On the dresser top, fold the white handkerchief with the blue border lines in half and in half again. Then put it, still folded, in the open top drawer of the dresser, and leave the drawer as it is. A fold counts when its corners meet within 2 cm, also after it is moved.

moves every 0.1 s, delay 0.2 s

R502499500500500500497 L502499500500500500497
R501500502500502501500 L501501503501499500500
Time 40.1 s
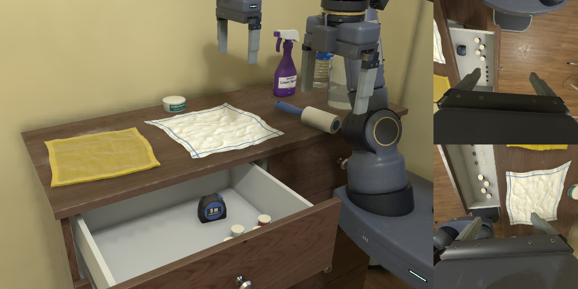C526 R512559479500600500448500585110e581525505 L548560409500600500552500415110e621525391

R499503505500504501491 L499504507502496500491
R496507511500508502500 L497508514504492499500
R493510517501511502483 L495511521507489498492
R491512521501514503500 L494514526508486498500
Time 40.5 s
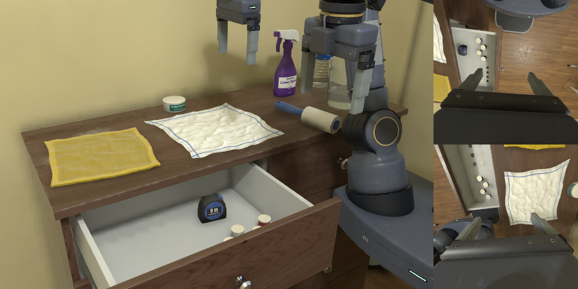C526 R511560480499600500451500587105e582525505 L548561411500600502556502417101e621525392

R489514522501516504493 L493516528509484498493
R489515524501518504500 L492517531510483498500
R489515524501517504492 L492516531510483499492
R489515524501517504500 L491517531510483498500
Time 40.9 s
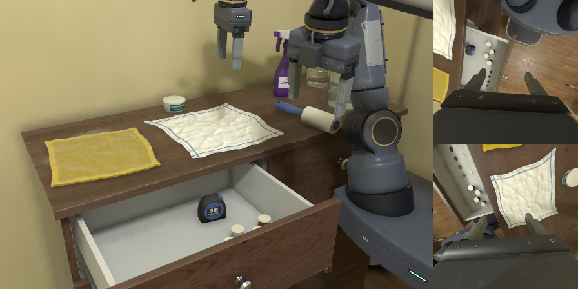C526 R506566489495600502471497596086e584525505 L544567422502599514572508431086e618526394

R490515525501517504493 L491517530510483498493
R489515525501517504500 L491517530510483498500
R490515525501517504492 L491516531510483499492
R490515525501517504500 L491516531510483499500
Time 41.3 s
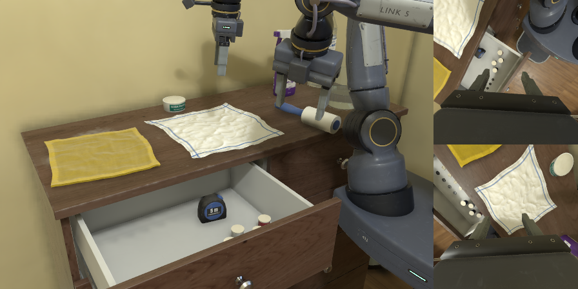C526 R501573499491599505495495600071e584524505 L540575435500596528586514452071e615527396

R489515525501517504493 L491516530510483498493
R489516526501518504500 L490517531510483498500
R489516526501517504492 L489517531509483498492
R489517527501517504500 L489518532509483498500
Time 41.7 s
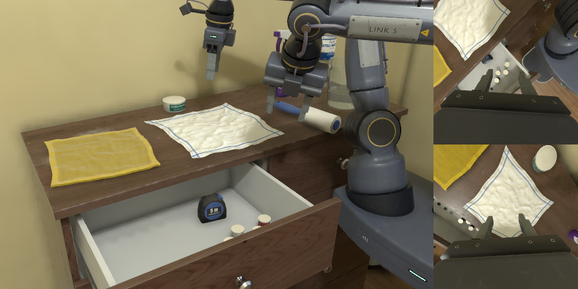C526 R496580510487599509520494598056e583525505 L535582448494591540596516477056e614528399

R488518527501517504493 L489519533510483498493
R488519527501517504500 L488520533510483499500
R488519526501517504493 L488519532510483499493
R489519524501517504500 L488517529510484499500
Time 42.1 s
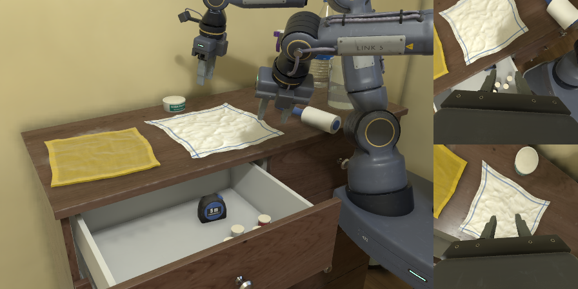C526 R491587521485598513544495590041e578525504 L530590462486586550599514503041e611529403

R490519523502517504500 L488517526510483498500
R491519521502517504500 L488517525510483498500
R492518520501517504500 L489516523510483498500
R493517517501516504500 L490515519509484499500
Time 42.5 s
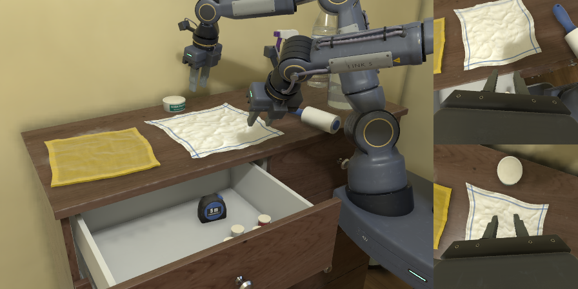C526 R486596532484597519565496576034e572527504 L524598474475579556595509529034e609531408

R493517515501515504500 L490514517508485499500
R495513511501512503500 L492510513507488499500
R497509508500509502500 L495507508505491499500
R499504504500505501500 L498504504503495500500
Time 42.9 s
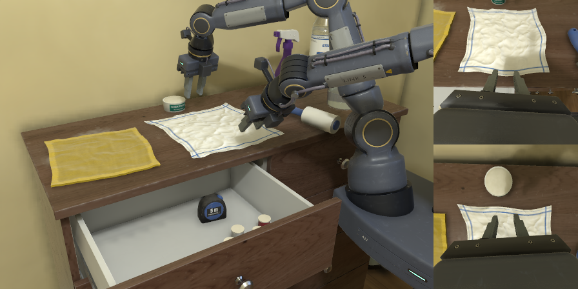C526 R482604538483596524580499560034e567529505 L520604482464573559587503549034e607534413

hold
hold
hold
hold
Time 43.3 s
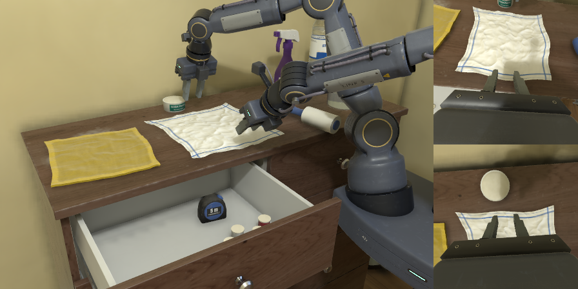C526 R481606540484596525584500555034e564530505 L518606483461571559584500555034e606535415

hold
R503498499 L502498500
L503498500
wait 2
L500500500
R501504499500501500500 L498504502
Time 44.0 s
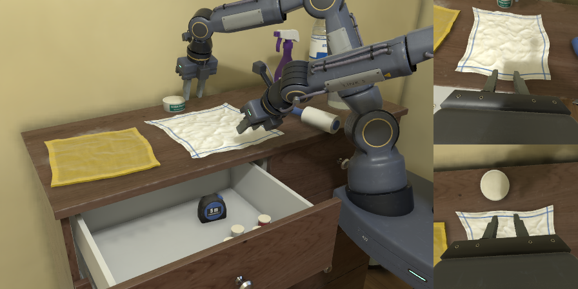C526 R482605540484596525583500555034e565530505 L519606483461571559584500555034e606534415

R501510499 L495509506
R501518499500501501500 L491515510500501499500
R501521499500501501500 L489519512
R500521499 L491519509
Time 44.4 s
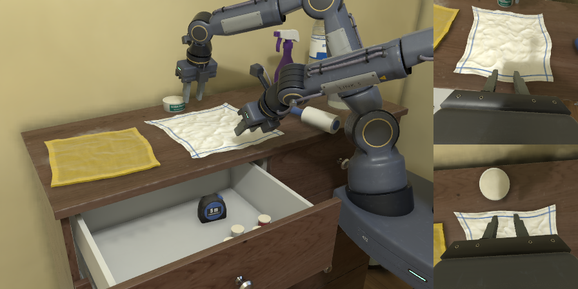C526 R481608540484596525584500554034e564530505 L517608485461571559584500555034e605536416

R501517499500501500500 L496516505
R502514499 L500513502
R502510499 L501511501
R501506500 L501506500
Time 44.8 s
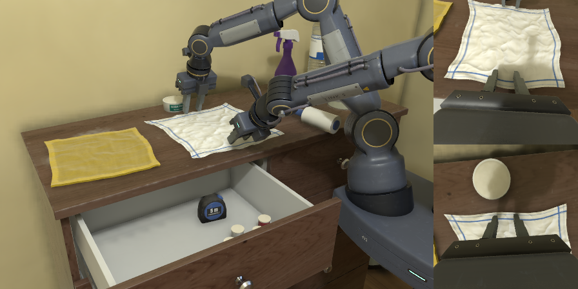C526 R481617540484596525585500553034e561531505 L513616489462571559584500554034e599541419

hold
hold
hold
R501501500500500500490 L502503499500500500490
R501501500500500500490 L502503499500500500490
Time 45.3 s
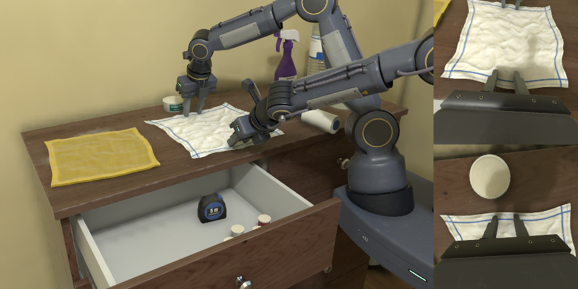C526 R481619539484595525585500553034e560532505 L513617489462570560584500554034e597542419

R501501499500500500490 L501503499499500499490
L501503499499500499490
R501501500500499500490 L502503499499500499490
R501501500500499500490 L502503499500500500490
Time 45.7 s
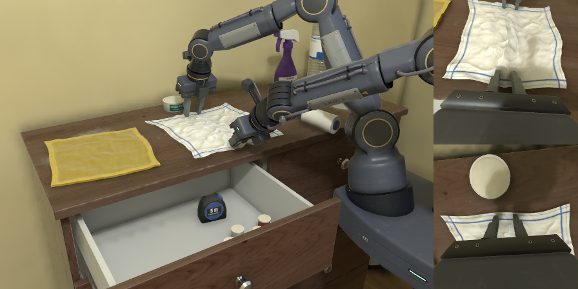C526 R481619539484595525585500553025e560532505 L513617489462570560584500554024e597542419

R501501500500500500490 L502503499500500500490
R501501499500500500493 L501503499499500499493
R501501499500500500494 L501503499499501499493
L502503499499500500493
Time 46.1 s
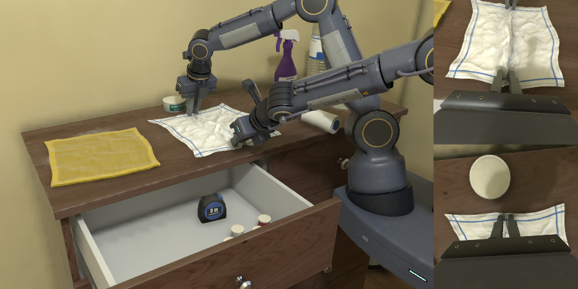C526 R481619540484595525585500553006e560532505 L513617489462570560584500554014e597542419

hold
hold
hold
hold
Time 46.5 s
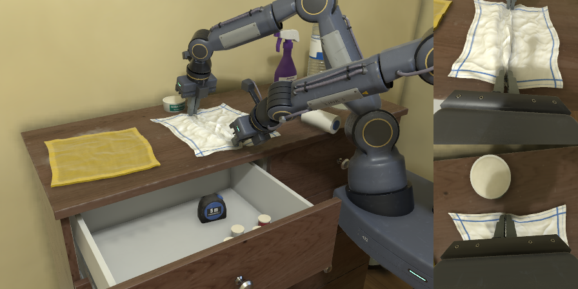C526 R481619539484595525585500553002e560532505 L513617489461570560584500554006e597542419

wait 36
R502500500 L502502500
R504495500 L503496501
R506486501 L505488502499501499500
R508474502 L507475504
R510464503501500499500 L510465505501501499500
R513458505502500496500 L512458506502500497500
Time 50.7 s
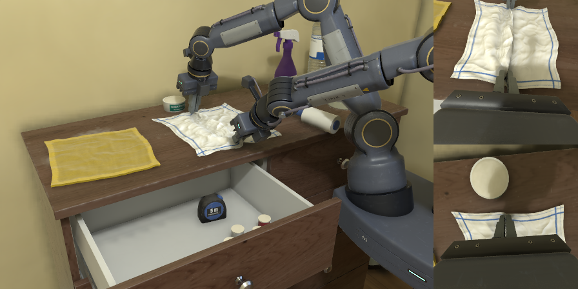C526 R482615540484595525585500553002e562531505 L514615489463571560585500553006e599541419

R514456506504500493500 L512456506504500493500
R515455507505500492500 L513455507505500492500
R515455507505500491500 L514455507505501492500
R517454508506500491500 L516453508506501491500
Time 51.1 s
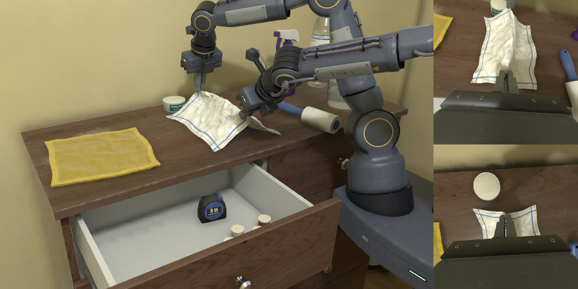C526 R487598542490595529584493553002e567529504 L518598492467571563584492553006e605537420

R518458509506501491500 L516457508506501490500
R519470509507501489500 L517471508507500489500
R519484509508501486500 L518485509508500487500
R517496509509501486500 L516496508508501487500
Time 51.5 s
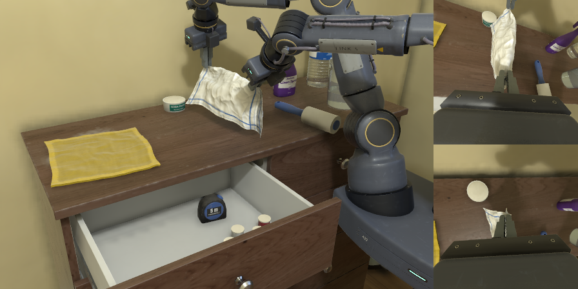C526 R493581546502593536583478551002e568528504 L524580495477569568583477551006e607535418

R513502507508500488500 L512501506507501489500
R510503505505500492500 L509504504506501492500
R508502503503500494500 L508503503504500494500
R506501501502501497500 L505501501502500497500
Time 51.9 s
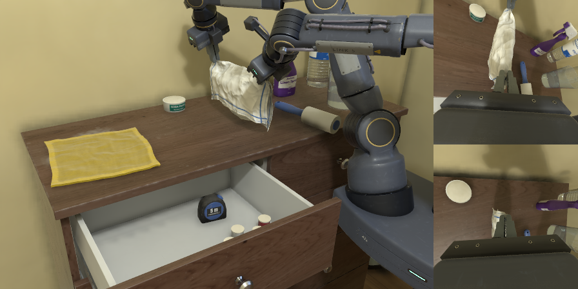C526 R499579549519586547577457548002e565529503 L529578498489565576577458547006e605536417

R503500500 L503500500501500499495
hold
hold
hold
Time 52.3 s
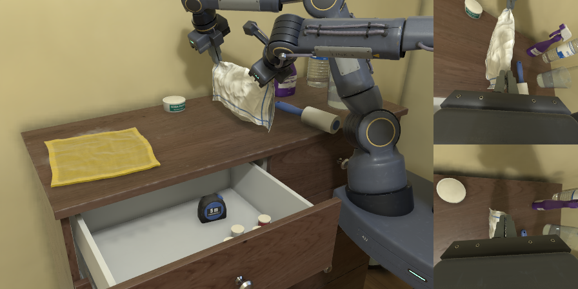C526 R501580550523585548576453546002e564530502 L531579499492563578575453546005e604536416

hold
hold
hold
hold
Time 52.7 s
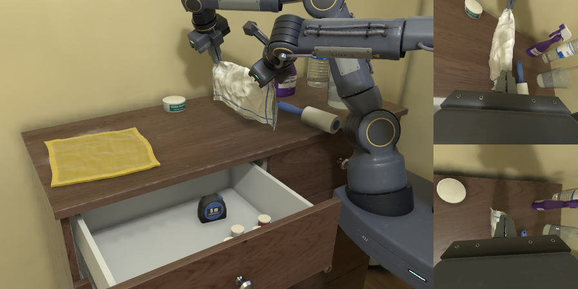C526 R501580550523585548576453546002e564530502 L531579499492563578576453546002e604536416

R501500499
R498503498501500498500 L498503498501500498500
R494507495503499496500 L494507495502500496500
R489511492504499495500 L489511492503500495500
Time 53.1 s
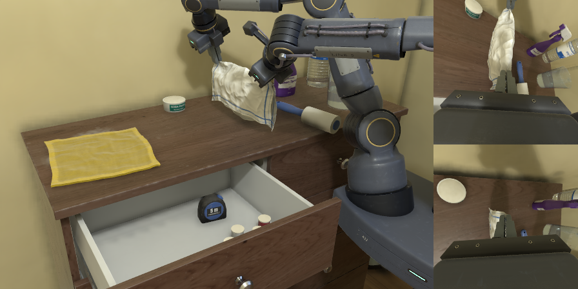C526 R500580549523585548576453546002e564530502 L531579499492563578575453546002e604536416

R485513489503500495500 L485512490504500495500
R481513487503500495500e472515496 L481512487503500495500
R477513485503500495500 L477513485503500496500
R476514484503500496500 L476514484503500496500
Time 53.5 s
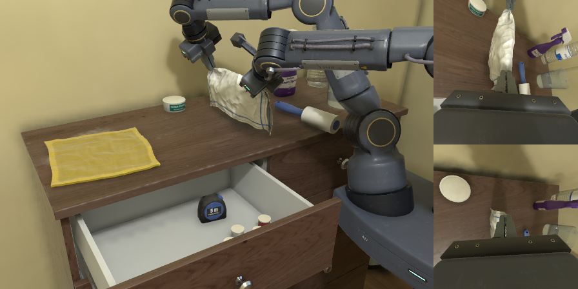C526 R495585546529580552572446544002e557533501 L525584496496559580572446544002e599540414

R476515483502500496500 L476515484503500496500
R478517484502500496500 L477518484503500496500
R479520486503500496500 L478520486503500496500
R480523487503500496500 L480523487503500496500
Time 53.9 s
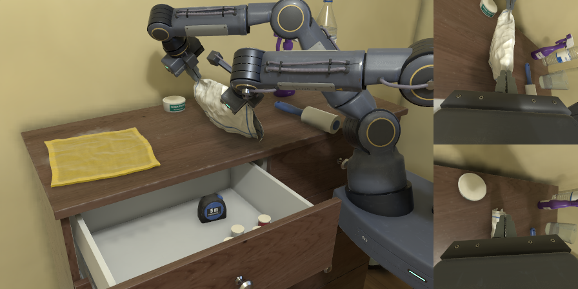C526 R484591540534576555568440542002e544540498 L514590489500557582568440542002e589548412

R481525487503500496500 L481525487502500496500
R481526487502500496500 L481527487502500496500
R481525487502500497500 L481526487503500496500
R482525488503500497500 L481525488503500496500
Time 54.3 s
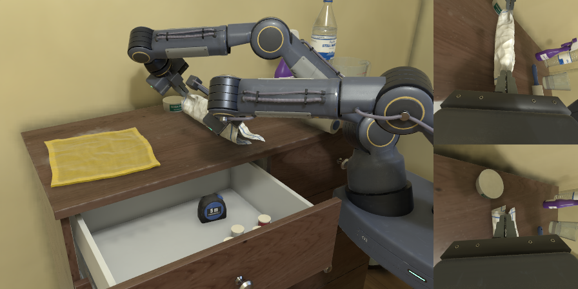C526 R475601534538572558564434539002e533551493 L505600484503554584565435539002e579560410

R483523489503500497500 L482523488502500496500
R486519490502500497500 L486519490502500497500
R491512493501499498500 L492513493
R497506496 L497506496
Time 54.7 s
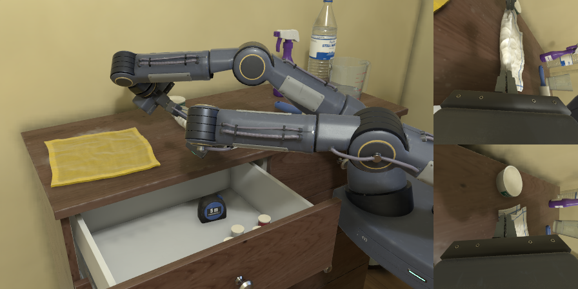C526 R467612529542568560561430537002e522565489 L497611479506551586561430537002e571578409

hold
R502499500500500500500
hold
hold
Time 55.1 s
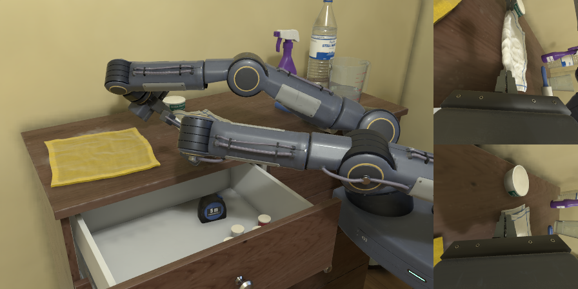C526 R465614528542567561560429537002e519571487 L495613477507550586560429536002e568588410

hold
hold
hold
R502499499500500500524 L503500500500500499524
hold
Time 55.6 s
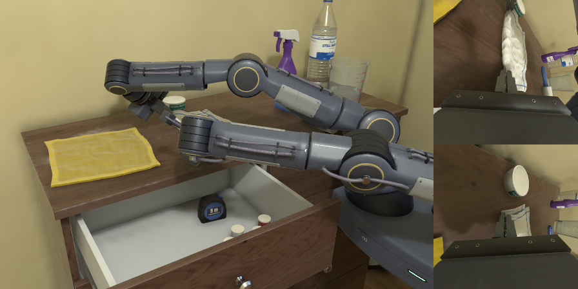C526 R465614528543567561559428537002e519571487 L495613477507550586560429536002e568588410

L503500499
hold
R502499500
hold
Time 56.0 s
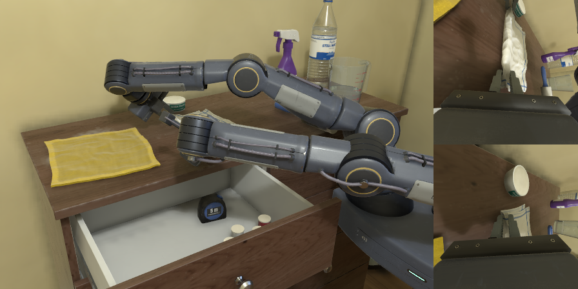C526 R465615528543567561559428537019e519572487 L495614477507550586559428536024e567591410

R501495498 L503496497
R499488495500501500500 L503489492
R497481491499499500500e494513489 L504482485500500501500
R498478488498497500503e498505484 L508477478499500502503
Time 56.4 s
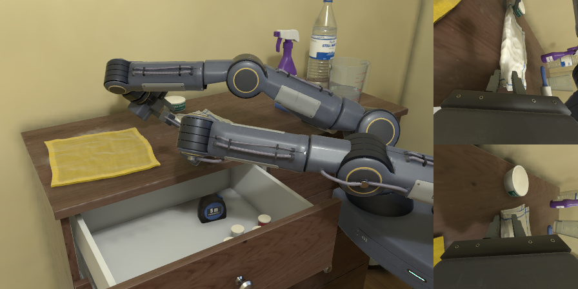C526 R465613527543567561559428537026e519572487 L495613477507550586559428536026e567590410

R502479488496493500504e506484484 L514477474497500503500
R508487492493489499500e517464489 L519483473495501504500
R513494495490486499505 L523487473494501505500e522452488
R515498495489484499500 L526489474493501505500e525454490
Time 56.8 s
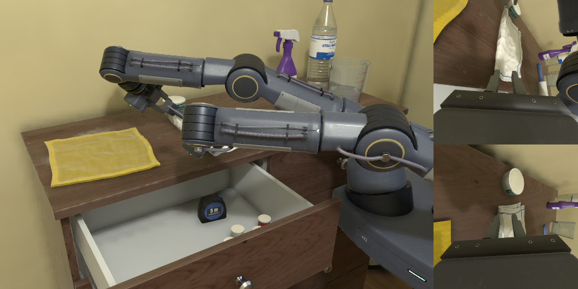C526 R464606523539569561556430544030e518572481 L498604468506552585562431538026e571574404

R516500495489484499500 L527489474493501506500e526458489
R516500495489484499500 L527490473493502506500
R516500495489484499503 L527490473493502506500
R515499495489484500500 L526490473493502505500
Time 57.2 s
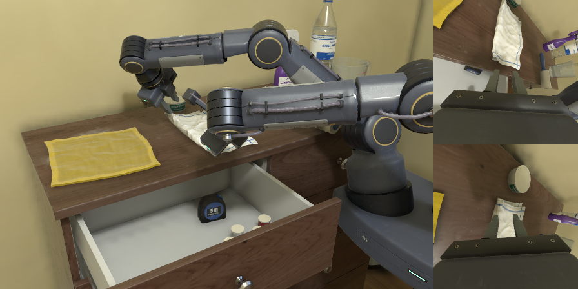C526 R470606521527578557543437565031e530552481 L508600457502560580567440543029e582554398

R516499495489484500500 L526489472493501505500
R516499495488483499500 L526489472494501506500
R517499494488483499503 L527489472493501506500
R517499495489484499500 L527489472493502505500
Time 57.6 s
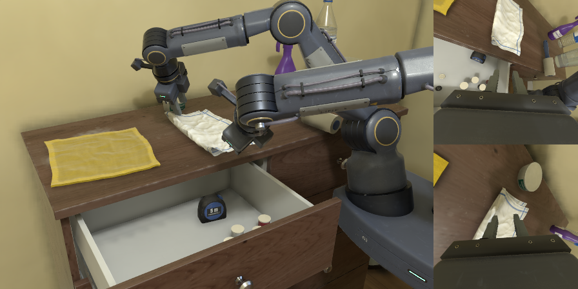C526 R475606519516586549525448582034e542540486 L518596446498567574573450547029e593541393

R516499494489484499500 L526488473493502505500
R516500494489484499500 L526489473493502506500
R517499494489484499500 L526489473493501506500
R517499494489484499500 L526489473493501506500
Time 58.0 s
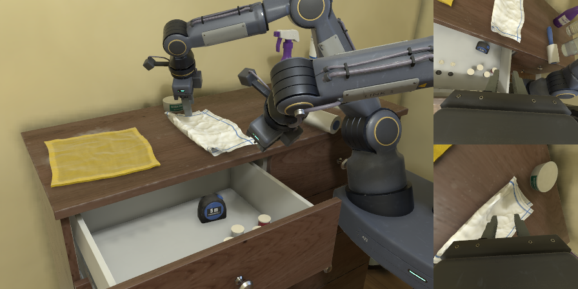C526 R482606517507593537503463593037e553533492 L528592435494574567577461550029e606532389

R517499494489484499504 L526489472493501505500
R517499494489484499500 L526489473494502505500
R518499494489483499505 L526488472494502506500
R518498494489484499500 L526489472493501506500
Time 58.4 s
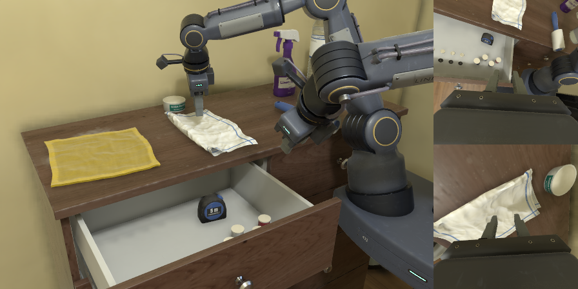C526 R488606515501597523481478596039e562529498 L538587423489579560581472552029e620525385

R517498493489484498500 L525489473493501505500
R515498494490485499500 L524490475494501505500
R514499495491488499500 L520491479495501504500
R511499496494491500500 L515493485496501503500
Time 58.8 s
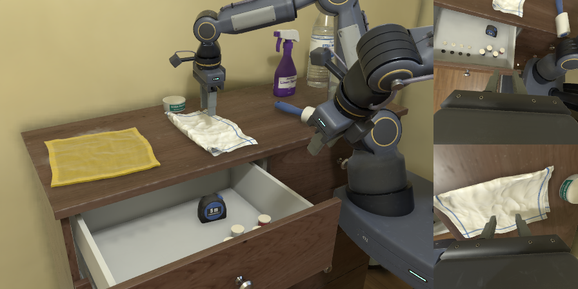C526 R495606512500600508458493591042e570527502 L548583412483583553584484552029e634522380

R507499498496494499500 L510496491497501502500
R503499499 L505498496
hold
hold
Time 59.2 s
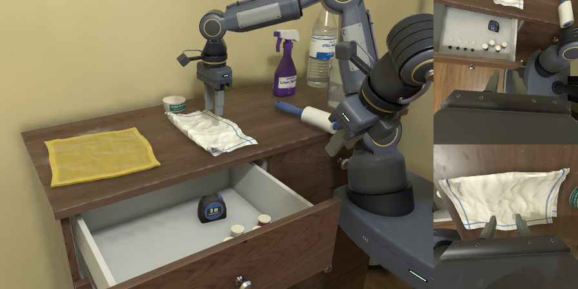C526 R498606511500600500448500585042e574526503 L554581407480585549585490552029e643522377

hold
R507504504500500500540
R512510508500500500540
R519516514500501501540
R522520516500501501540
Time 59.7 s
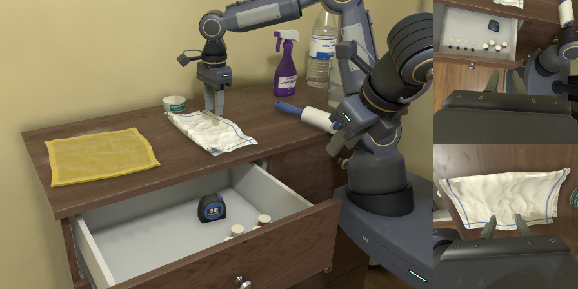C526 R499606512500600500448500585042e574526503 L554581407480585549585490552029e643522377

R520521514501500500535
R514519509501500500500
R507516504 L501500499
R504513502
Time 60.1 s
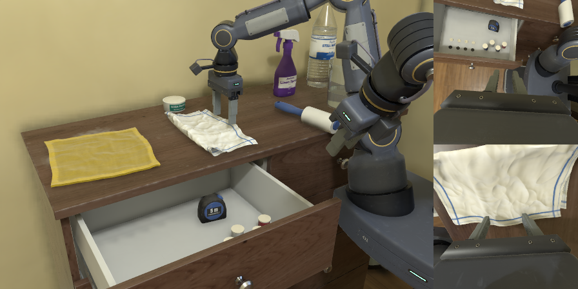C526 R506614517500600500449500586079e578525504 L554580407480585549585490552029e643522377

R502508500
hold
R501502500500500500500
hold
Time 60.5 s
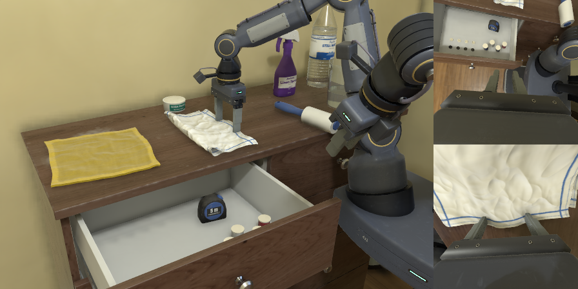C526 R508619519500600500449500586085e577526504 L554581407480585549585490552029e643522377

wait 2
R498502499
R495502497500499500500
R493502496
R492502496
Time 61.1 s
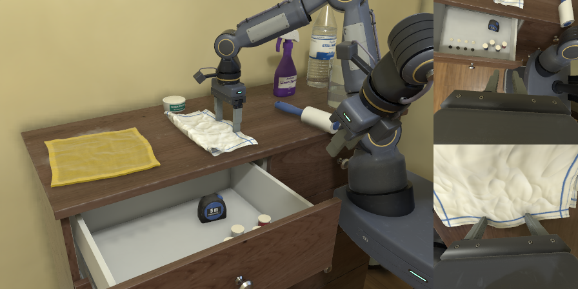C526 R508619519500600500449500586085e576526504 L554581407480585549585490552029e643522377

R493502496500499500500
R493501495
R496496496
R498489498500500501493
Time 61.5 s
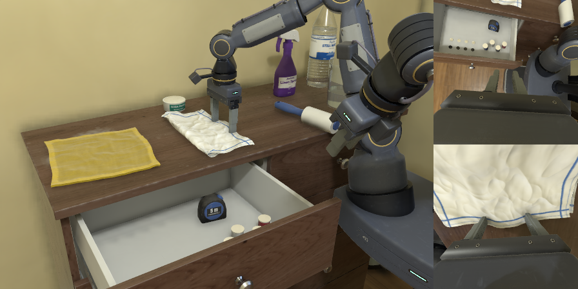C526 R505619517500600500448500585085e574526503 L554581407480585549585490552029e643522377

R498481498
R495477496500500500469
R489478492500500500500
R484481488500500500460
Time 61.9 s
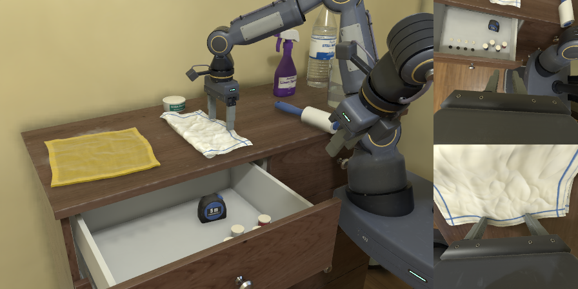C526 R503616516500600500448500585085e574526503 L553581407480585549585490552029e643522377

R485484489500500500468
R490489492
R496494496
hold
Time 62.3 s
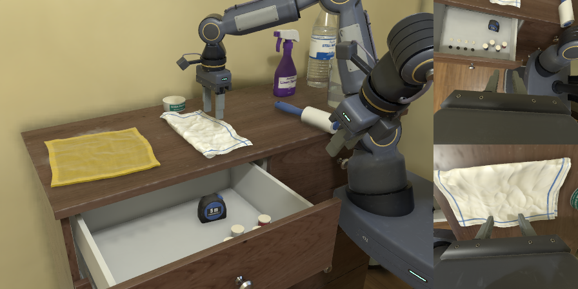C526 R497608512500600500448500585047e572527503 L553581407480585549585490552029e643522377

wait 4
R501500500
hold
hold
hold
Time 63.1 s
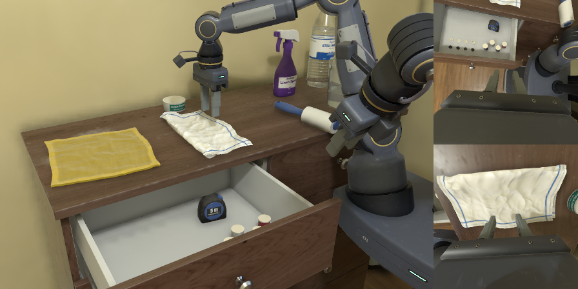C526 R496607512500600500448500585044e571527502 L554581407480585549585490552029e643522377

R498504498500501500500
R495510496
R491516494
R489520493
R491519494
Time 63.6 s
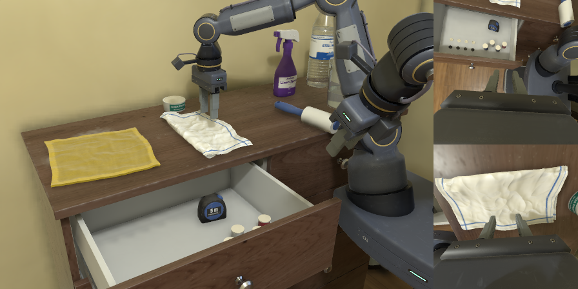C526 R494609511500600500448500586044e569527502 L554581407480585549585490552029e643522377

R496516496
R500513499
R501511500500501501500
R501507500
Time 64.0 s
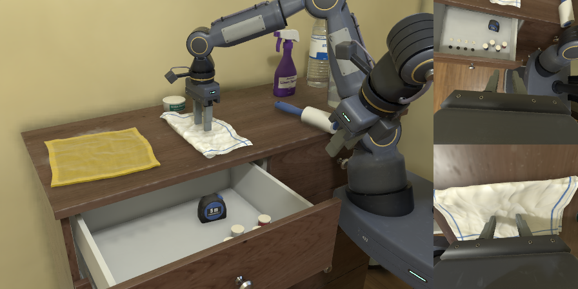C526 R491617509501600500448500586044e563529501 L553581407480585549585490552029e643522377

hold
hold
R501502500500500500490
R501502500500500500490
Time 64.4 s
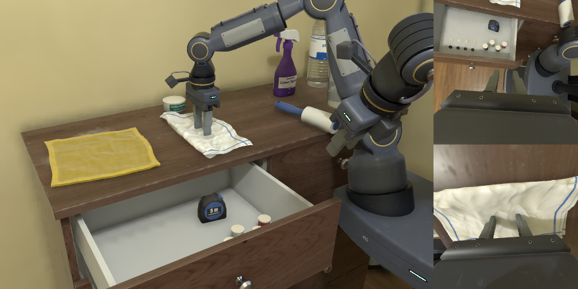C526 R490619509500600500449500586044e562530500 L554581407480585549585490552029e643522377

R501502500500500500490
hold
R501502500500500500490
R502502500500500500490
R502502500500500500490
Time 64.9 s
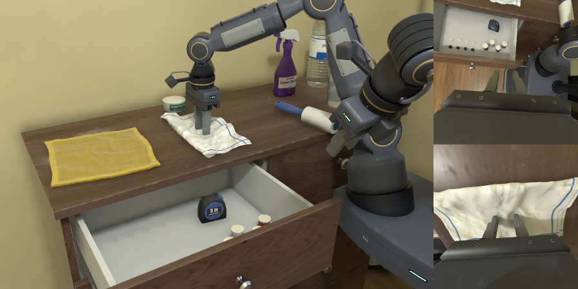C526 R490619509500600500449500586034e562530500 L554581407480585549585490552029e643522377

R502502500500500500490
hold
R501502500500500500490
R501502500500500500490
R502502500500499500493
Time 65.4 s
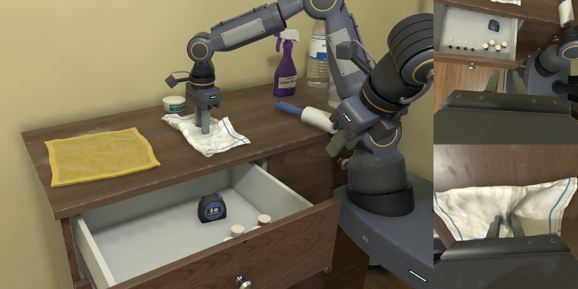C526 R490619509500600500449500586018e562530501 L554581407480585549585490552029e643522377

R502502500500499500493
R502502500500500500493
hold
hold
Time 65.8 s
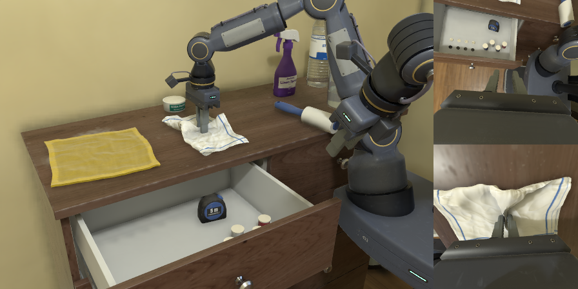C526 R490619509499600500448500586007e562530501 L554581407480585549585490552029e643522377

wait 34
R501501500
R501495500
R500487501
R499475504500499500495
R498465506501499501500
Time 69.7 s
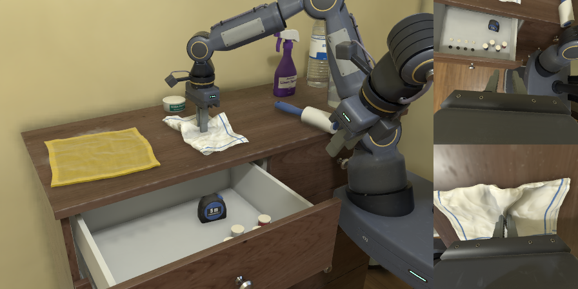C526 R490618509500600500449500586006e562530501 L553581407480585549585490552029e643522377

R496458509505499503500
R494454512509500505500
R492454514511500506500
R492456515511500507500
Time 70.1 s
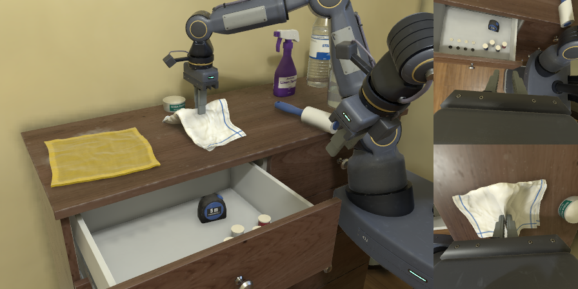C526 R488604512497600504448495585003e566528501 L554581407480585549585490552029e643522377

R491461516512500507500
R492467515512500507500
R493476513512500507500
R495485510511500507500
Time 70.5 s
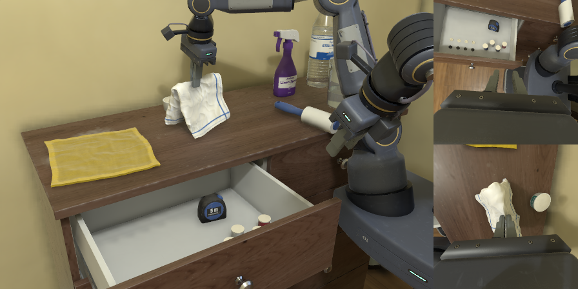C526 R484587518488597520449476583003e570527501 L554581407480585549585490552029e643522377

R497491507508500506500
R499494504505500504500
R500496502503500502500
hold
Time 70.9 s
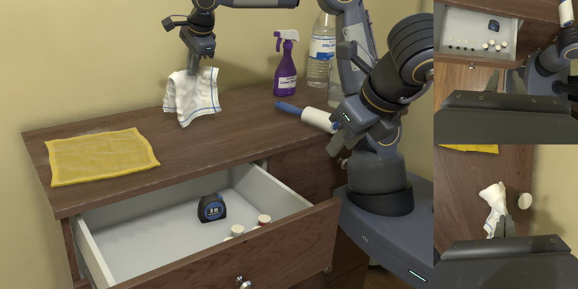C526 R482581522479592533452461579003e572526501 L554581407480585549585490552029e643522377

hold
hold
hold
hold
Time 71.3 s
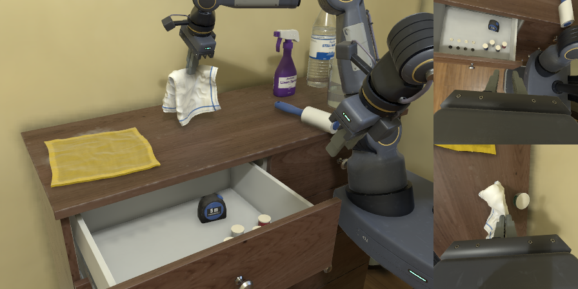C526 R482581522479591535452459578003e573526501 L554581407480585549585490552029e643522377

R502500500
R503503498502500501500
R505506495505500503500
R507509491508500504500
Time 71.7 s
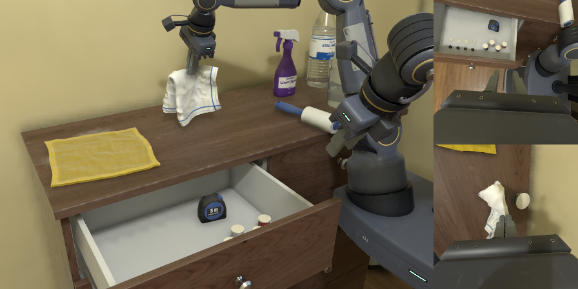C526 R482581522479591535452459578003e573526501 L554581407480585549585490552029e643522377

R510511487509501505500
R513513481508500505500
R515513477507500505500
R517515474507500504500
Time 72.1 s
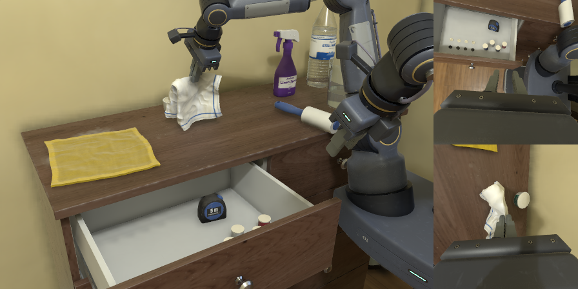C526 R485585518474586544456448573003e577525503 L554581407480585549585490552029e643522377

R517515474507500504500
R516517475507500504500
R516519477507500504500
R515522478507500504500
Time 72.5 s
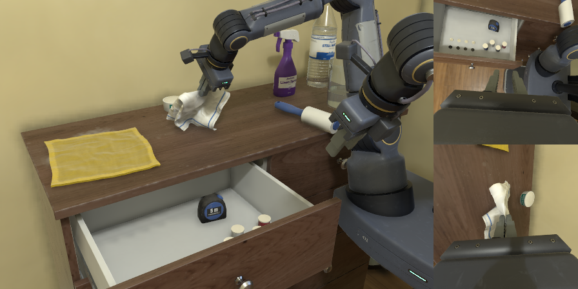C526 R491592508468579553459438567003e580525504 L554581407480585549585490552029e643522377

R514524478507500505500
R514525479508500505500
R514525479508500505500
R514524480507500504500
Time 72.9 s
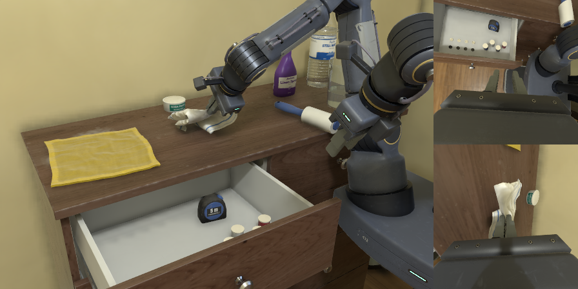C526 R496602499463571561463429560003e577525502 L554581407480585549585490552029e643522377

R514523480507500504500
R511519484506500504500
R508513489504500503500
R505506495
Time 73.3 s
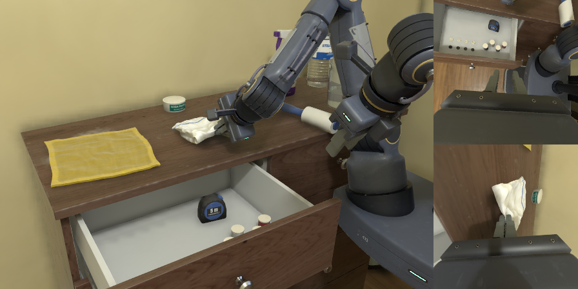C526 R502612490459561568468421552003e569526495 L554581407480585549585490552029e643522377

hold
R501500500500501500500
hold
hold
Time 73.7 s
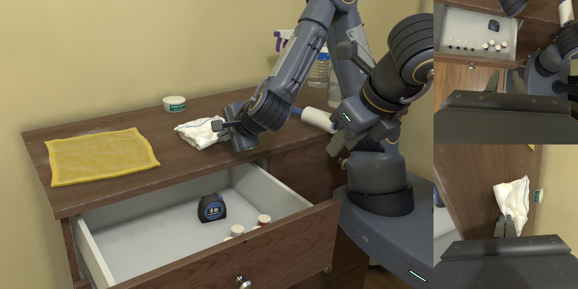C526 R503614488458559569469419550003e565527491 L554581407480585549585490552029e643522377

hold
hold
R501499500500500500521
hold
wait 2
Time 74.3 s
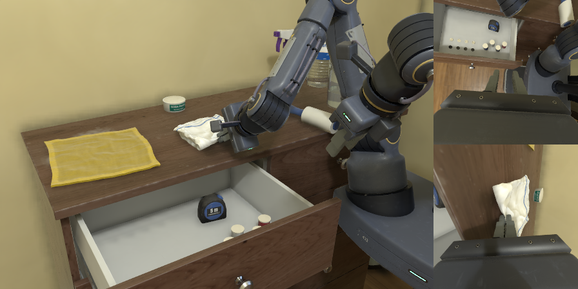C526 R503614488459559569469419550004e565527491 L554581407480585549585490552029e643522377

hold
hold
R502498499500500500505
R505494495
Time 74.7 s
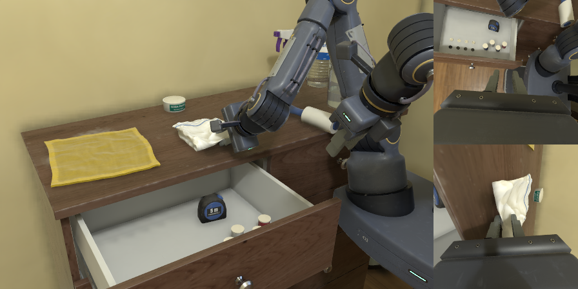C526 R503614488459559570469419550024e565527491 L554581407480585549585490552029e643522377

R508490490500500500505
R508487489496500498500
R506487492492499495500
R504490498487500493500
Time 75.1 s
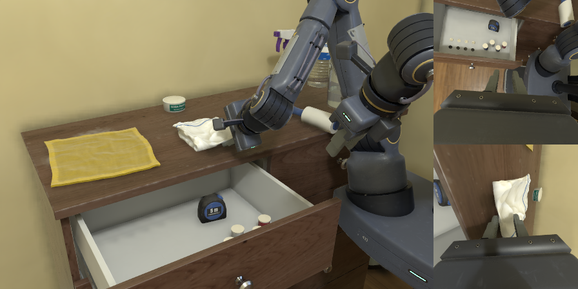C526 R505612485459559569469419550034e566526491 L554581407480585549585490552029e643522377

R502494502485500491505
R501495505484500490500
R500496506483500490500
R499495506483500490500
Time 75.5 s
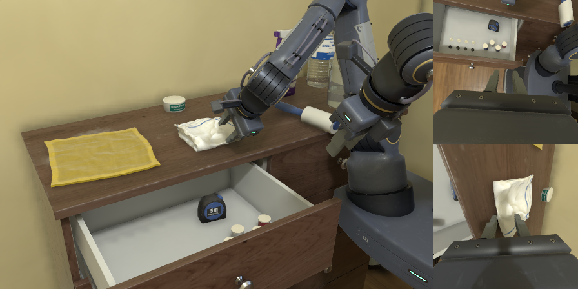C526 R506608485466575557461434564039e573525498 L554581407480585549585490552029e643522377

R499495506483500490504
R500495506483500490500
R500495506483500490503
R500494506484500491500
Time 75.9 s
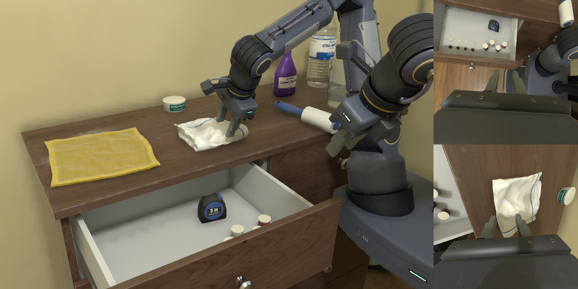C526 R505607487478591536453458578043e580525503 L554581407480585549585490552029e643522377

R500494506484500491500
R501494506485500491500
R501495505486500491500
R501495503489500494500
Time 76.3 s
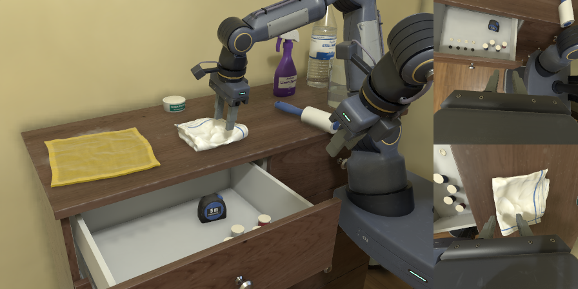C526 R505605490491599514449483584046e582525505 L554581407480585549585490552029e643522377

R501496502493500496503
R501498501
R501499500499500499500
hold
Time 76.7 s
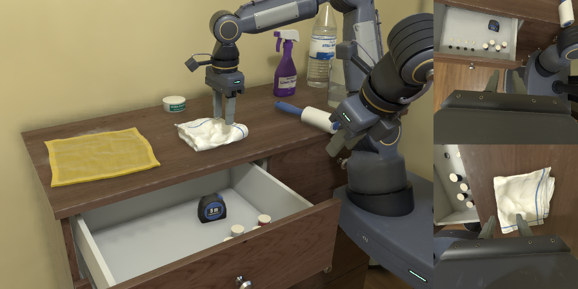C526 R504603491500600500448500586046e580525504 L554581407480585549585490552029e643522377

hold
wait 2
R500506498
R498514496
R496522494
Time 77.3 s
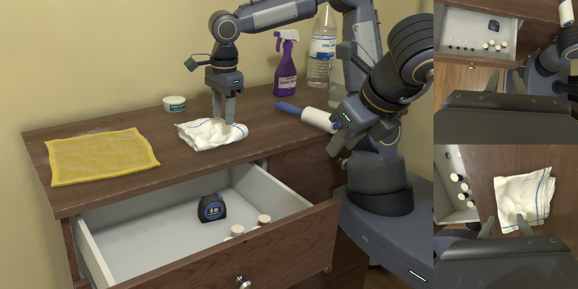C526 R504603491500600500448500586049e579525504 L554581407480585549585490552029e643522377

R495526493
R496525494
R498521496
R500516499
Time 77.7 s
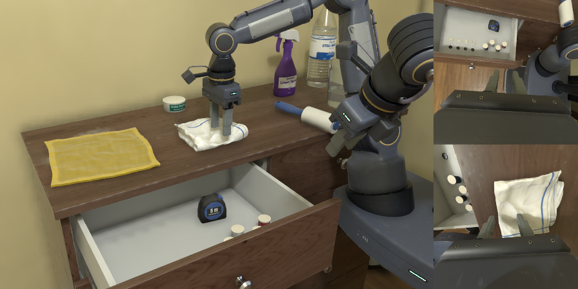C526 R502611489500600500448500585049e575526502 L554581407480585549585490552029e643522377

R501513500
R501507500
hold
hold
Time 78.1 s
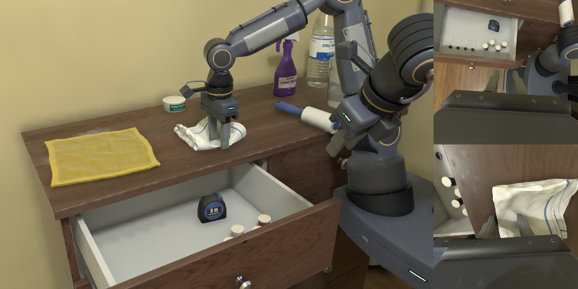C526 R502619488500600500448500586048e571526500 L554581407480585549585490552029e643522377

hold
R502502499500500500460
R502502499500500500460
R501502500499500500460
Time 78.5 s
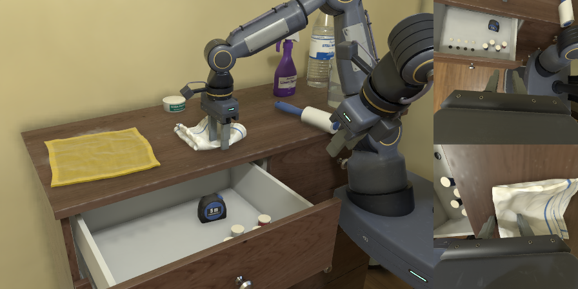C526 R502619488500600501448499586049e571526500 L554581407480585549585490552029e643522377

hold
R502502499499500499490
R503502498499500499490
R502502499499500499490
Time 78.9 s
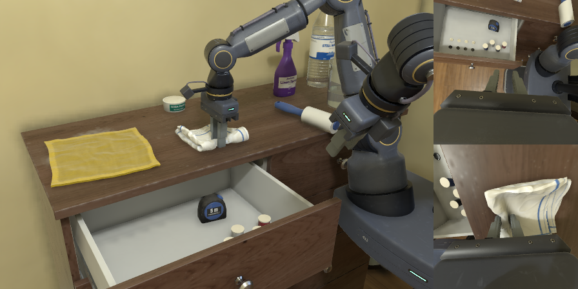C526 R501619488499600501448499586025e571526500 L554581407480585549585490552029e643522377

R502502500499500499490
R502502500500500499490
R502502499500500500493
R501502500500500500492
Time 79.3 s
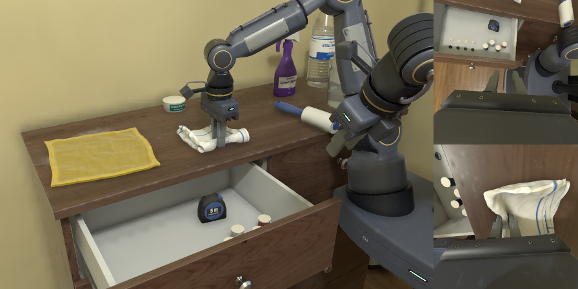C526 R502619488500600500448500586016e571526500 L554581407480585549585490552029e643522377

R502502500499500500492
R502502500499500500492
hold
R502502500500500499500
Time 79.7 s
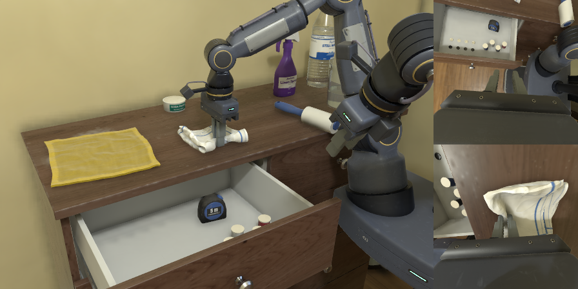C526 R501619488499600500448499586008e571526500 L554581407480585549585490552029e643522377

hold
hold
hold
hold
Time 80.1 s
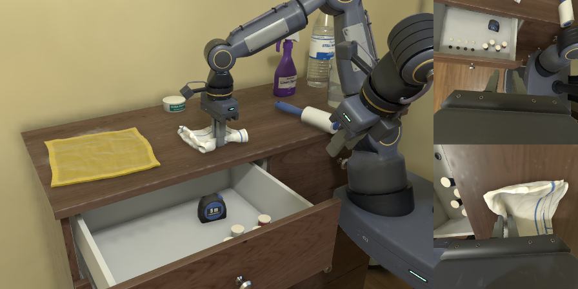C526 R501619488500600500448499586008e571526500 L554581407480585549585490552029e643522377

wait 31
R502501499
R502494499
R501484498
R500470497500499500500
R499460494500497500500
R496453490501492501500
R494451487503488502500
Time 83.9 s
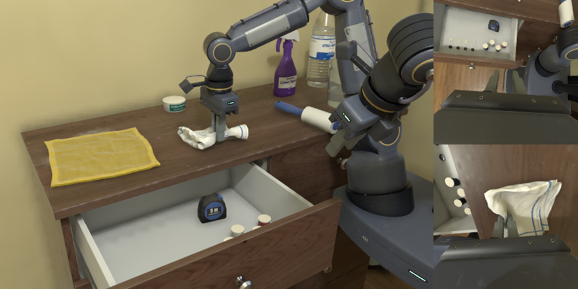C526 R501613487500600500448500585008e573526501 L553581407480585549585490552029e643522377

R493453486504487503500
R493458485503488503500
R494467488502490502500
R497478491502493501500
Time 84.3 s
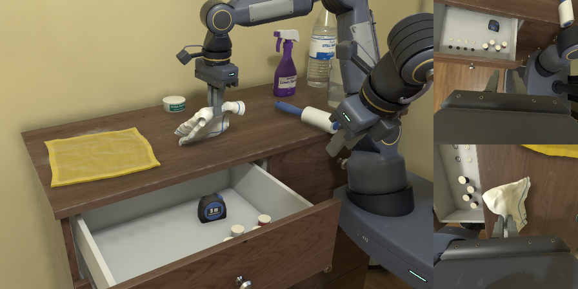C526 R499594482497600503437496577008e575525501 L554581407480585549585490552029e643522377

R499489496
hold
hold
hold
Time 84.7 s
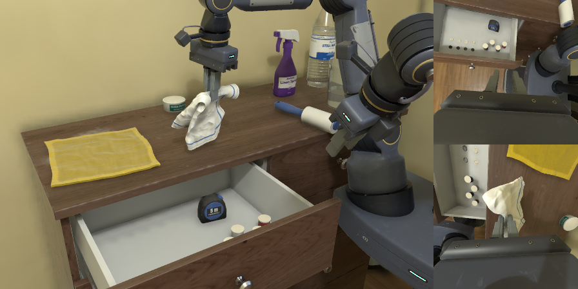C526 R497584479495600506429492570008e574525500 L554581407480585549585490552029e643522377

hold
hold
hold
hold
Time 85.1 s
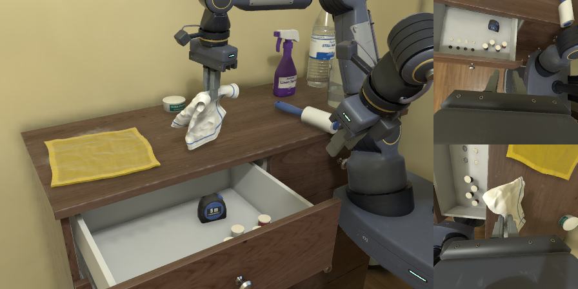C526 R497584479495600506429492570008e574525500 L554581407480585549585490552029e643522377

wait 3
R501499496499502500500
R500498491498505500500
R499498484496510499500
R498498479495514499500
R496497475494516499500
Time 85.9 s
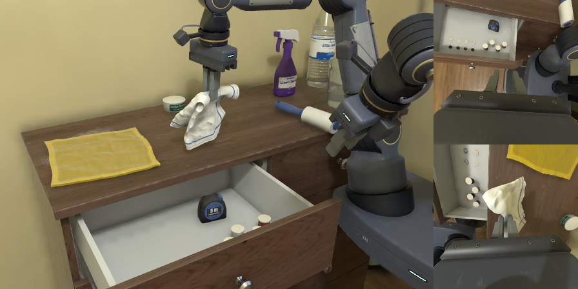C526 R496584477495600504431493572008e574525500 L554581407480585549585490552029e643522377

R496497473493517498500
R496497472493518498500
R496497471493518498500
R496497470493518499500
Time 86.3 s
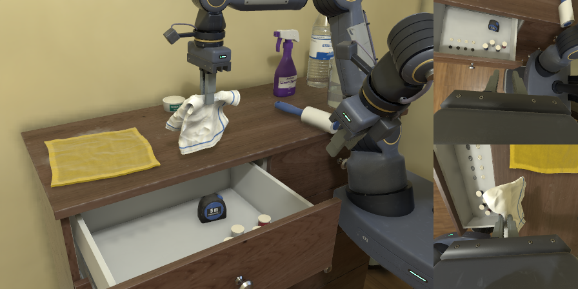C526 R495583467498600497449501586008e569526497 L554581407480585549585490552029e643522377

R495497470493518498500
R494497469493519498500
R493498470493518498500
R493499472493518499500
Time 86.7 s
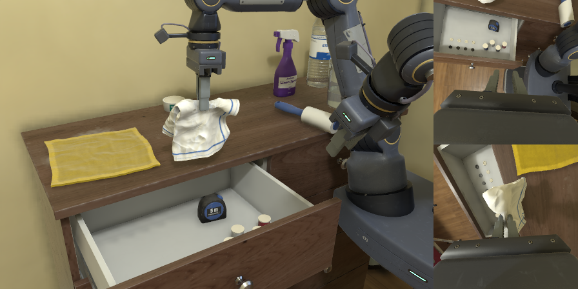C526 R492582455498599488473511596008e565527493 L554581407480585549585490552029e643522377

R492500472493518499500
R492501474493518499500
R491502475493518498500
R490503476492518499500
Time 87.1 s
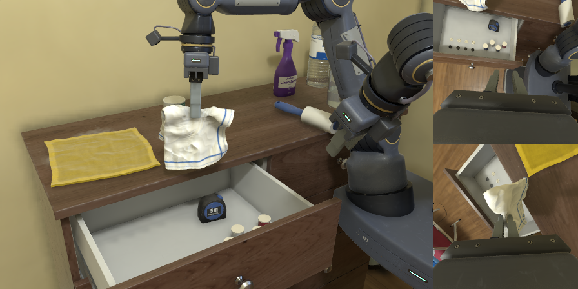C526 R489582443496598479499521598008e562528489 L554581407480585549585490552029e643522377

R488503475491517501500
R487504477490516504500
R485505477489515506500
R484507478489515507500
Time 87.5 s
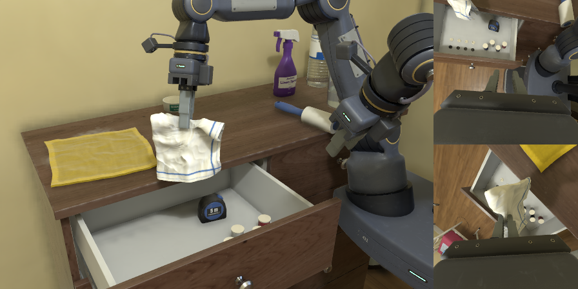C526 R484584433491595470524531592007e559529486 L554581407480585549585490552029e643522377

R483507480489515507500
R481509481489515507500
R480511482489515507500
R480513482489515507500
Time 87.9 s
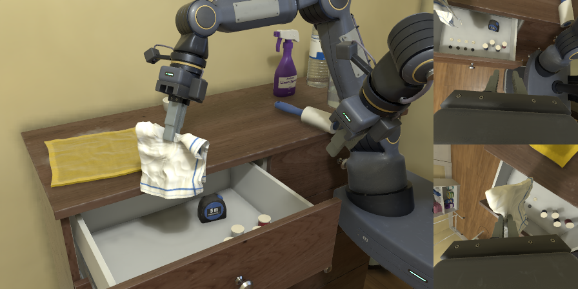C526 R477587423476588460539547579007e560528485 L554581407480585549585490552029e643522377

R482515484489514507500
R483518486489514507500
R483521487489514507500
R484531487490511508500
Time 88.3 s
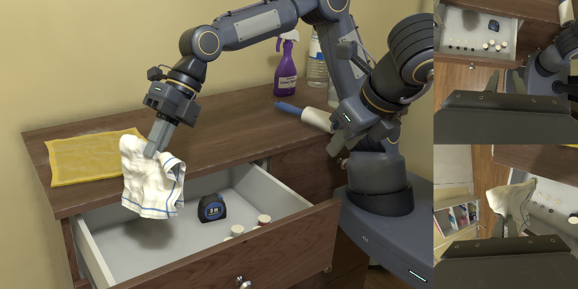C526 R468592416459578454549562561007e558529483 L554581407480585549585490552029e643522377

R484543487492508509500
R487547491493505508500
R492542495494504507500
R496532499496503505500
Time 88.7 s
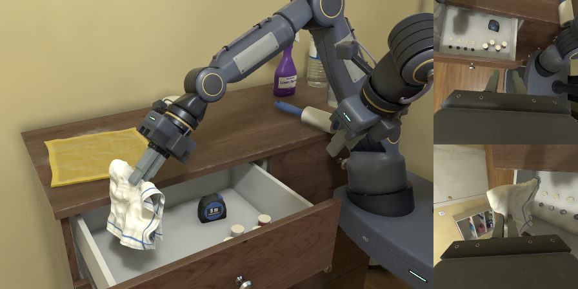C526 R461605411443566451550575543007e553532478 L554581407480585549585490552029e643522377

R499521499497502504500
R500510500
R500502500
hold
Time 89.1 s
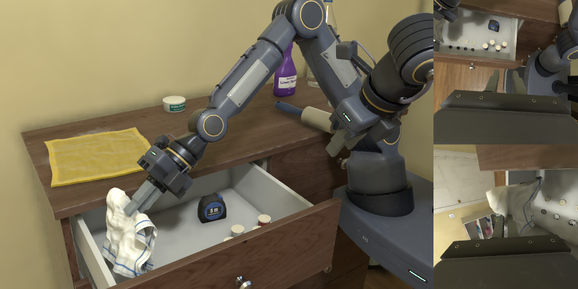C526 R459620409436559450546581536007e545538478 L554581407480585549585490552029e643522377

R501499500
hold
hold
R498507499500500501500
R496515497499500502500
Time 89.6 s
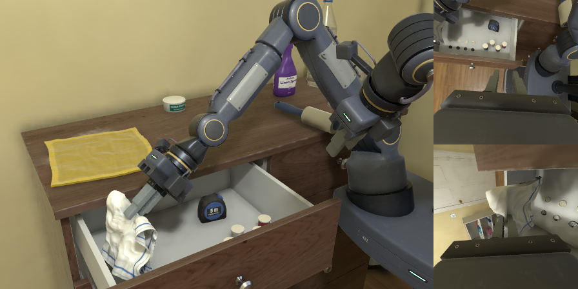C526 R458621409436558450546581536007e544538478 L554581407480585549585490552029e643522377

R493524496
R493527496498500502500
R497527499498500502500
R504524504499501502500
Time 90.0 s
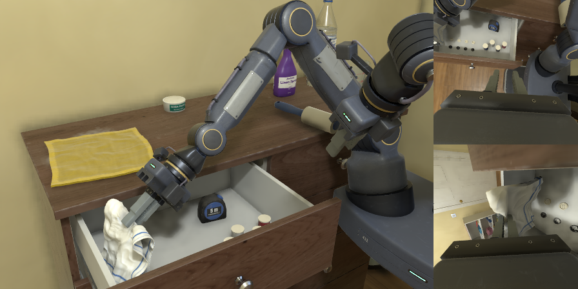C526 R457626408435557449545582535007e539542478 L554581407480585549585490552029e643522377

R512519508
R517517511
R519513514
R521512516
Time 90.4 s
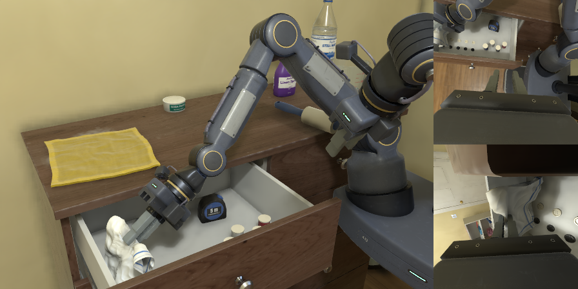C526 R457637409433554449543584533007e533548479 L554581407480585549585490552029e643522377

R523509516500500499500
R525508517
R524507517501499499500
R524510518502500498500
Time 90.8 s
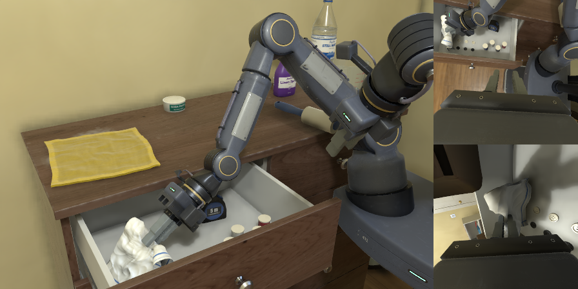C526 R466642415434555449543584533007e533548484 L554581407480585549585490552029e643522377

R523512516505500494500
R521514515508500490500
R522516516510500487500
R524518517511500485500
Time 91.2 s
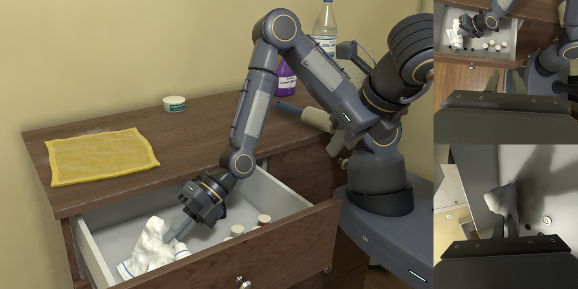C526 R475647422436559451547581536007e535546488 L554581407480585549585490552029e643522377

R524519517511500485500
R521517515510500487500
R515512511508500490500
R511508508506500493500
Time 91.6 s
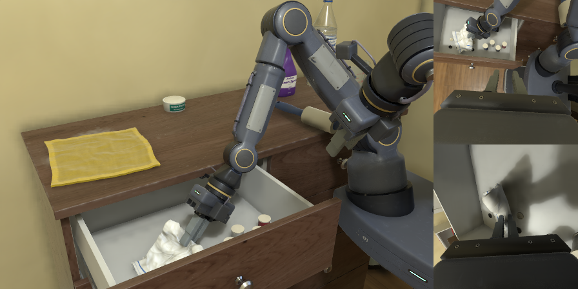C526 R484654429450577461561564547007e540542483 L554581407480585549585490552029e643522377

hold
hold
R501500500
hold
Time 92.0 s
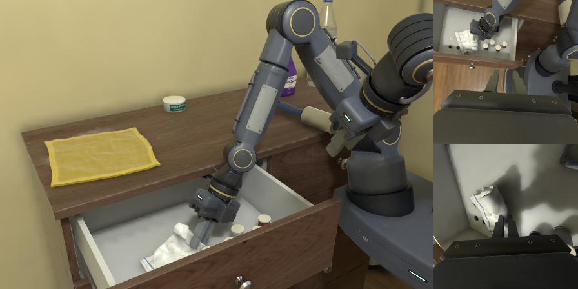C526 R489658433458585468567553552007e542540477 L554581407480585549585490552029e643522377

R501499500500500500525
hold
hold
hold
hold
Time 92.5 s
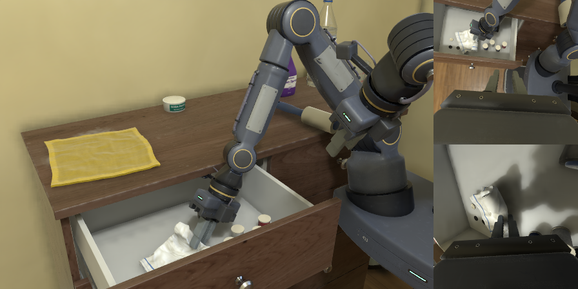C526 R489658433458585468567553552017e542540477 L554581407480585549585490552029e643522377

hold
R502498501
R506493503
R510486506
R512478508500500500503
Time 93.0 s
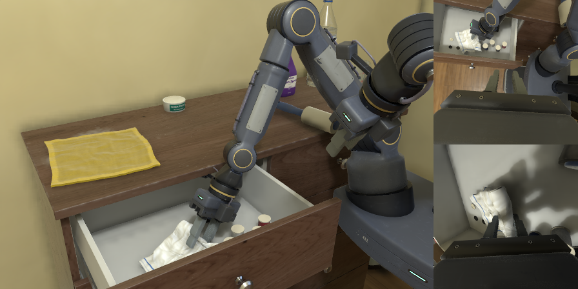C526 R489658433458585468567553552032e542540477 L554581407480585549585490552029e643522377

R511473507501500500500
R506468502503501497500
R499466497506501495492e532482478
R486470488508502494500e520491469
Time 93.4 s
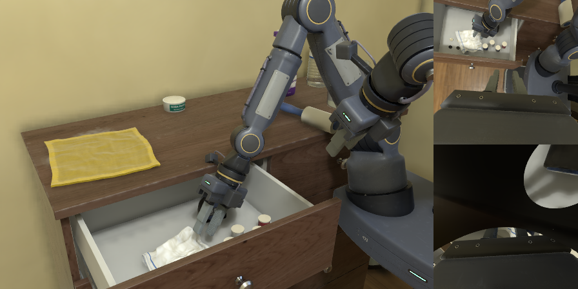C526 R493649436458585468567552552032e550534479 L554581407480585549585490552029e643522377

R471478480509502493481
R462489474509502493500
R462500475507502494491
R469504479505502496500
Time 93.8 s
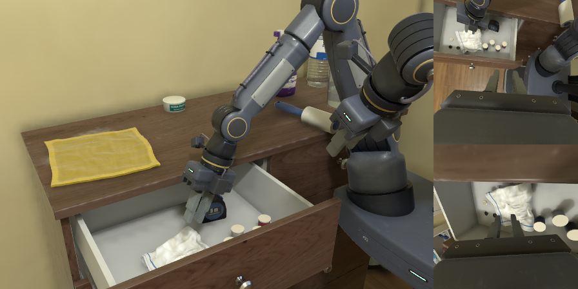C526 R485638430466592479573540556016e558530468 L554581406480585549585490552029e643522377

R479504486503501498500
R488501492502500499500
R496500497
hold
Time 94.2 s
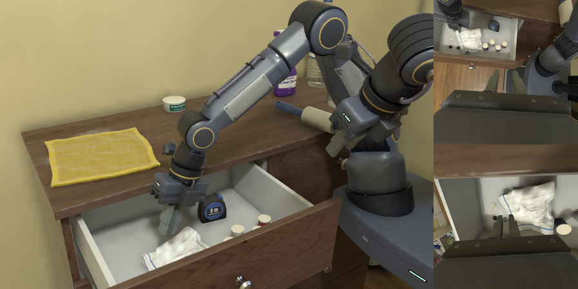C526 R473639422471595486576531557013e550538455 L554581406480585549585490552029e643522377

hold
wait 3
R500499501
hold
hold
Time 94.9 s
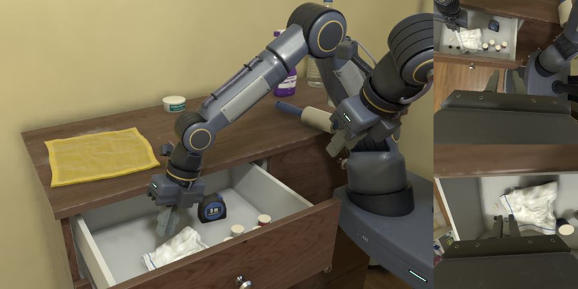C526 R473639421471595487576531557013e550539454 L554581406480585549585490552029e643522377

R500500500500500500488
R497506500502500499500
R494513500505500497500
R489523500508499495500
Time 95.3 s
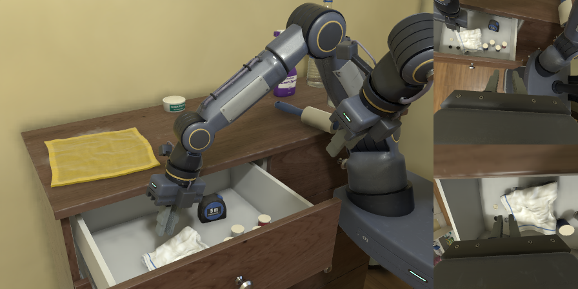C526 R472640422471595487576531557013e549539454 L554581407480585549585490552029e643522377

R485530499510499493500
R483535499512499492500
R484534499512499492500
R488528500509500495500
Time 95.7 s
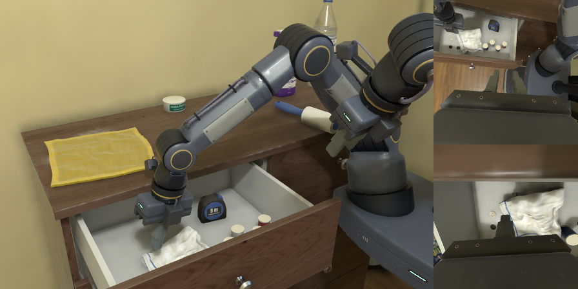C526 R467650421480598498578517561000e543548446 L554581406480585549585490552029e643522377

R493522500506500497500
R497516500
R500513500
R500507500
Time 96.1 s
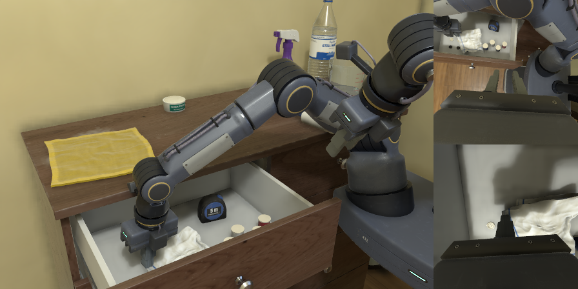C526 R462661421487599510578504562000e535564439 L554581406480585549585490552029e643522377

hold
hold
hold
hold
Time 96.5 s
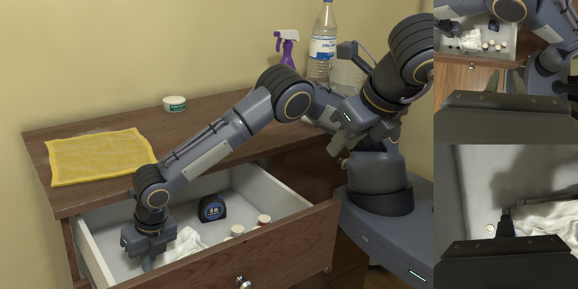C526 R462664421487599510578504562000e534566438 L554581407480585549585490552029e643522377

hold
hold
R501501500
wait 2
R501501504500502500500
R501501508500505500500
R501501512500507500500
R501501513500508500500
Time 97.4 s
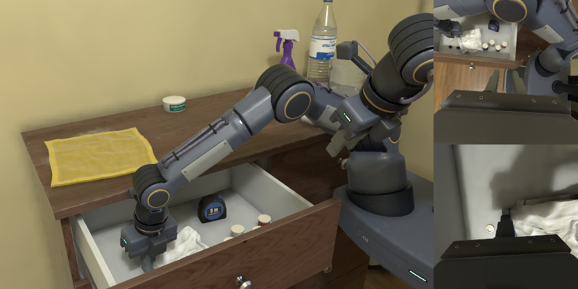C526 R462664421487599510578504562000e534566438 L554581406480585549585490552029e643522377

R501501512500507500500
R501500510500506500500
R502493506
R503484501
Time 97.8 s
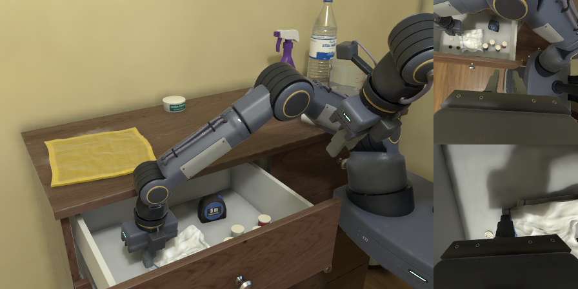C526 R462664425488599511584504554000e533566439 L554581406480585549585490552029e643522377

R504474497
R507471494499501500510
R512476490494503497508
R517485488490505494514
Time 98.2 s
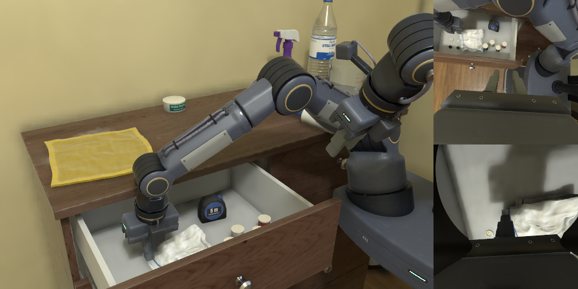C526 R463659426488599512586504551000e535562440 L554581407480585549585490552029e643522377

R520489486486506492500
R523489484484506491512
R525489483484507491500
R525489482484507491507
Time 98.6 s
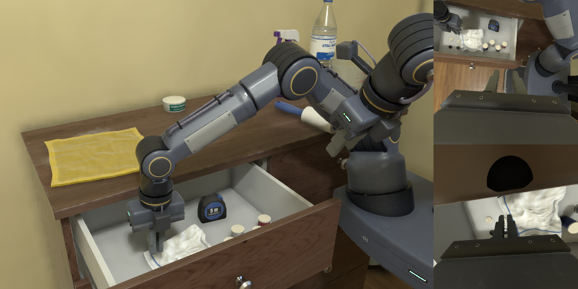C526 R469651421495600500589504545007e537556444 L554581406480585549585490552029e643522377

R523490483485506492500
R521491485486506493500
R516493489490504494500
R510495493493503496500
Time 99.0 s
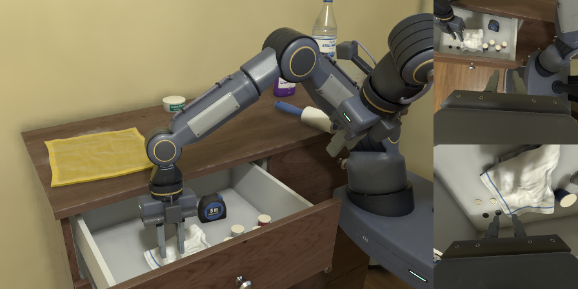C526 R478647414507597477593502536028e538550452 L554581406480585549585490552029e643522377

R505497497
R503498499499500499503
R501499500500500500500
hold
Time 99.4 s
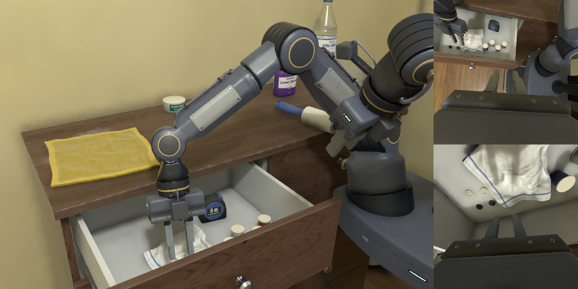C526 R483645411511594466595500531028e538548456 L554581407480585549585490552029e643522377

hold
hold
hold
R503500505501498502500
R506501512503497503500
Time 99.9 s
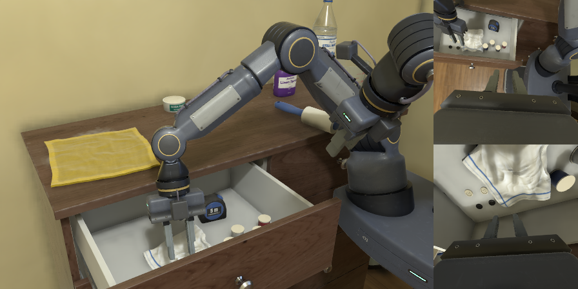C526 R483645411511594466595500531031e538548456 L554581407480585549585490552029e643522377

R510502520505495506500
R513503526507493508503
R515503533509491510500
R516504535510490511504
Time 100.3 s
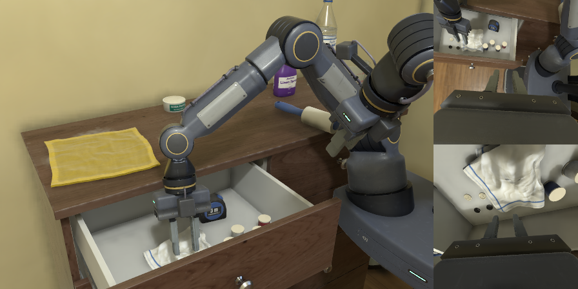C526 R485646416507596472593504537031e540546457 L554581407480585549585490552029e643522377

R515505535510490511500
R514507533510490511500
R511508525508492509500
R508510517506495506500
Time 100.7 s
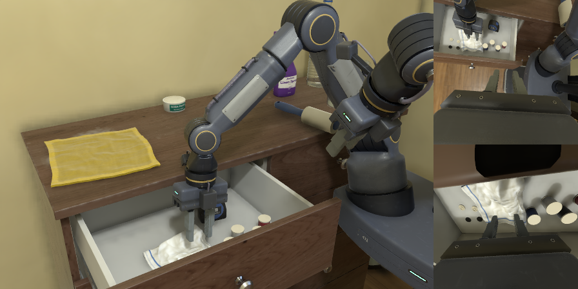C526 R491648431495599485586512550035e548538460 L554581407480585549585490552029e643522377

R505514512503497504500
R504518509
R504521506
R502520503
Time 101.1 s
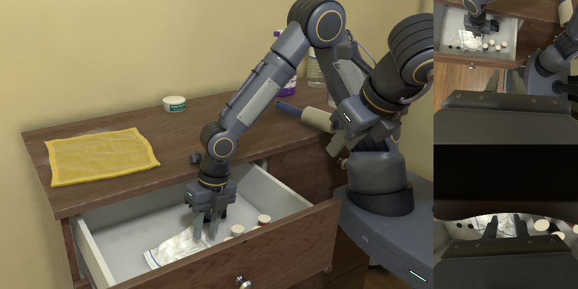C526 R494654438487599491581515557035e551536460 L554581406480585549585490552029e643522377

R501518502
R501515501
R501509500
hold
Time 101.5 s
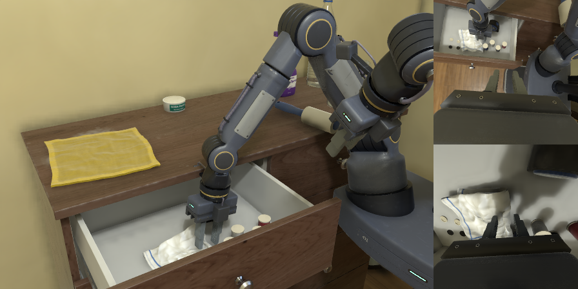C526 R495662439488599491581515557035e546540459 L554581407480585549585490552029e643522377

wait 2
R500499500500500500465
R499498499
R498492497
R499484496
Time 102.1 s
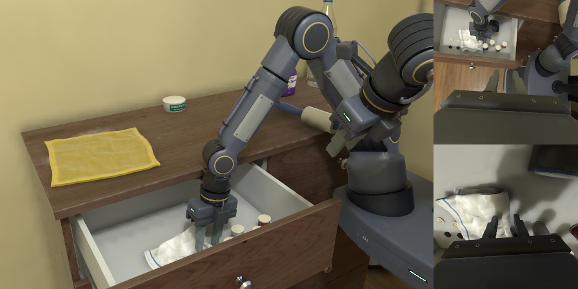C526 R495664439487599491581515557035e545541458 L554581407480585549585490552029e643522377

R498473494500501500500
R497464492
R495454489499500502500
R494450488498500504500
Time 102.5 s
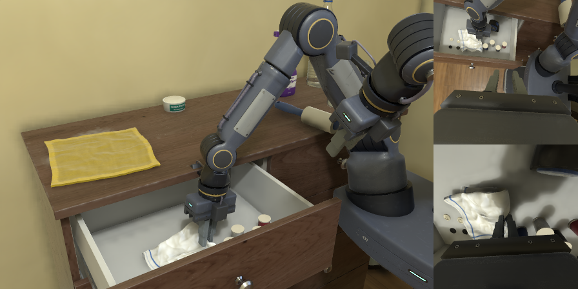C526 R494658437488599491581515557003e548539459 L554581407480585549585490552029e643522377

R493446488497500505500
R494445489497500504500
R495445492497500504500
R496444496496501505500
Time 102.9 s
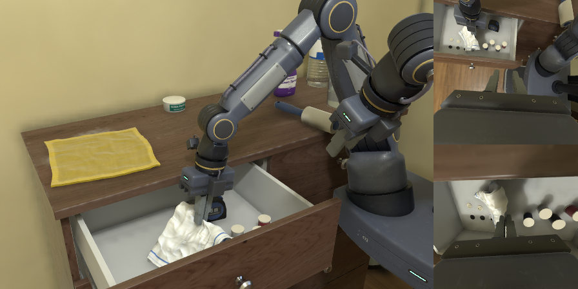C526 R491638432483598489580520556002e557531463 L554581407480585549585490552029e643522377

R498445501496501506500
R499445505496502506500
R500444508496502507500
R500444511496502507500
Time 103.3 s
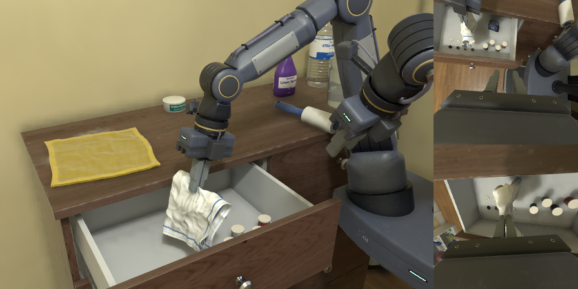C526 R489615430476596484579529554002e567526471 L554581407480585549585490552029e643522377

R498448518495501507500
R495454525495501507500
R490463537495501508500
R487475544495501508500
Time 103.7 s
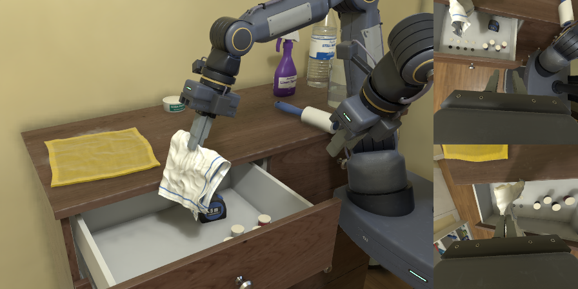C526 R488593435467592479577539550002e575522485 L554581407480585549585490552029e643522377

R485487550495500508500
R484494552496500507500
R484498552496500507500
R484498551496500507500
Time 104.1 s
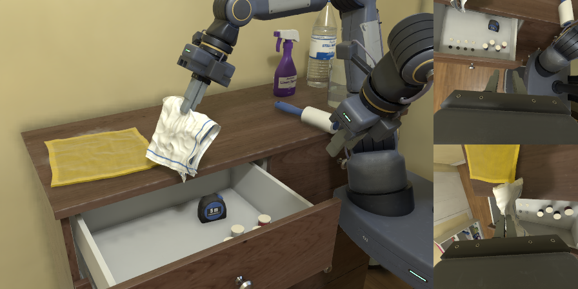C526 R483581452457586472572551546002e580524500 L554581407480585549585490552029e643522377

R486498548496500507500
R487497542497500506500
R491498531498501504500
R494498521499501503500
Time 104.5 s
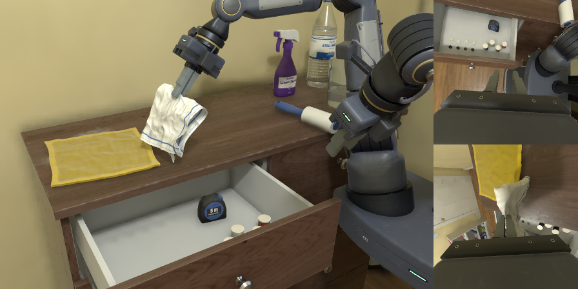C526 R476581473449580467567560543002e583525507 L554581407480585549585490552029e643522377

R498498509
hold
hold
hold
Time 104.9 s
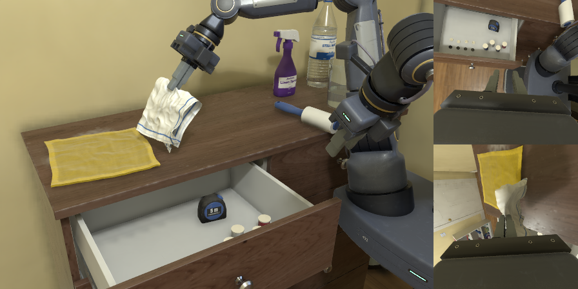C526 R473581483446577466565564541002e583525507 L554581407480585549585490552029e643522377

hold
R502499499499499500500
hold
R502499499
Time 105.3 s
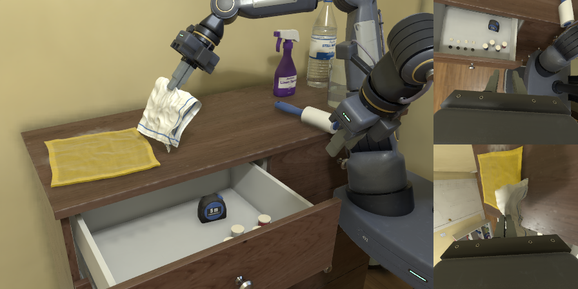C526 R473580483446577466565564541002e583525507 L554581407480585549585490552029e643522377

R502499499
hold
hold
hold
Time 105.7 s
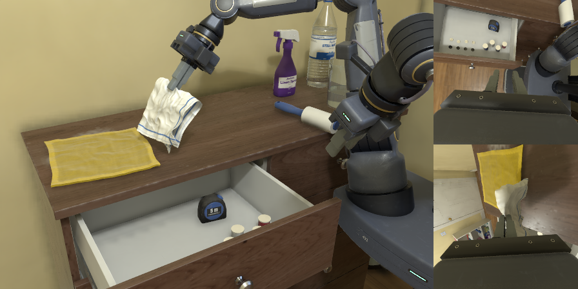C526 R473581483446577465565564541002e582525506 L554581407480585549585490552029e643522377

hold
R504505502500500501500
R507512504499500502500
R512517507
R516519510e512507522
R520517512e516509526
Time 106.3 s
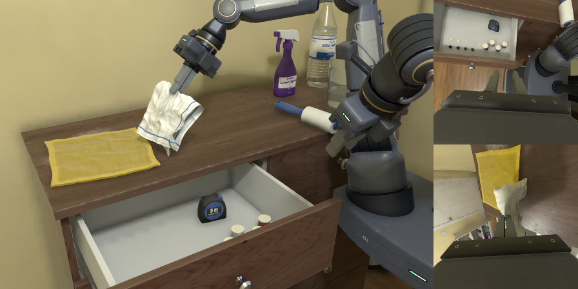C526 R475584484445576465564565541002e584526508 L554581407480585549585490552029e643522377

R524516513
R526516515501500499500
R526516515
R526517515502500498500
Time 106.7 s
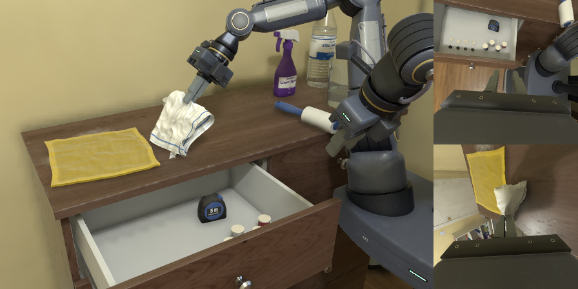C526 R483592489445575465563566541002e590529518 L554581407480585549585490552029e643522377

R525518514502500496500
R524520514504500494500
R524521513504500493500
R524521513505500493500
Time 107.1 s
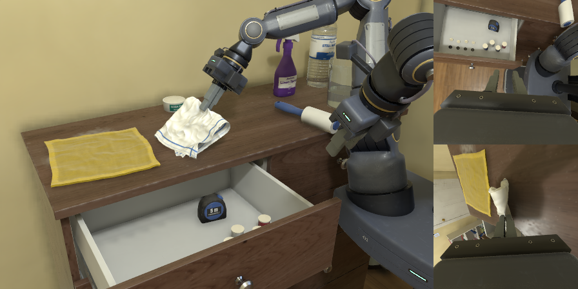C526 R493599495448579467566562542002e598532524 L554581407480585549585490552029e643522377

R524521513505500493500
R524521514505500493500e506501500
R523521513504500493500e505501501
R519517511504500494500e503500500
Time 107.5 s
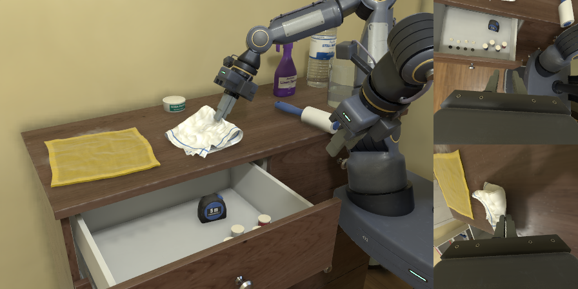C526 R502608501456585472572552546002e601532524 L554581407480585549585490552029e643522377

R515512508503500495500
R508506504
hold
R501500500
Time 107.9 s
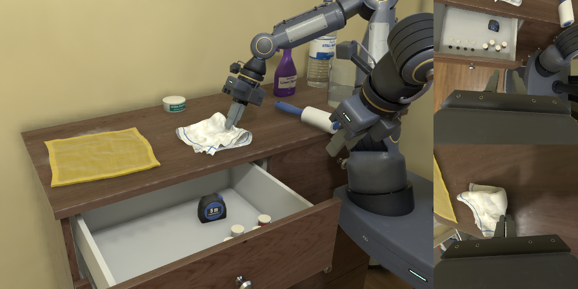C526 R509615505463590476576544549002e603532524 L554581407480585549585490552029e643522377

hold
R501499500500500500524
hold
hold
hold
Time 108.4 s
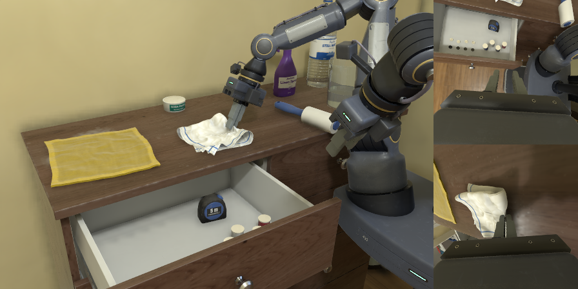C526 R509615505463590476576544549002e603532524 L554581407480585549585490552029e643522377

hold
hold
R501498500
R504492501
R506485502500500500503
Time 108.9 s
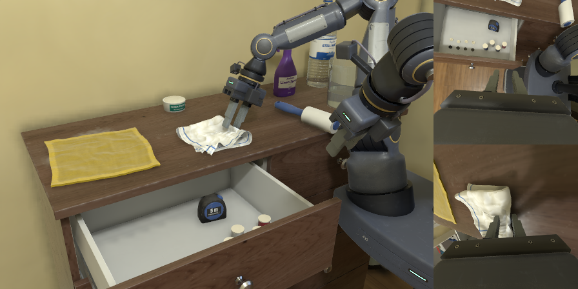C526 R509615505463590476576544549026e603532524 L554581407480585549585490552029e643522377

R508476503
R507472502500501500505
R502477496501504496500
R495484488501507492500
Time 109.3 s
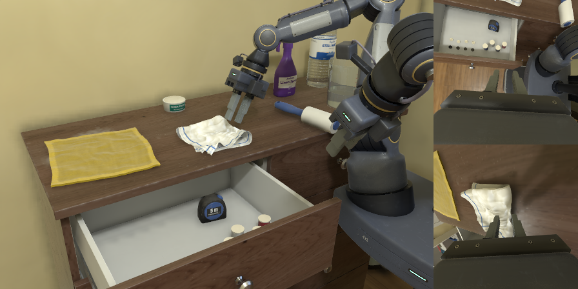C526 R511608506463590476576544549030e607533525 L554581407480585549585490552029e643522377

R486491479502510489500
R481495474502511488504
R479497472502512487500
R479497471501512487500
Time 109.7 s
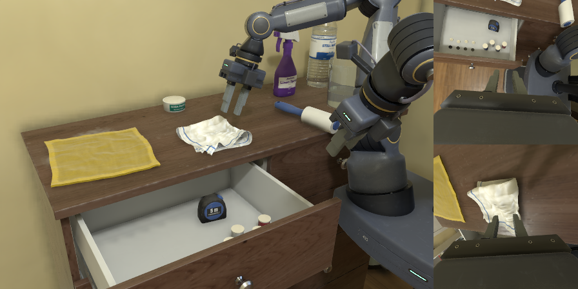C526 R508602501472594482585533540036e603530520 L554581407480585549585490552029e643522377

R478497470501512487500
R480497472501512487504
R481496474502511488500
R484496478501510490500
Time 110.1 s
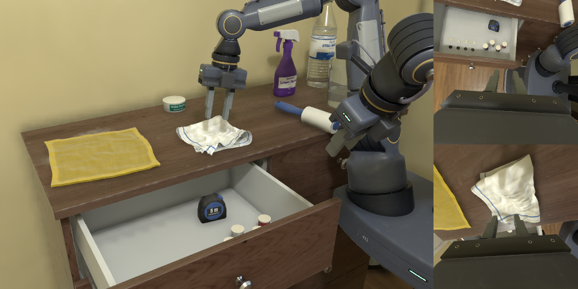C526 R499602489488598487596515525040e584525507 L554581407480585549585490552029e643522377

R489497483501507493500
R494498489501505495500
R498499494
hold
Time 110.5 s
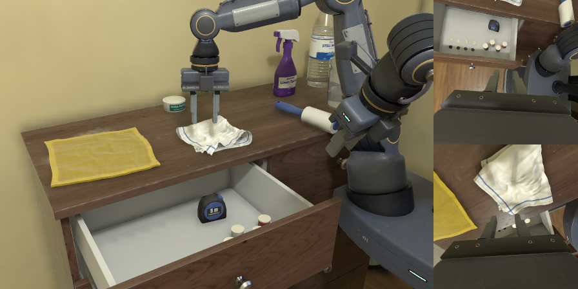C526 R492601480500600490599501513039e570525495 L553581407480585549585490552029e643522377

R501499500
hold
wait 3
R501499501
hold
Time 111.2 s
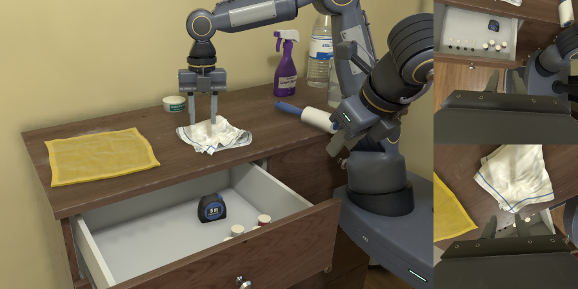C526 R492601479501600491599500512039e568526493 L554581407480585549585490552029e643522377

hold
hold
R504504501501498500540
R507509502502497500540
R509513502503496501540
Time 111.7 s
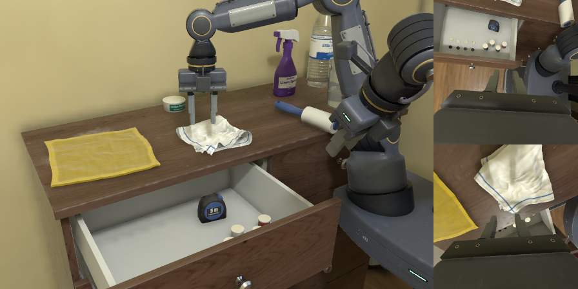C526 R492601480501600491599500512039e568526493 L554581407480585549585490552029e643522377

R510514503504496501540
R511515503504495501540
R511515503504495500532
R510514503503496500500
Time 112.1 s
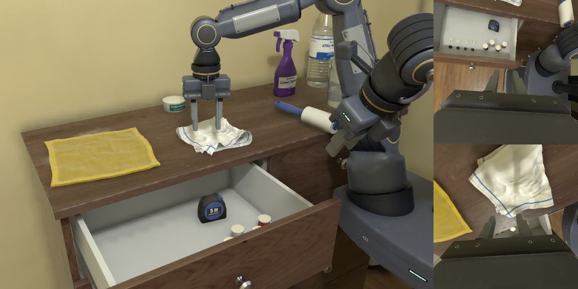C526 R495606481501600495599500517053e569525494 L554581407480585549585490552029e643522377

R508510502502497501500
R505505501501498501500
R503501500
hold
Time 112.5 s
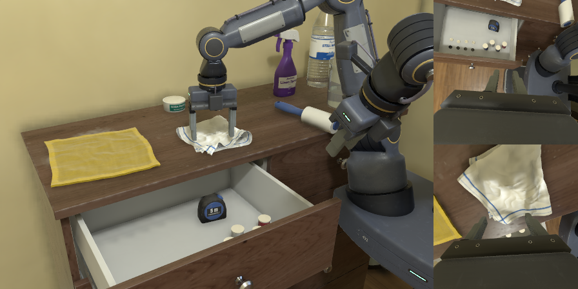C526 R498612482500600499597500523085e570525495 L554581407480585549585490552029e643522377

hold
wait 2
R501505500501500500500
R501510501
R502513501
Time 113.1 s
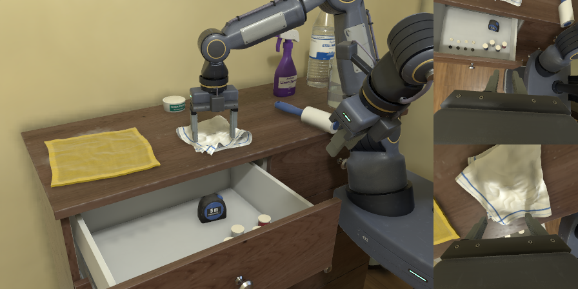C526 R498612482500600499597500523085e571525495 L554581407480585549585490552029e643522377

R502513501
R502513500
R501510500
R501505500
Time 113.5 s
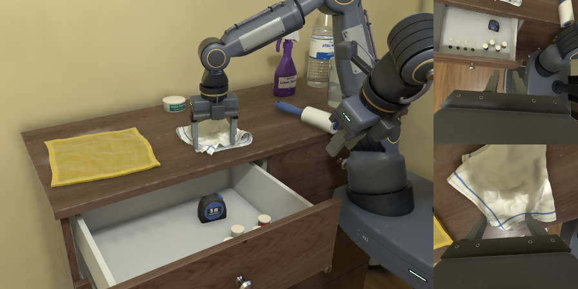C526 R499618482501600500597499523085e569525494 L554581407480585549585490552029e643522377

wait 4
R501502500
hold
hold
R502502500500500499490
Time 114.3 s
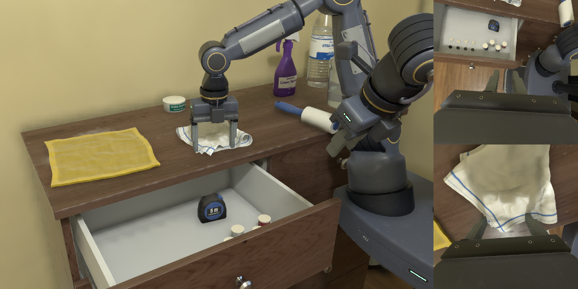C526 R499619482500600500597500523085e568526493 L554581407480585549585490552029e643522377

R501502500500500499490
R501502500500500499490
hold
R503502500500500499490
R503502500500500499490
R503502500500500499490
hold
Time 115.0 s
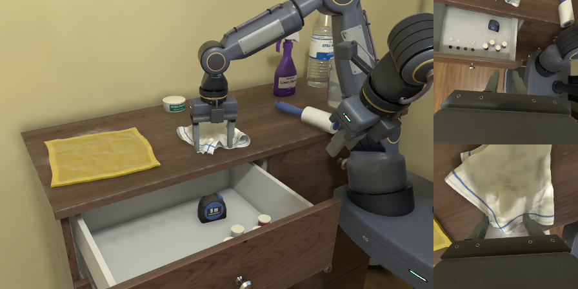C526 R498619482500600500597500523075e568526493 L554581407480585549585490552029e643522377

R502502500500500499494
hold
hold
hold
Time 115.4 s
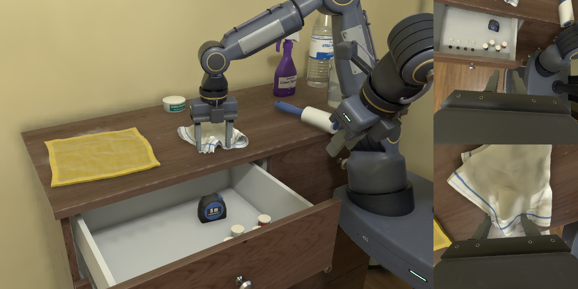C526 R498619482500600500597500523065e568526493 L554581407480585549585490552029e643522377

R503502501
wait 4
R503502500500500502500
R503501500499500505500
R503500501498500509500
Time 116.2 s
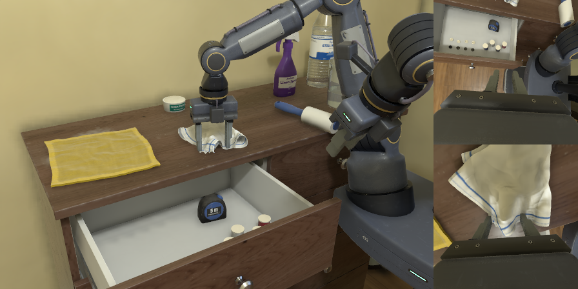C526 R498619482500600500597500523063e568526493 L554581407480585549585490552029e643522377

R502499501497500512500
R503499501497500514500
R503499501497500514500
R502500501497500512500
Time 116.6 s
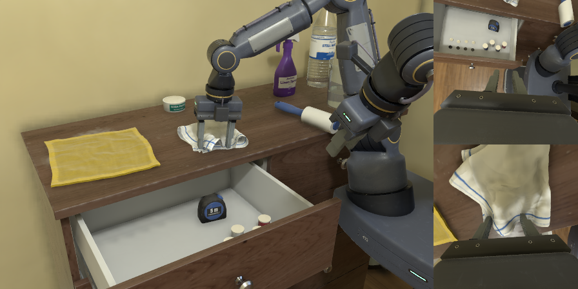C526 R499618482489599498597511523062e574525498 L554581407480585549585490552029e643522377

R502501500498500509500
hold
hold
hold
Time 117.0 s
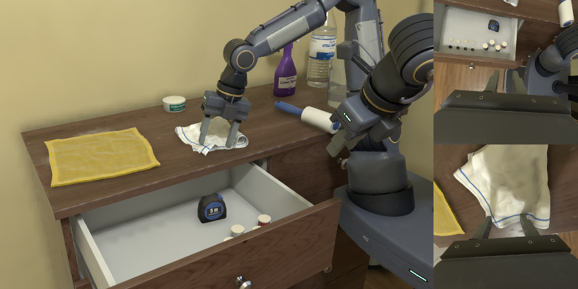C526 R499616482474596494594527522062e582525505 L554581407480585549585490552029e643522377

R501496501
R501488500500500500491
R499484497500500499500
R498486493501500496468
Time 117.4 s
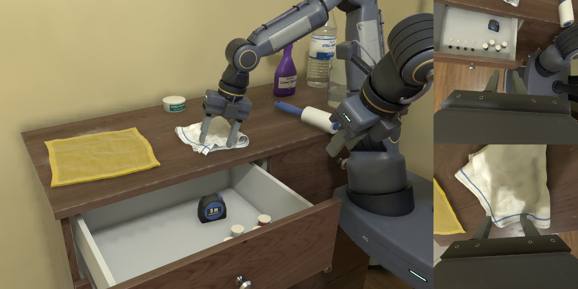C526 R499615482473596494593528522063e583525506 L554581407480585549585490552029e643522377

R495492488502500491500
R493497484503500488460
R492501483503500487462
R493501484502500488467
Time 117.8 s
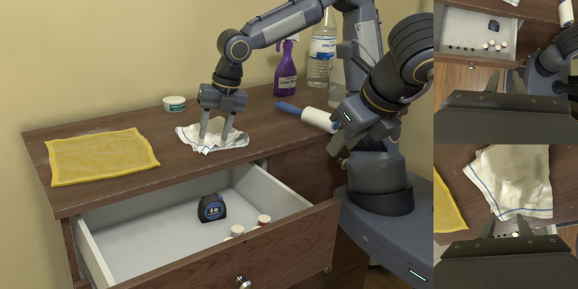C526 R497611479481598496595519523041e580525503 L554581407480585549585490552029e643522377

R495501488502500490500
R497500491501500493500
R499500495501500496500
hold
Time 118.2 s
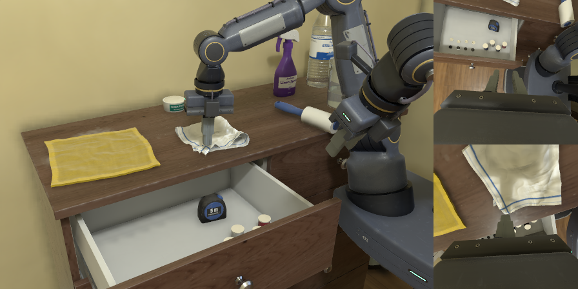C526 R494612473497600500597503523000e568525492 L554581407480585549585490552029e643522377

hold
hold
R501505500
R501510500e497501494
R501514500500499500500
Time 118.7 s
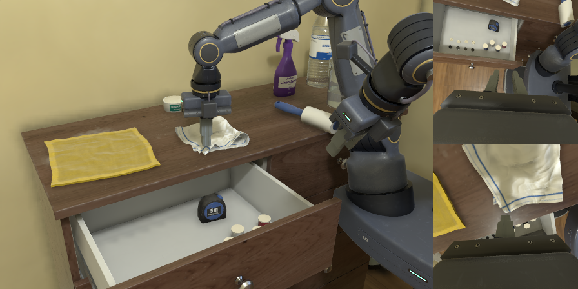C526 R494612472500600500597500523000e566526490 L554581407480585549585490552029e643522377

R501514499
R501513500
R501509500
R501505500
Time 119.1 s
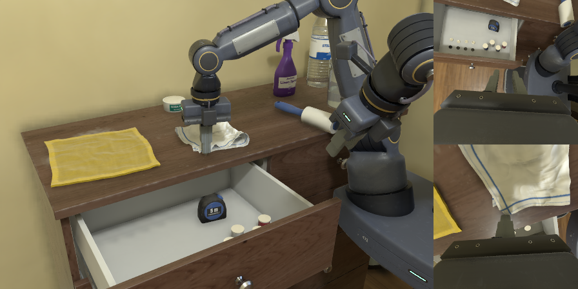C526 R494617472500600500597500524000e564527487 L554581407480585549585490552029e643522377

hold
hold
R498502503
R495502505
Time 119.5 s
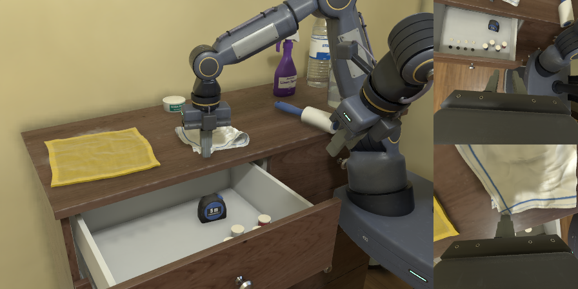C526 R494619472500600500597500524000e563527487 L554581407480585549585490552029e643522377

R494502506
R494501506
R497495505
R499488503
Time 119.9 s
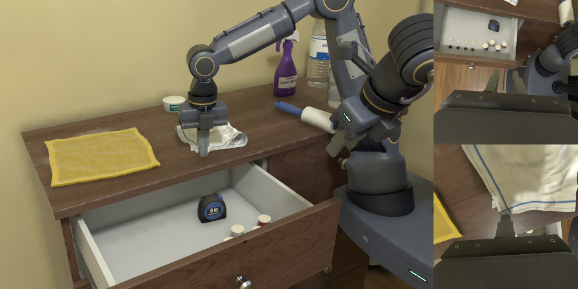C526 R492619473500600500597500524000e562527486 L554581406480585549585490552029e643522377

R501479502
R502474503
R503471509500496500500
R504473517500492500500
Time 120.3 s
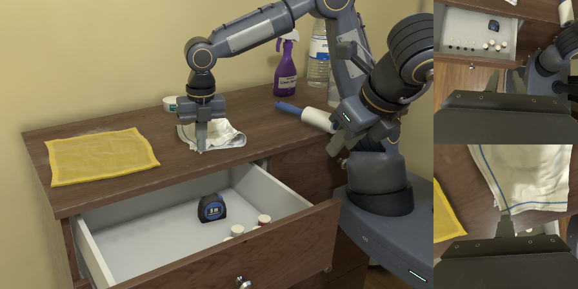C526 R491614475500600500597500524000e563527487 L554581407480585549585490552029e643522377

R505475522500490500500
R505477523500490500500
R505482518500492500500
R504487513500495500500
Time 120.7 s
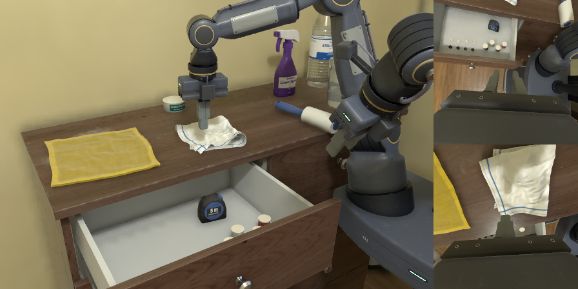C526 R492603482500600500594500534000e567526492 L554581407480585549585490552029e643522377

hold
R501497502
hold
hold
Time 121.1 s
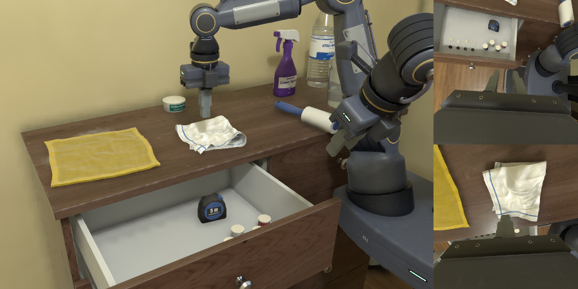C526 R493599486500600499592501540000e570525495 L554581407480585549585490552029e643522377

hold
hold
hold
R501500499
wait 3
R502504506500499500513
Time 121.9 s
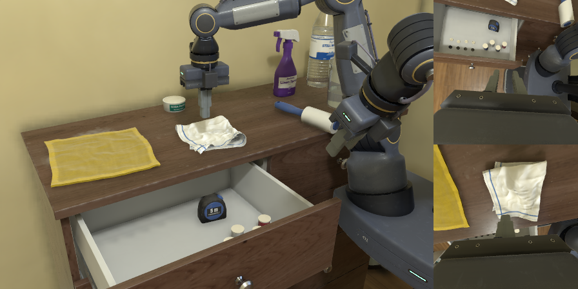C526 R493599486500600500592500540000e570525495 L554581407480585549585490552029e643522377

R503510512500499500538
R503516519
R503519522501500500540
R503517521501500500540
R503512515500500500540
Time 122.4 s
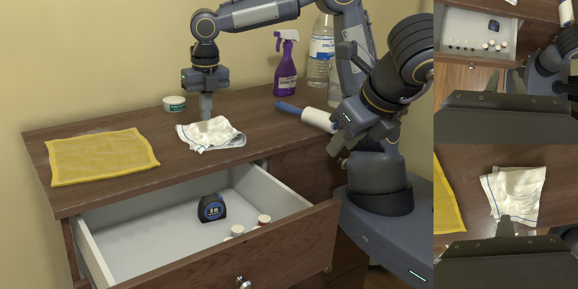C526 R493603490500600500591500541000e569526495 L554581407480585549585490552029e643522377

R502505507500500500528
hold
R501499500
R501499500
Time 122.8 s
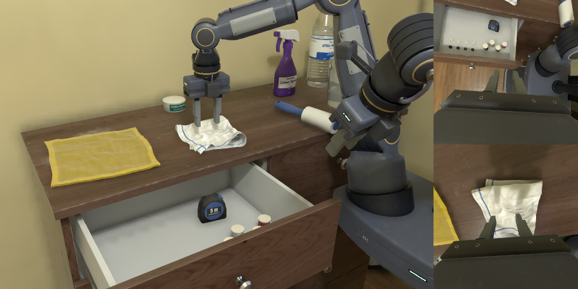C526 R494609497501600500591499541050e568526496 L554581407480585549585490552029e643522377

R501500500
R501506500
R501513499
R501518500
R501519500499500501500
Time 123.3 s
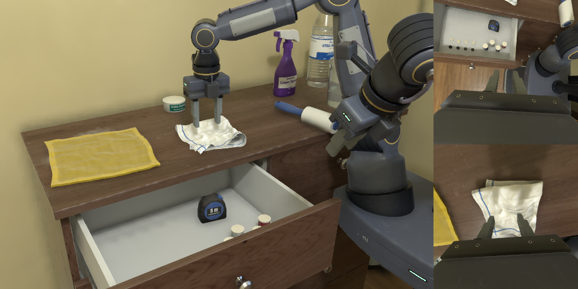C526 R494610497500600500591500541050e568526495 L554581407480585549585490552029e643522377

R501516500
R502513500
R501507500
hold
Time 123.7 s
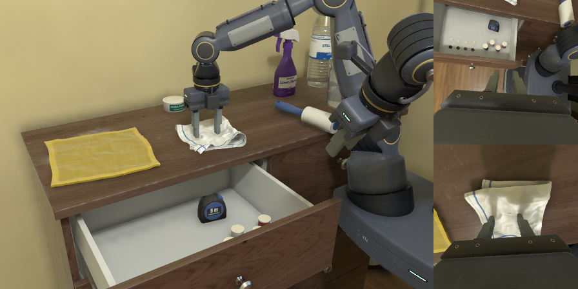C526 R494617497500600499591500541050e566527494 L554581407480585549585490552029e643522377

hold
hold
R501501500
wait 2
R502501500500497500500
R503501499500494500500
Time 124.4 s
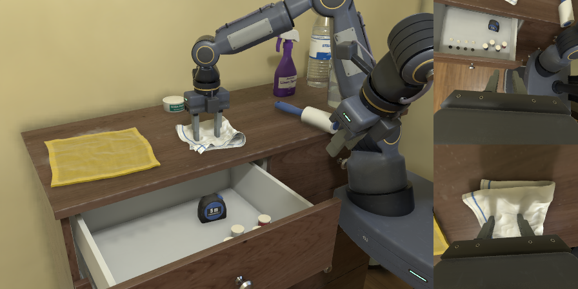C526 R494619497500600500591500541050e565527494 L554581407480585549585490552029e643522377

R504501499500490500500
R505501499500486500500
R506501500500483500500
R507501500500482500500
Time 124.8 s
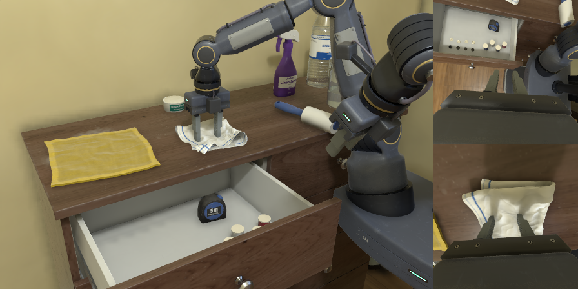C526 R494619497500600500587500550050e565527494 L554581407480585549585490552029e643522377

R507501500500481500500
R507501499500481500500
R507501499500480500500
R507501499500481500500
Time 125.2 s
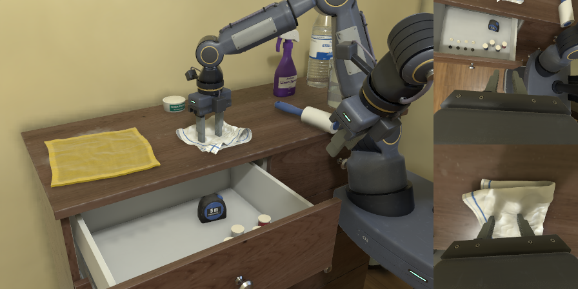C526 R496619497500600500571501570050e567527496 L554581407480585549585490552029e643522377

R507501499500480500500
R507501500500481500500
R507501500501481500500
R506501500501481500500
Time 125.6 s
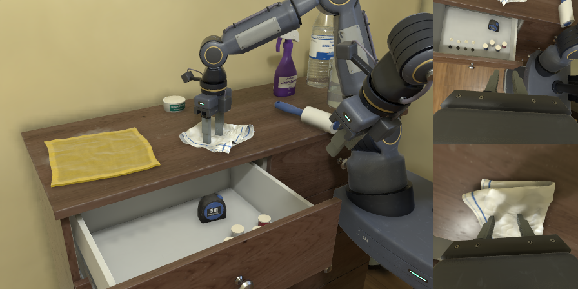C526 R498619496500600500549501587050e569526497 L554581407480585549585490552029e643522377

R506501499500480499500
R507501499500480499500
R507501499500481500500
R507501499500481500500
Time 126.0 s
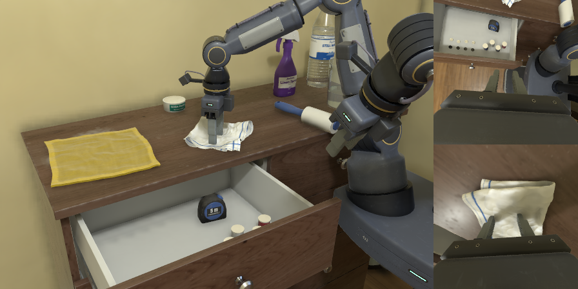C526 R500619496500600500525500597050e570526498 L554581407480585549585490552029e643522377

R507501499500480500500
R507501499500480500500
R507501500500481500500
R507501500500481499500
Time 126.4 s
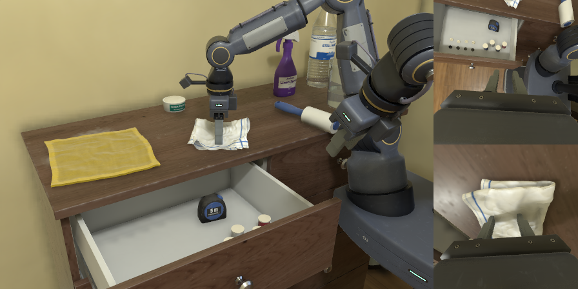C526 R502619495500600500498500600050e572526500 L554581407480585549585490552029e643522377

R507501499501481499500
R507501499501480500500
R507501499500482500500
R506501500500485500500
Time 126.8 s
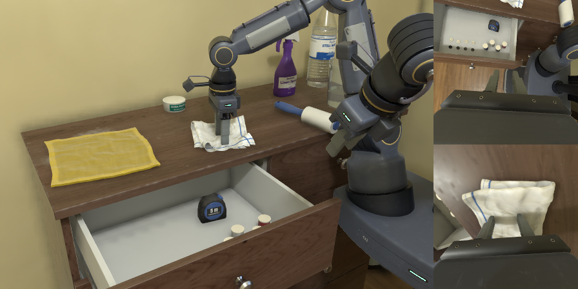C526 R504619495500600500471500596050e574525501 L554581407480585549585490552029e643522377

R505501500500489500500
R504501499500492500500
R503501500500495499500
hold
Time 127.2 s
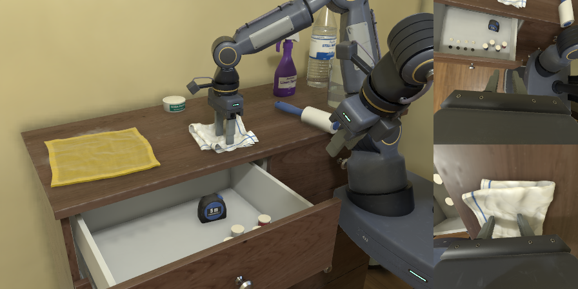C526 R506619495500600500454500589050e576525502 L554581407480585549585490552029e643522377

hold
hold
R502495500 L497501506
R502487500 L491502514
R500476499 L483505524
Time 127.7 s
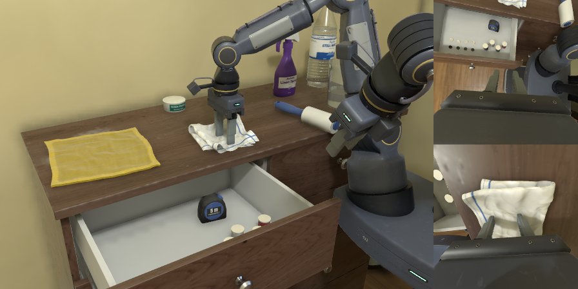C526 R506619495500600500451500587050e576525502 L554581407480585549585490552029e643522377

R498469499501499501500 L478507530
R496473500501494501500 L478508530501500501500e477501517
R495482500500487500500 L481508527502500502500
R493488499500483500500 L484508524502500503500
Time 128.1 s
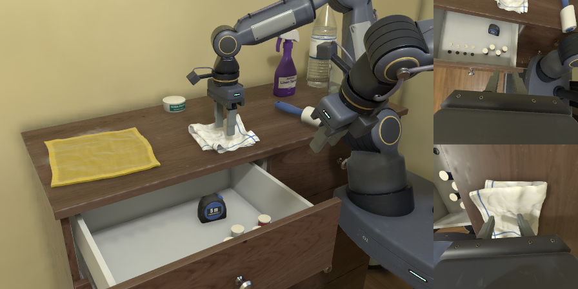C526 R505611495500600500450500587050e579525503 L547583415481585549585490552029e636522380

R491492498500482500497 L485508521502499503503
R490493498500481500500 L485508520502499503500
R490494499500481500500 L485508520502500503500
R490494499500481500500 L485508522502500503500
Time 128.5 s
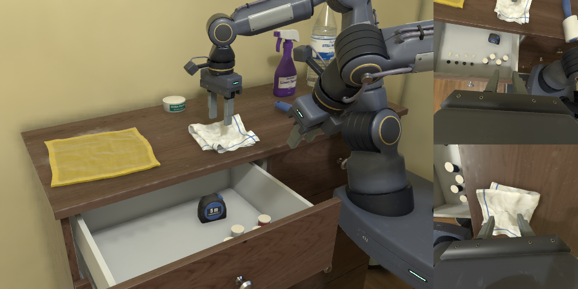C526 R502605495500600501433499574050e577525502 L539586426478583551585491552029e628523386

R491494499500482500500 L485508521502500503500
R491494499500482500500 L485509520502500503500
R490494499500481500500 L485509521502500503500
R490494499500481500500 L485509521502500503500
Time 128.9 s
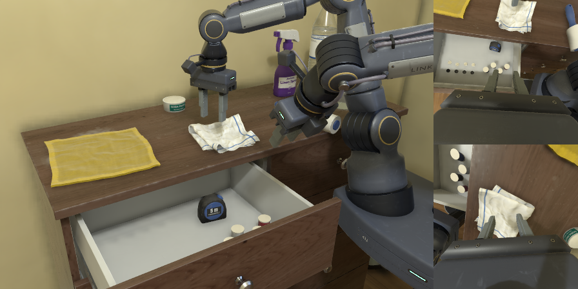C526 R497603494500600500416500554047e573526500 L532590434475581553585492552032e622524390

R490494499500481501497 L485508521502499503503
R490494499500481501500 L485508520502499503500
R490493499500482500496 L485508520502500503500
R490493498500482500500 L485508520502500503500
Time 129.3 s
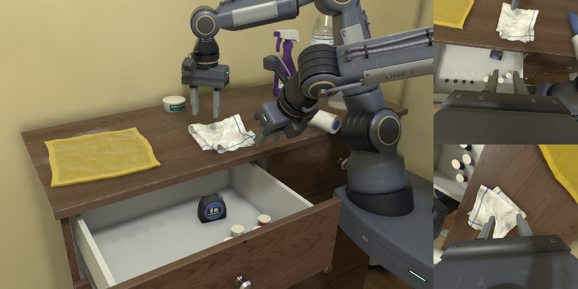C526 R493601494500600500404500529047e570526499 L525594443472579555585494552032e615527394

R490494498500481500500 L485508520502500503500
R491494499500481500500 L486507521502500503500
R491494499500481500500 L485508521502500503500
R490494499500482501500 L484509520502499503500
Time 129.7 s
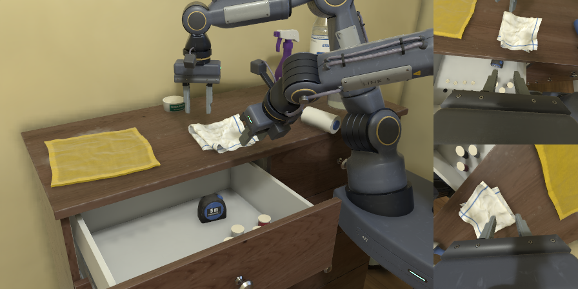C526 R488598493500600500400500502043e566527497 L518598452469576557585496552035e609530398

R490494499500482500500 L485508520502499503500
R491494499500483500497 L487507519502500503500
R493495499500485500500 L489506516502500503500
R495496499500489501500 L491505511
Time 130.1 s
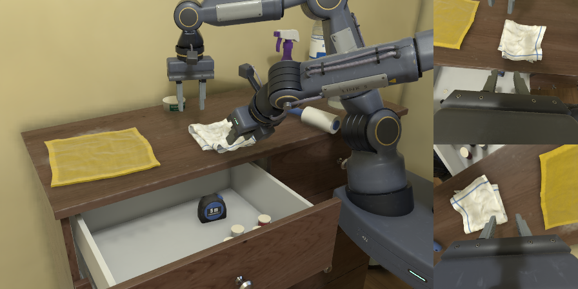C526 R483596493500600500403500475043e561529496 L511602460466573559585498552035e602534402

R497496499500493501500 L495503508501500502500
L498500504
R501499500501499500500
hold
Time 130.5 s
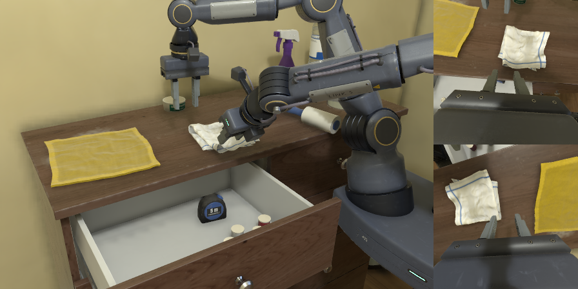C526 R480595493500600500409500460040e559530495 L507604466464571560585500552035e599537405

R501499499500500500500
hold
hold
hold
L499503505
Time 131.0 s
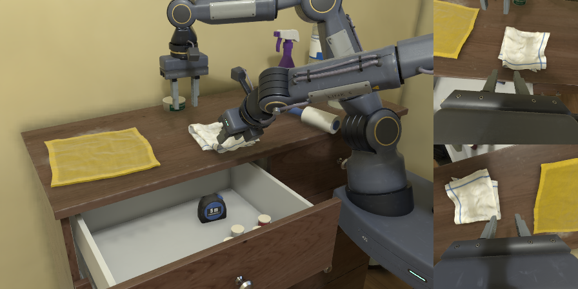C526 R480595493500600501409500459040e559530495 L507604466463571560585500552035e598538405

L495507510
L492512516
L490513518
L491513516
L493512513
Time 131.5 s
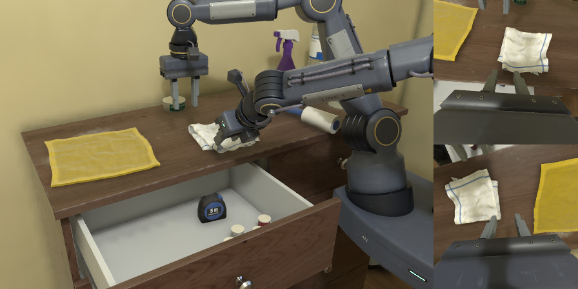C526 R480595493500600501409500459040e559530495 L504607470463571560585500552035e596540408

L495511509
L497510508
L497509506
L498508506
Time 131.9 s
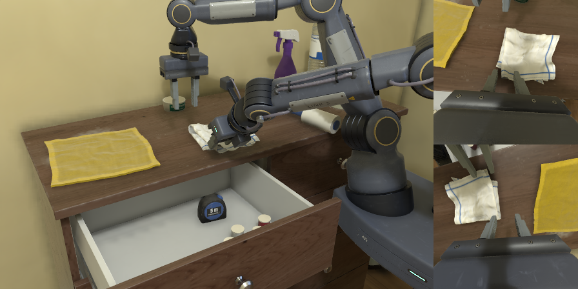C526 R480595493500600501409500459040e559530495 L501613476463571560585500552035e591545412

L499505503
hold
hold
hold
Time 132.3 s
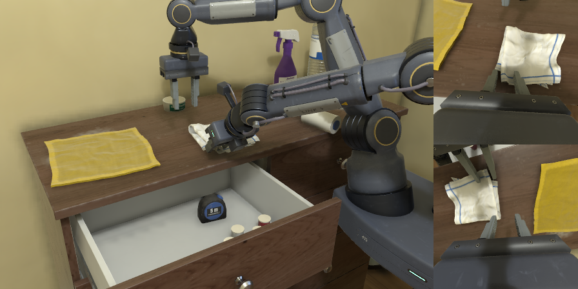C526 R480595493500600501409500459040e559530495 L499616478463571560585500552035e589548414

L501499499500500500465
hold
hold
hold
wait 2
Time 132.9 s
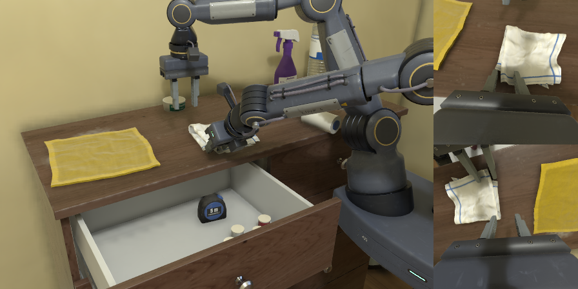C526 R480595493500600501409500459040e559530495 L499616478463571560585500552031e589548414

hold
L502499500
L502498500
L502492501
L503485503
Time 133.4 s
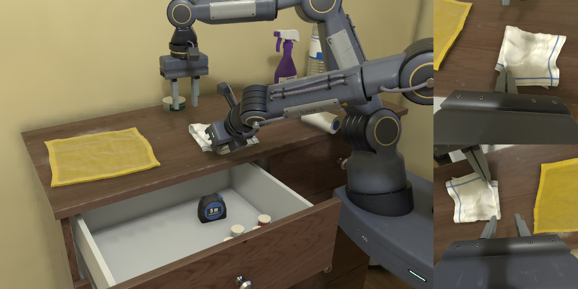C526 R480595493500600500409500459040e559530495 L499616478463571560585500552002e589548414

L505478507
L507474511
L511475516
L514479520
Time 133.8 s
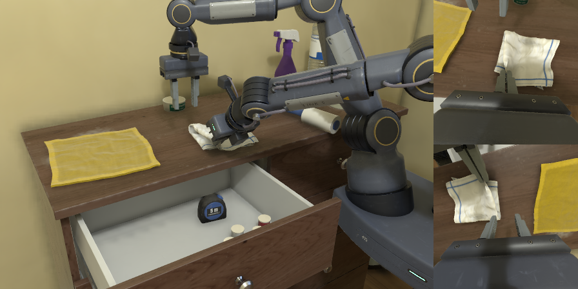C526 R480595493500600501409500459040e559530495 L500611479463571560585500552002e591546415

L516485524
L518488527
L518490527
L517490526
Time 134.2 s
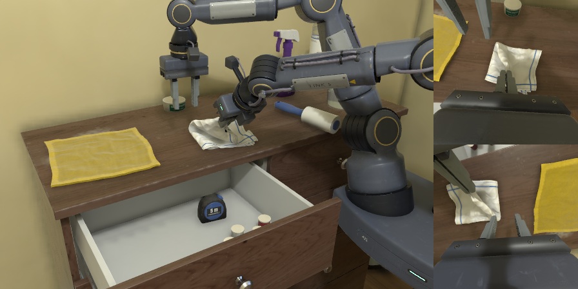C526 R480595493500600501409500459040e559530495 L505603487463571560585500552002e596544419

L514492520
L511495515
L506497507
L503498502
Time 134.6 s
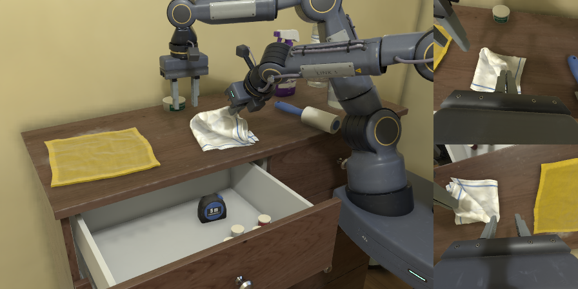C526 R480595493500600500409500459040e559530495 L511599498463571560585500552002e600543425

hold
hold
R504502498498500499500
R507505496495500498496
R510510493491501497500
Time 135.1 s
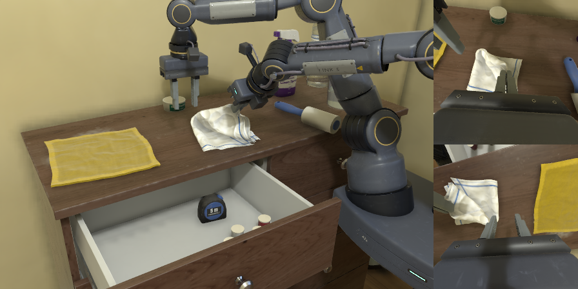C526 R480595493500600501409500459040e559530495 L512599500463571560585500552002e601542426

R513513490489501495493
R516517488486501494500
R517518487485501494500
R517517488485501494500
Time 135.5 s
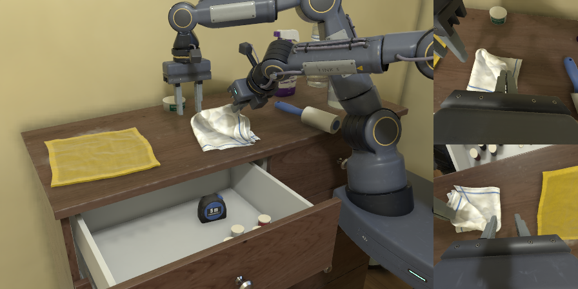C526 R483599490505599490409500459033e559530497 L512599500463571560585500552002e601542426

R515513489487501495496
R511510492490501496500
R508506495493501497500
R504503497
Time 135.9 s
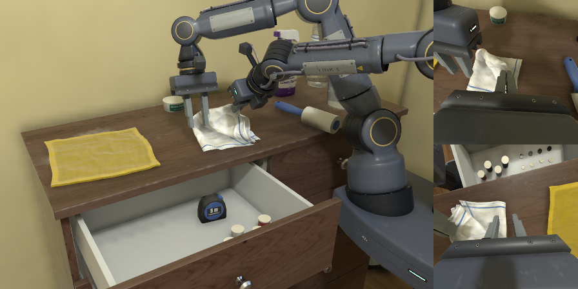C526 R489606485512595470408500461029e558531499 L512599500463571560585500552002e601542426

hold
R502499499
hold
R502500499
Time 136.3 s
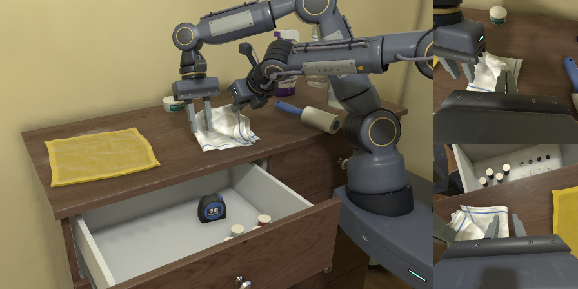C526 R491608484515592464408500462029e558532499 L512599500463571560585500552002e601542426

R503506498
R505513497
R506517497
R506518497
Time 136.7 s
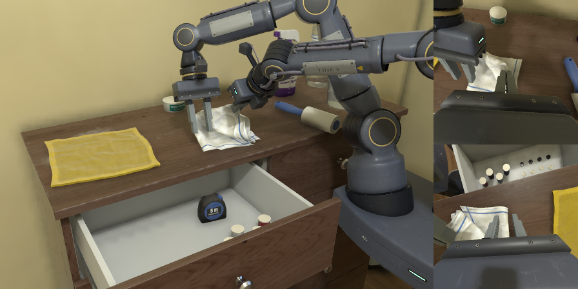C526 R491609484515592464408500462029e558532499 L512599500463571560585500552002e601542426

R504516498
R502513499
hold
R501502500
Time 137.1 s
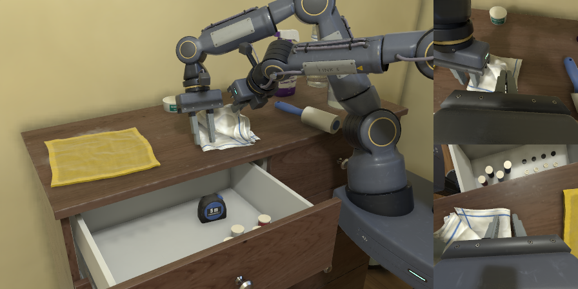C526 R493617483515592464408500462029e557532499 L512599500463571560585500552002e601542426

hold
hold
R501501500500500500471
hold
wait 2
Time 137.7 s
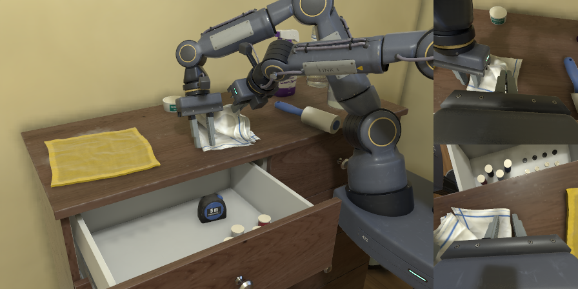C526 R493618483515592464408500462029e556533499 L512599500463571560585500552002e601543426

hold
R501501499
hold
hold
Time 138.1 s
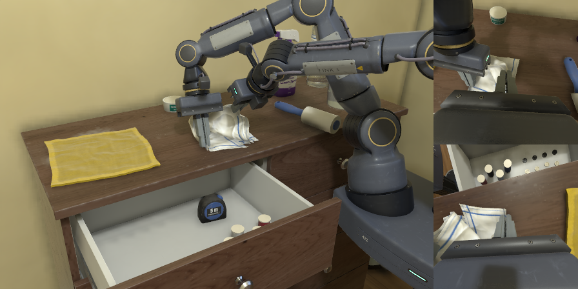C526 R493618483515592464408500462002e556533499 L512599500463571560585500552002e601543426

R501498500501501500500
R500492501501503500500
R499484501500506500500
R498476502500509500500 L502499500
R497476502500509500500
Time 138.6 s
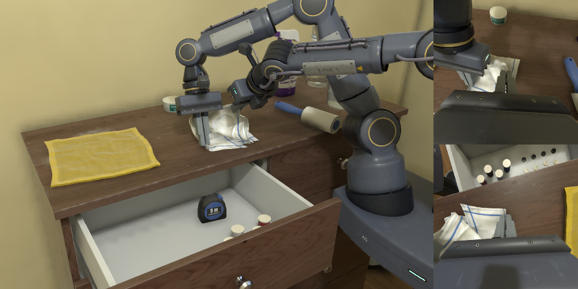C526 R493617483514592464407500464002e557532499 L512599500463571560585500552002e601543426

R498481502500507500500
R499488501500504500500
R500494501500502500500
R501498500
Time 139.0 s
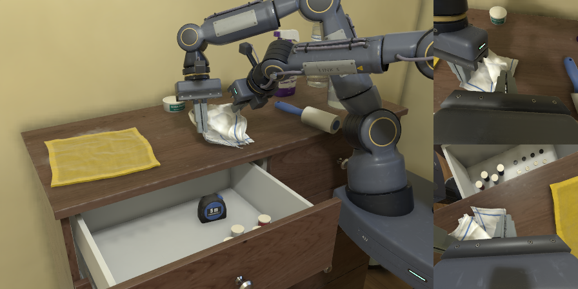C526 R491608484510592463403500475002e560531500 L512599500463571560585500552002e601542426

hold
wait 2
R500495501500503500500 L503495499
R498491502500506500500 L505491498500499500500
R495485503500511501500 L509486497
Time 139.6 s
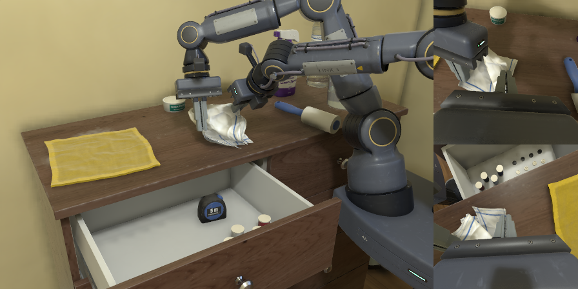C526 R491608484510592462403501476002e560530500 L512599500463571560585500552002e601543426

R493480504500515501500 L511482497
R491476506500518501500 L512480497
R490476508500519500500 L512479497
R490478509500519500500 L511481497
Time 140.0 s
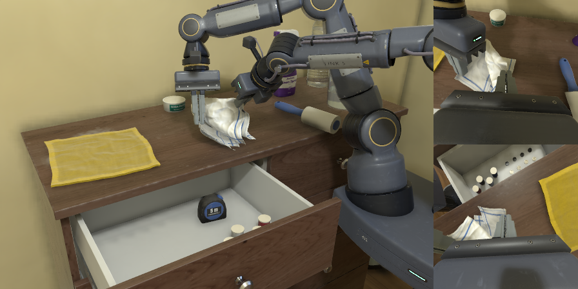C526 R489602485504592462401500490002e563530500 L515594499463571560585500553002e604540425

R490479509500519500500 L510482497
R490480510500519501500 L510484497
R491481511500519501500 L509485497500500501500
R491482513500520500500 L509487498
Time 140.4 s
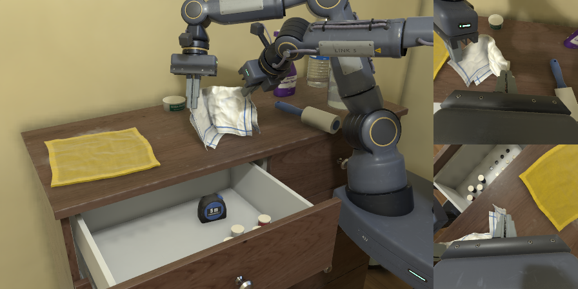C526 R484593489493592462402500517002e565529501 L519586498463571560585500553002e609536424

R490482514500520500500 L509487498
R491483515500520500500 L508488499
R493484515500519501500 L508489499
R495486516500519501500 L508490499
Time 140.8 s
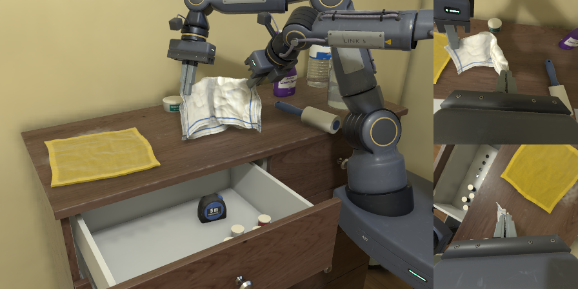C526 R479586494483592465410500544002e567528501 L522581497462571560585500553002e612534422

R497488517500519500500 L508492498
R499490516501520500500 L506493498501500499500
R500492515502520499500 L506494499501500498500
R501493515502520499500 L506495499501500498500
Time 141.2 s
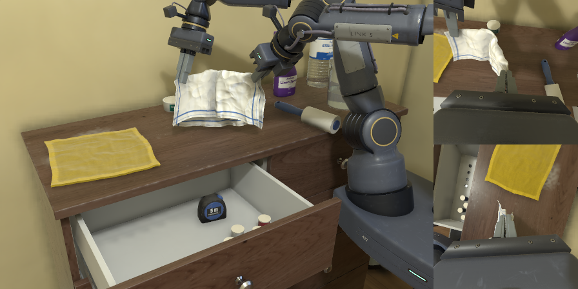C526 R477581501474592471426500567002e569527501 L525577497462571560585500553002e615532422

R502494515502519499500 L506496500501500499500
R504495515502519499500 L506497500501500499500
R504495516502519499500 L506498500501500498500
R505496516502520499500 L505498500501500498500
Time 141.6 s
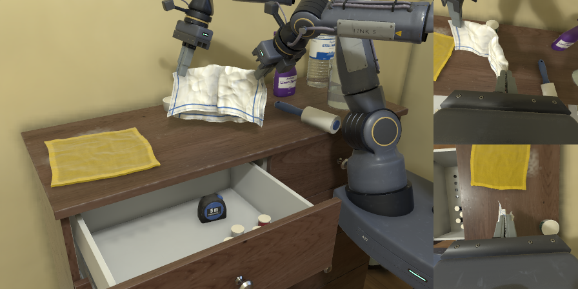C526 R476578508468593482447499585002e572526502 L526575496464571561585497553002e615531421

R506497516502519499500 L504498499501500498500
R507497516502520499500 L505498499
R507497516502520499500 L505499499501500499500
R507497515502519499500 L505499500502500499500
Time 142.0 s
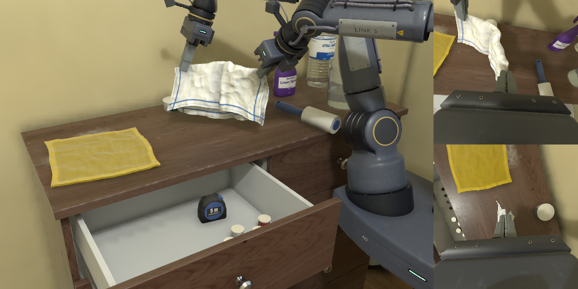C526 R478577514466594493473497596002e575526502 L528575496466571562585494553002e616531420

R508498515501519499500 L504499500502500498500
R509498515501519499500 L504499500
R510498515502520499500 L504499500501500498500
R511498517504520499500 L505499499502500498500
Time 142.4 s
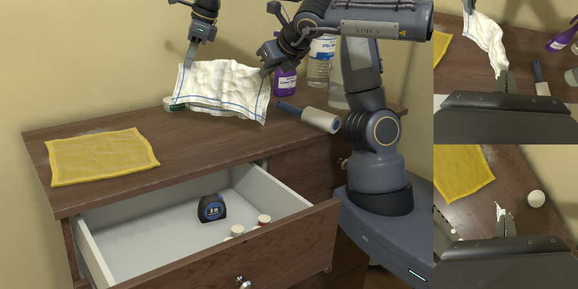C526 R480576521467594505500495600002e576525503 L529574496467570563585492553002e616531419

R513499518505519499500 L505500499502500497500
R515499519506519498500 L505501499502500496500
R516500519506519498500 L504501500502500496500
R516500519505518499500 L504501500503500496500
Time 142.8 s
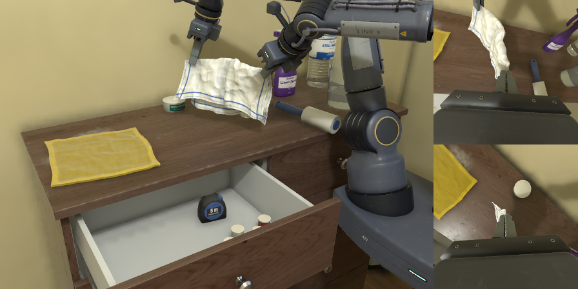C526 R484576528472594518528490596002e578525503 L531574496470570565584488553002e616530418

R517500519505518499500 L504501500503500496500
R518500518505519498500 L504501500502500496500
R518501517506519498500 L503501500502500496500
R519501516506519498500 L503501500502500496500
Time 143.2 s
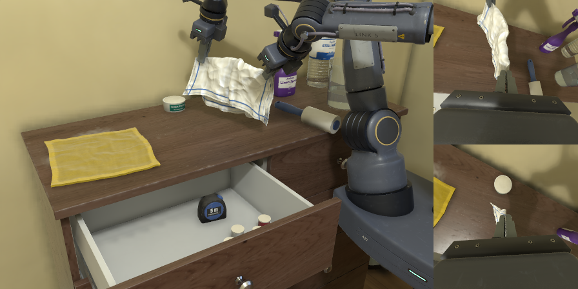C526 R490576536480593531552483584002e579525504 L532575497474569567583481552002e615531417

R518500515506518498500 L504501500503500497500
R517500515505517498500 L504501500503500497500
R515501513504515499500 L503501499502500497500
R512500510503512499500 L502500499501500497500
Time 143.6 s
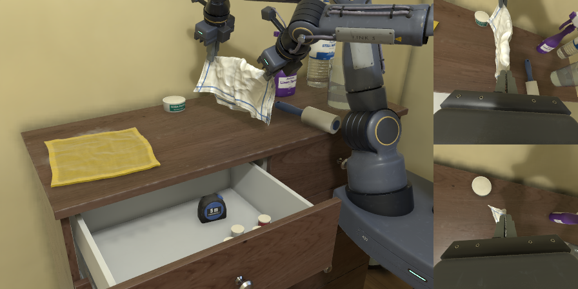C526 R497577543493590542571475565002e579525503 L532576497477568569582475551002e613531416

R509500506503508499500 L503500500
hold
hold
hold
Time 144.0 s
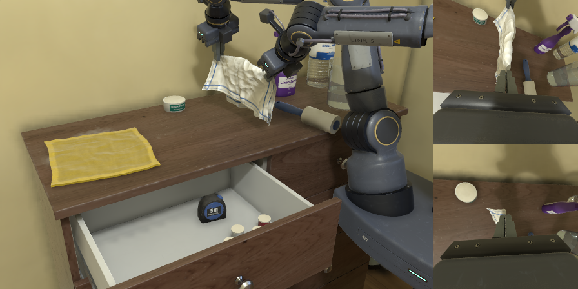C526 R502577548502588547581471551002e577525503 L533576497480568571581471551002e612531416

hold
L501499499
R502499500
hold
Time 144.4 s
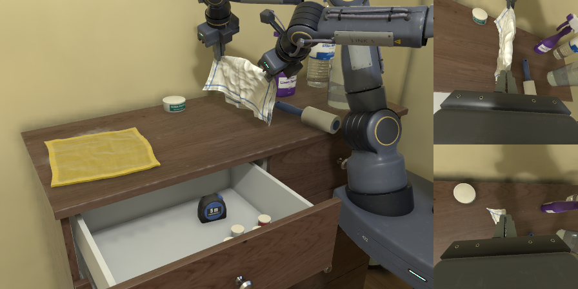C526 R502577548503588548581470550002e577525503 L533577497480568571581471551002e613531416

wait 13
R502499500501501498500 L502500500501500499500
R502500500503501496500
R502502500505500492500 L502502500502501498500
R502503500507500489500 L502502500502501497500
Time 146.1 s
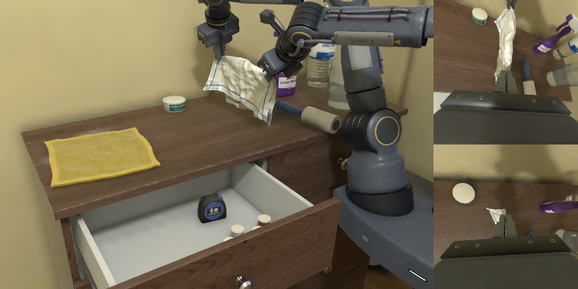C526 R502577548505587548581468549002e577525503 L533577497480567571581470551002e612531415

R502503500508500487500 L502503499503500496500
R502503500509500485500 L502503500503500496500
R502503500509500485500 L502504500503501496500
R502504500510500485500 L502504500502501495500
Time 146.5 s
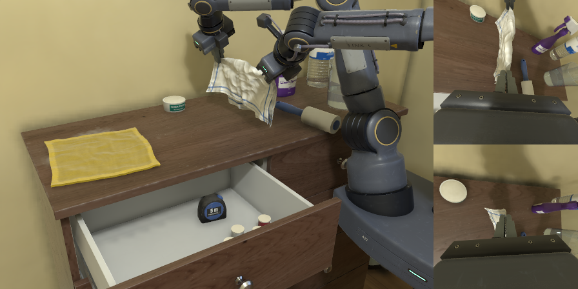C526 R502579548518580557574451546002e570527500 L533578497484566573580465549002e611532415

R502503500509500486500 L502503500502500496500
R502502500508500487500 L503502500502500497500
R502501500505500491500 L503501500502500498500
R502501500504500494500 L502501499501500498500
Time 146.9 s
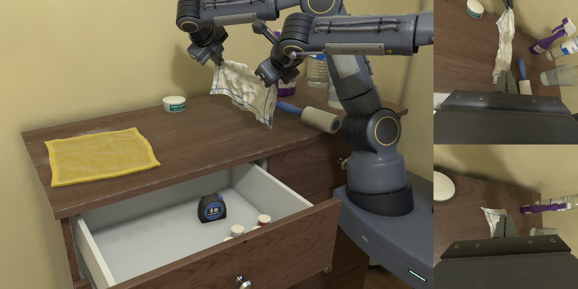C526 R502581548533567566562431538002e560529496 L533580497488564576578459548002e608533414

hold
hold
hold
hold
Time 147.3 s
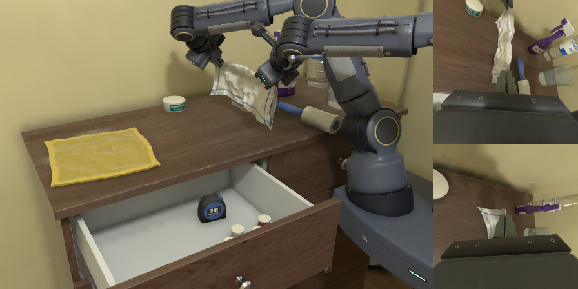C526 R502581548538561569556425535002e556531494 L534580497490564576577456547002e608533413

hold
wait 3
R508501503500500499500 L508501504
R514504507 L514503507501500499500
R517507509501501499500 L517506509502500498500
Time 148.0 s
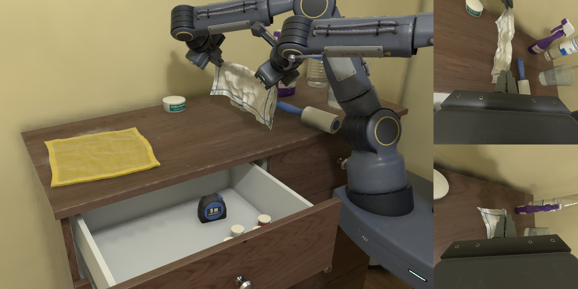C526 R502581548538561569557425535002e556531494 L534580497489564576577456547002e608533413

R513509506501501499500 L513509506502500497500
R501512499 L502511500502500496500
R489513492 L490512493503500496500e486508501
R479513486 L480512487503500496500
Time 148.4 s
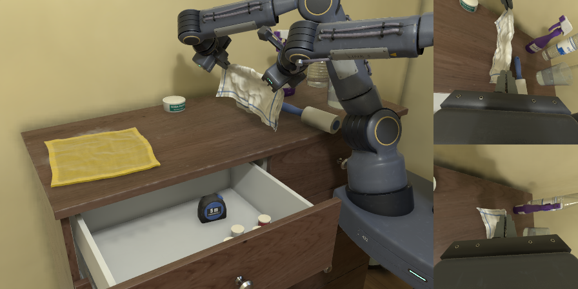C526 R508584551540560569556424534002e559530495 L539583500491562578576454546002e610532413

R475513484 L475512483502500496500
R474513482 L474511482502500497500
R473513482499499501500 L474512482502500497500
R473513483 L474511483502500497500
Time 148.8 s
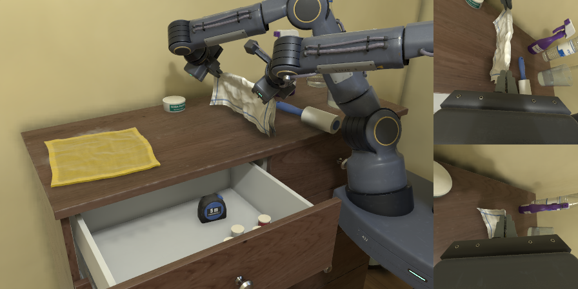C526 R500590547540560569555424534002e551534492 L532588496495560580573448545002e603536413

R473514483 L474512483502500497500
R474515483500500501500 L475514484503500497500
R476515484500500502500 L476517484503500496500
R477516484499500502500 L477519485503500495500
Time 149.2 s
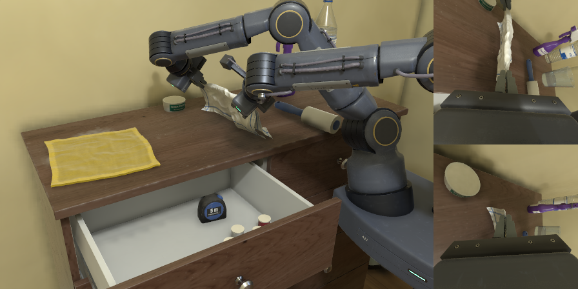C526 R488596540539561569556425535002e541541487 L520593489497558581570443543002e593544411

R477517485499500502500 L478520486503500495500
R477518485 L479521486503500495500
R478517486499500502500 L479521486504500495500
R479517486 L480521486504500495500
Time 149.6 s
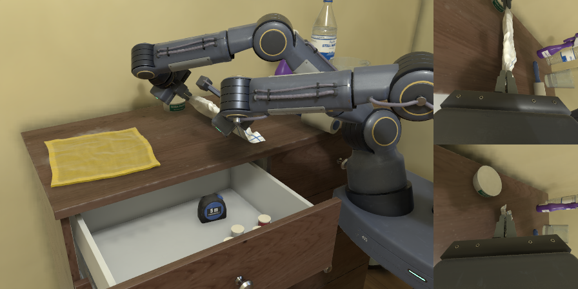C526 R478603533538562568557426535002e532550484 L510601482501555584566437540002e582555408

R480516486 L480521487503500495500
R484513488500500501500 L484517489502500496500
R488509492 L489512492502500497500
R495504496 L496505496
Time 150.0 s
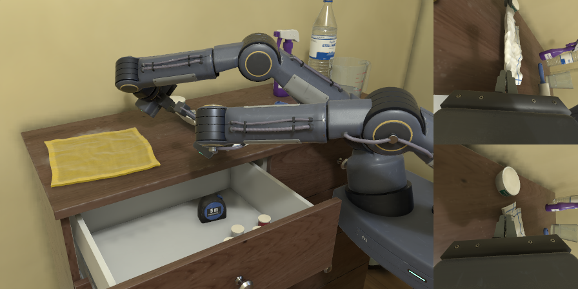C526 R468611527537564568559427536002e524561481 L500610477505551586561430537002e573570407

hold
hold
hold
hold
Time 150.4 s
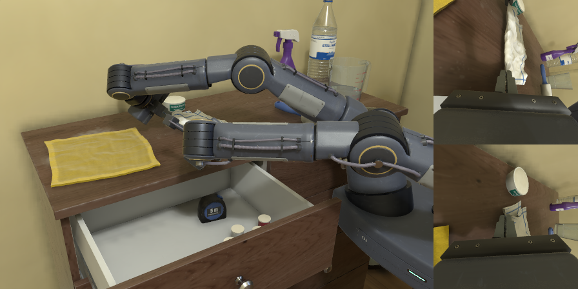C526 R465614525537564568559428536002e521566480 L497614475507549587560428536002e570578406

hold
R502498500
hold
hold
hold
R502498500500500501524 L502499499500500500524
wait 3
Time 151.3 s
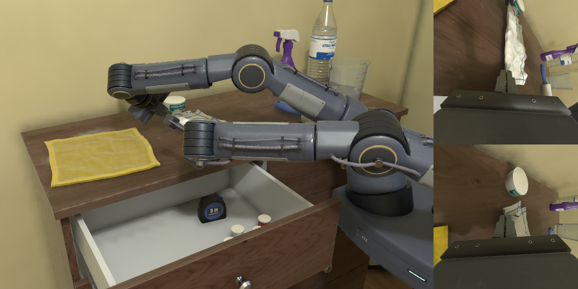C526 R465613525536564567560428536002e521566480 L497614475507549587560428536002e570578406

hold
hold
hold
hold
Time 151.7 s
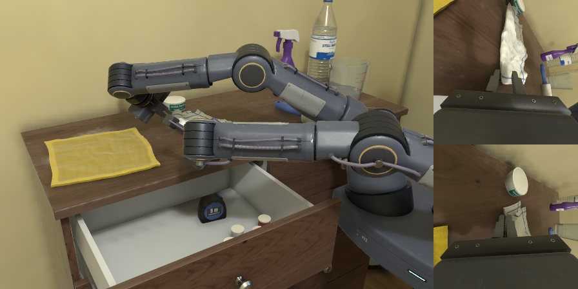C526 R465613525536564567560428536010e522565480 L497614475507549587559428536026e570578406

hold
hold
R501495497 L502495497
R499488494 L501489492
R498481490499499500503 L503482485499500501503
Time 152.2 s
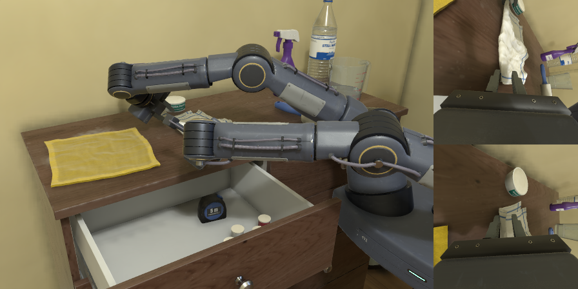C526 R465613525536564567560428536026e522565480 L497614475507549587559428536026e570578406

R500478488497496499500 L508478478498500502500
R505480489495493499504 L514477474497500503500
R510487493492488499500 L519481473495501504500
R514495496490485498500 L523486474494502505500
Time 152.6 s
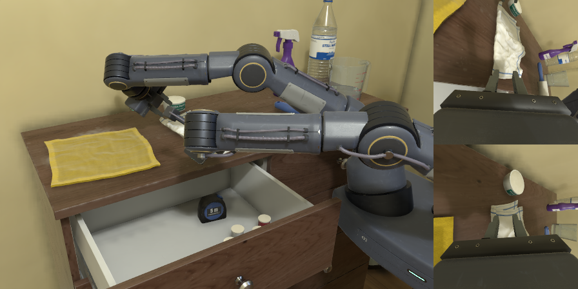C526 R464606521534566567558429540030e522565479 L498607468506551586561430537029e571572403

R516499497489484498500 L525489475493502506500
R517500497488484498500 L526489474493501506500
R517499498488484498503 L526489474493501506500e527466492
R517499498489484498504 L526489474493501506500
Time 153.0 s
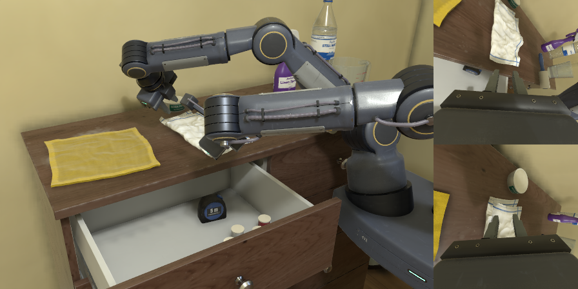C526 R469605519523574563545435561030e532550481 L507601457503558581566438542029e580555397

R517500497489485498500 L525489474493502506500
R517500496489485497500 L525489474493502506500
R518499497489484497500 L526489473493502506500
R518499497489484498503 L526489475493501505500
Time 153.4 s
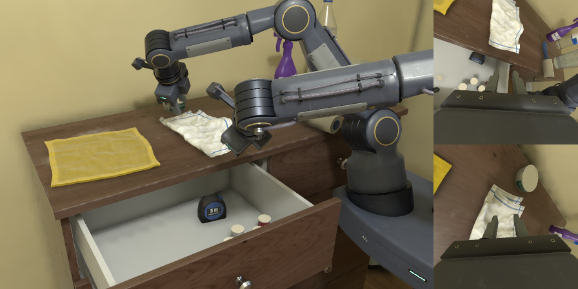C526 R475605518512583554527445579034e544539487 L517597446499566575572448546029e592542393

R518499498488484498500 L525489474493501505500
R518499497488484498500 L525488473493501506500
R518499496489485498500 L525489474493502506500
R519499496489485498500 L525488473493502506500
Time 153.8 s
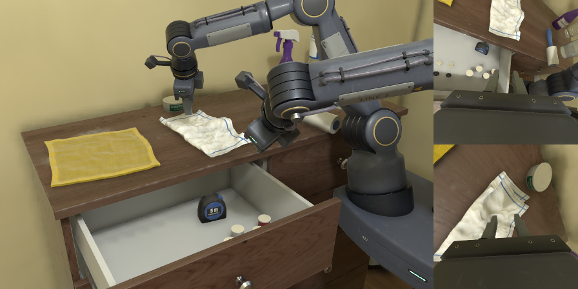C526 R482605517504591542506458591037e555532494 L527593436495572569576459550029e605532389

R518499497489484498500 L525489474493502506500
R518499497489484498504 L525488474493501506500
R519498496489484497500 L525489474493501505500
R519498496489484497505 L525488474493501505500
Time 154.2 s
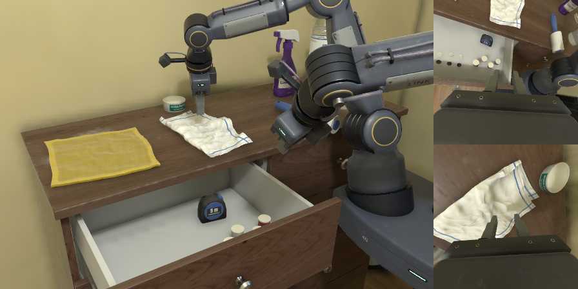C526 R489605516499596527484473595037e565528500 L537588425489578562581471551029e618526384

R519498496489484498500 L525489474494501505500
R518499496489485498506 L524489474494501506500
R518498496490486498500 L523490476494502505500
R514498498492489498500 L518491481495501504500
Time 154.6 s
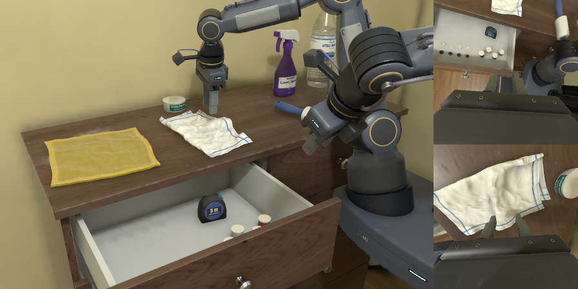C526 R496605515498599511461489592044e573526503 L547584414484582554583482553029e632523380

R511499498494492499500 L513494487496501503500
R507499499496496499500 L508496493
R503499499499498500500 L504498497
R501499500
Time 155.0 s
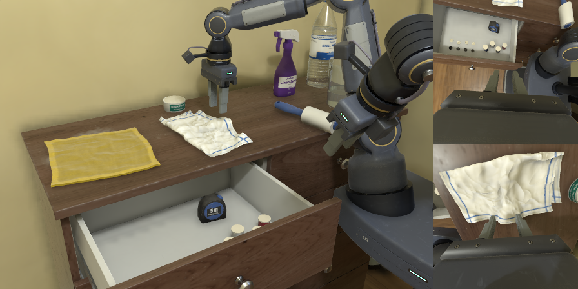C526 R501604513499600500448499586044e577526504 L553581407480585549585490552029e642522377

R501499499500500500500
hold
hold
R500500503500500500497 L499501507500500501497
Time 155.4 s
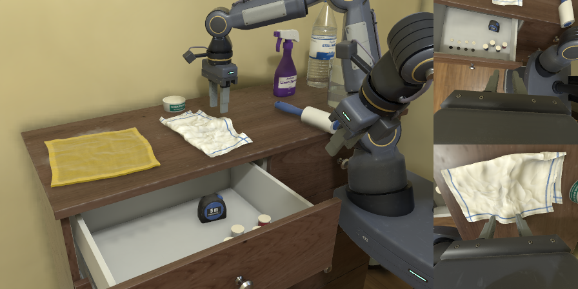C526 R501604513499600500448500585044e577525504 L553580407480585549585490552029e643522376

R499500506500500500493 L496504516501500502495
R498501510 L492507528502500503500
R497501513500500500487 L489509536503499504497
R495501516 L486511544503500505500
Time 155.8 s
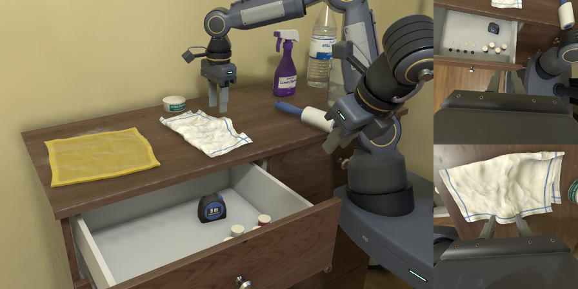C526 R501605515500600500448500585043e576526504 L552582411479584550585491552024e642522377

R494501517500500500493 L484512548504500506497
R493501518 L483512552504500506500
R494502518500500500494 L484513551504499506496
R494502518 L484513552504499506500e479502523
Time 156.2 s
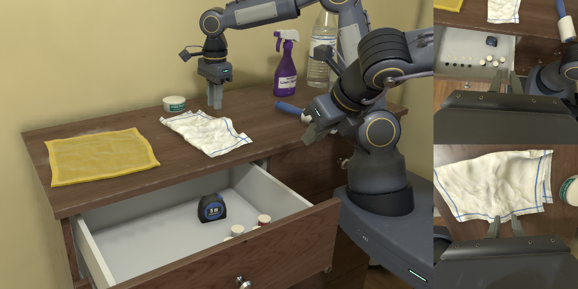C526 R498606521500600499448500585024e573527504 L545587430473580553585494552018e637521381

R495501518501500500493 L484512550505499506497
R494502519 L483513550504500506500
R493503520500500500497 L482516548504500506497
R491505521 L481518547503500504500
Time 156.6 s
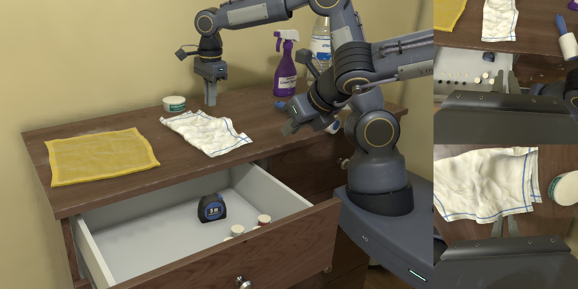C526 R495607529500600500448500585011e568528504 L538592451466575558585498552011e628522390

R491507522500500500494 L481520544502499502494
R492508522 L482521540501500501500
R493507520 L484520535
R495505515 L488514524
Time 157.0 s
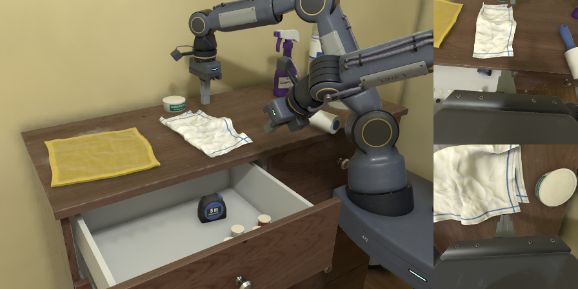C526 R491609538501600500448501585000e561532505 L530601470463571560585500553000e617526400

R497503509 L493509515
R499501504 L498504507
hold
R501499500
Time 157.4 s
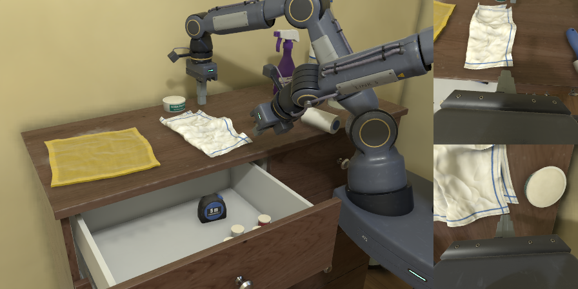C526 R489612544501600499448501585000e556535507 L525607480463571560585500552000e608531409

L501499499
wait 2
L497500504
R502500500 L491501509
R502501500500500501500 L484504517
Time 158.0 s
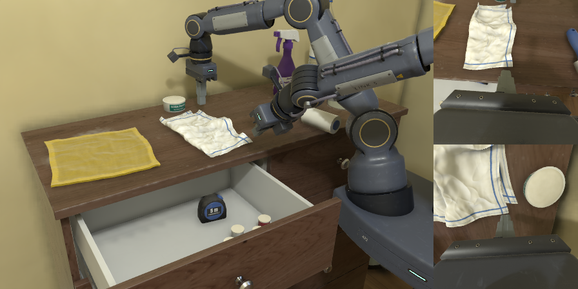C526 R488612544500600500448501585000e555536507 L525607480463571560585500552000e608532409

R503502500 L479505522
R503502499 L477505524
R502501499501501500500 L478504522
R502501499 L483504517
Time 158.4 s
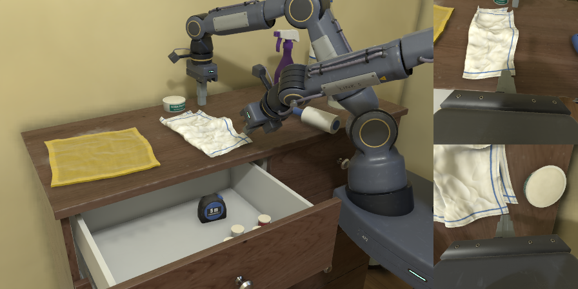C526 R489613544500600500448500585000e556535507 L518608486463571560585500552000e603537415

L490502511
L496500506
L499499502
hold
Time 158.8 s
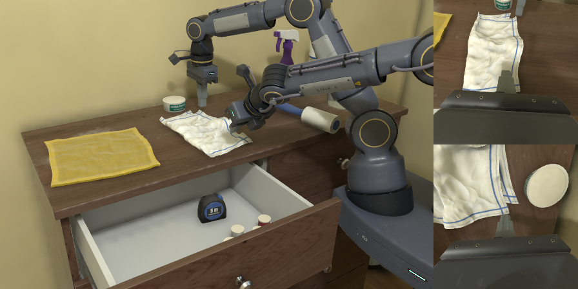C526 R489614544500600500448500586000e556535507 L510610494463571560585500552000e597544422

hold
R501502500 L499504503
R501505500499499500500 L497508506
R501508500 L497512507501500500500
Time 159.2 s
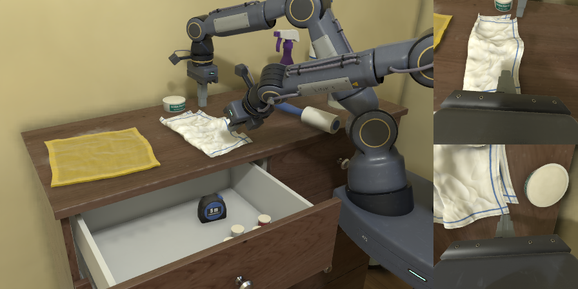C526 R489614544500600500448500586000e556535507 L510610494463571560585500552000e597544423

R502510500 L499513505
R502511499 L500513502
R502510499 L501511500
hold
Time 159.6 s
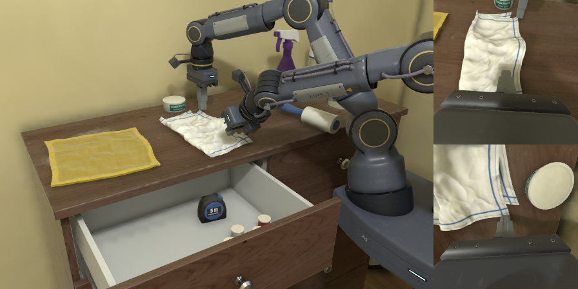C526 R489617544500600500448500585000e555536507 L508615497463571561585500552000e594547424

L502502499
R501502500
hold
R500502500
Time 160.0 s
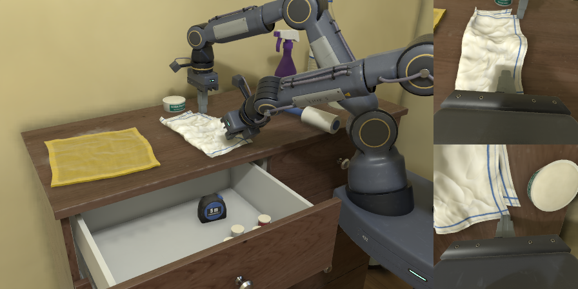C526 R489619544500600500448500585000e554536507 L508617497463570561585500552000e593548424

R497502501
R494502502
R493502503
R492502503
R492502503
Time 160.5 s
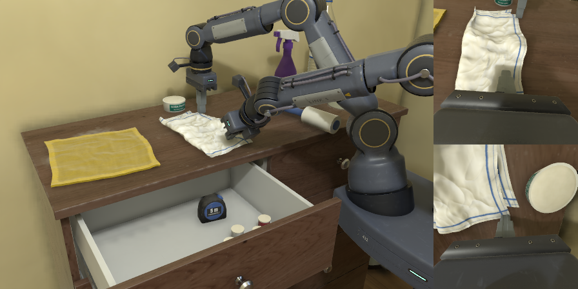C526 R488619545500600499447500585000e553537508 L508617497463570561585500552000e593548424

R492502502
R492502503501500500500
R493502503
R496502502
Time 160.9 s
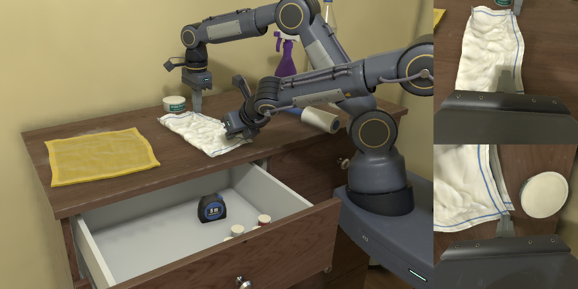C526 R484619546500600499448500585000e550540508 L508617497463570561585500552000e593548424

hold
R500502500 L502502500499500500500
hold
R500501500
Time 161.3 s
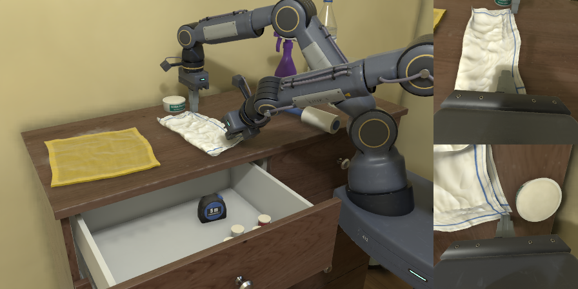C526 R482619547500600500447500585000e548541509 L508617497463570561585500552000e593548424

R500496500
R500490499 L502502499
R502484497
R504482493
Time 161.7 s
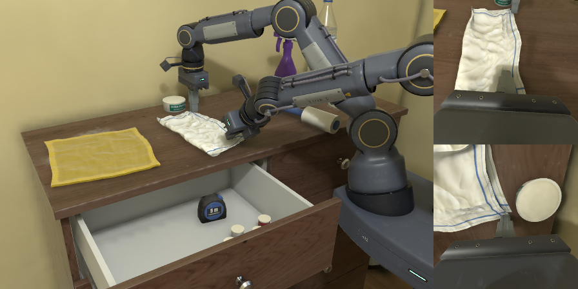C526 R482619547500600500447500585000e548541509 L508617497462570561585500552000e593548424

R506483485
R508485476
R509484469
R510485468
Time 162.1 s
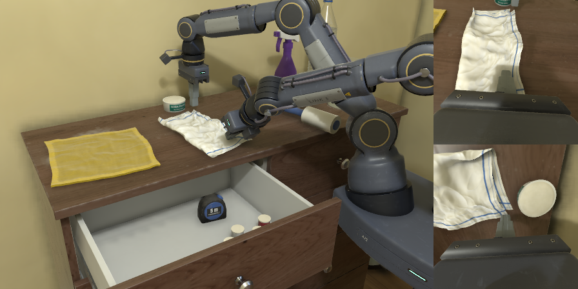C526 R483613544500600500448500585000e551538507 L508617497463570561585500552000e594548424

R508488474
R506491481
R503496491
R502498497
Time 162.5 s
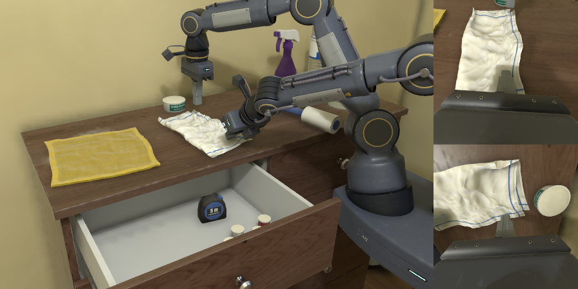C526 R486607532500600500447499585000e558533504 L508617497463570561585500552000e594548424

hold
hold
R500499500500503500510
R498499500500506500500
R495499500500510500500
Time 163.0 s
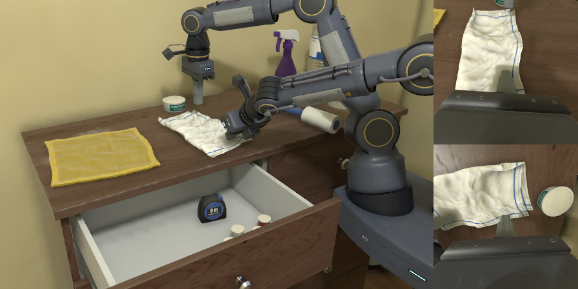C526 R487606530500600500448500585000e559532503 L508617497463570561585500552000e594548424

R493499500500514500518
R492500500500517500500
R491500501500518500507
R490499501500519501500
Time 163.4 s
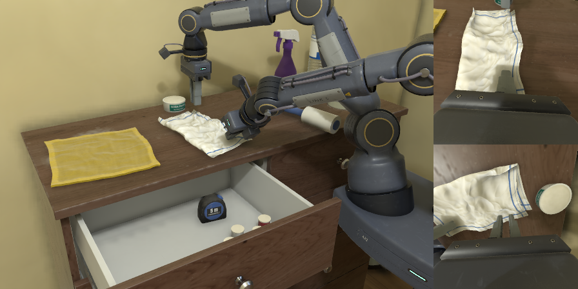C526 R484606530500600500459500591018e557533503 L508617497463570561585500552000e594548424

R490499501500519501509
R491499501500519500500
R491500501500519500508
R490499501500519500500
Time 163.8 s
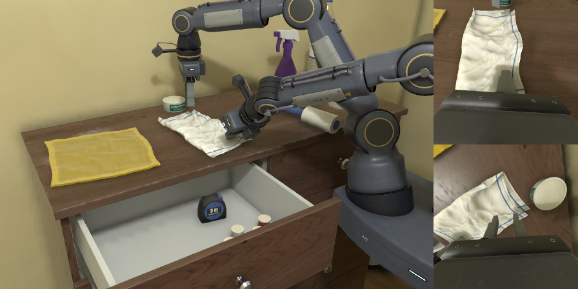C526 R480607530500600500485500599034e553535502 L508617497463570561585500552000e594548424

R490499501500518500508
R490499501500519500500
R491500501500519501508
R491499501500518501500
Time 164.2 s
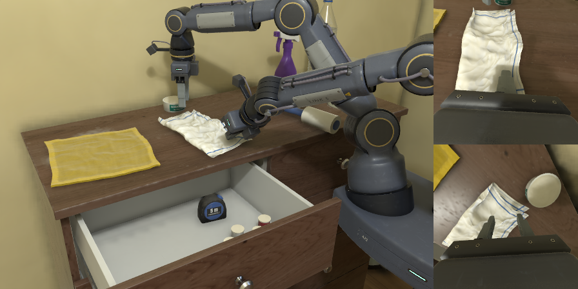C526 R475607531500600500512500599050e548538501 L508617497463570561585500552000e594548424

R490499501500518500508
R490499501500519500500
R491500501500519500506
R492499500500517500500
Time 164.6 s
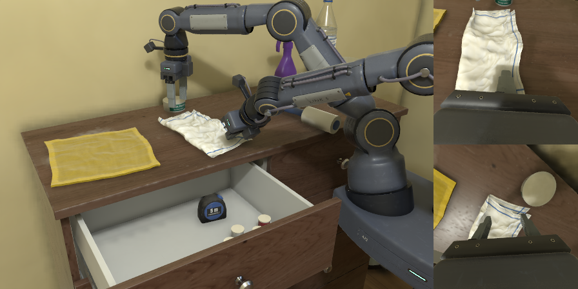C526 R471607531500600500538500593066e543542501 L508617497462570561585500552000e594548424

R493499501500515500503
R495499500500511501500
R497499500500508501500
R499499499
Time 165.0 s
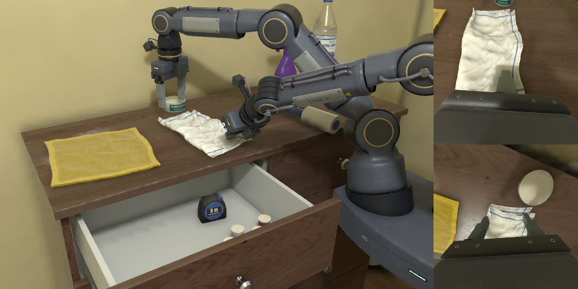C526 R467607532500600500559500581075e539546500 L508617497463570561585500552000e594548424

hold
hold
R503507501500500500489
R504514503499501500479
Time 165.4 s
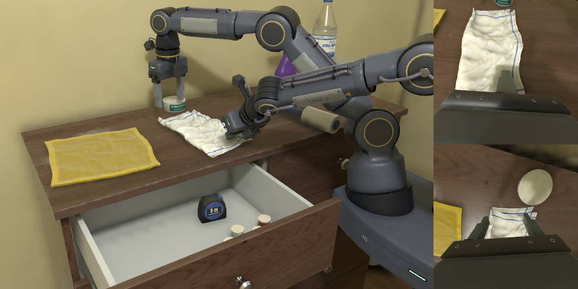C526 R466607532500600500565500576075e538547500 L508617497463570561585500552000e594548424

R505518503499501501500
R504518501499501501500
R501515498
R498512497
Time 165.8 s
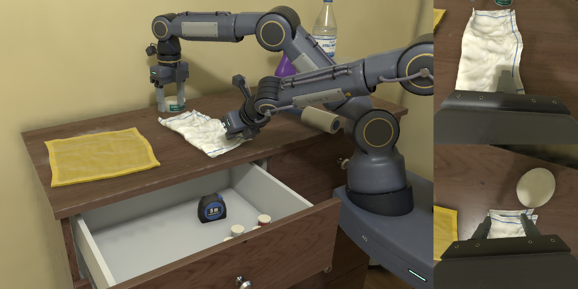C526 R466612533500600499566501575059e538547501 L508617497463570561585500552000e594548424

R497508496
R498507497
R498505498
R499505498
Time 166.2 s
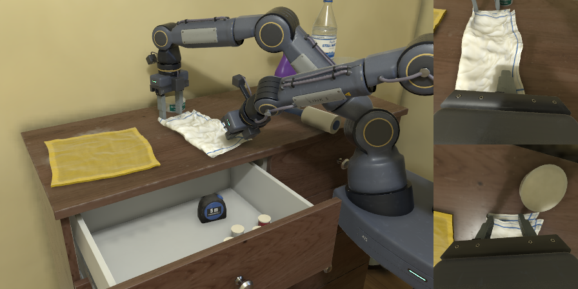C526 R466618532499600498566502575054e537548500 L508617497463570561585500552000e594548424

R501503499
hold
hold
R501503499500500500500
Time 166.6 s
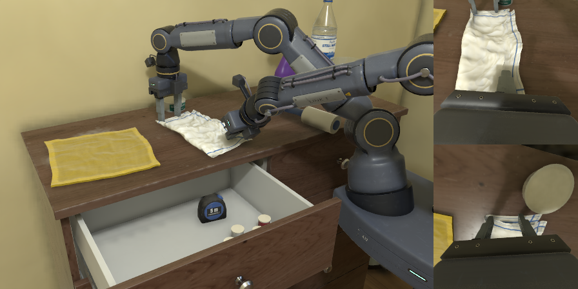C526 R465619531499600499566501575054e536548500 L508617497462570561585500552000e594548424

R501503499501500499500
hold
hold
hold
hold
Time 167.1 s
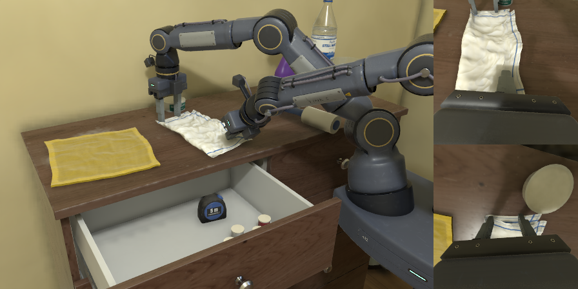C526 R465619531500600500566500575054e536549500 L508617497462570561585500552000e594548424

R501504499499500500500
hold
hold
R501504499500501500503
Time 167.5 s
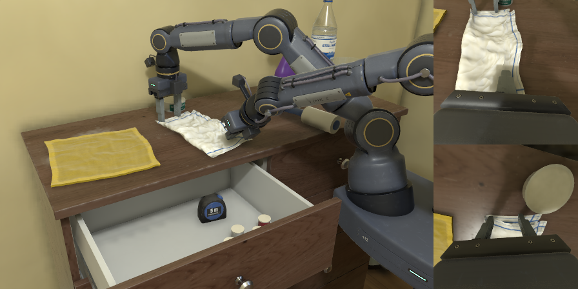C526 R465619531499600499566501575054e536549500 L508617497462570561585500552000e593548424

R500504498500502500507
R499504498500503500500
R499504497500503500510
R499504498
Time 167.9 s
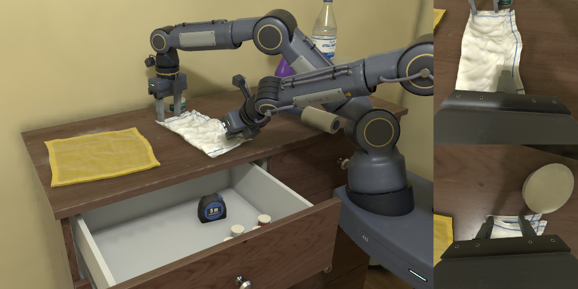C526 R465619531500600500567500574054e536549500 L508617497462570561585500552000e593548424

R500504498500502500500
hold
hold
hold
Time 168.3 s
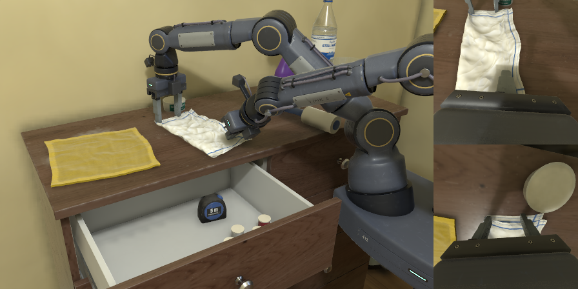C526 R464619531499600500570500572064e535549500 L508617497462570561585500552000e593548424

R500504498499501500505
R499504498499501500509
R498504497500501500500
R498504497500502500512
R499504497
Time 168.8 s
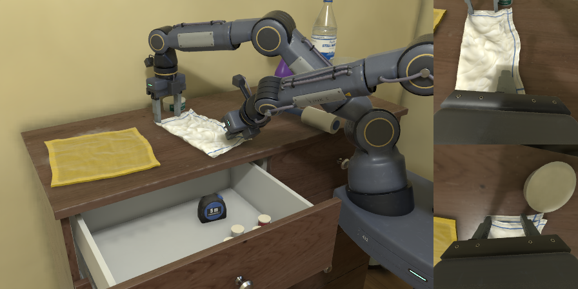C526 R464619531500600500570501571064e535550500 L508617497462570561585500552000e593548424

R500504498
R500504498500501500500
hold
hold
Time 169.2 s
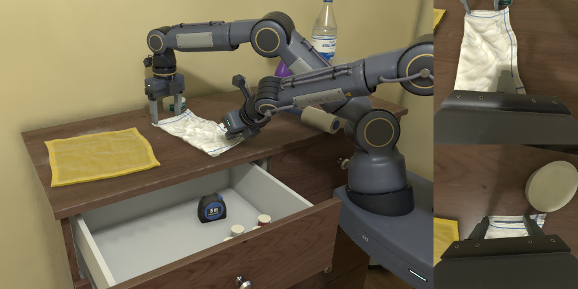C526 R463619530500600500571500570075e534550499 L508617497462570561585500552000e593548424

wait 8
R500497499 L503495497
R500490500 L505487493
R502480500 L508477488
R504475499500499501497 L512473483500500500510
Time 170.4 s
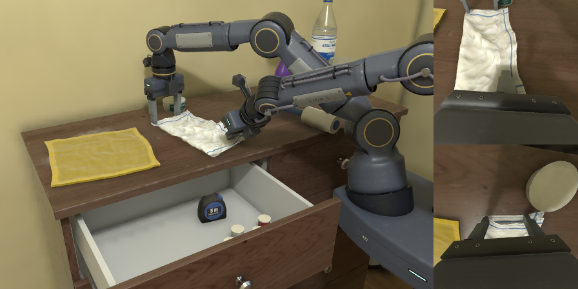C526 R462619530500600500572500570076e534550499 L508616496463570560585500552000e594548424

R508479497500493500500 L515476476499500499506
R511487495500487500494 L516482470498500498508
R513493492500483500500 L519485463498500497500
R516496490500481500497 L521486459498500497509
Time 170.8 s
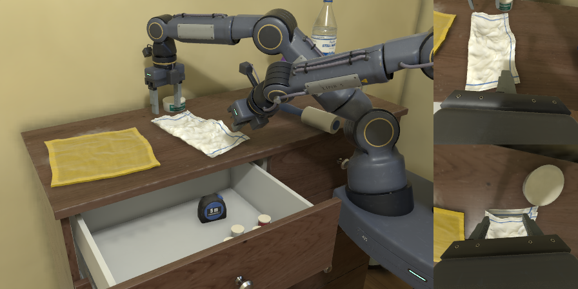C526 R464611529500600500568500574070e536548499 L513607488463571560585500552000e599541419

R517497490500481500500 L522486457498500497500
R517496491500481500497 L522486458498500497509
R517496491500481500500 L522487458498501497500
R516497490500481500496 L522487458497501497512
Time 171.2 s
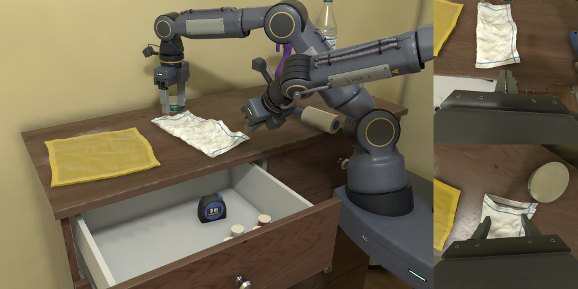C526 R470609526500600500546501589064e542542499 L521601472466574558585498553002e607532409

R517497490500481500500 L522486458497500497500
R517497490500481500497 L522486458497500497507
R517496491500481500500 L522487457498500496500
R516496491500481500497 L522487458498501496500
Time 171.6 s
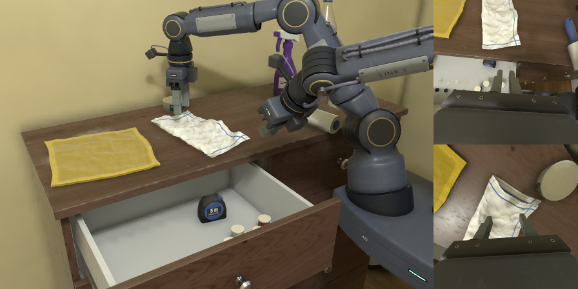C526 R476608522500600500520500598057e549537499 L529596455469577555585496553017e617526398

R516497491500482500500 L521487459498500497500
R517497490500482500497 L522486459497500497505
R517497490500482500500 L522486458497500497500
R516496490500481500497 L522486457498501497503
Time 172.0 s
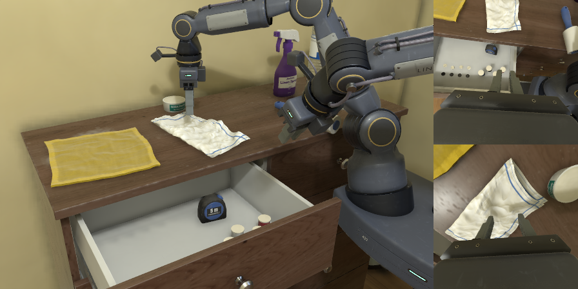C526 R482608518500600499494501600051e556533500 L538591438473580553585494552022e626523389

R516497491500481500500 L522487459498501497500
R516497491500482500497 L521487460498500497500
R515497492500483500500 L520488463498500497500
R513497492500485500500 L518489467498500497503
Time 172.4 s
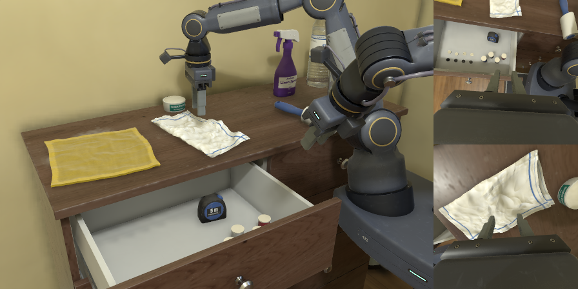C526 R488607514500600500467500594045e563529501 L547585420477583551585492552025e636522382

R510498494500489500500 L513492475498500498500
R507498496500493500500 L509495483
R504498498 L505497492
R502499499500499500500
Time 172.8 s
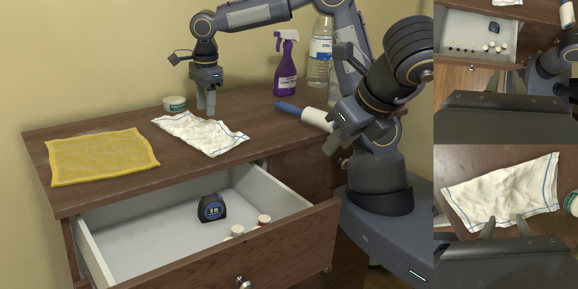C526 R493606512500600500449500586045e568528502 L553581408479585549585490552028e642521377

hold
R502499500
R502499500
R500500499500498500500
R497503497500496500500
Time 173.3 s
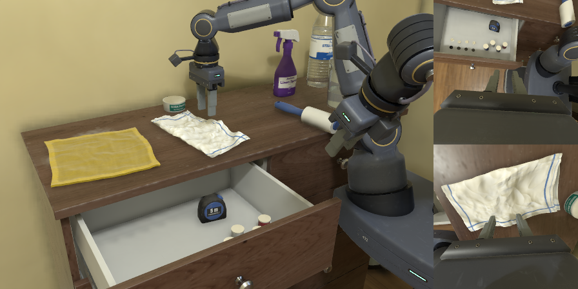C526 R493606511500600500448500585045e569527502 L553581407479585549585490552028e643522377

R493506494500493500500
R491508493500490501500
R490509493500489501500
R491508493500489501500
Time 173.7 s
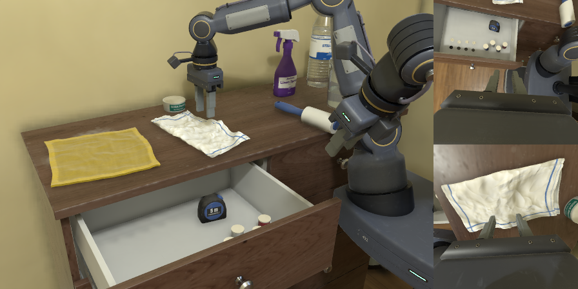C526 R492607510501600500443501582045e567528501 L553581407479585549585490552028e643522377

R493507494500492500500
R496504496500495500500
R499502498500497500500
hold
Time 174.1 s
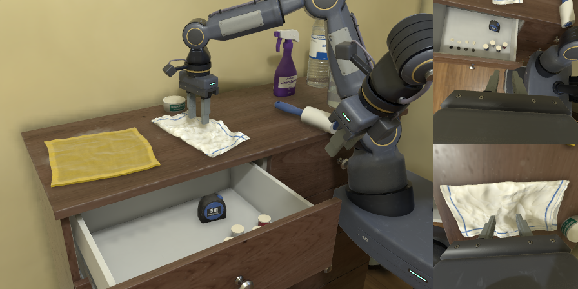C526 R487611507500600500432500573045e562529500 L553581407479585549585490552028e643522377

R501499500
hold
hold
R501504500
R501510500
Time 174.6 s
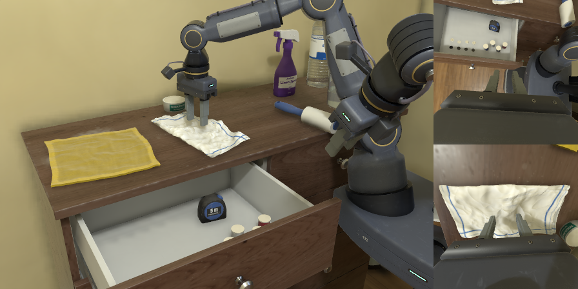C526 R487612507500600500430500571045e562530500 L553581407479585549585490552028e643522377

R501514500
R501514500
R501512499
R501510499
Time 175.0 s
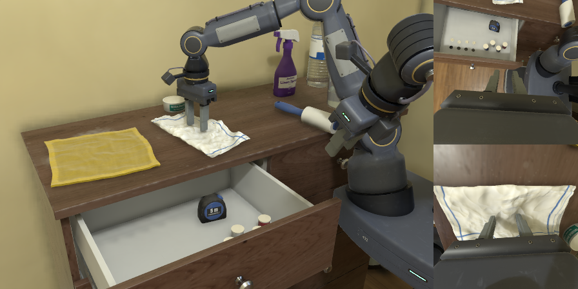C526 R487616507500600500430500571045e560530500 L553581407479585549585490552028e643522377

R501505499
R502501500501500500497
hold
R502501500500500500500 L501500500500500499500
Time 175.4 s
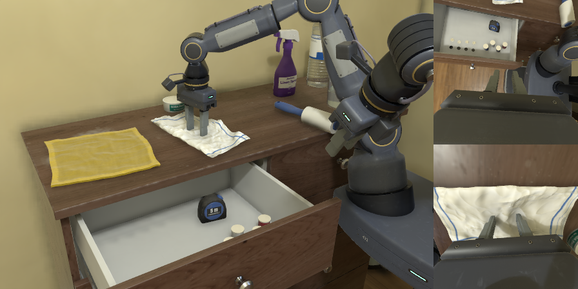C526 R486619507500600500430500571045e559531500 L553581407479585549585490552028e643521377

R501501500500500500490
R501501500
R501501500500500500509
hold
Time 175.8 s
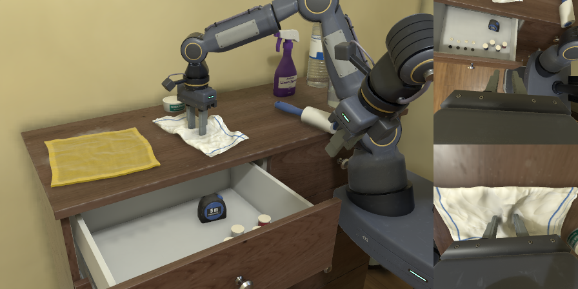C526 R487619507500600500430500571035e559531500 L553581407480585549585490552028e643522377

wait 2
L502499500
R502501500500500500460
R502501500500500500490
R502501500500500500490
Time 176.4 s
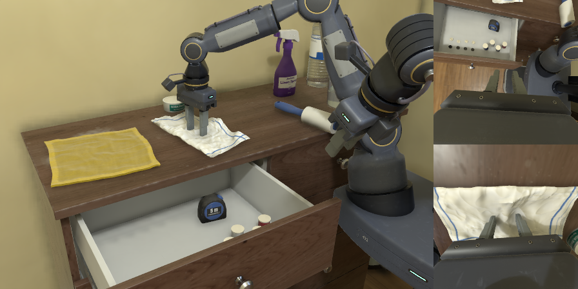C526 R486619507500600500430500572043e559531500 L553581407480585549585490552028e643522377

R502501500500500500490
R501501500500500500490
R501501500500500500494
R502501500500500500490
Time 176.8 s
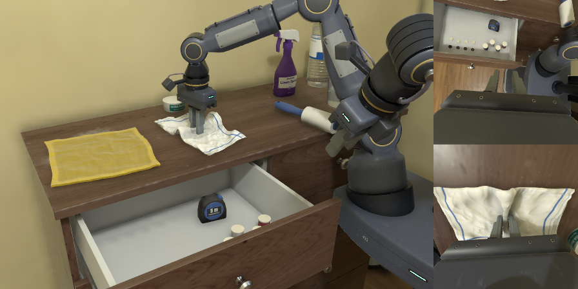C526 R487619507500600500430500572019e559531500 L553581407480585549585490552028e643522377

R502501500500500500495
hold
hold
R502501500500500500493
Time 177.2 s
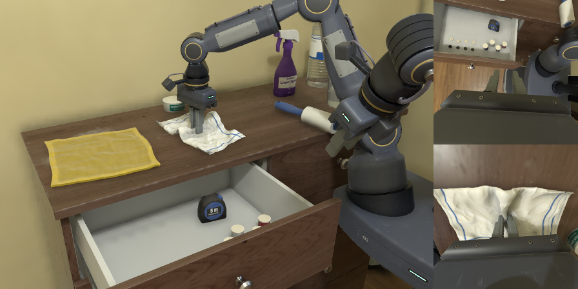C526 R486619507500600500430500572010e559531500 L553581407480585549585490552028e643522377

hold
hold
R501496500
R500489501
R498477503501500501500
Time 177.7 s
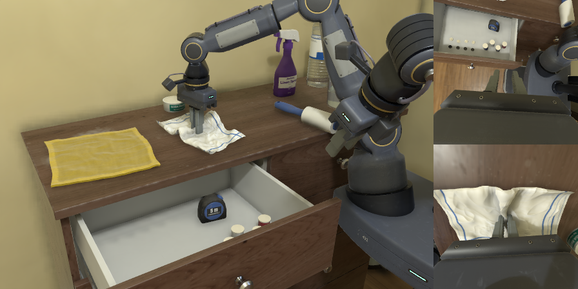C526 R487619507500600500430500572007e559531500 L553581407480585549585490552028e643522377

R497465505502501502500
R494457509504502504500
R491453513507504506500
R488452516510505508500
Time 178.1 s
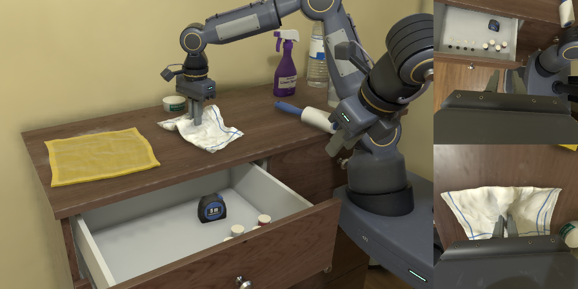C526 R485611508499600501431498572007e561530500 L553581407480585549585490552028e643522377

R487454517511506509500
R487460519511507510500
R488468520511507509500
R489478519511507508500
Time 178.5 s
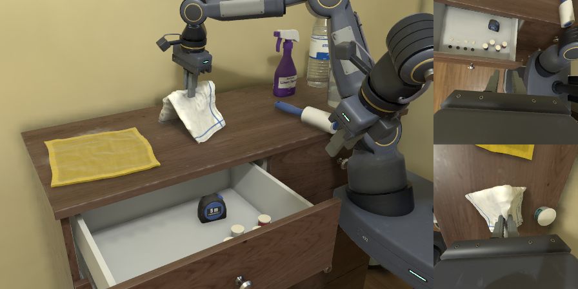C526 R480592514489598514436482575008e565528500 L553581407480585549585490552028e643522377

R490485518511508508500
R492490515509507507500
R495493511507505505500
R497495506
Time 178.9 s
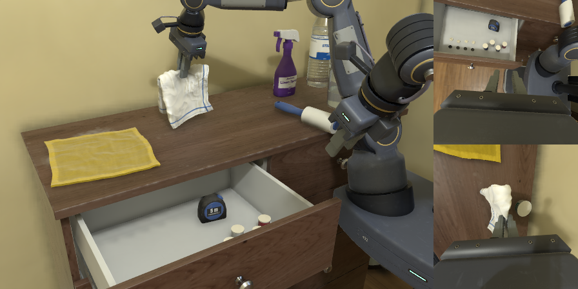C526 R475582522480593530448464577007e566528499 L553581407480585549585490552028e643522377

R499498502502501501495
R501499500
hold
hold
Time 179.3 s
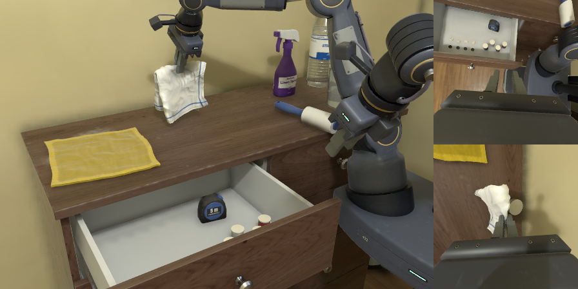C526 R473580526477590537453456577006e565528499 L553581407480585549585490552028e643522377

hold
hold
hold
hold
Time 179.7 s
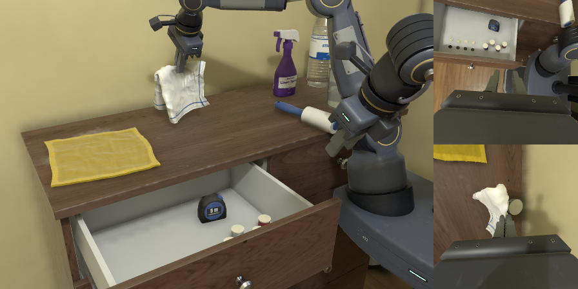C526 R473580526477590538453456577003e565528499 L553581407480585549585490552028e643522377

hold
hold
hold
hold
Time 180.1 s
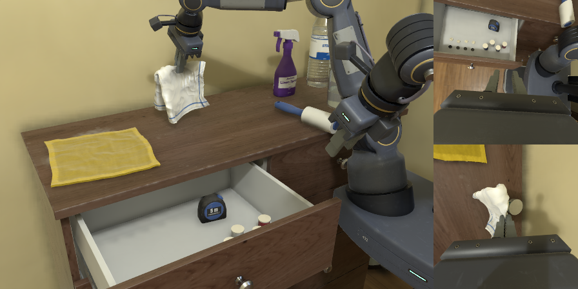C526 R473580526477590537453456577003e565528499 L553581407480585549585490552028e643522377

hold
hold
hold
hold
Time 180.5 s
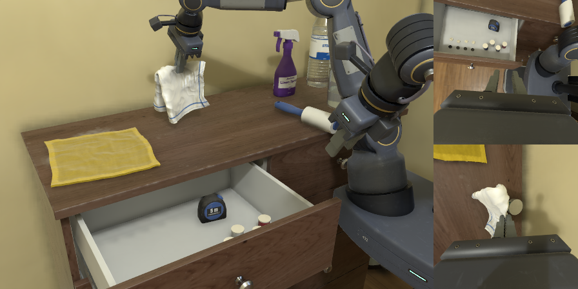C526 R473580526477590537453456577003e565528499 L553581407480585549585490552028e643522377

hold
R506498493498500499500
R512496484495500497500
R519494472491499495500
R524492463488499493500
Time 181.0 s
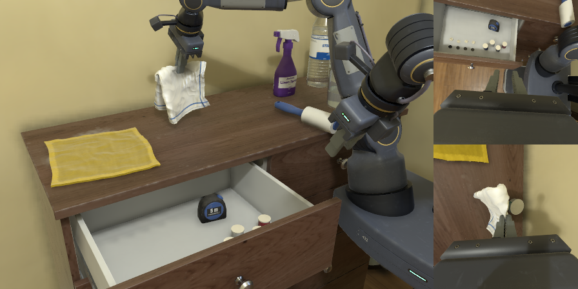C526 R474580524478591536453458578003e565528499 L553581407480585549585490552028e643522377

R529492454486500491500
R532493450485500490500
R534494447485500491500
R534496448486500492500
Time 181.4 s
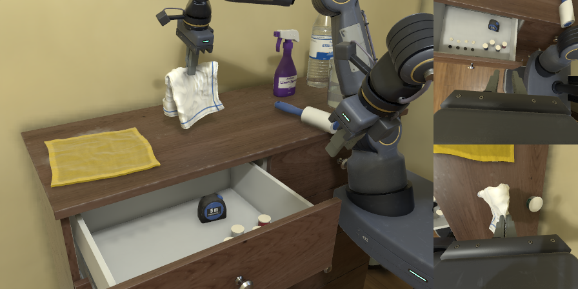C526 R484578508488597520449477583003e569527499 L553581407480585549585490552028e643522377

R533498448487500492500
R533500448487500492500
R533501448488500492500
R533501449488500492500
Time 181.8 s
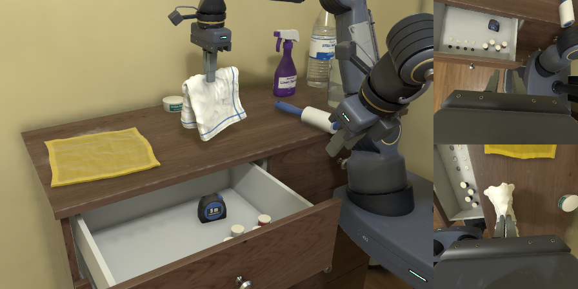C526 R497577487499600501447499585003e574525501 L553581407480585549585490552028e643522377

R534501448487500492500
R532502450487500492500
R531508451486500492500
R528515456486500491500
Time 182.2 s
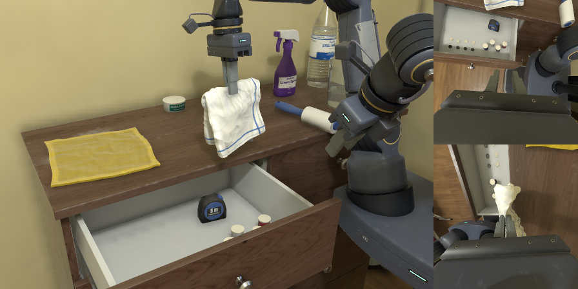C526 R510577466510598484448519584003e578525502 L553581407480585549585490552028e643522377

R519524470485500491500
R510531485485500491500
R501534499486501492500
R497535507487501492500
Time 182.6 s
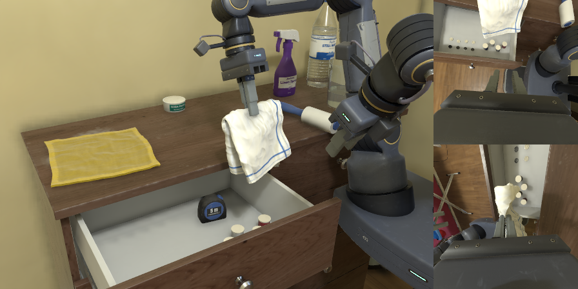C526 R520585450522591465452541577003e578525503 L553581407480585549585490552028e643522377

R494530512489500494500
R492525515490500495500
R490520518492500495500
R489517520492500495500
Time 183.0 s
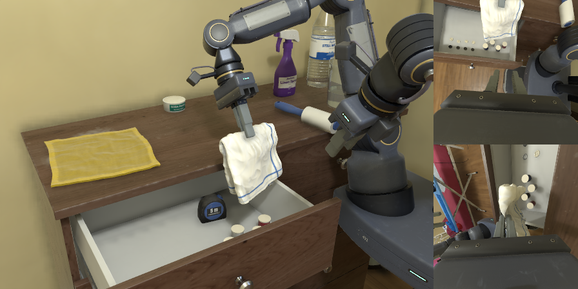C526 R518599453531581450457559569003e573526501 L553581407480585549585490552028e643522377

R488515522493500496500
R488514522493500496500
R487512523493500496500
R486511523493500496500
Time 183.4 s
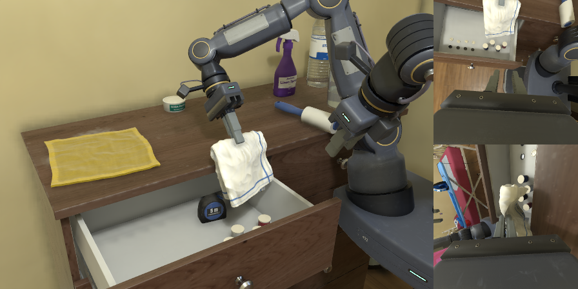C526 R513606461536573441462569562002e564529499 L553581407480585549585490552028e643522377

R486509525495500497500
R486507525497500498500
R485505526497500498500
R485504526
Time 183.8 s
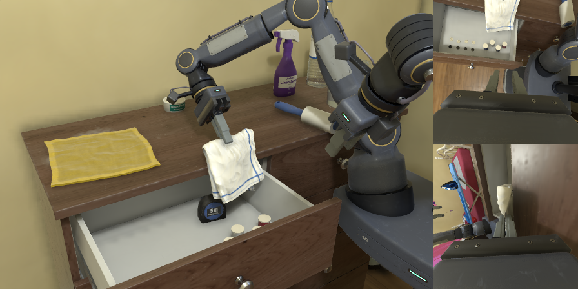C526 R507610472540565436466576556002e553534499 L553581407480585549585490552028e643522377

R485503526498500499500
R485502526498500499500e480518503
R485502526498500499500
R486502525498500499500
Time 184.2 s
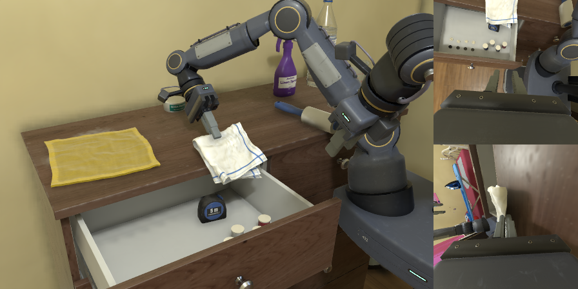C526 R500612483541562433467578553002e545541501 L553581407480585549585490552028e643522377

R487502524498500499500
R488502521498500499500e487521514
R489502518e494521526
R492501515499500499500e501520536
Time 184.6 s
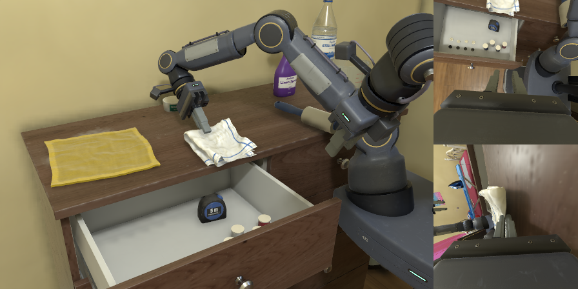C526 R493613493542560432468580551002e537549504 L553581407480585549585490552028e643522377

R494500512e505519538
R497499508499501500500e505513526
Re502507511
hold
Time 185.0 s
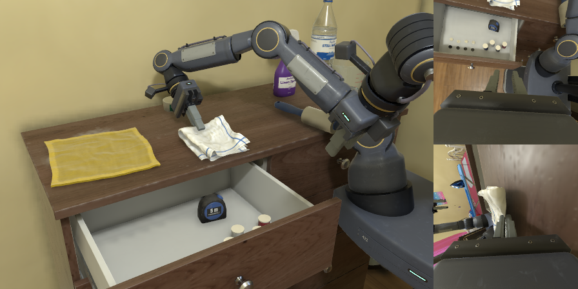C526 R490614499543558431470581550002e536557516 L553581407480585549585490552028e643522377

hold
hold
hold
L498502506500500502500
L494504513500500503500
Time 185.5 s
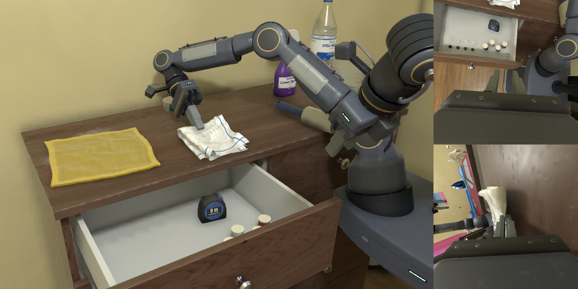C526 R490614499543558430470582549002e537559519 L553581407480585549585490552028e643522377

L489507524500501504500
L485510532500501505500
L482513540500500506500
L480513543501500507500
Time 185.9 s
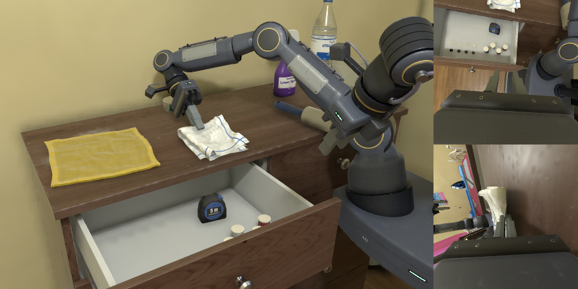C526 R490614499543558430470582549002e537559519 L551583412478584549585492552028e641522378

L479514545501500508500
L478514546501500508500e479501523
L479514546500500508500
L478513546500500508500
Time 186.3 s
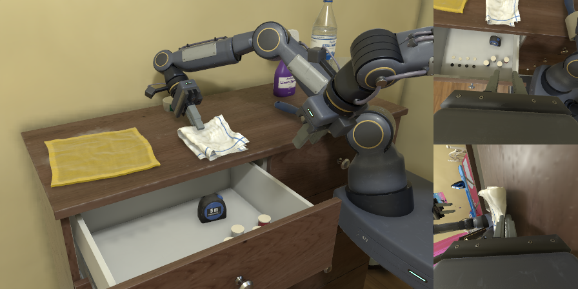C526 R490614499543558430470582549002e537559519 L542589430470582549586500551028e634522384

L478514546501501508500
L478514545501501508500
L479513545501500508500
L479513546501500508500
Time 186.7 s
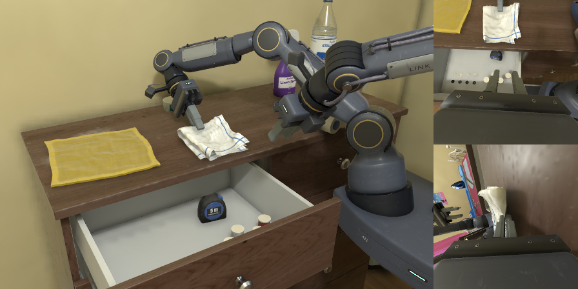C526 R490614499543558430470582549002e537559519 L532595449462578550586509551028e624523395

L478513547501500508500
L478513546500500508500
L480512541500500507500
L483510535501501506500
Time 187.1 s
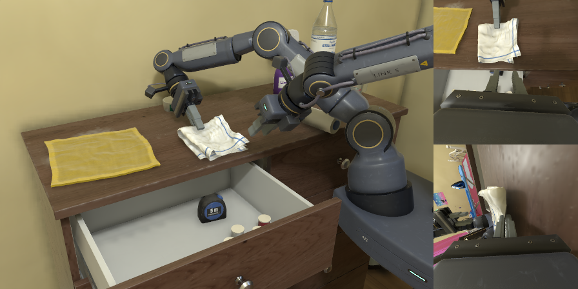C526 R490614499542558430470582549002e537558519 L523601468455573551585517551028e615528406

L488507524501500505500
L492504517
L498501509500500502500
hold
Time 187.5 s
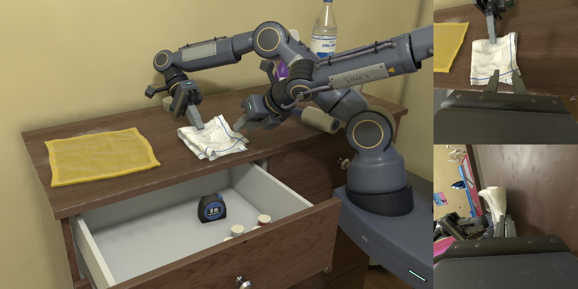C526 R489614499543558430470582549002e537558519 L515605483449569551583524550028e608534417

L501500499
hold
hold
L500505501
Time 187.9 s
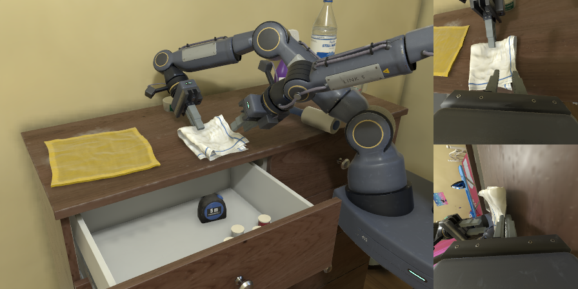C526 R490614499543558430470582549002e537558519 L514606485448568551583525550028e608535419

L499511502
L498516502
L498516503501500499500
L499515502
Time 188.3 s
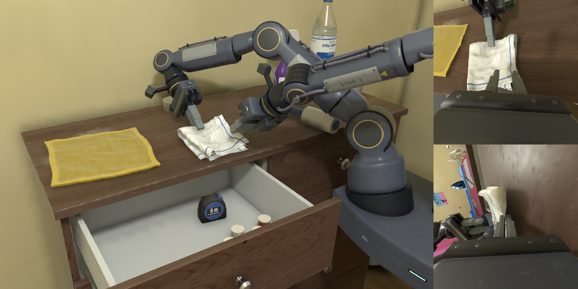C526 R490614499543558430470582549002e537558519 L513609486448569551583525550028e606536420

L500510501
L501507500
L501506501
L501504500
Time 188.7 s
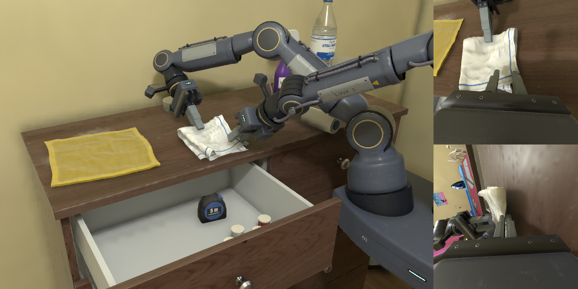C526 R489614499543558430470582549002e537558519 L512615486449569551583524551028e603539420

hold
hold
L502501497
L503501494
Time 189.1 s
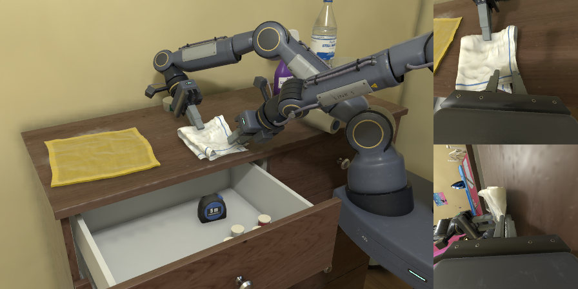C526 R490614499543558430470582549002e537558519 L512616487449568552583524551028e602539420

L504501493
L504501493
L504501493499500500500
L503501493
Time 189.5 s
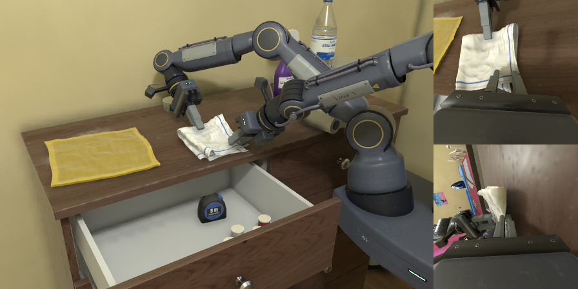C526 R490614499543558430470582549002e537558519 L513616485448568552583524551028e602539418

L503501495
L502501497
hold
hold
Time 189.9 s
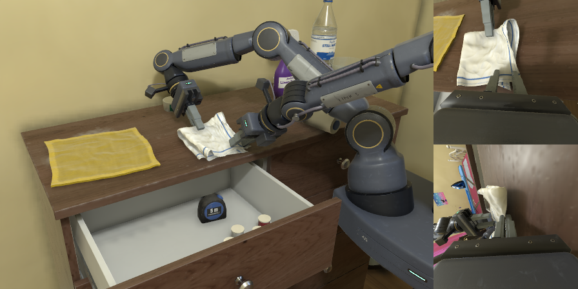C526 R490614499543558430470582549002e537558519 L513616483448568552583524551028e602538417

hold
R502499498500500500522
R502499497
R501496500502500502500
R499492505505500503523
R497486509508500505500
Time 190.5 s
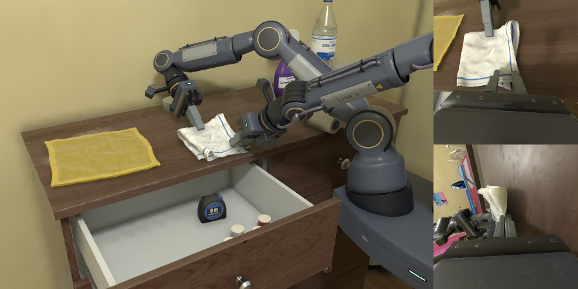C526 R490614499543558430470582549002e537558519 L513616483448568552583524551028e602538417

R497482510511500506500
R500478507513500508493
R505478503515500509486
R510480500516499510500
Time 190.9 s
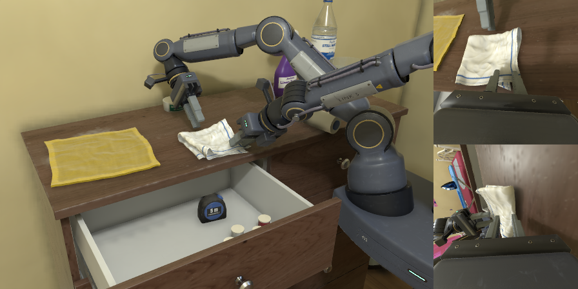C526 R488609502539567437465574558025e540554517 L513616483448568552583524551028e602538417

R514483497516499510483
R521489492515500510500
R527495489515500509490
R529501487514500508500
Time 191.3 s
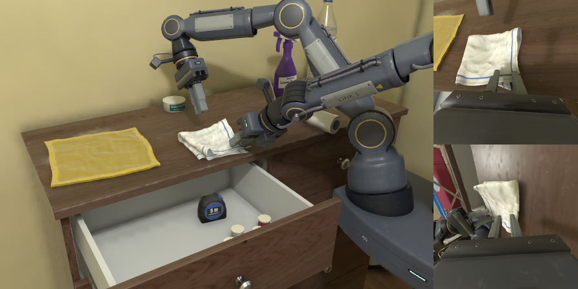C526 R491602502529584454456554571010e550541512 L513616483448568552583524551028e602538417

R526503488512500507500
R520503491508500506500
R513502494505500504500
R507501497503500502500
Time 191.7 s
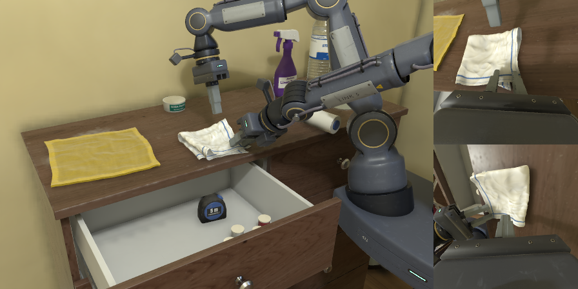C526 R502602498518594472451534580000e568529507 L513616483448568552583524551028e602538417

hold
hold
hold
hold
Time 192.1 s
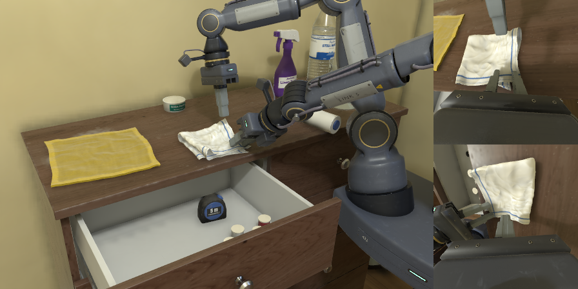C526 R505602496514596477449527582000e573527506 L513616483448568552583524551028e602538417

hold
R501499499
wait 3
R502506500
R504514500
R505522500
R506525501500500499500
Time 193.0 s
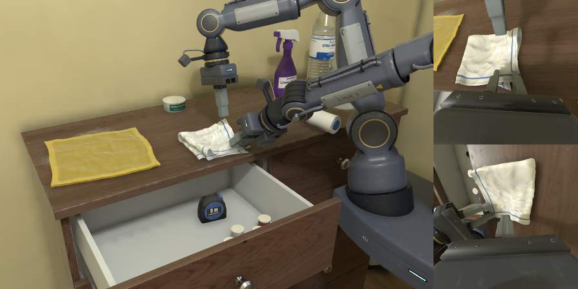C526 R505603496514596477449527582000e573527506 L513616483448568552583524551028e602538417

R505526502
R504522503
R501514506502500501500 L502501499
R498507510503500502500
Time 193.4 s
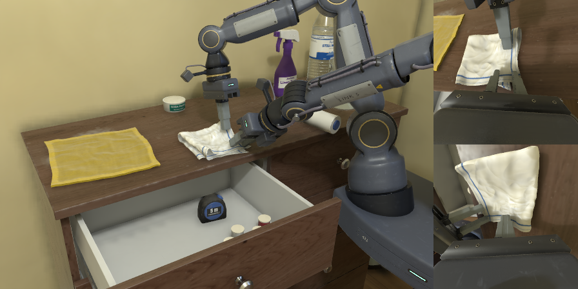C526 R507613496515596476450528582000e571528506 L513616483448568552583524551028e602538417

R495501512503500503500
R495499511503500503500
R495499510503500502500
R496499509503500502500
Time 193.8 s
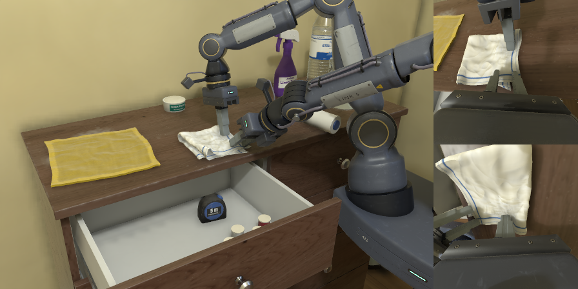C526 R506618500513597479449525582000e570529507 L513616483448568552583524551028e602538417

R498499506
hold
hold
hold
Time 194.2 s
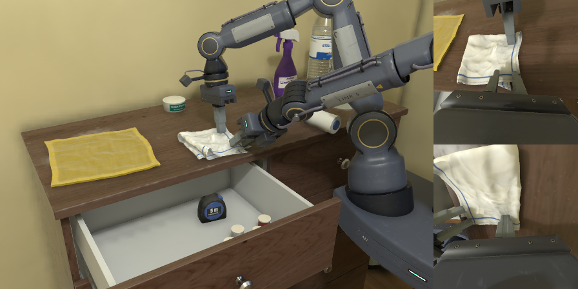C526 R504618504511598483448520583000e569529507 L513616483448568552583524551028e602538417

R501500502503501501500
R500500505505501503500
R500500508507500505500
R499500510509500506500
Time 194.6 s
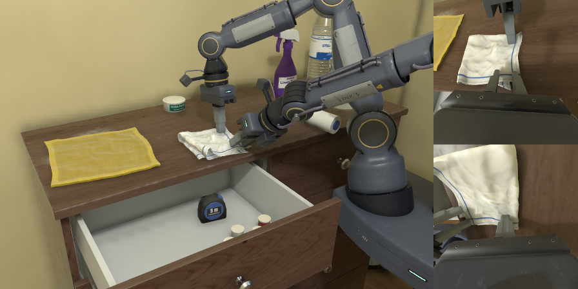C526 R503618504510598485449518584000e569529507 L513616483448568552583524551028e602538417

R499500509508500505500
R500499506506500503500
R501499503503500502500
hold
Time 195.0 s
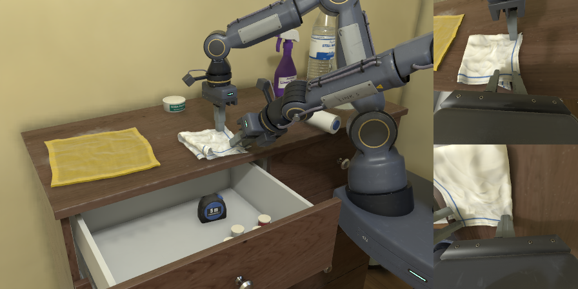C526 R503618508503600496448505585000e572528506 L513616483448568552583524551028e602538417

hold
hold
R500500502502500501500
R498500503503500501500
R498502503502500501500
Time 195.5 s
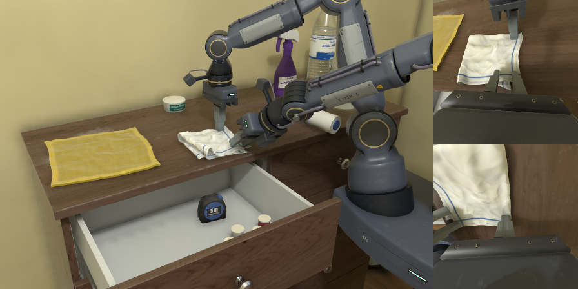C526 R502618509502600497448503585000e573527506 L513616483448568552583524551028e602538417

R499504502
R501503502
hold
hold
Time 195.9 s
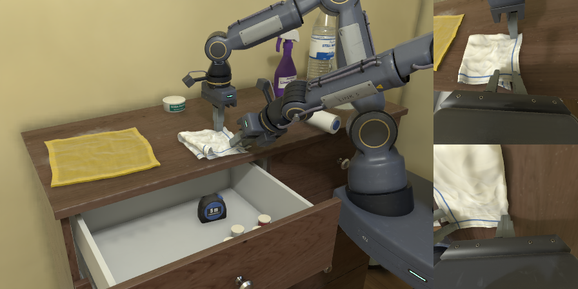C526 R501619510500600500448500585000e573527506 L513616483448568552583524551028e602538417

hold
R502494501
R504488502501500500500
R508489503
R512495504
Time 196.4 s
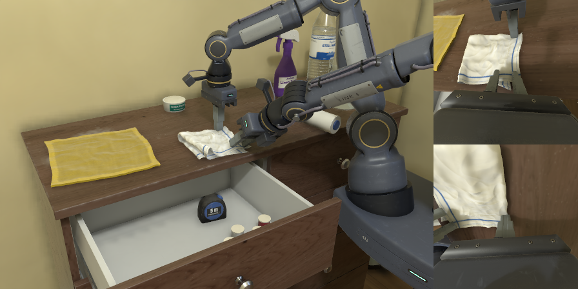C526 R502618510500600500448500585000e573527506 L513616483448568552583524551028e602538417

R510503505
R505507503
R501509502
R501509501
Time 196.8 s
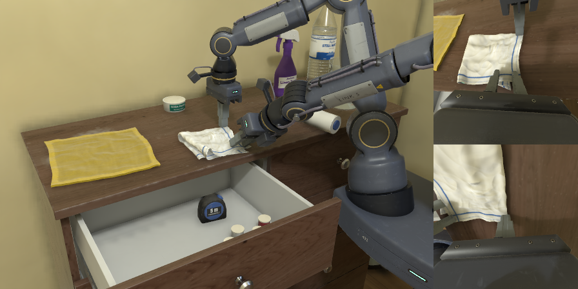C526 R505617512500600501448500585000e576526505 L513616483448568551583524551028e602538417

R501506501500500501500
hold
hold
R501496500
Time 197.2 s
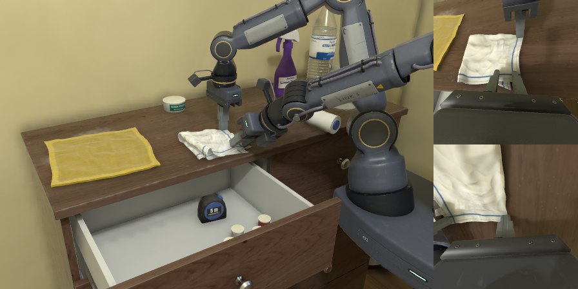C526 R505619512499600500448499585000e575526506 L514616483448568551583524551028e602538417

R499488498500500499500
R493478492
R485474484
R475481475
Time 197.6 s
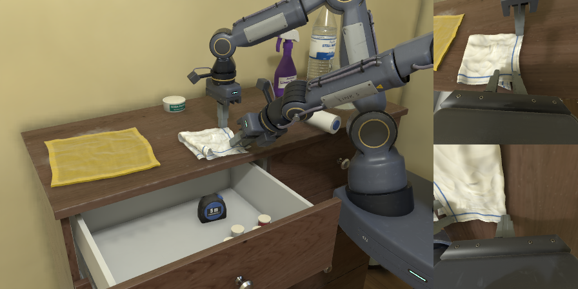C526 R504616512500600500448500585000e576526506 L513616483448569551583524551028e602538417

R467491468
R463498466
R466502468
R475511477
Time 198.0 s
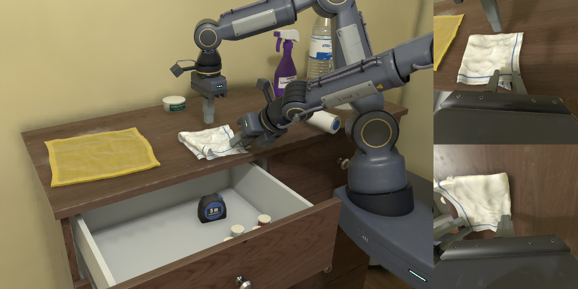C526 R493610502501600500448500585000e570528505 L513616483448568551583524551028e602538417

R486518486
R494519494
R498515498
R500511500
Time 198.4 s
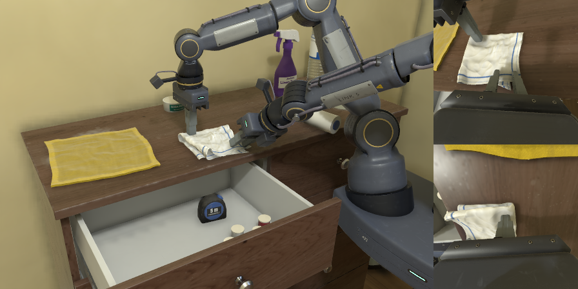C526 R483615493501600500448500585000e558533504 L513616483448569552583524551028e602538417

R501509500
R501505500
hold
hold
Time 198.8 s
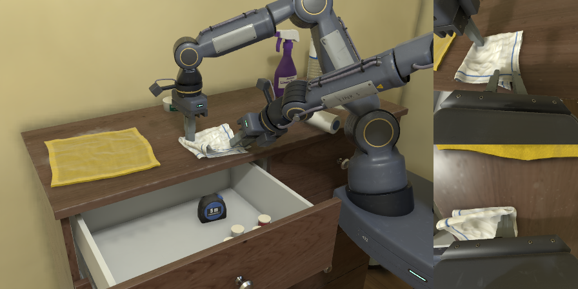C526 R483619493500600500448500585000e556534504 L514616483448568551583524551028e602538417

hold
L504501498
L506501496
L507502495
L506502495
L505502496
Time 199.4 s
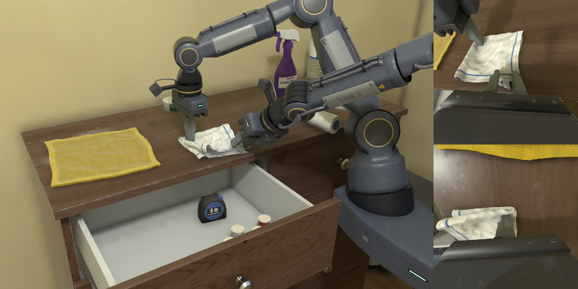C526 R483619493500600500448500585000e556534504 L514616482448568551583524551028e603537416

hold
hold
hold
L501497499499500499504
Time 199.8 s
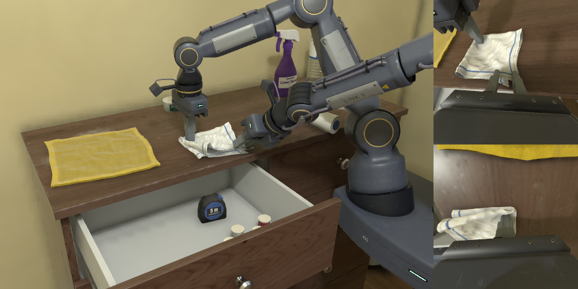C526 R483619493500600500448500585000e556534504 L515616481448568552582525551028e603536415

L499491500500500498528
L496480499502500496500
L495474498504501493540
L495475497504500493535
L496480498503500494500
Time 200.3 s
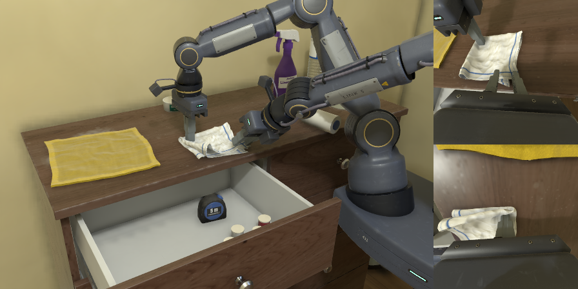C526 R483619493500600500448500585000e556534504 L515613481450569552583521551034e604536415

R502505500 L498489499
hold
hold
L501499500
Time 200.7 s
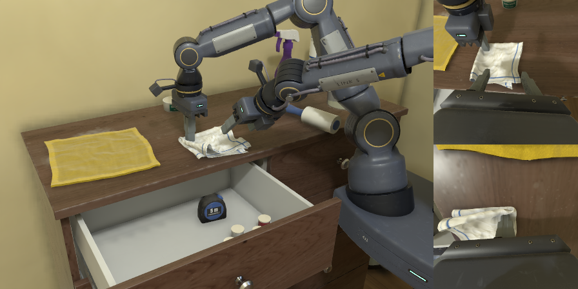C526 R483619493500600500448500585000e556534504 L513604480456571555585512552069e604536414

R502503500
R502497500
R502488500
R506478500499500500500 L501499499501501501500
R512472501498500499500 L501500497502503502503
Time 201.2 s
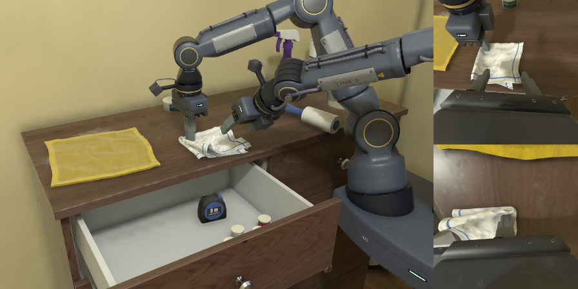C526 R483618493500600500448500585000e556534504 L512605480456571555585512552069e604536414

R521479502496500498500 L499501495503507505500
R530488503494500496500 L497502493504511508506
R538495505493500496500 L496502492505513510500
R541496505493500496500 L496502491506514510500
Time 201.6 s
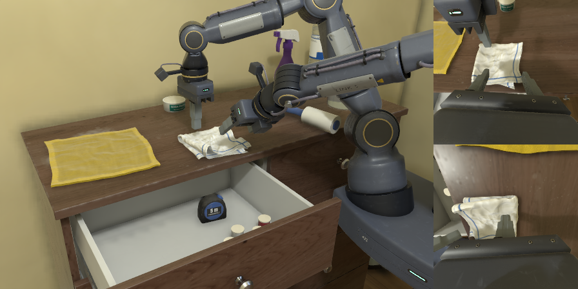C526 R488610494502600496448504585000e561531504 L512605479457567560587515546076e602536410

R539497505493500496500 L496502491506514510500
R533498504494500496500 L497502492505512509500
R526498504495500496500 L497501494504510507500
R519498502 L499500497503507505503
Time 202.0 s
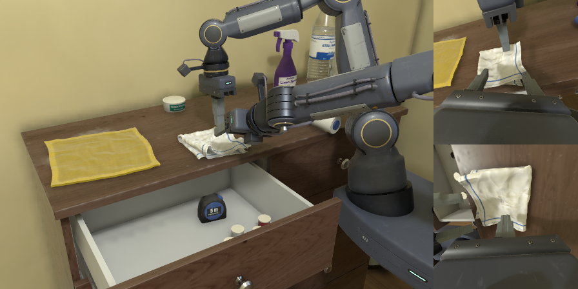C526 R504609496508599486448516584000e573527505 L509606476461556573592525530075e593541394

R510499501499500499500 L500500498
hold
hold
hold
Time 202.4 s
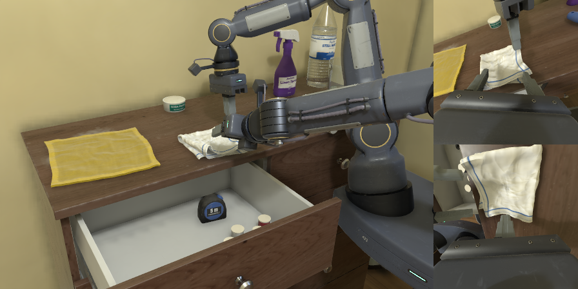C526 R510608497511598483449520584000e578526505 L509607474464551578593529524075e588546386

hold
hold
R504506499 L501504501
R507513498 L501508502
R509517497 L500511502
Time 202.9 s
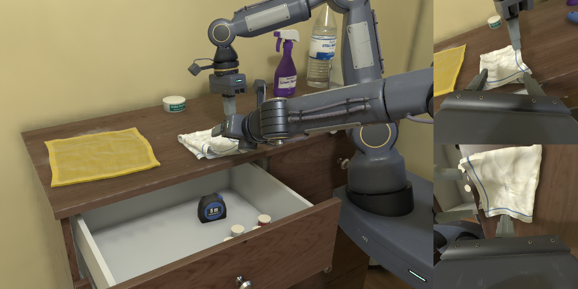C526 R510608497511598483449520584000e578526505 L509607474464551578593529524078e588546386

R508516498 L500510502
R506513499 L500509502
R503510499 L501508501
R502508499 L501506500
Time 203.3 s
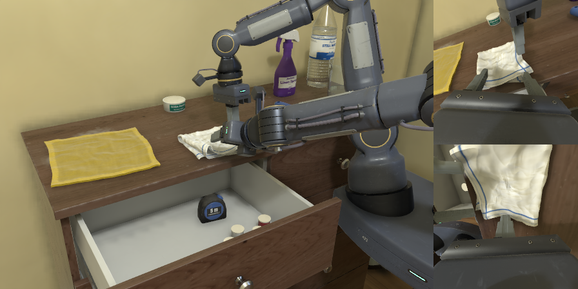C526 R513615496511598483449520584000e578526505 L508611475464551578593529524078e586548386

R502507499 L501505499
L501503500
R501501500 L502501500
R501501500
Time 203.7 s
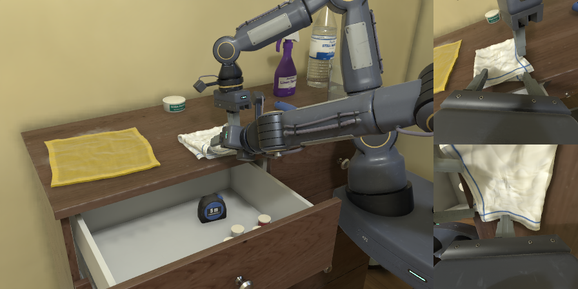C526 R513619496511598483449520584000e577526505 L508614476464551578593529524078e585550386

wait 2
L502501502
L503501504
L504501506
L504501506
L505501506
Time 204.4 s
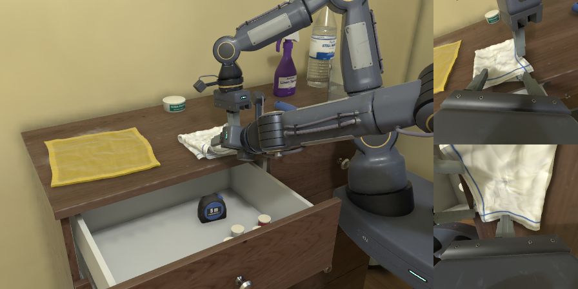C526 R513619496511598483449520584000e577526505 L508614476464551578593529524078e585550386

L504501505
hold
L502501502499500501500
hold
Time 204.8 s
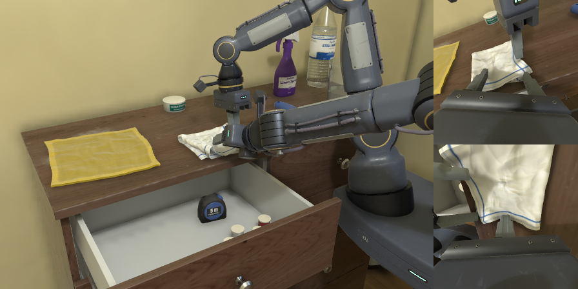C526 R513619496511598483449520584000e577526505 L509614478464551578593529524078e585550387

hold
hold
L500501495
R501499500 L498500491499500500497
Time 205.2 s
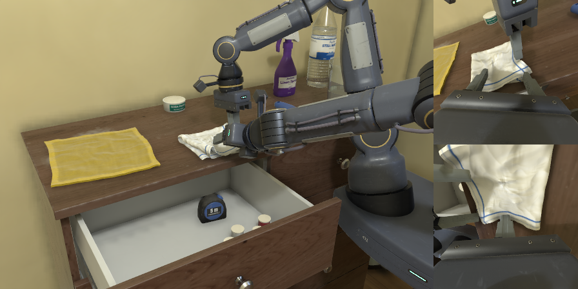C526 R513619496511598483449520584000e577526505 L509614479464551578593529524078e585550388

R500491500 L498495490
R499481500 L500489493500500501491
R498471499 L503483496500500501500
R496469497 L504482497500499500485
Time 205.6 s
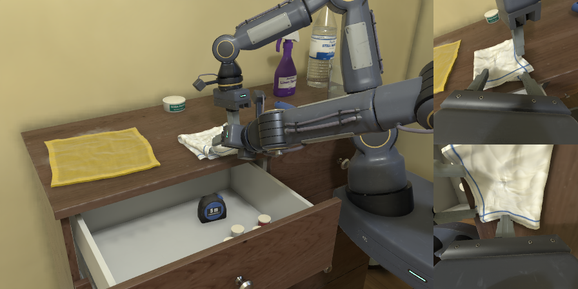C526 R512617496511598483449520584000e577526505 L508613476464552577593529524070e585549387

R493478494501500499500 L505489499500493498500
R490488491 L506496500501487496481
R488495488501500498500 L508501501501483495500
R486496486502500497500 L509503500501481496479
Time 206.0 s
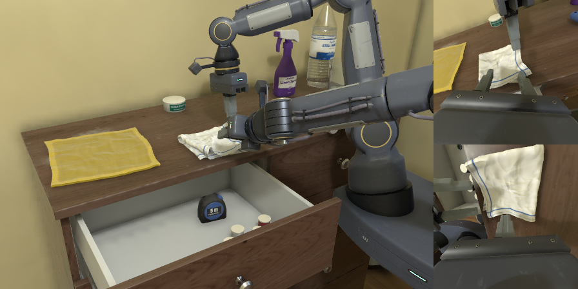C526 R510607494512598484449520584000e579525505 L510608475460552575591528530048e589545387

R485497484502500497500 L511504500501480495500
R485497484502500497500 L511505500500481495485
R487497486502500498500 L510503500500483495500
R488497487501500498500e481508501 L509503500501484496494
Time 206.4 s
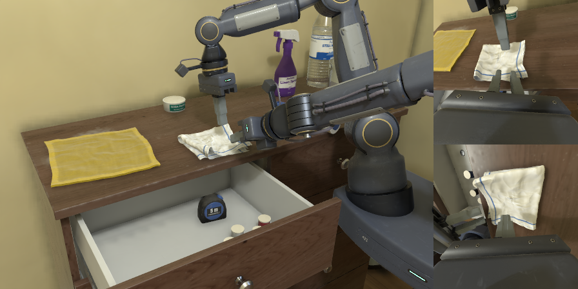C526 R503605489516598486450520584000e571528505 L513609475445554563582520554013e596539393

R491498490501500499500 L507502499501488497500
R494499494501500499500 L505502500500492498500
L503500500500496499500
hold
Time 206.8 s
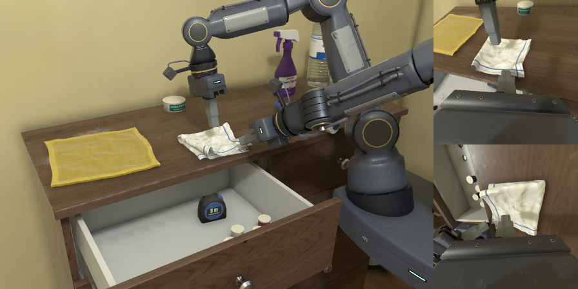C526 R498605484518598488450520585000e564530505 L516611475437557552571516569000e604533404

hold
hold
R501500494501500502500 L502500501499503501500
R500501488502500505500 L503502502498506502500
R499502479505499508500 L503504503498509503500
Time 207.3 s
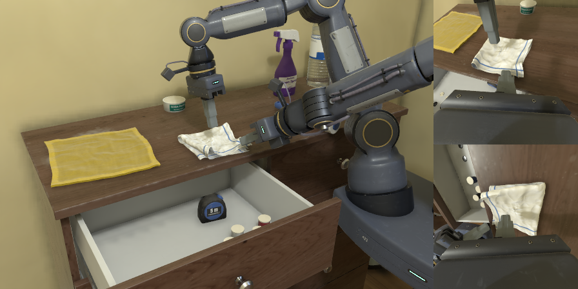C526 R498605484519598488450520585000e563531504 L516611475436558550569515571000e606533407

R499503474506499509500 L504505504497512504500
R499503473506500510500 L504505504497513504500
R499503476505500509500 L504505505497512504500
R499504484504500506500 L503505504499508503500
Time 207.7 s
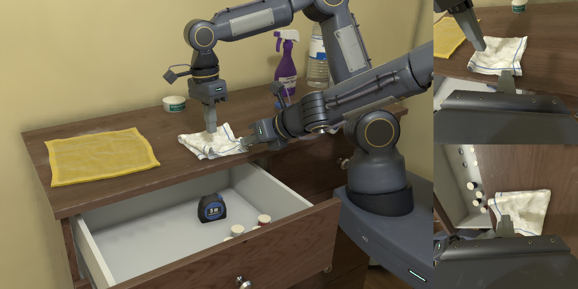C526 R497606476510599494448510585000e565530503 L517612477440557556576520562000e601535401

R500507491502500503500 L502506502499504502500
R500509496 L501507500
R500509497 L502506501500501500500
R496507497 L501504500
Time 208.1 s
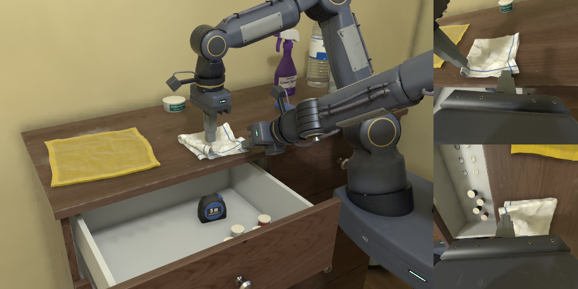C526 R496608469500600500448500585000e565529502 L518615478445556561582525551000e596539396

R493504495
R492503495 L501501499
R492504495
R492505496
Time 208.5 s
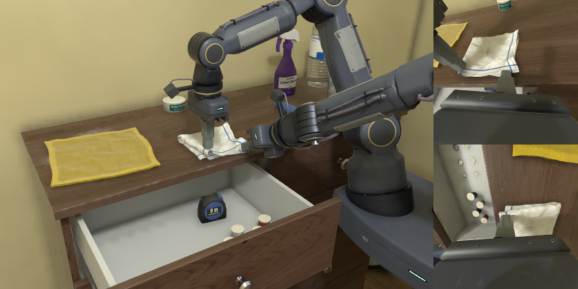C526 R494611468500600500448500585000e562530501 L518617479445556562583525550000e594540395

R493505496
hold
R500500499
hold
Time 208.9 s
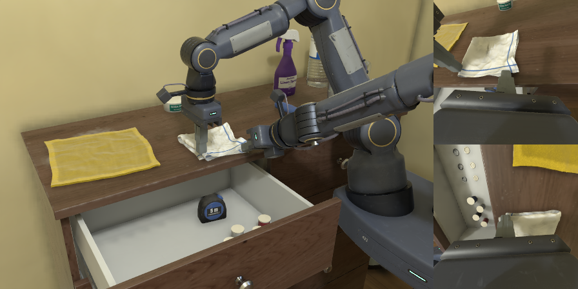C526 R491614466501600500448501585000e558532500 L518617479445556562583525550000e594540394

hold
R502494501 L501499499502500500500
R504490502501500501500 L501497499505501500500
R508489505 L501495499508502501500
R512491508 L500495499511502501500
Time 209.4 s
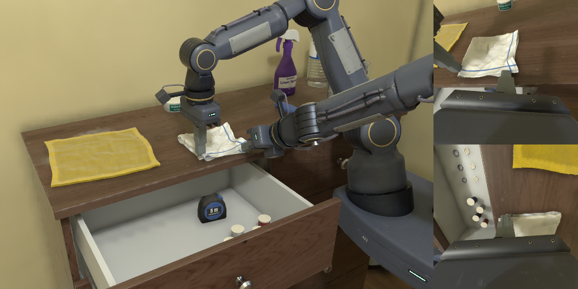C526 R491614466500600500448501585000e558532500 L518617479445556562583525551000e593541393

R515495512 L499497499513502501500
R517499513 L498497500514502501500
R515503511 L498498500512501501500
R511505507 L499499500508501501500
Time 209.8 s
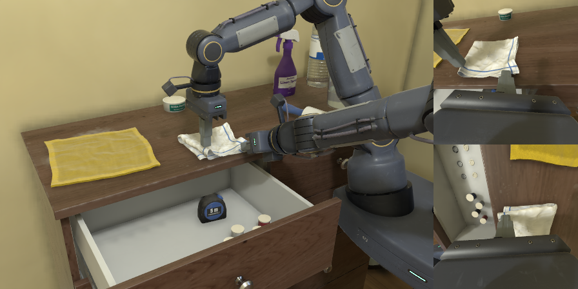C526 R494610469499600500448499585000e563530501 L517616478447546571584518551000e585552378

R507509504 L500500502504501500500
R505513503 L500500502
R503513501 L500501502
R503511500 L500502501
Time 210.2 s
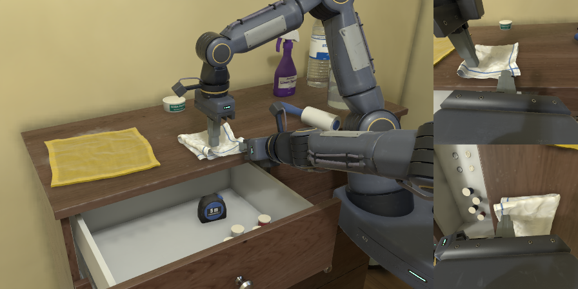C526 R499613473500600500448499585000e567528503 L516616479447536577584512552000e579565368

R502508500 L500503500
R502507500 L501503500
hold
hold
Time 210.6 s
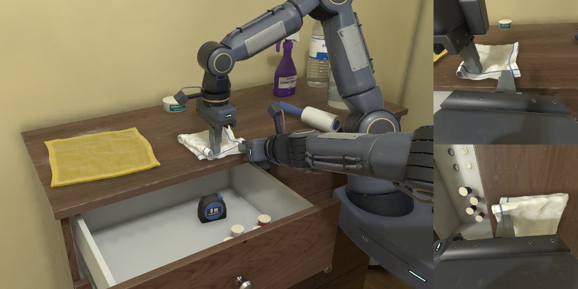C526 R499618473500600500448499585000e566529503 L516617479448536577585512552000e578567368

hold
R499500498
R496500497
R495500496
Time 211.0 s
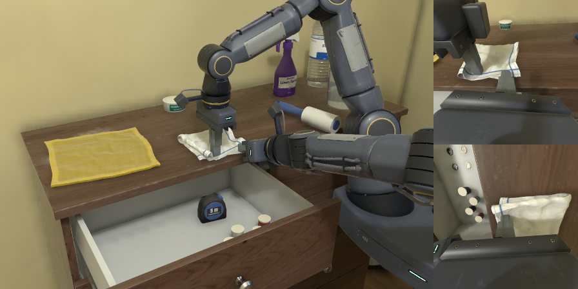C526 R499619473500600501448499585000e566529502 L516617479447536577585512552000e578567368

R496500496
hold
R499500499
hold
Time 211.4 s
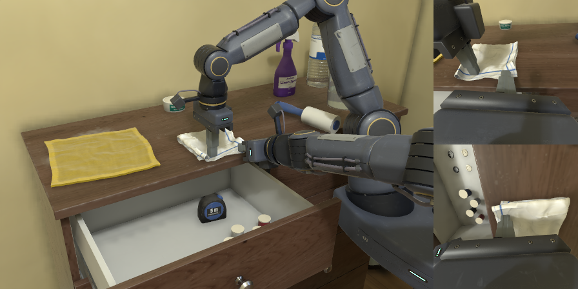C526 R497619472500600501448499585000e563530502 L515617479447536577584512552000e578567368

hold
R499500499
R497500497
R496500496
R496500497
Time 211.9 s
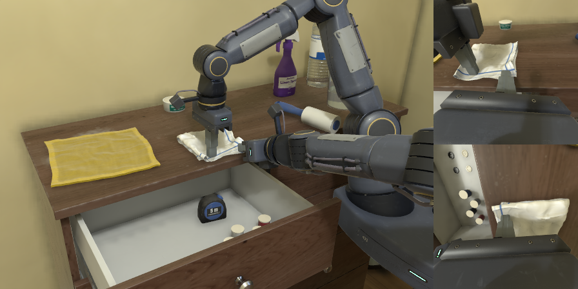C526 R497619472500600501448499585000e563530502 L516617479447536577584512552000e578567368

R498500498
hold
hold
hold
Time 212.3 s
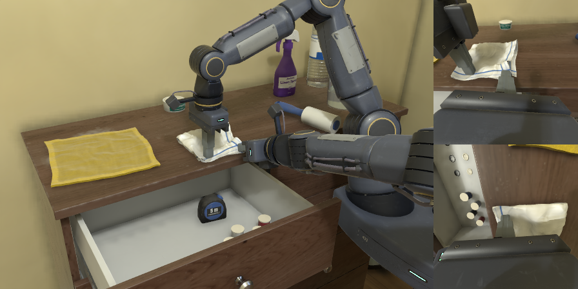C526 R495619470500600501448499585000e561531501 L515617479447536577584512552000e578567368

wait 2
L503497497
L505494495499500499500
L503493494497499497500
L500493495495497495500
L496492495493495493500
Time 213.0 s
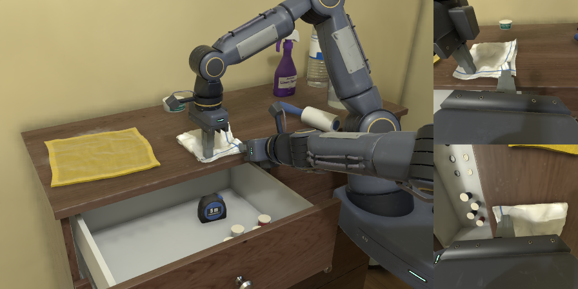C526 R495619470500600501448499585000e561531501 L516615478448537577585512552000e579566368

L495491494492494491500
L495489494492494491500
L495489494494495492500
L496492494495496494500
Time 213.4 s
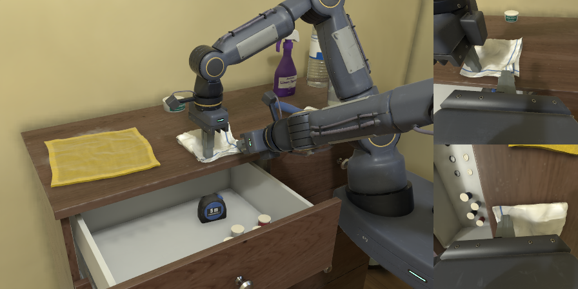C526 R495619470500600501448499585000e561531501 L514613476448550569582508557000e588547381

L498496495496497496500
L500498497
hold
hold
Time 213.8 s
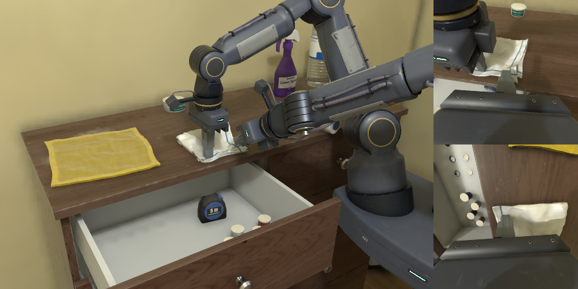C526 R495619470500600501448499585000e561531501 L513610474449558563580505560000e598537397

L501500500
L501500501
L500503505501500499500
L499507509502500498500
L499510511502500498500
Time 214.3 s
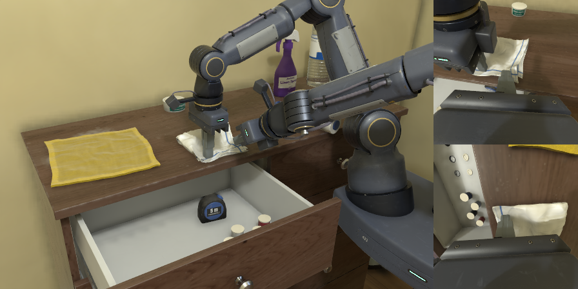C526 R495619470500600501448499585000e561531501 L512610474449558563579505560000e599537399

L499510510502500498500
L500509506
L500508503
L501507500
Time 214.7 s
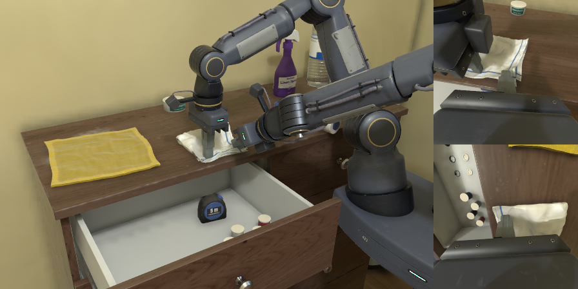C526 R495619470500600500448499585000e561531501 L512614478450558564580501561000e595540400

L501507500
hold
L501502500
hold
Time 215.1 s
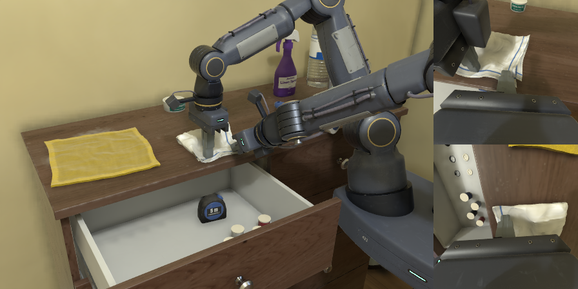C526 R495619470500600500448499585000e561531501 L511617479451558565580500561000e593542400

hold
R500497498499499500500
R498495497
R496496494
R494498492
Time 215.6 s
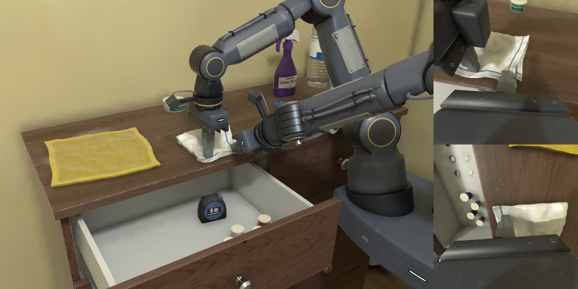C526 R495619470500600500448500585000e561531501 L511617479450558565580501561000e592542399

R493498491
R493499491
R493499491500500500500
R494501491
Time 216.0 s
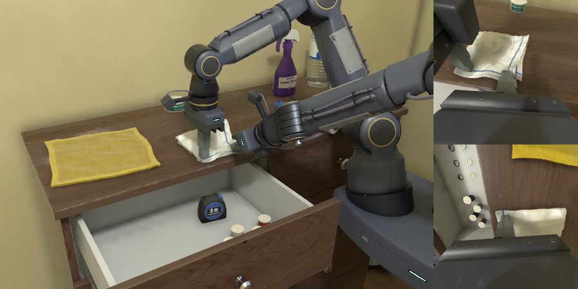C526 R492618467500600500447500585000e558532500 L511617479450558565580501561000e592542399

R496503494
R499505496
R500504498
R501502499
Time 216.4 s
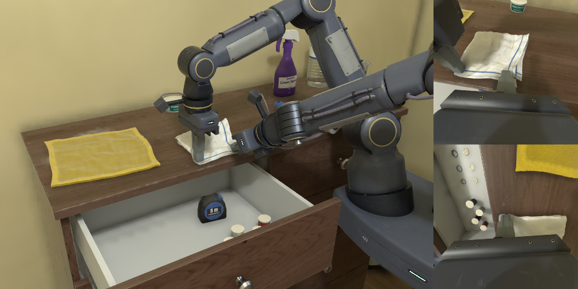C526 R489619464500600500447500585000e555533499 L511617479450558565580501561000e592542399

hold
hold
R500495501
R499489504500501500500
R496489511
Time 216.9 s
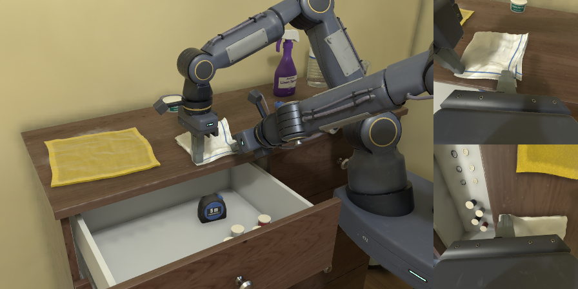C526 R489619464500600500447500585000e554533498 L511617479450558565580501561000e592542399

R493494516
R493502514
R495507507 L502502499
R497509502
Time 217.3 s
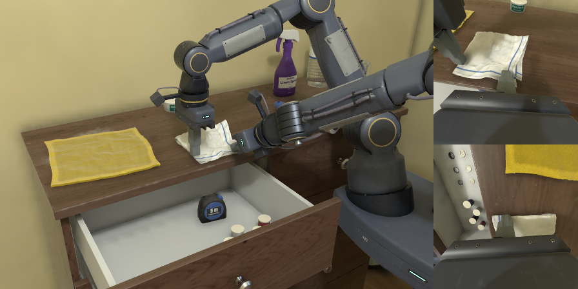C526 R487616469500600500448500585000e555533499 L511617479450558565580501561000e592542399

R498508500
R500505499
hold
hold
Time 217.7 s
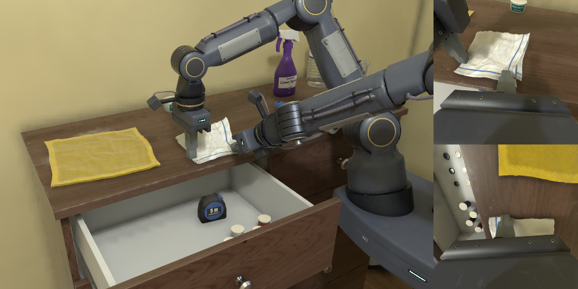C526 R485619470500600500448500585000e553534499 L511617479450558565580501561000e592542399

hold
R501495500
R503488502499499500500
R511482509498499500500
R521482517497500499500
R532486525495500498500
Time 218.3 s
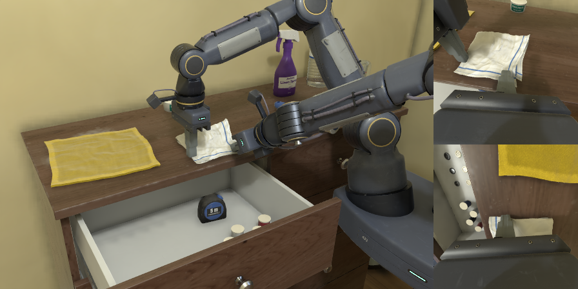C526 R485617470501600500448501585000e554534499 L511617479450558565580500561000e592542399

R539492531494500496500
R542495533494500496500
R539497531495500496500
R531505526496500497500
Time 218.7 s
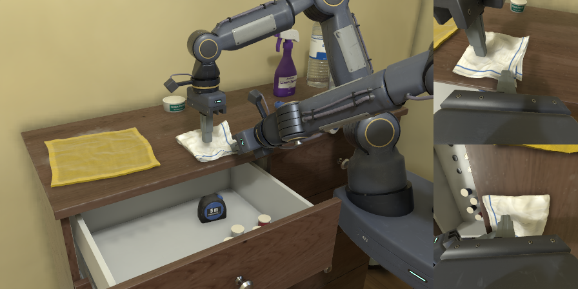C526 R496612480503600493447507585000e567529504 L511617479450558565580501561000e592542399

R521514520
R510517516
R503515514
R497509515501500500500
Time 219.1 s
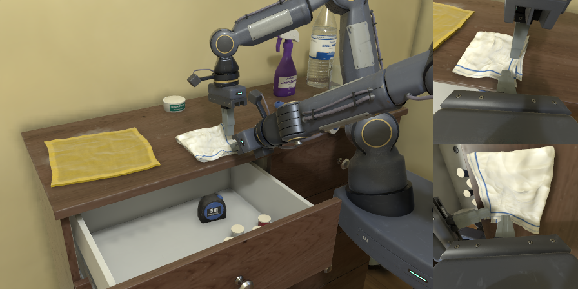C526 R509614491507599487448515584000e577526505 L511617479450558565580501561000e592542399

R495504516502500501500
R495500517502500502500
R495499516502500502500
R495499516502500501500
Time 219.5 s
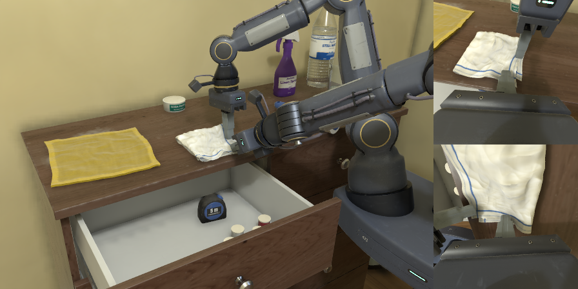C526 R508619497507599488448514584000e575527505 L511617479450558565580501561000e592542399

R495500516503500501500
R496500515504500503500
R497500512505500504500
R498500510506500504500
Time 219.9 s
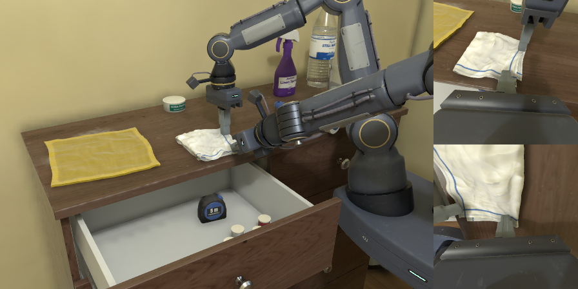C526 R506619504505599491448510585000e574527506 L511617479450558565580501561000e592542399

R498500509505500503500
R499500506503500502500
hold
hold
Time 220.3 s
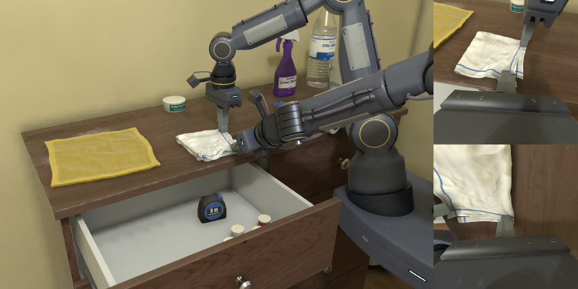C526 R504619508500600498447502585000e575527505 L511617479450558565580501561000e592542399

R501494502501501500500
R501490503502501500500
R499493505
R499501506
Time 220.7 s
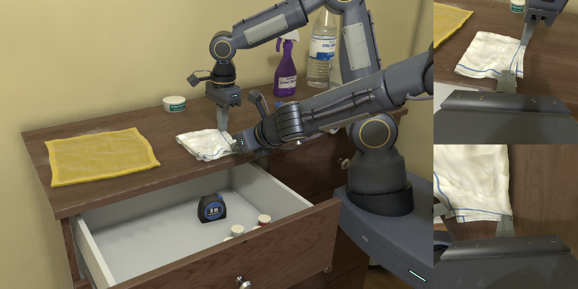C526 R504618509500600500448500585000e575527505 L511617479450558565580501560000e592542399

R499506505
R500507502
R501505500
R502502500
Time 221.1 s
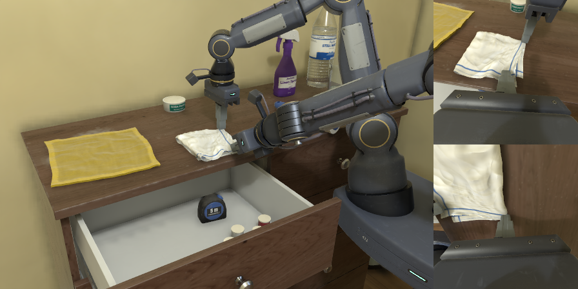C526 R503618511500600501448499585000e575527506 L511617479450558565580501560000e592542399

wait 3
R502502500
hold
hold
R502496500 L502498498
R502490499 L502494497
R501483498499500500500 L503489496
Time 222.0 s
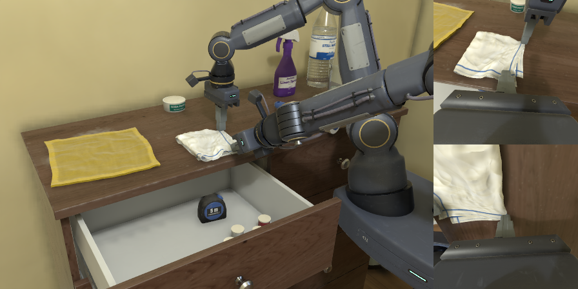C526 R503619511500600501448499585000e574527506 L511617479450558565580501560000e592542399

R501479496498500499500 L503486496499500499500
R500479491496500497500 L501485494498500498500
R500480486493500496500 L499484492497500497500
R499480483491500495500 L498483490496500497500
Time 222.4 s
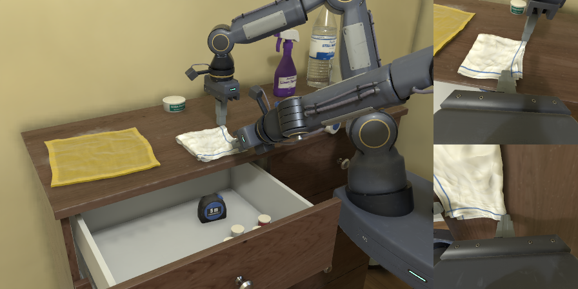C526 R503614511501600499448501585000e576526505 L512614478451559564580500561000e595539400

R499480483490500494500 L498483489495500497500
R499484486492500495500 L498485491496500497500
R500489491495500497500 L500490494
R501494495 L501496497499500499500
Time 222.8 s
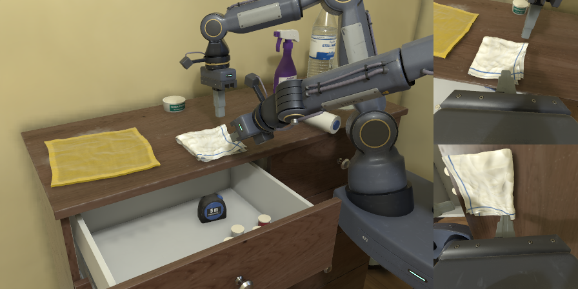C526 R502605505508599488449514585000e574527506 L510607474454564561580500560000e601536406

R502497498499500499500
R502499499
hold
hold
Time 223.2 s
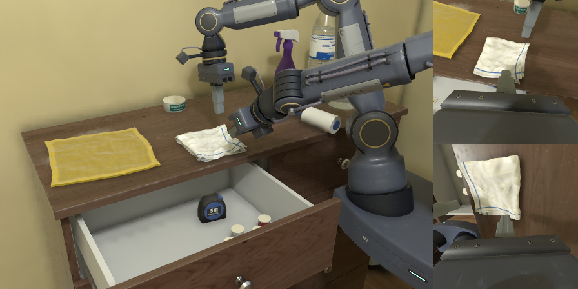C526 R502603502511598483449520584000e572528506 L510604473455567560580500560000e602535407

hold
R506503496500500501500 L502502502501501502500
R512507492 L503505505503502503500
R519512487 L504509508505504504500
R523514485 L504511510506505504500
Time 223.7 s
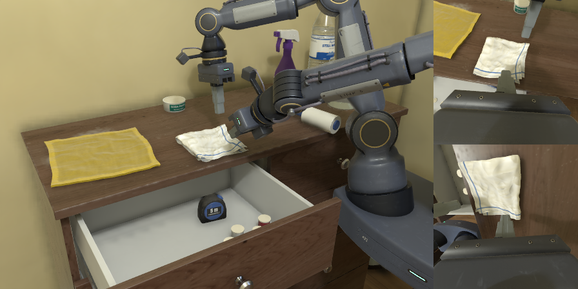C526 R503603502511598483449520584000e573527506 L510605473455566560580500560000e602535407

R523516484 L505513510507505505500e478514473
R521515486 L505512509507505505500e478516471
R515514490 L503510505e483514479
R509512494 L502508503502502501500e488511488
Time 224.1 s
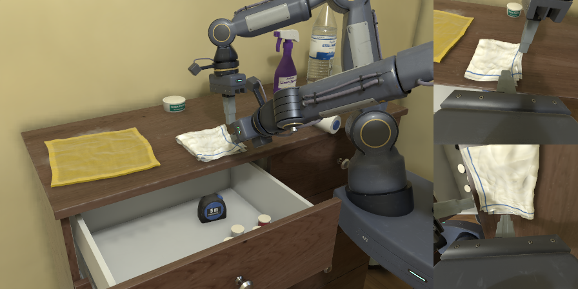C526 R511609496510598483449520584000e579525505 L511610477455558568584500555000e596539399

R504512498 L502508502501501501500e492508494
R502512499 L502509500
R502512500 L502509500
R502510500 L501508500
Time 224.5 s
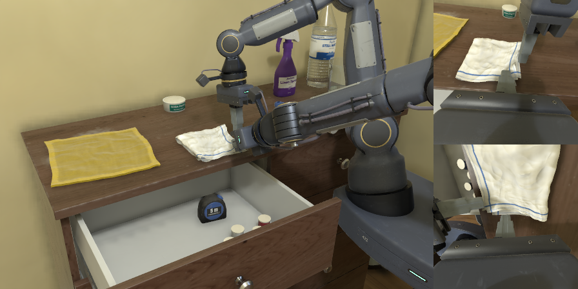C526 R515615493510598483449520584000e580525505 L512614479456554572585500552000e590544393

hold
R501501500500500501500
hold
hold
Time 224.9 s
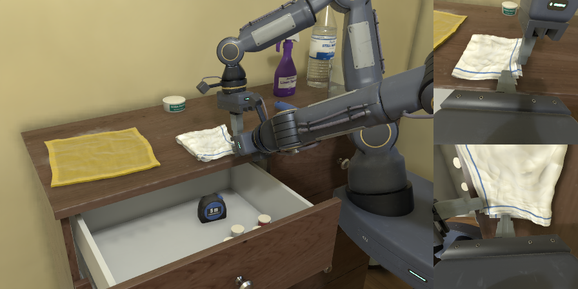C526 R515619493510598483449520584000e579525505 L512617479456554572585501552000e588546391

R502501496
R503501493
R505502490
R505502490
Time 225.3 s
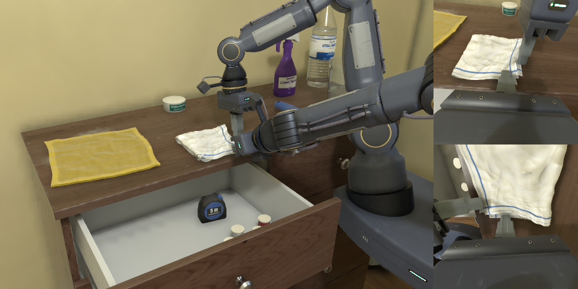C526 R515619493510598483449520584000e579525505 L512617479456554572585501552000e588546391

R505502490
R505502490
hold
hold
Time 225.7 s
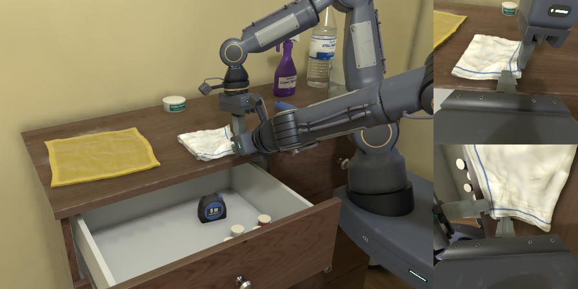C526 R516619490509598483449519584000e580525505 L512617479456554572585501552000e588546391

hold
L503497497
L504493495
L505489494
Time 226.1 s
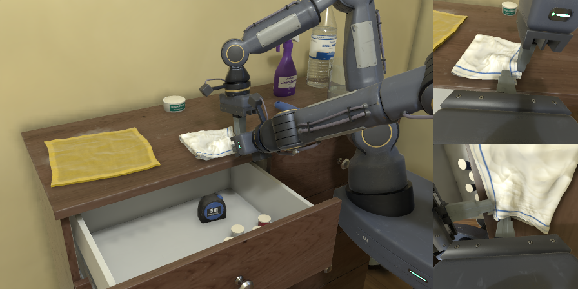C526 R516619488509598483449519584000e580525505 L512617479456554572585501552000e588546391

L505488494
L504488494
L504489494
hold
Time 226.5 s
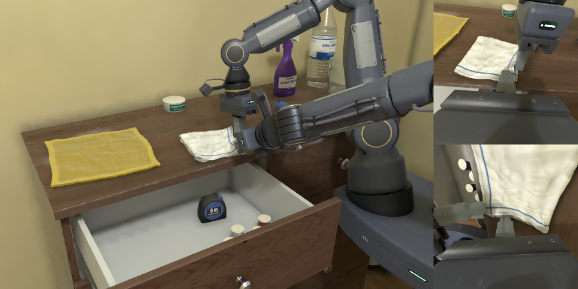C526 R516619488509598483449519584000e580525505 L513613476456554572585501552000e591543390

L502497499
hold
hold
L499505499
L496510499
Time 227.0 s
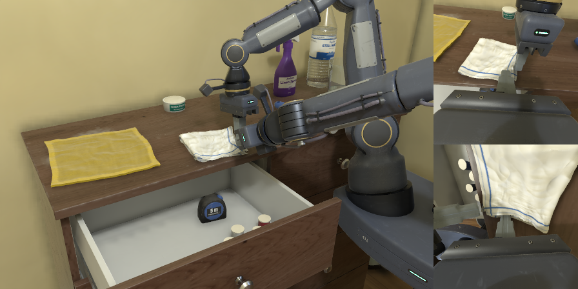C526 R516619488509598483449519584000e580525505 L514611475456554572585501552000e593541390

L496512499501500499500
L497509500
L499509500500500500500
L501507500
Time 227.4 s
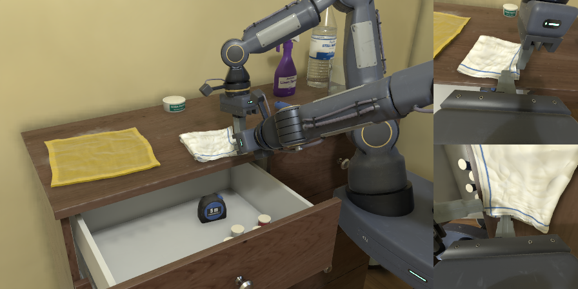C526 R516619488509598483449519584000e580525505 L512614475456554572585500552000e591543389

L502505499
hold
hold
L502502502
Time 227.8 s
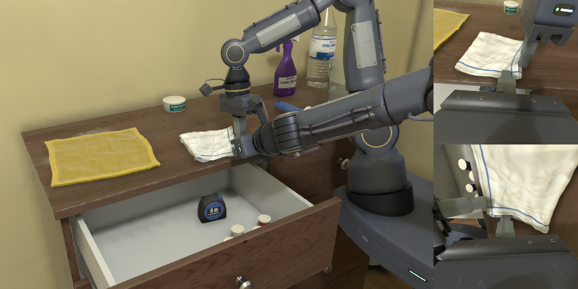C526 R516619488509598483449519584000e580525505 L512617475456554572585500552000e589545388

L502502505
L502502507
L502502508
L503502508
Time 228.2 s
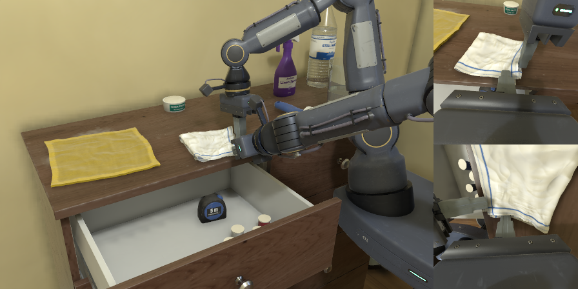C526 R516619488509598483449519584000e580525505 L512617476456554572585500552000e589546389

L503502508
L503502508
L503502507
L503502505
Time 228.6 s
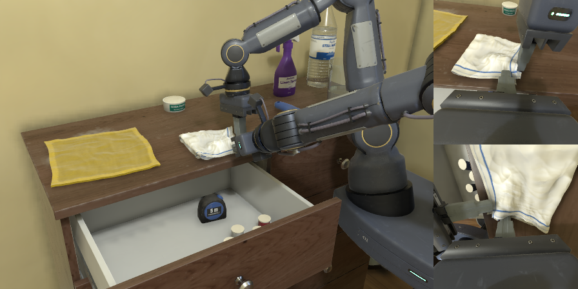C526 R516619488509598483449519584000e580525505 L512617479456554572585500552000e588546391

hold
hold
hold
L502498498
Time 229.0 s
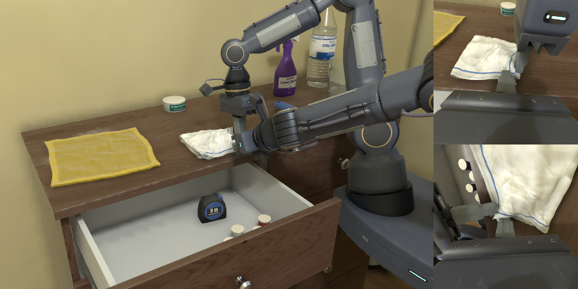C526 R516619488509598483449519584000e580525505 L512617481456554572585500552000e588546393

L502494495
L502490492
L502487491
L502487491
L501487492
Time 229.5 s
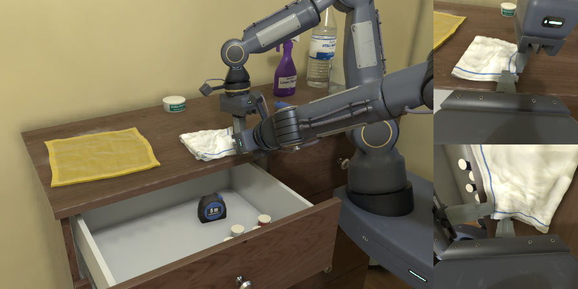C526 R516619488509598483449520584000e580525505 L513615479456554572585500552000e590544392

L501488492
L501489493
hold
hold
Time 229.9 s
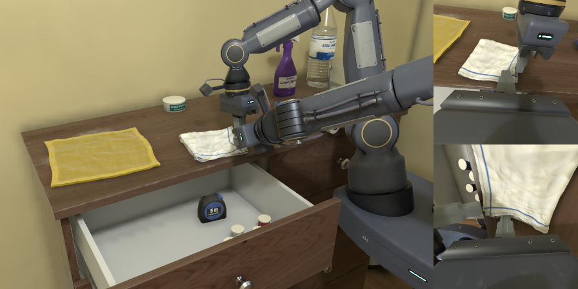C526 R516619488509598483449519584000e580525505 L513610476456554572585500552000e593541392

hold
hold
R502502499499499499500 L508501494
R502502499497499498500 L514505488
R502502498496500496500 L518510482
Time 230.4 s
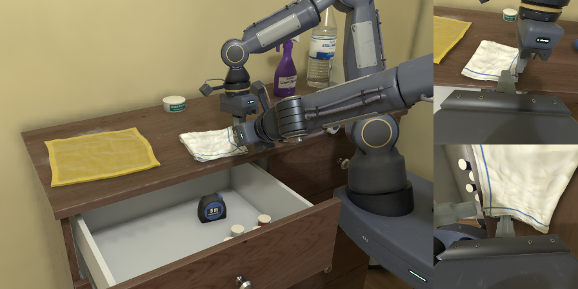C526 R516619488509598483449519584000e580525505 L513609475456554572585500552000e594540391

R502502498495500496500 L518515483
R503502497494500496500 L513520490
R504502496494500496500 L508524497
R505502494494500495500 L504525502
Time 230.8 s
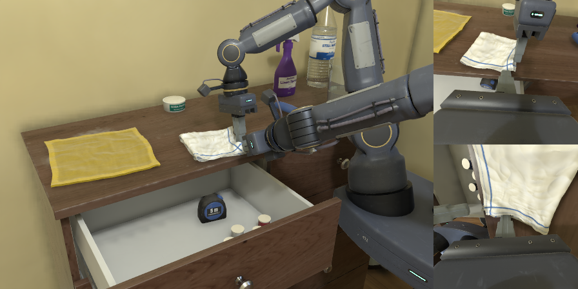C526 R516619488513597478449525582000e578526505 L519613469456554572585500552000e595540383

R506502493495500496500 L502520502
R508502490496500497500 L501513502
R509502489 L501506502
R507502492 L501502502
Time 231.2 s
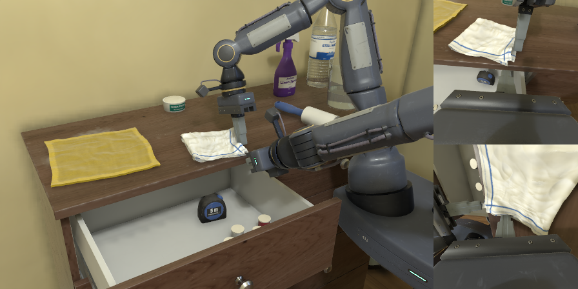C526 R517619486518594471451534580000e576526505 L520622469456554572585500552000e589548377

R504502496499500499500
hold
hold
L496497499
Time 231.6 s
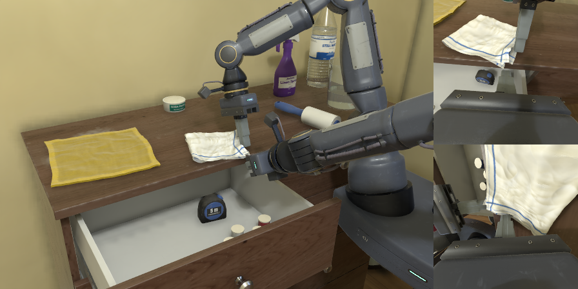C526 R519618484519593469451537579000e577526505 L520624469456554572585500552000e587550376

L492494499
L491490500
L494488502
L497488503
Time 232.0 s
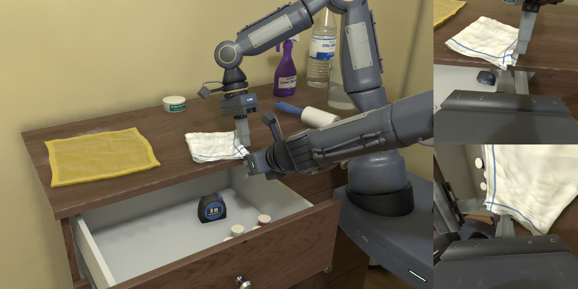C526 R519618484519593468452537579000e577526505 L518623469456554572585500552000e588549378

L498487504
L498487505
L497488506
L495490507
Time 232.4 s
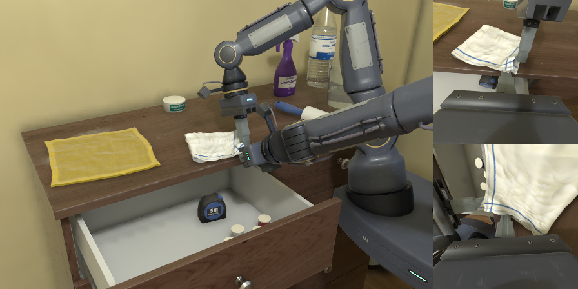C526 R519618484519593468452537579000e577526505 L516619470456554572585500552000e590545383

L494492509
L493495509
L493497508
hold
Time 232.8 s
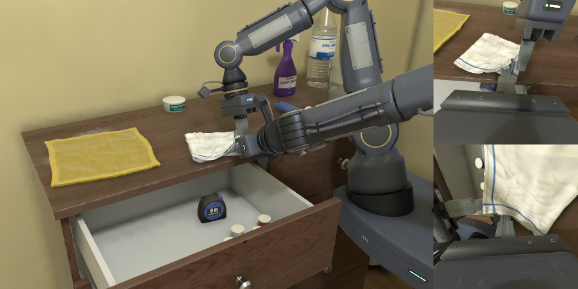C526 R519618484519593468452537579000e577526505 L514615474456554572585500552000e591543388

L499499501
hold
hold
L499503502500498500500
L497505503500497500500
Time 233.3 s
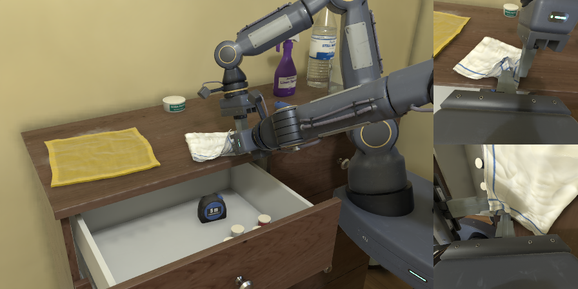C526 R519618484519593468452537579000e577526505 L512614476456554572585500552000e591543391

L495505505500497500500
L494503505500497501510
L493502504500496501508
L493500503500496500530
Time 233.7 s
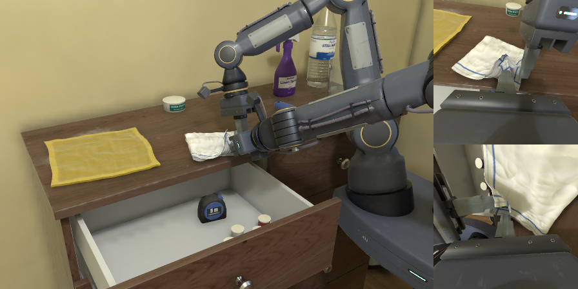C526 R519618484519593468452537579000e577526505 L510616477454554570584500555000e590544393

L494500500500496500500
L496500499500497500500
hold
hold
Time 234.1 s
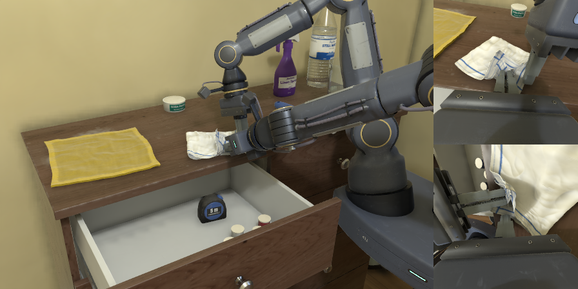C526 R519618484519593468452537579000e577526505 L507616479450554568581500559006e589545396

L501499500
hold
hold
hold
L502499500500502500500
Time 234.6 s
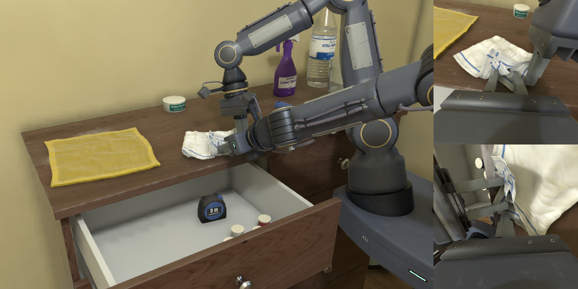C526 R519618484519593468452537579000e577526505 L506616478449554567580500560030e589545396

L502499500500505500500
L503500501500509500500
L503500501500512500500
L503499501500511500500
L502500500500508500500
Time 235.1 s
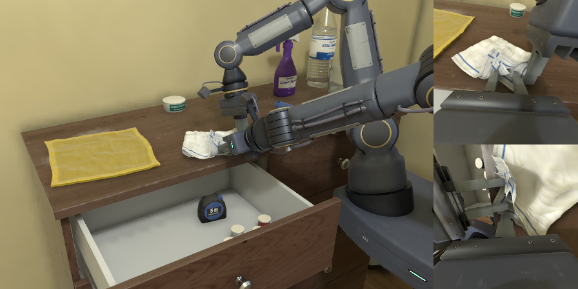C526 R519618484519593468452537579000e577526505 L507617478454554570584500555030e588546396

L502502501501505500500
L501504500
hold
L502503500
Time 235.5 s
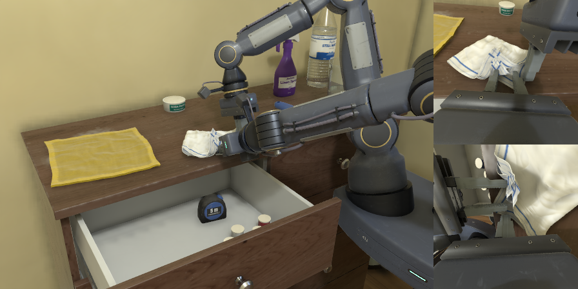C526 R519618484519593468452537579000e577526505 L507617479463554576590500544030e586549395

L502503500499500500500
hold
R503501499
R504496501
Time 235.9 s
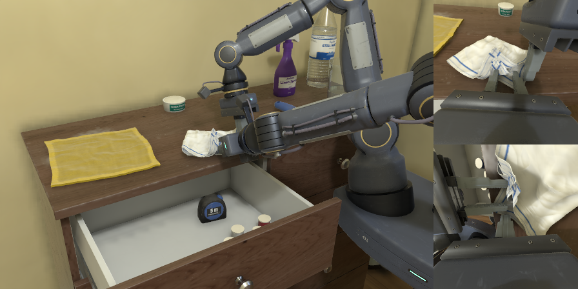C526 R519618484519593468452537579000e576526505 L507617479463553576590500544030e585549394

R505489503
R503482508501499500500
R502478512502499501500
R499477517503500502500
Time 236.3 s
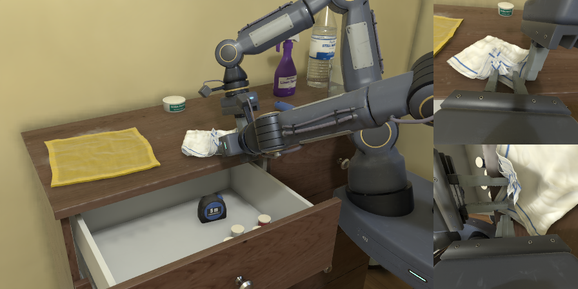C526 R520617484520593468452537579000e578526505 L507617479463553576590500544030e585549394

R497478521504500503500
R496481520504500503500
R498486515503500502500
R500492508
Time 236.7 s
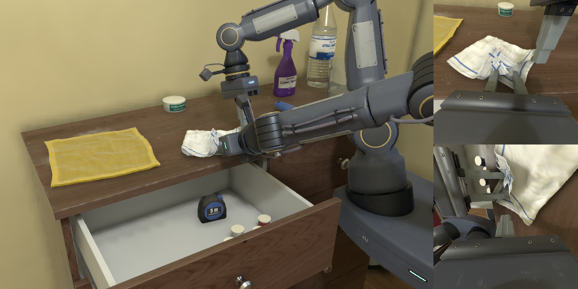C526 R519608491518594472450533580000e582525504 L507617479463553576590500544030e585549394

R501496503501500500500
hold
hold
L502503500500500499490
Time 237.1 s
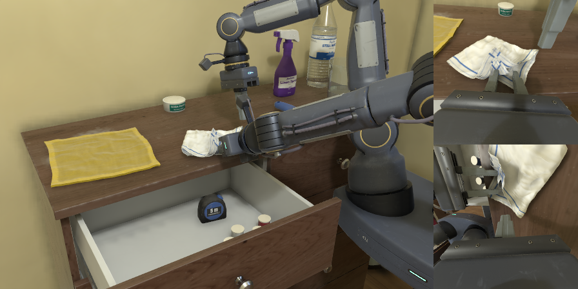C526 R518604495516595475450530581000e584524504 L507617479463553576590500544030e585549394

L502503500500500499490
L502503500499500500490
hold
hold
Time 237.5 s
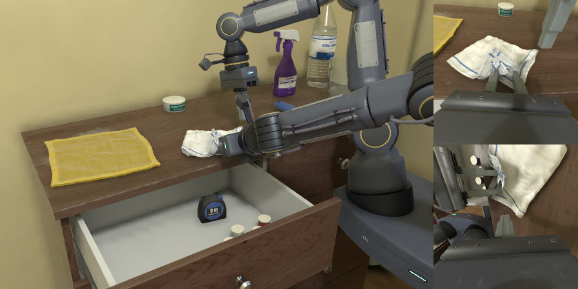C526 R518604495516595475450530581000e584524504 L507617479463553576590500544030e585549394

L502503500500500499490
L502503500500500499490
L502503500499500499490
hold
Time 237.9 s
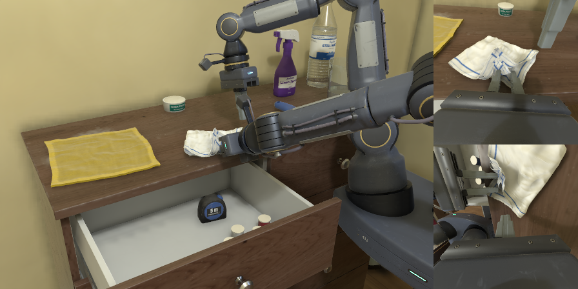C526 R518604495516595475450530581000e584524504 L507617479463553576590500544020e585549394

L502503500499500499497
hold
hold
hold
hold
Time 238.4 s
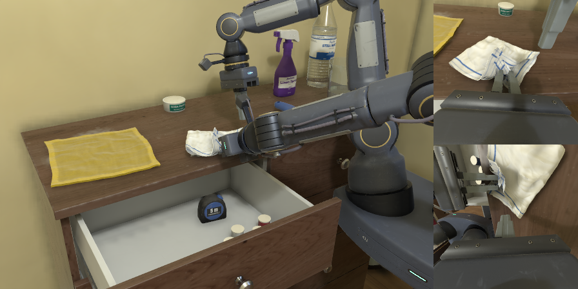C526 R518604495516595475450530581000e584524504 L507617479463553576590500544011e585549394

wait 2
L502499500
L503495500500500500520
L505494501
L507496502
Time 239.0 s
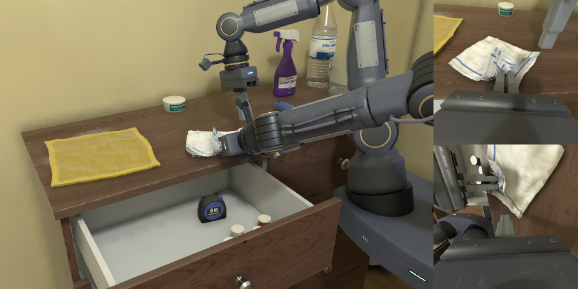C526 R518604495516595475450530581000e584524504 L507617479463554576590500544005e585549394

hold
hold
L501499499
hold
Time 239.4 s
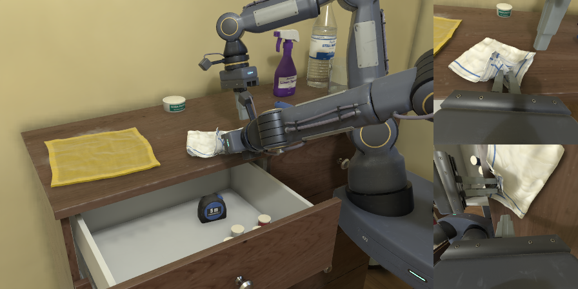C526 R518604495516595475450530581000e584524504 L509616480463553576590500544017e586548394

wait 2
R498498500501500501500 L504498495
R494498501 L507497490499500500500
R491497502502500502500 L508497486
R491497502502500502500 L508497487
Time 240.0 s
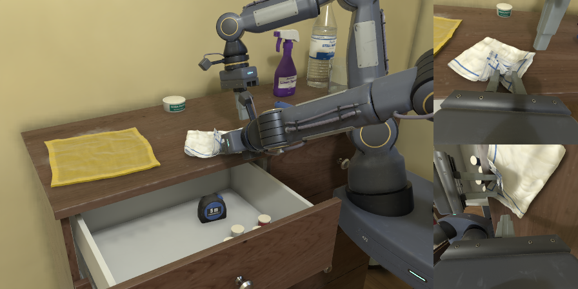C526 R518604495516596475450529581000e584524504 L509616479463554576590500544026e587547394

R491497502503500502500 L509497486
R491497502502500502500 L509495485500499500505
R491498501502500502500 L510495483500498500500
R490498501502500502500 L511494481500498500509
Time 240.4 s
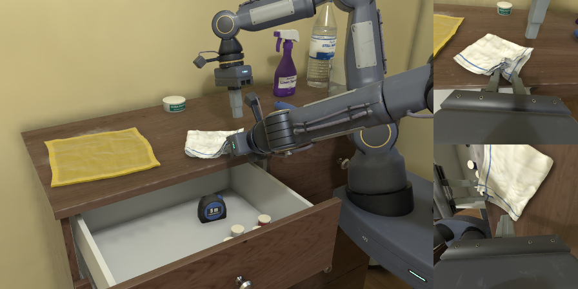C526 R514603496514597478449526582000e581525505 L512614473463554575590500544026e589545389

R490499500503500502500 L511494481500498500500
R490499501 L511493481500497499515
R491498501502500501500 L511488484498496499500
R493499502 L511483486497496499512
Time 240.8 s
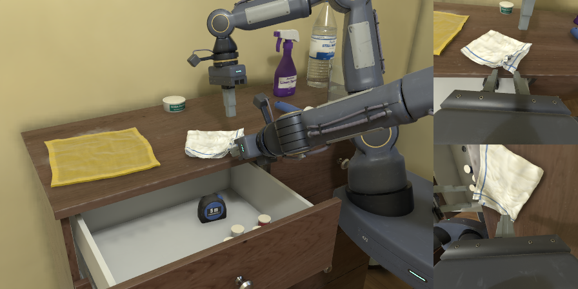C526 R509603497511598481449522583000e579526505 L515613466461554574589500546035e594541383

R496499501 L510482491497497499500
R498499501 L508485493497497498500
L505491497
hold
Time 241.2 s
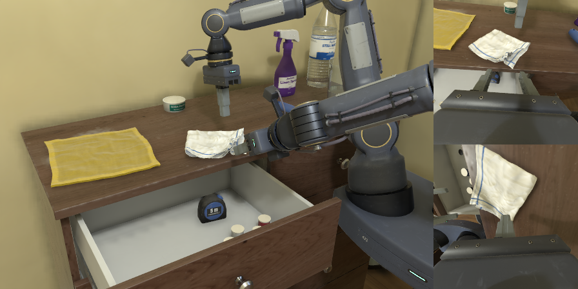C526 R506603497511598483449520583000e576526505 L519607460458557571586500551060e602535383

hold
R501499499
L501499501500500500487
L498497505
L492495512500500501461
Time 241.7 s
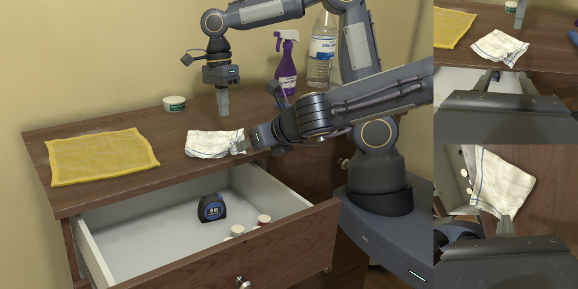C526 R505603497511598483449520583000e575526505 L520605460458559569585500552060e605533385

L485492521
L480490527501500501460
L479493529
L480499527501500500479
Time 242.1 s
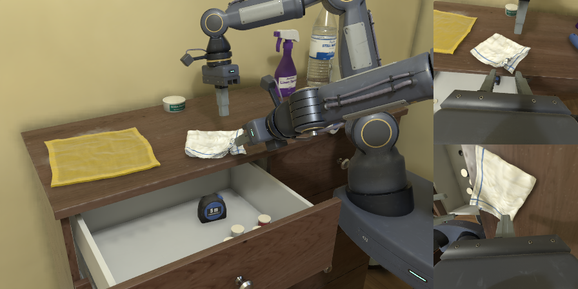C526 R505603497510598483449520583000e575526505 L517603464457559569585500552035e603534389

L480505525
L483509523
L490513514
L498516505
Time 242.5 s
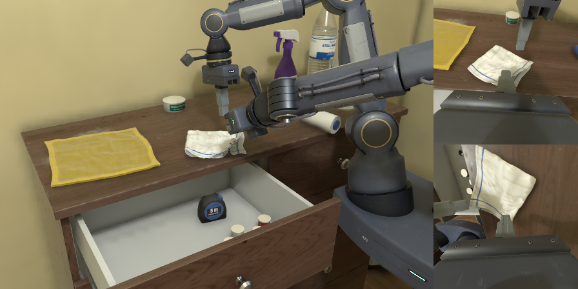C526 R505603497510598483449520583000e575526505 L508603476458558570585500552000e596539400

L504515497
L508513495
L510509494
L511506493
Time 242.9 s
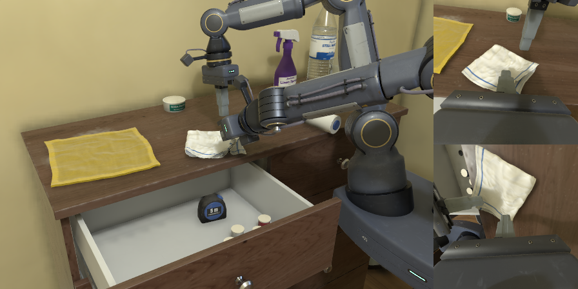C526 R505603497510598483449520583000e575526505 L505609479458558570585500552000e592543402

L511504492
L511504492
L510504493
L510505494
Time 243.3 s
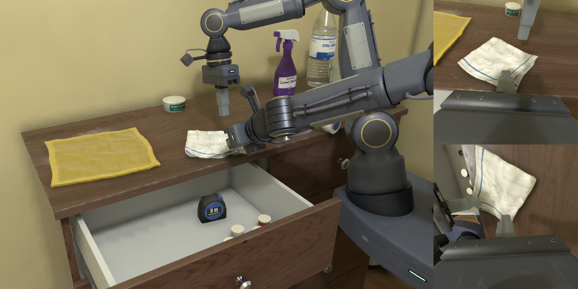C526 R505603497510598483449520583000e575526505 L509612477457558570585500552000e592542397

L509506496
L508506497
L506506498
L505506498
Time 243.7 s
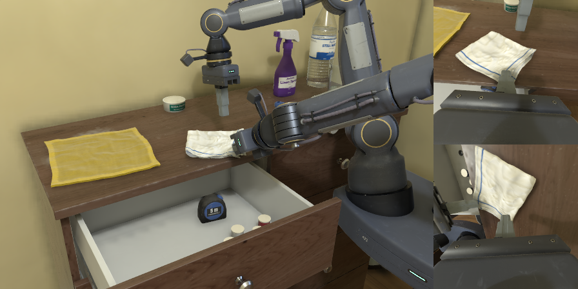C526 R505603497510598483449520583000e575526505 L512615474457558570585500552000e593542394

L504503498
hold
hold
hold
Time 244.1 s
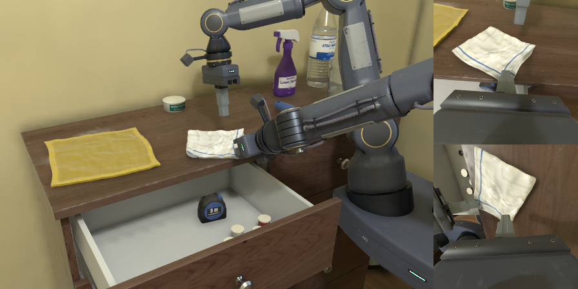C526 R505603497510598483449520583000e575526505 L514617474457558570585500552000e592542391

hold
L503495498499500500500
L504490496
L505485495
L505484493500500500519
L506484489
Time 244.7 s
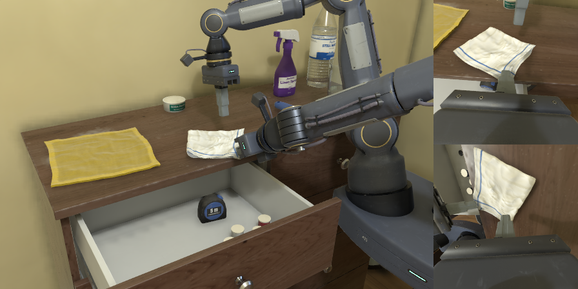C526 R505603497511598483449520583000e575526505 L515615473457558569585500552000e594541392

L508484484500500499540
L510484479500499500540
L511485476500500500540
L510488480500500500527
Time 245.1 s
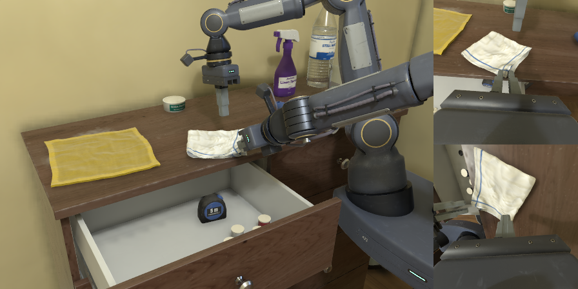C526 R505603497511598483449520583000e575526505 L517609468458558569585500552019e599536390

L507492485
L505496492
hold
hold
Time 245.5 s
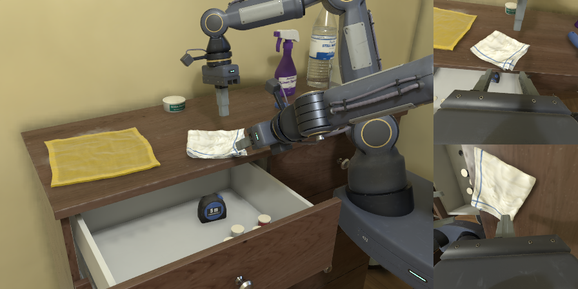C526 R505603497511598483449520583000e575526505 L520604460457558569585500553060e605533385

hold
R508503494498500499500 L500504502500500501488
R515507488496500498500 L498510504501500501465
R523511482494500496500 L496517506502500501500
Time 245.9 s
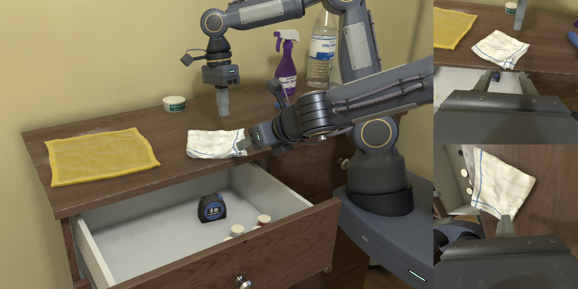C526 R505603497511598483449520583000e575526505 L520604460457558569585500553060e606533385

R528514478492501495500 L494521506503500502460
R526516479492501496500 L495522507503501502460
R521515483494500497500 L496521506502501501469
R513515488496500498500 L497519505501500501500
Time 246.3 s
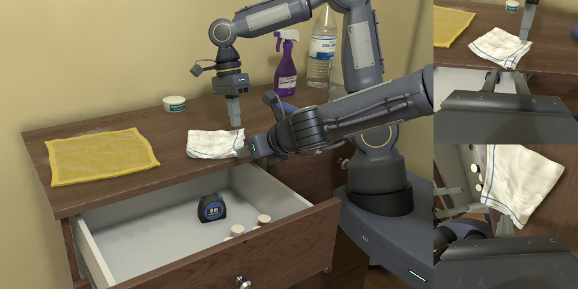C526 R514608490516595474451531581000e578526505 L518612462456556571585500553031e599537382

R506514493498500498500 L498517504501500501491
R503514497499500499500 L499515504
R502513498499500500500 L498511505500500500500
R502511499 L498506506
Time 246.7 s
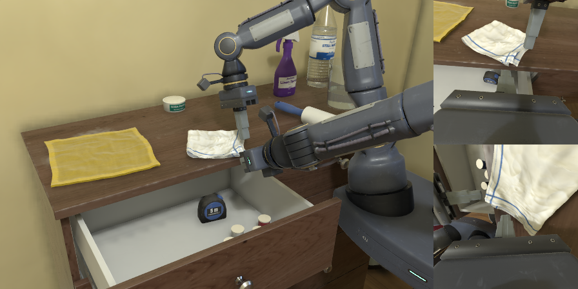C526 R519615485519593469452536580000e579526505 L516620464456554572585500552000e592544378

R501508500 L498502506
R501504500 L499499504
hold
hold
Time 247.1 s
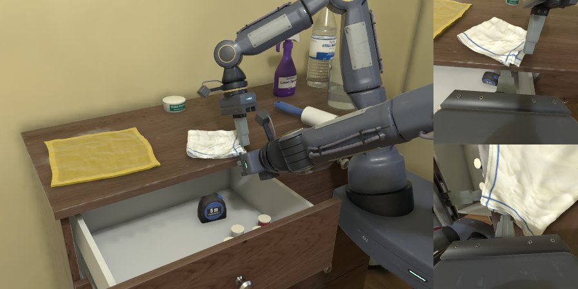C526 R519618485519593468452537579000e577526505 L515622467456554572585500552000e589547379

hold
L499496502
L497492505500499500500
L497489506
L498488505
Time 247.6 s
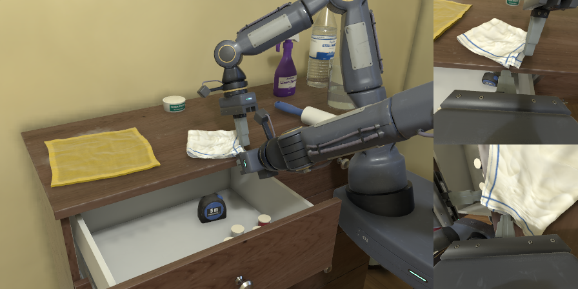C526 R519618485519593468452537579000e576526505 L514621467456554572585500552000e588547381

L498488505
L497488505
L496490507
L495493508
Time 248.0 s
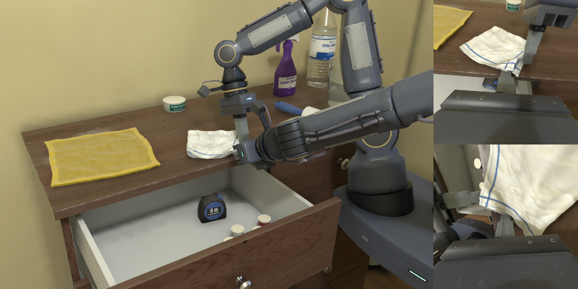C526 R519618485519593468452537579000e576526505 L513617470456554571585500553000e590544385

L495496509
L494498509
L494500509
L495500508
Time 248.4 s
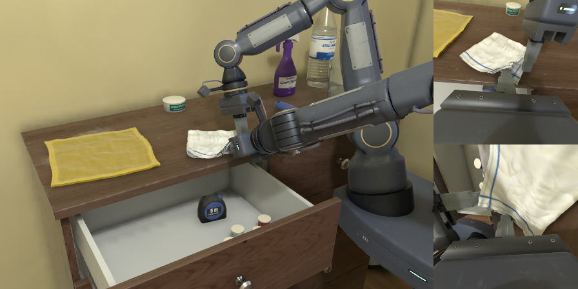C526 R519618485519593468452537579000e576526505 L510615473456554571585500553000e591543390

L498500505
hold
hold
L499499503502501501500
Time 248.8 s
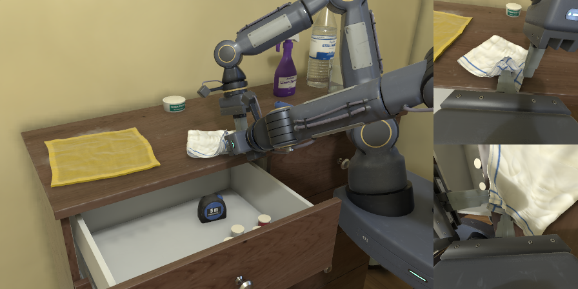C526 R519618485519593468452537579000e576526505 L508615476456554571585500553000e589545394

L497500507503502501500
L496501507504503502500
L497500507503503502512
L497500506502502501500
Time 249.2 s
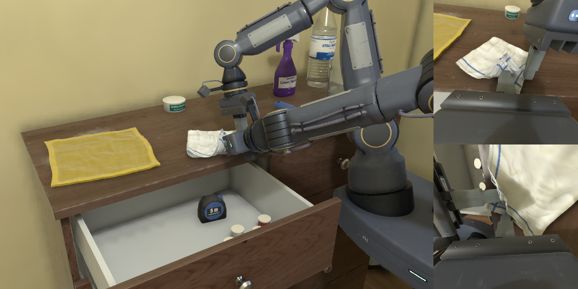C526 R519618485519593468452537579000e576526505 L507615478457552574586500551000e588546393

L498500507501503500519
L499500504500503500500
L502500500500503500523
L505499497500503501500
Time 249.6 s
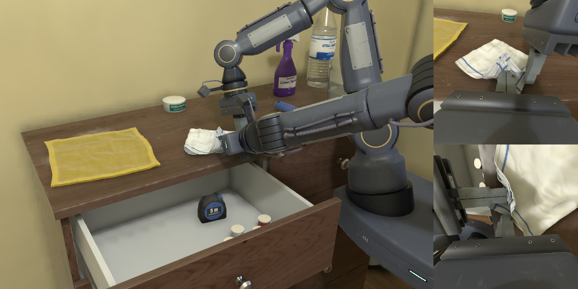C526 R519618485519593468452537579000e576526505 L506616481459550577588499547007e584550393

L506500495500503500500
L504499496500502500500
hold
hold
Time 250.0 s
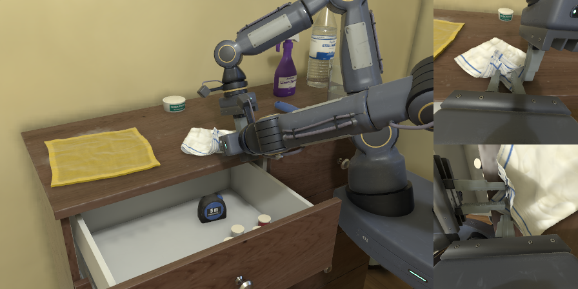C526 R519618485519593468452537579000e576526505 L507616479462550578590499544023e584550392

hold
L501501500
L501503500
L501505501
L501504500
L501503500
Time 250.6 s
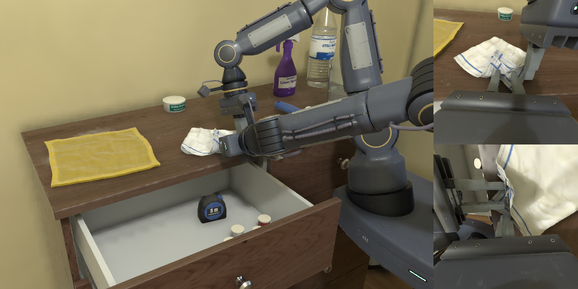C526 R519618485519593468452537579000e576526505 L507616479462550578590500544023e584551391

hold
hold
R503496501
R505489503501499499500
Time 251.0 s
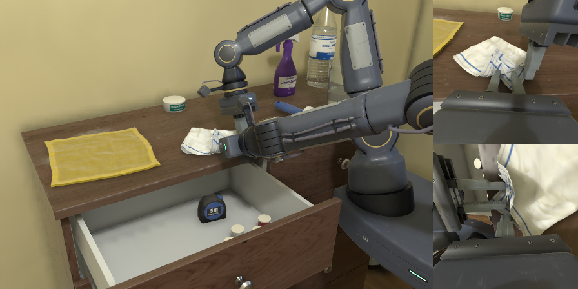C526 R519618485519593468452537579000e576526505 L507617480462549579590500544023e583551391

R506482507502499500500
R506478511503500501500
R506475515503500502500
R505476517504500502500
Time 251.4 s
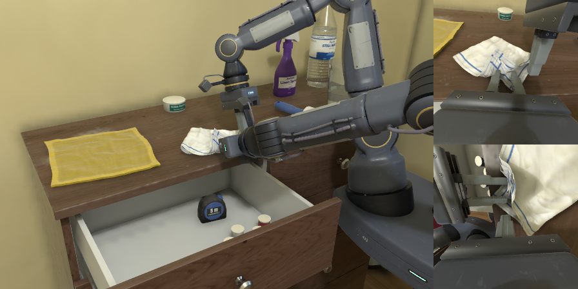C526 R520614487519593470451536580000e579526505 L507617480462549579590499543023e583551391

R503480515504500502500
R503486511503500502500
R502493505
R502497502
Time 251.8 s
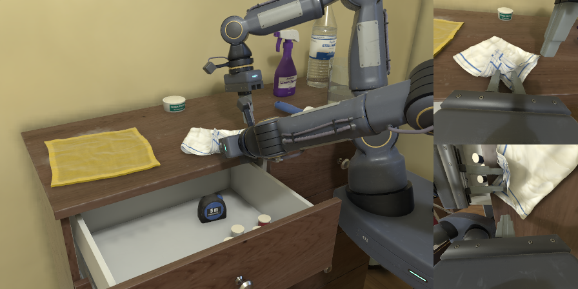C526 R521605493516595475450530581000e586524504 L507617480462549579590500544023e583551391

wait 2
L502503500499500500490
L502503500499500500490
L502503500499500500490
L502503500499500500490
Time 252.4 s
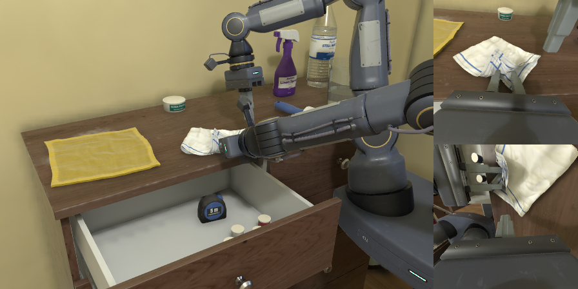C526 R522604494516596475450529581000e587524504 L507617480462549579590500544023e583551391

L501503499499500500493
L501503499499500500493
hold
L502503499499500500495
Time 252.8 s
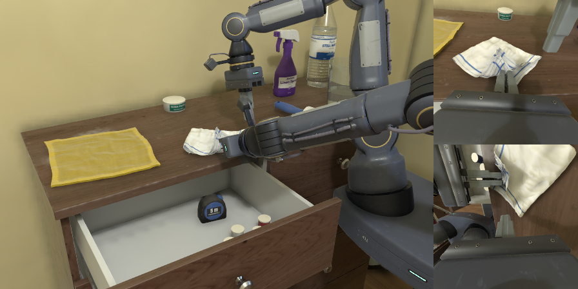C526 R522604494516596475450529581000e587524504 L507617480462549578590500543003e583551391

hold
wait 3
L502499500
L502496500500500499520
L503494499
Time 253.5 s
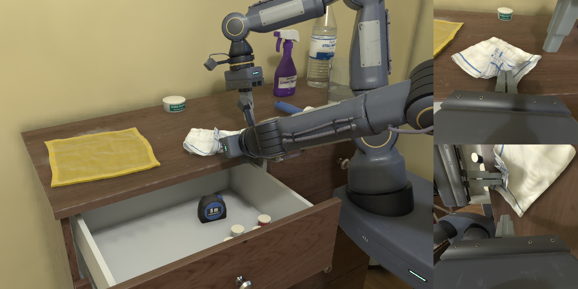C526 R522604494516596475450529581000e587524504 L507617480462549578590500543002e583551390

L505495498500500500500
L505497499
hold
hold
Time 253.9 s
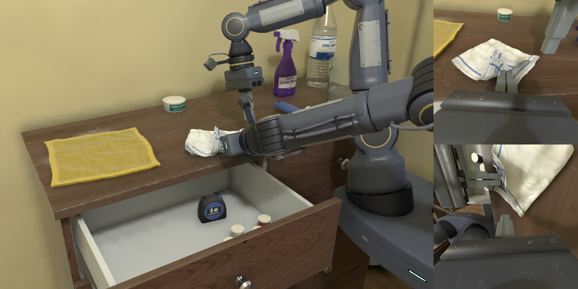C526 R521604494516596475450529581000e587524504 L508616479462549578590500543002e585550391

hold
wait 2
R497498501501500501500 L504498494
R493497503 L507497489
R490496504502500502500 L509496486
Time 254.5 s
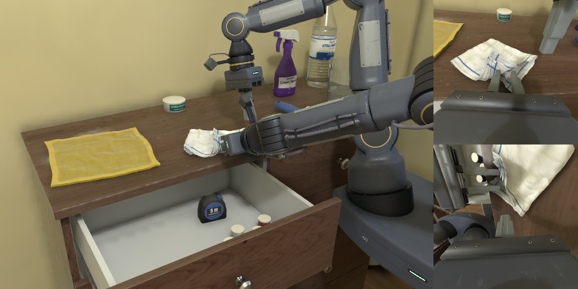C526 R522604494516596475450529581000e587524504 L508615479462549578590500543022e585550391

R490496505503500502500 L510496486499500500500
R490497505503500502500 L510495484e507494485
R489497505502500502500 L510494484500499500500e508494484
R489497505502500502500 L510493483500498500500
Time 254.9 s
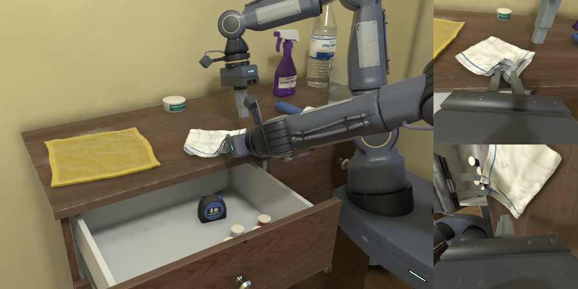C526 R517603496514597478449526582000e585524504 L511614474462550578590500544022e587547386

R489497506502500501500 L511491483500498500497
R489498506503500501500 L510489483500497500500
R489498506503500502500 L508487486499497500493
R491498505 L505483491496496498500
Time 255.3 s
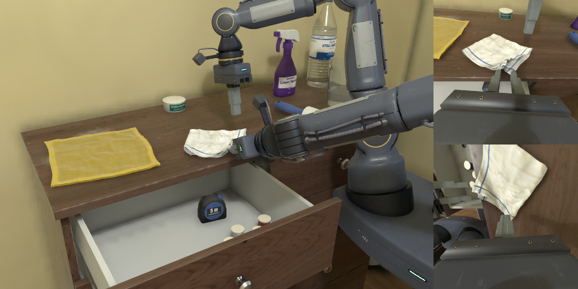C526 R512602498512597481449523583000e581525505 L515612468460550577589500546022e592544380

R493498505 L502479497494496497500
R495499504 L500478501494497497497
R497499503 L500483501495498497500
L500490500
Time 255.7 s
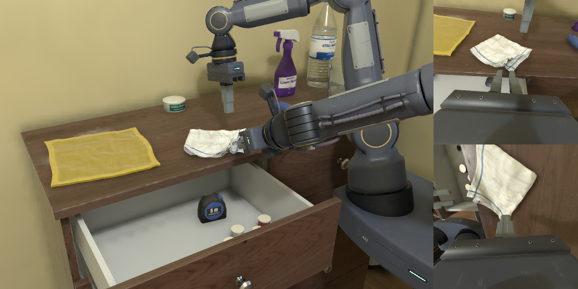C526 R508602501511598483449520583000e578526505 L516605464458554573586500550015e600537383

L501496500499499500500
hold
hold
hold
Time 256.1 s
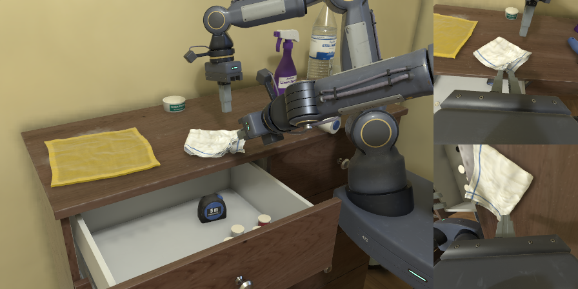C526 R507602502511598483449520583000e577526505 L516601464458559569585500552012e603533389

hold
hold
L502500500
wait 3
L496501506500500500503
L490502513500500500496
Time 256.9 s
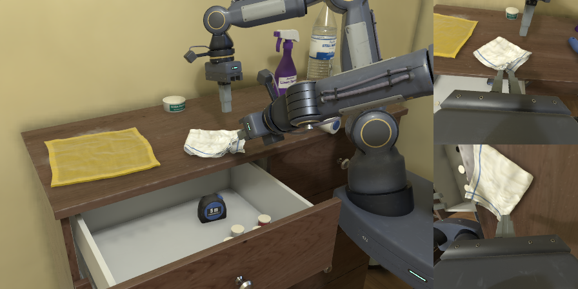C526 R507602502510598483449520583000e577526505 L516601464457558569585501552012e603533389

L485503520
L482504524501500500488
L481505526
L483507522
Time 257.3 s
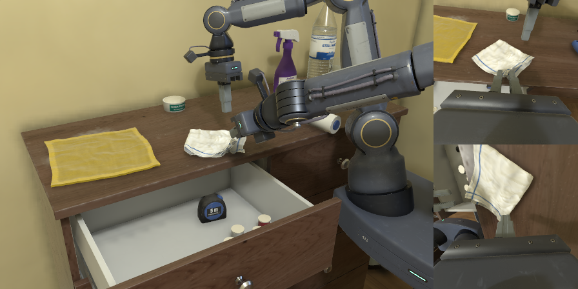C526 R507602502510598483449520583000e577526505 L511602470458559569585500552008e600536394

L491512514
L499516503
R501499499 L505515496
L508512493
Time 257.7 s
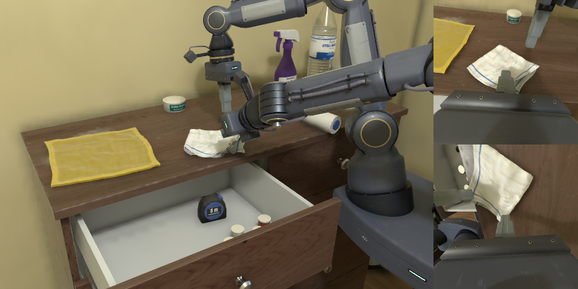C526 R507602502510598483449520583000e577526505 L505607478458558569585500552000e593541401

L510508492
L510506491
L510505491
L509506491
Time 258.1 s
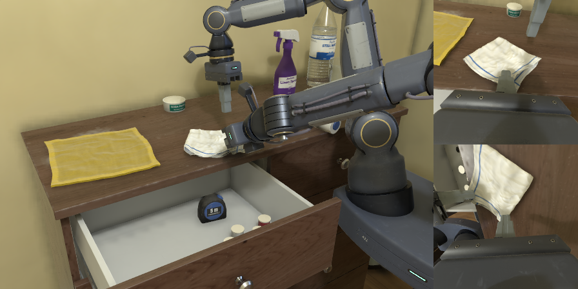C526 R507602501510598483449520583000e577526505 L508612475457558569585500552000e592542398

L508507493
L506507495
L505506496
L505506496
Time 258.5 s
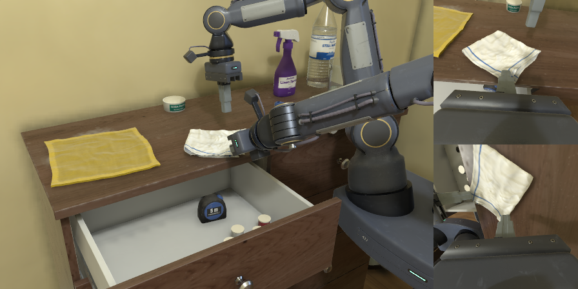C526 R507602501510598483449520583000e577526505 L511614472457558569585500552000e592542393

hold
hold
hold
L503494498
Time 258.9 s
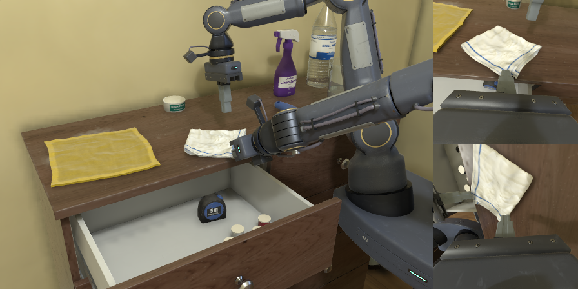C526 R507602501510598483449520583000e577526505 L512617471457558569585500552000e592542391

L505488496
L507485494
L507484493500500500524
L508483489499500499500
L511481485498500499540
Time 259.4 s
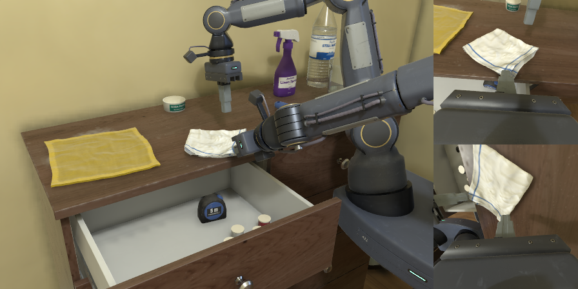C526 R507602502510598483449520583000e577526505 L513613470458558570585500552000e594540390

L513480480497500499540
L513480478498500499540
L511483481498500499540
L508488486498500499527
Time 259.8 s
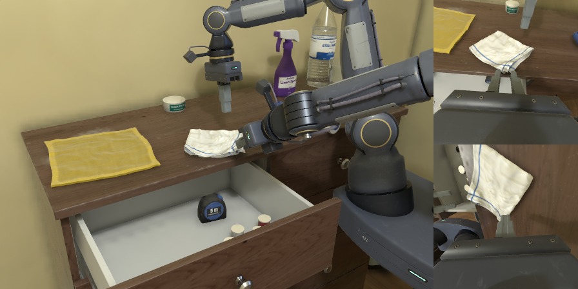C526 R507602502510598483449520583000e577526505 L517606464458560568585500552029e602534389

L505493493
hold
hold
hold
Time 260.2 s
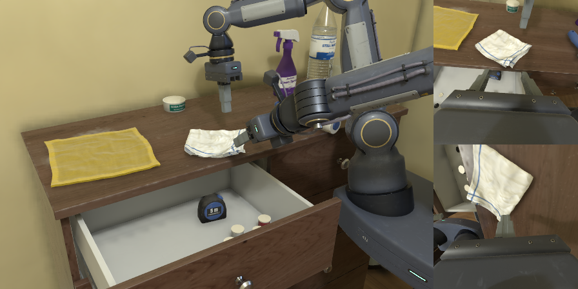C526 R507602502510598483449520583000e577526505 L520601458459562567585500552070e608531388

R501500500500502500510 L505497496
R500501500501505501509 L508495490501500500497
R498503500503508501500 L513491482502500501500
R497504499504511501509 L516489476502500501500
R496506499505514501500 L520487470502500501500
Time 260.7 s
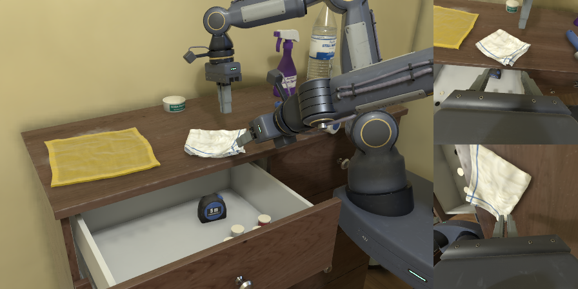C526 R506602502509598484452519586010e577526505 L522600455459562567585500552070e610530386

R495506500505516502512 L522486468502500501497
R494506500505516502500 L524484466502500502500
R495506500505516501521 L524484466502501502500
R495507500505516501500 L523485466503501501500
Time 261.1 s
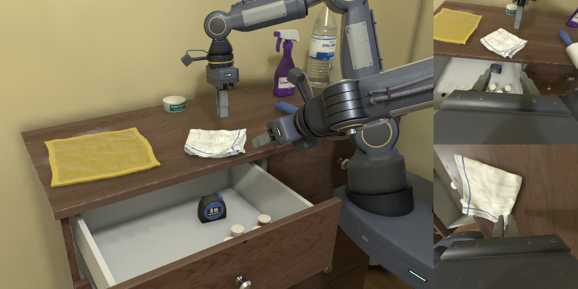C526 R504605502505599489471512595013e577526505 L529594443458559569585500553064e619527378

R494506501505516502505 L522486467503500501496
R495505500505515502500 L520487470502500501500
R497504500504512501500 L518488474501500501500
R498503500503509501500 L513491481501500501500
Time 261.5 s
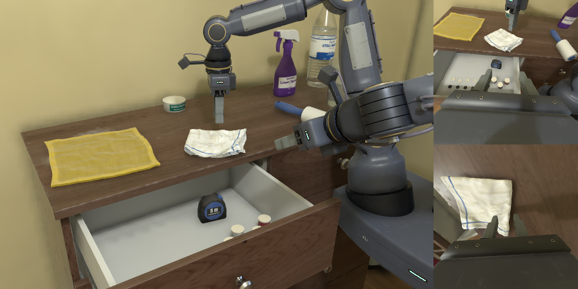C526 R501608502501600496493505600034e576526505 L539588429456555571585500552060e632525370

R499502501502506501500 L509494488
R500501500 L505497494
R501500500500501500503
R501499500500500500500
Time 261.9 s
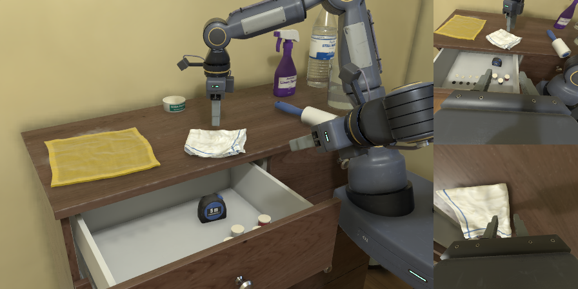C526 R500609502500600499505501600034e575526505 L543585422456554572585500552060e641524368

hold
hold
R501499500500500500503
R501499500500500500503
R501499499500500500503
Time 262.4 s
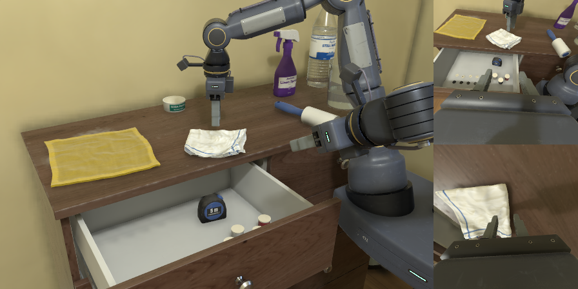C526 R500610502500600499505501600034e575526505 L543585422456554572585500552060e641524368

hold
hold
R502499500
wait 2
R501506499
R500514499501500500500
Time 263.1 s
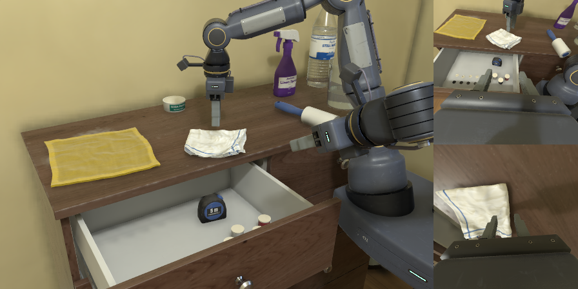C526 R500609502500600499505501600037e575526505 L543585422456554572585500552060e641524368

R501518499
R501517499
R501515499 L502499500
R501513500
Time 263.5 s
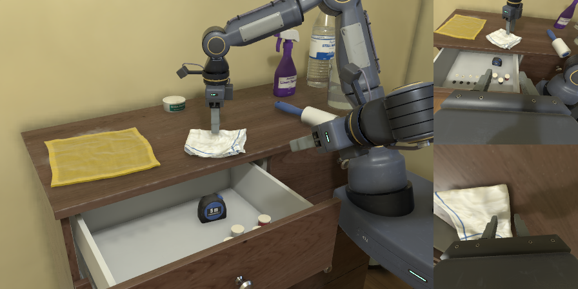C526 R500615502500600500505500600037e573527505 L543585422456554572585500552060e641524368

R502507500
hold
hold
R501502500500500500463
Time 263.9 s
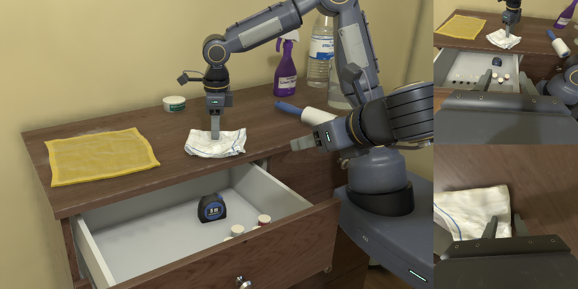C526 R500619501500600500505500600037e571528505 L543585422456554572585500552060e641524368

hold
hold
hold
hold
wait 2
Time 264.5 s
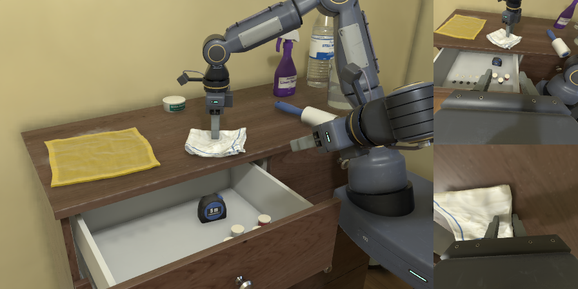C526 R499619501500600499505501600022e571528505 L543585422456554572585500552060e641524368

hold
R502501501
R502495499
R502486497
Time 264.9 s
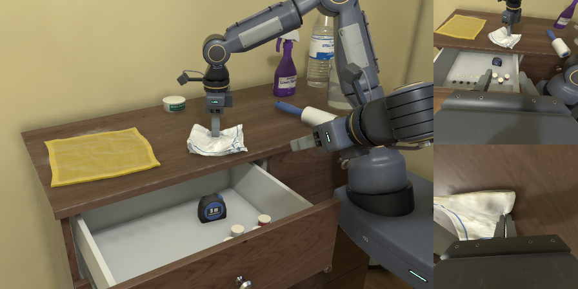C526 R499619501500600500505500600003e571528505 L543585422456554572585500552060e641524368

R502473492
R502464488
R502463486500505500500
R502464485500510500500
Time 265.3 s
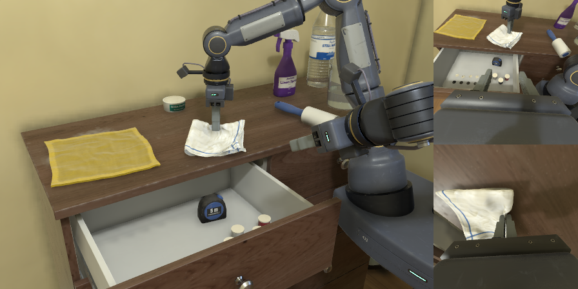C526 R500612499500600500505500600003e573527504 L543585422456554572585500552060e641524368

R503466484500515500500
R503467482500517500500
R503468481500519500500
R503469481500518500500
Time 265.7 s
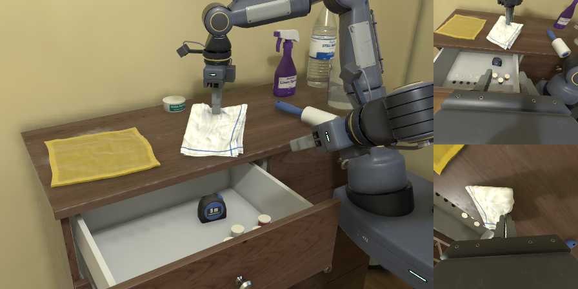C526 R500598493500600500520500598003e577526504 L543585422456554572585500552060e641524368

R503472482500517500500
R503476484500515500500
R502483488500511500500
R502488492500507500500
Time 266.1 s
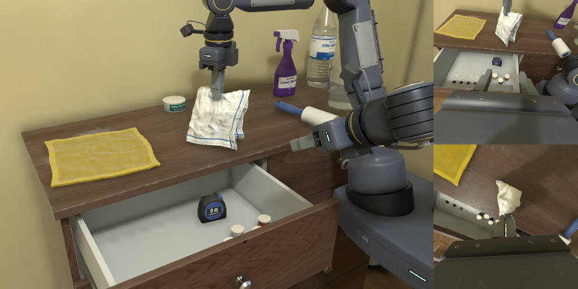C526 R501586485500600500544500590003e578525504 L543585422456554572585500552060e641524368

R501494496
hold
R501499500
hold
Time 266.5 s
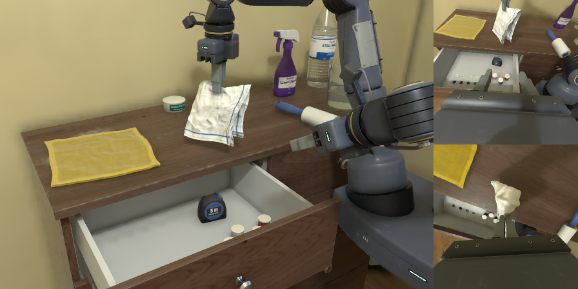C526 R501581482500600501552500585003e577526504 L543585422456554572585500552060e641524368

hold
hold
hold
hold
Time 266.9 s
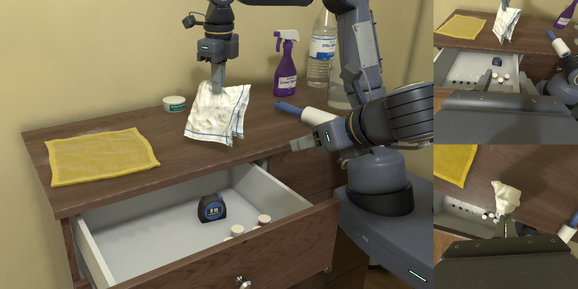C526 R501581482500600500552500586003e577526504 L543585422456554572585500552060e641524368

hold
hold
hold
hold
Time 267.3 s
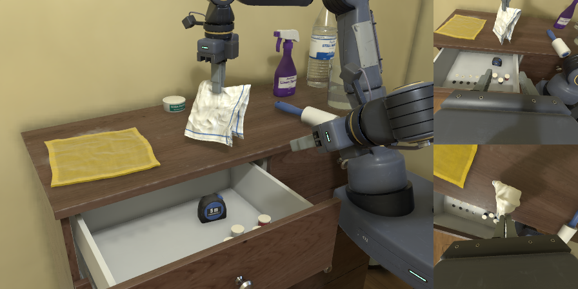C526 R501581482500600500552500586003e577526504 L543585422456554572585500552060e641524368

hold
hold
hold
hold
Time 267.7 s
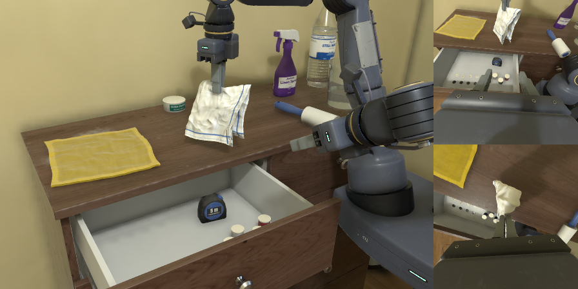C526 R501581482500600500552500586003e577526504 L543585422456554572585500552060e641524368

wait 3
Re500499496
hold
hold
R501500501500501500500e501498495
Re501498494
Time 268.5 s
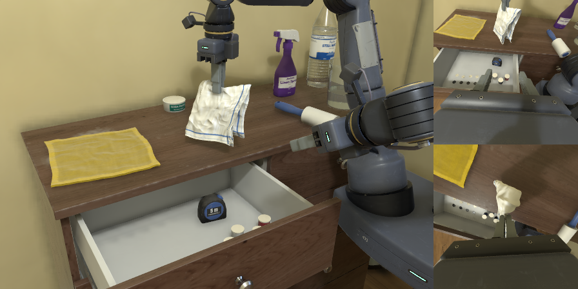C526 R501581482500600500552500586003e577525503 L543585422456554572585500552060e641524368

R502499499
hold
Re501498494
hold
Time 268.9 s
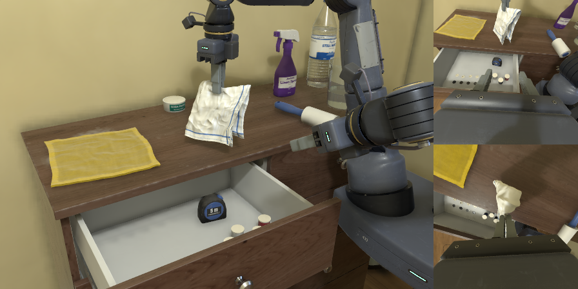C526 R501582482500600500552500585003e577525501 L543585422456554572585500552060e641524368

hold
Re501498492
hold
Re501497489
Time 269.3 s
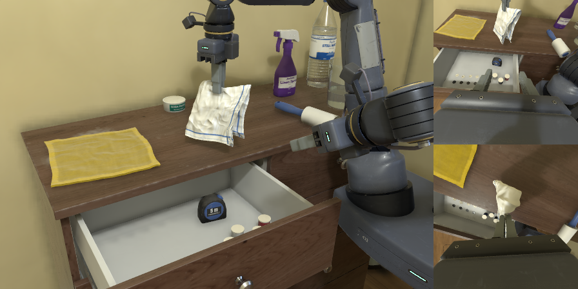C526 R501582482500600500552500585003e578524500 L543585422456554572585500552060e641524368

hold
Re502497486
Re502496482
R501499499500501500500e502496481
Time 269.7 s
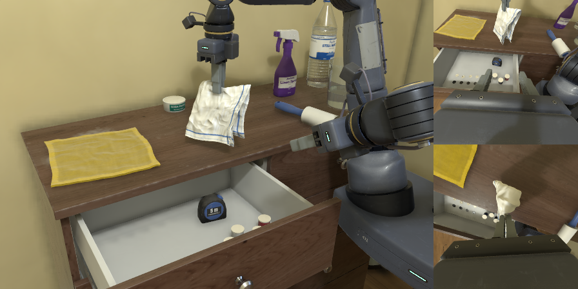C526 R501581482500600500552500585003e578523496 L543585422456554572585500552060e641524368

R502499498500504500500e501498489
R503498496500507500500
R504498493500511500500
R504498491500515500500
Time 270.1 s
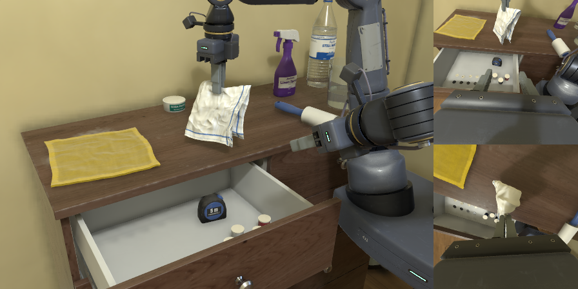C526 R501581482500600500555500584003e579522490 L543585422456554572585500552060e641524368

R505498489500518500500
R505497489500519500500
R505497488500519500500
R505497488500520500500
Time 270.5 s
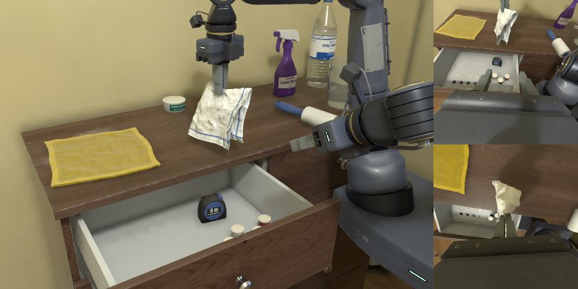C526 R503581478500600500572500570003e580522489 L543585422456554572585500552060e641524368

R506497486500520500500
R506497486500519500500
R506497486500519500500
R506497486500520500500
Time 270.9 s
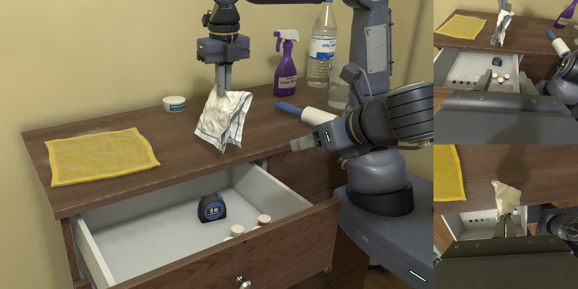C526 R504580473500600500588500547003e581521485 L543585422456554572585500552060e641524368

R506497486499519500500
R506498488500519500500
R506498488500519500500
R506498489500519500500
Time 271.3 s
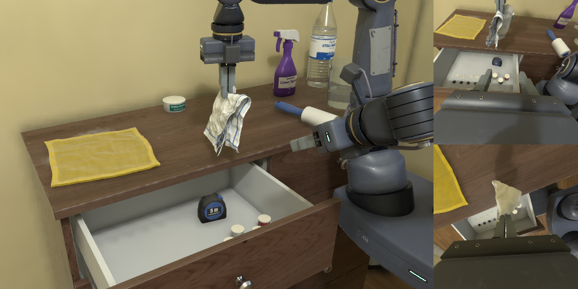C526 R506579467500600500598500521003e583521480 L543585422456554572585500552060e641524368

R506498489500520500500
R506499490499520500500
R506500492499519499500
R505500493499519498500
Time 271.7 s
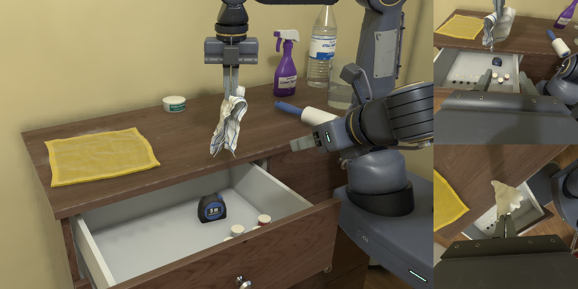C526 R508579462500600500600500493003e585521474 L543585422456554572585500552060e641524368

R505499493499519498500
R505499493499519498500
R505499494499519498500
R505500494499519498500
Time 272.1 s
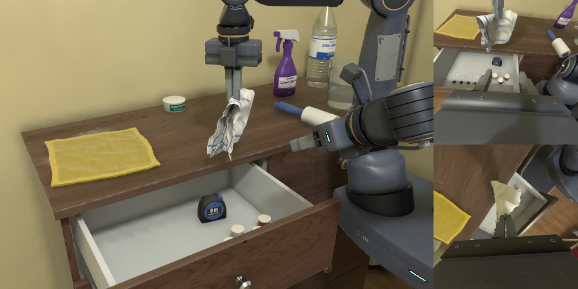C526 R510579459502600498594497467003e586521468 L543585422456554572585500552060e641524368

R505500494499519498500
R505501494499519498500
R505501494499520499500
R505502494499519499500
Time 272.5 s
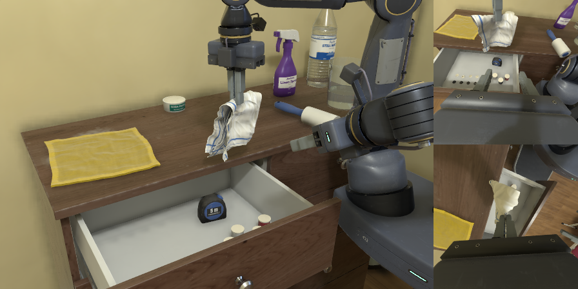C526 R511579456505600496582494443003e587522462 L543585422456554572585500552060e641524368

R505502494499519498500
R505506494498518498500
R505514493497515497500e501505485
R506523492496511497500e499506483
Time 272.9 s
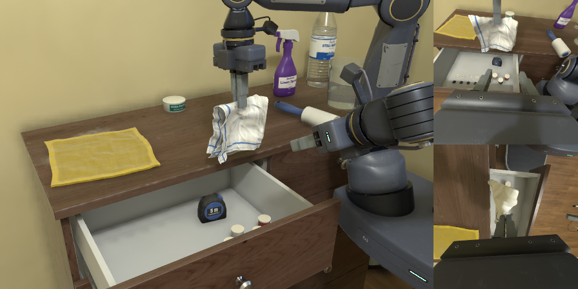C526 R513580454505600493563491423003e588523457 L543585422456554572585500552060e641524368

R504533495495506497500
R502536498495502497500
R501529501496500498500
R501519501497500499500
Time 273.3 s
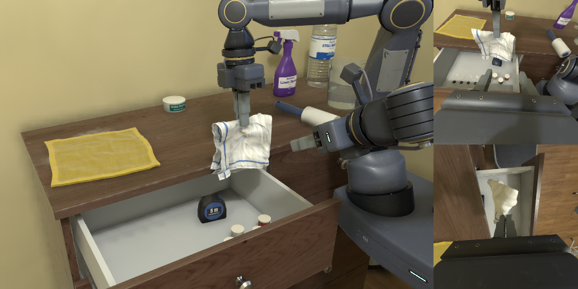C526 R515591451509599486551484416003e588525451 L543585422456554572585500552060e641524368

hold
R501502500
hold
hold
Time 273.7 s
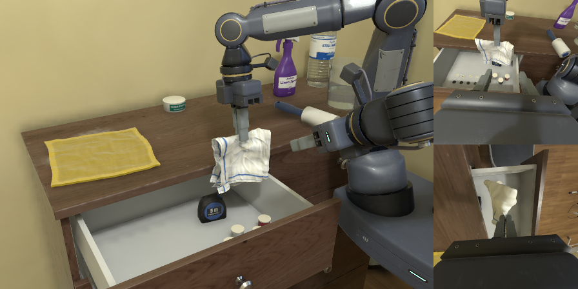C526 R515598451510598483551480416003e585525452 L543585422456554572585500552060e641524368

hold
hold
R501499501
hold
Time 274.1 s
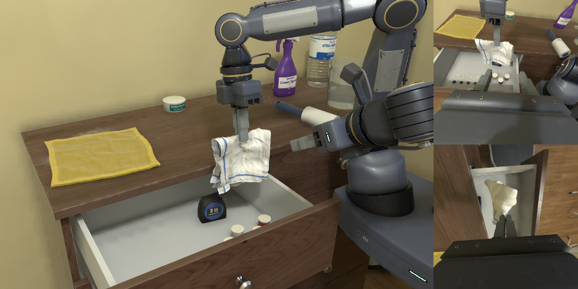C526 R514598451510598483551480416003e585525452 L543585422456554572585500552060e641524368

hold
hold
hold
hold
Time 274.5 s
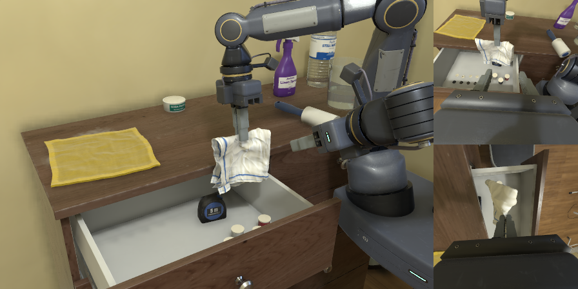C526 R514598451510598483551480416003e585525452 L543585422456554572585500552060e641524368

R497500507498500499500
R493501513496500497500
R489502520494500496500
R487503524493499496500
R485503526493500496500
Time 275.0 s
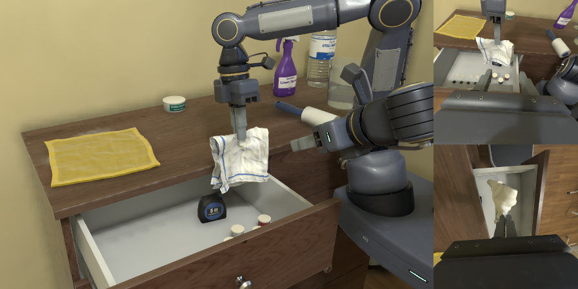C526 R513598454512597480550477417003e582525454 L543585422456554572585500552060e641524368

R485503526493500496500
R485503526493500496500
R485504526492500496500
R485506526492500495500
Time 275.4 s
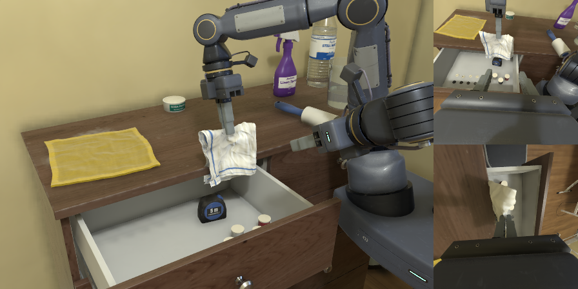C526 R507600464518594471549466420003e570526462 L543585422456554572585500552060e641524368

R486507525492500495500
R486509525492500495500
R486510525492501496500
R487511523493501496500
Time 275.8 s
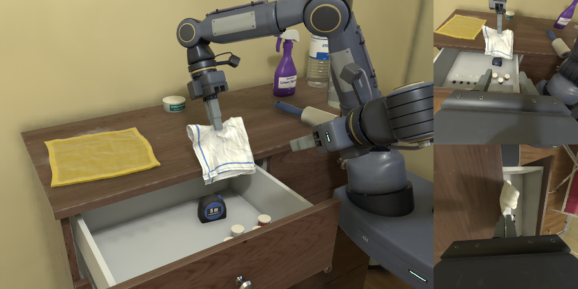C526 R500602474525589461547454425003e556531468 L543585422456554572585500552060e641524368

R488511522495500497500
R489512520496500498500
R490512519497500499500e481516518
R490512519498500499500e483515519
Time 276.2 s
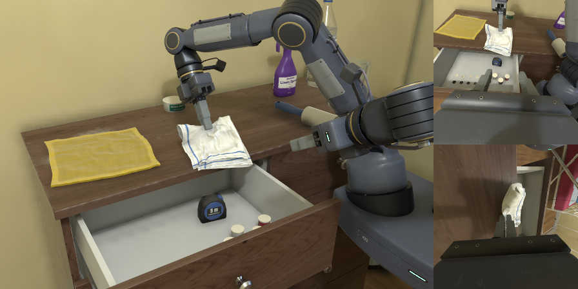C526 R494607484530583452543444430003e542540474 L543585422456554572585500552060e641524368

R490511519499500499500e485515519
R491510516499500499500e487513518
R493508512
R497503507499500500500
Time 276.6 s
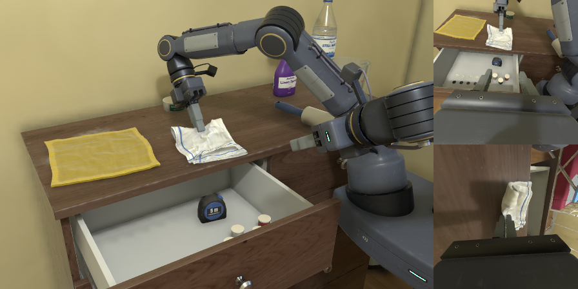C526 R489612492532580450542440432003e535546481 L543585422456554572585500552060e641524368

hold
hold
hold
hold
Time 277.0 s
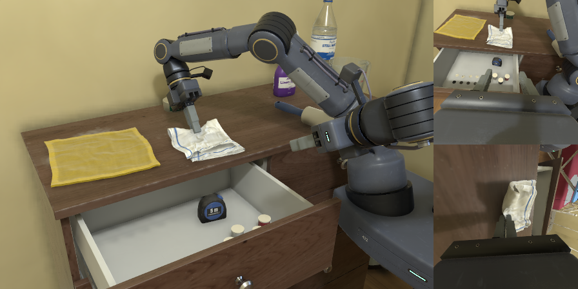C526 R487615496532579448542439433003e532549485 L543585422456554572585500552060e641524368

hold
R502499499
hold
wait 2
R501499499500500500527
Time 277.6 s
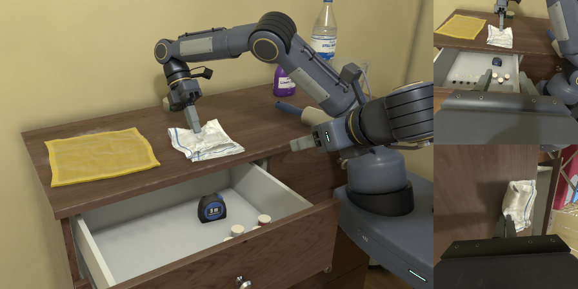C526 R487615495532579449542439432003e533549484 L543585422456554572585500552060e641524368

hold
hold
hold
hold
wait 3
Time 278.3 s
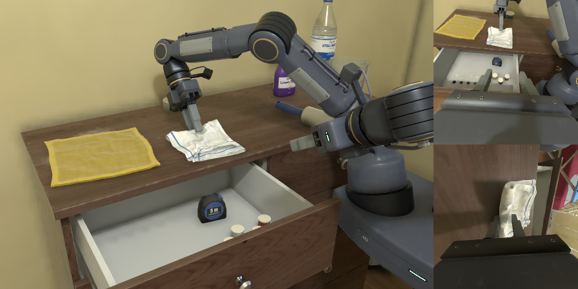C526 R487615495532579449542439432030e533549484 L543585422456554572585500552060e641524368

R500497503
R497493507
R495489510e499504511
R496486509502500501500
R497486507505500503497
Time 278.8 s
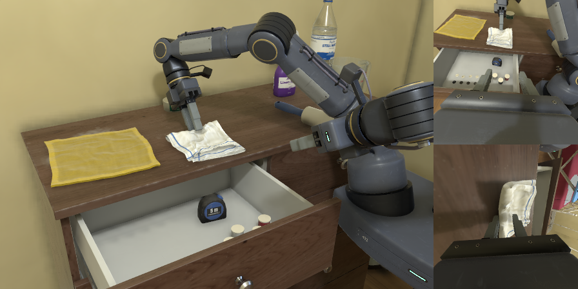C526 R486614497532579449542439432030e532550485 L543585422456554572585500552060e641524368

R499486504509500506500
R500485501512501508493
R502485499514501509500
R505485496515500509493
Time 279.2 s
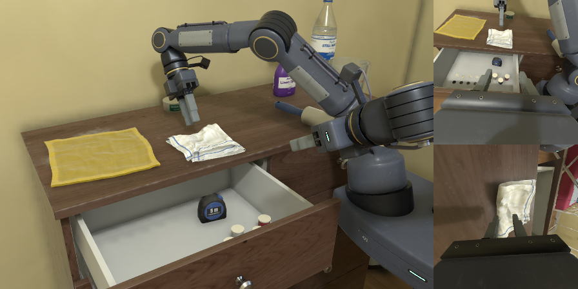C526 R484609500529584454544446429030e534548486 L543585422456554572585500552060e641524368

R508485492516500509500
R513485487514500509492
R519486480512500508500
R520489480509500506495
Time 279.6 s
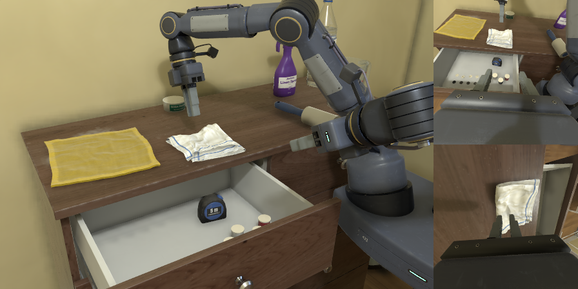C526 R486603498517595472549467419015e545537480 L543585422456554572585500552060e641524368

R517493482507500504500
R510496490504500502500
R505498495
hold
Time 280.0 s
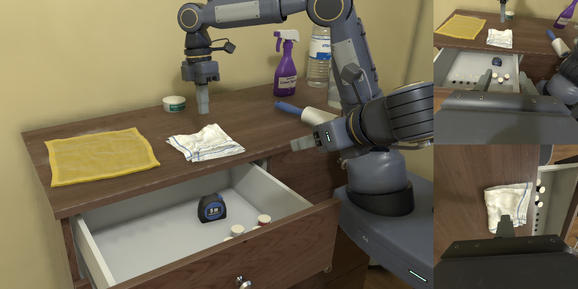C526 R493599491508599486551484416000e562527477 L543585422456554572585500552060e641524368

hold
hold
L496501504500500500495
L489504509500500500485
L480507516
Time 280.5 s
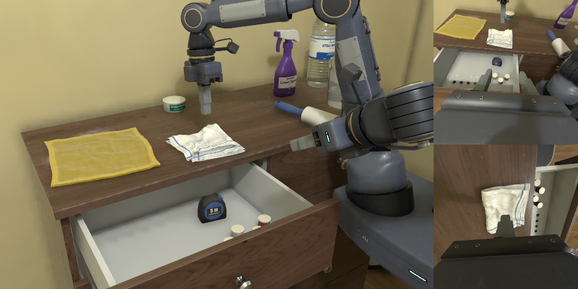C526 R494598490508599487551485415000e564526477 L543585422456554572585500552060e641524368

L474509520500500500475
L469511524
L468511524500500500489
L467511525
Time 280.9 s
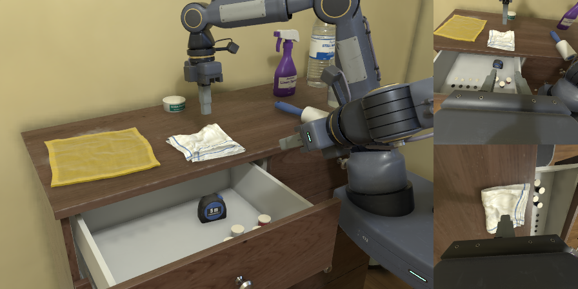C526 R494598490508599487551485416000e564526477 L535588428456554572585500552035e631525369

L468510524501500501490
L468511525
L468511524500499501493
L469510523
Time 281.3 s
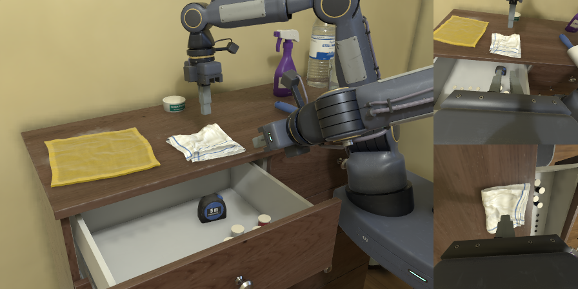C526 R494598490508599487551485416000e564526477 L521593438457554572586499552014e615530374

L473508521500500500495
L479507516
L486505510
L494502504
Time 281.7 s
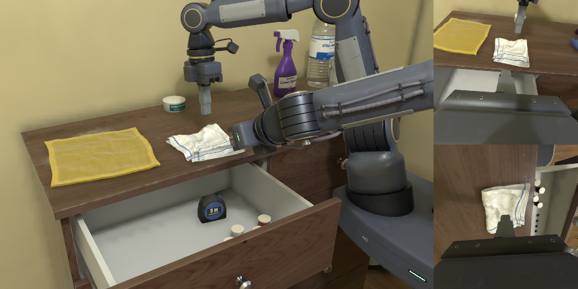C526 R494598490508599487551485416000e564526477 L508597448457554572585500552000e602535381

L499499501
hold
hold
hold
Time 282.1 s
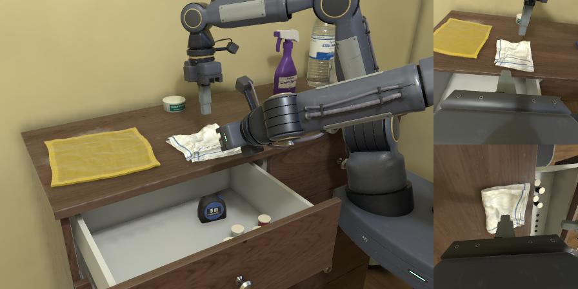C526 R494598490508599487551485416000e564526477 L504599451457554572586500552000e598538383

hold
hold
hold
L502499499
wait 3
R505501498501500501500 L497502504501500501500
R509503496502500501500 L493506509502501501500
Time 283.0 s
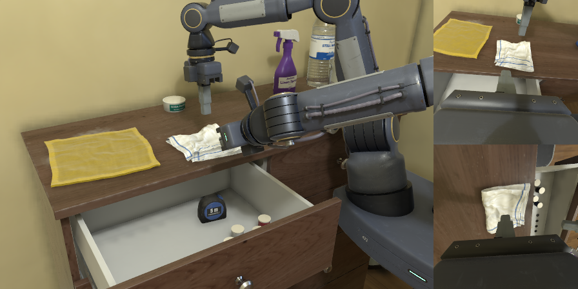C526 R494598490508599487551485416000e564526477 L504599451456554572585500552000e598538383

R513505494503500501500 L489511515503503502500
R515507493503500502500e516494500 L486513518503504502500
R516508492503500502500 L484514520503504502500
R516507492503500502500 L485514520503504502500
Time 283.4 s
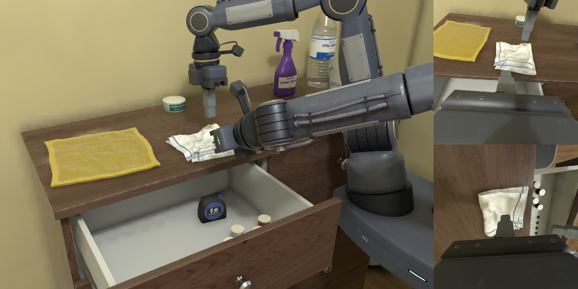C526 R497600488506599490552488415000e567525478 L500602455458551575587500549000e594541384

R516508492503499502500 L486515519504503503500
R515509493503499502500 L488514516504503502500
R513509494504500502500 L491512513502502501500
R512510494504500502500 L493511510
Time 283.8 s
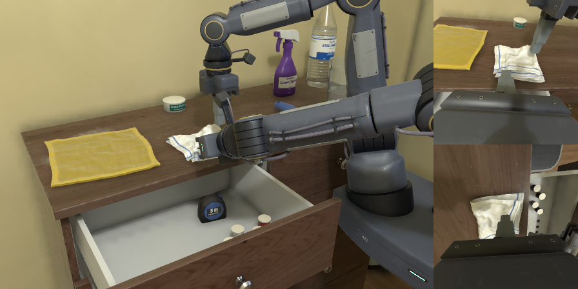C526 R503604485503600494553494415000e575522479 L493608463460546579589500545000e584551386

R510509494503500502500 L496509507
R509508496502500502500 L498508505
R506505498 L500504503
L501501501
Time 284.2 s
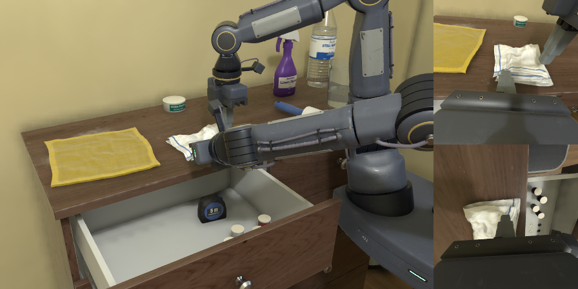C526 R507608483501600499552499415000e580521479 L490613467461546580590500544000e579557389

hold
hold
R501502498501500500500 L501502500
R501506497 L501505501
R501509497 L501507501
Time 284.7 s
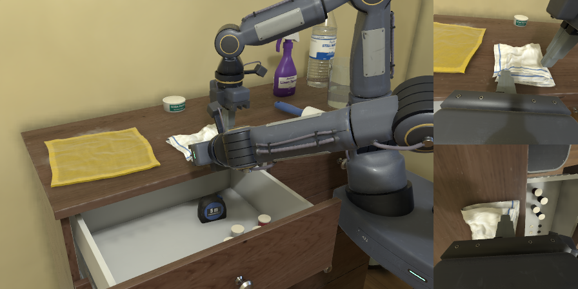C526 R508609483500600500553500415000e581521478 L490614468461545580590500544000e579558390

R502509498500501500500 L501505500
R502508499 L502503500
R502508499 L502502499
R502508500
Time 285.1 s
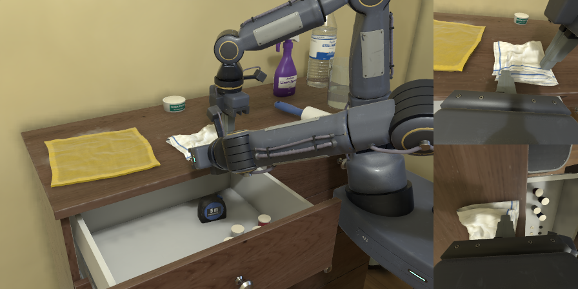C526 R508613482500600501552500415000e579522476 L490617468461545580590500544000e578559390

R502509500 L501503500
R502508500
R502507500
R502505501
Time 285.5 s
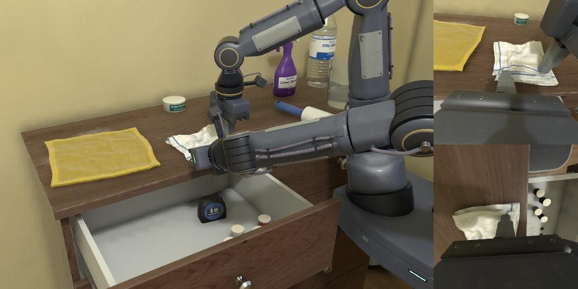C526 R508617482500600501552500414000e577522475 L490617468461545580590500544000e578559389

R501502500
hold
hold
R503500501 L502504499
R506500502
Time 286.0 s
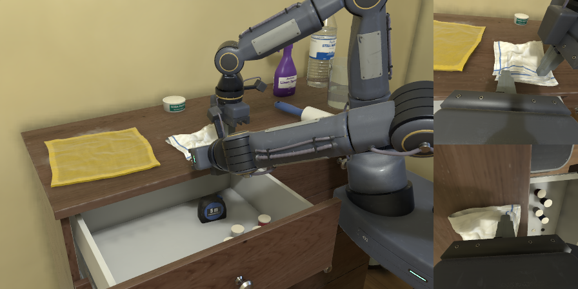C526 R508619482500600500552500414000e576522475 L490617468461545580590500544000e577560389

R508500502
R509500503
R509500502e505499508
R509500503
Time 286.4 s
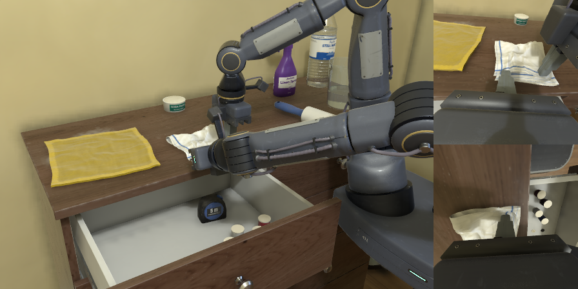C526 R509619482500600500552500414000e578522476 L490617468461544581590500544000e578560389

R509500503 L501504500499500500500
R509501503
R507501501
hold
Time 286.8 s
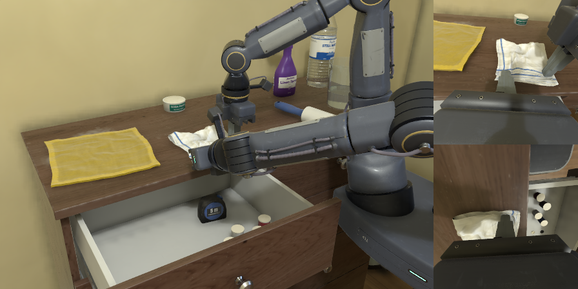C526 R512619483500600500552500414000e580521479 L490617468461544581590500544000e577560389

L501504499
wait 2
R505499502
R507498502
R506493502
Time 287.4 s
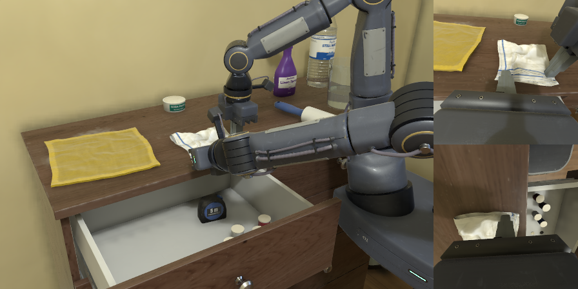C526 R513619483500600500552500414000e581521479 L490617468461544581590500544000e577560389

R503488500
R498485500 L502504499
R493485500 L502503499
R488484500 L502501498
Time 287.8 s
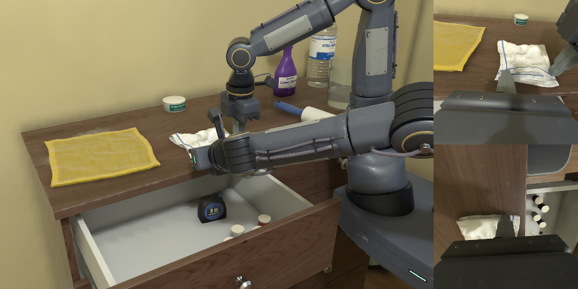C526 R514616484500600500552500414000e583521479 L490617468461544581590500544000e577560389

R485484499500499500500 L503499498498500499500
R483485499 L504497497
R482486500 L505494496
R483486499498500499500 L510488491498499499500
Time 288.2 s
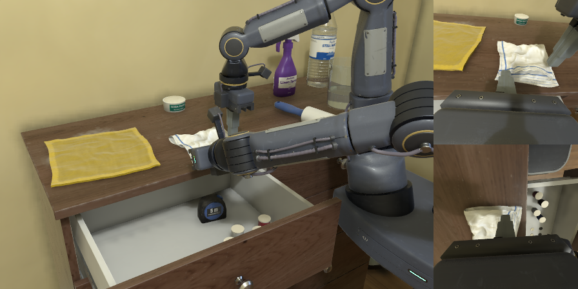C526 R510610484500600501552500415000e582521479 L490617468461545580590500544000e578559389

R484487499497500498500 L516484487497498498500
R485488499497500498500 L521479484496497498500
R487490499497500498500 L522480483496496498500
R487490499496500499500 L523478482496496498500
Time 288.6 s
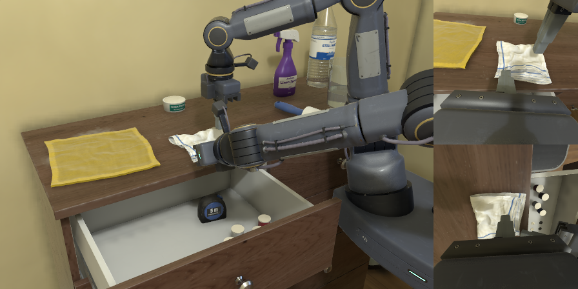C526 R502605484502600498552498415000e575522477 L494613465460548578589500545000e582553388

R488491500496500499500 L522480483497496498500
R489492500497500499500 L519482485497497499500
R493494499498500499500 L514488489498498499500
R497497499 L508493494
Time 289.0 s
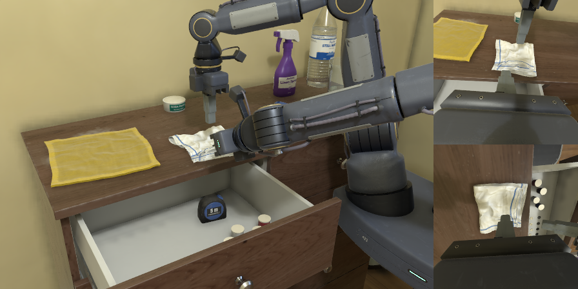C526 R496601484505600493552492415000e569525475 L502604457457553573586500550000e593541385

L504497498
hold
hold
hold
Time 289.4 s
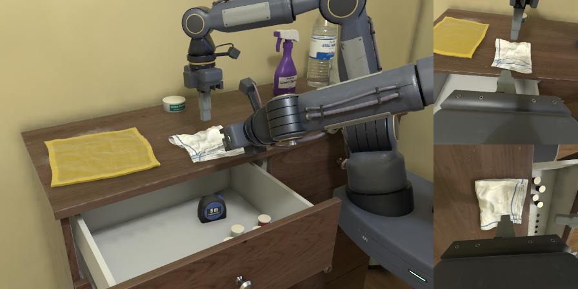C526 R493600484506599492552490415000e566526474 L506601455457555572585500552000e598538385

R501501498501502500500 L504495494
R500505497502504501500 L507491487
R499509495503507501500 L510486477
R498512494503509502500 L514483471
R497514492503511502500 L515480466
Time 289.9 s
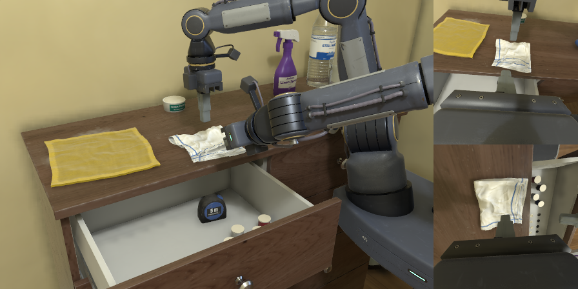C526 R493601483505600493550491414000e566526473 L507599452456555572585500552000e600537383

R497515492504511502500 L516479466
R497515493504511502500 L516480465500499500500
R497515494503510502500 L515482467
R499515496502506502500 L513485469
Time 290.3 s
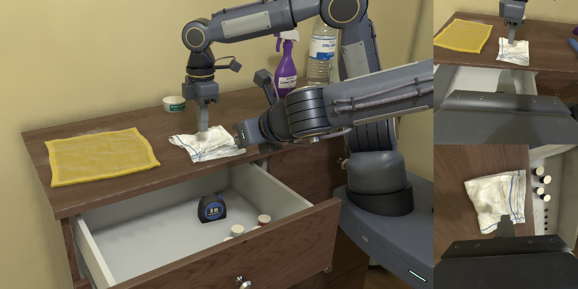C526 R492607480502600497537496407000e564527467 L512592439456554572585500552000e608532377

R500516497 L511489471
R500514498 L509493477
R500512499 L507495483
R501510500 L504497491
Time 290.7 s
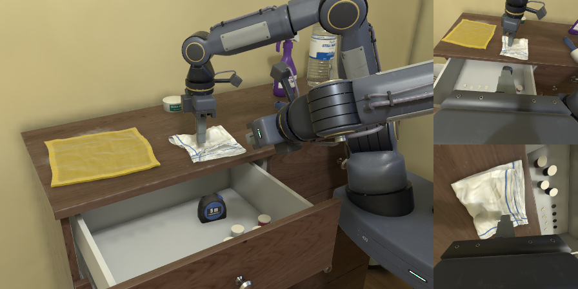C526 R490614479500600500529500404000e563529463 L517586426456554571585500553000e617529372

R501508500
R501505500
hold
hold
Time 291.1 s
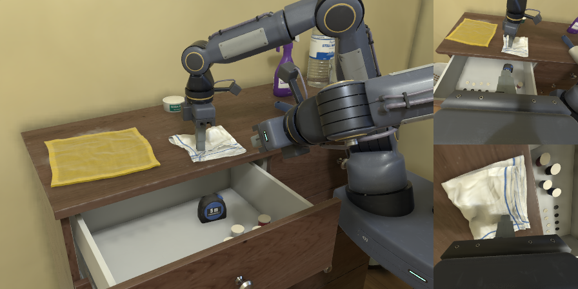C526 R490618478500600500529500404000e561530462 L519585422456555571585500553000e619529370

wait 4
R503500499500497500500
R505500497500494500500
R507500495500490500500
R509500493500486500500
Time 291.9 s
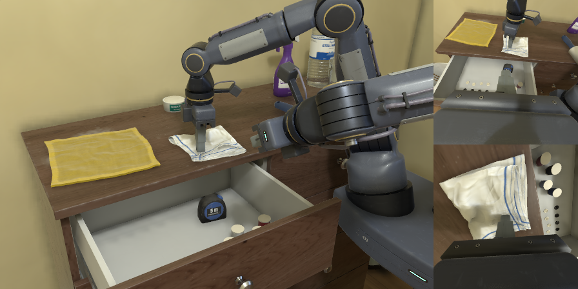C526 R490619478500600500530500405000e561530462 L519585422456555571585500553000e619529370

R511500492500483500500
R512500491500482500500
R513500491500481500500
R513500491500480499500
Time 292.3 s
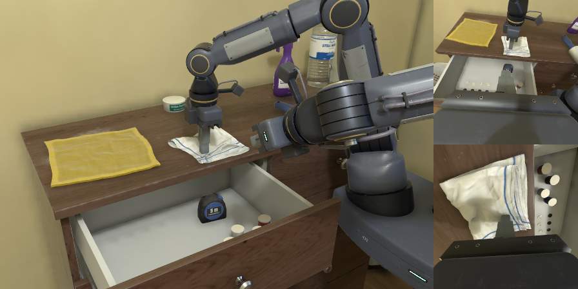C526 R493619476500600500546500411000e564528464 L519585422456555571585500553000e619529370

R512500491500480499500
R511500492500481500500
R511500492500480500500
R511500492500481500500
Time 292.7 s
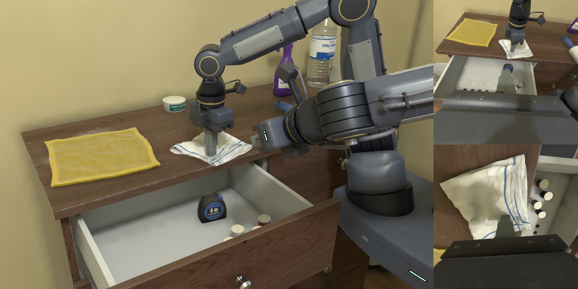C526 R497619472500600500568500427000e568526468 L519585422456555571585500553000e619529370

R510500492500483500500
R509500493500485500500
R508500495500488499500
R505500497500492500500
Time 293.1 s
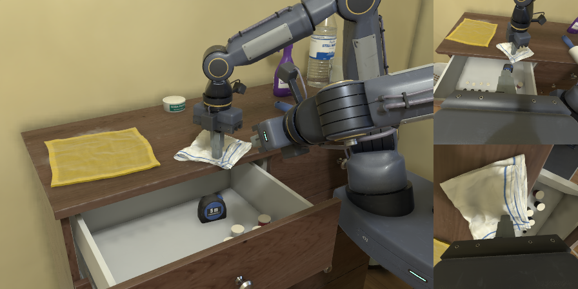C526 R501619469500600500585500447000e571524472 L519585422456555571585500553000e619529370

R503500498500496500500
hold
R502500500
hold
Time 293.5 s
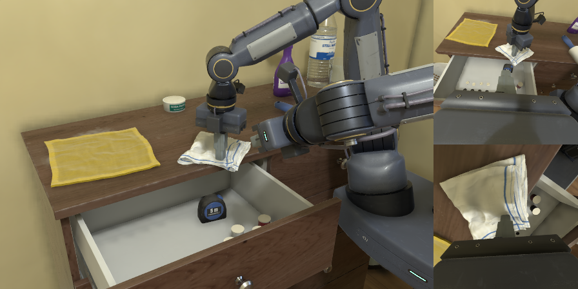C526 R503619468500600500591500458000e572523474 L519585422456555571585500553000e619529370

hold
R501496500 L503499494500500501500
R502491500 L506498486
R502484499 L510497477
R502481498500501500510 L512497473500501500500
R502483497501502502507 L512498470498501499500
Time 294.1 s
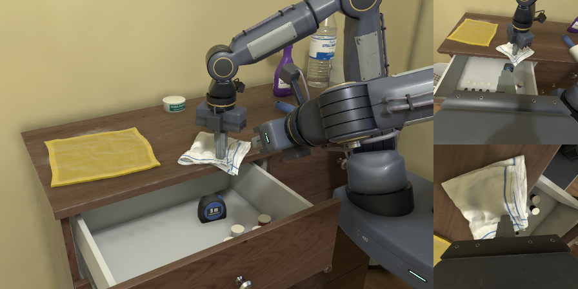C526 R503618468500600500591500459000e573523474 L519585419455554571585501553000e620529369

R503487496503504505513 L511499468496501498500
R506490494505507508500 L513500464492502496500
R507492492507509510522e519496498 L514502460489503494500
R507493490508511511500e521497491 L515502456488503493500
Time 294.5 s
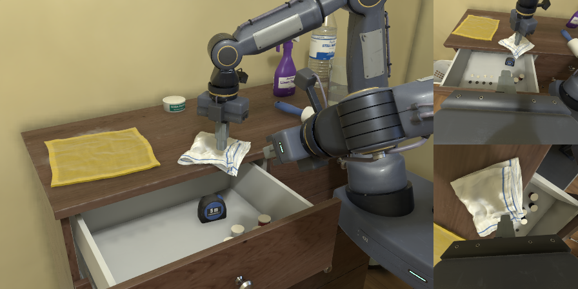C526 R503611467497600502590504456000e577522477 L524584407457557570586501552000e624528366

R507493490508511511527 L515502456488503493500
R507493490508511511500 L514502456487503493500
R508492490508510511507 L514502457487503493500
R507493492507509511500e525504464 L513502461489503494500
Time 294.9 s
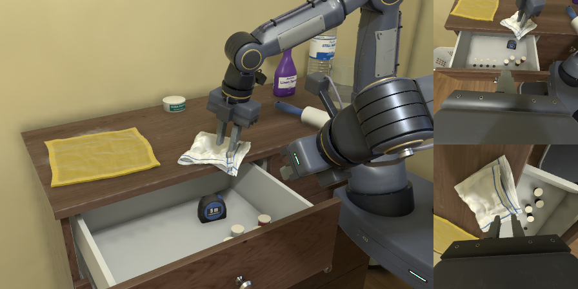C526 R506608463483598514581522445031e586521474 L529585389465571562588501548000e626528365

R507493493506508509500e524507460 L512501466491502495500
R505495495505506507500e518508465 L509500476493502496500
R503497497503504504500e512507475 L506500484495501498500
R502499499501502502500 L503500493497501499500
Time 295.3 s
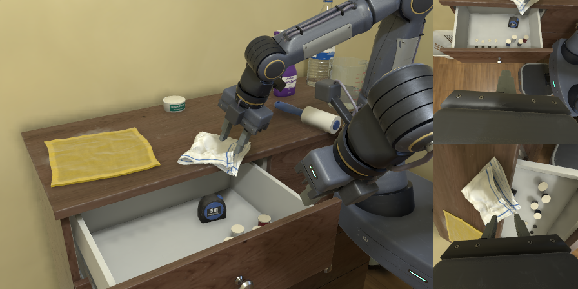C526 R508605459472592526568539438038e596522460 L535586373474582551590501545000e625529364

R501499500500501501503
R501499501500500500500
hold
hold
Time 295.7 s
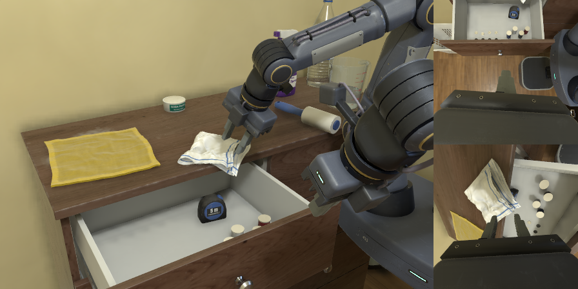C526 R509605458469590530564543436038e600524453 L536586368477585547590501543000e624529364

hold
hold
hold
hold
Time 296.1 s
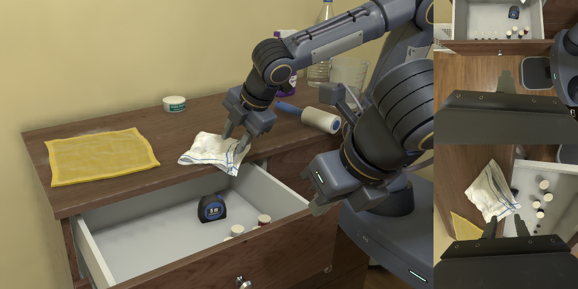C526 R509604458469590530564543437038e600524454 L536586369477585547590501543000e624529364

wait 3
R501500501
hold
hold
R500500501
hold
R501500500500500500503
R502500500502501502500
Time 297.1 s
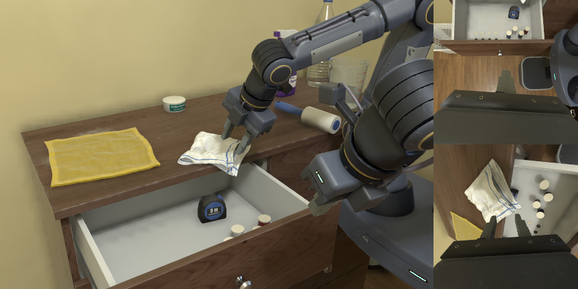C526 R509605458469590530564543437041e599524453 L536586369477585547590501543000e624529364

R502501499504502504511e508509478
R503502497507504506500e514517462
R504504496510505508515e518525451
R504505495512506510500e521534444
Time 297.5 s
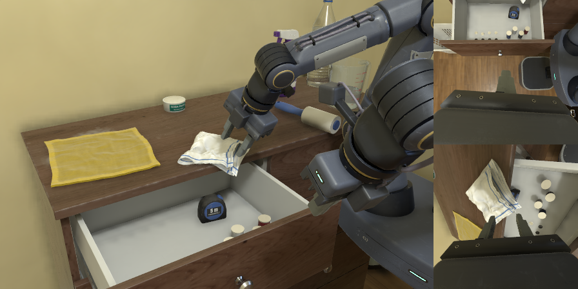C526 R509605458467588534561548437052e601525450 L536586369477585547590501543000e624529364

R504506495513506512510e522542443
R504506496514506512500e520549445
R503507497513507511510e517554450
R502510499514507511500e512561452
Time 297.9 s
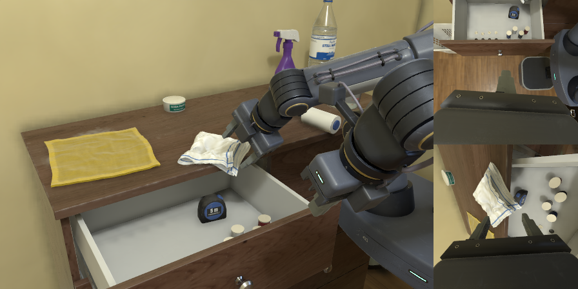C526 R511608455458575552548567443071e609539428 L536586368477585547590501543000e624529364

R501512501514506510508e508563459
R500513504514506509500e505563465
R499513505512505508500e501562472
R498512506510503507500e499551481
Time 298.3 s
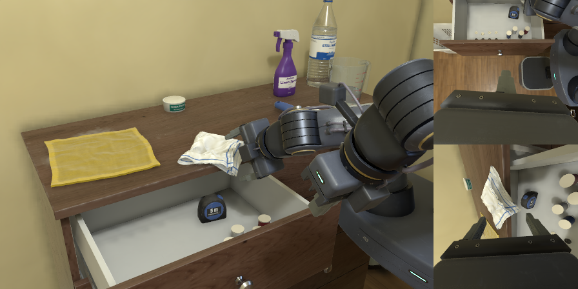C526 R511612455454556569531583454089e615563409 L536586368477585547590501543000e624529364

R497510507508502505500e498539488
R496509510506501504500e496532491
R495506511504500503500e494524494
R494503512e492515496
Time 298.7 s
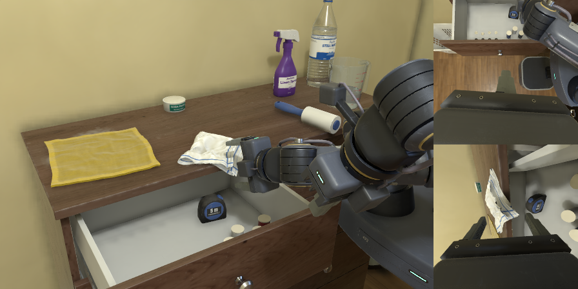C526 R510617457453541578521591465089e615584400 L536586368477585547590501543000e624529364

R494502512501500501500e490509497
R493501513e489507497
R493500513501500500500e489507497
R494500512e491506497
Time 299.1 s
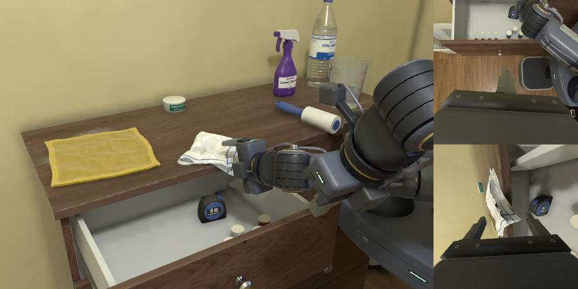C526 R507618462452537579519593468089e612592398 L536586368477585547590501543000e624529364

R495500510e492503498
R497500507500500501500e495500499
hold
hold
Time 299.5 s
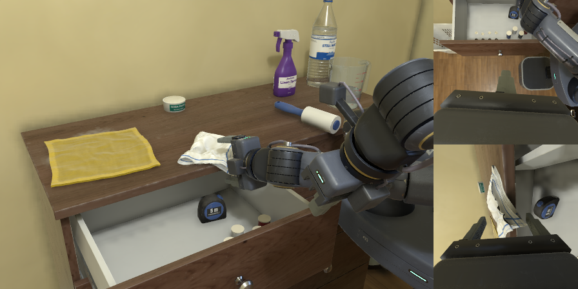C526 R505619466452537580519593469089e608594397 L536586368477585547590501543000e624529364

hold
R501497501500499500496
R501495500500499500485
R502495498
R502495497500500500471
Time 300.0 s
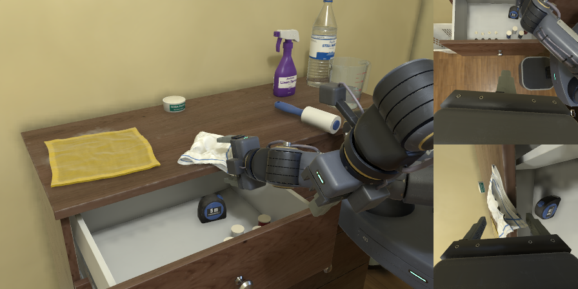C526 R505618466451536580519593469089e608594397 L536586368477585547590501543000e624529364

R503496497
R503496497500500500460
R503496497500500500460
R503496497500500500460
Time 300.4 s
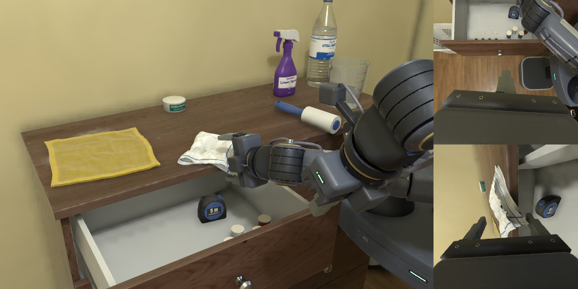C526 R505617465451536579519593469089e610593397 L536586368477585547590501543000e624529364

R502498499500500500460
hold
hold
hold
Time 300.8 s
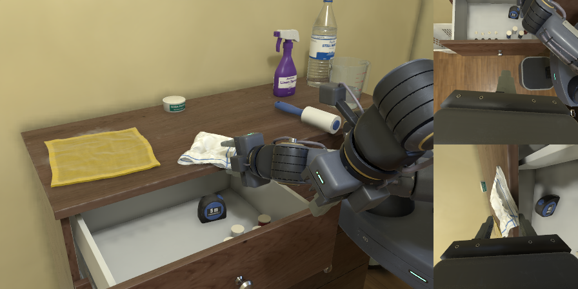C526 R506615463451536579519593469049e611593397 L536586368477585547590501543000e624529364

hold
hold
R501501500500500500490
R501502499499500500481
R501503499
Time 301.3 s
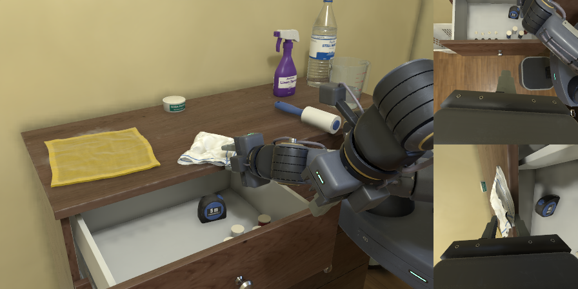C526 R506615464451536579519593469037e611593397 L536586368477585547590501543000e624529364

R501504499500500500492
R502505499
R502505499500500500495
R502504500499500500495
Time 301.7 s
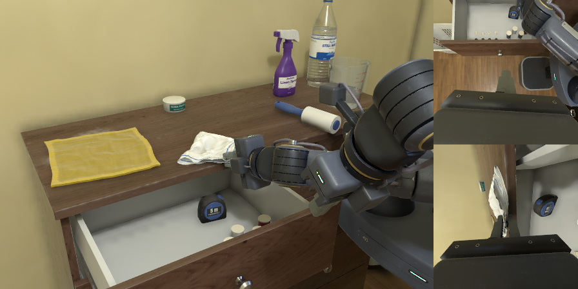C526 R507617463451536579519593469009e611593397 L536586368477585547590501543000e624529364

R501503500
hold
hold
R501501501500501500490
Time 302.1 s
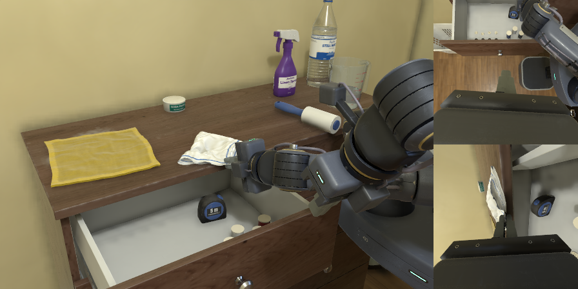C526 R507618462451537579519593469003e612594397 L536586368477585547590501543000e624529364

hold
hold
hold
hold
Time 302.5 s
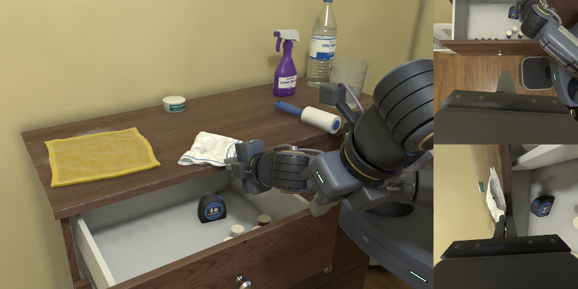C526 R507619462451536580519593469003e612595397 L536586368477585547590501543000e624529364

hold
hold
R500494502497500498500
R499486503495500497500
R499479504493500496500
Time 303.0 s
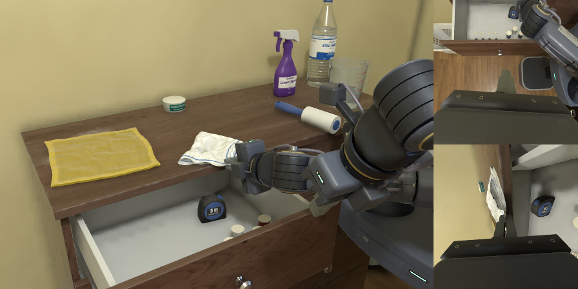C526 R507619462451536580519593469003e612595397 L536586368477585547590501543000e624529364

R499476505492499495500
R498474505492499495500
R497474505491499495500
R496472506490499494500
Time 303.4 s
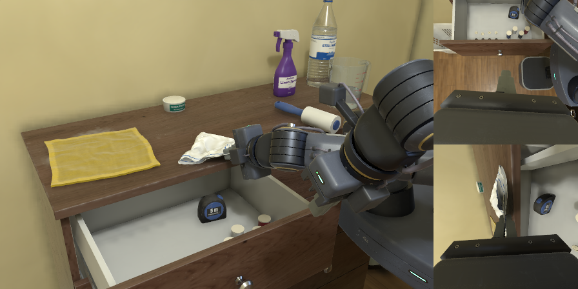C526 R507611463453546576524589461003e610582399 L536586368477585547590501543000e624529364

R495469508489499493500
R495467508489498492500
R495467508489498492500
R495467506488497492500
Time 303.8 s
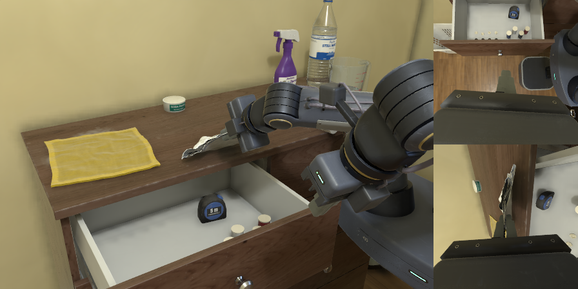C526 R505600465457560568532580450003e606564406 L536586368477585547590501543000e624529364

R495467505489496493500
R494466502489493492500
R493464501489490491500
R493466501490489492500
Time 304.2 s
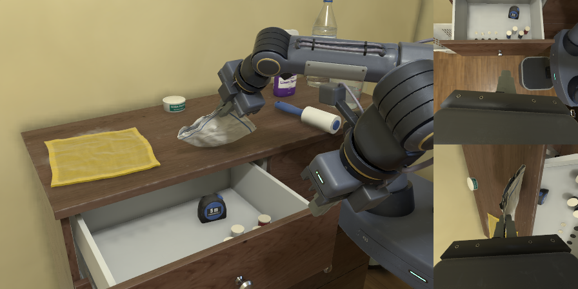C526 R502586467462574555543567439003e601547418 L536586369477585547590501543000e624529364

R495470501491491493500
R496476500493493495500
R497484500495495496500
R499493500
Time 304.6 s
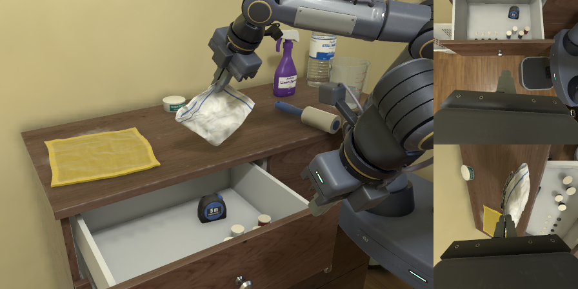C526 R500573467465585538558552438003e597534433 L536586369477585547590501543000e624529364

hold
R501499500
hold
hold
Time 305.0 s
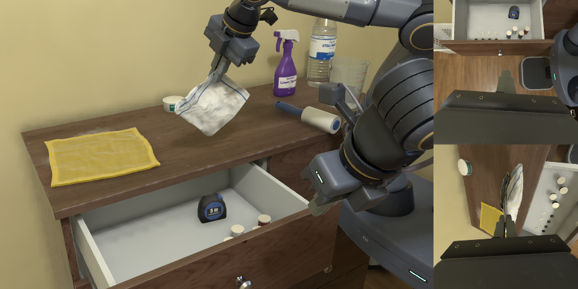C526 R499569467466588533563547438003e595531437 L536586369477585547590501543000e624529364

hold
hold
hold
R497500494500497500500 L497499501501499501510
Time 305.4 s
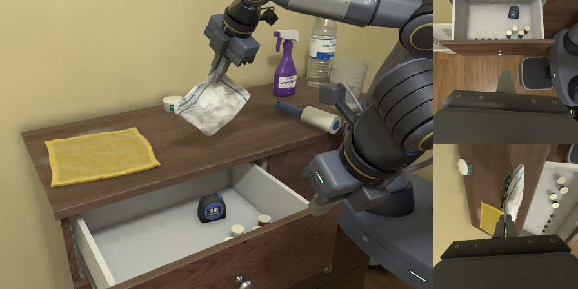C526 R499568467466588533563547438003e595531437 L536586369477585547590501543000e624529364

R493500486500494500500 L492500501503499501523
R487500474500489501500 L485501501504499502500
R483501465500485501500 L480501500506498503540
R479502459500483501500 L477500502507498504528
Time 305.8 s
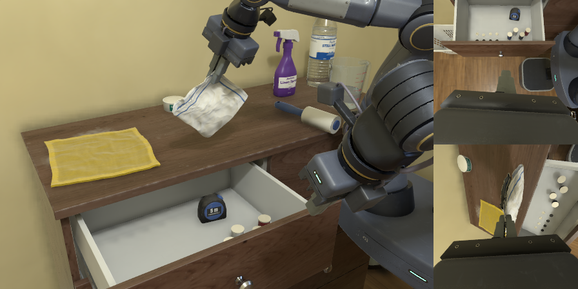C526 R497569464465588532565548441003e594531437 L534586369476584548590501544000e623530364

R477502456500481501500 L475500502507498504533
R475504456500480501500 L475500503507498504500
R475506457500481502500 L475500504508497504518
R475509459500482502500 L476501505507497504500
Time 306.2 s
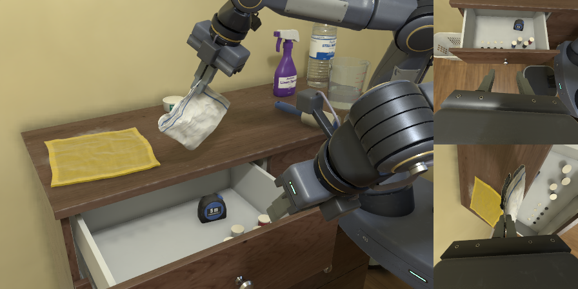C526 R489570448458587524577549458003e591532437 L525586369471578555589500546055e616534361

R475511459500482503500 L477501505506498503512
R475513463500482503500 L478501506506498503500
R474514464500482503500 L478501507506498503510
R475515466500483503500 L479500508505498504500
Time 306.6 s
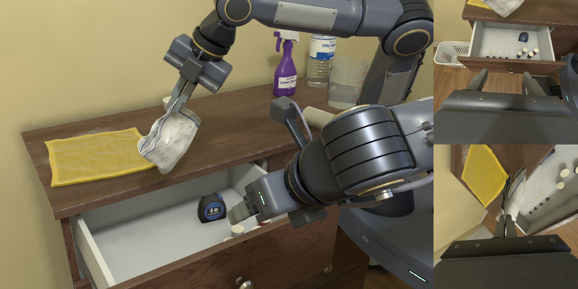C526 R478573430451586512584551480003e584533436 L515587370465571561587500549085e609538359

R478514469500485503500 L482500507504498503505
R483511476500489502500 L487500506504498503500
R488508484500492501500 L491500504
R495504492 L496499502
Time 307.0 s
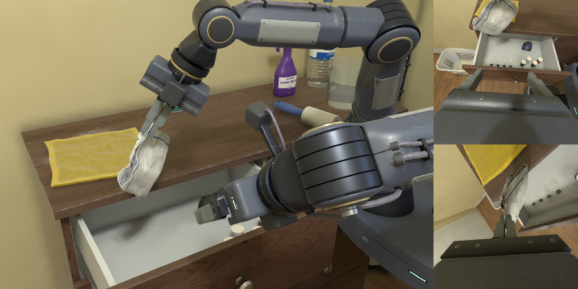C526 R467580416446584500584554500003e575536434 L506587373461565565586500551100e603543358

hold
hold
R501499501
hold
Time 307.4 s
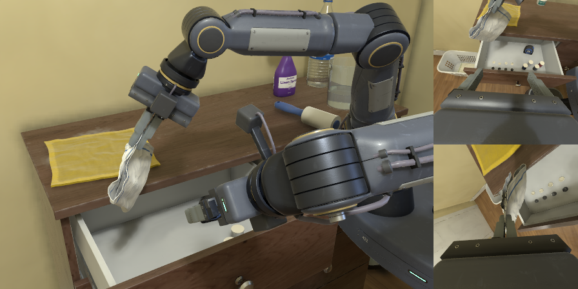C526 R464582411446584496584555506003e572538434 L503588374459562567585500552100e602544358

hold
R501499501
hold
hold
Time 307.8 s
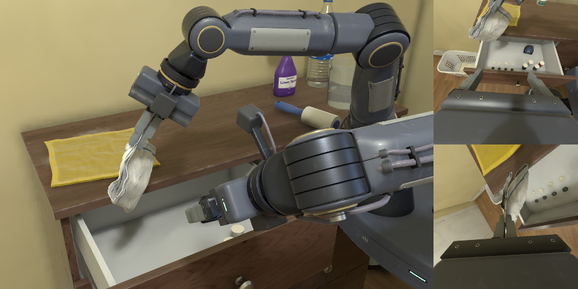C526 R464582411446584496584555506003e572538434 L503588374459562567585500552100e602544358

R501507501
R500517501
R500529500500499501500
R500536500
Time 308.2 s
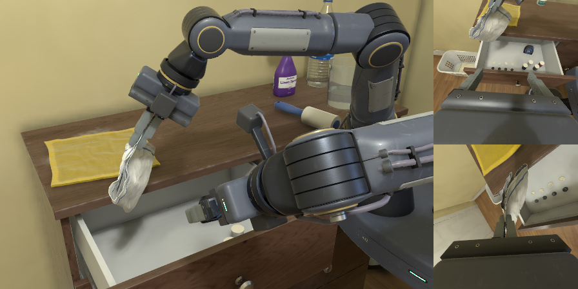C526 R464583411446584497584555506003e572538434 L503588374459562567585500552100e602544358

R500539500500499500500
R499540501
R498542501500499500500
R498539501499498501500
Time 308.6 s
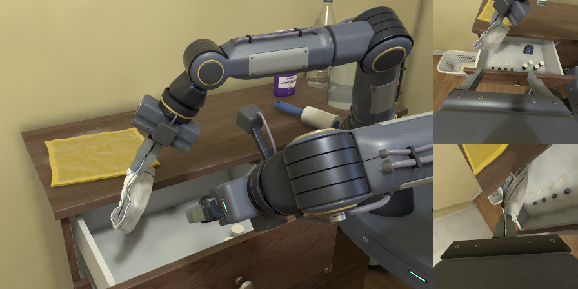C526 R463597411445583496583555507003e572540431 L503588374459562567585500552100e602544358

R496532501499493501500
R494524500499487501500
R492519500499484502500
R491518500499482503500
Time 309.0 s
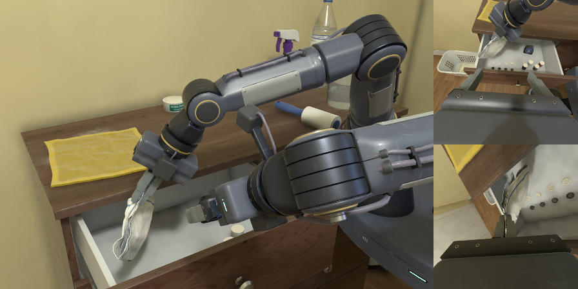C526 R462613411445583493583556510003e568542430 L503588374459562567585500552100e602544358

R491517501499481503500
R492515501499483502500 L501499502
R495514501499485502500 L501499502501500500500
R497513501499487502500 L500499502
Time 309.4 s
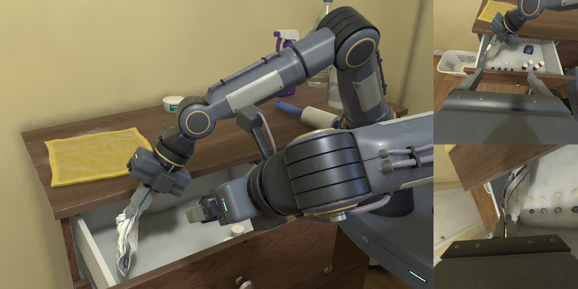C526 R458621411446581479576558529003e559540440 L503588374459562567585500552100e602544358

R501511504499490502500 L499499503
R505511505499494502500 L498498506
R510510507499497502500 L498497507
R512511507499498501500 L497497507
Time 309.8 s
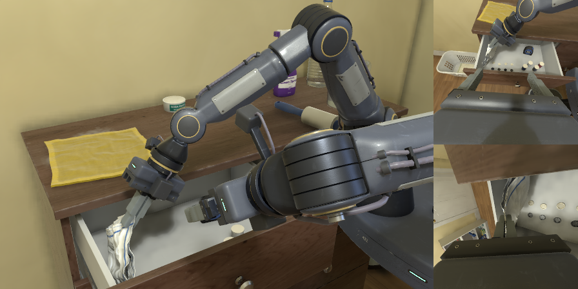C526 R456627412449580468568561542003e551539451 L503587375459562567585500552100e602544358

R511510507499498501500 L497497507
R510509507 L497498507
R507505504 L499498505
hold
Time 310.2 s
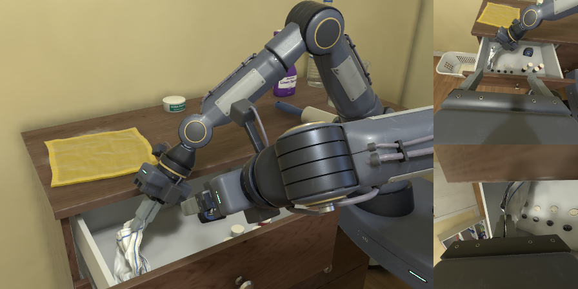C526 R460632414448578465565563544003e549538457 L501587377459562567585500552100e600544359

R501499500
hold
L501499500
hold
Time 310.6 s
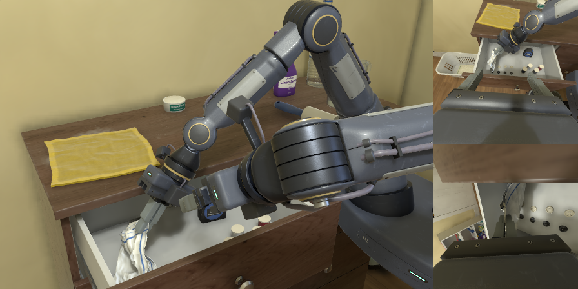C526 R462634415448578464564563544003e549538459 L500586379459562567585500552100e600544360

R503501501
R507505504500499501500
R511510506
R513512508
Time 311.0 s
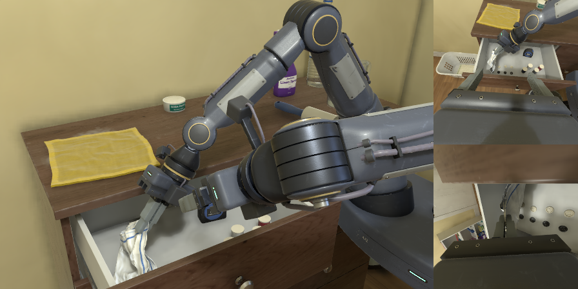C526 R462634415448578464564563544003e549538459 L500586379459562567585500552100e600544360

R513512507
R513512508500499500500
R513513508
R514513508
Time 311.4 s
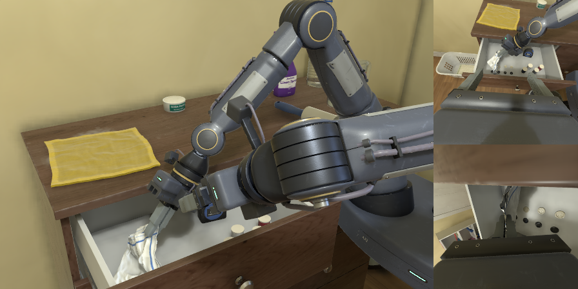C526 R466638418448577464564563544003e547537464 L500586379459562567585500552100e600544360

R514513507501499499500
R513513508502499498500
R513513508
R514514508501500498500
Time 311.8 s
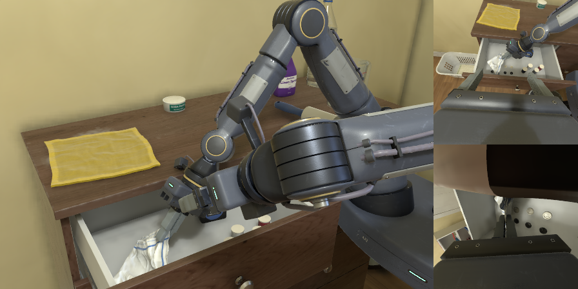C526 R471644421449578464563563545003e545538470 L500586379459562567585500552100e600544360

R513513508501500498500
R512513507502499498500
R511512506502499498500
R511511506
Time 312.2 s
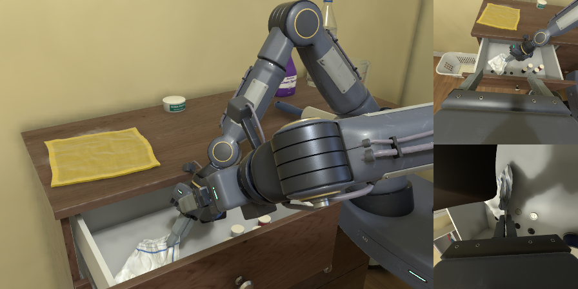C526 R477650424451580465565560546003e542540473 L500586379459562567585500552100e600544360

R511510506501500498500
R510510507501500498500
R510510506501500498500
R510510505501500499500
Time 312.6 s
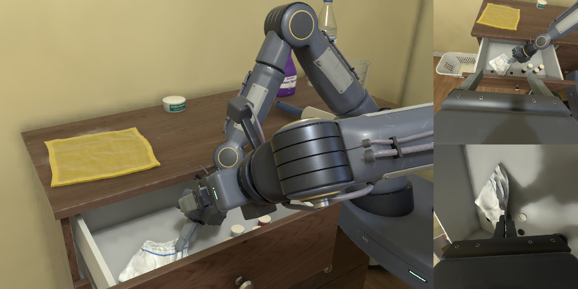C526 R481655427453582466566558548003e541541475 L500586379459562567585500552100e600544360

R507507504501500499500
hold
R502500501
hold
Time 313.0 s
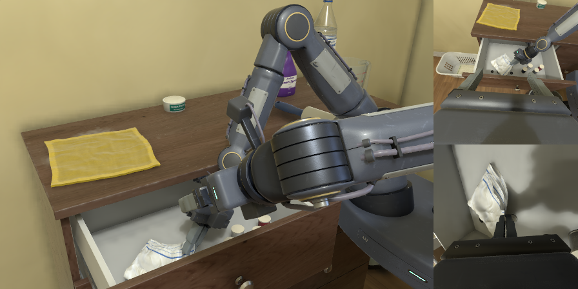C526 R484659429455583468567555549003e539542476 L500586379459562567585500552100e600544360

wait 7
R501500500500500500511
hold
hold
hold
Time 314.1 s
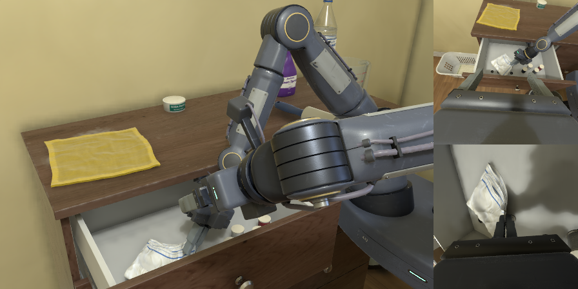C526 R484659429455583468568555549003e539542476 L500586379459562567585500552100e600544360

R501499500500500500510
hold
hold
R502498501
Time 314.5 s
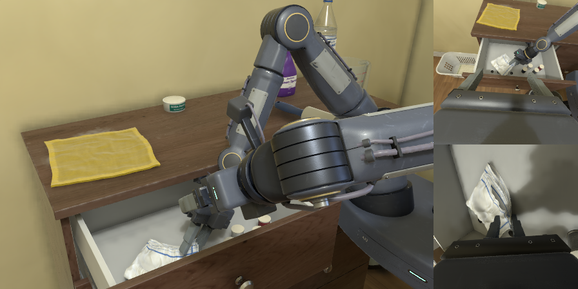C526 R484659429455584468568555549024e539543476 L500586379459562567585500552100e600544360

R505497503500500501503
R508495505
R510494507
R511493507
R512493508
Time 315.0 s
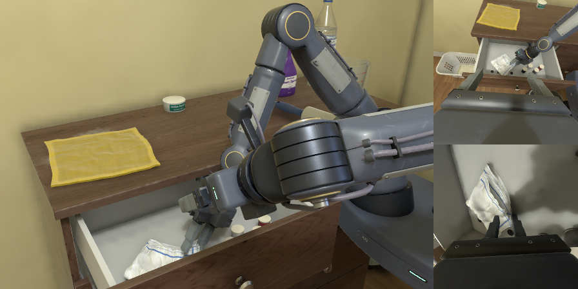C526 R486658430455583468567555549027e540542478 L500586379459562567585500552100e600544360

R511492508501500499500
R510491507502500498503
R510489505503500495500
R508486504505500493500
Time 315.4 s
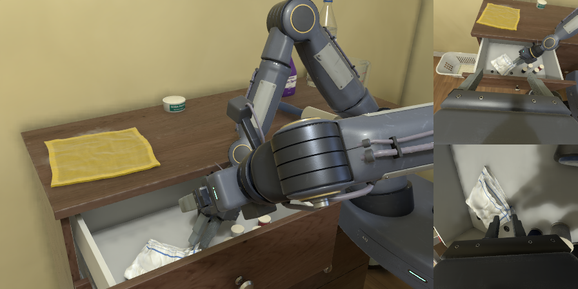C526 R490656433455583468568555549027e543539480 L500586379459562567585500552100e600545360

R507481503506500492510
R507477501507501490500
R506474501508501489503
R504477501507500491500
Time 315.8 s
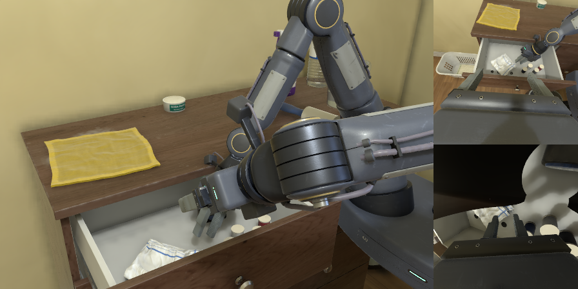C526 R493650435463589473572546552037e554532469 L500586379459562567585500552100e600545360

R502485501505500494500
R501492501503500496500
hold
hold
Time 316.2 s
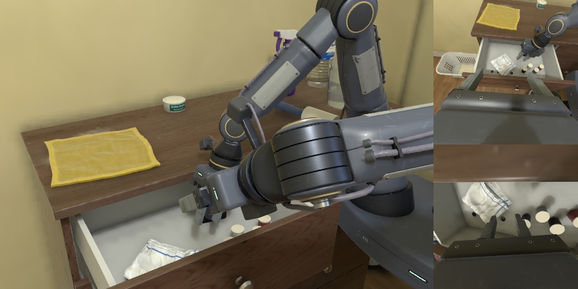C526 R495642435475595482577531555040e564530456 L500586379459562567585500552100e600545360

R501500501
L500500501
L496504504498500500500
L491508508497500499500
L485514513495500497500
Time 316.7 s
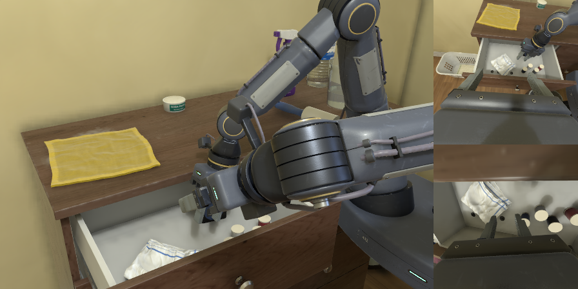C526 R495641435476596483578529556040e565530455 L500586379459562567585500552100e600545360

L481517515495500496500
L479519517494500497500
L479519517494500497500
L479519517494500497500
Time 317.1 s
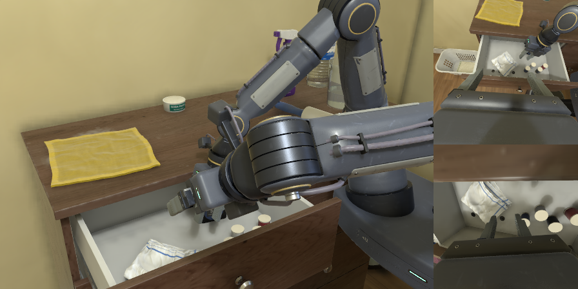C526 R495641435476596483578530556040e565530455 L494592383462567563585500552100e593548364

L480518516494500497500
L484515512495499497500
L489510510497499498500
L495505505498500499500
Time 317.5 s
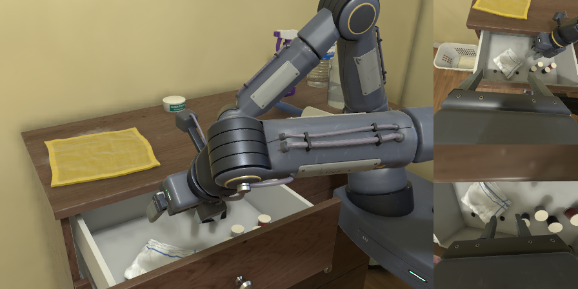C526 R495641435476596483578530556040e565530455 L485600390465574557585500552100e583557371

L499501502
L501499500
hold
R501500499501500500492
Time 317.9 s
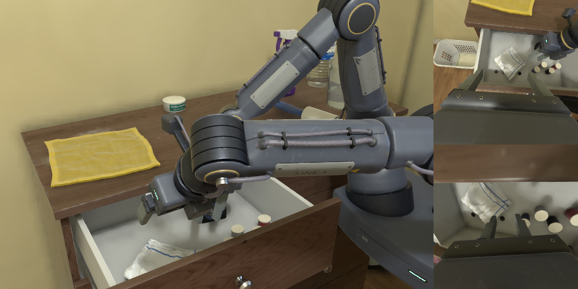C526 R495641435476596483578530556040e565530455 L482603392467577555585500552100e579562374

R499504498502500498500
R497510496503500496475
R494518494505501493500
R493524492506500492462
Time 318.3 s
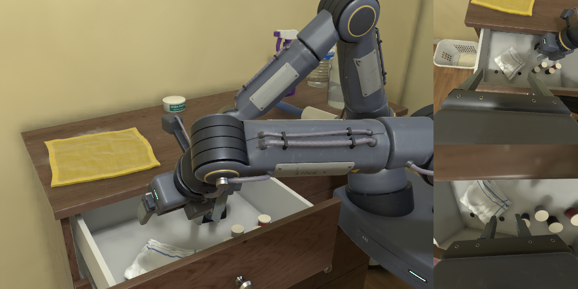C526 R494642435478596484578527556040e564531454 L482603392467577555585500552100e579562374

R493526491507500491500
R493523493506500491500
R496520494506500492500
R498517496505500494500
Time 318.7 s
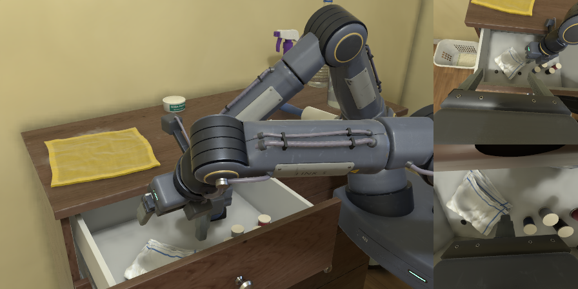C526 R491652432490599493581512558000e557540443 L481603392467577555585500552100e579562374

R499513498503500495500
R499511500502500496500
R500509501
R501506501
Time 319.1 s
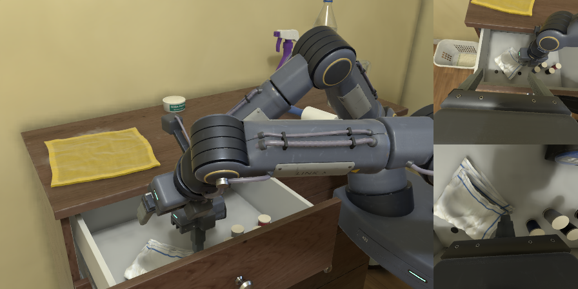C526 R490659430499600499582501558000e551548436 L482603392466577555585500552100e579562374

R501504503
R502504504
R502505503
R501504502
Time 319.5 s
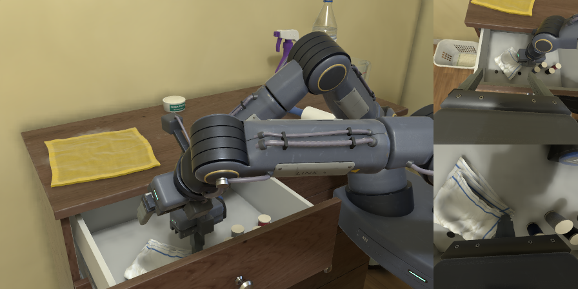C526 R490662431500600500581500558000e548551436 L482603392467577555585500552100e579562374

R501504502
R501503502
hold
hold
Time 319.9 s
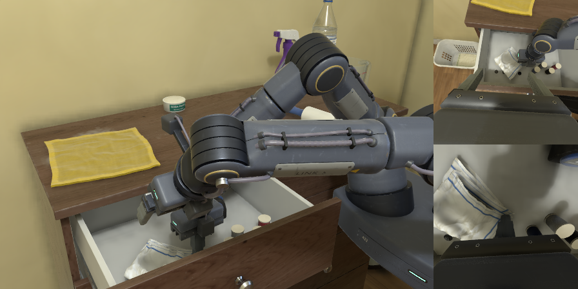C526 R490664432500600500581500558000e548551436 L482603392467577555585500552100e579562374

R504501503
R506501506
R508501507
R508501507
R508500507
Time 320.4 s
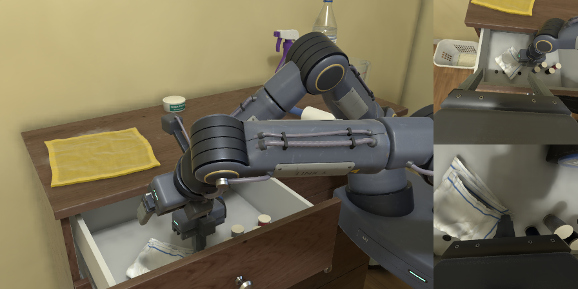C526 R491664433499600500581501558000e548551436 L482603392467577555585500552100e579562374

R507499507
R505495505
R503491504
R502489503
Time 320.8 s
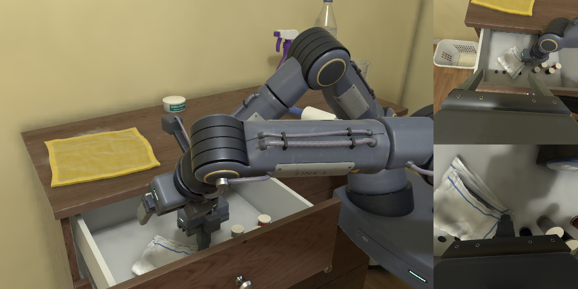C526 R493664435500600500581500558000e549549438 L482603392467577555585500552100e579562374

R502488503500500501510
R504486502498500503509
R506484503496500506517
R507480504494500509500
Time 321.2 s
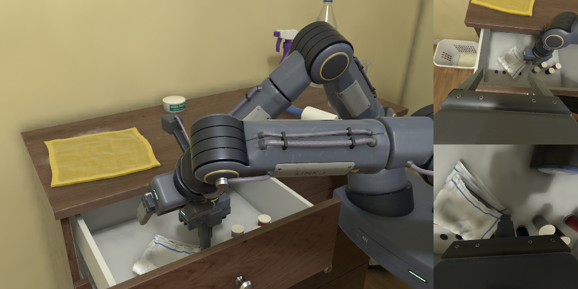C526 R494660437499600500581501558000e550546439 L482603392467577555585500552100e579562374

R508477504493500511532
R509474504492500511500
R510475504493500510521
R509480503495500508500
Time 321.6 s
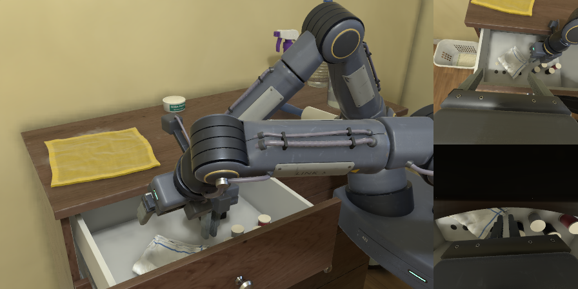C526 R496653438488599492581514558019e557537447 L482603392467577555585500552100e579562374

R507485502496500505500
R504492501498500502500
hold
hold
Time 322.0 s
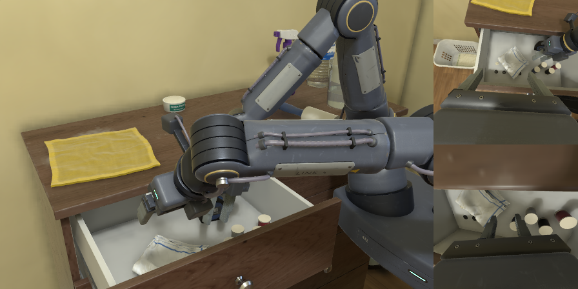C526 R500644440477596484578528556040e565529458 L482603392467577555585500552100e579562374

hold
hold
R500502499501498499500
R500505498502495498495
R499509497504491496500
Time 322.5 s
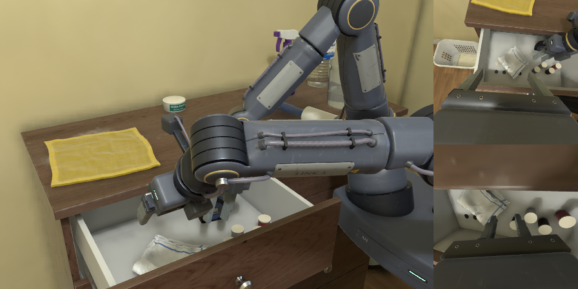C526 R500644440476596483578529556040e565529458 L482603392467577555585500552100e579562374

R498512497505488495490
R497514496506486494500
R497515496507486493500
R498514497506487494500
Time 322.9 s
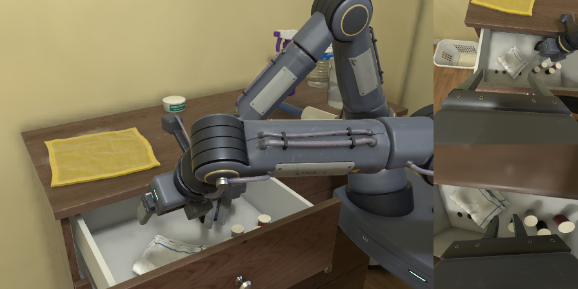C526 R499648438483598486572522566030e561532455 L482603392467577555585500552100e579562374

R499512500504490496497
R499511502502492498500
R499511503501493499500
R499510504501493500500
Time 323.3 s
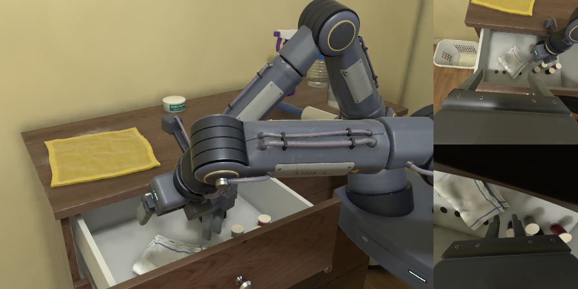C526 R498654437493599492561511579027e554537450 L482603392467577555585500552100e579562374

R500509503501494500500
R501505502
hold
R501499500
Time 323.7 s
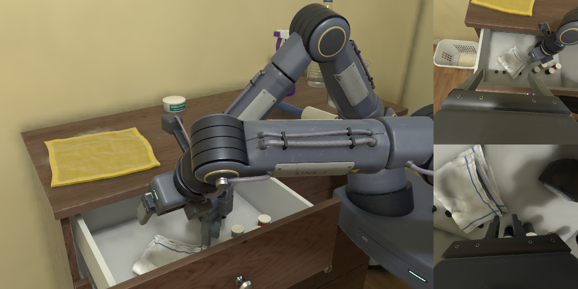C526 R497658439495600493552508585027e550540450 L482603392467577555585500552100e579562374

hold
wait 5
R500500500
R499501501
R498502501
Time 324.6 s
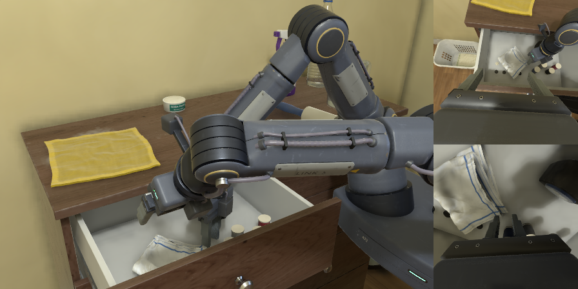C526 R497659439495600493552508585027e550540450 L482603392467577555585500552100e579562374

R498502502
R498502502
R498502502
R498502501
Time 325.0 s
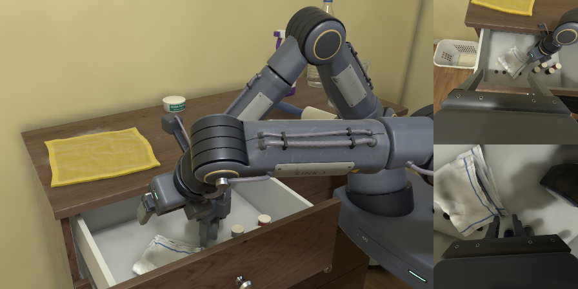C526 R496660440495600493552508585027e549541450 L482603392467577555585500552100e579562374

R498502502
R499502502
hold
R501499500500500499500
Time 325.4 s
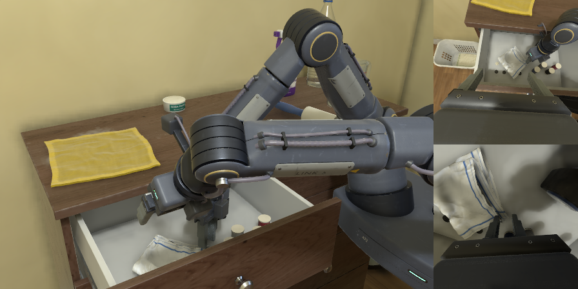C526 R495661440495600493552508585027e548542450 L482603392467577555585500552100e579562374

hold
hold
hold
R501502500
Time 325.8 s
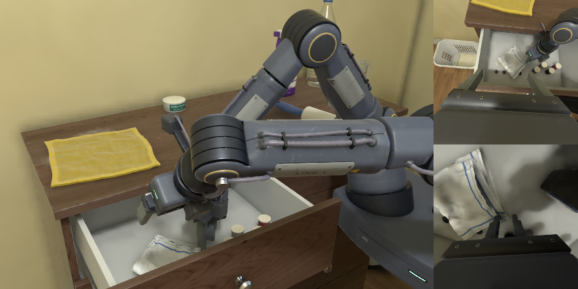C526 R494661440496600493552508585027e547542451 L482603392467577555585500552100e579562374

R501504500501500501500
R501505500
R502505500
R502505500
R501505500
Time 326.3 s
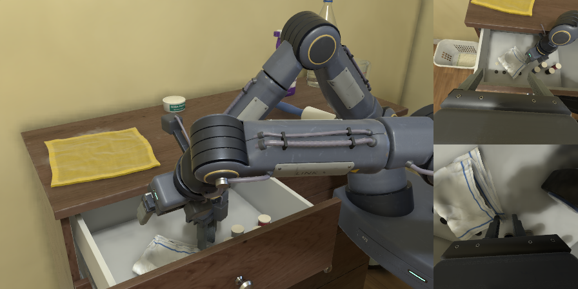C526 R494663440496600494552507585027e546543450 L482603392467577555585500552100e579562374

hold
hold
hold
R500502499499500501495
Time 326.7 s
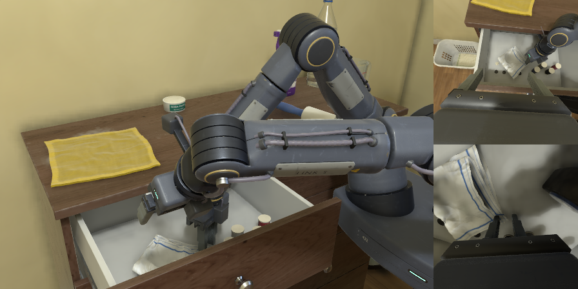C526 R495664440496600494552507585027e546544449 L482603392467577555585500552100e579562374

R499502498499500501490
R499502497
R498502496499500500485
hold
R499501497499500501500
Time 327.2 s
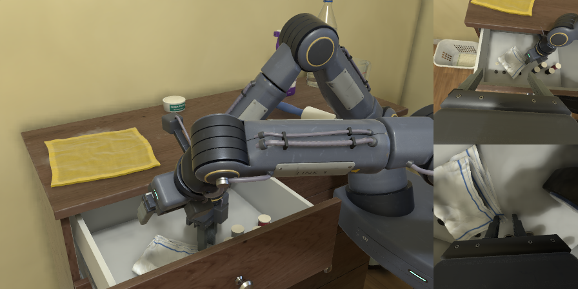C526 R495664440496600494552507585028e546544449 L482603392467577555585500552100e578562374

hold
hold
hold
R501501498500500500496
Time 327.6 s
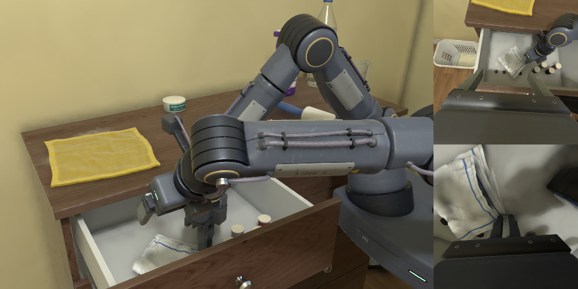C526 R494664439495600493552509585013e545544449 L482603392467577555585500552100e579562374

R500501497501500499494
R500501497501500499494
R500500497
hold
R501501499
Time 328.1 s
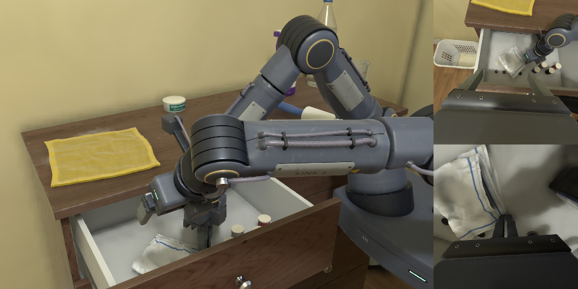C526 R493664438496600494552508585006e545545448 L482603392467577555585500552100e579562374

R501501500
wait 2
R501501501500500500503
R502501502499500500508
R503501503
R503501504500500500514
R503501504
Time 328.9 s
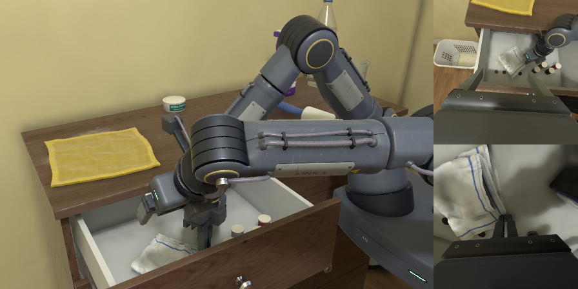C526 R493664438496600493552508585006e545545449 L482603392467577555585500552100e579562374

R503500503
R503496503
R503492502
R503489500
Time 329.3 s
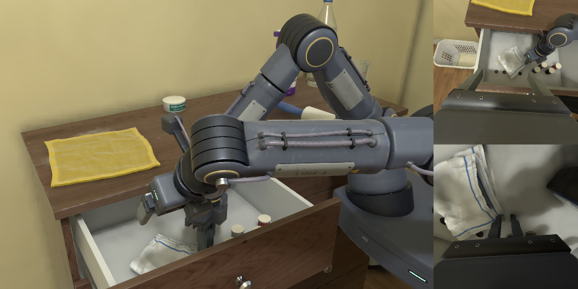C526 R494664439496600493552508585020e545544450 L482603392467577555585500552100e579562374

R503488499500501500504e508495498
R503488499499503501500e509494498
R505488498498506502509
R507485496497510502500
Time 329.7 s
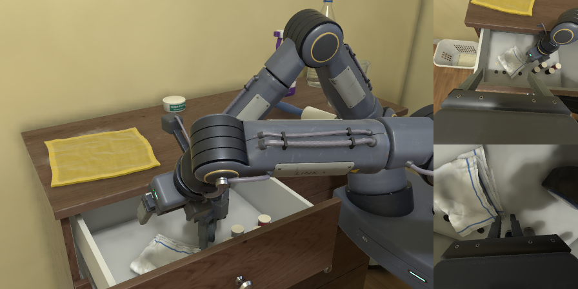C526 R495660439496600493553508584020e548542450 L482603392467577555585500552100e579562374

R508481496496514503505
R508479497495515505500
R508478500494515506505
R506479503494514507500
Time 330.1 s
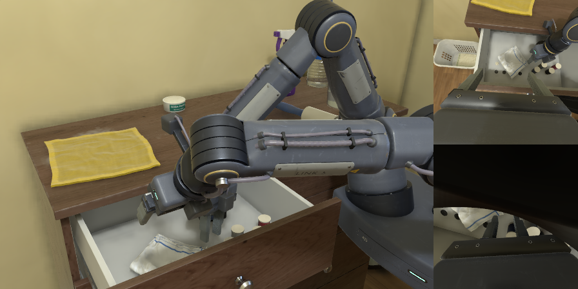C526 R497654438491599489565515575034e554537451 L482603392467577555585500552100e579562374

R505481504494513507500
R503485503495510505500
R502489502497506503500
R502495501499503502500
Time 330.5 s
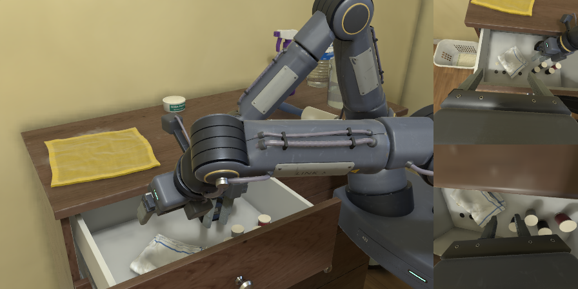C526 R499646439479596484576527559039e562531457 L482603392467577555585500552100e579562374

hold
hold
R501499500
R501498500500500500505 L502499500
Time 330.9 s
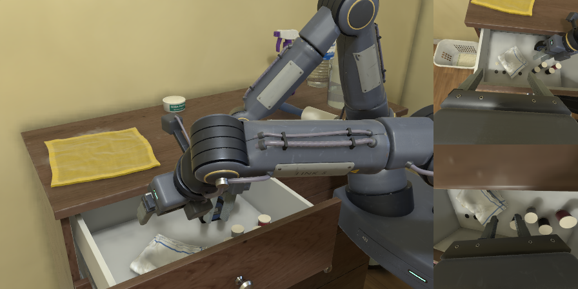C526 R500644439476595483578530555039e565529459 L482603392467577555585500552100e579563374

R502491500 L505496498501500501500
R504483500500500499512 L510493495502500502500
R506472500501499498500 L516488491503500502500
R508465499502500498508 L520485489504500502500
R509459499502500498500 L522483489505500503500
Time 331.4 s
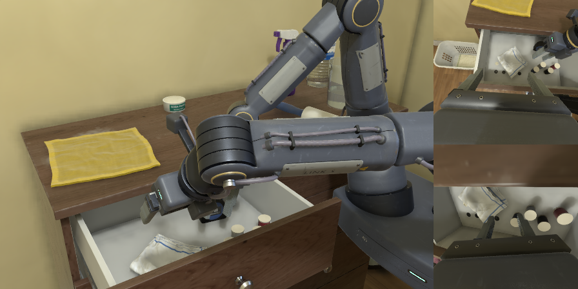C526 R500640439477596483578529555051e568528459 L484601391465575556585500552100e581560373

R510457500502500498510 L523483489505500503500
R511456503502500497500 L524483488504500503500
R513455504503500496510 L523484488504500503500
R515454505503500496500 L523484489504500503500
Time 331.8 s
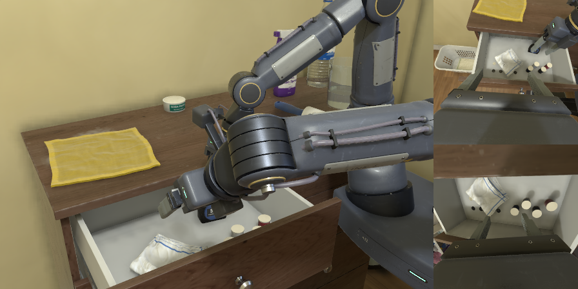C526 R504623439480597485579525556069e579523463 L492595386463570561585500552100e590550367

R515454506503500497508e521495513 L522485489504500502500
R515458507502500497500e518496512 L520486490504500502500
R514462506502500497503 L518488491503500502500
R511471504502500497500 L514491494503500501500
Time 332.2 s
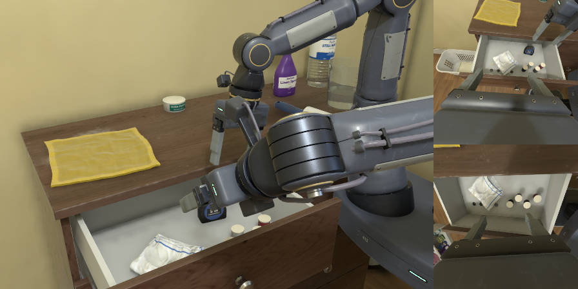C526 R509604442484598489580519557087e588521469 L501588382460565565585500552100e600543362

R507481503 L510493496
R504491502
L502498499500500501500
hold
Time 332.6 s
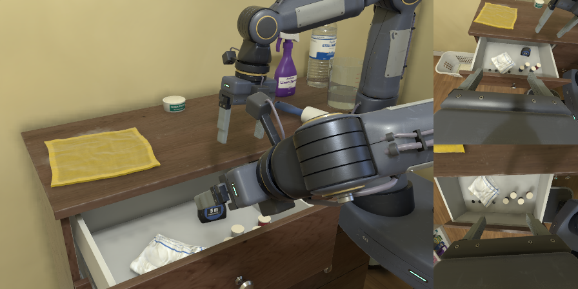C526 R513593443488599491580515557090e593520473 L506585379459562567585500553100e606540360

hold
hold
hold
R501500501501497500500
R502502502501494500495
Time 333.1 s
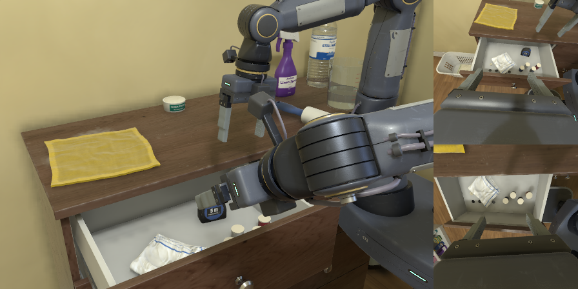C526 R513593443488599491580515557090e594520473 L506585379458562567585500553100e606540359

R502504503502490501500
R503505504503487502490
R503506505504484502500
R503507506503483502495
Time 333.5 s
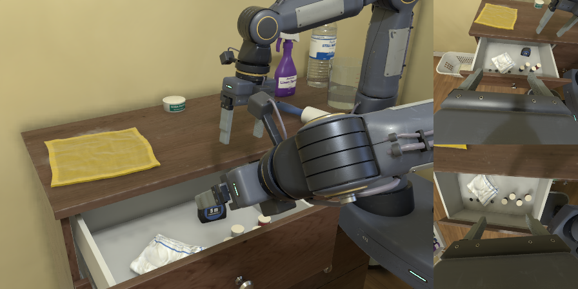C526 R513595444488599492574514566081e593520475 L506585379458562567585500553100e606540359

R503508506503482502500
R503507506504482503495
R503507506504481503500
R504507506504482502495
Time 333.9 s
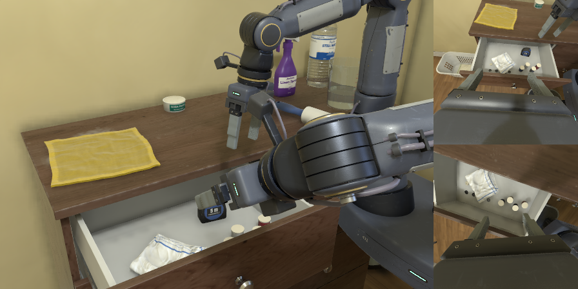C526 R514598446487599494555513583070e592520480 L506585379458562567585500553100e606540359

R504507506504482502500
R503507506504482502495
R503507506504481502500
R503507506504482503495
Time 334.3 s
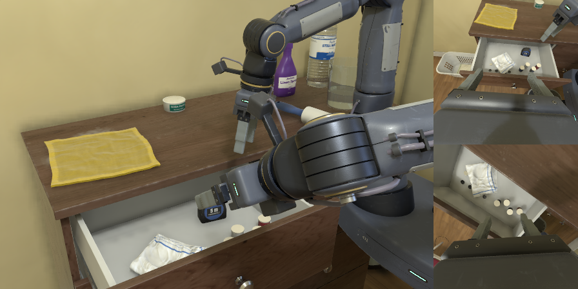C526 R515601448485599496531509595060e591520485 L506585379458562567585500553100e606540359

R503507506504482503500
R503507506503482502495
R503508506503482502500
R503508506503482503497
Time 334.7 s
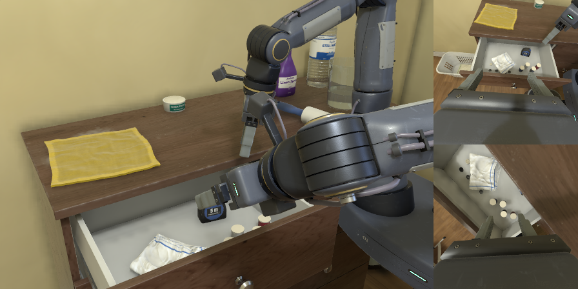C526 R516604451482598497505504600050e589521492 L506585379458562567585500553100e606540359

R503510506502482504500
R503511507499482504497
R504512507498483505500
R504512507497483505496
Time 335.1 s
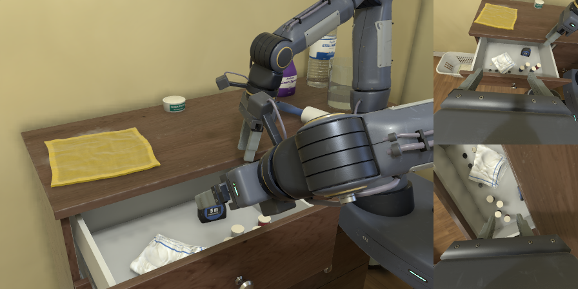C526 R516609453479598495478501598044e588522497 L506585379458562567585500553100e606540359

R503513507497482505500
R502514508497482505497e507500497
R503514508497482505500e506500496
R503513507497482505497e503500499
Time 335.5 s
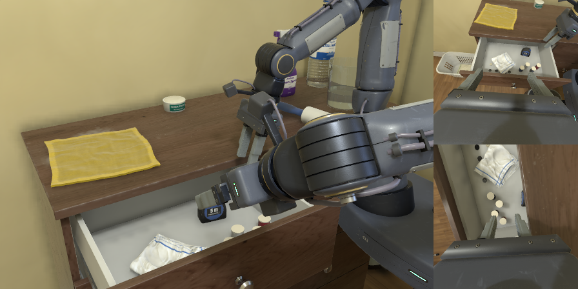C526 R517614456475596485455502589037e594521495 L506585379458562567585500553100e606540359

R503512506497482506500e499500503
R503513507497482506497e496500505
R504512507497483505500e494501505
R504511506498485504500e493501504
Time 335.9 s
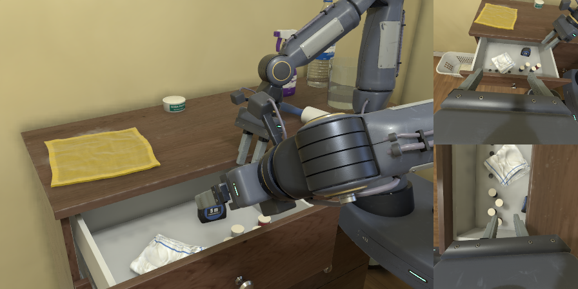C526 R518620459473593474434502575031e595521495 L506585379458562567585500553100e606540359

R503507504498489503500e494501503
R502504502499493502500e495501502
R501502501500496501500e497501501
hold
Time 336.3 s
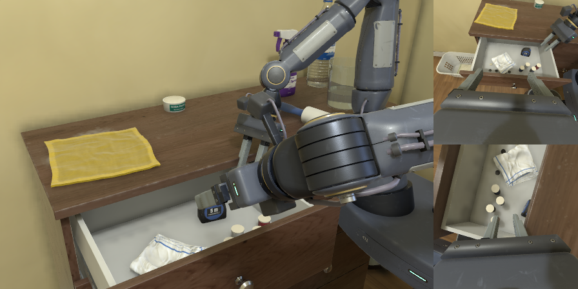C526 R519624461474590466421501561031e593521496 L506585379458562567585500553100e606540359

hold
hold
R501491499501501499505
R501483497502503498520e511496484
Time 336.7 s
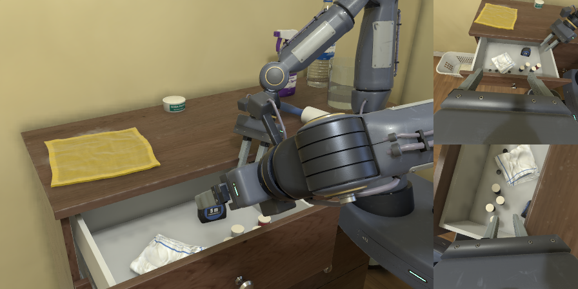C526 R519625461475590466419500559031e592522497 L506585379458562567585500553100e606540359

R501472494505504496500e517495471
R501464492507505495537e518496466
R500457489508506494500
R500455488508507493530
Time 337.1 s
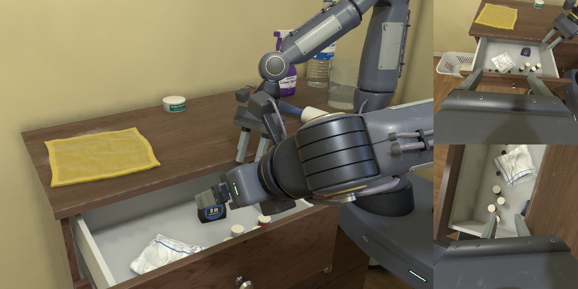C526 R519617459477593471422500563046e596520490 L506585379458562567585500553100e606540359

R501457489508507492500
R501461490507507492508
R501470492506506494500
R500480494504504496500
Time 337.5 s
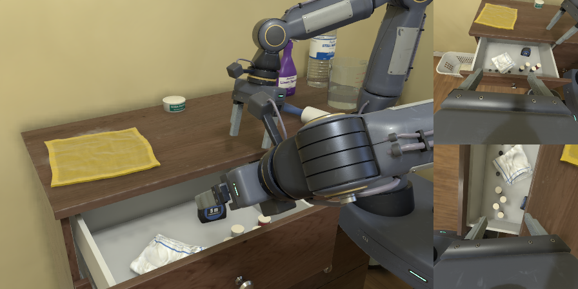C526 R519599454484598484428500570089e602520478 L506585379458562567585500553100e606540359

R501490497
hold
R501499501
hold
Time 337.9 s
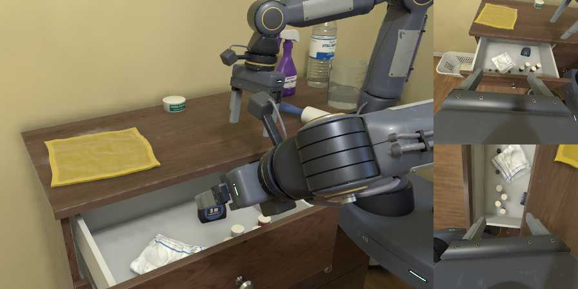C526 R519592452489599490432500573090e601520474 L506585379458562567585500553100e606540359

hold
hold
hold
hold
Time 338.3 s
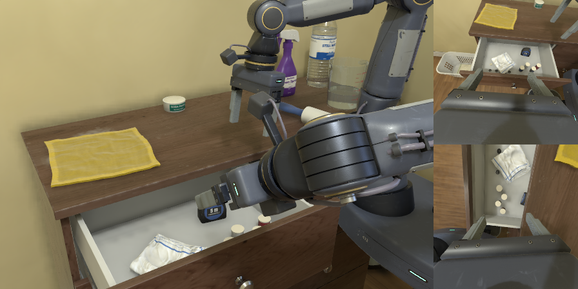C526 R518592452489599489432500573090e601520474 L506585379458562567585500553100e606540359

hold
hold
hold
hold
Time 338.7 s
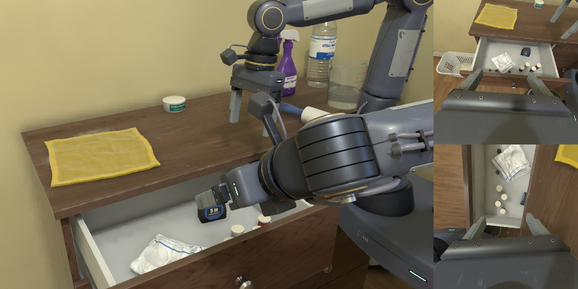C526 R518592452489599489432500573090e601520474 L506585379458562567585500553100e606540359

done
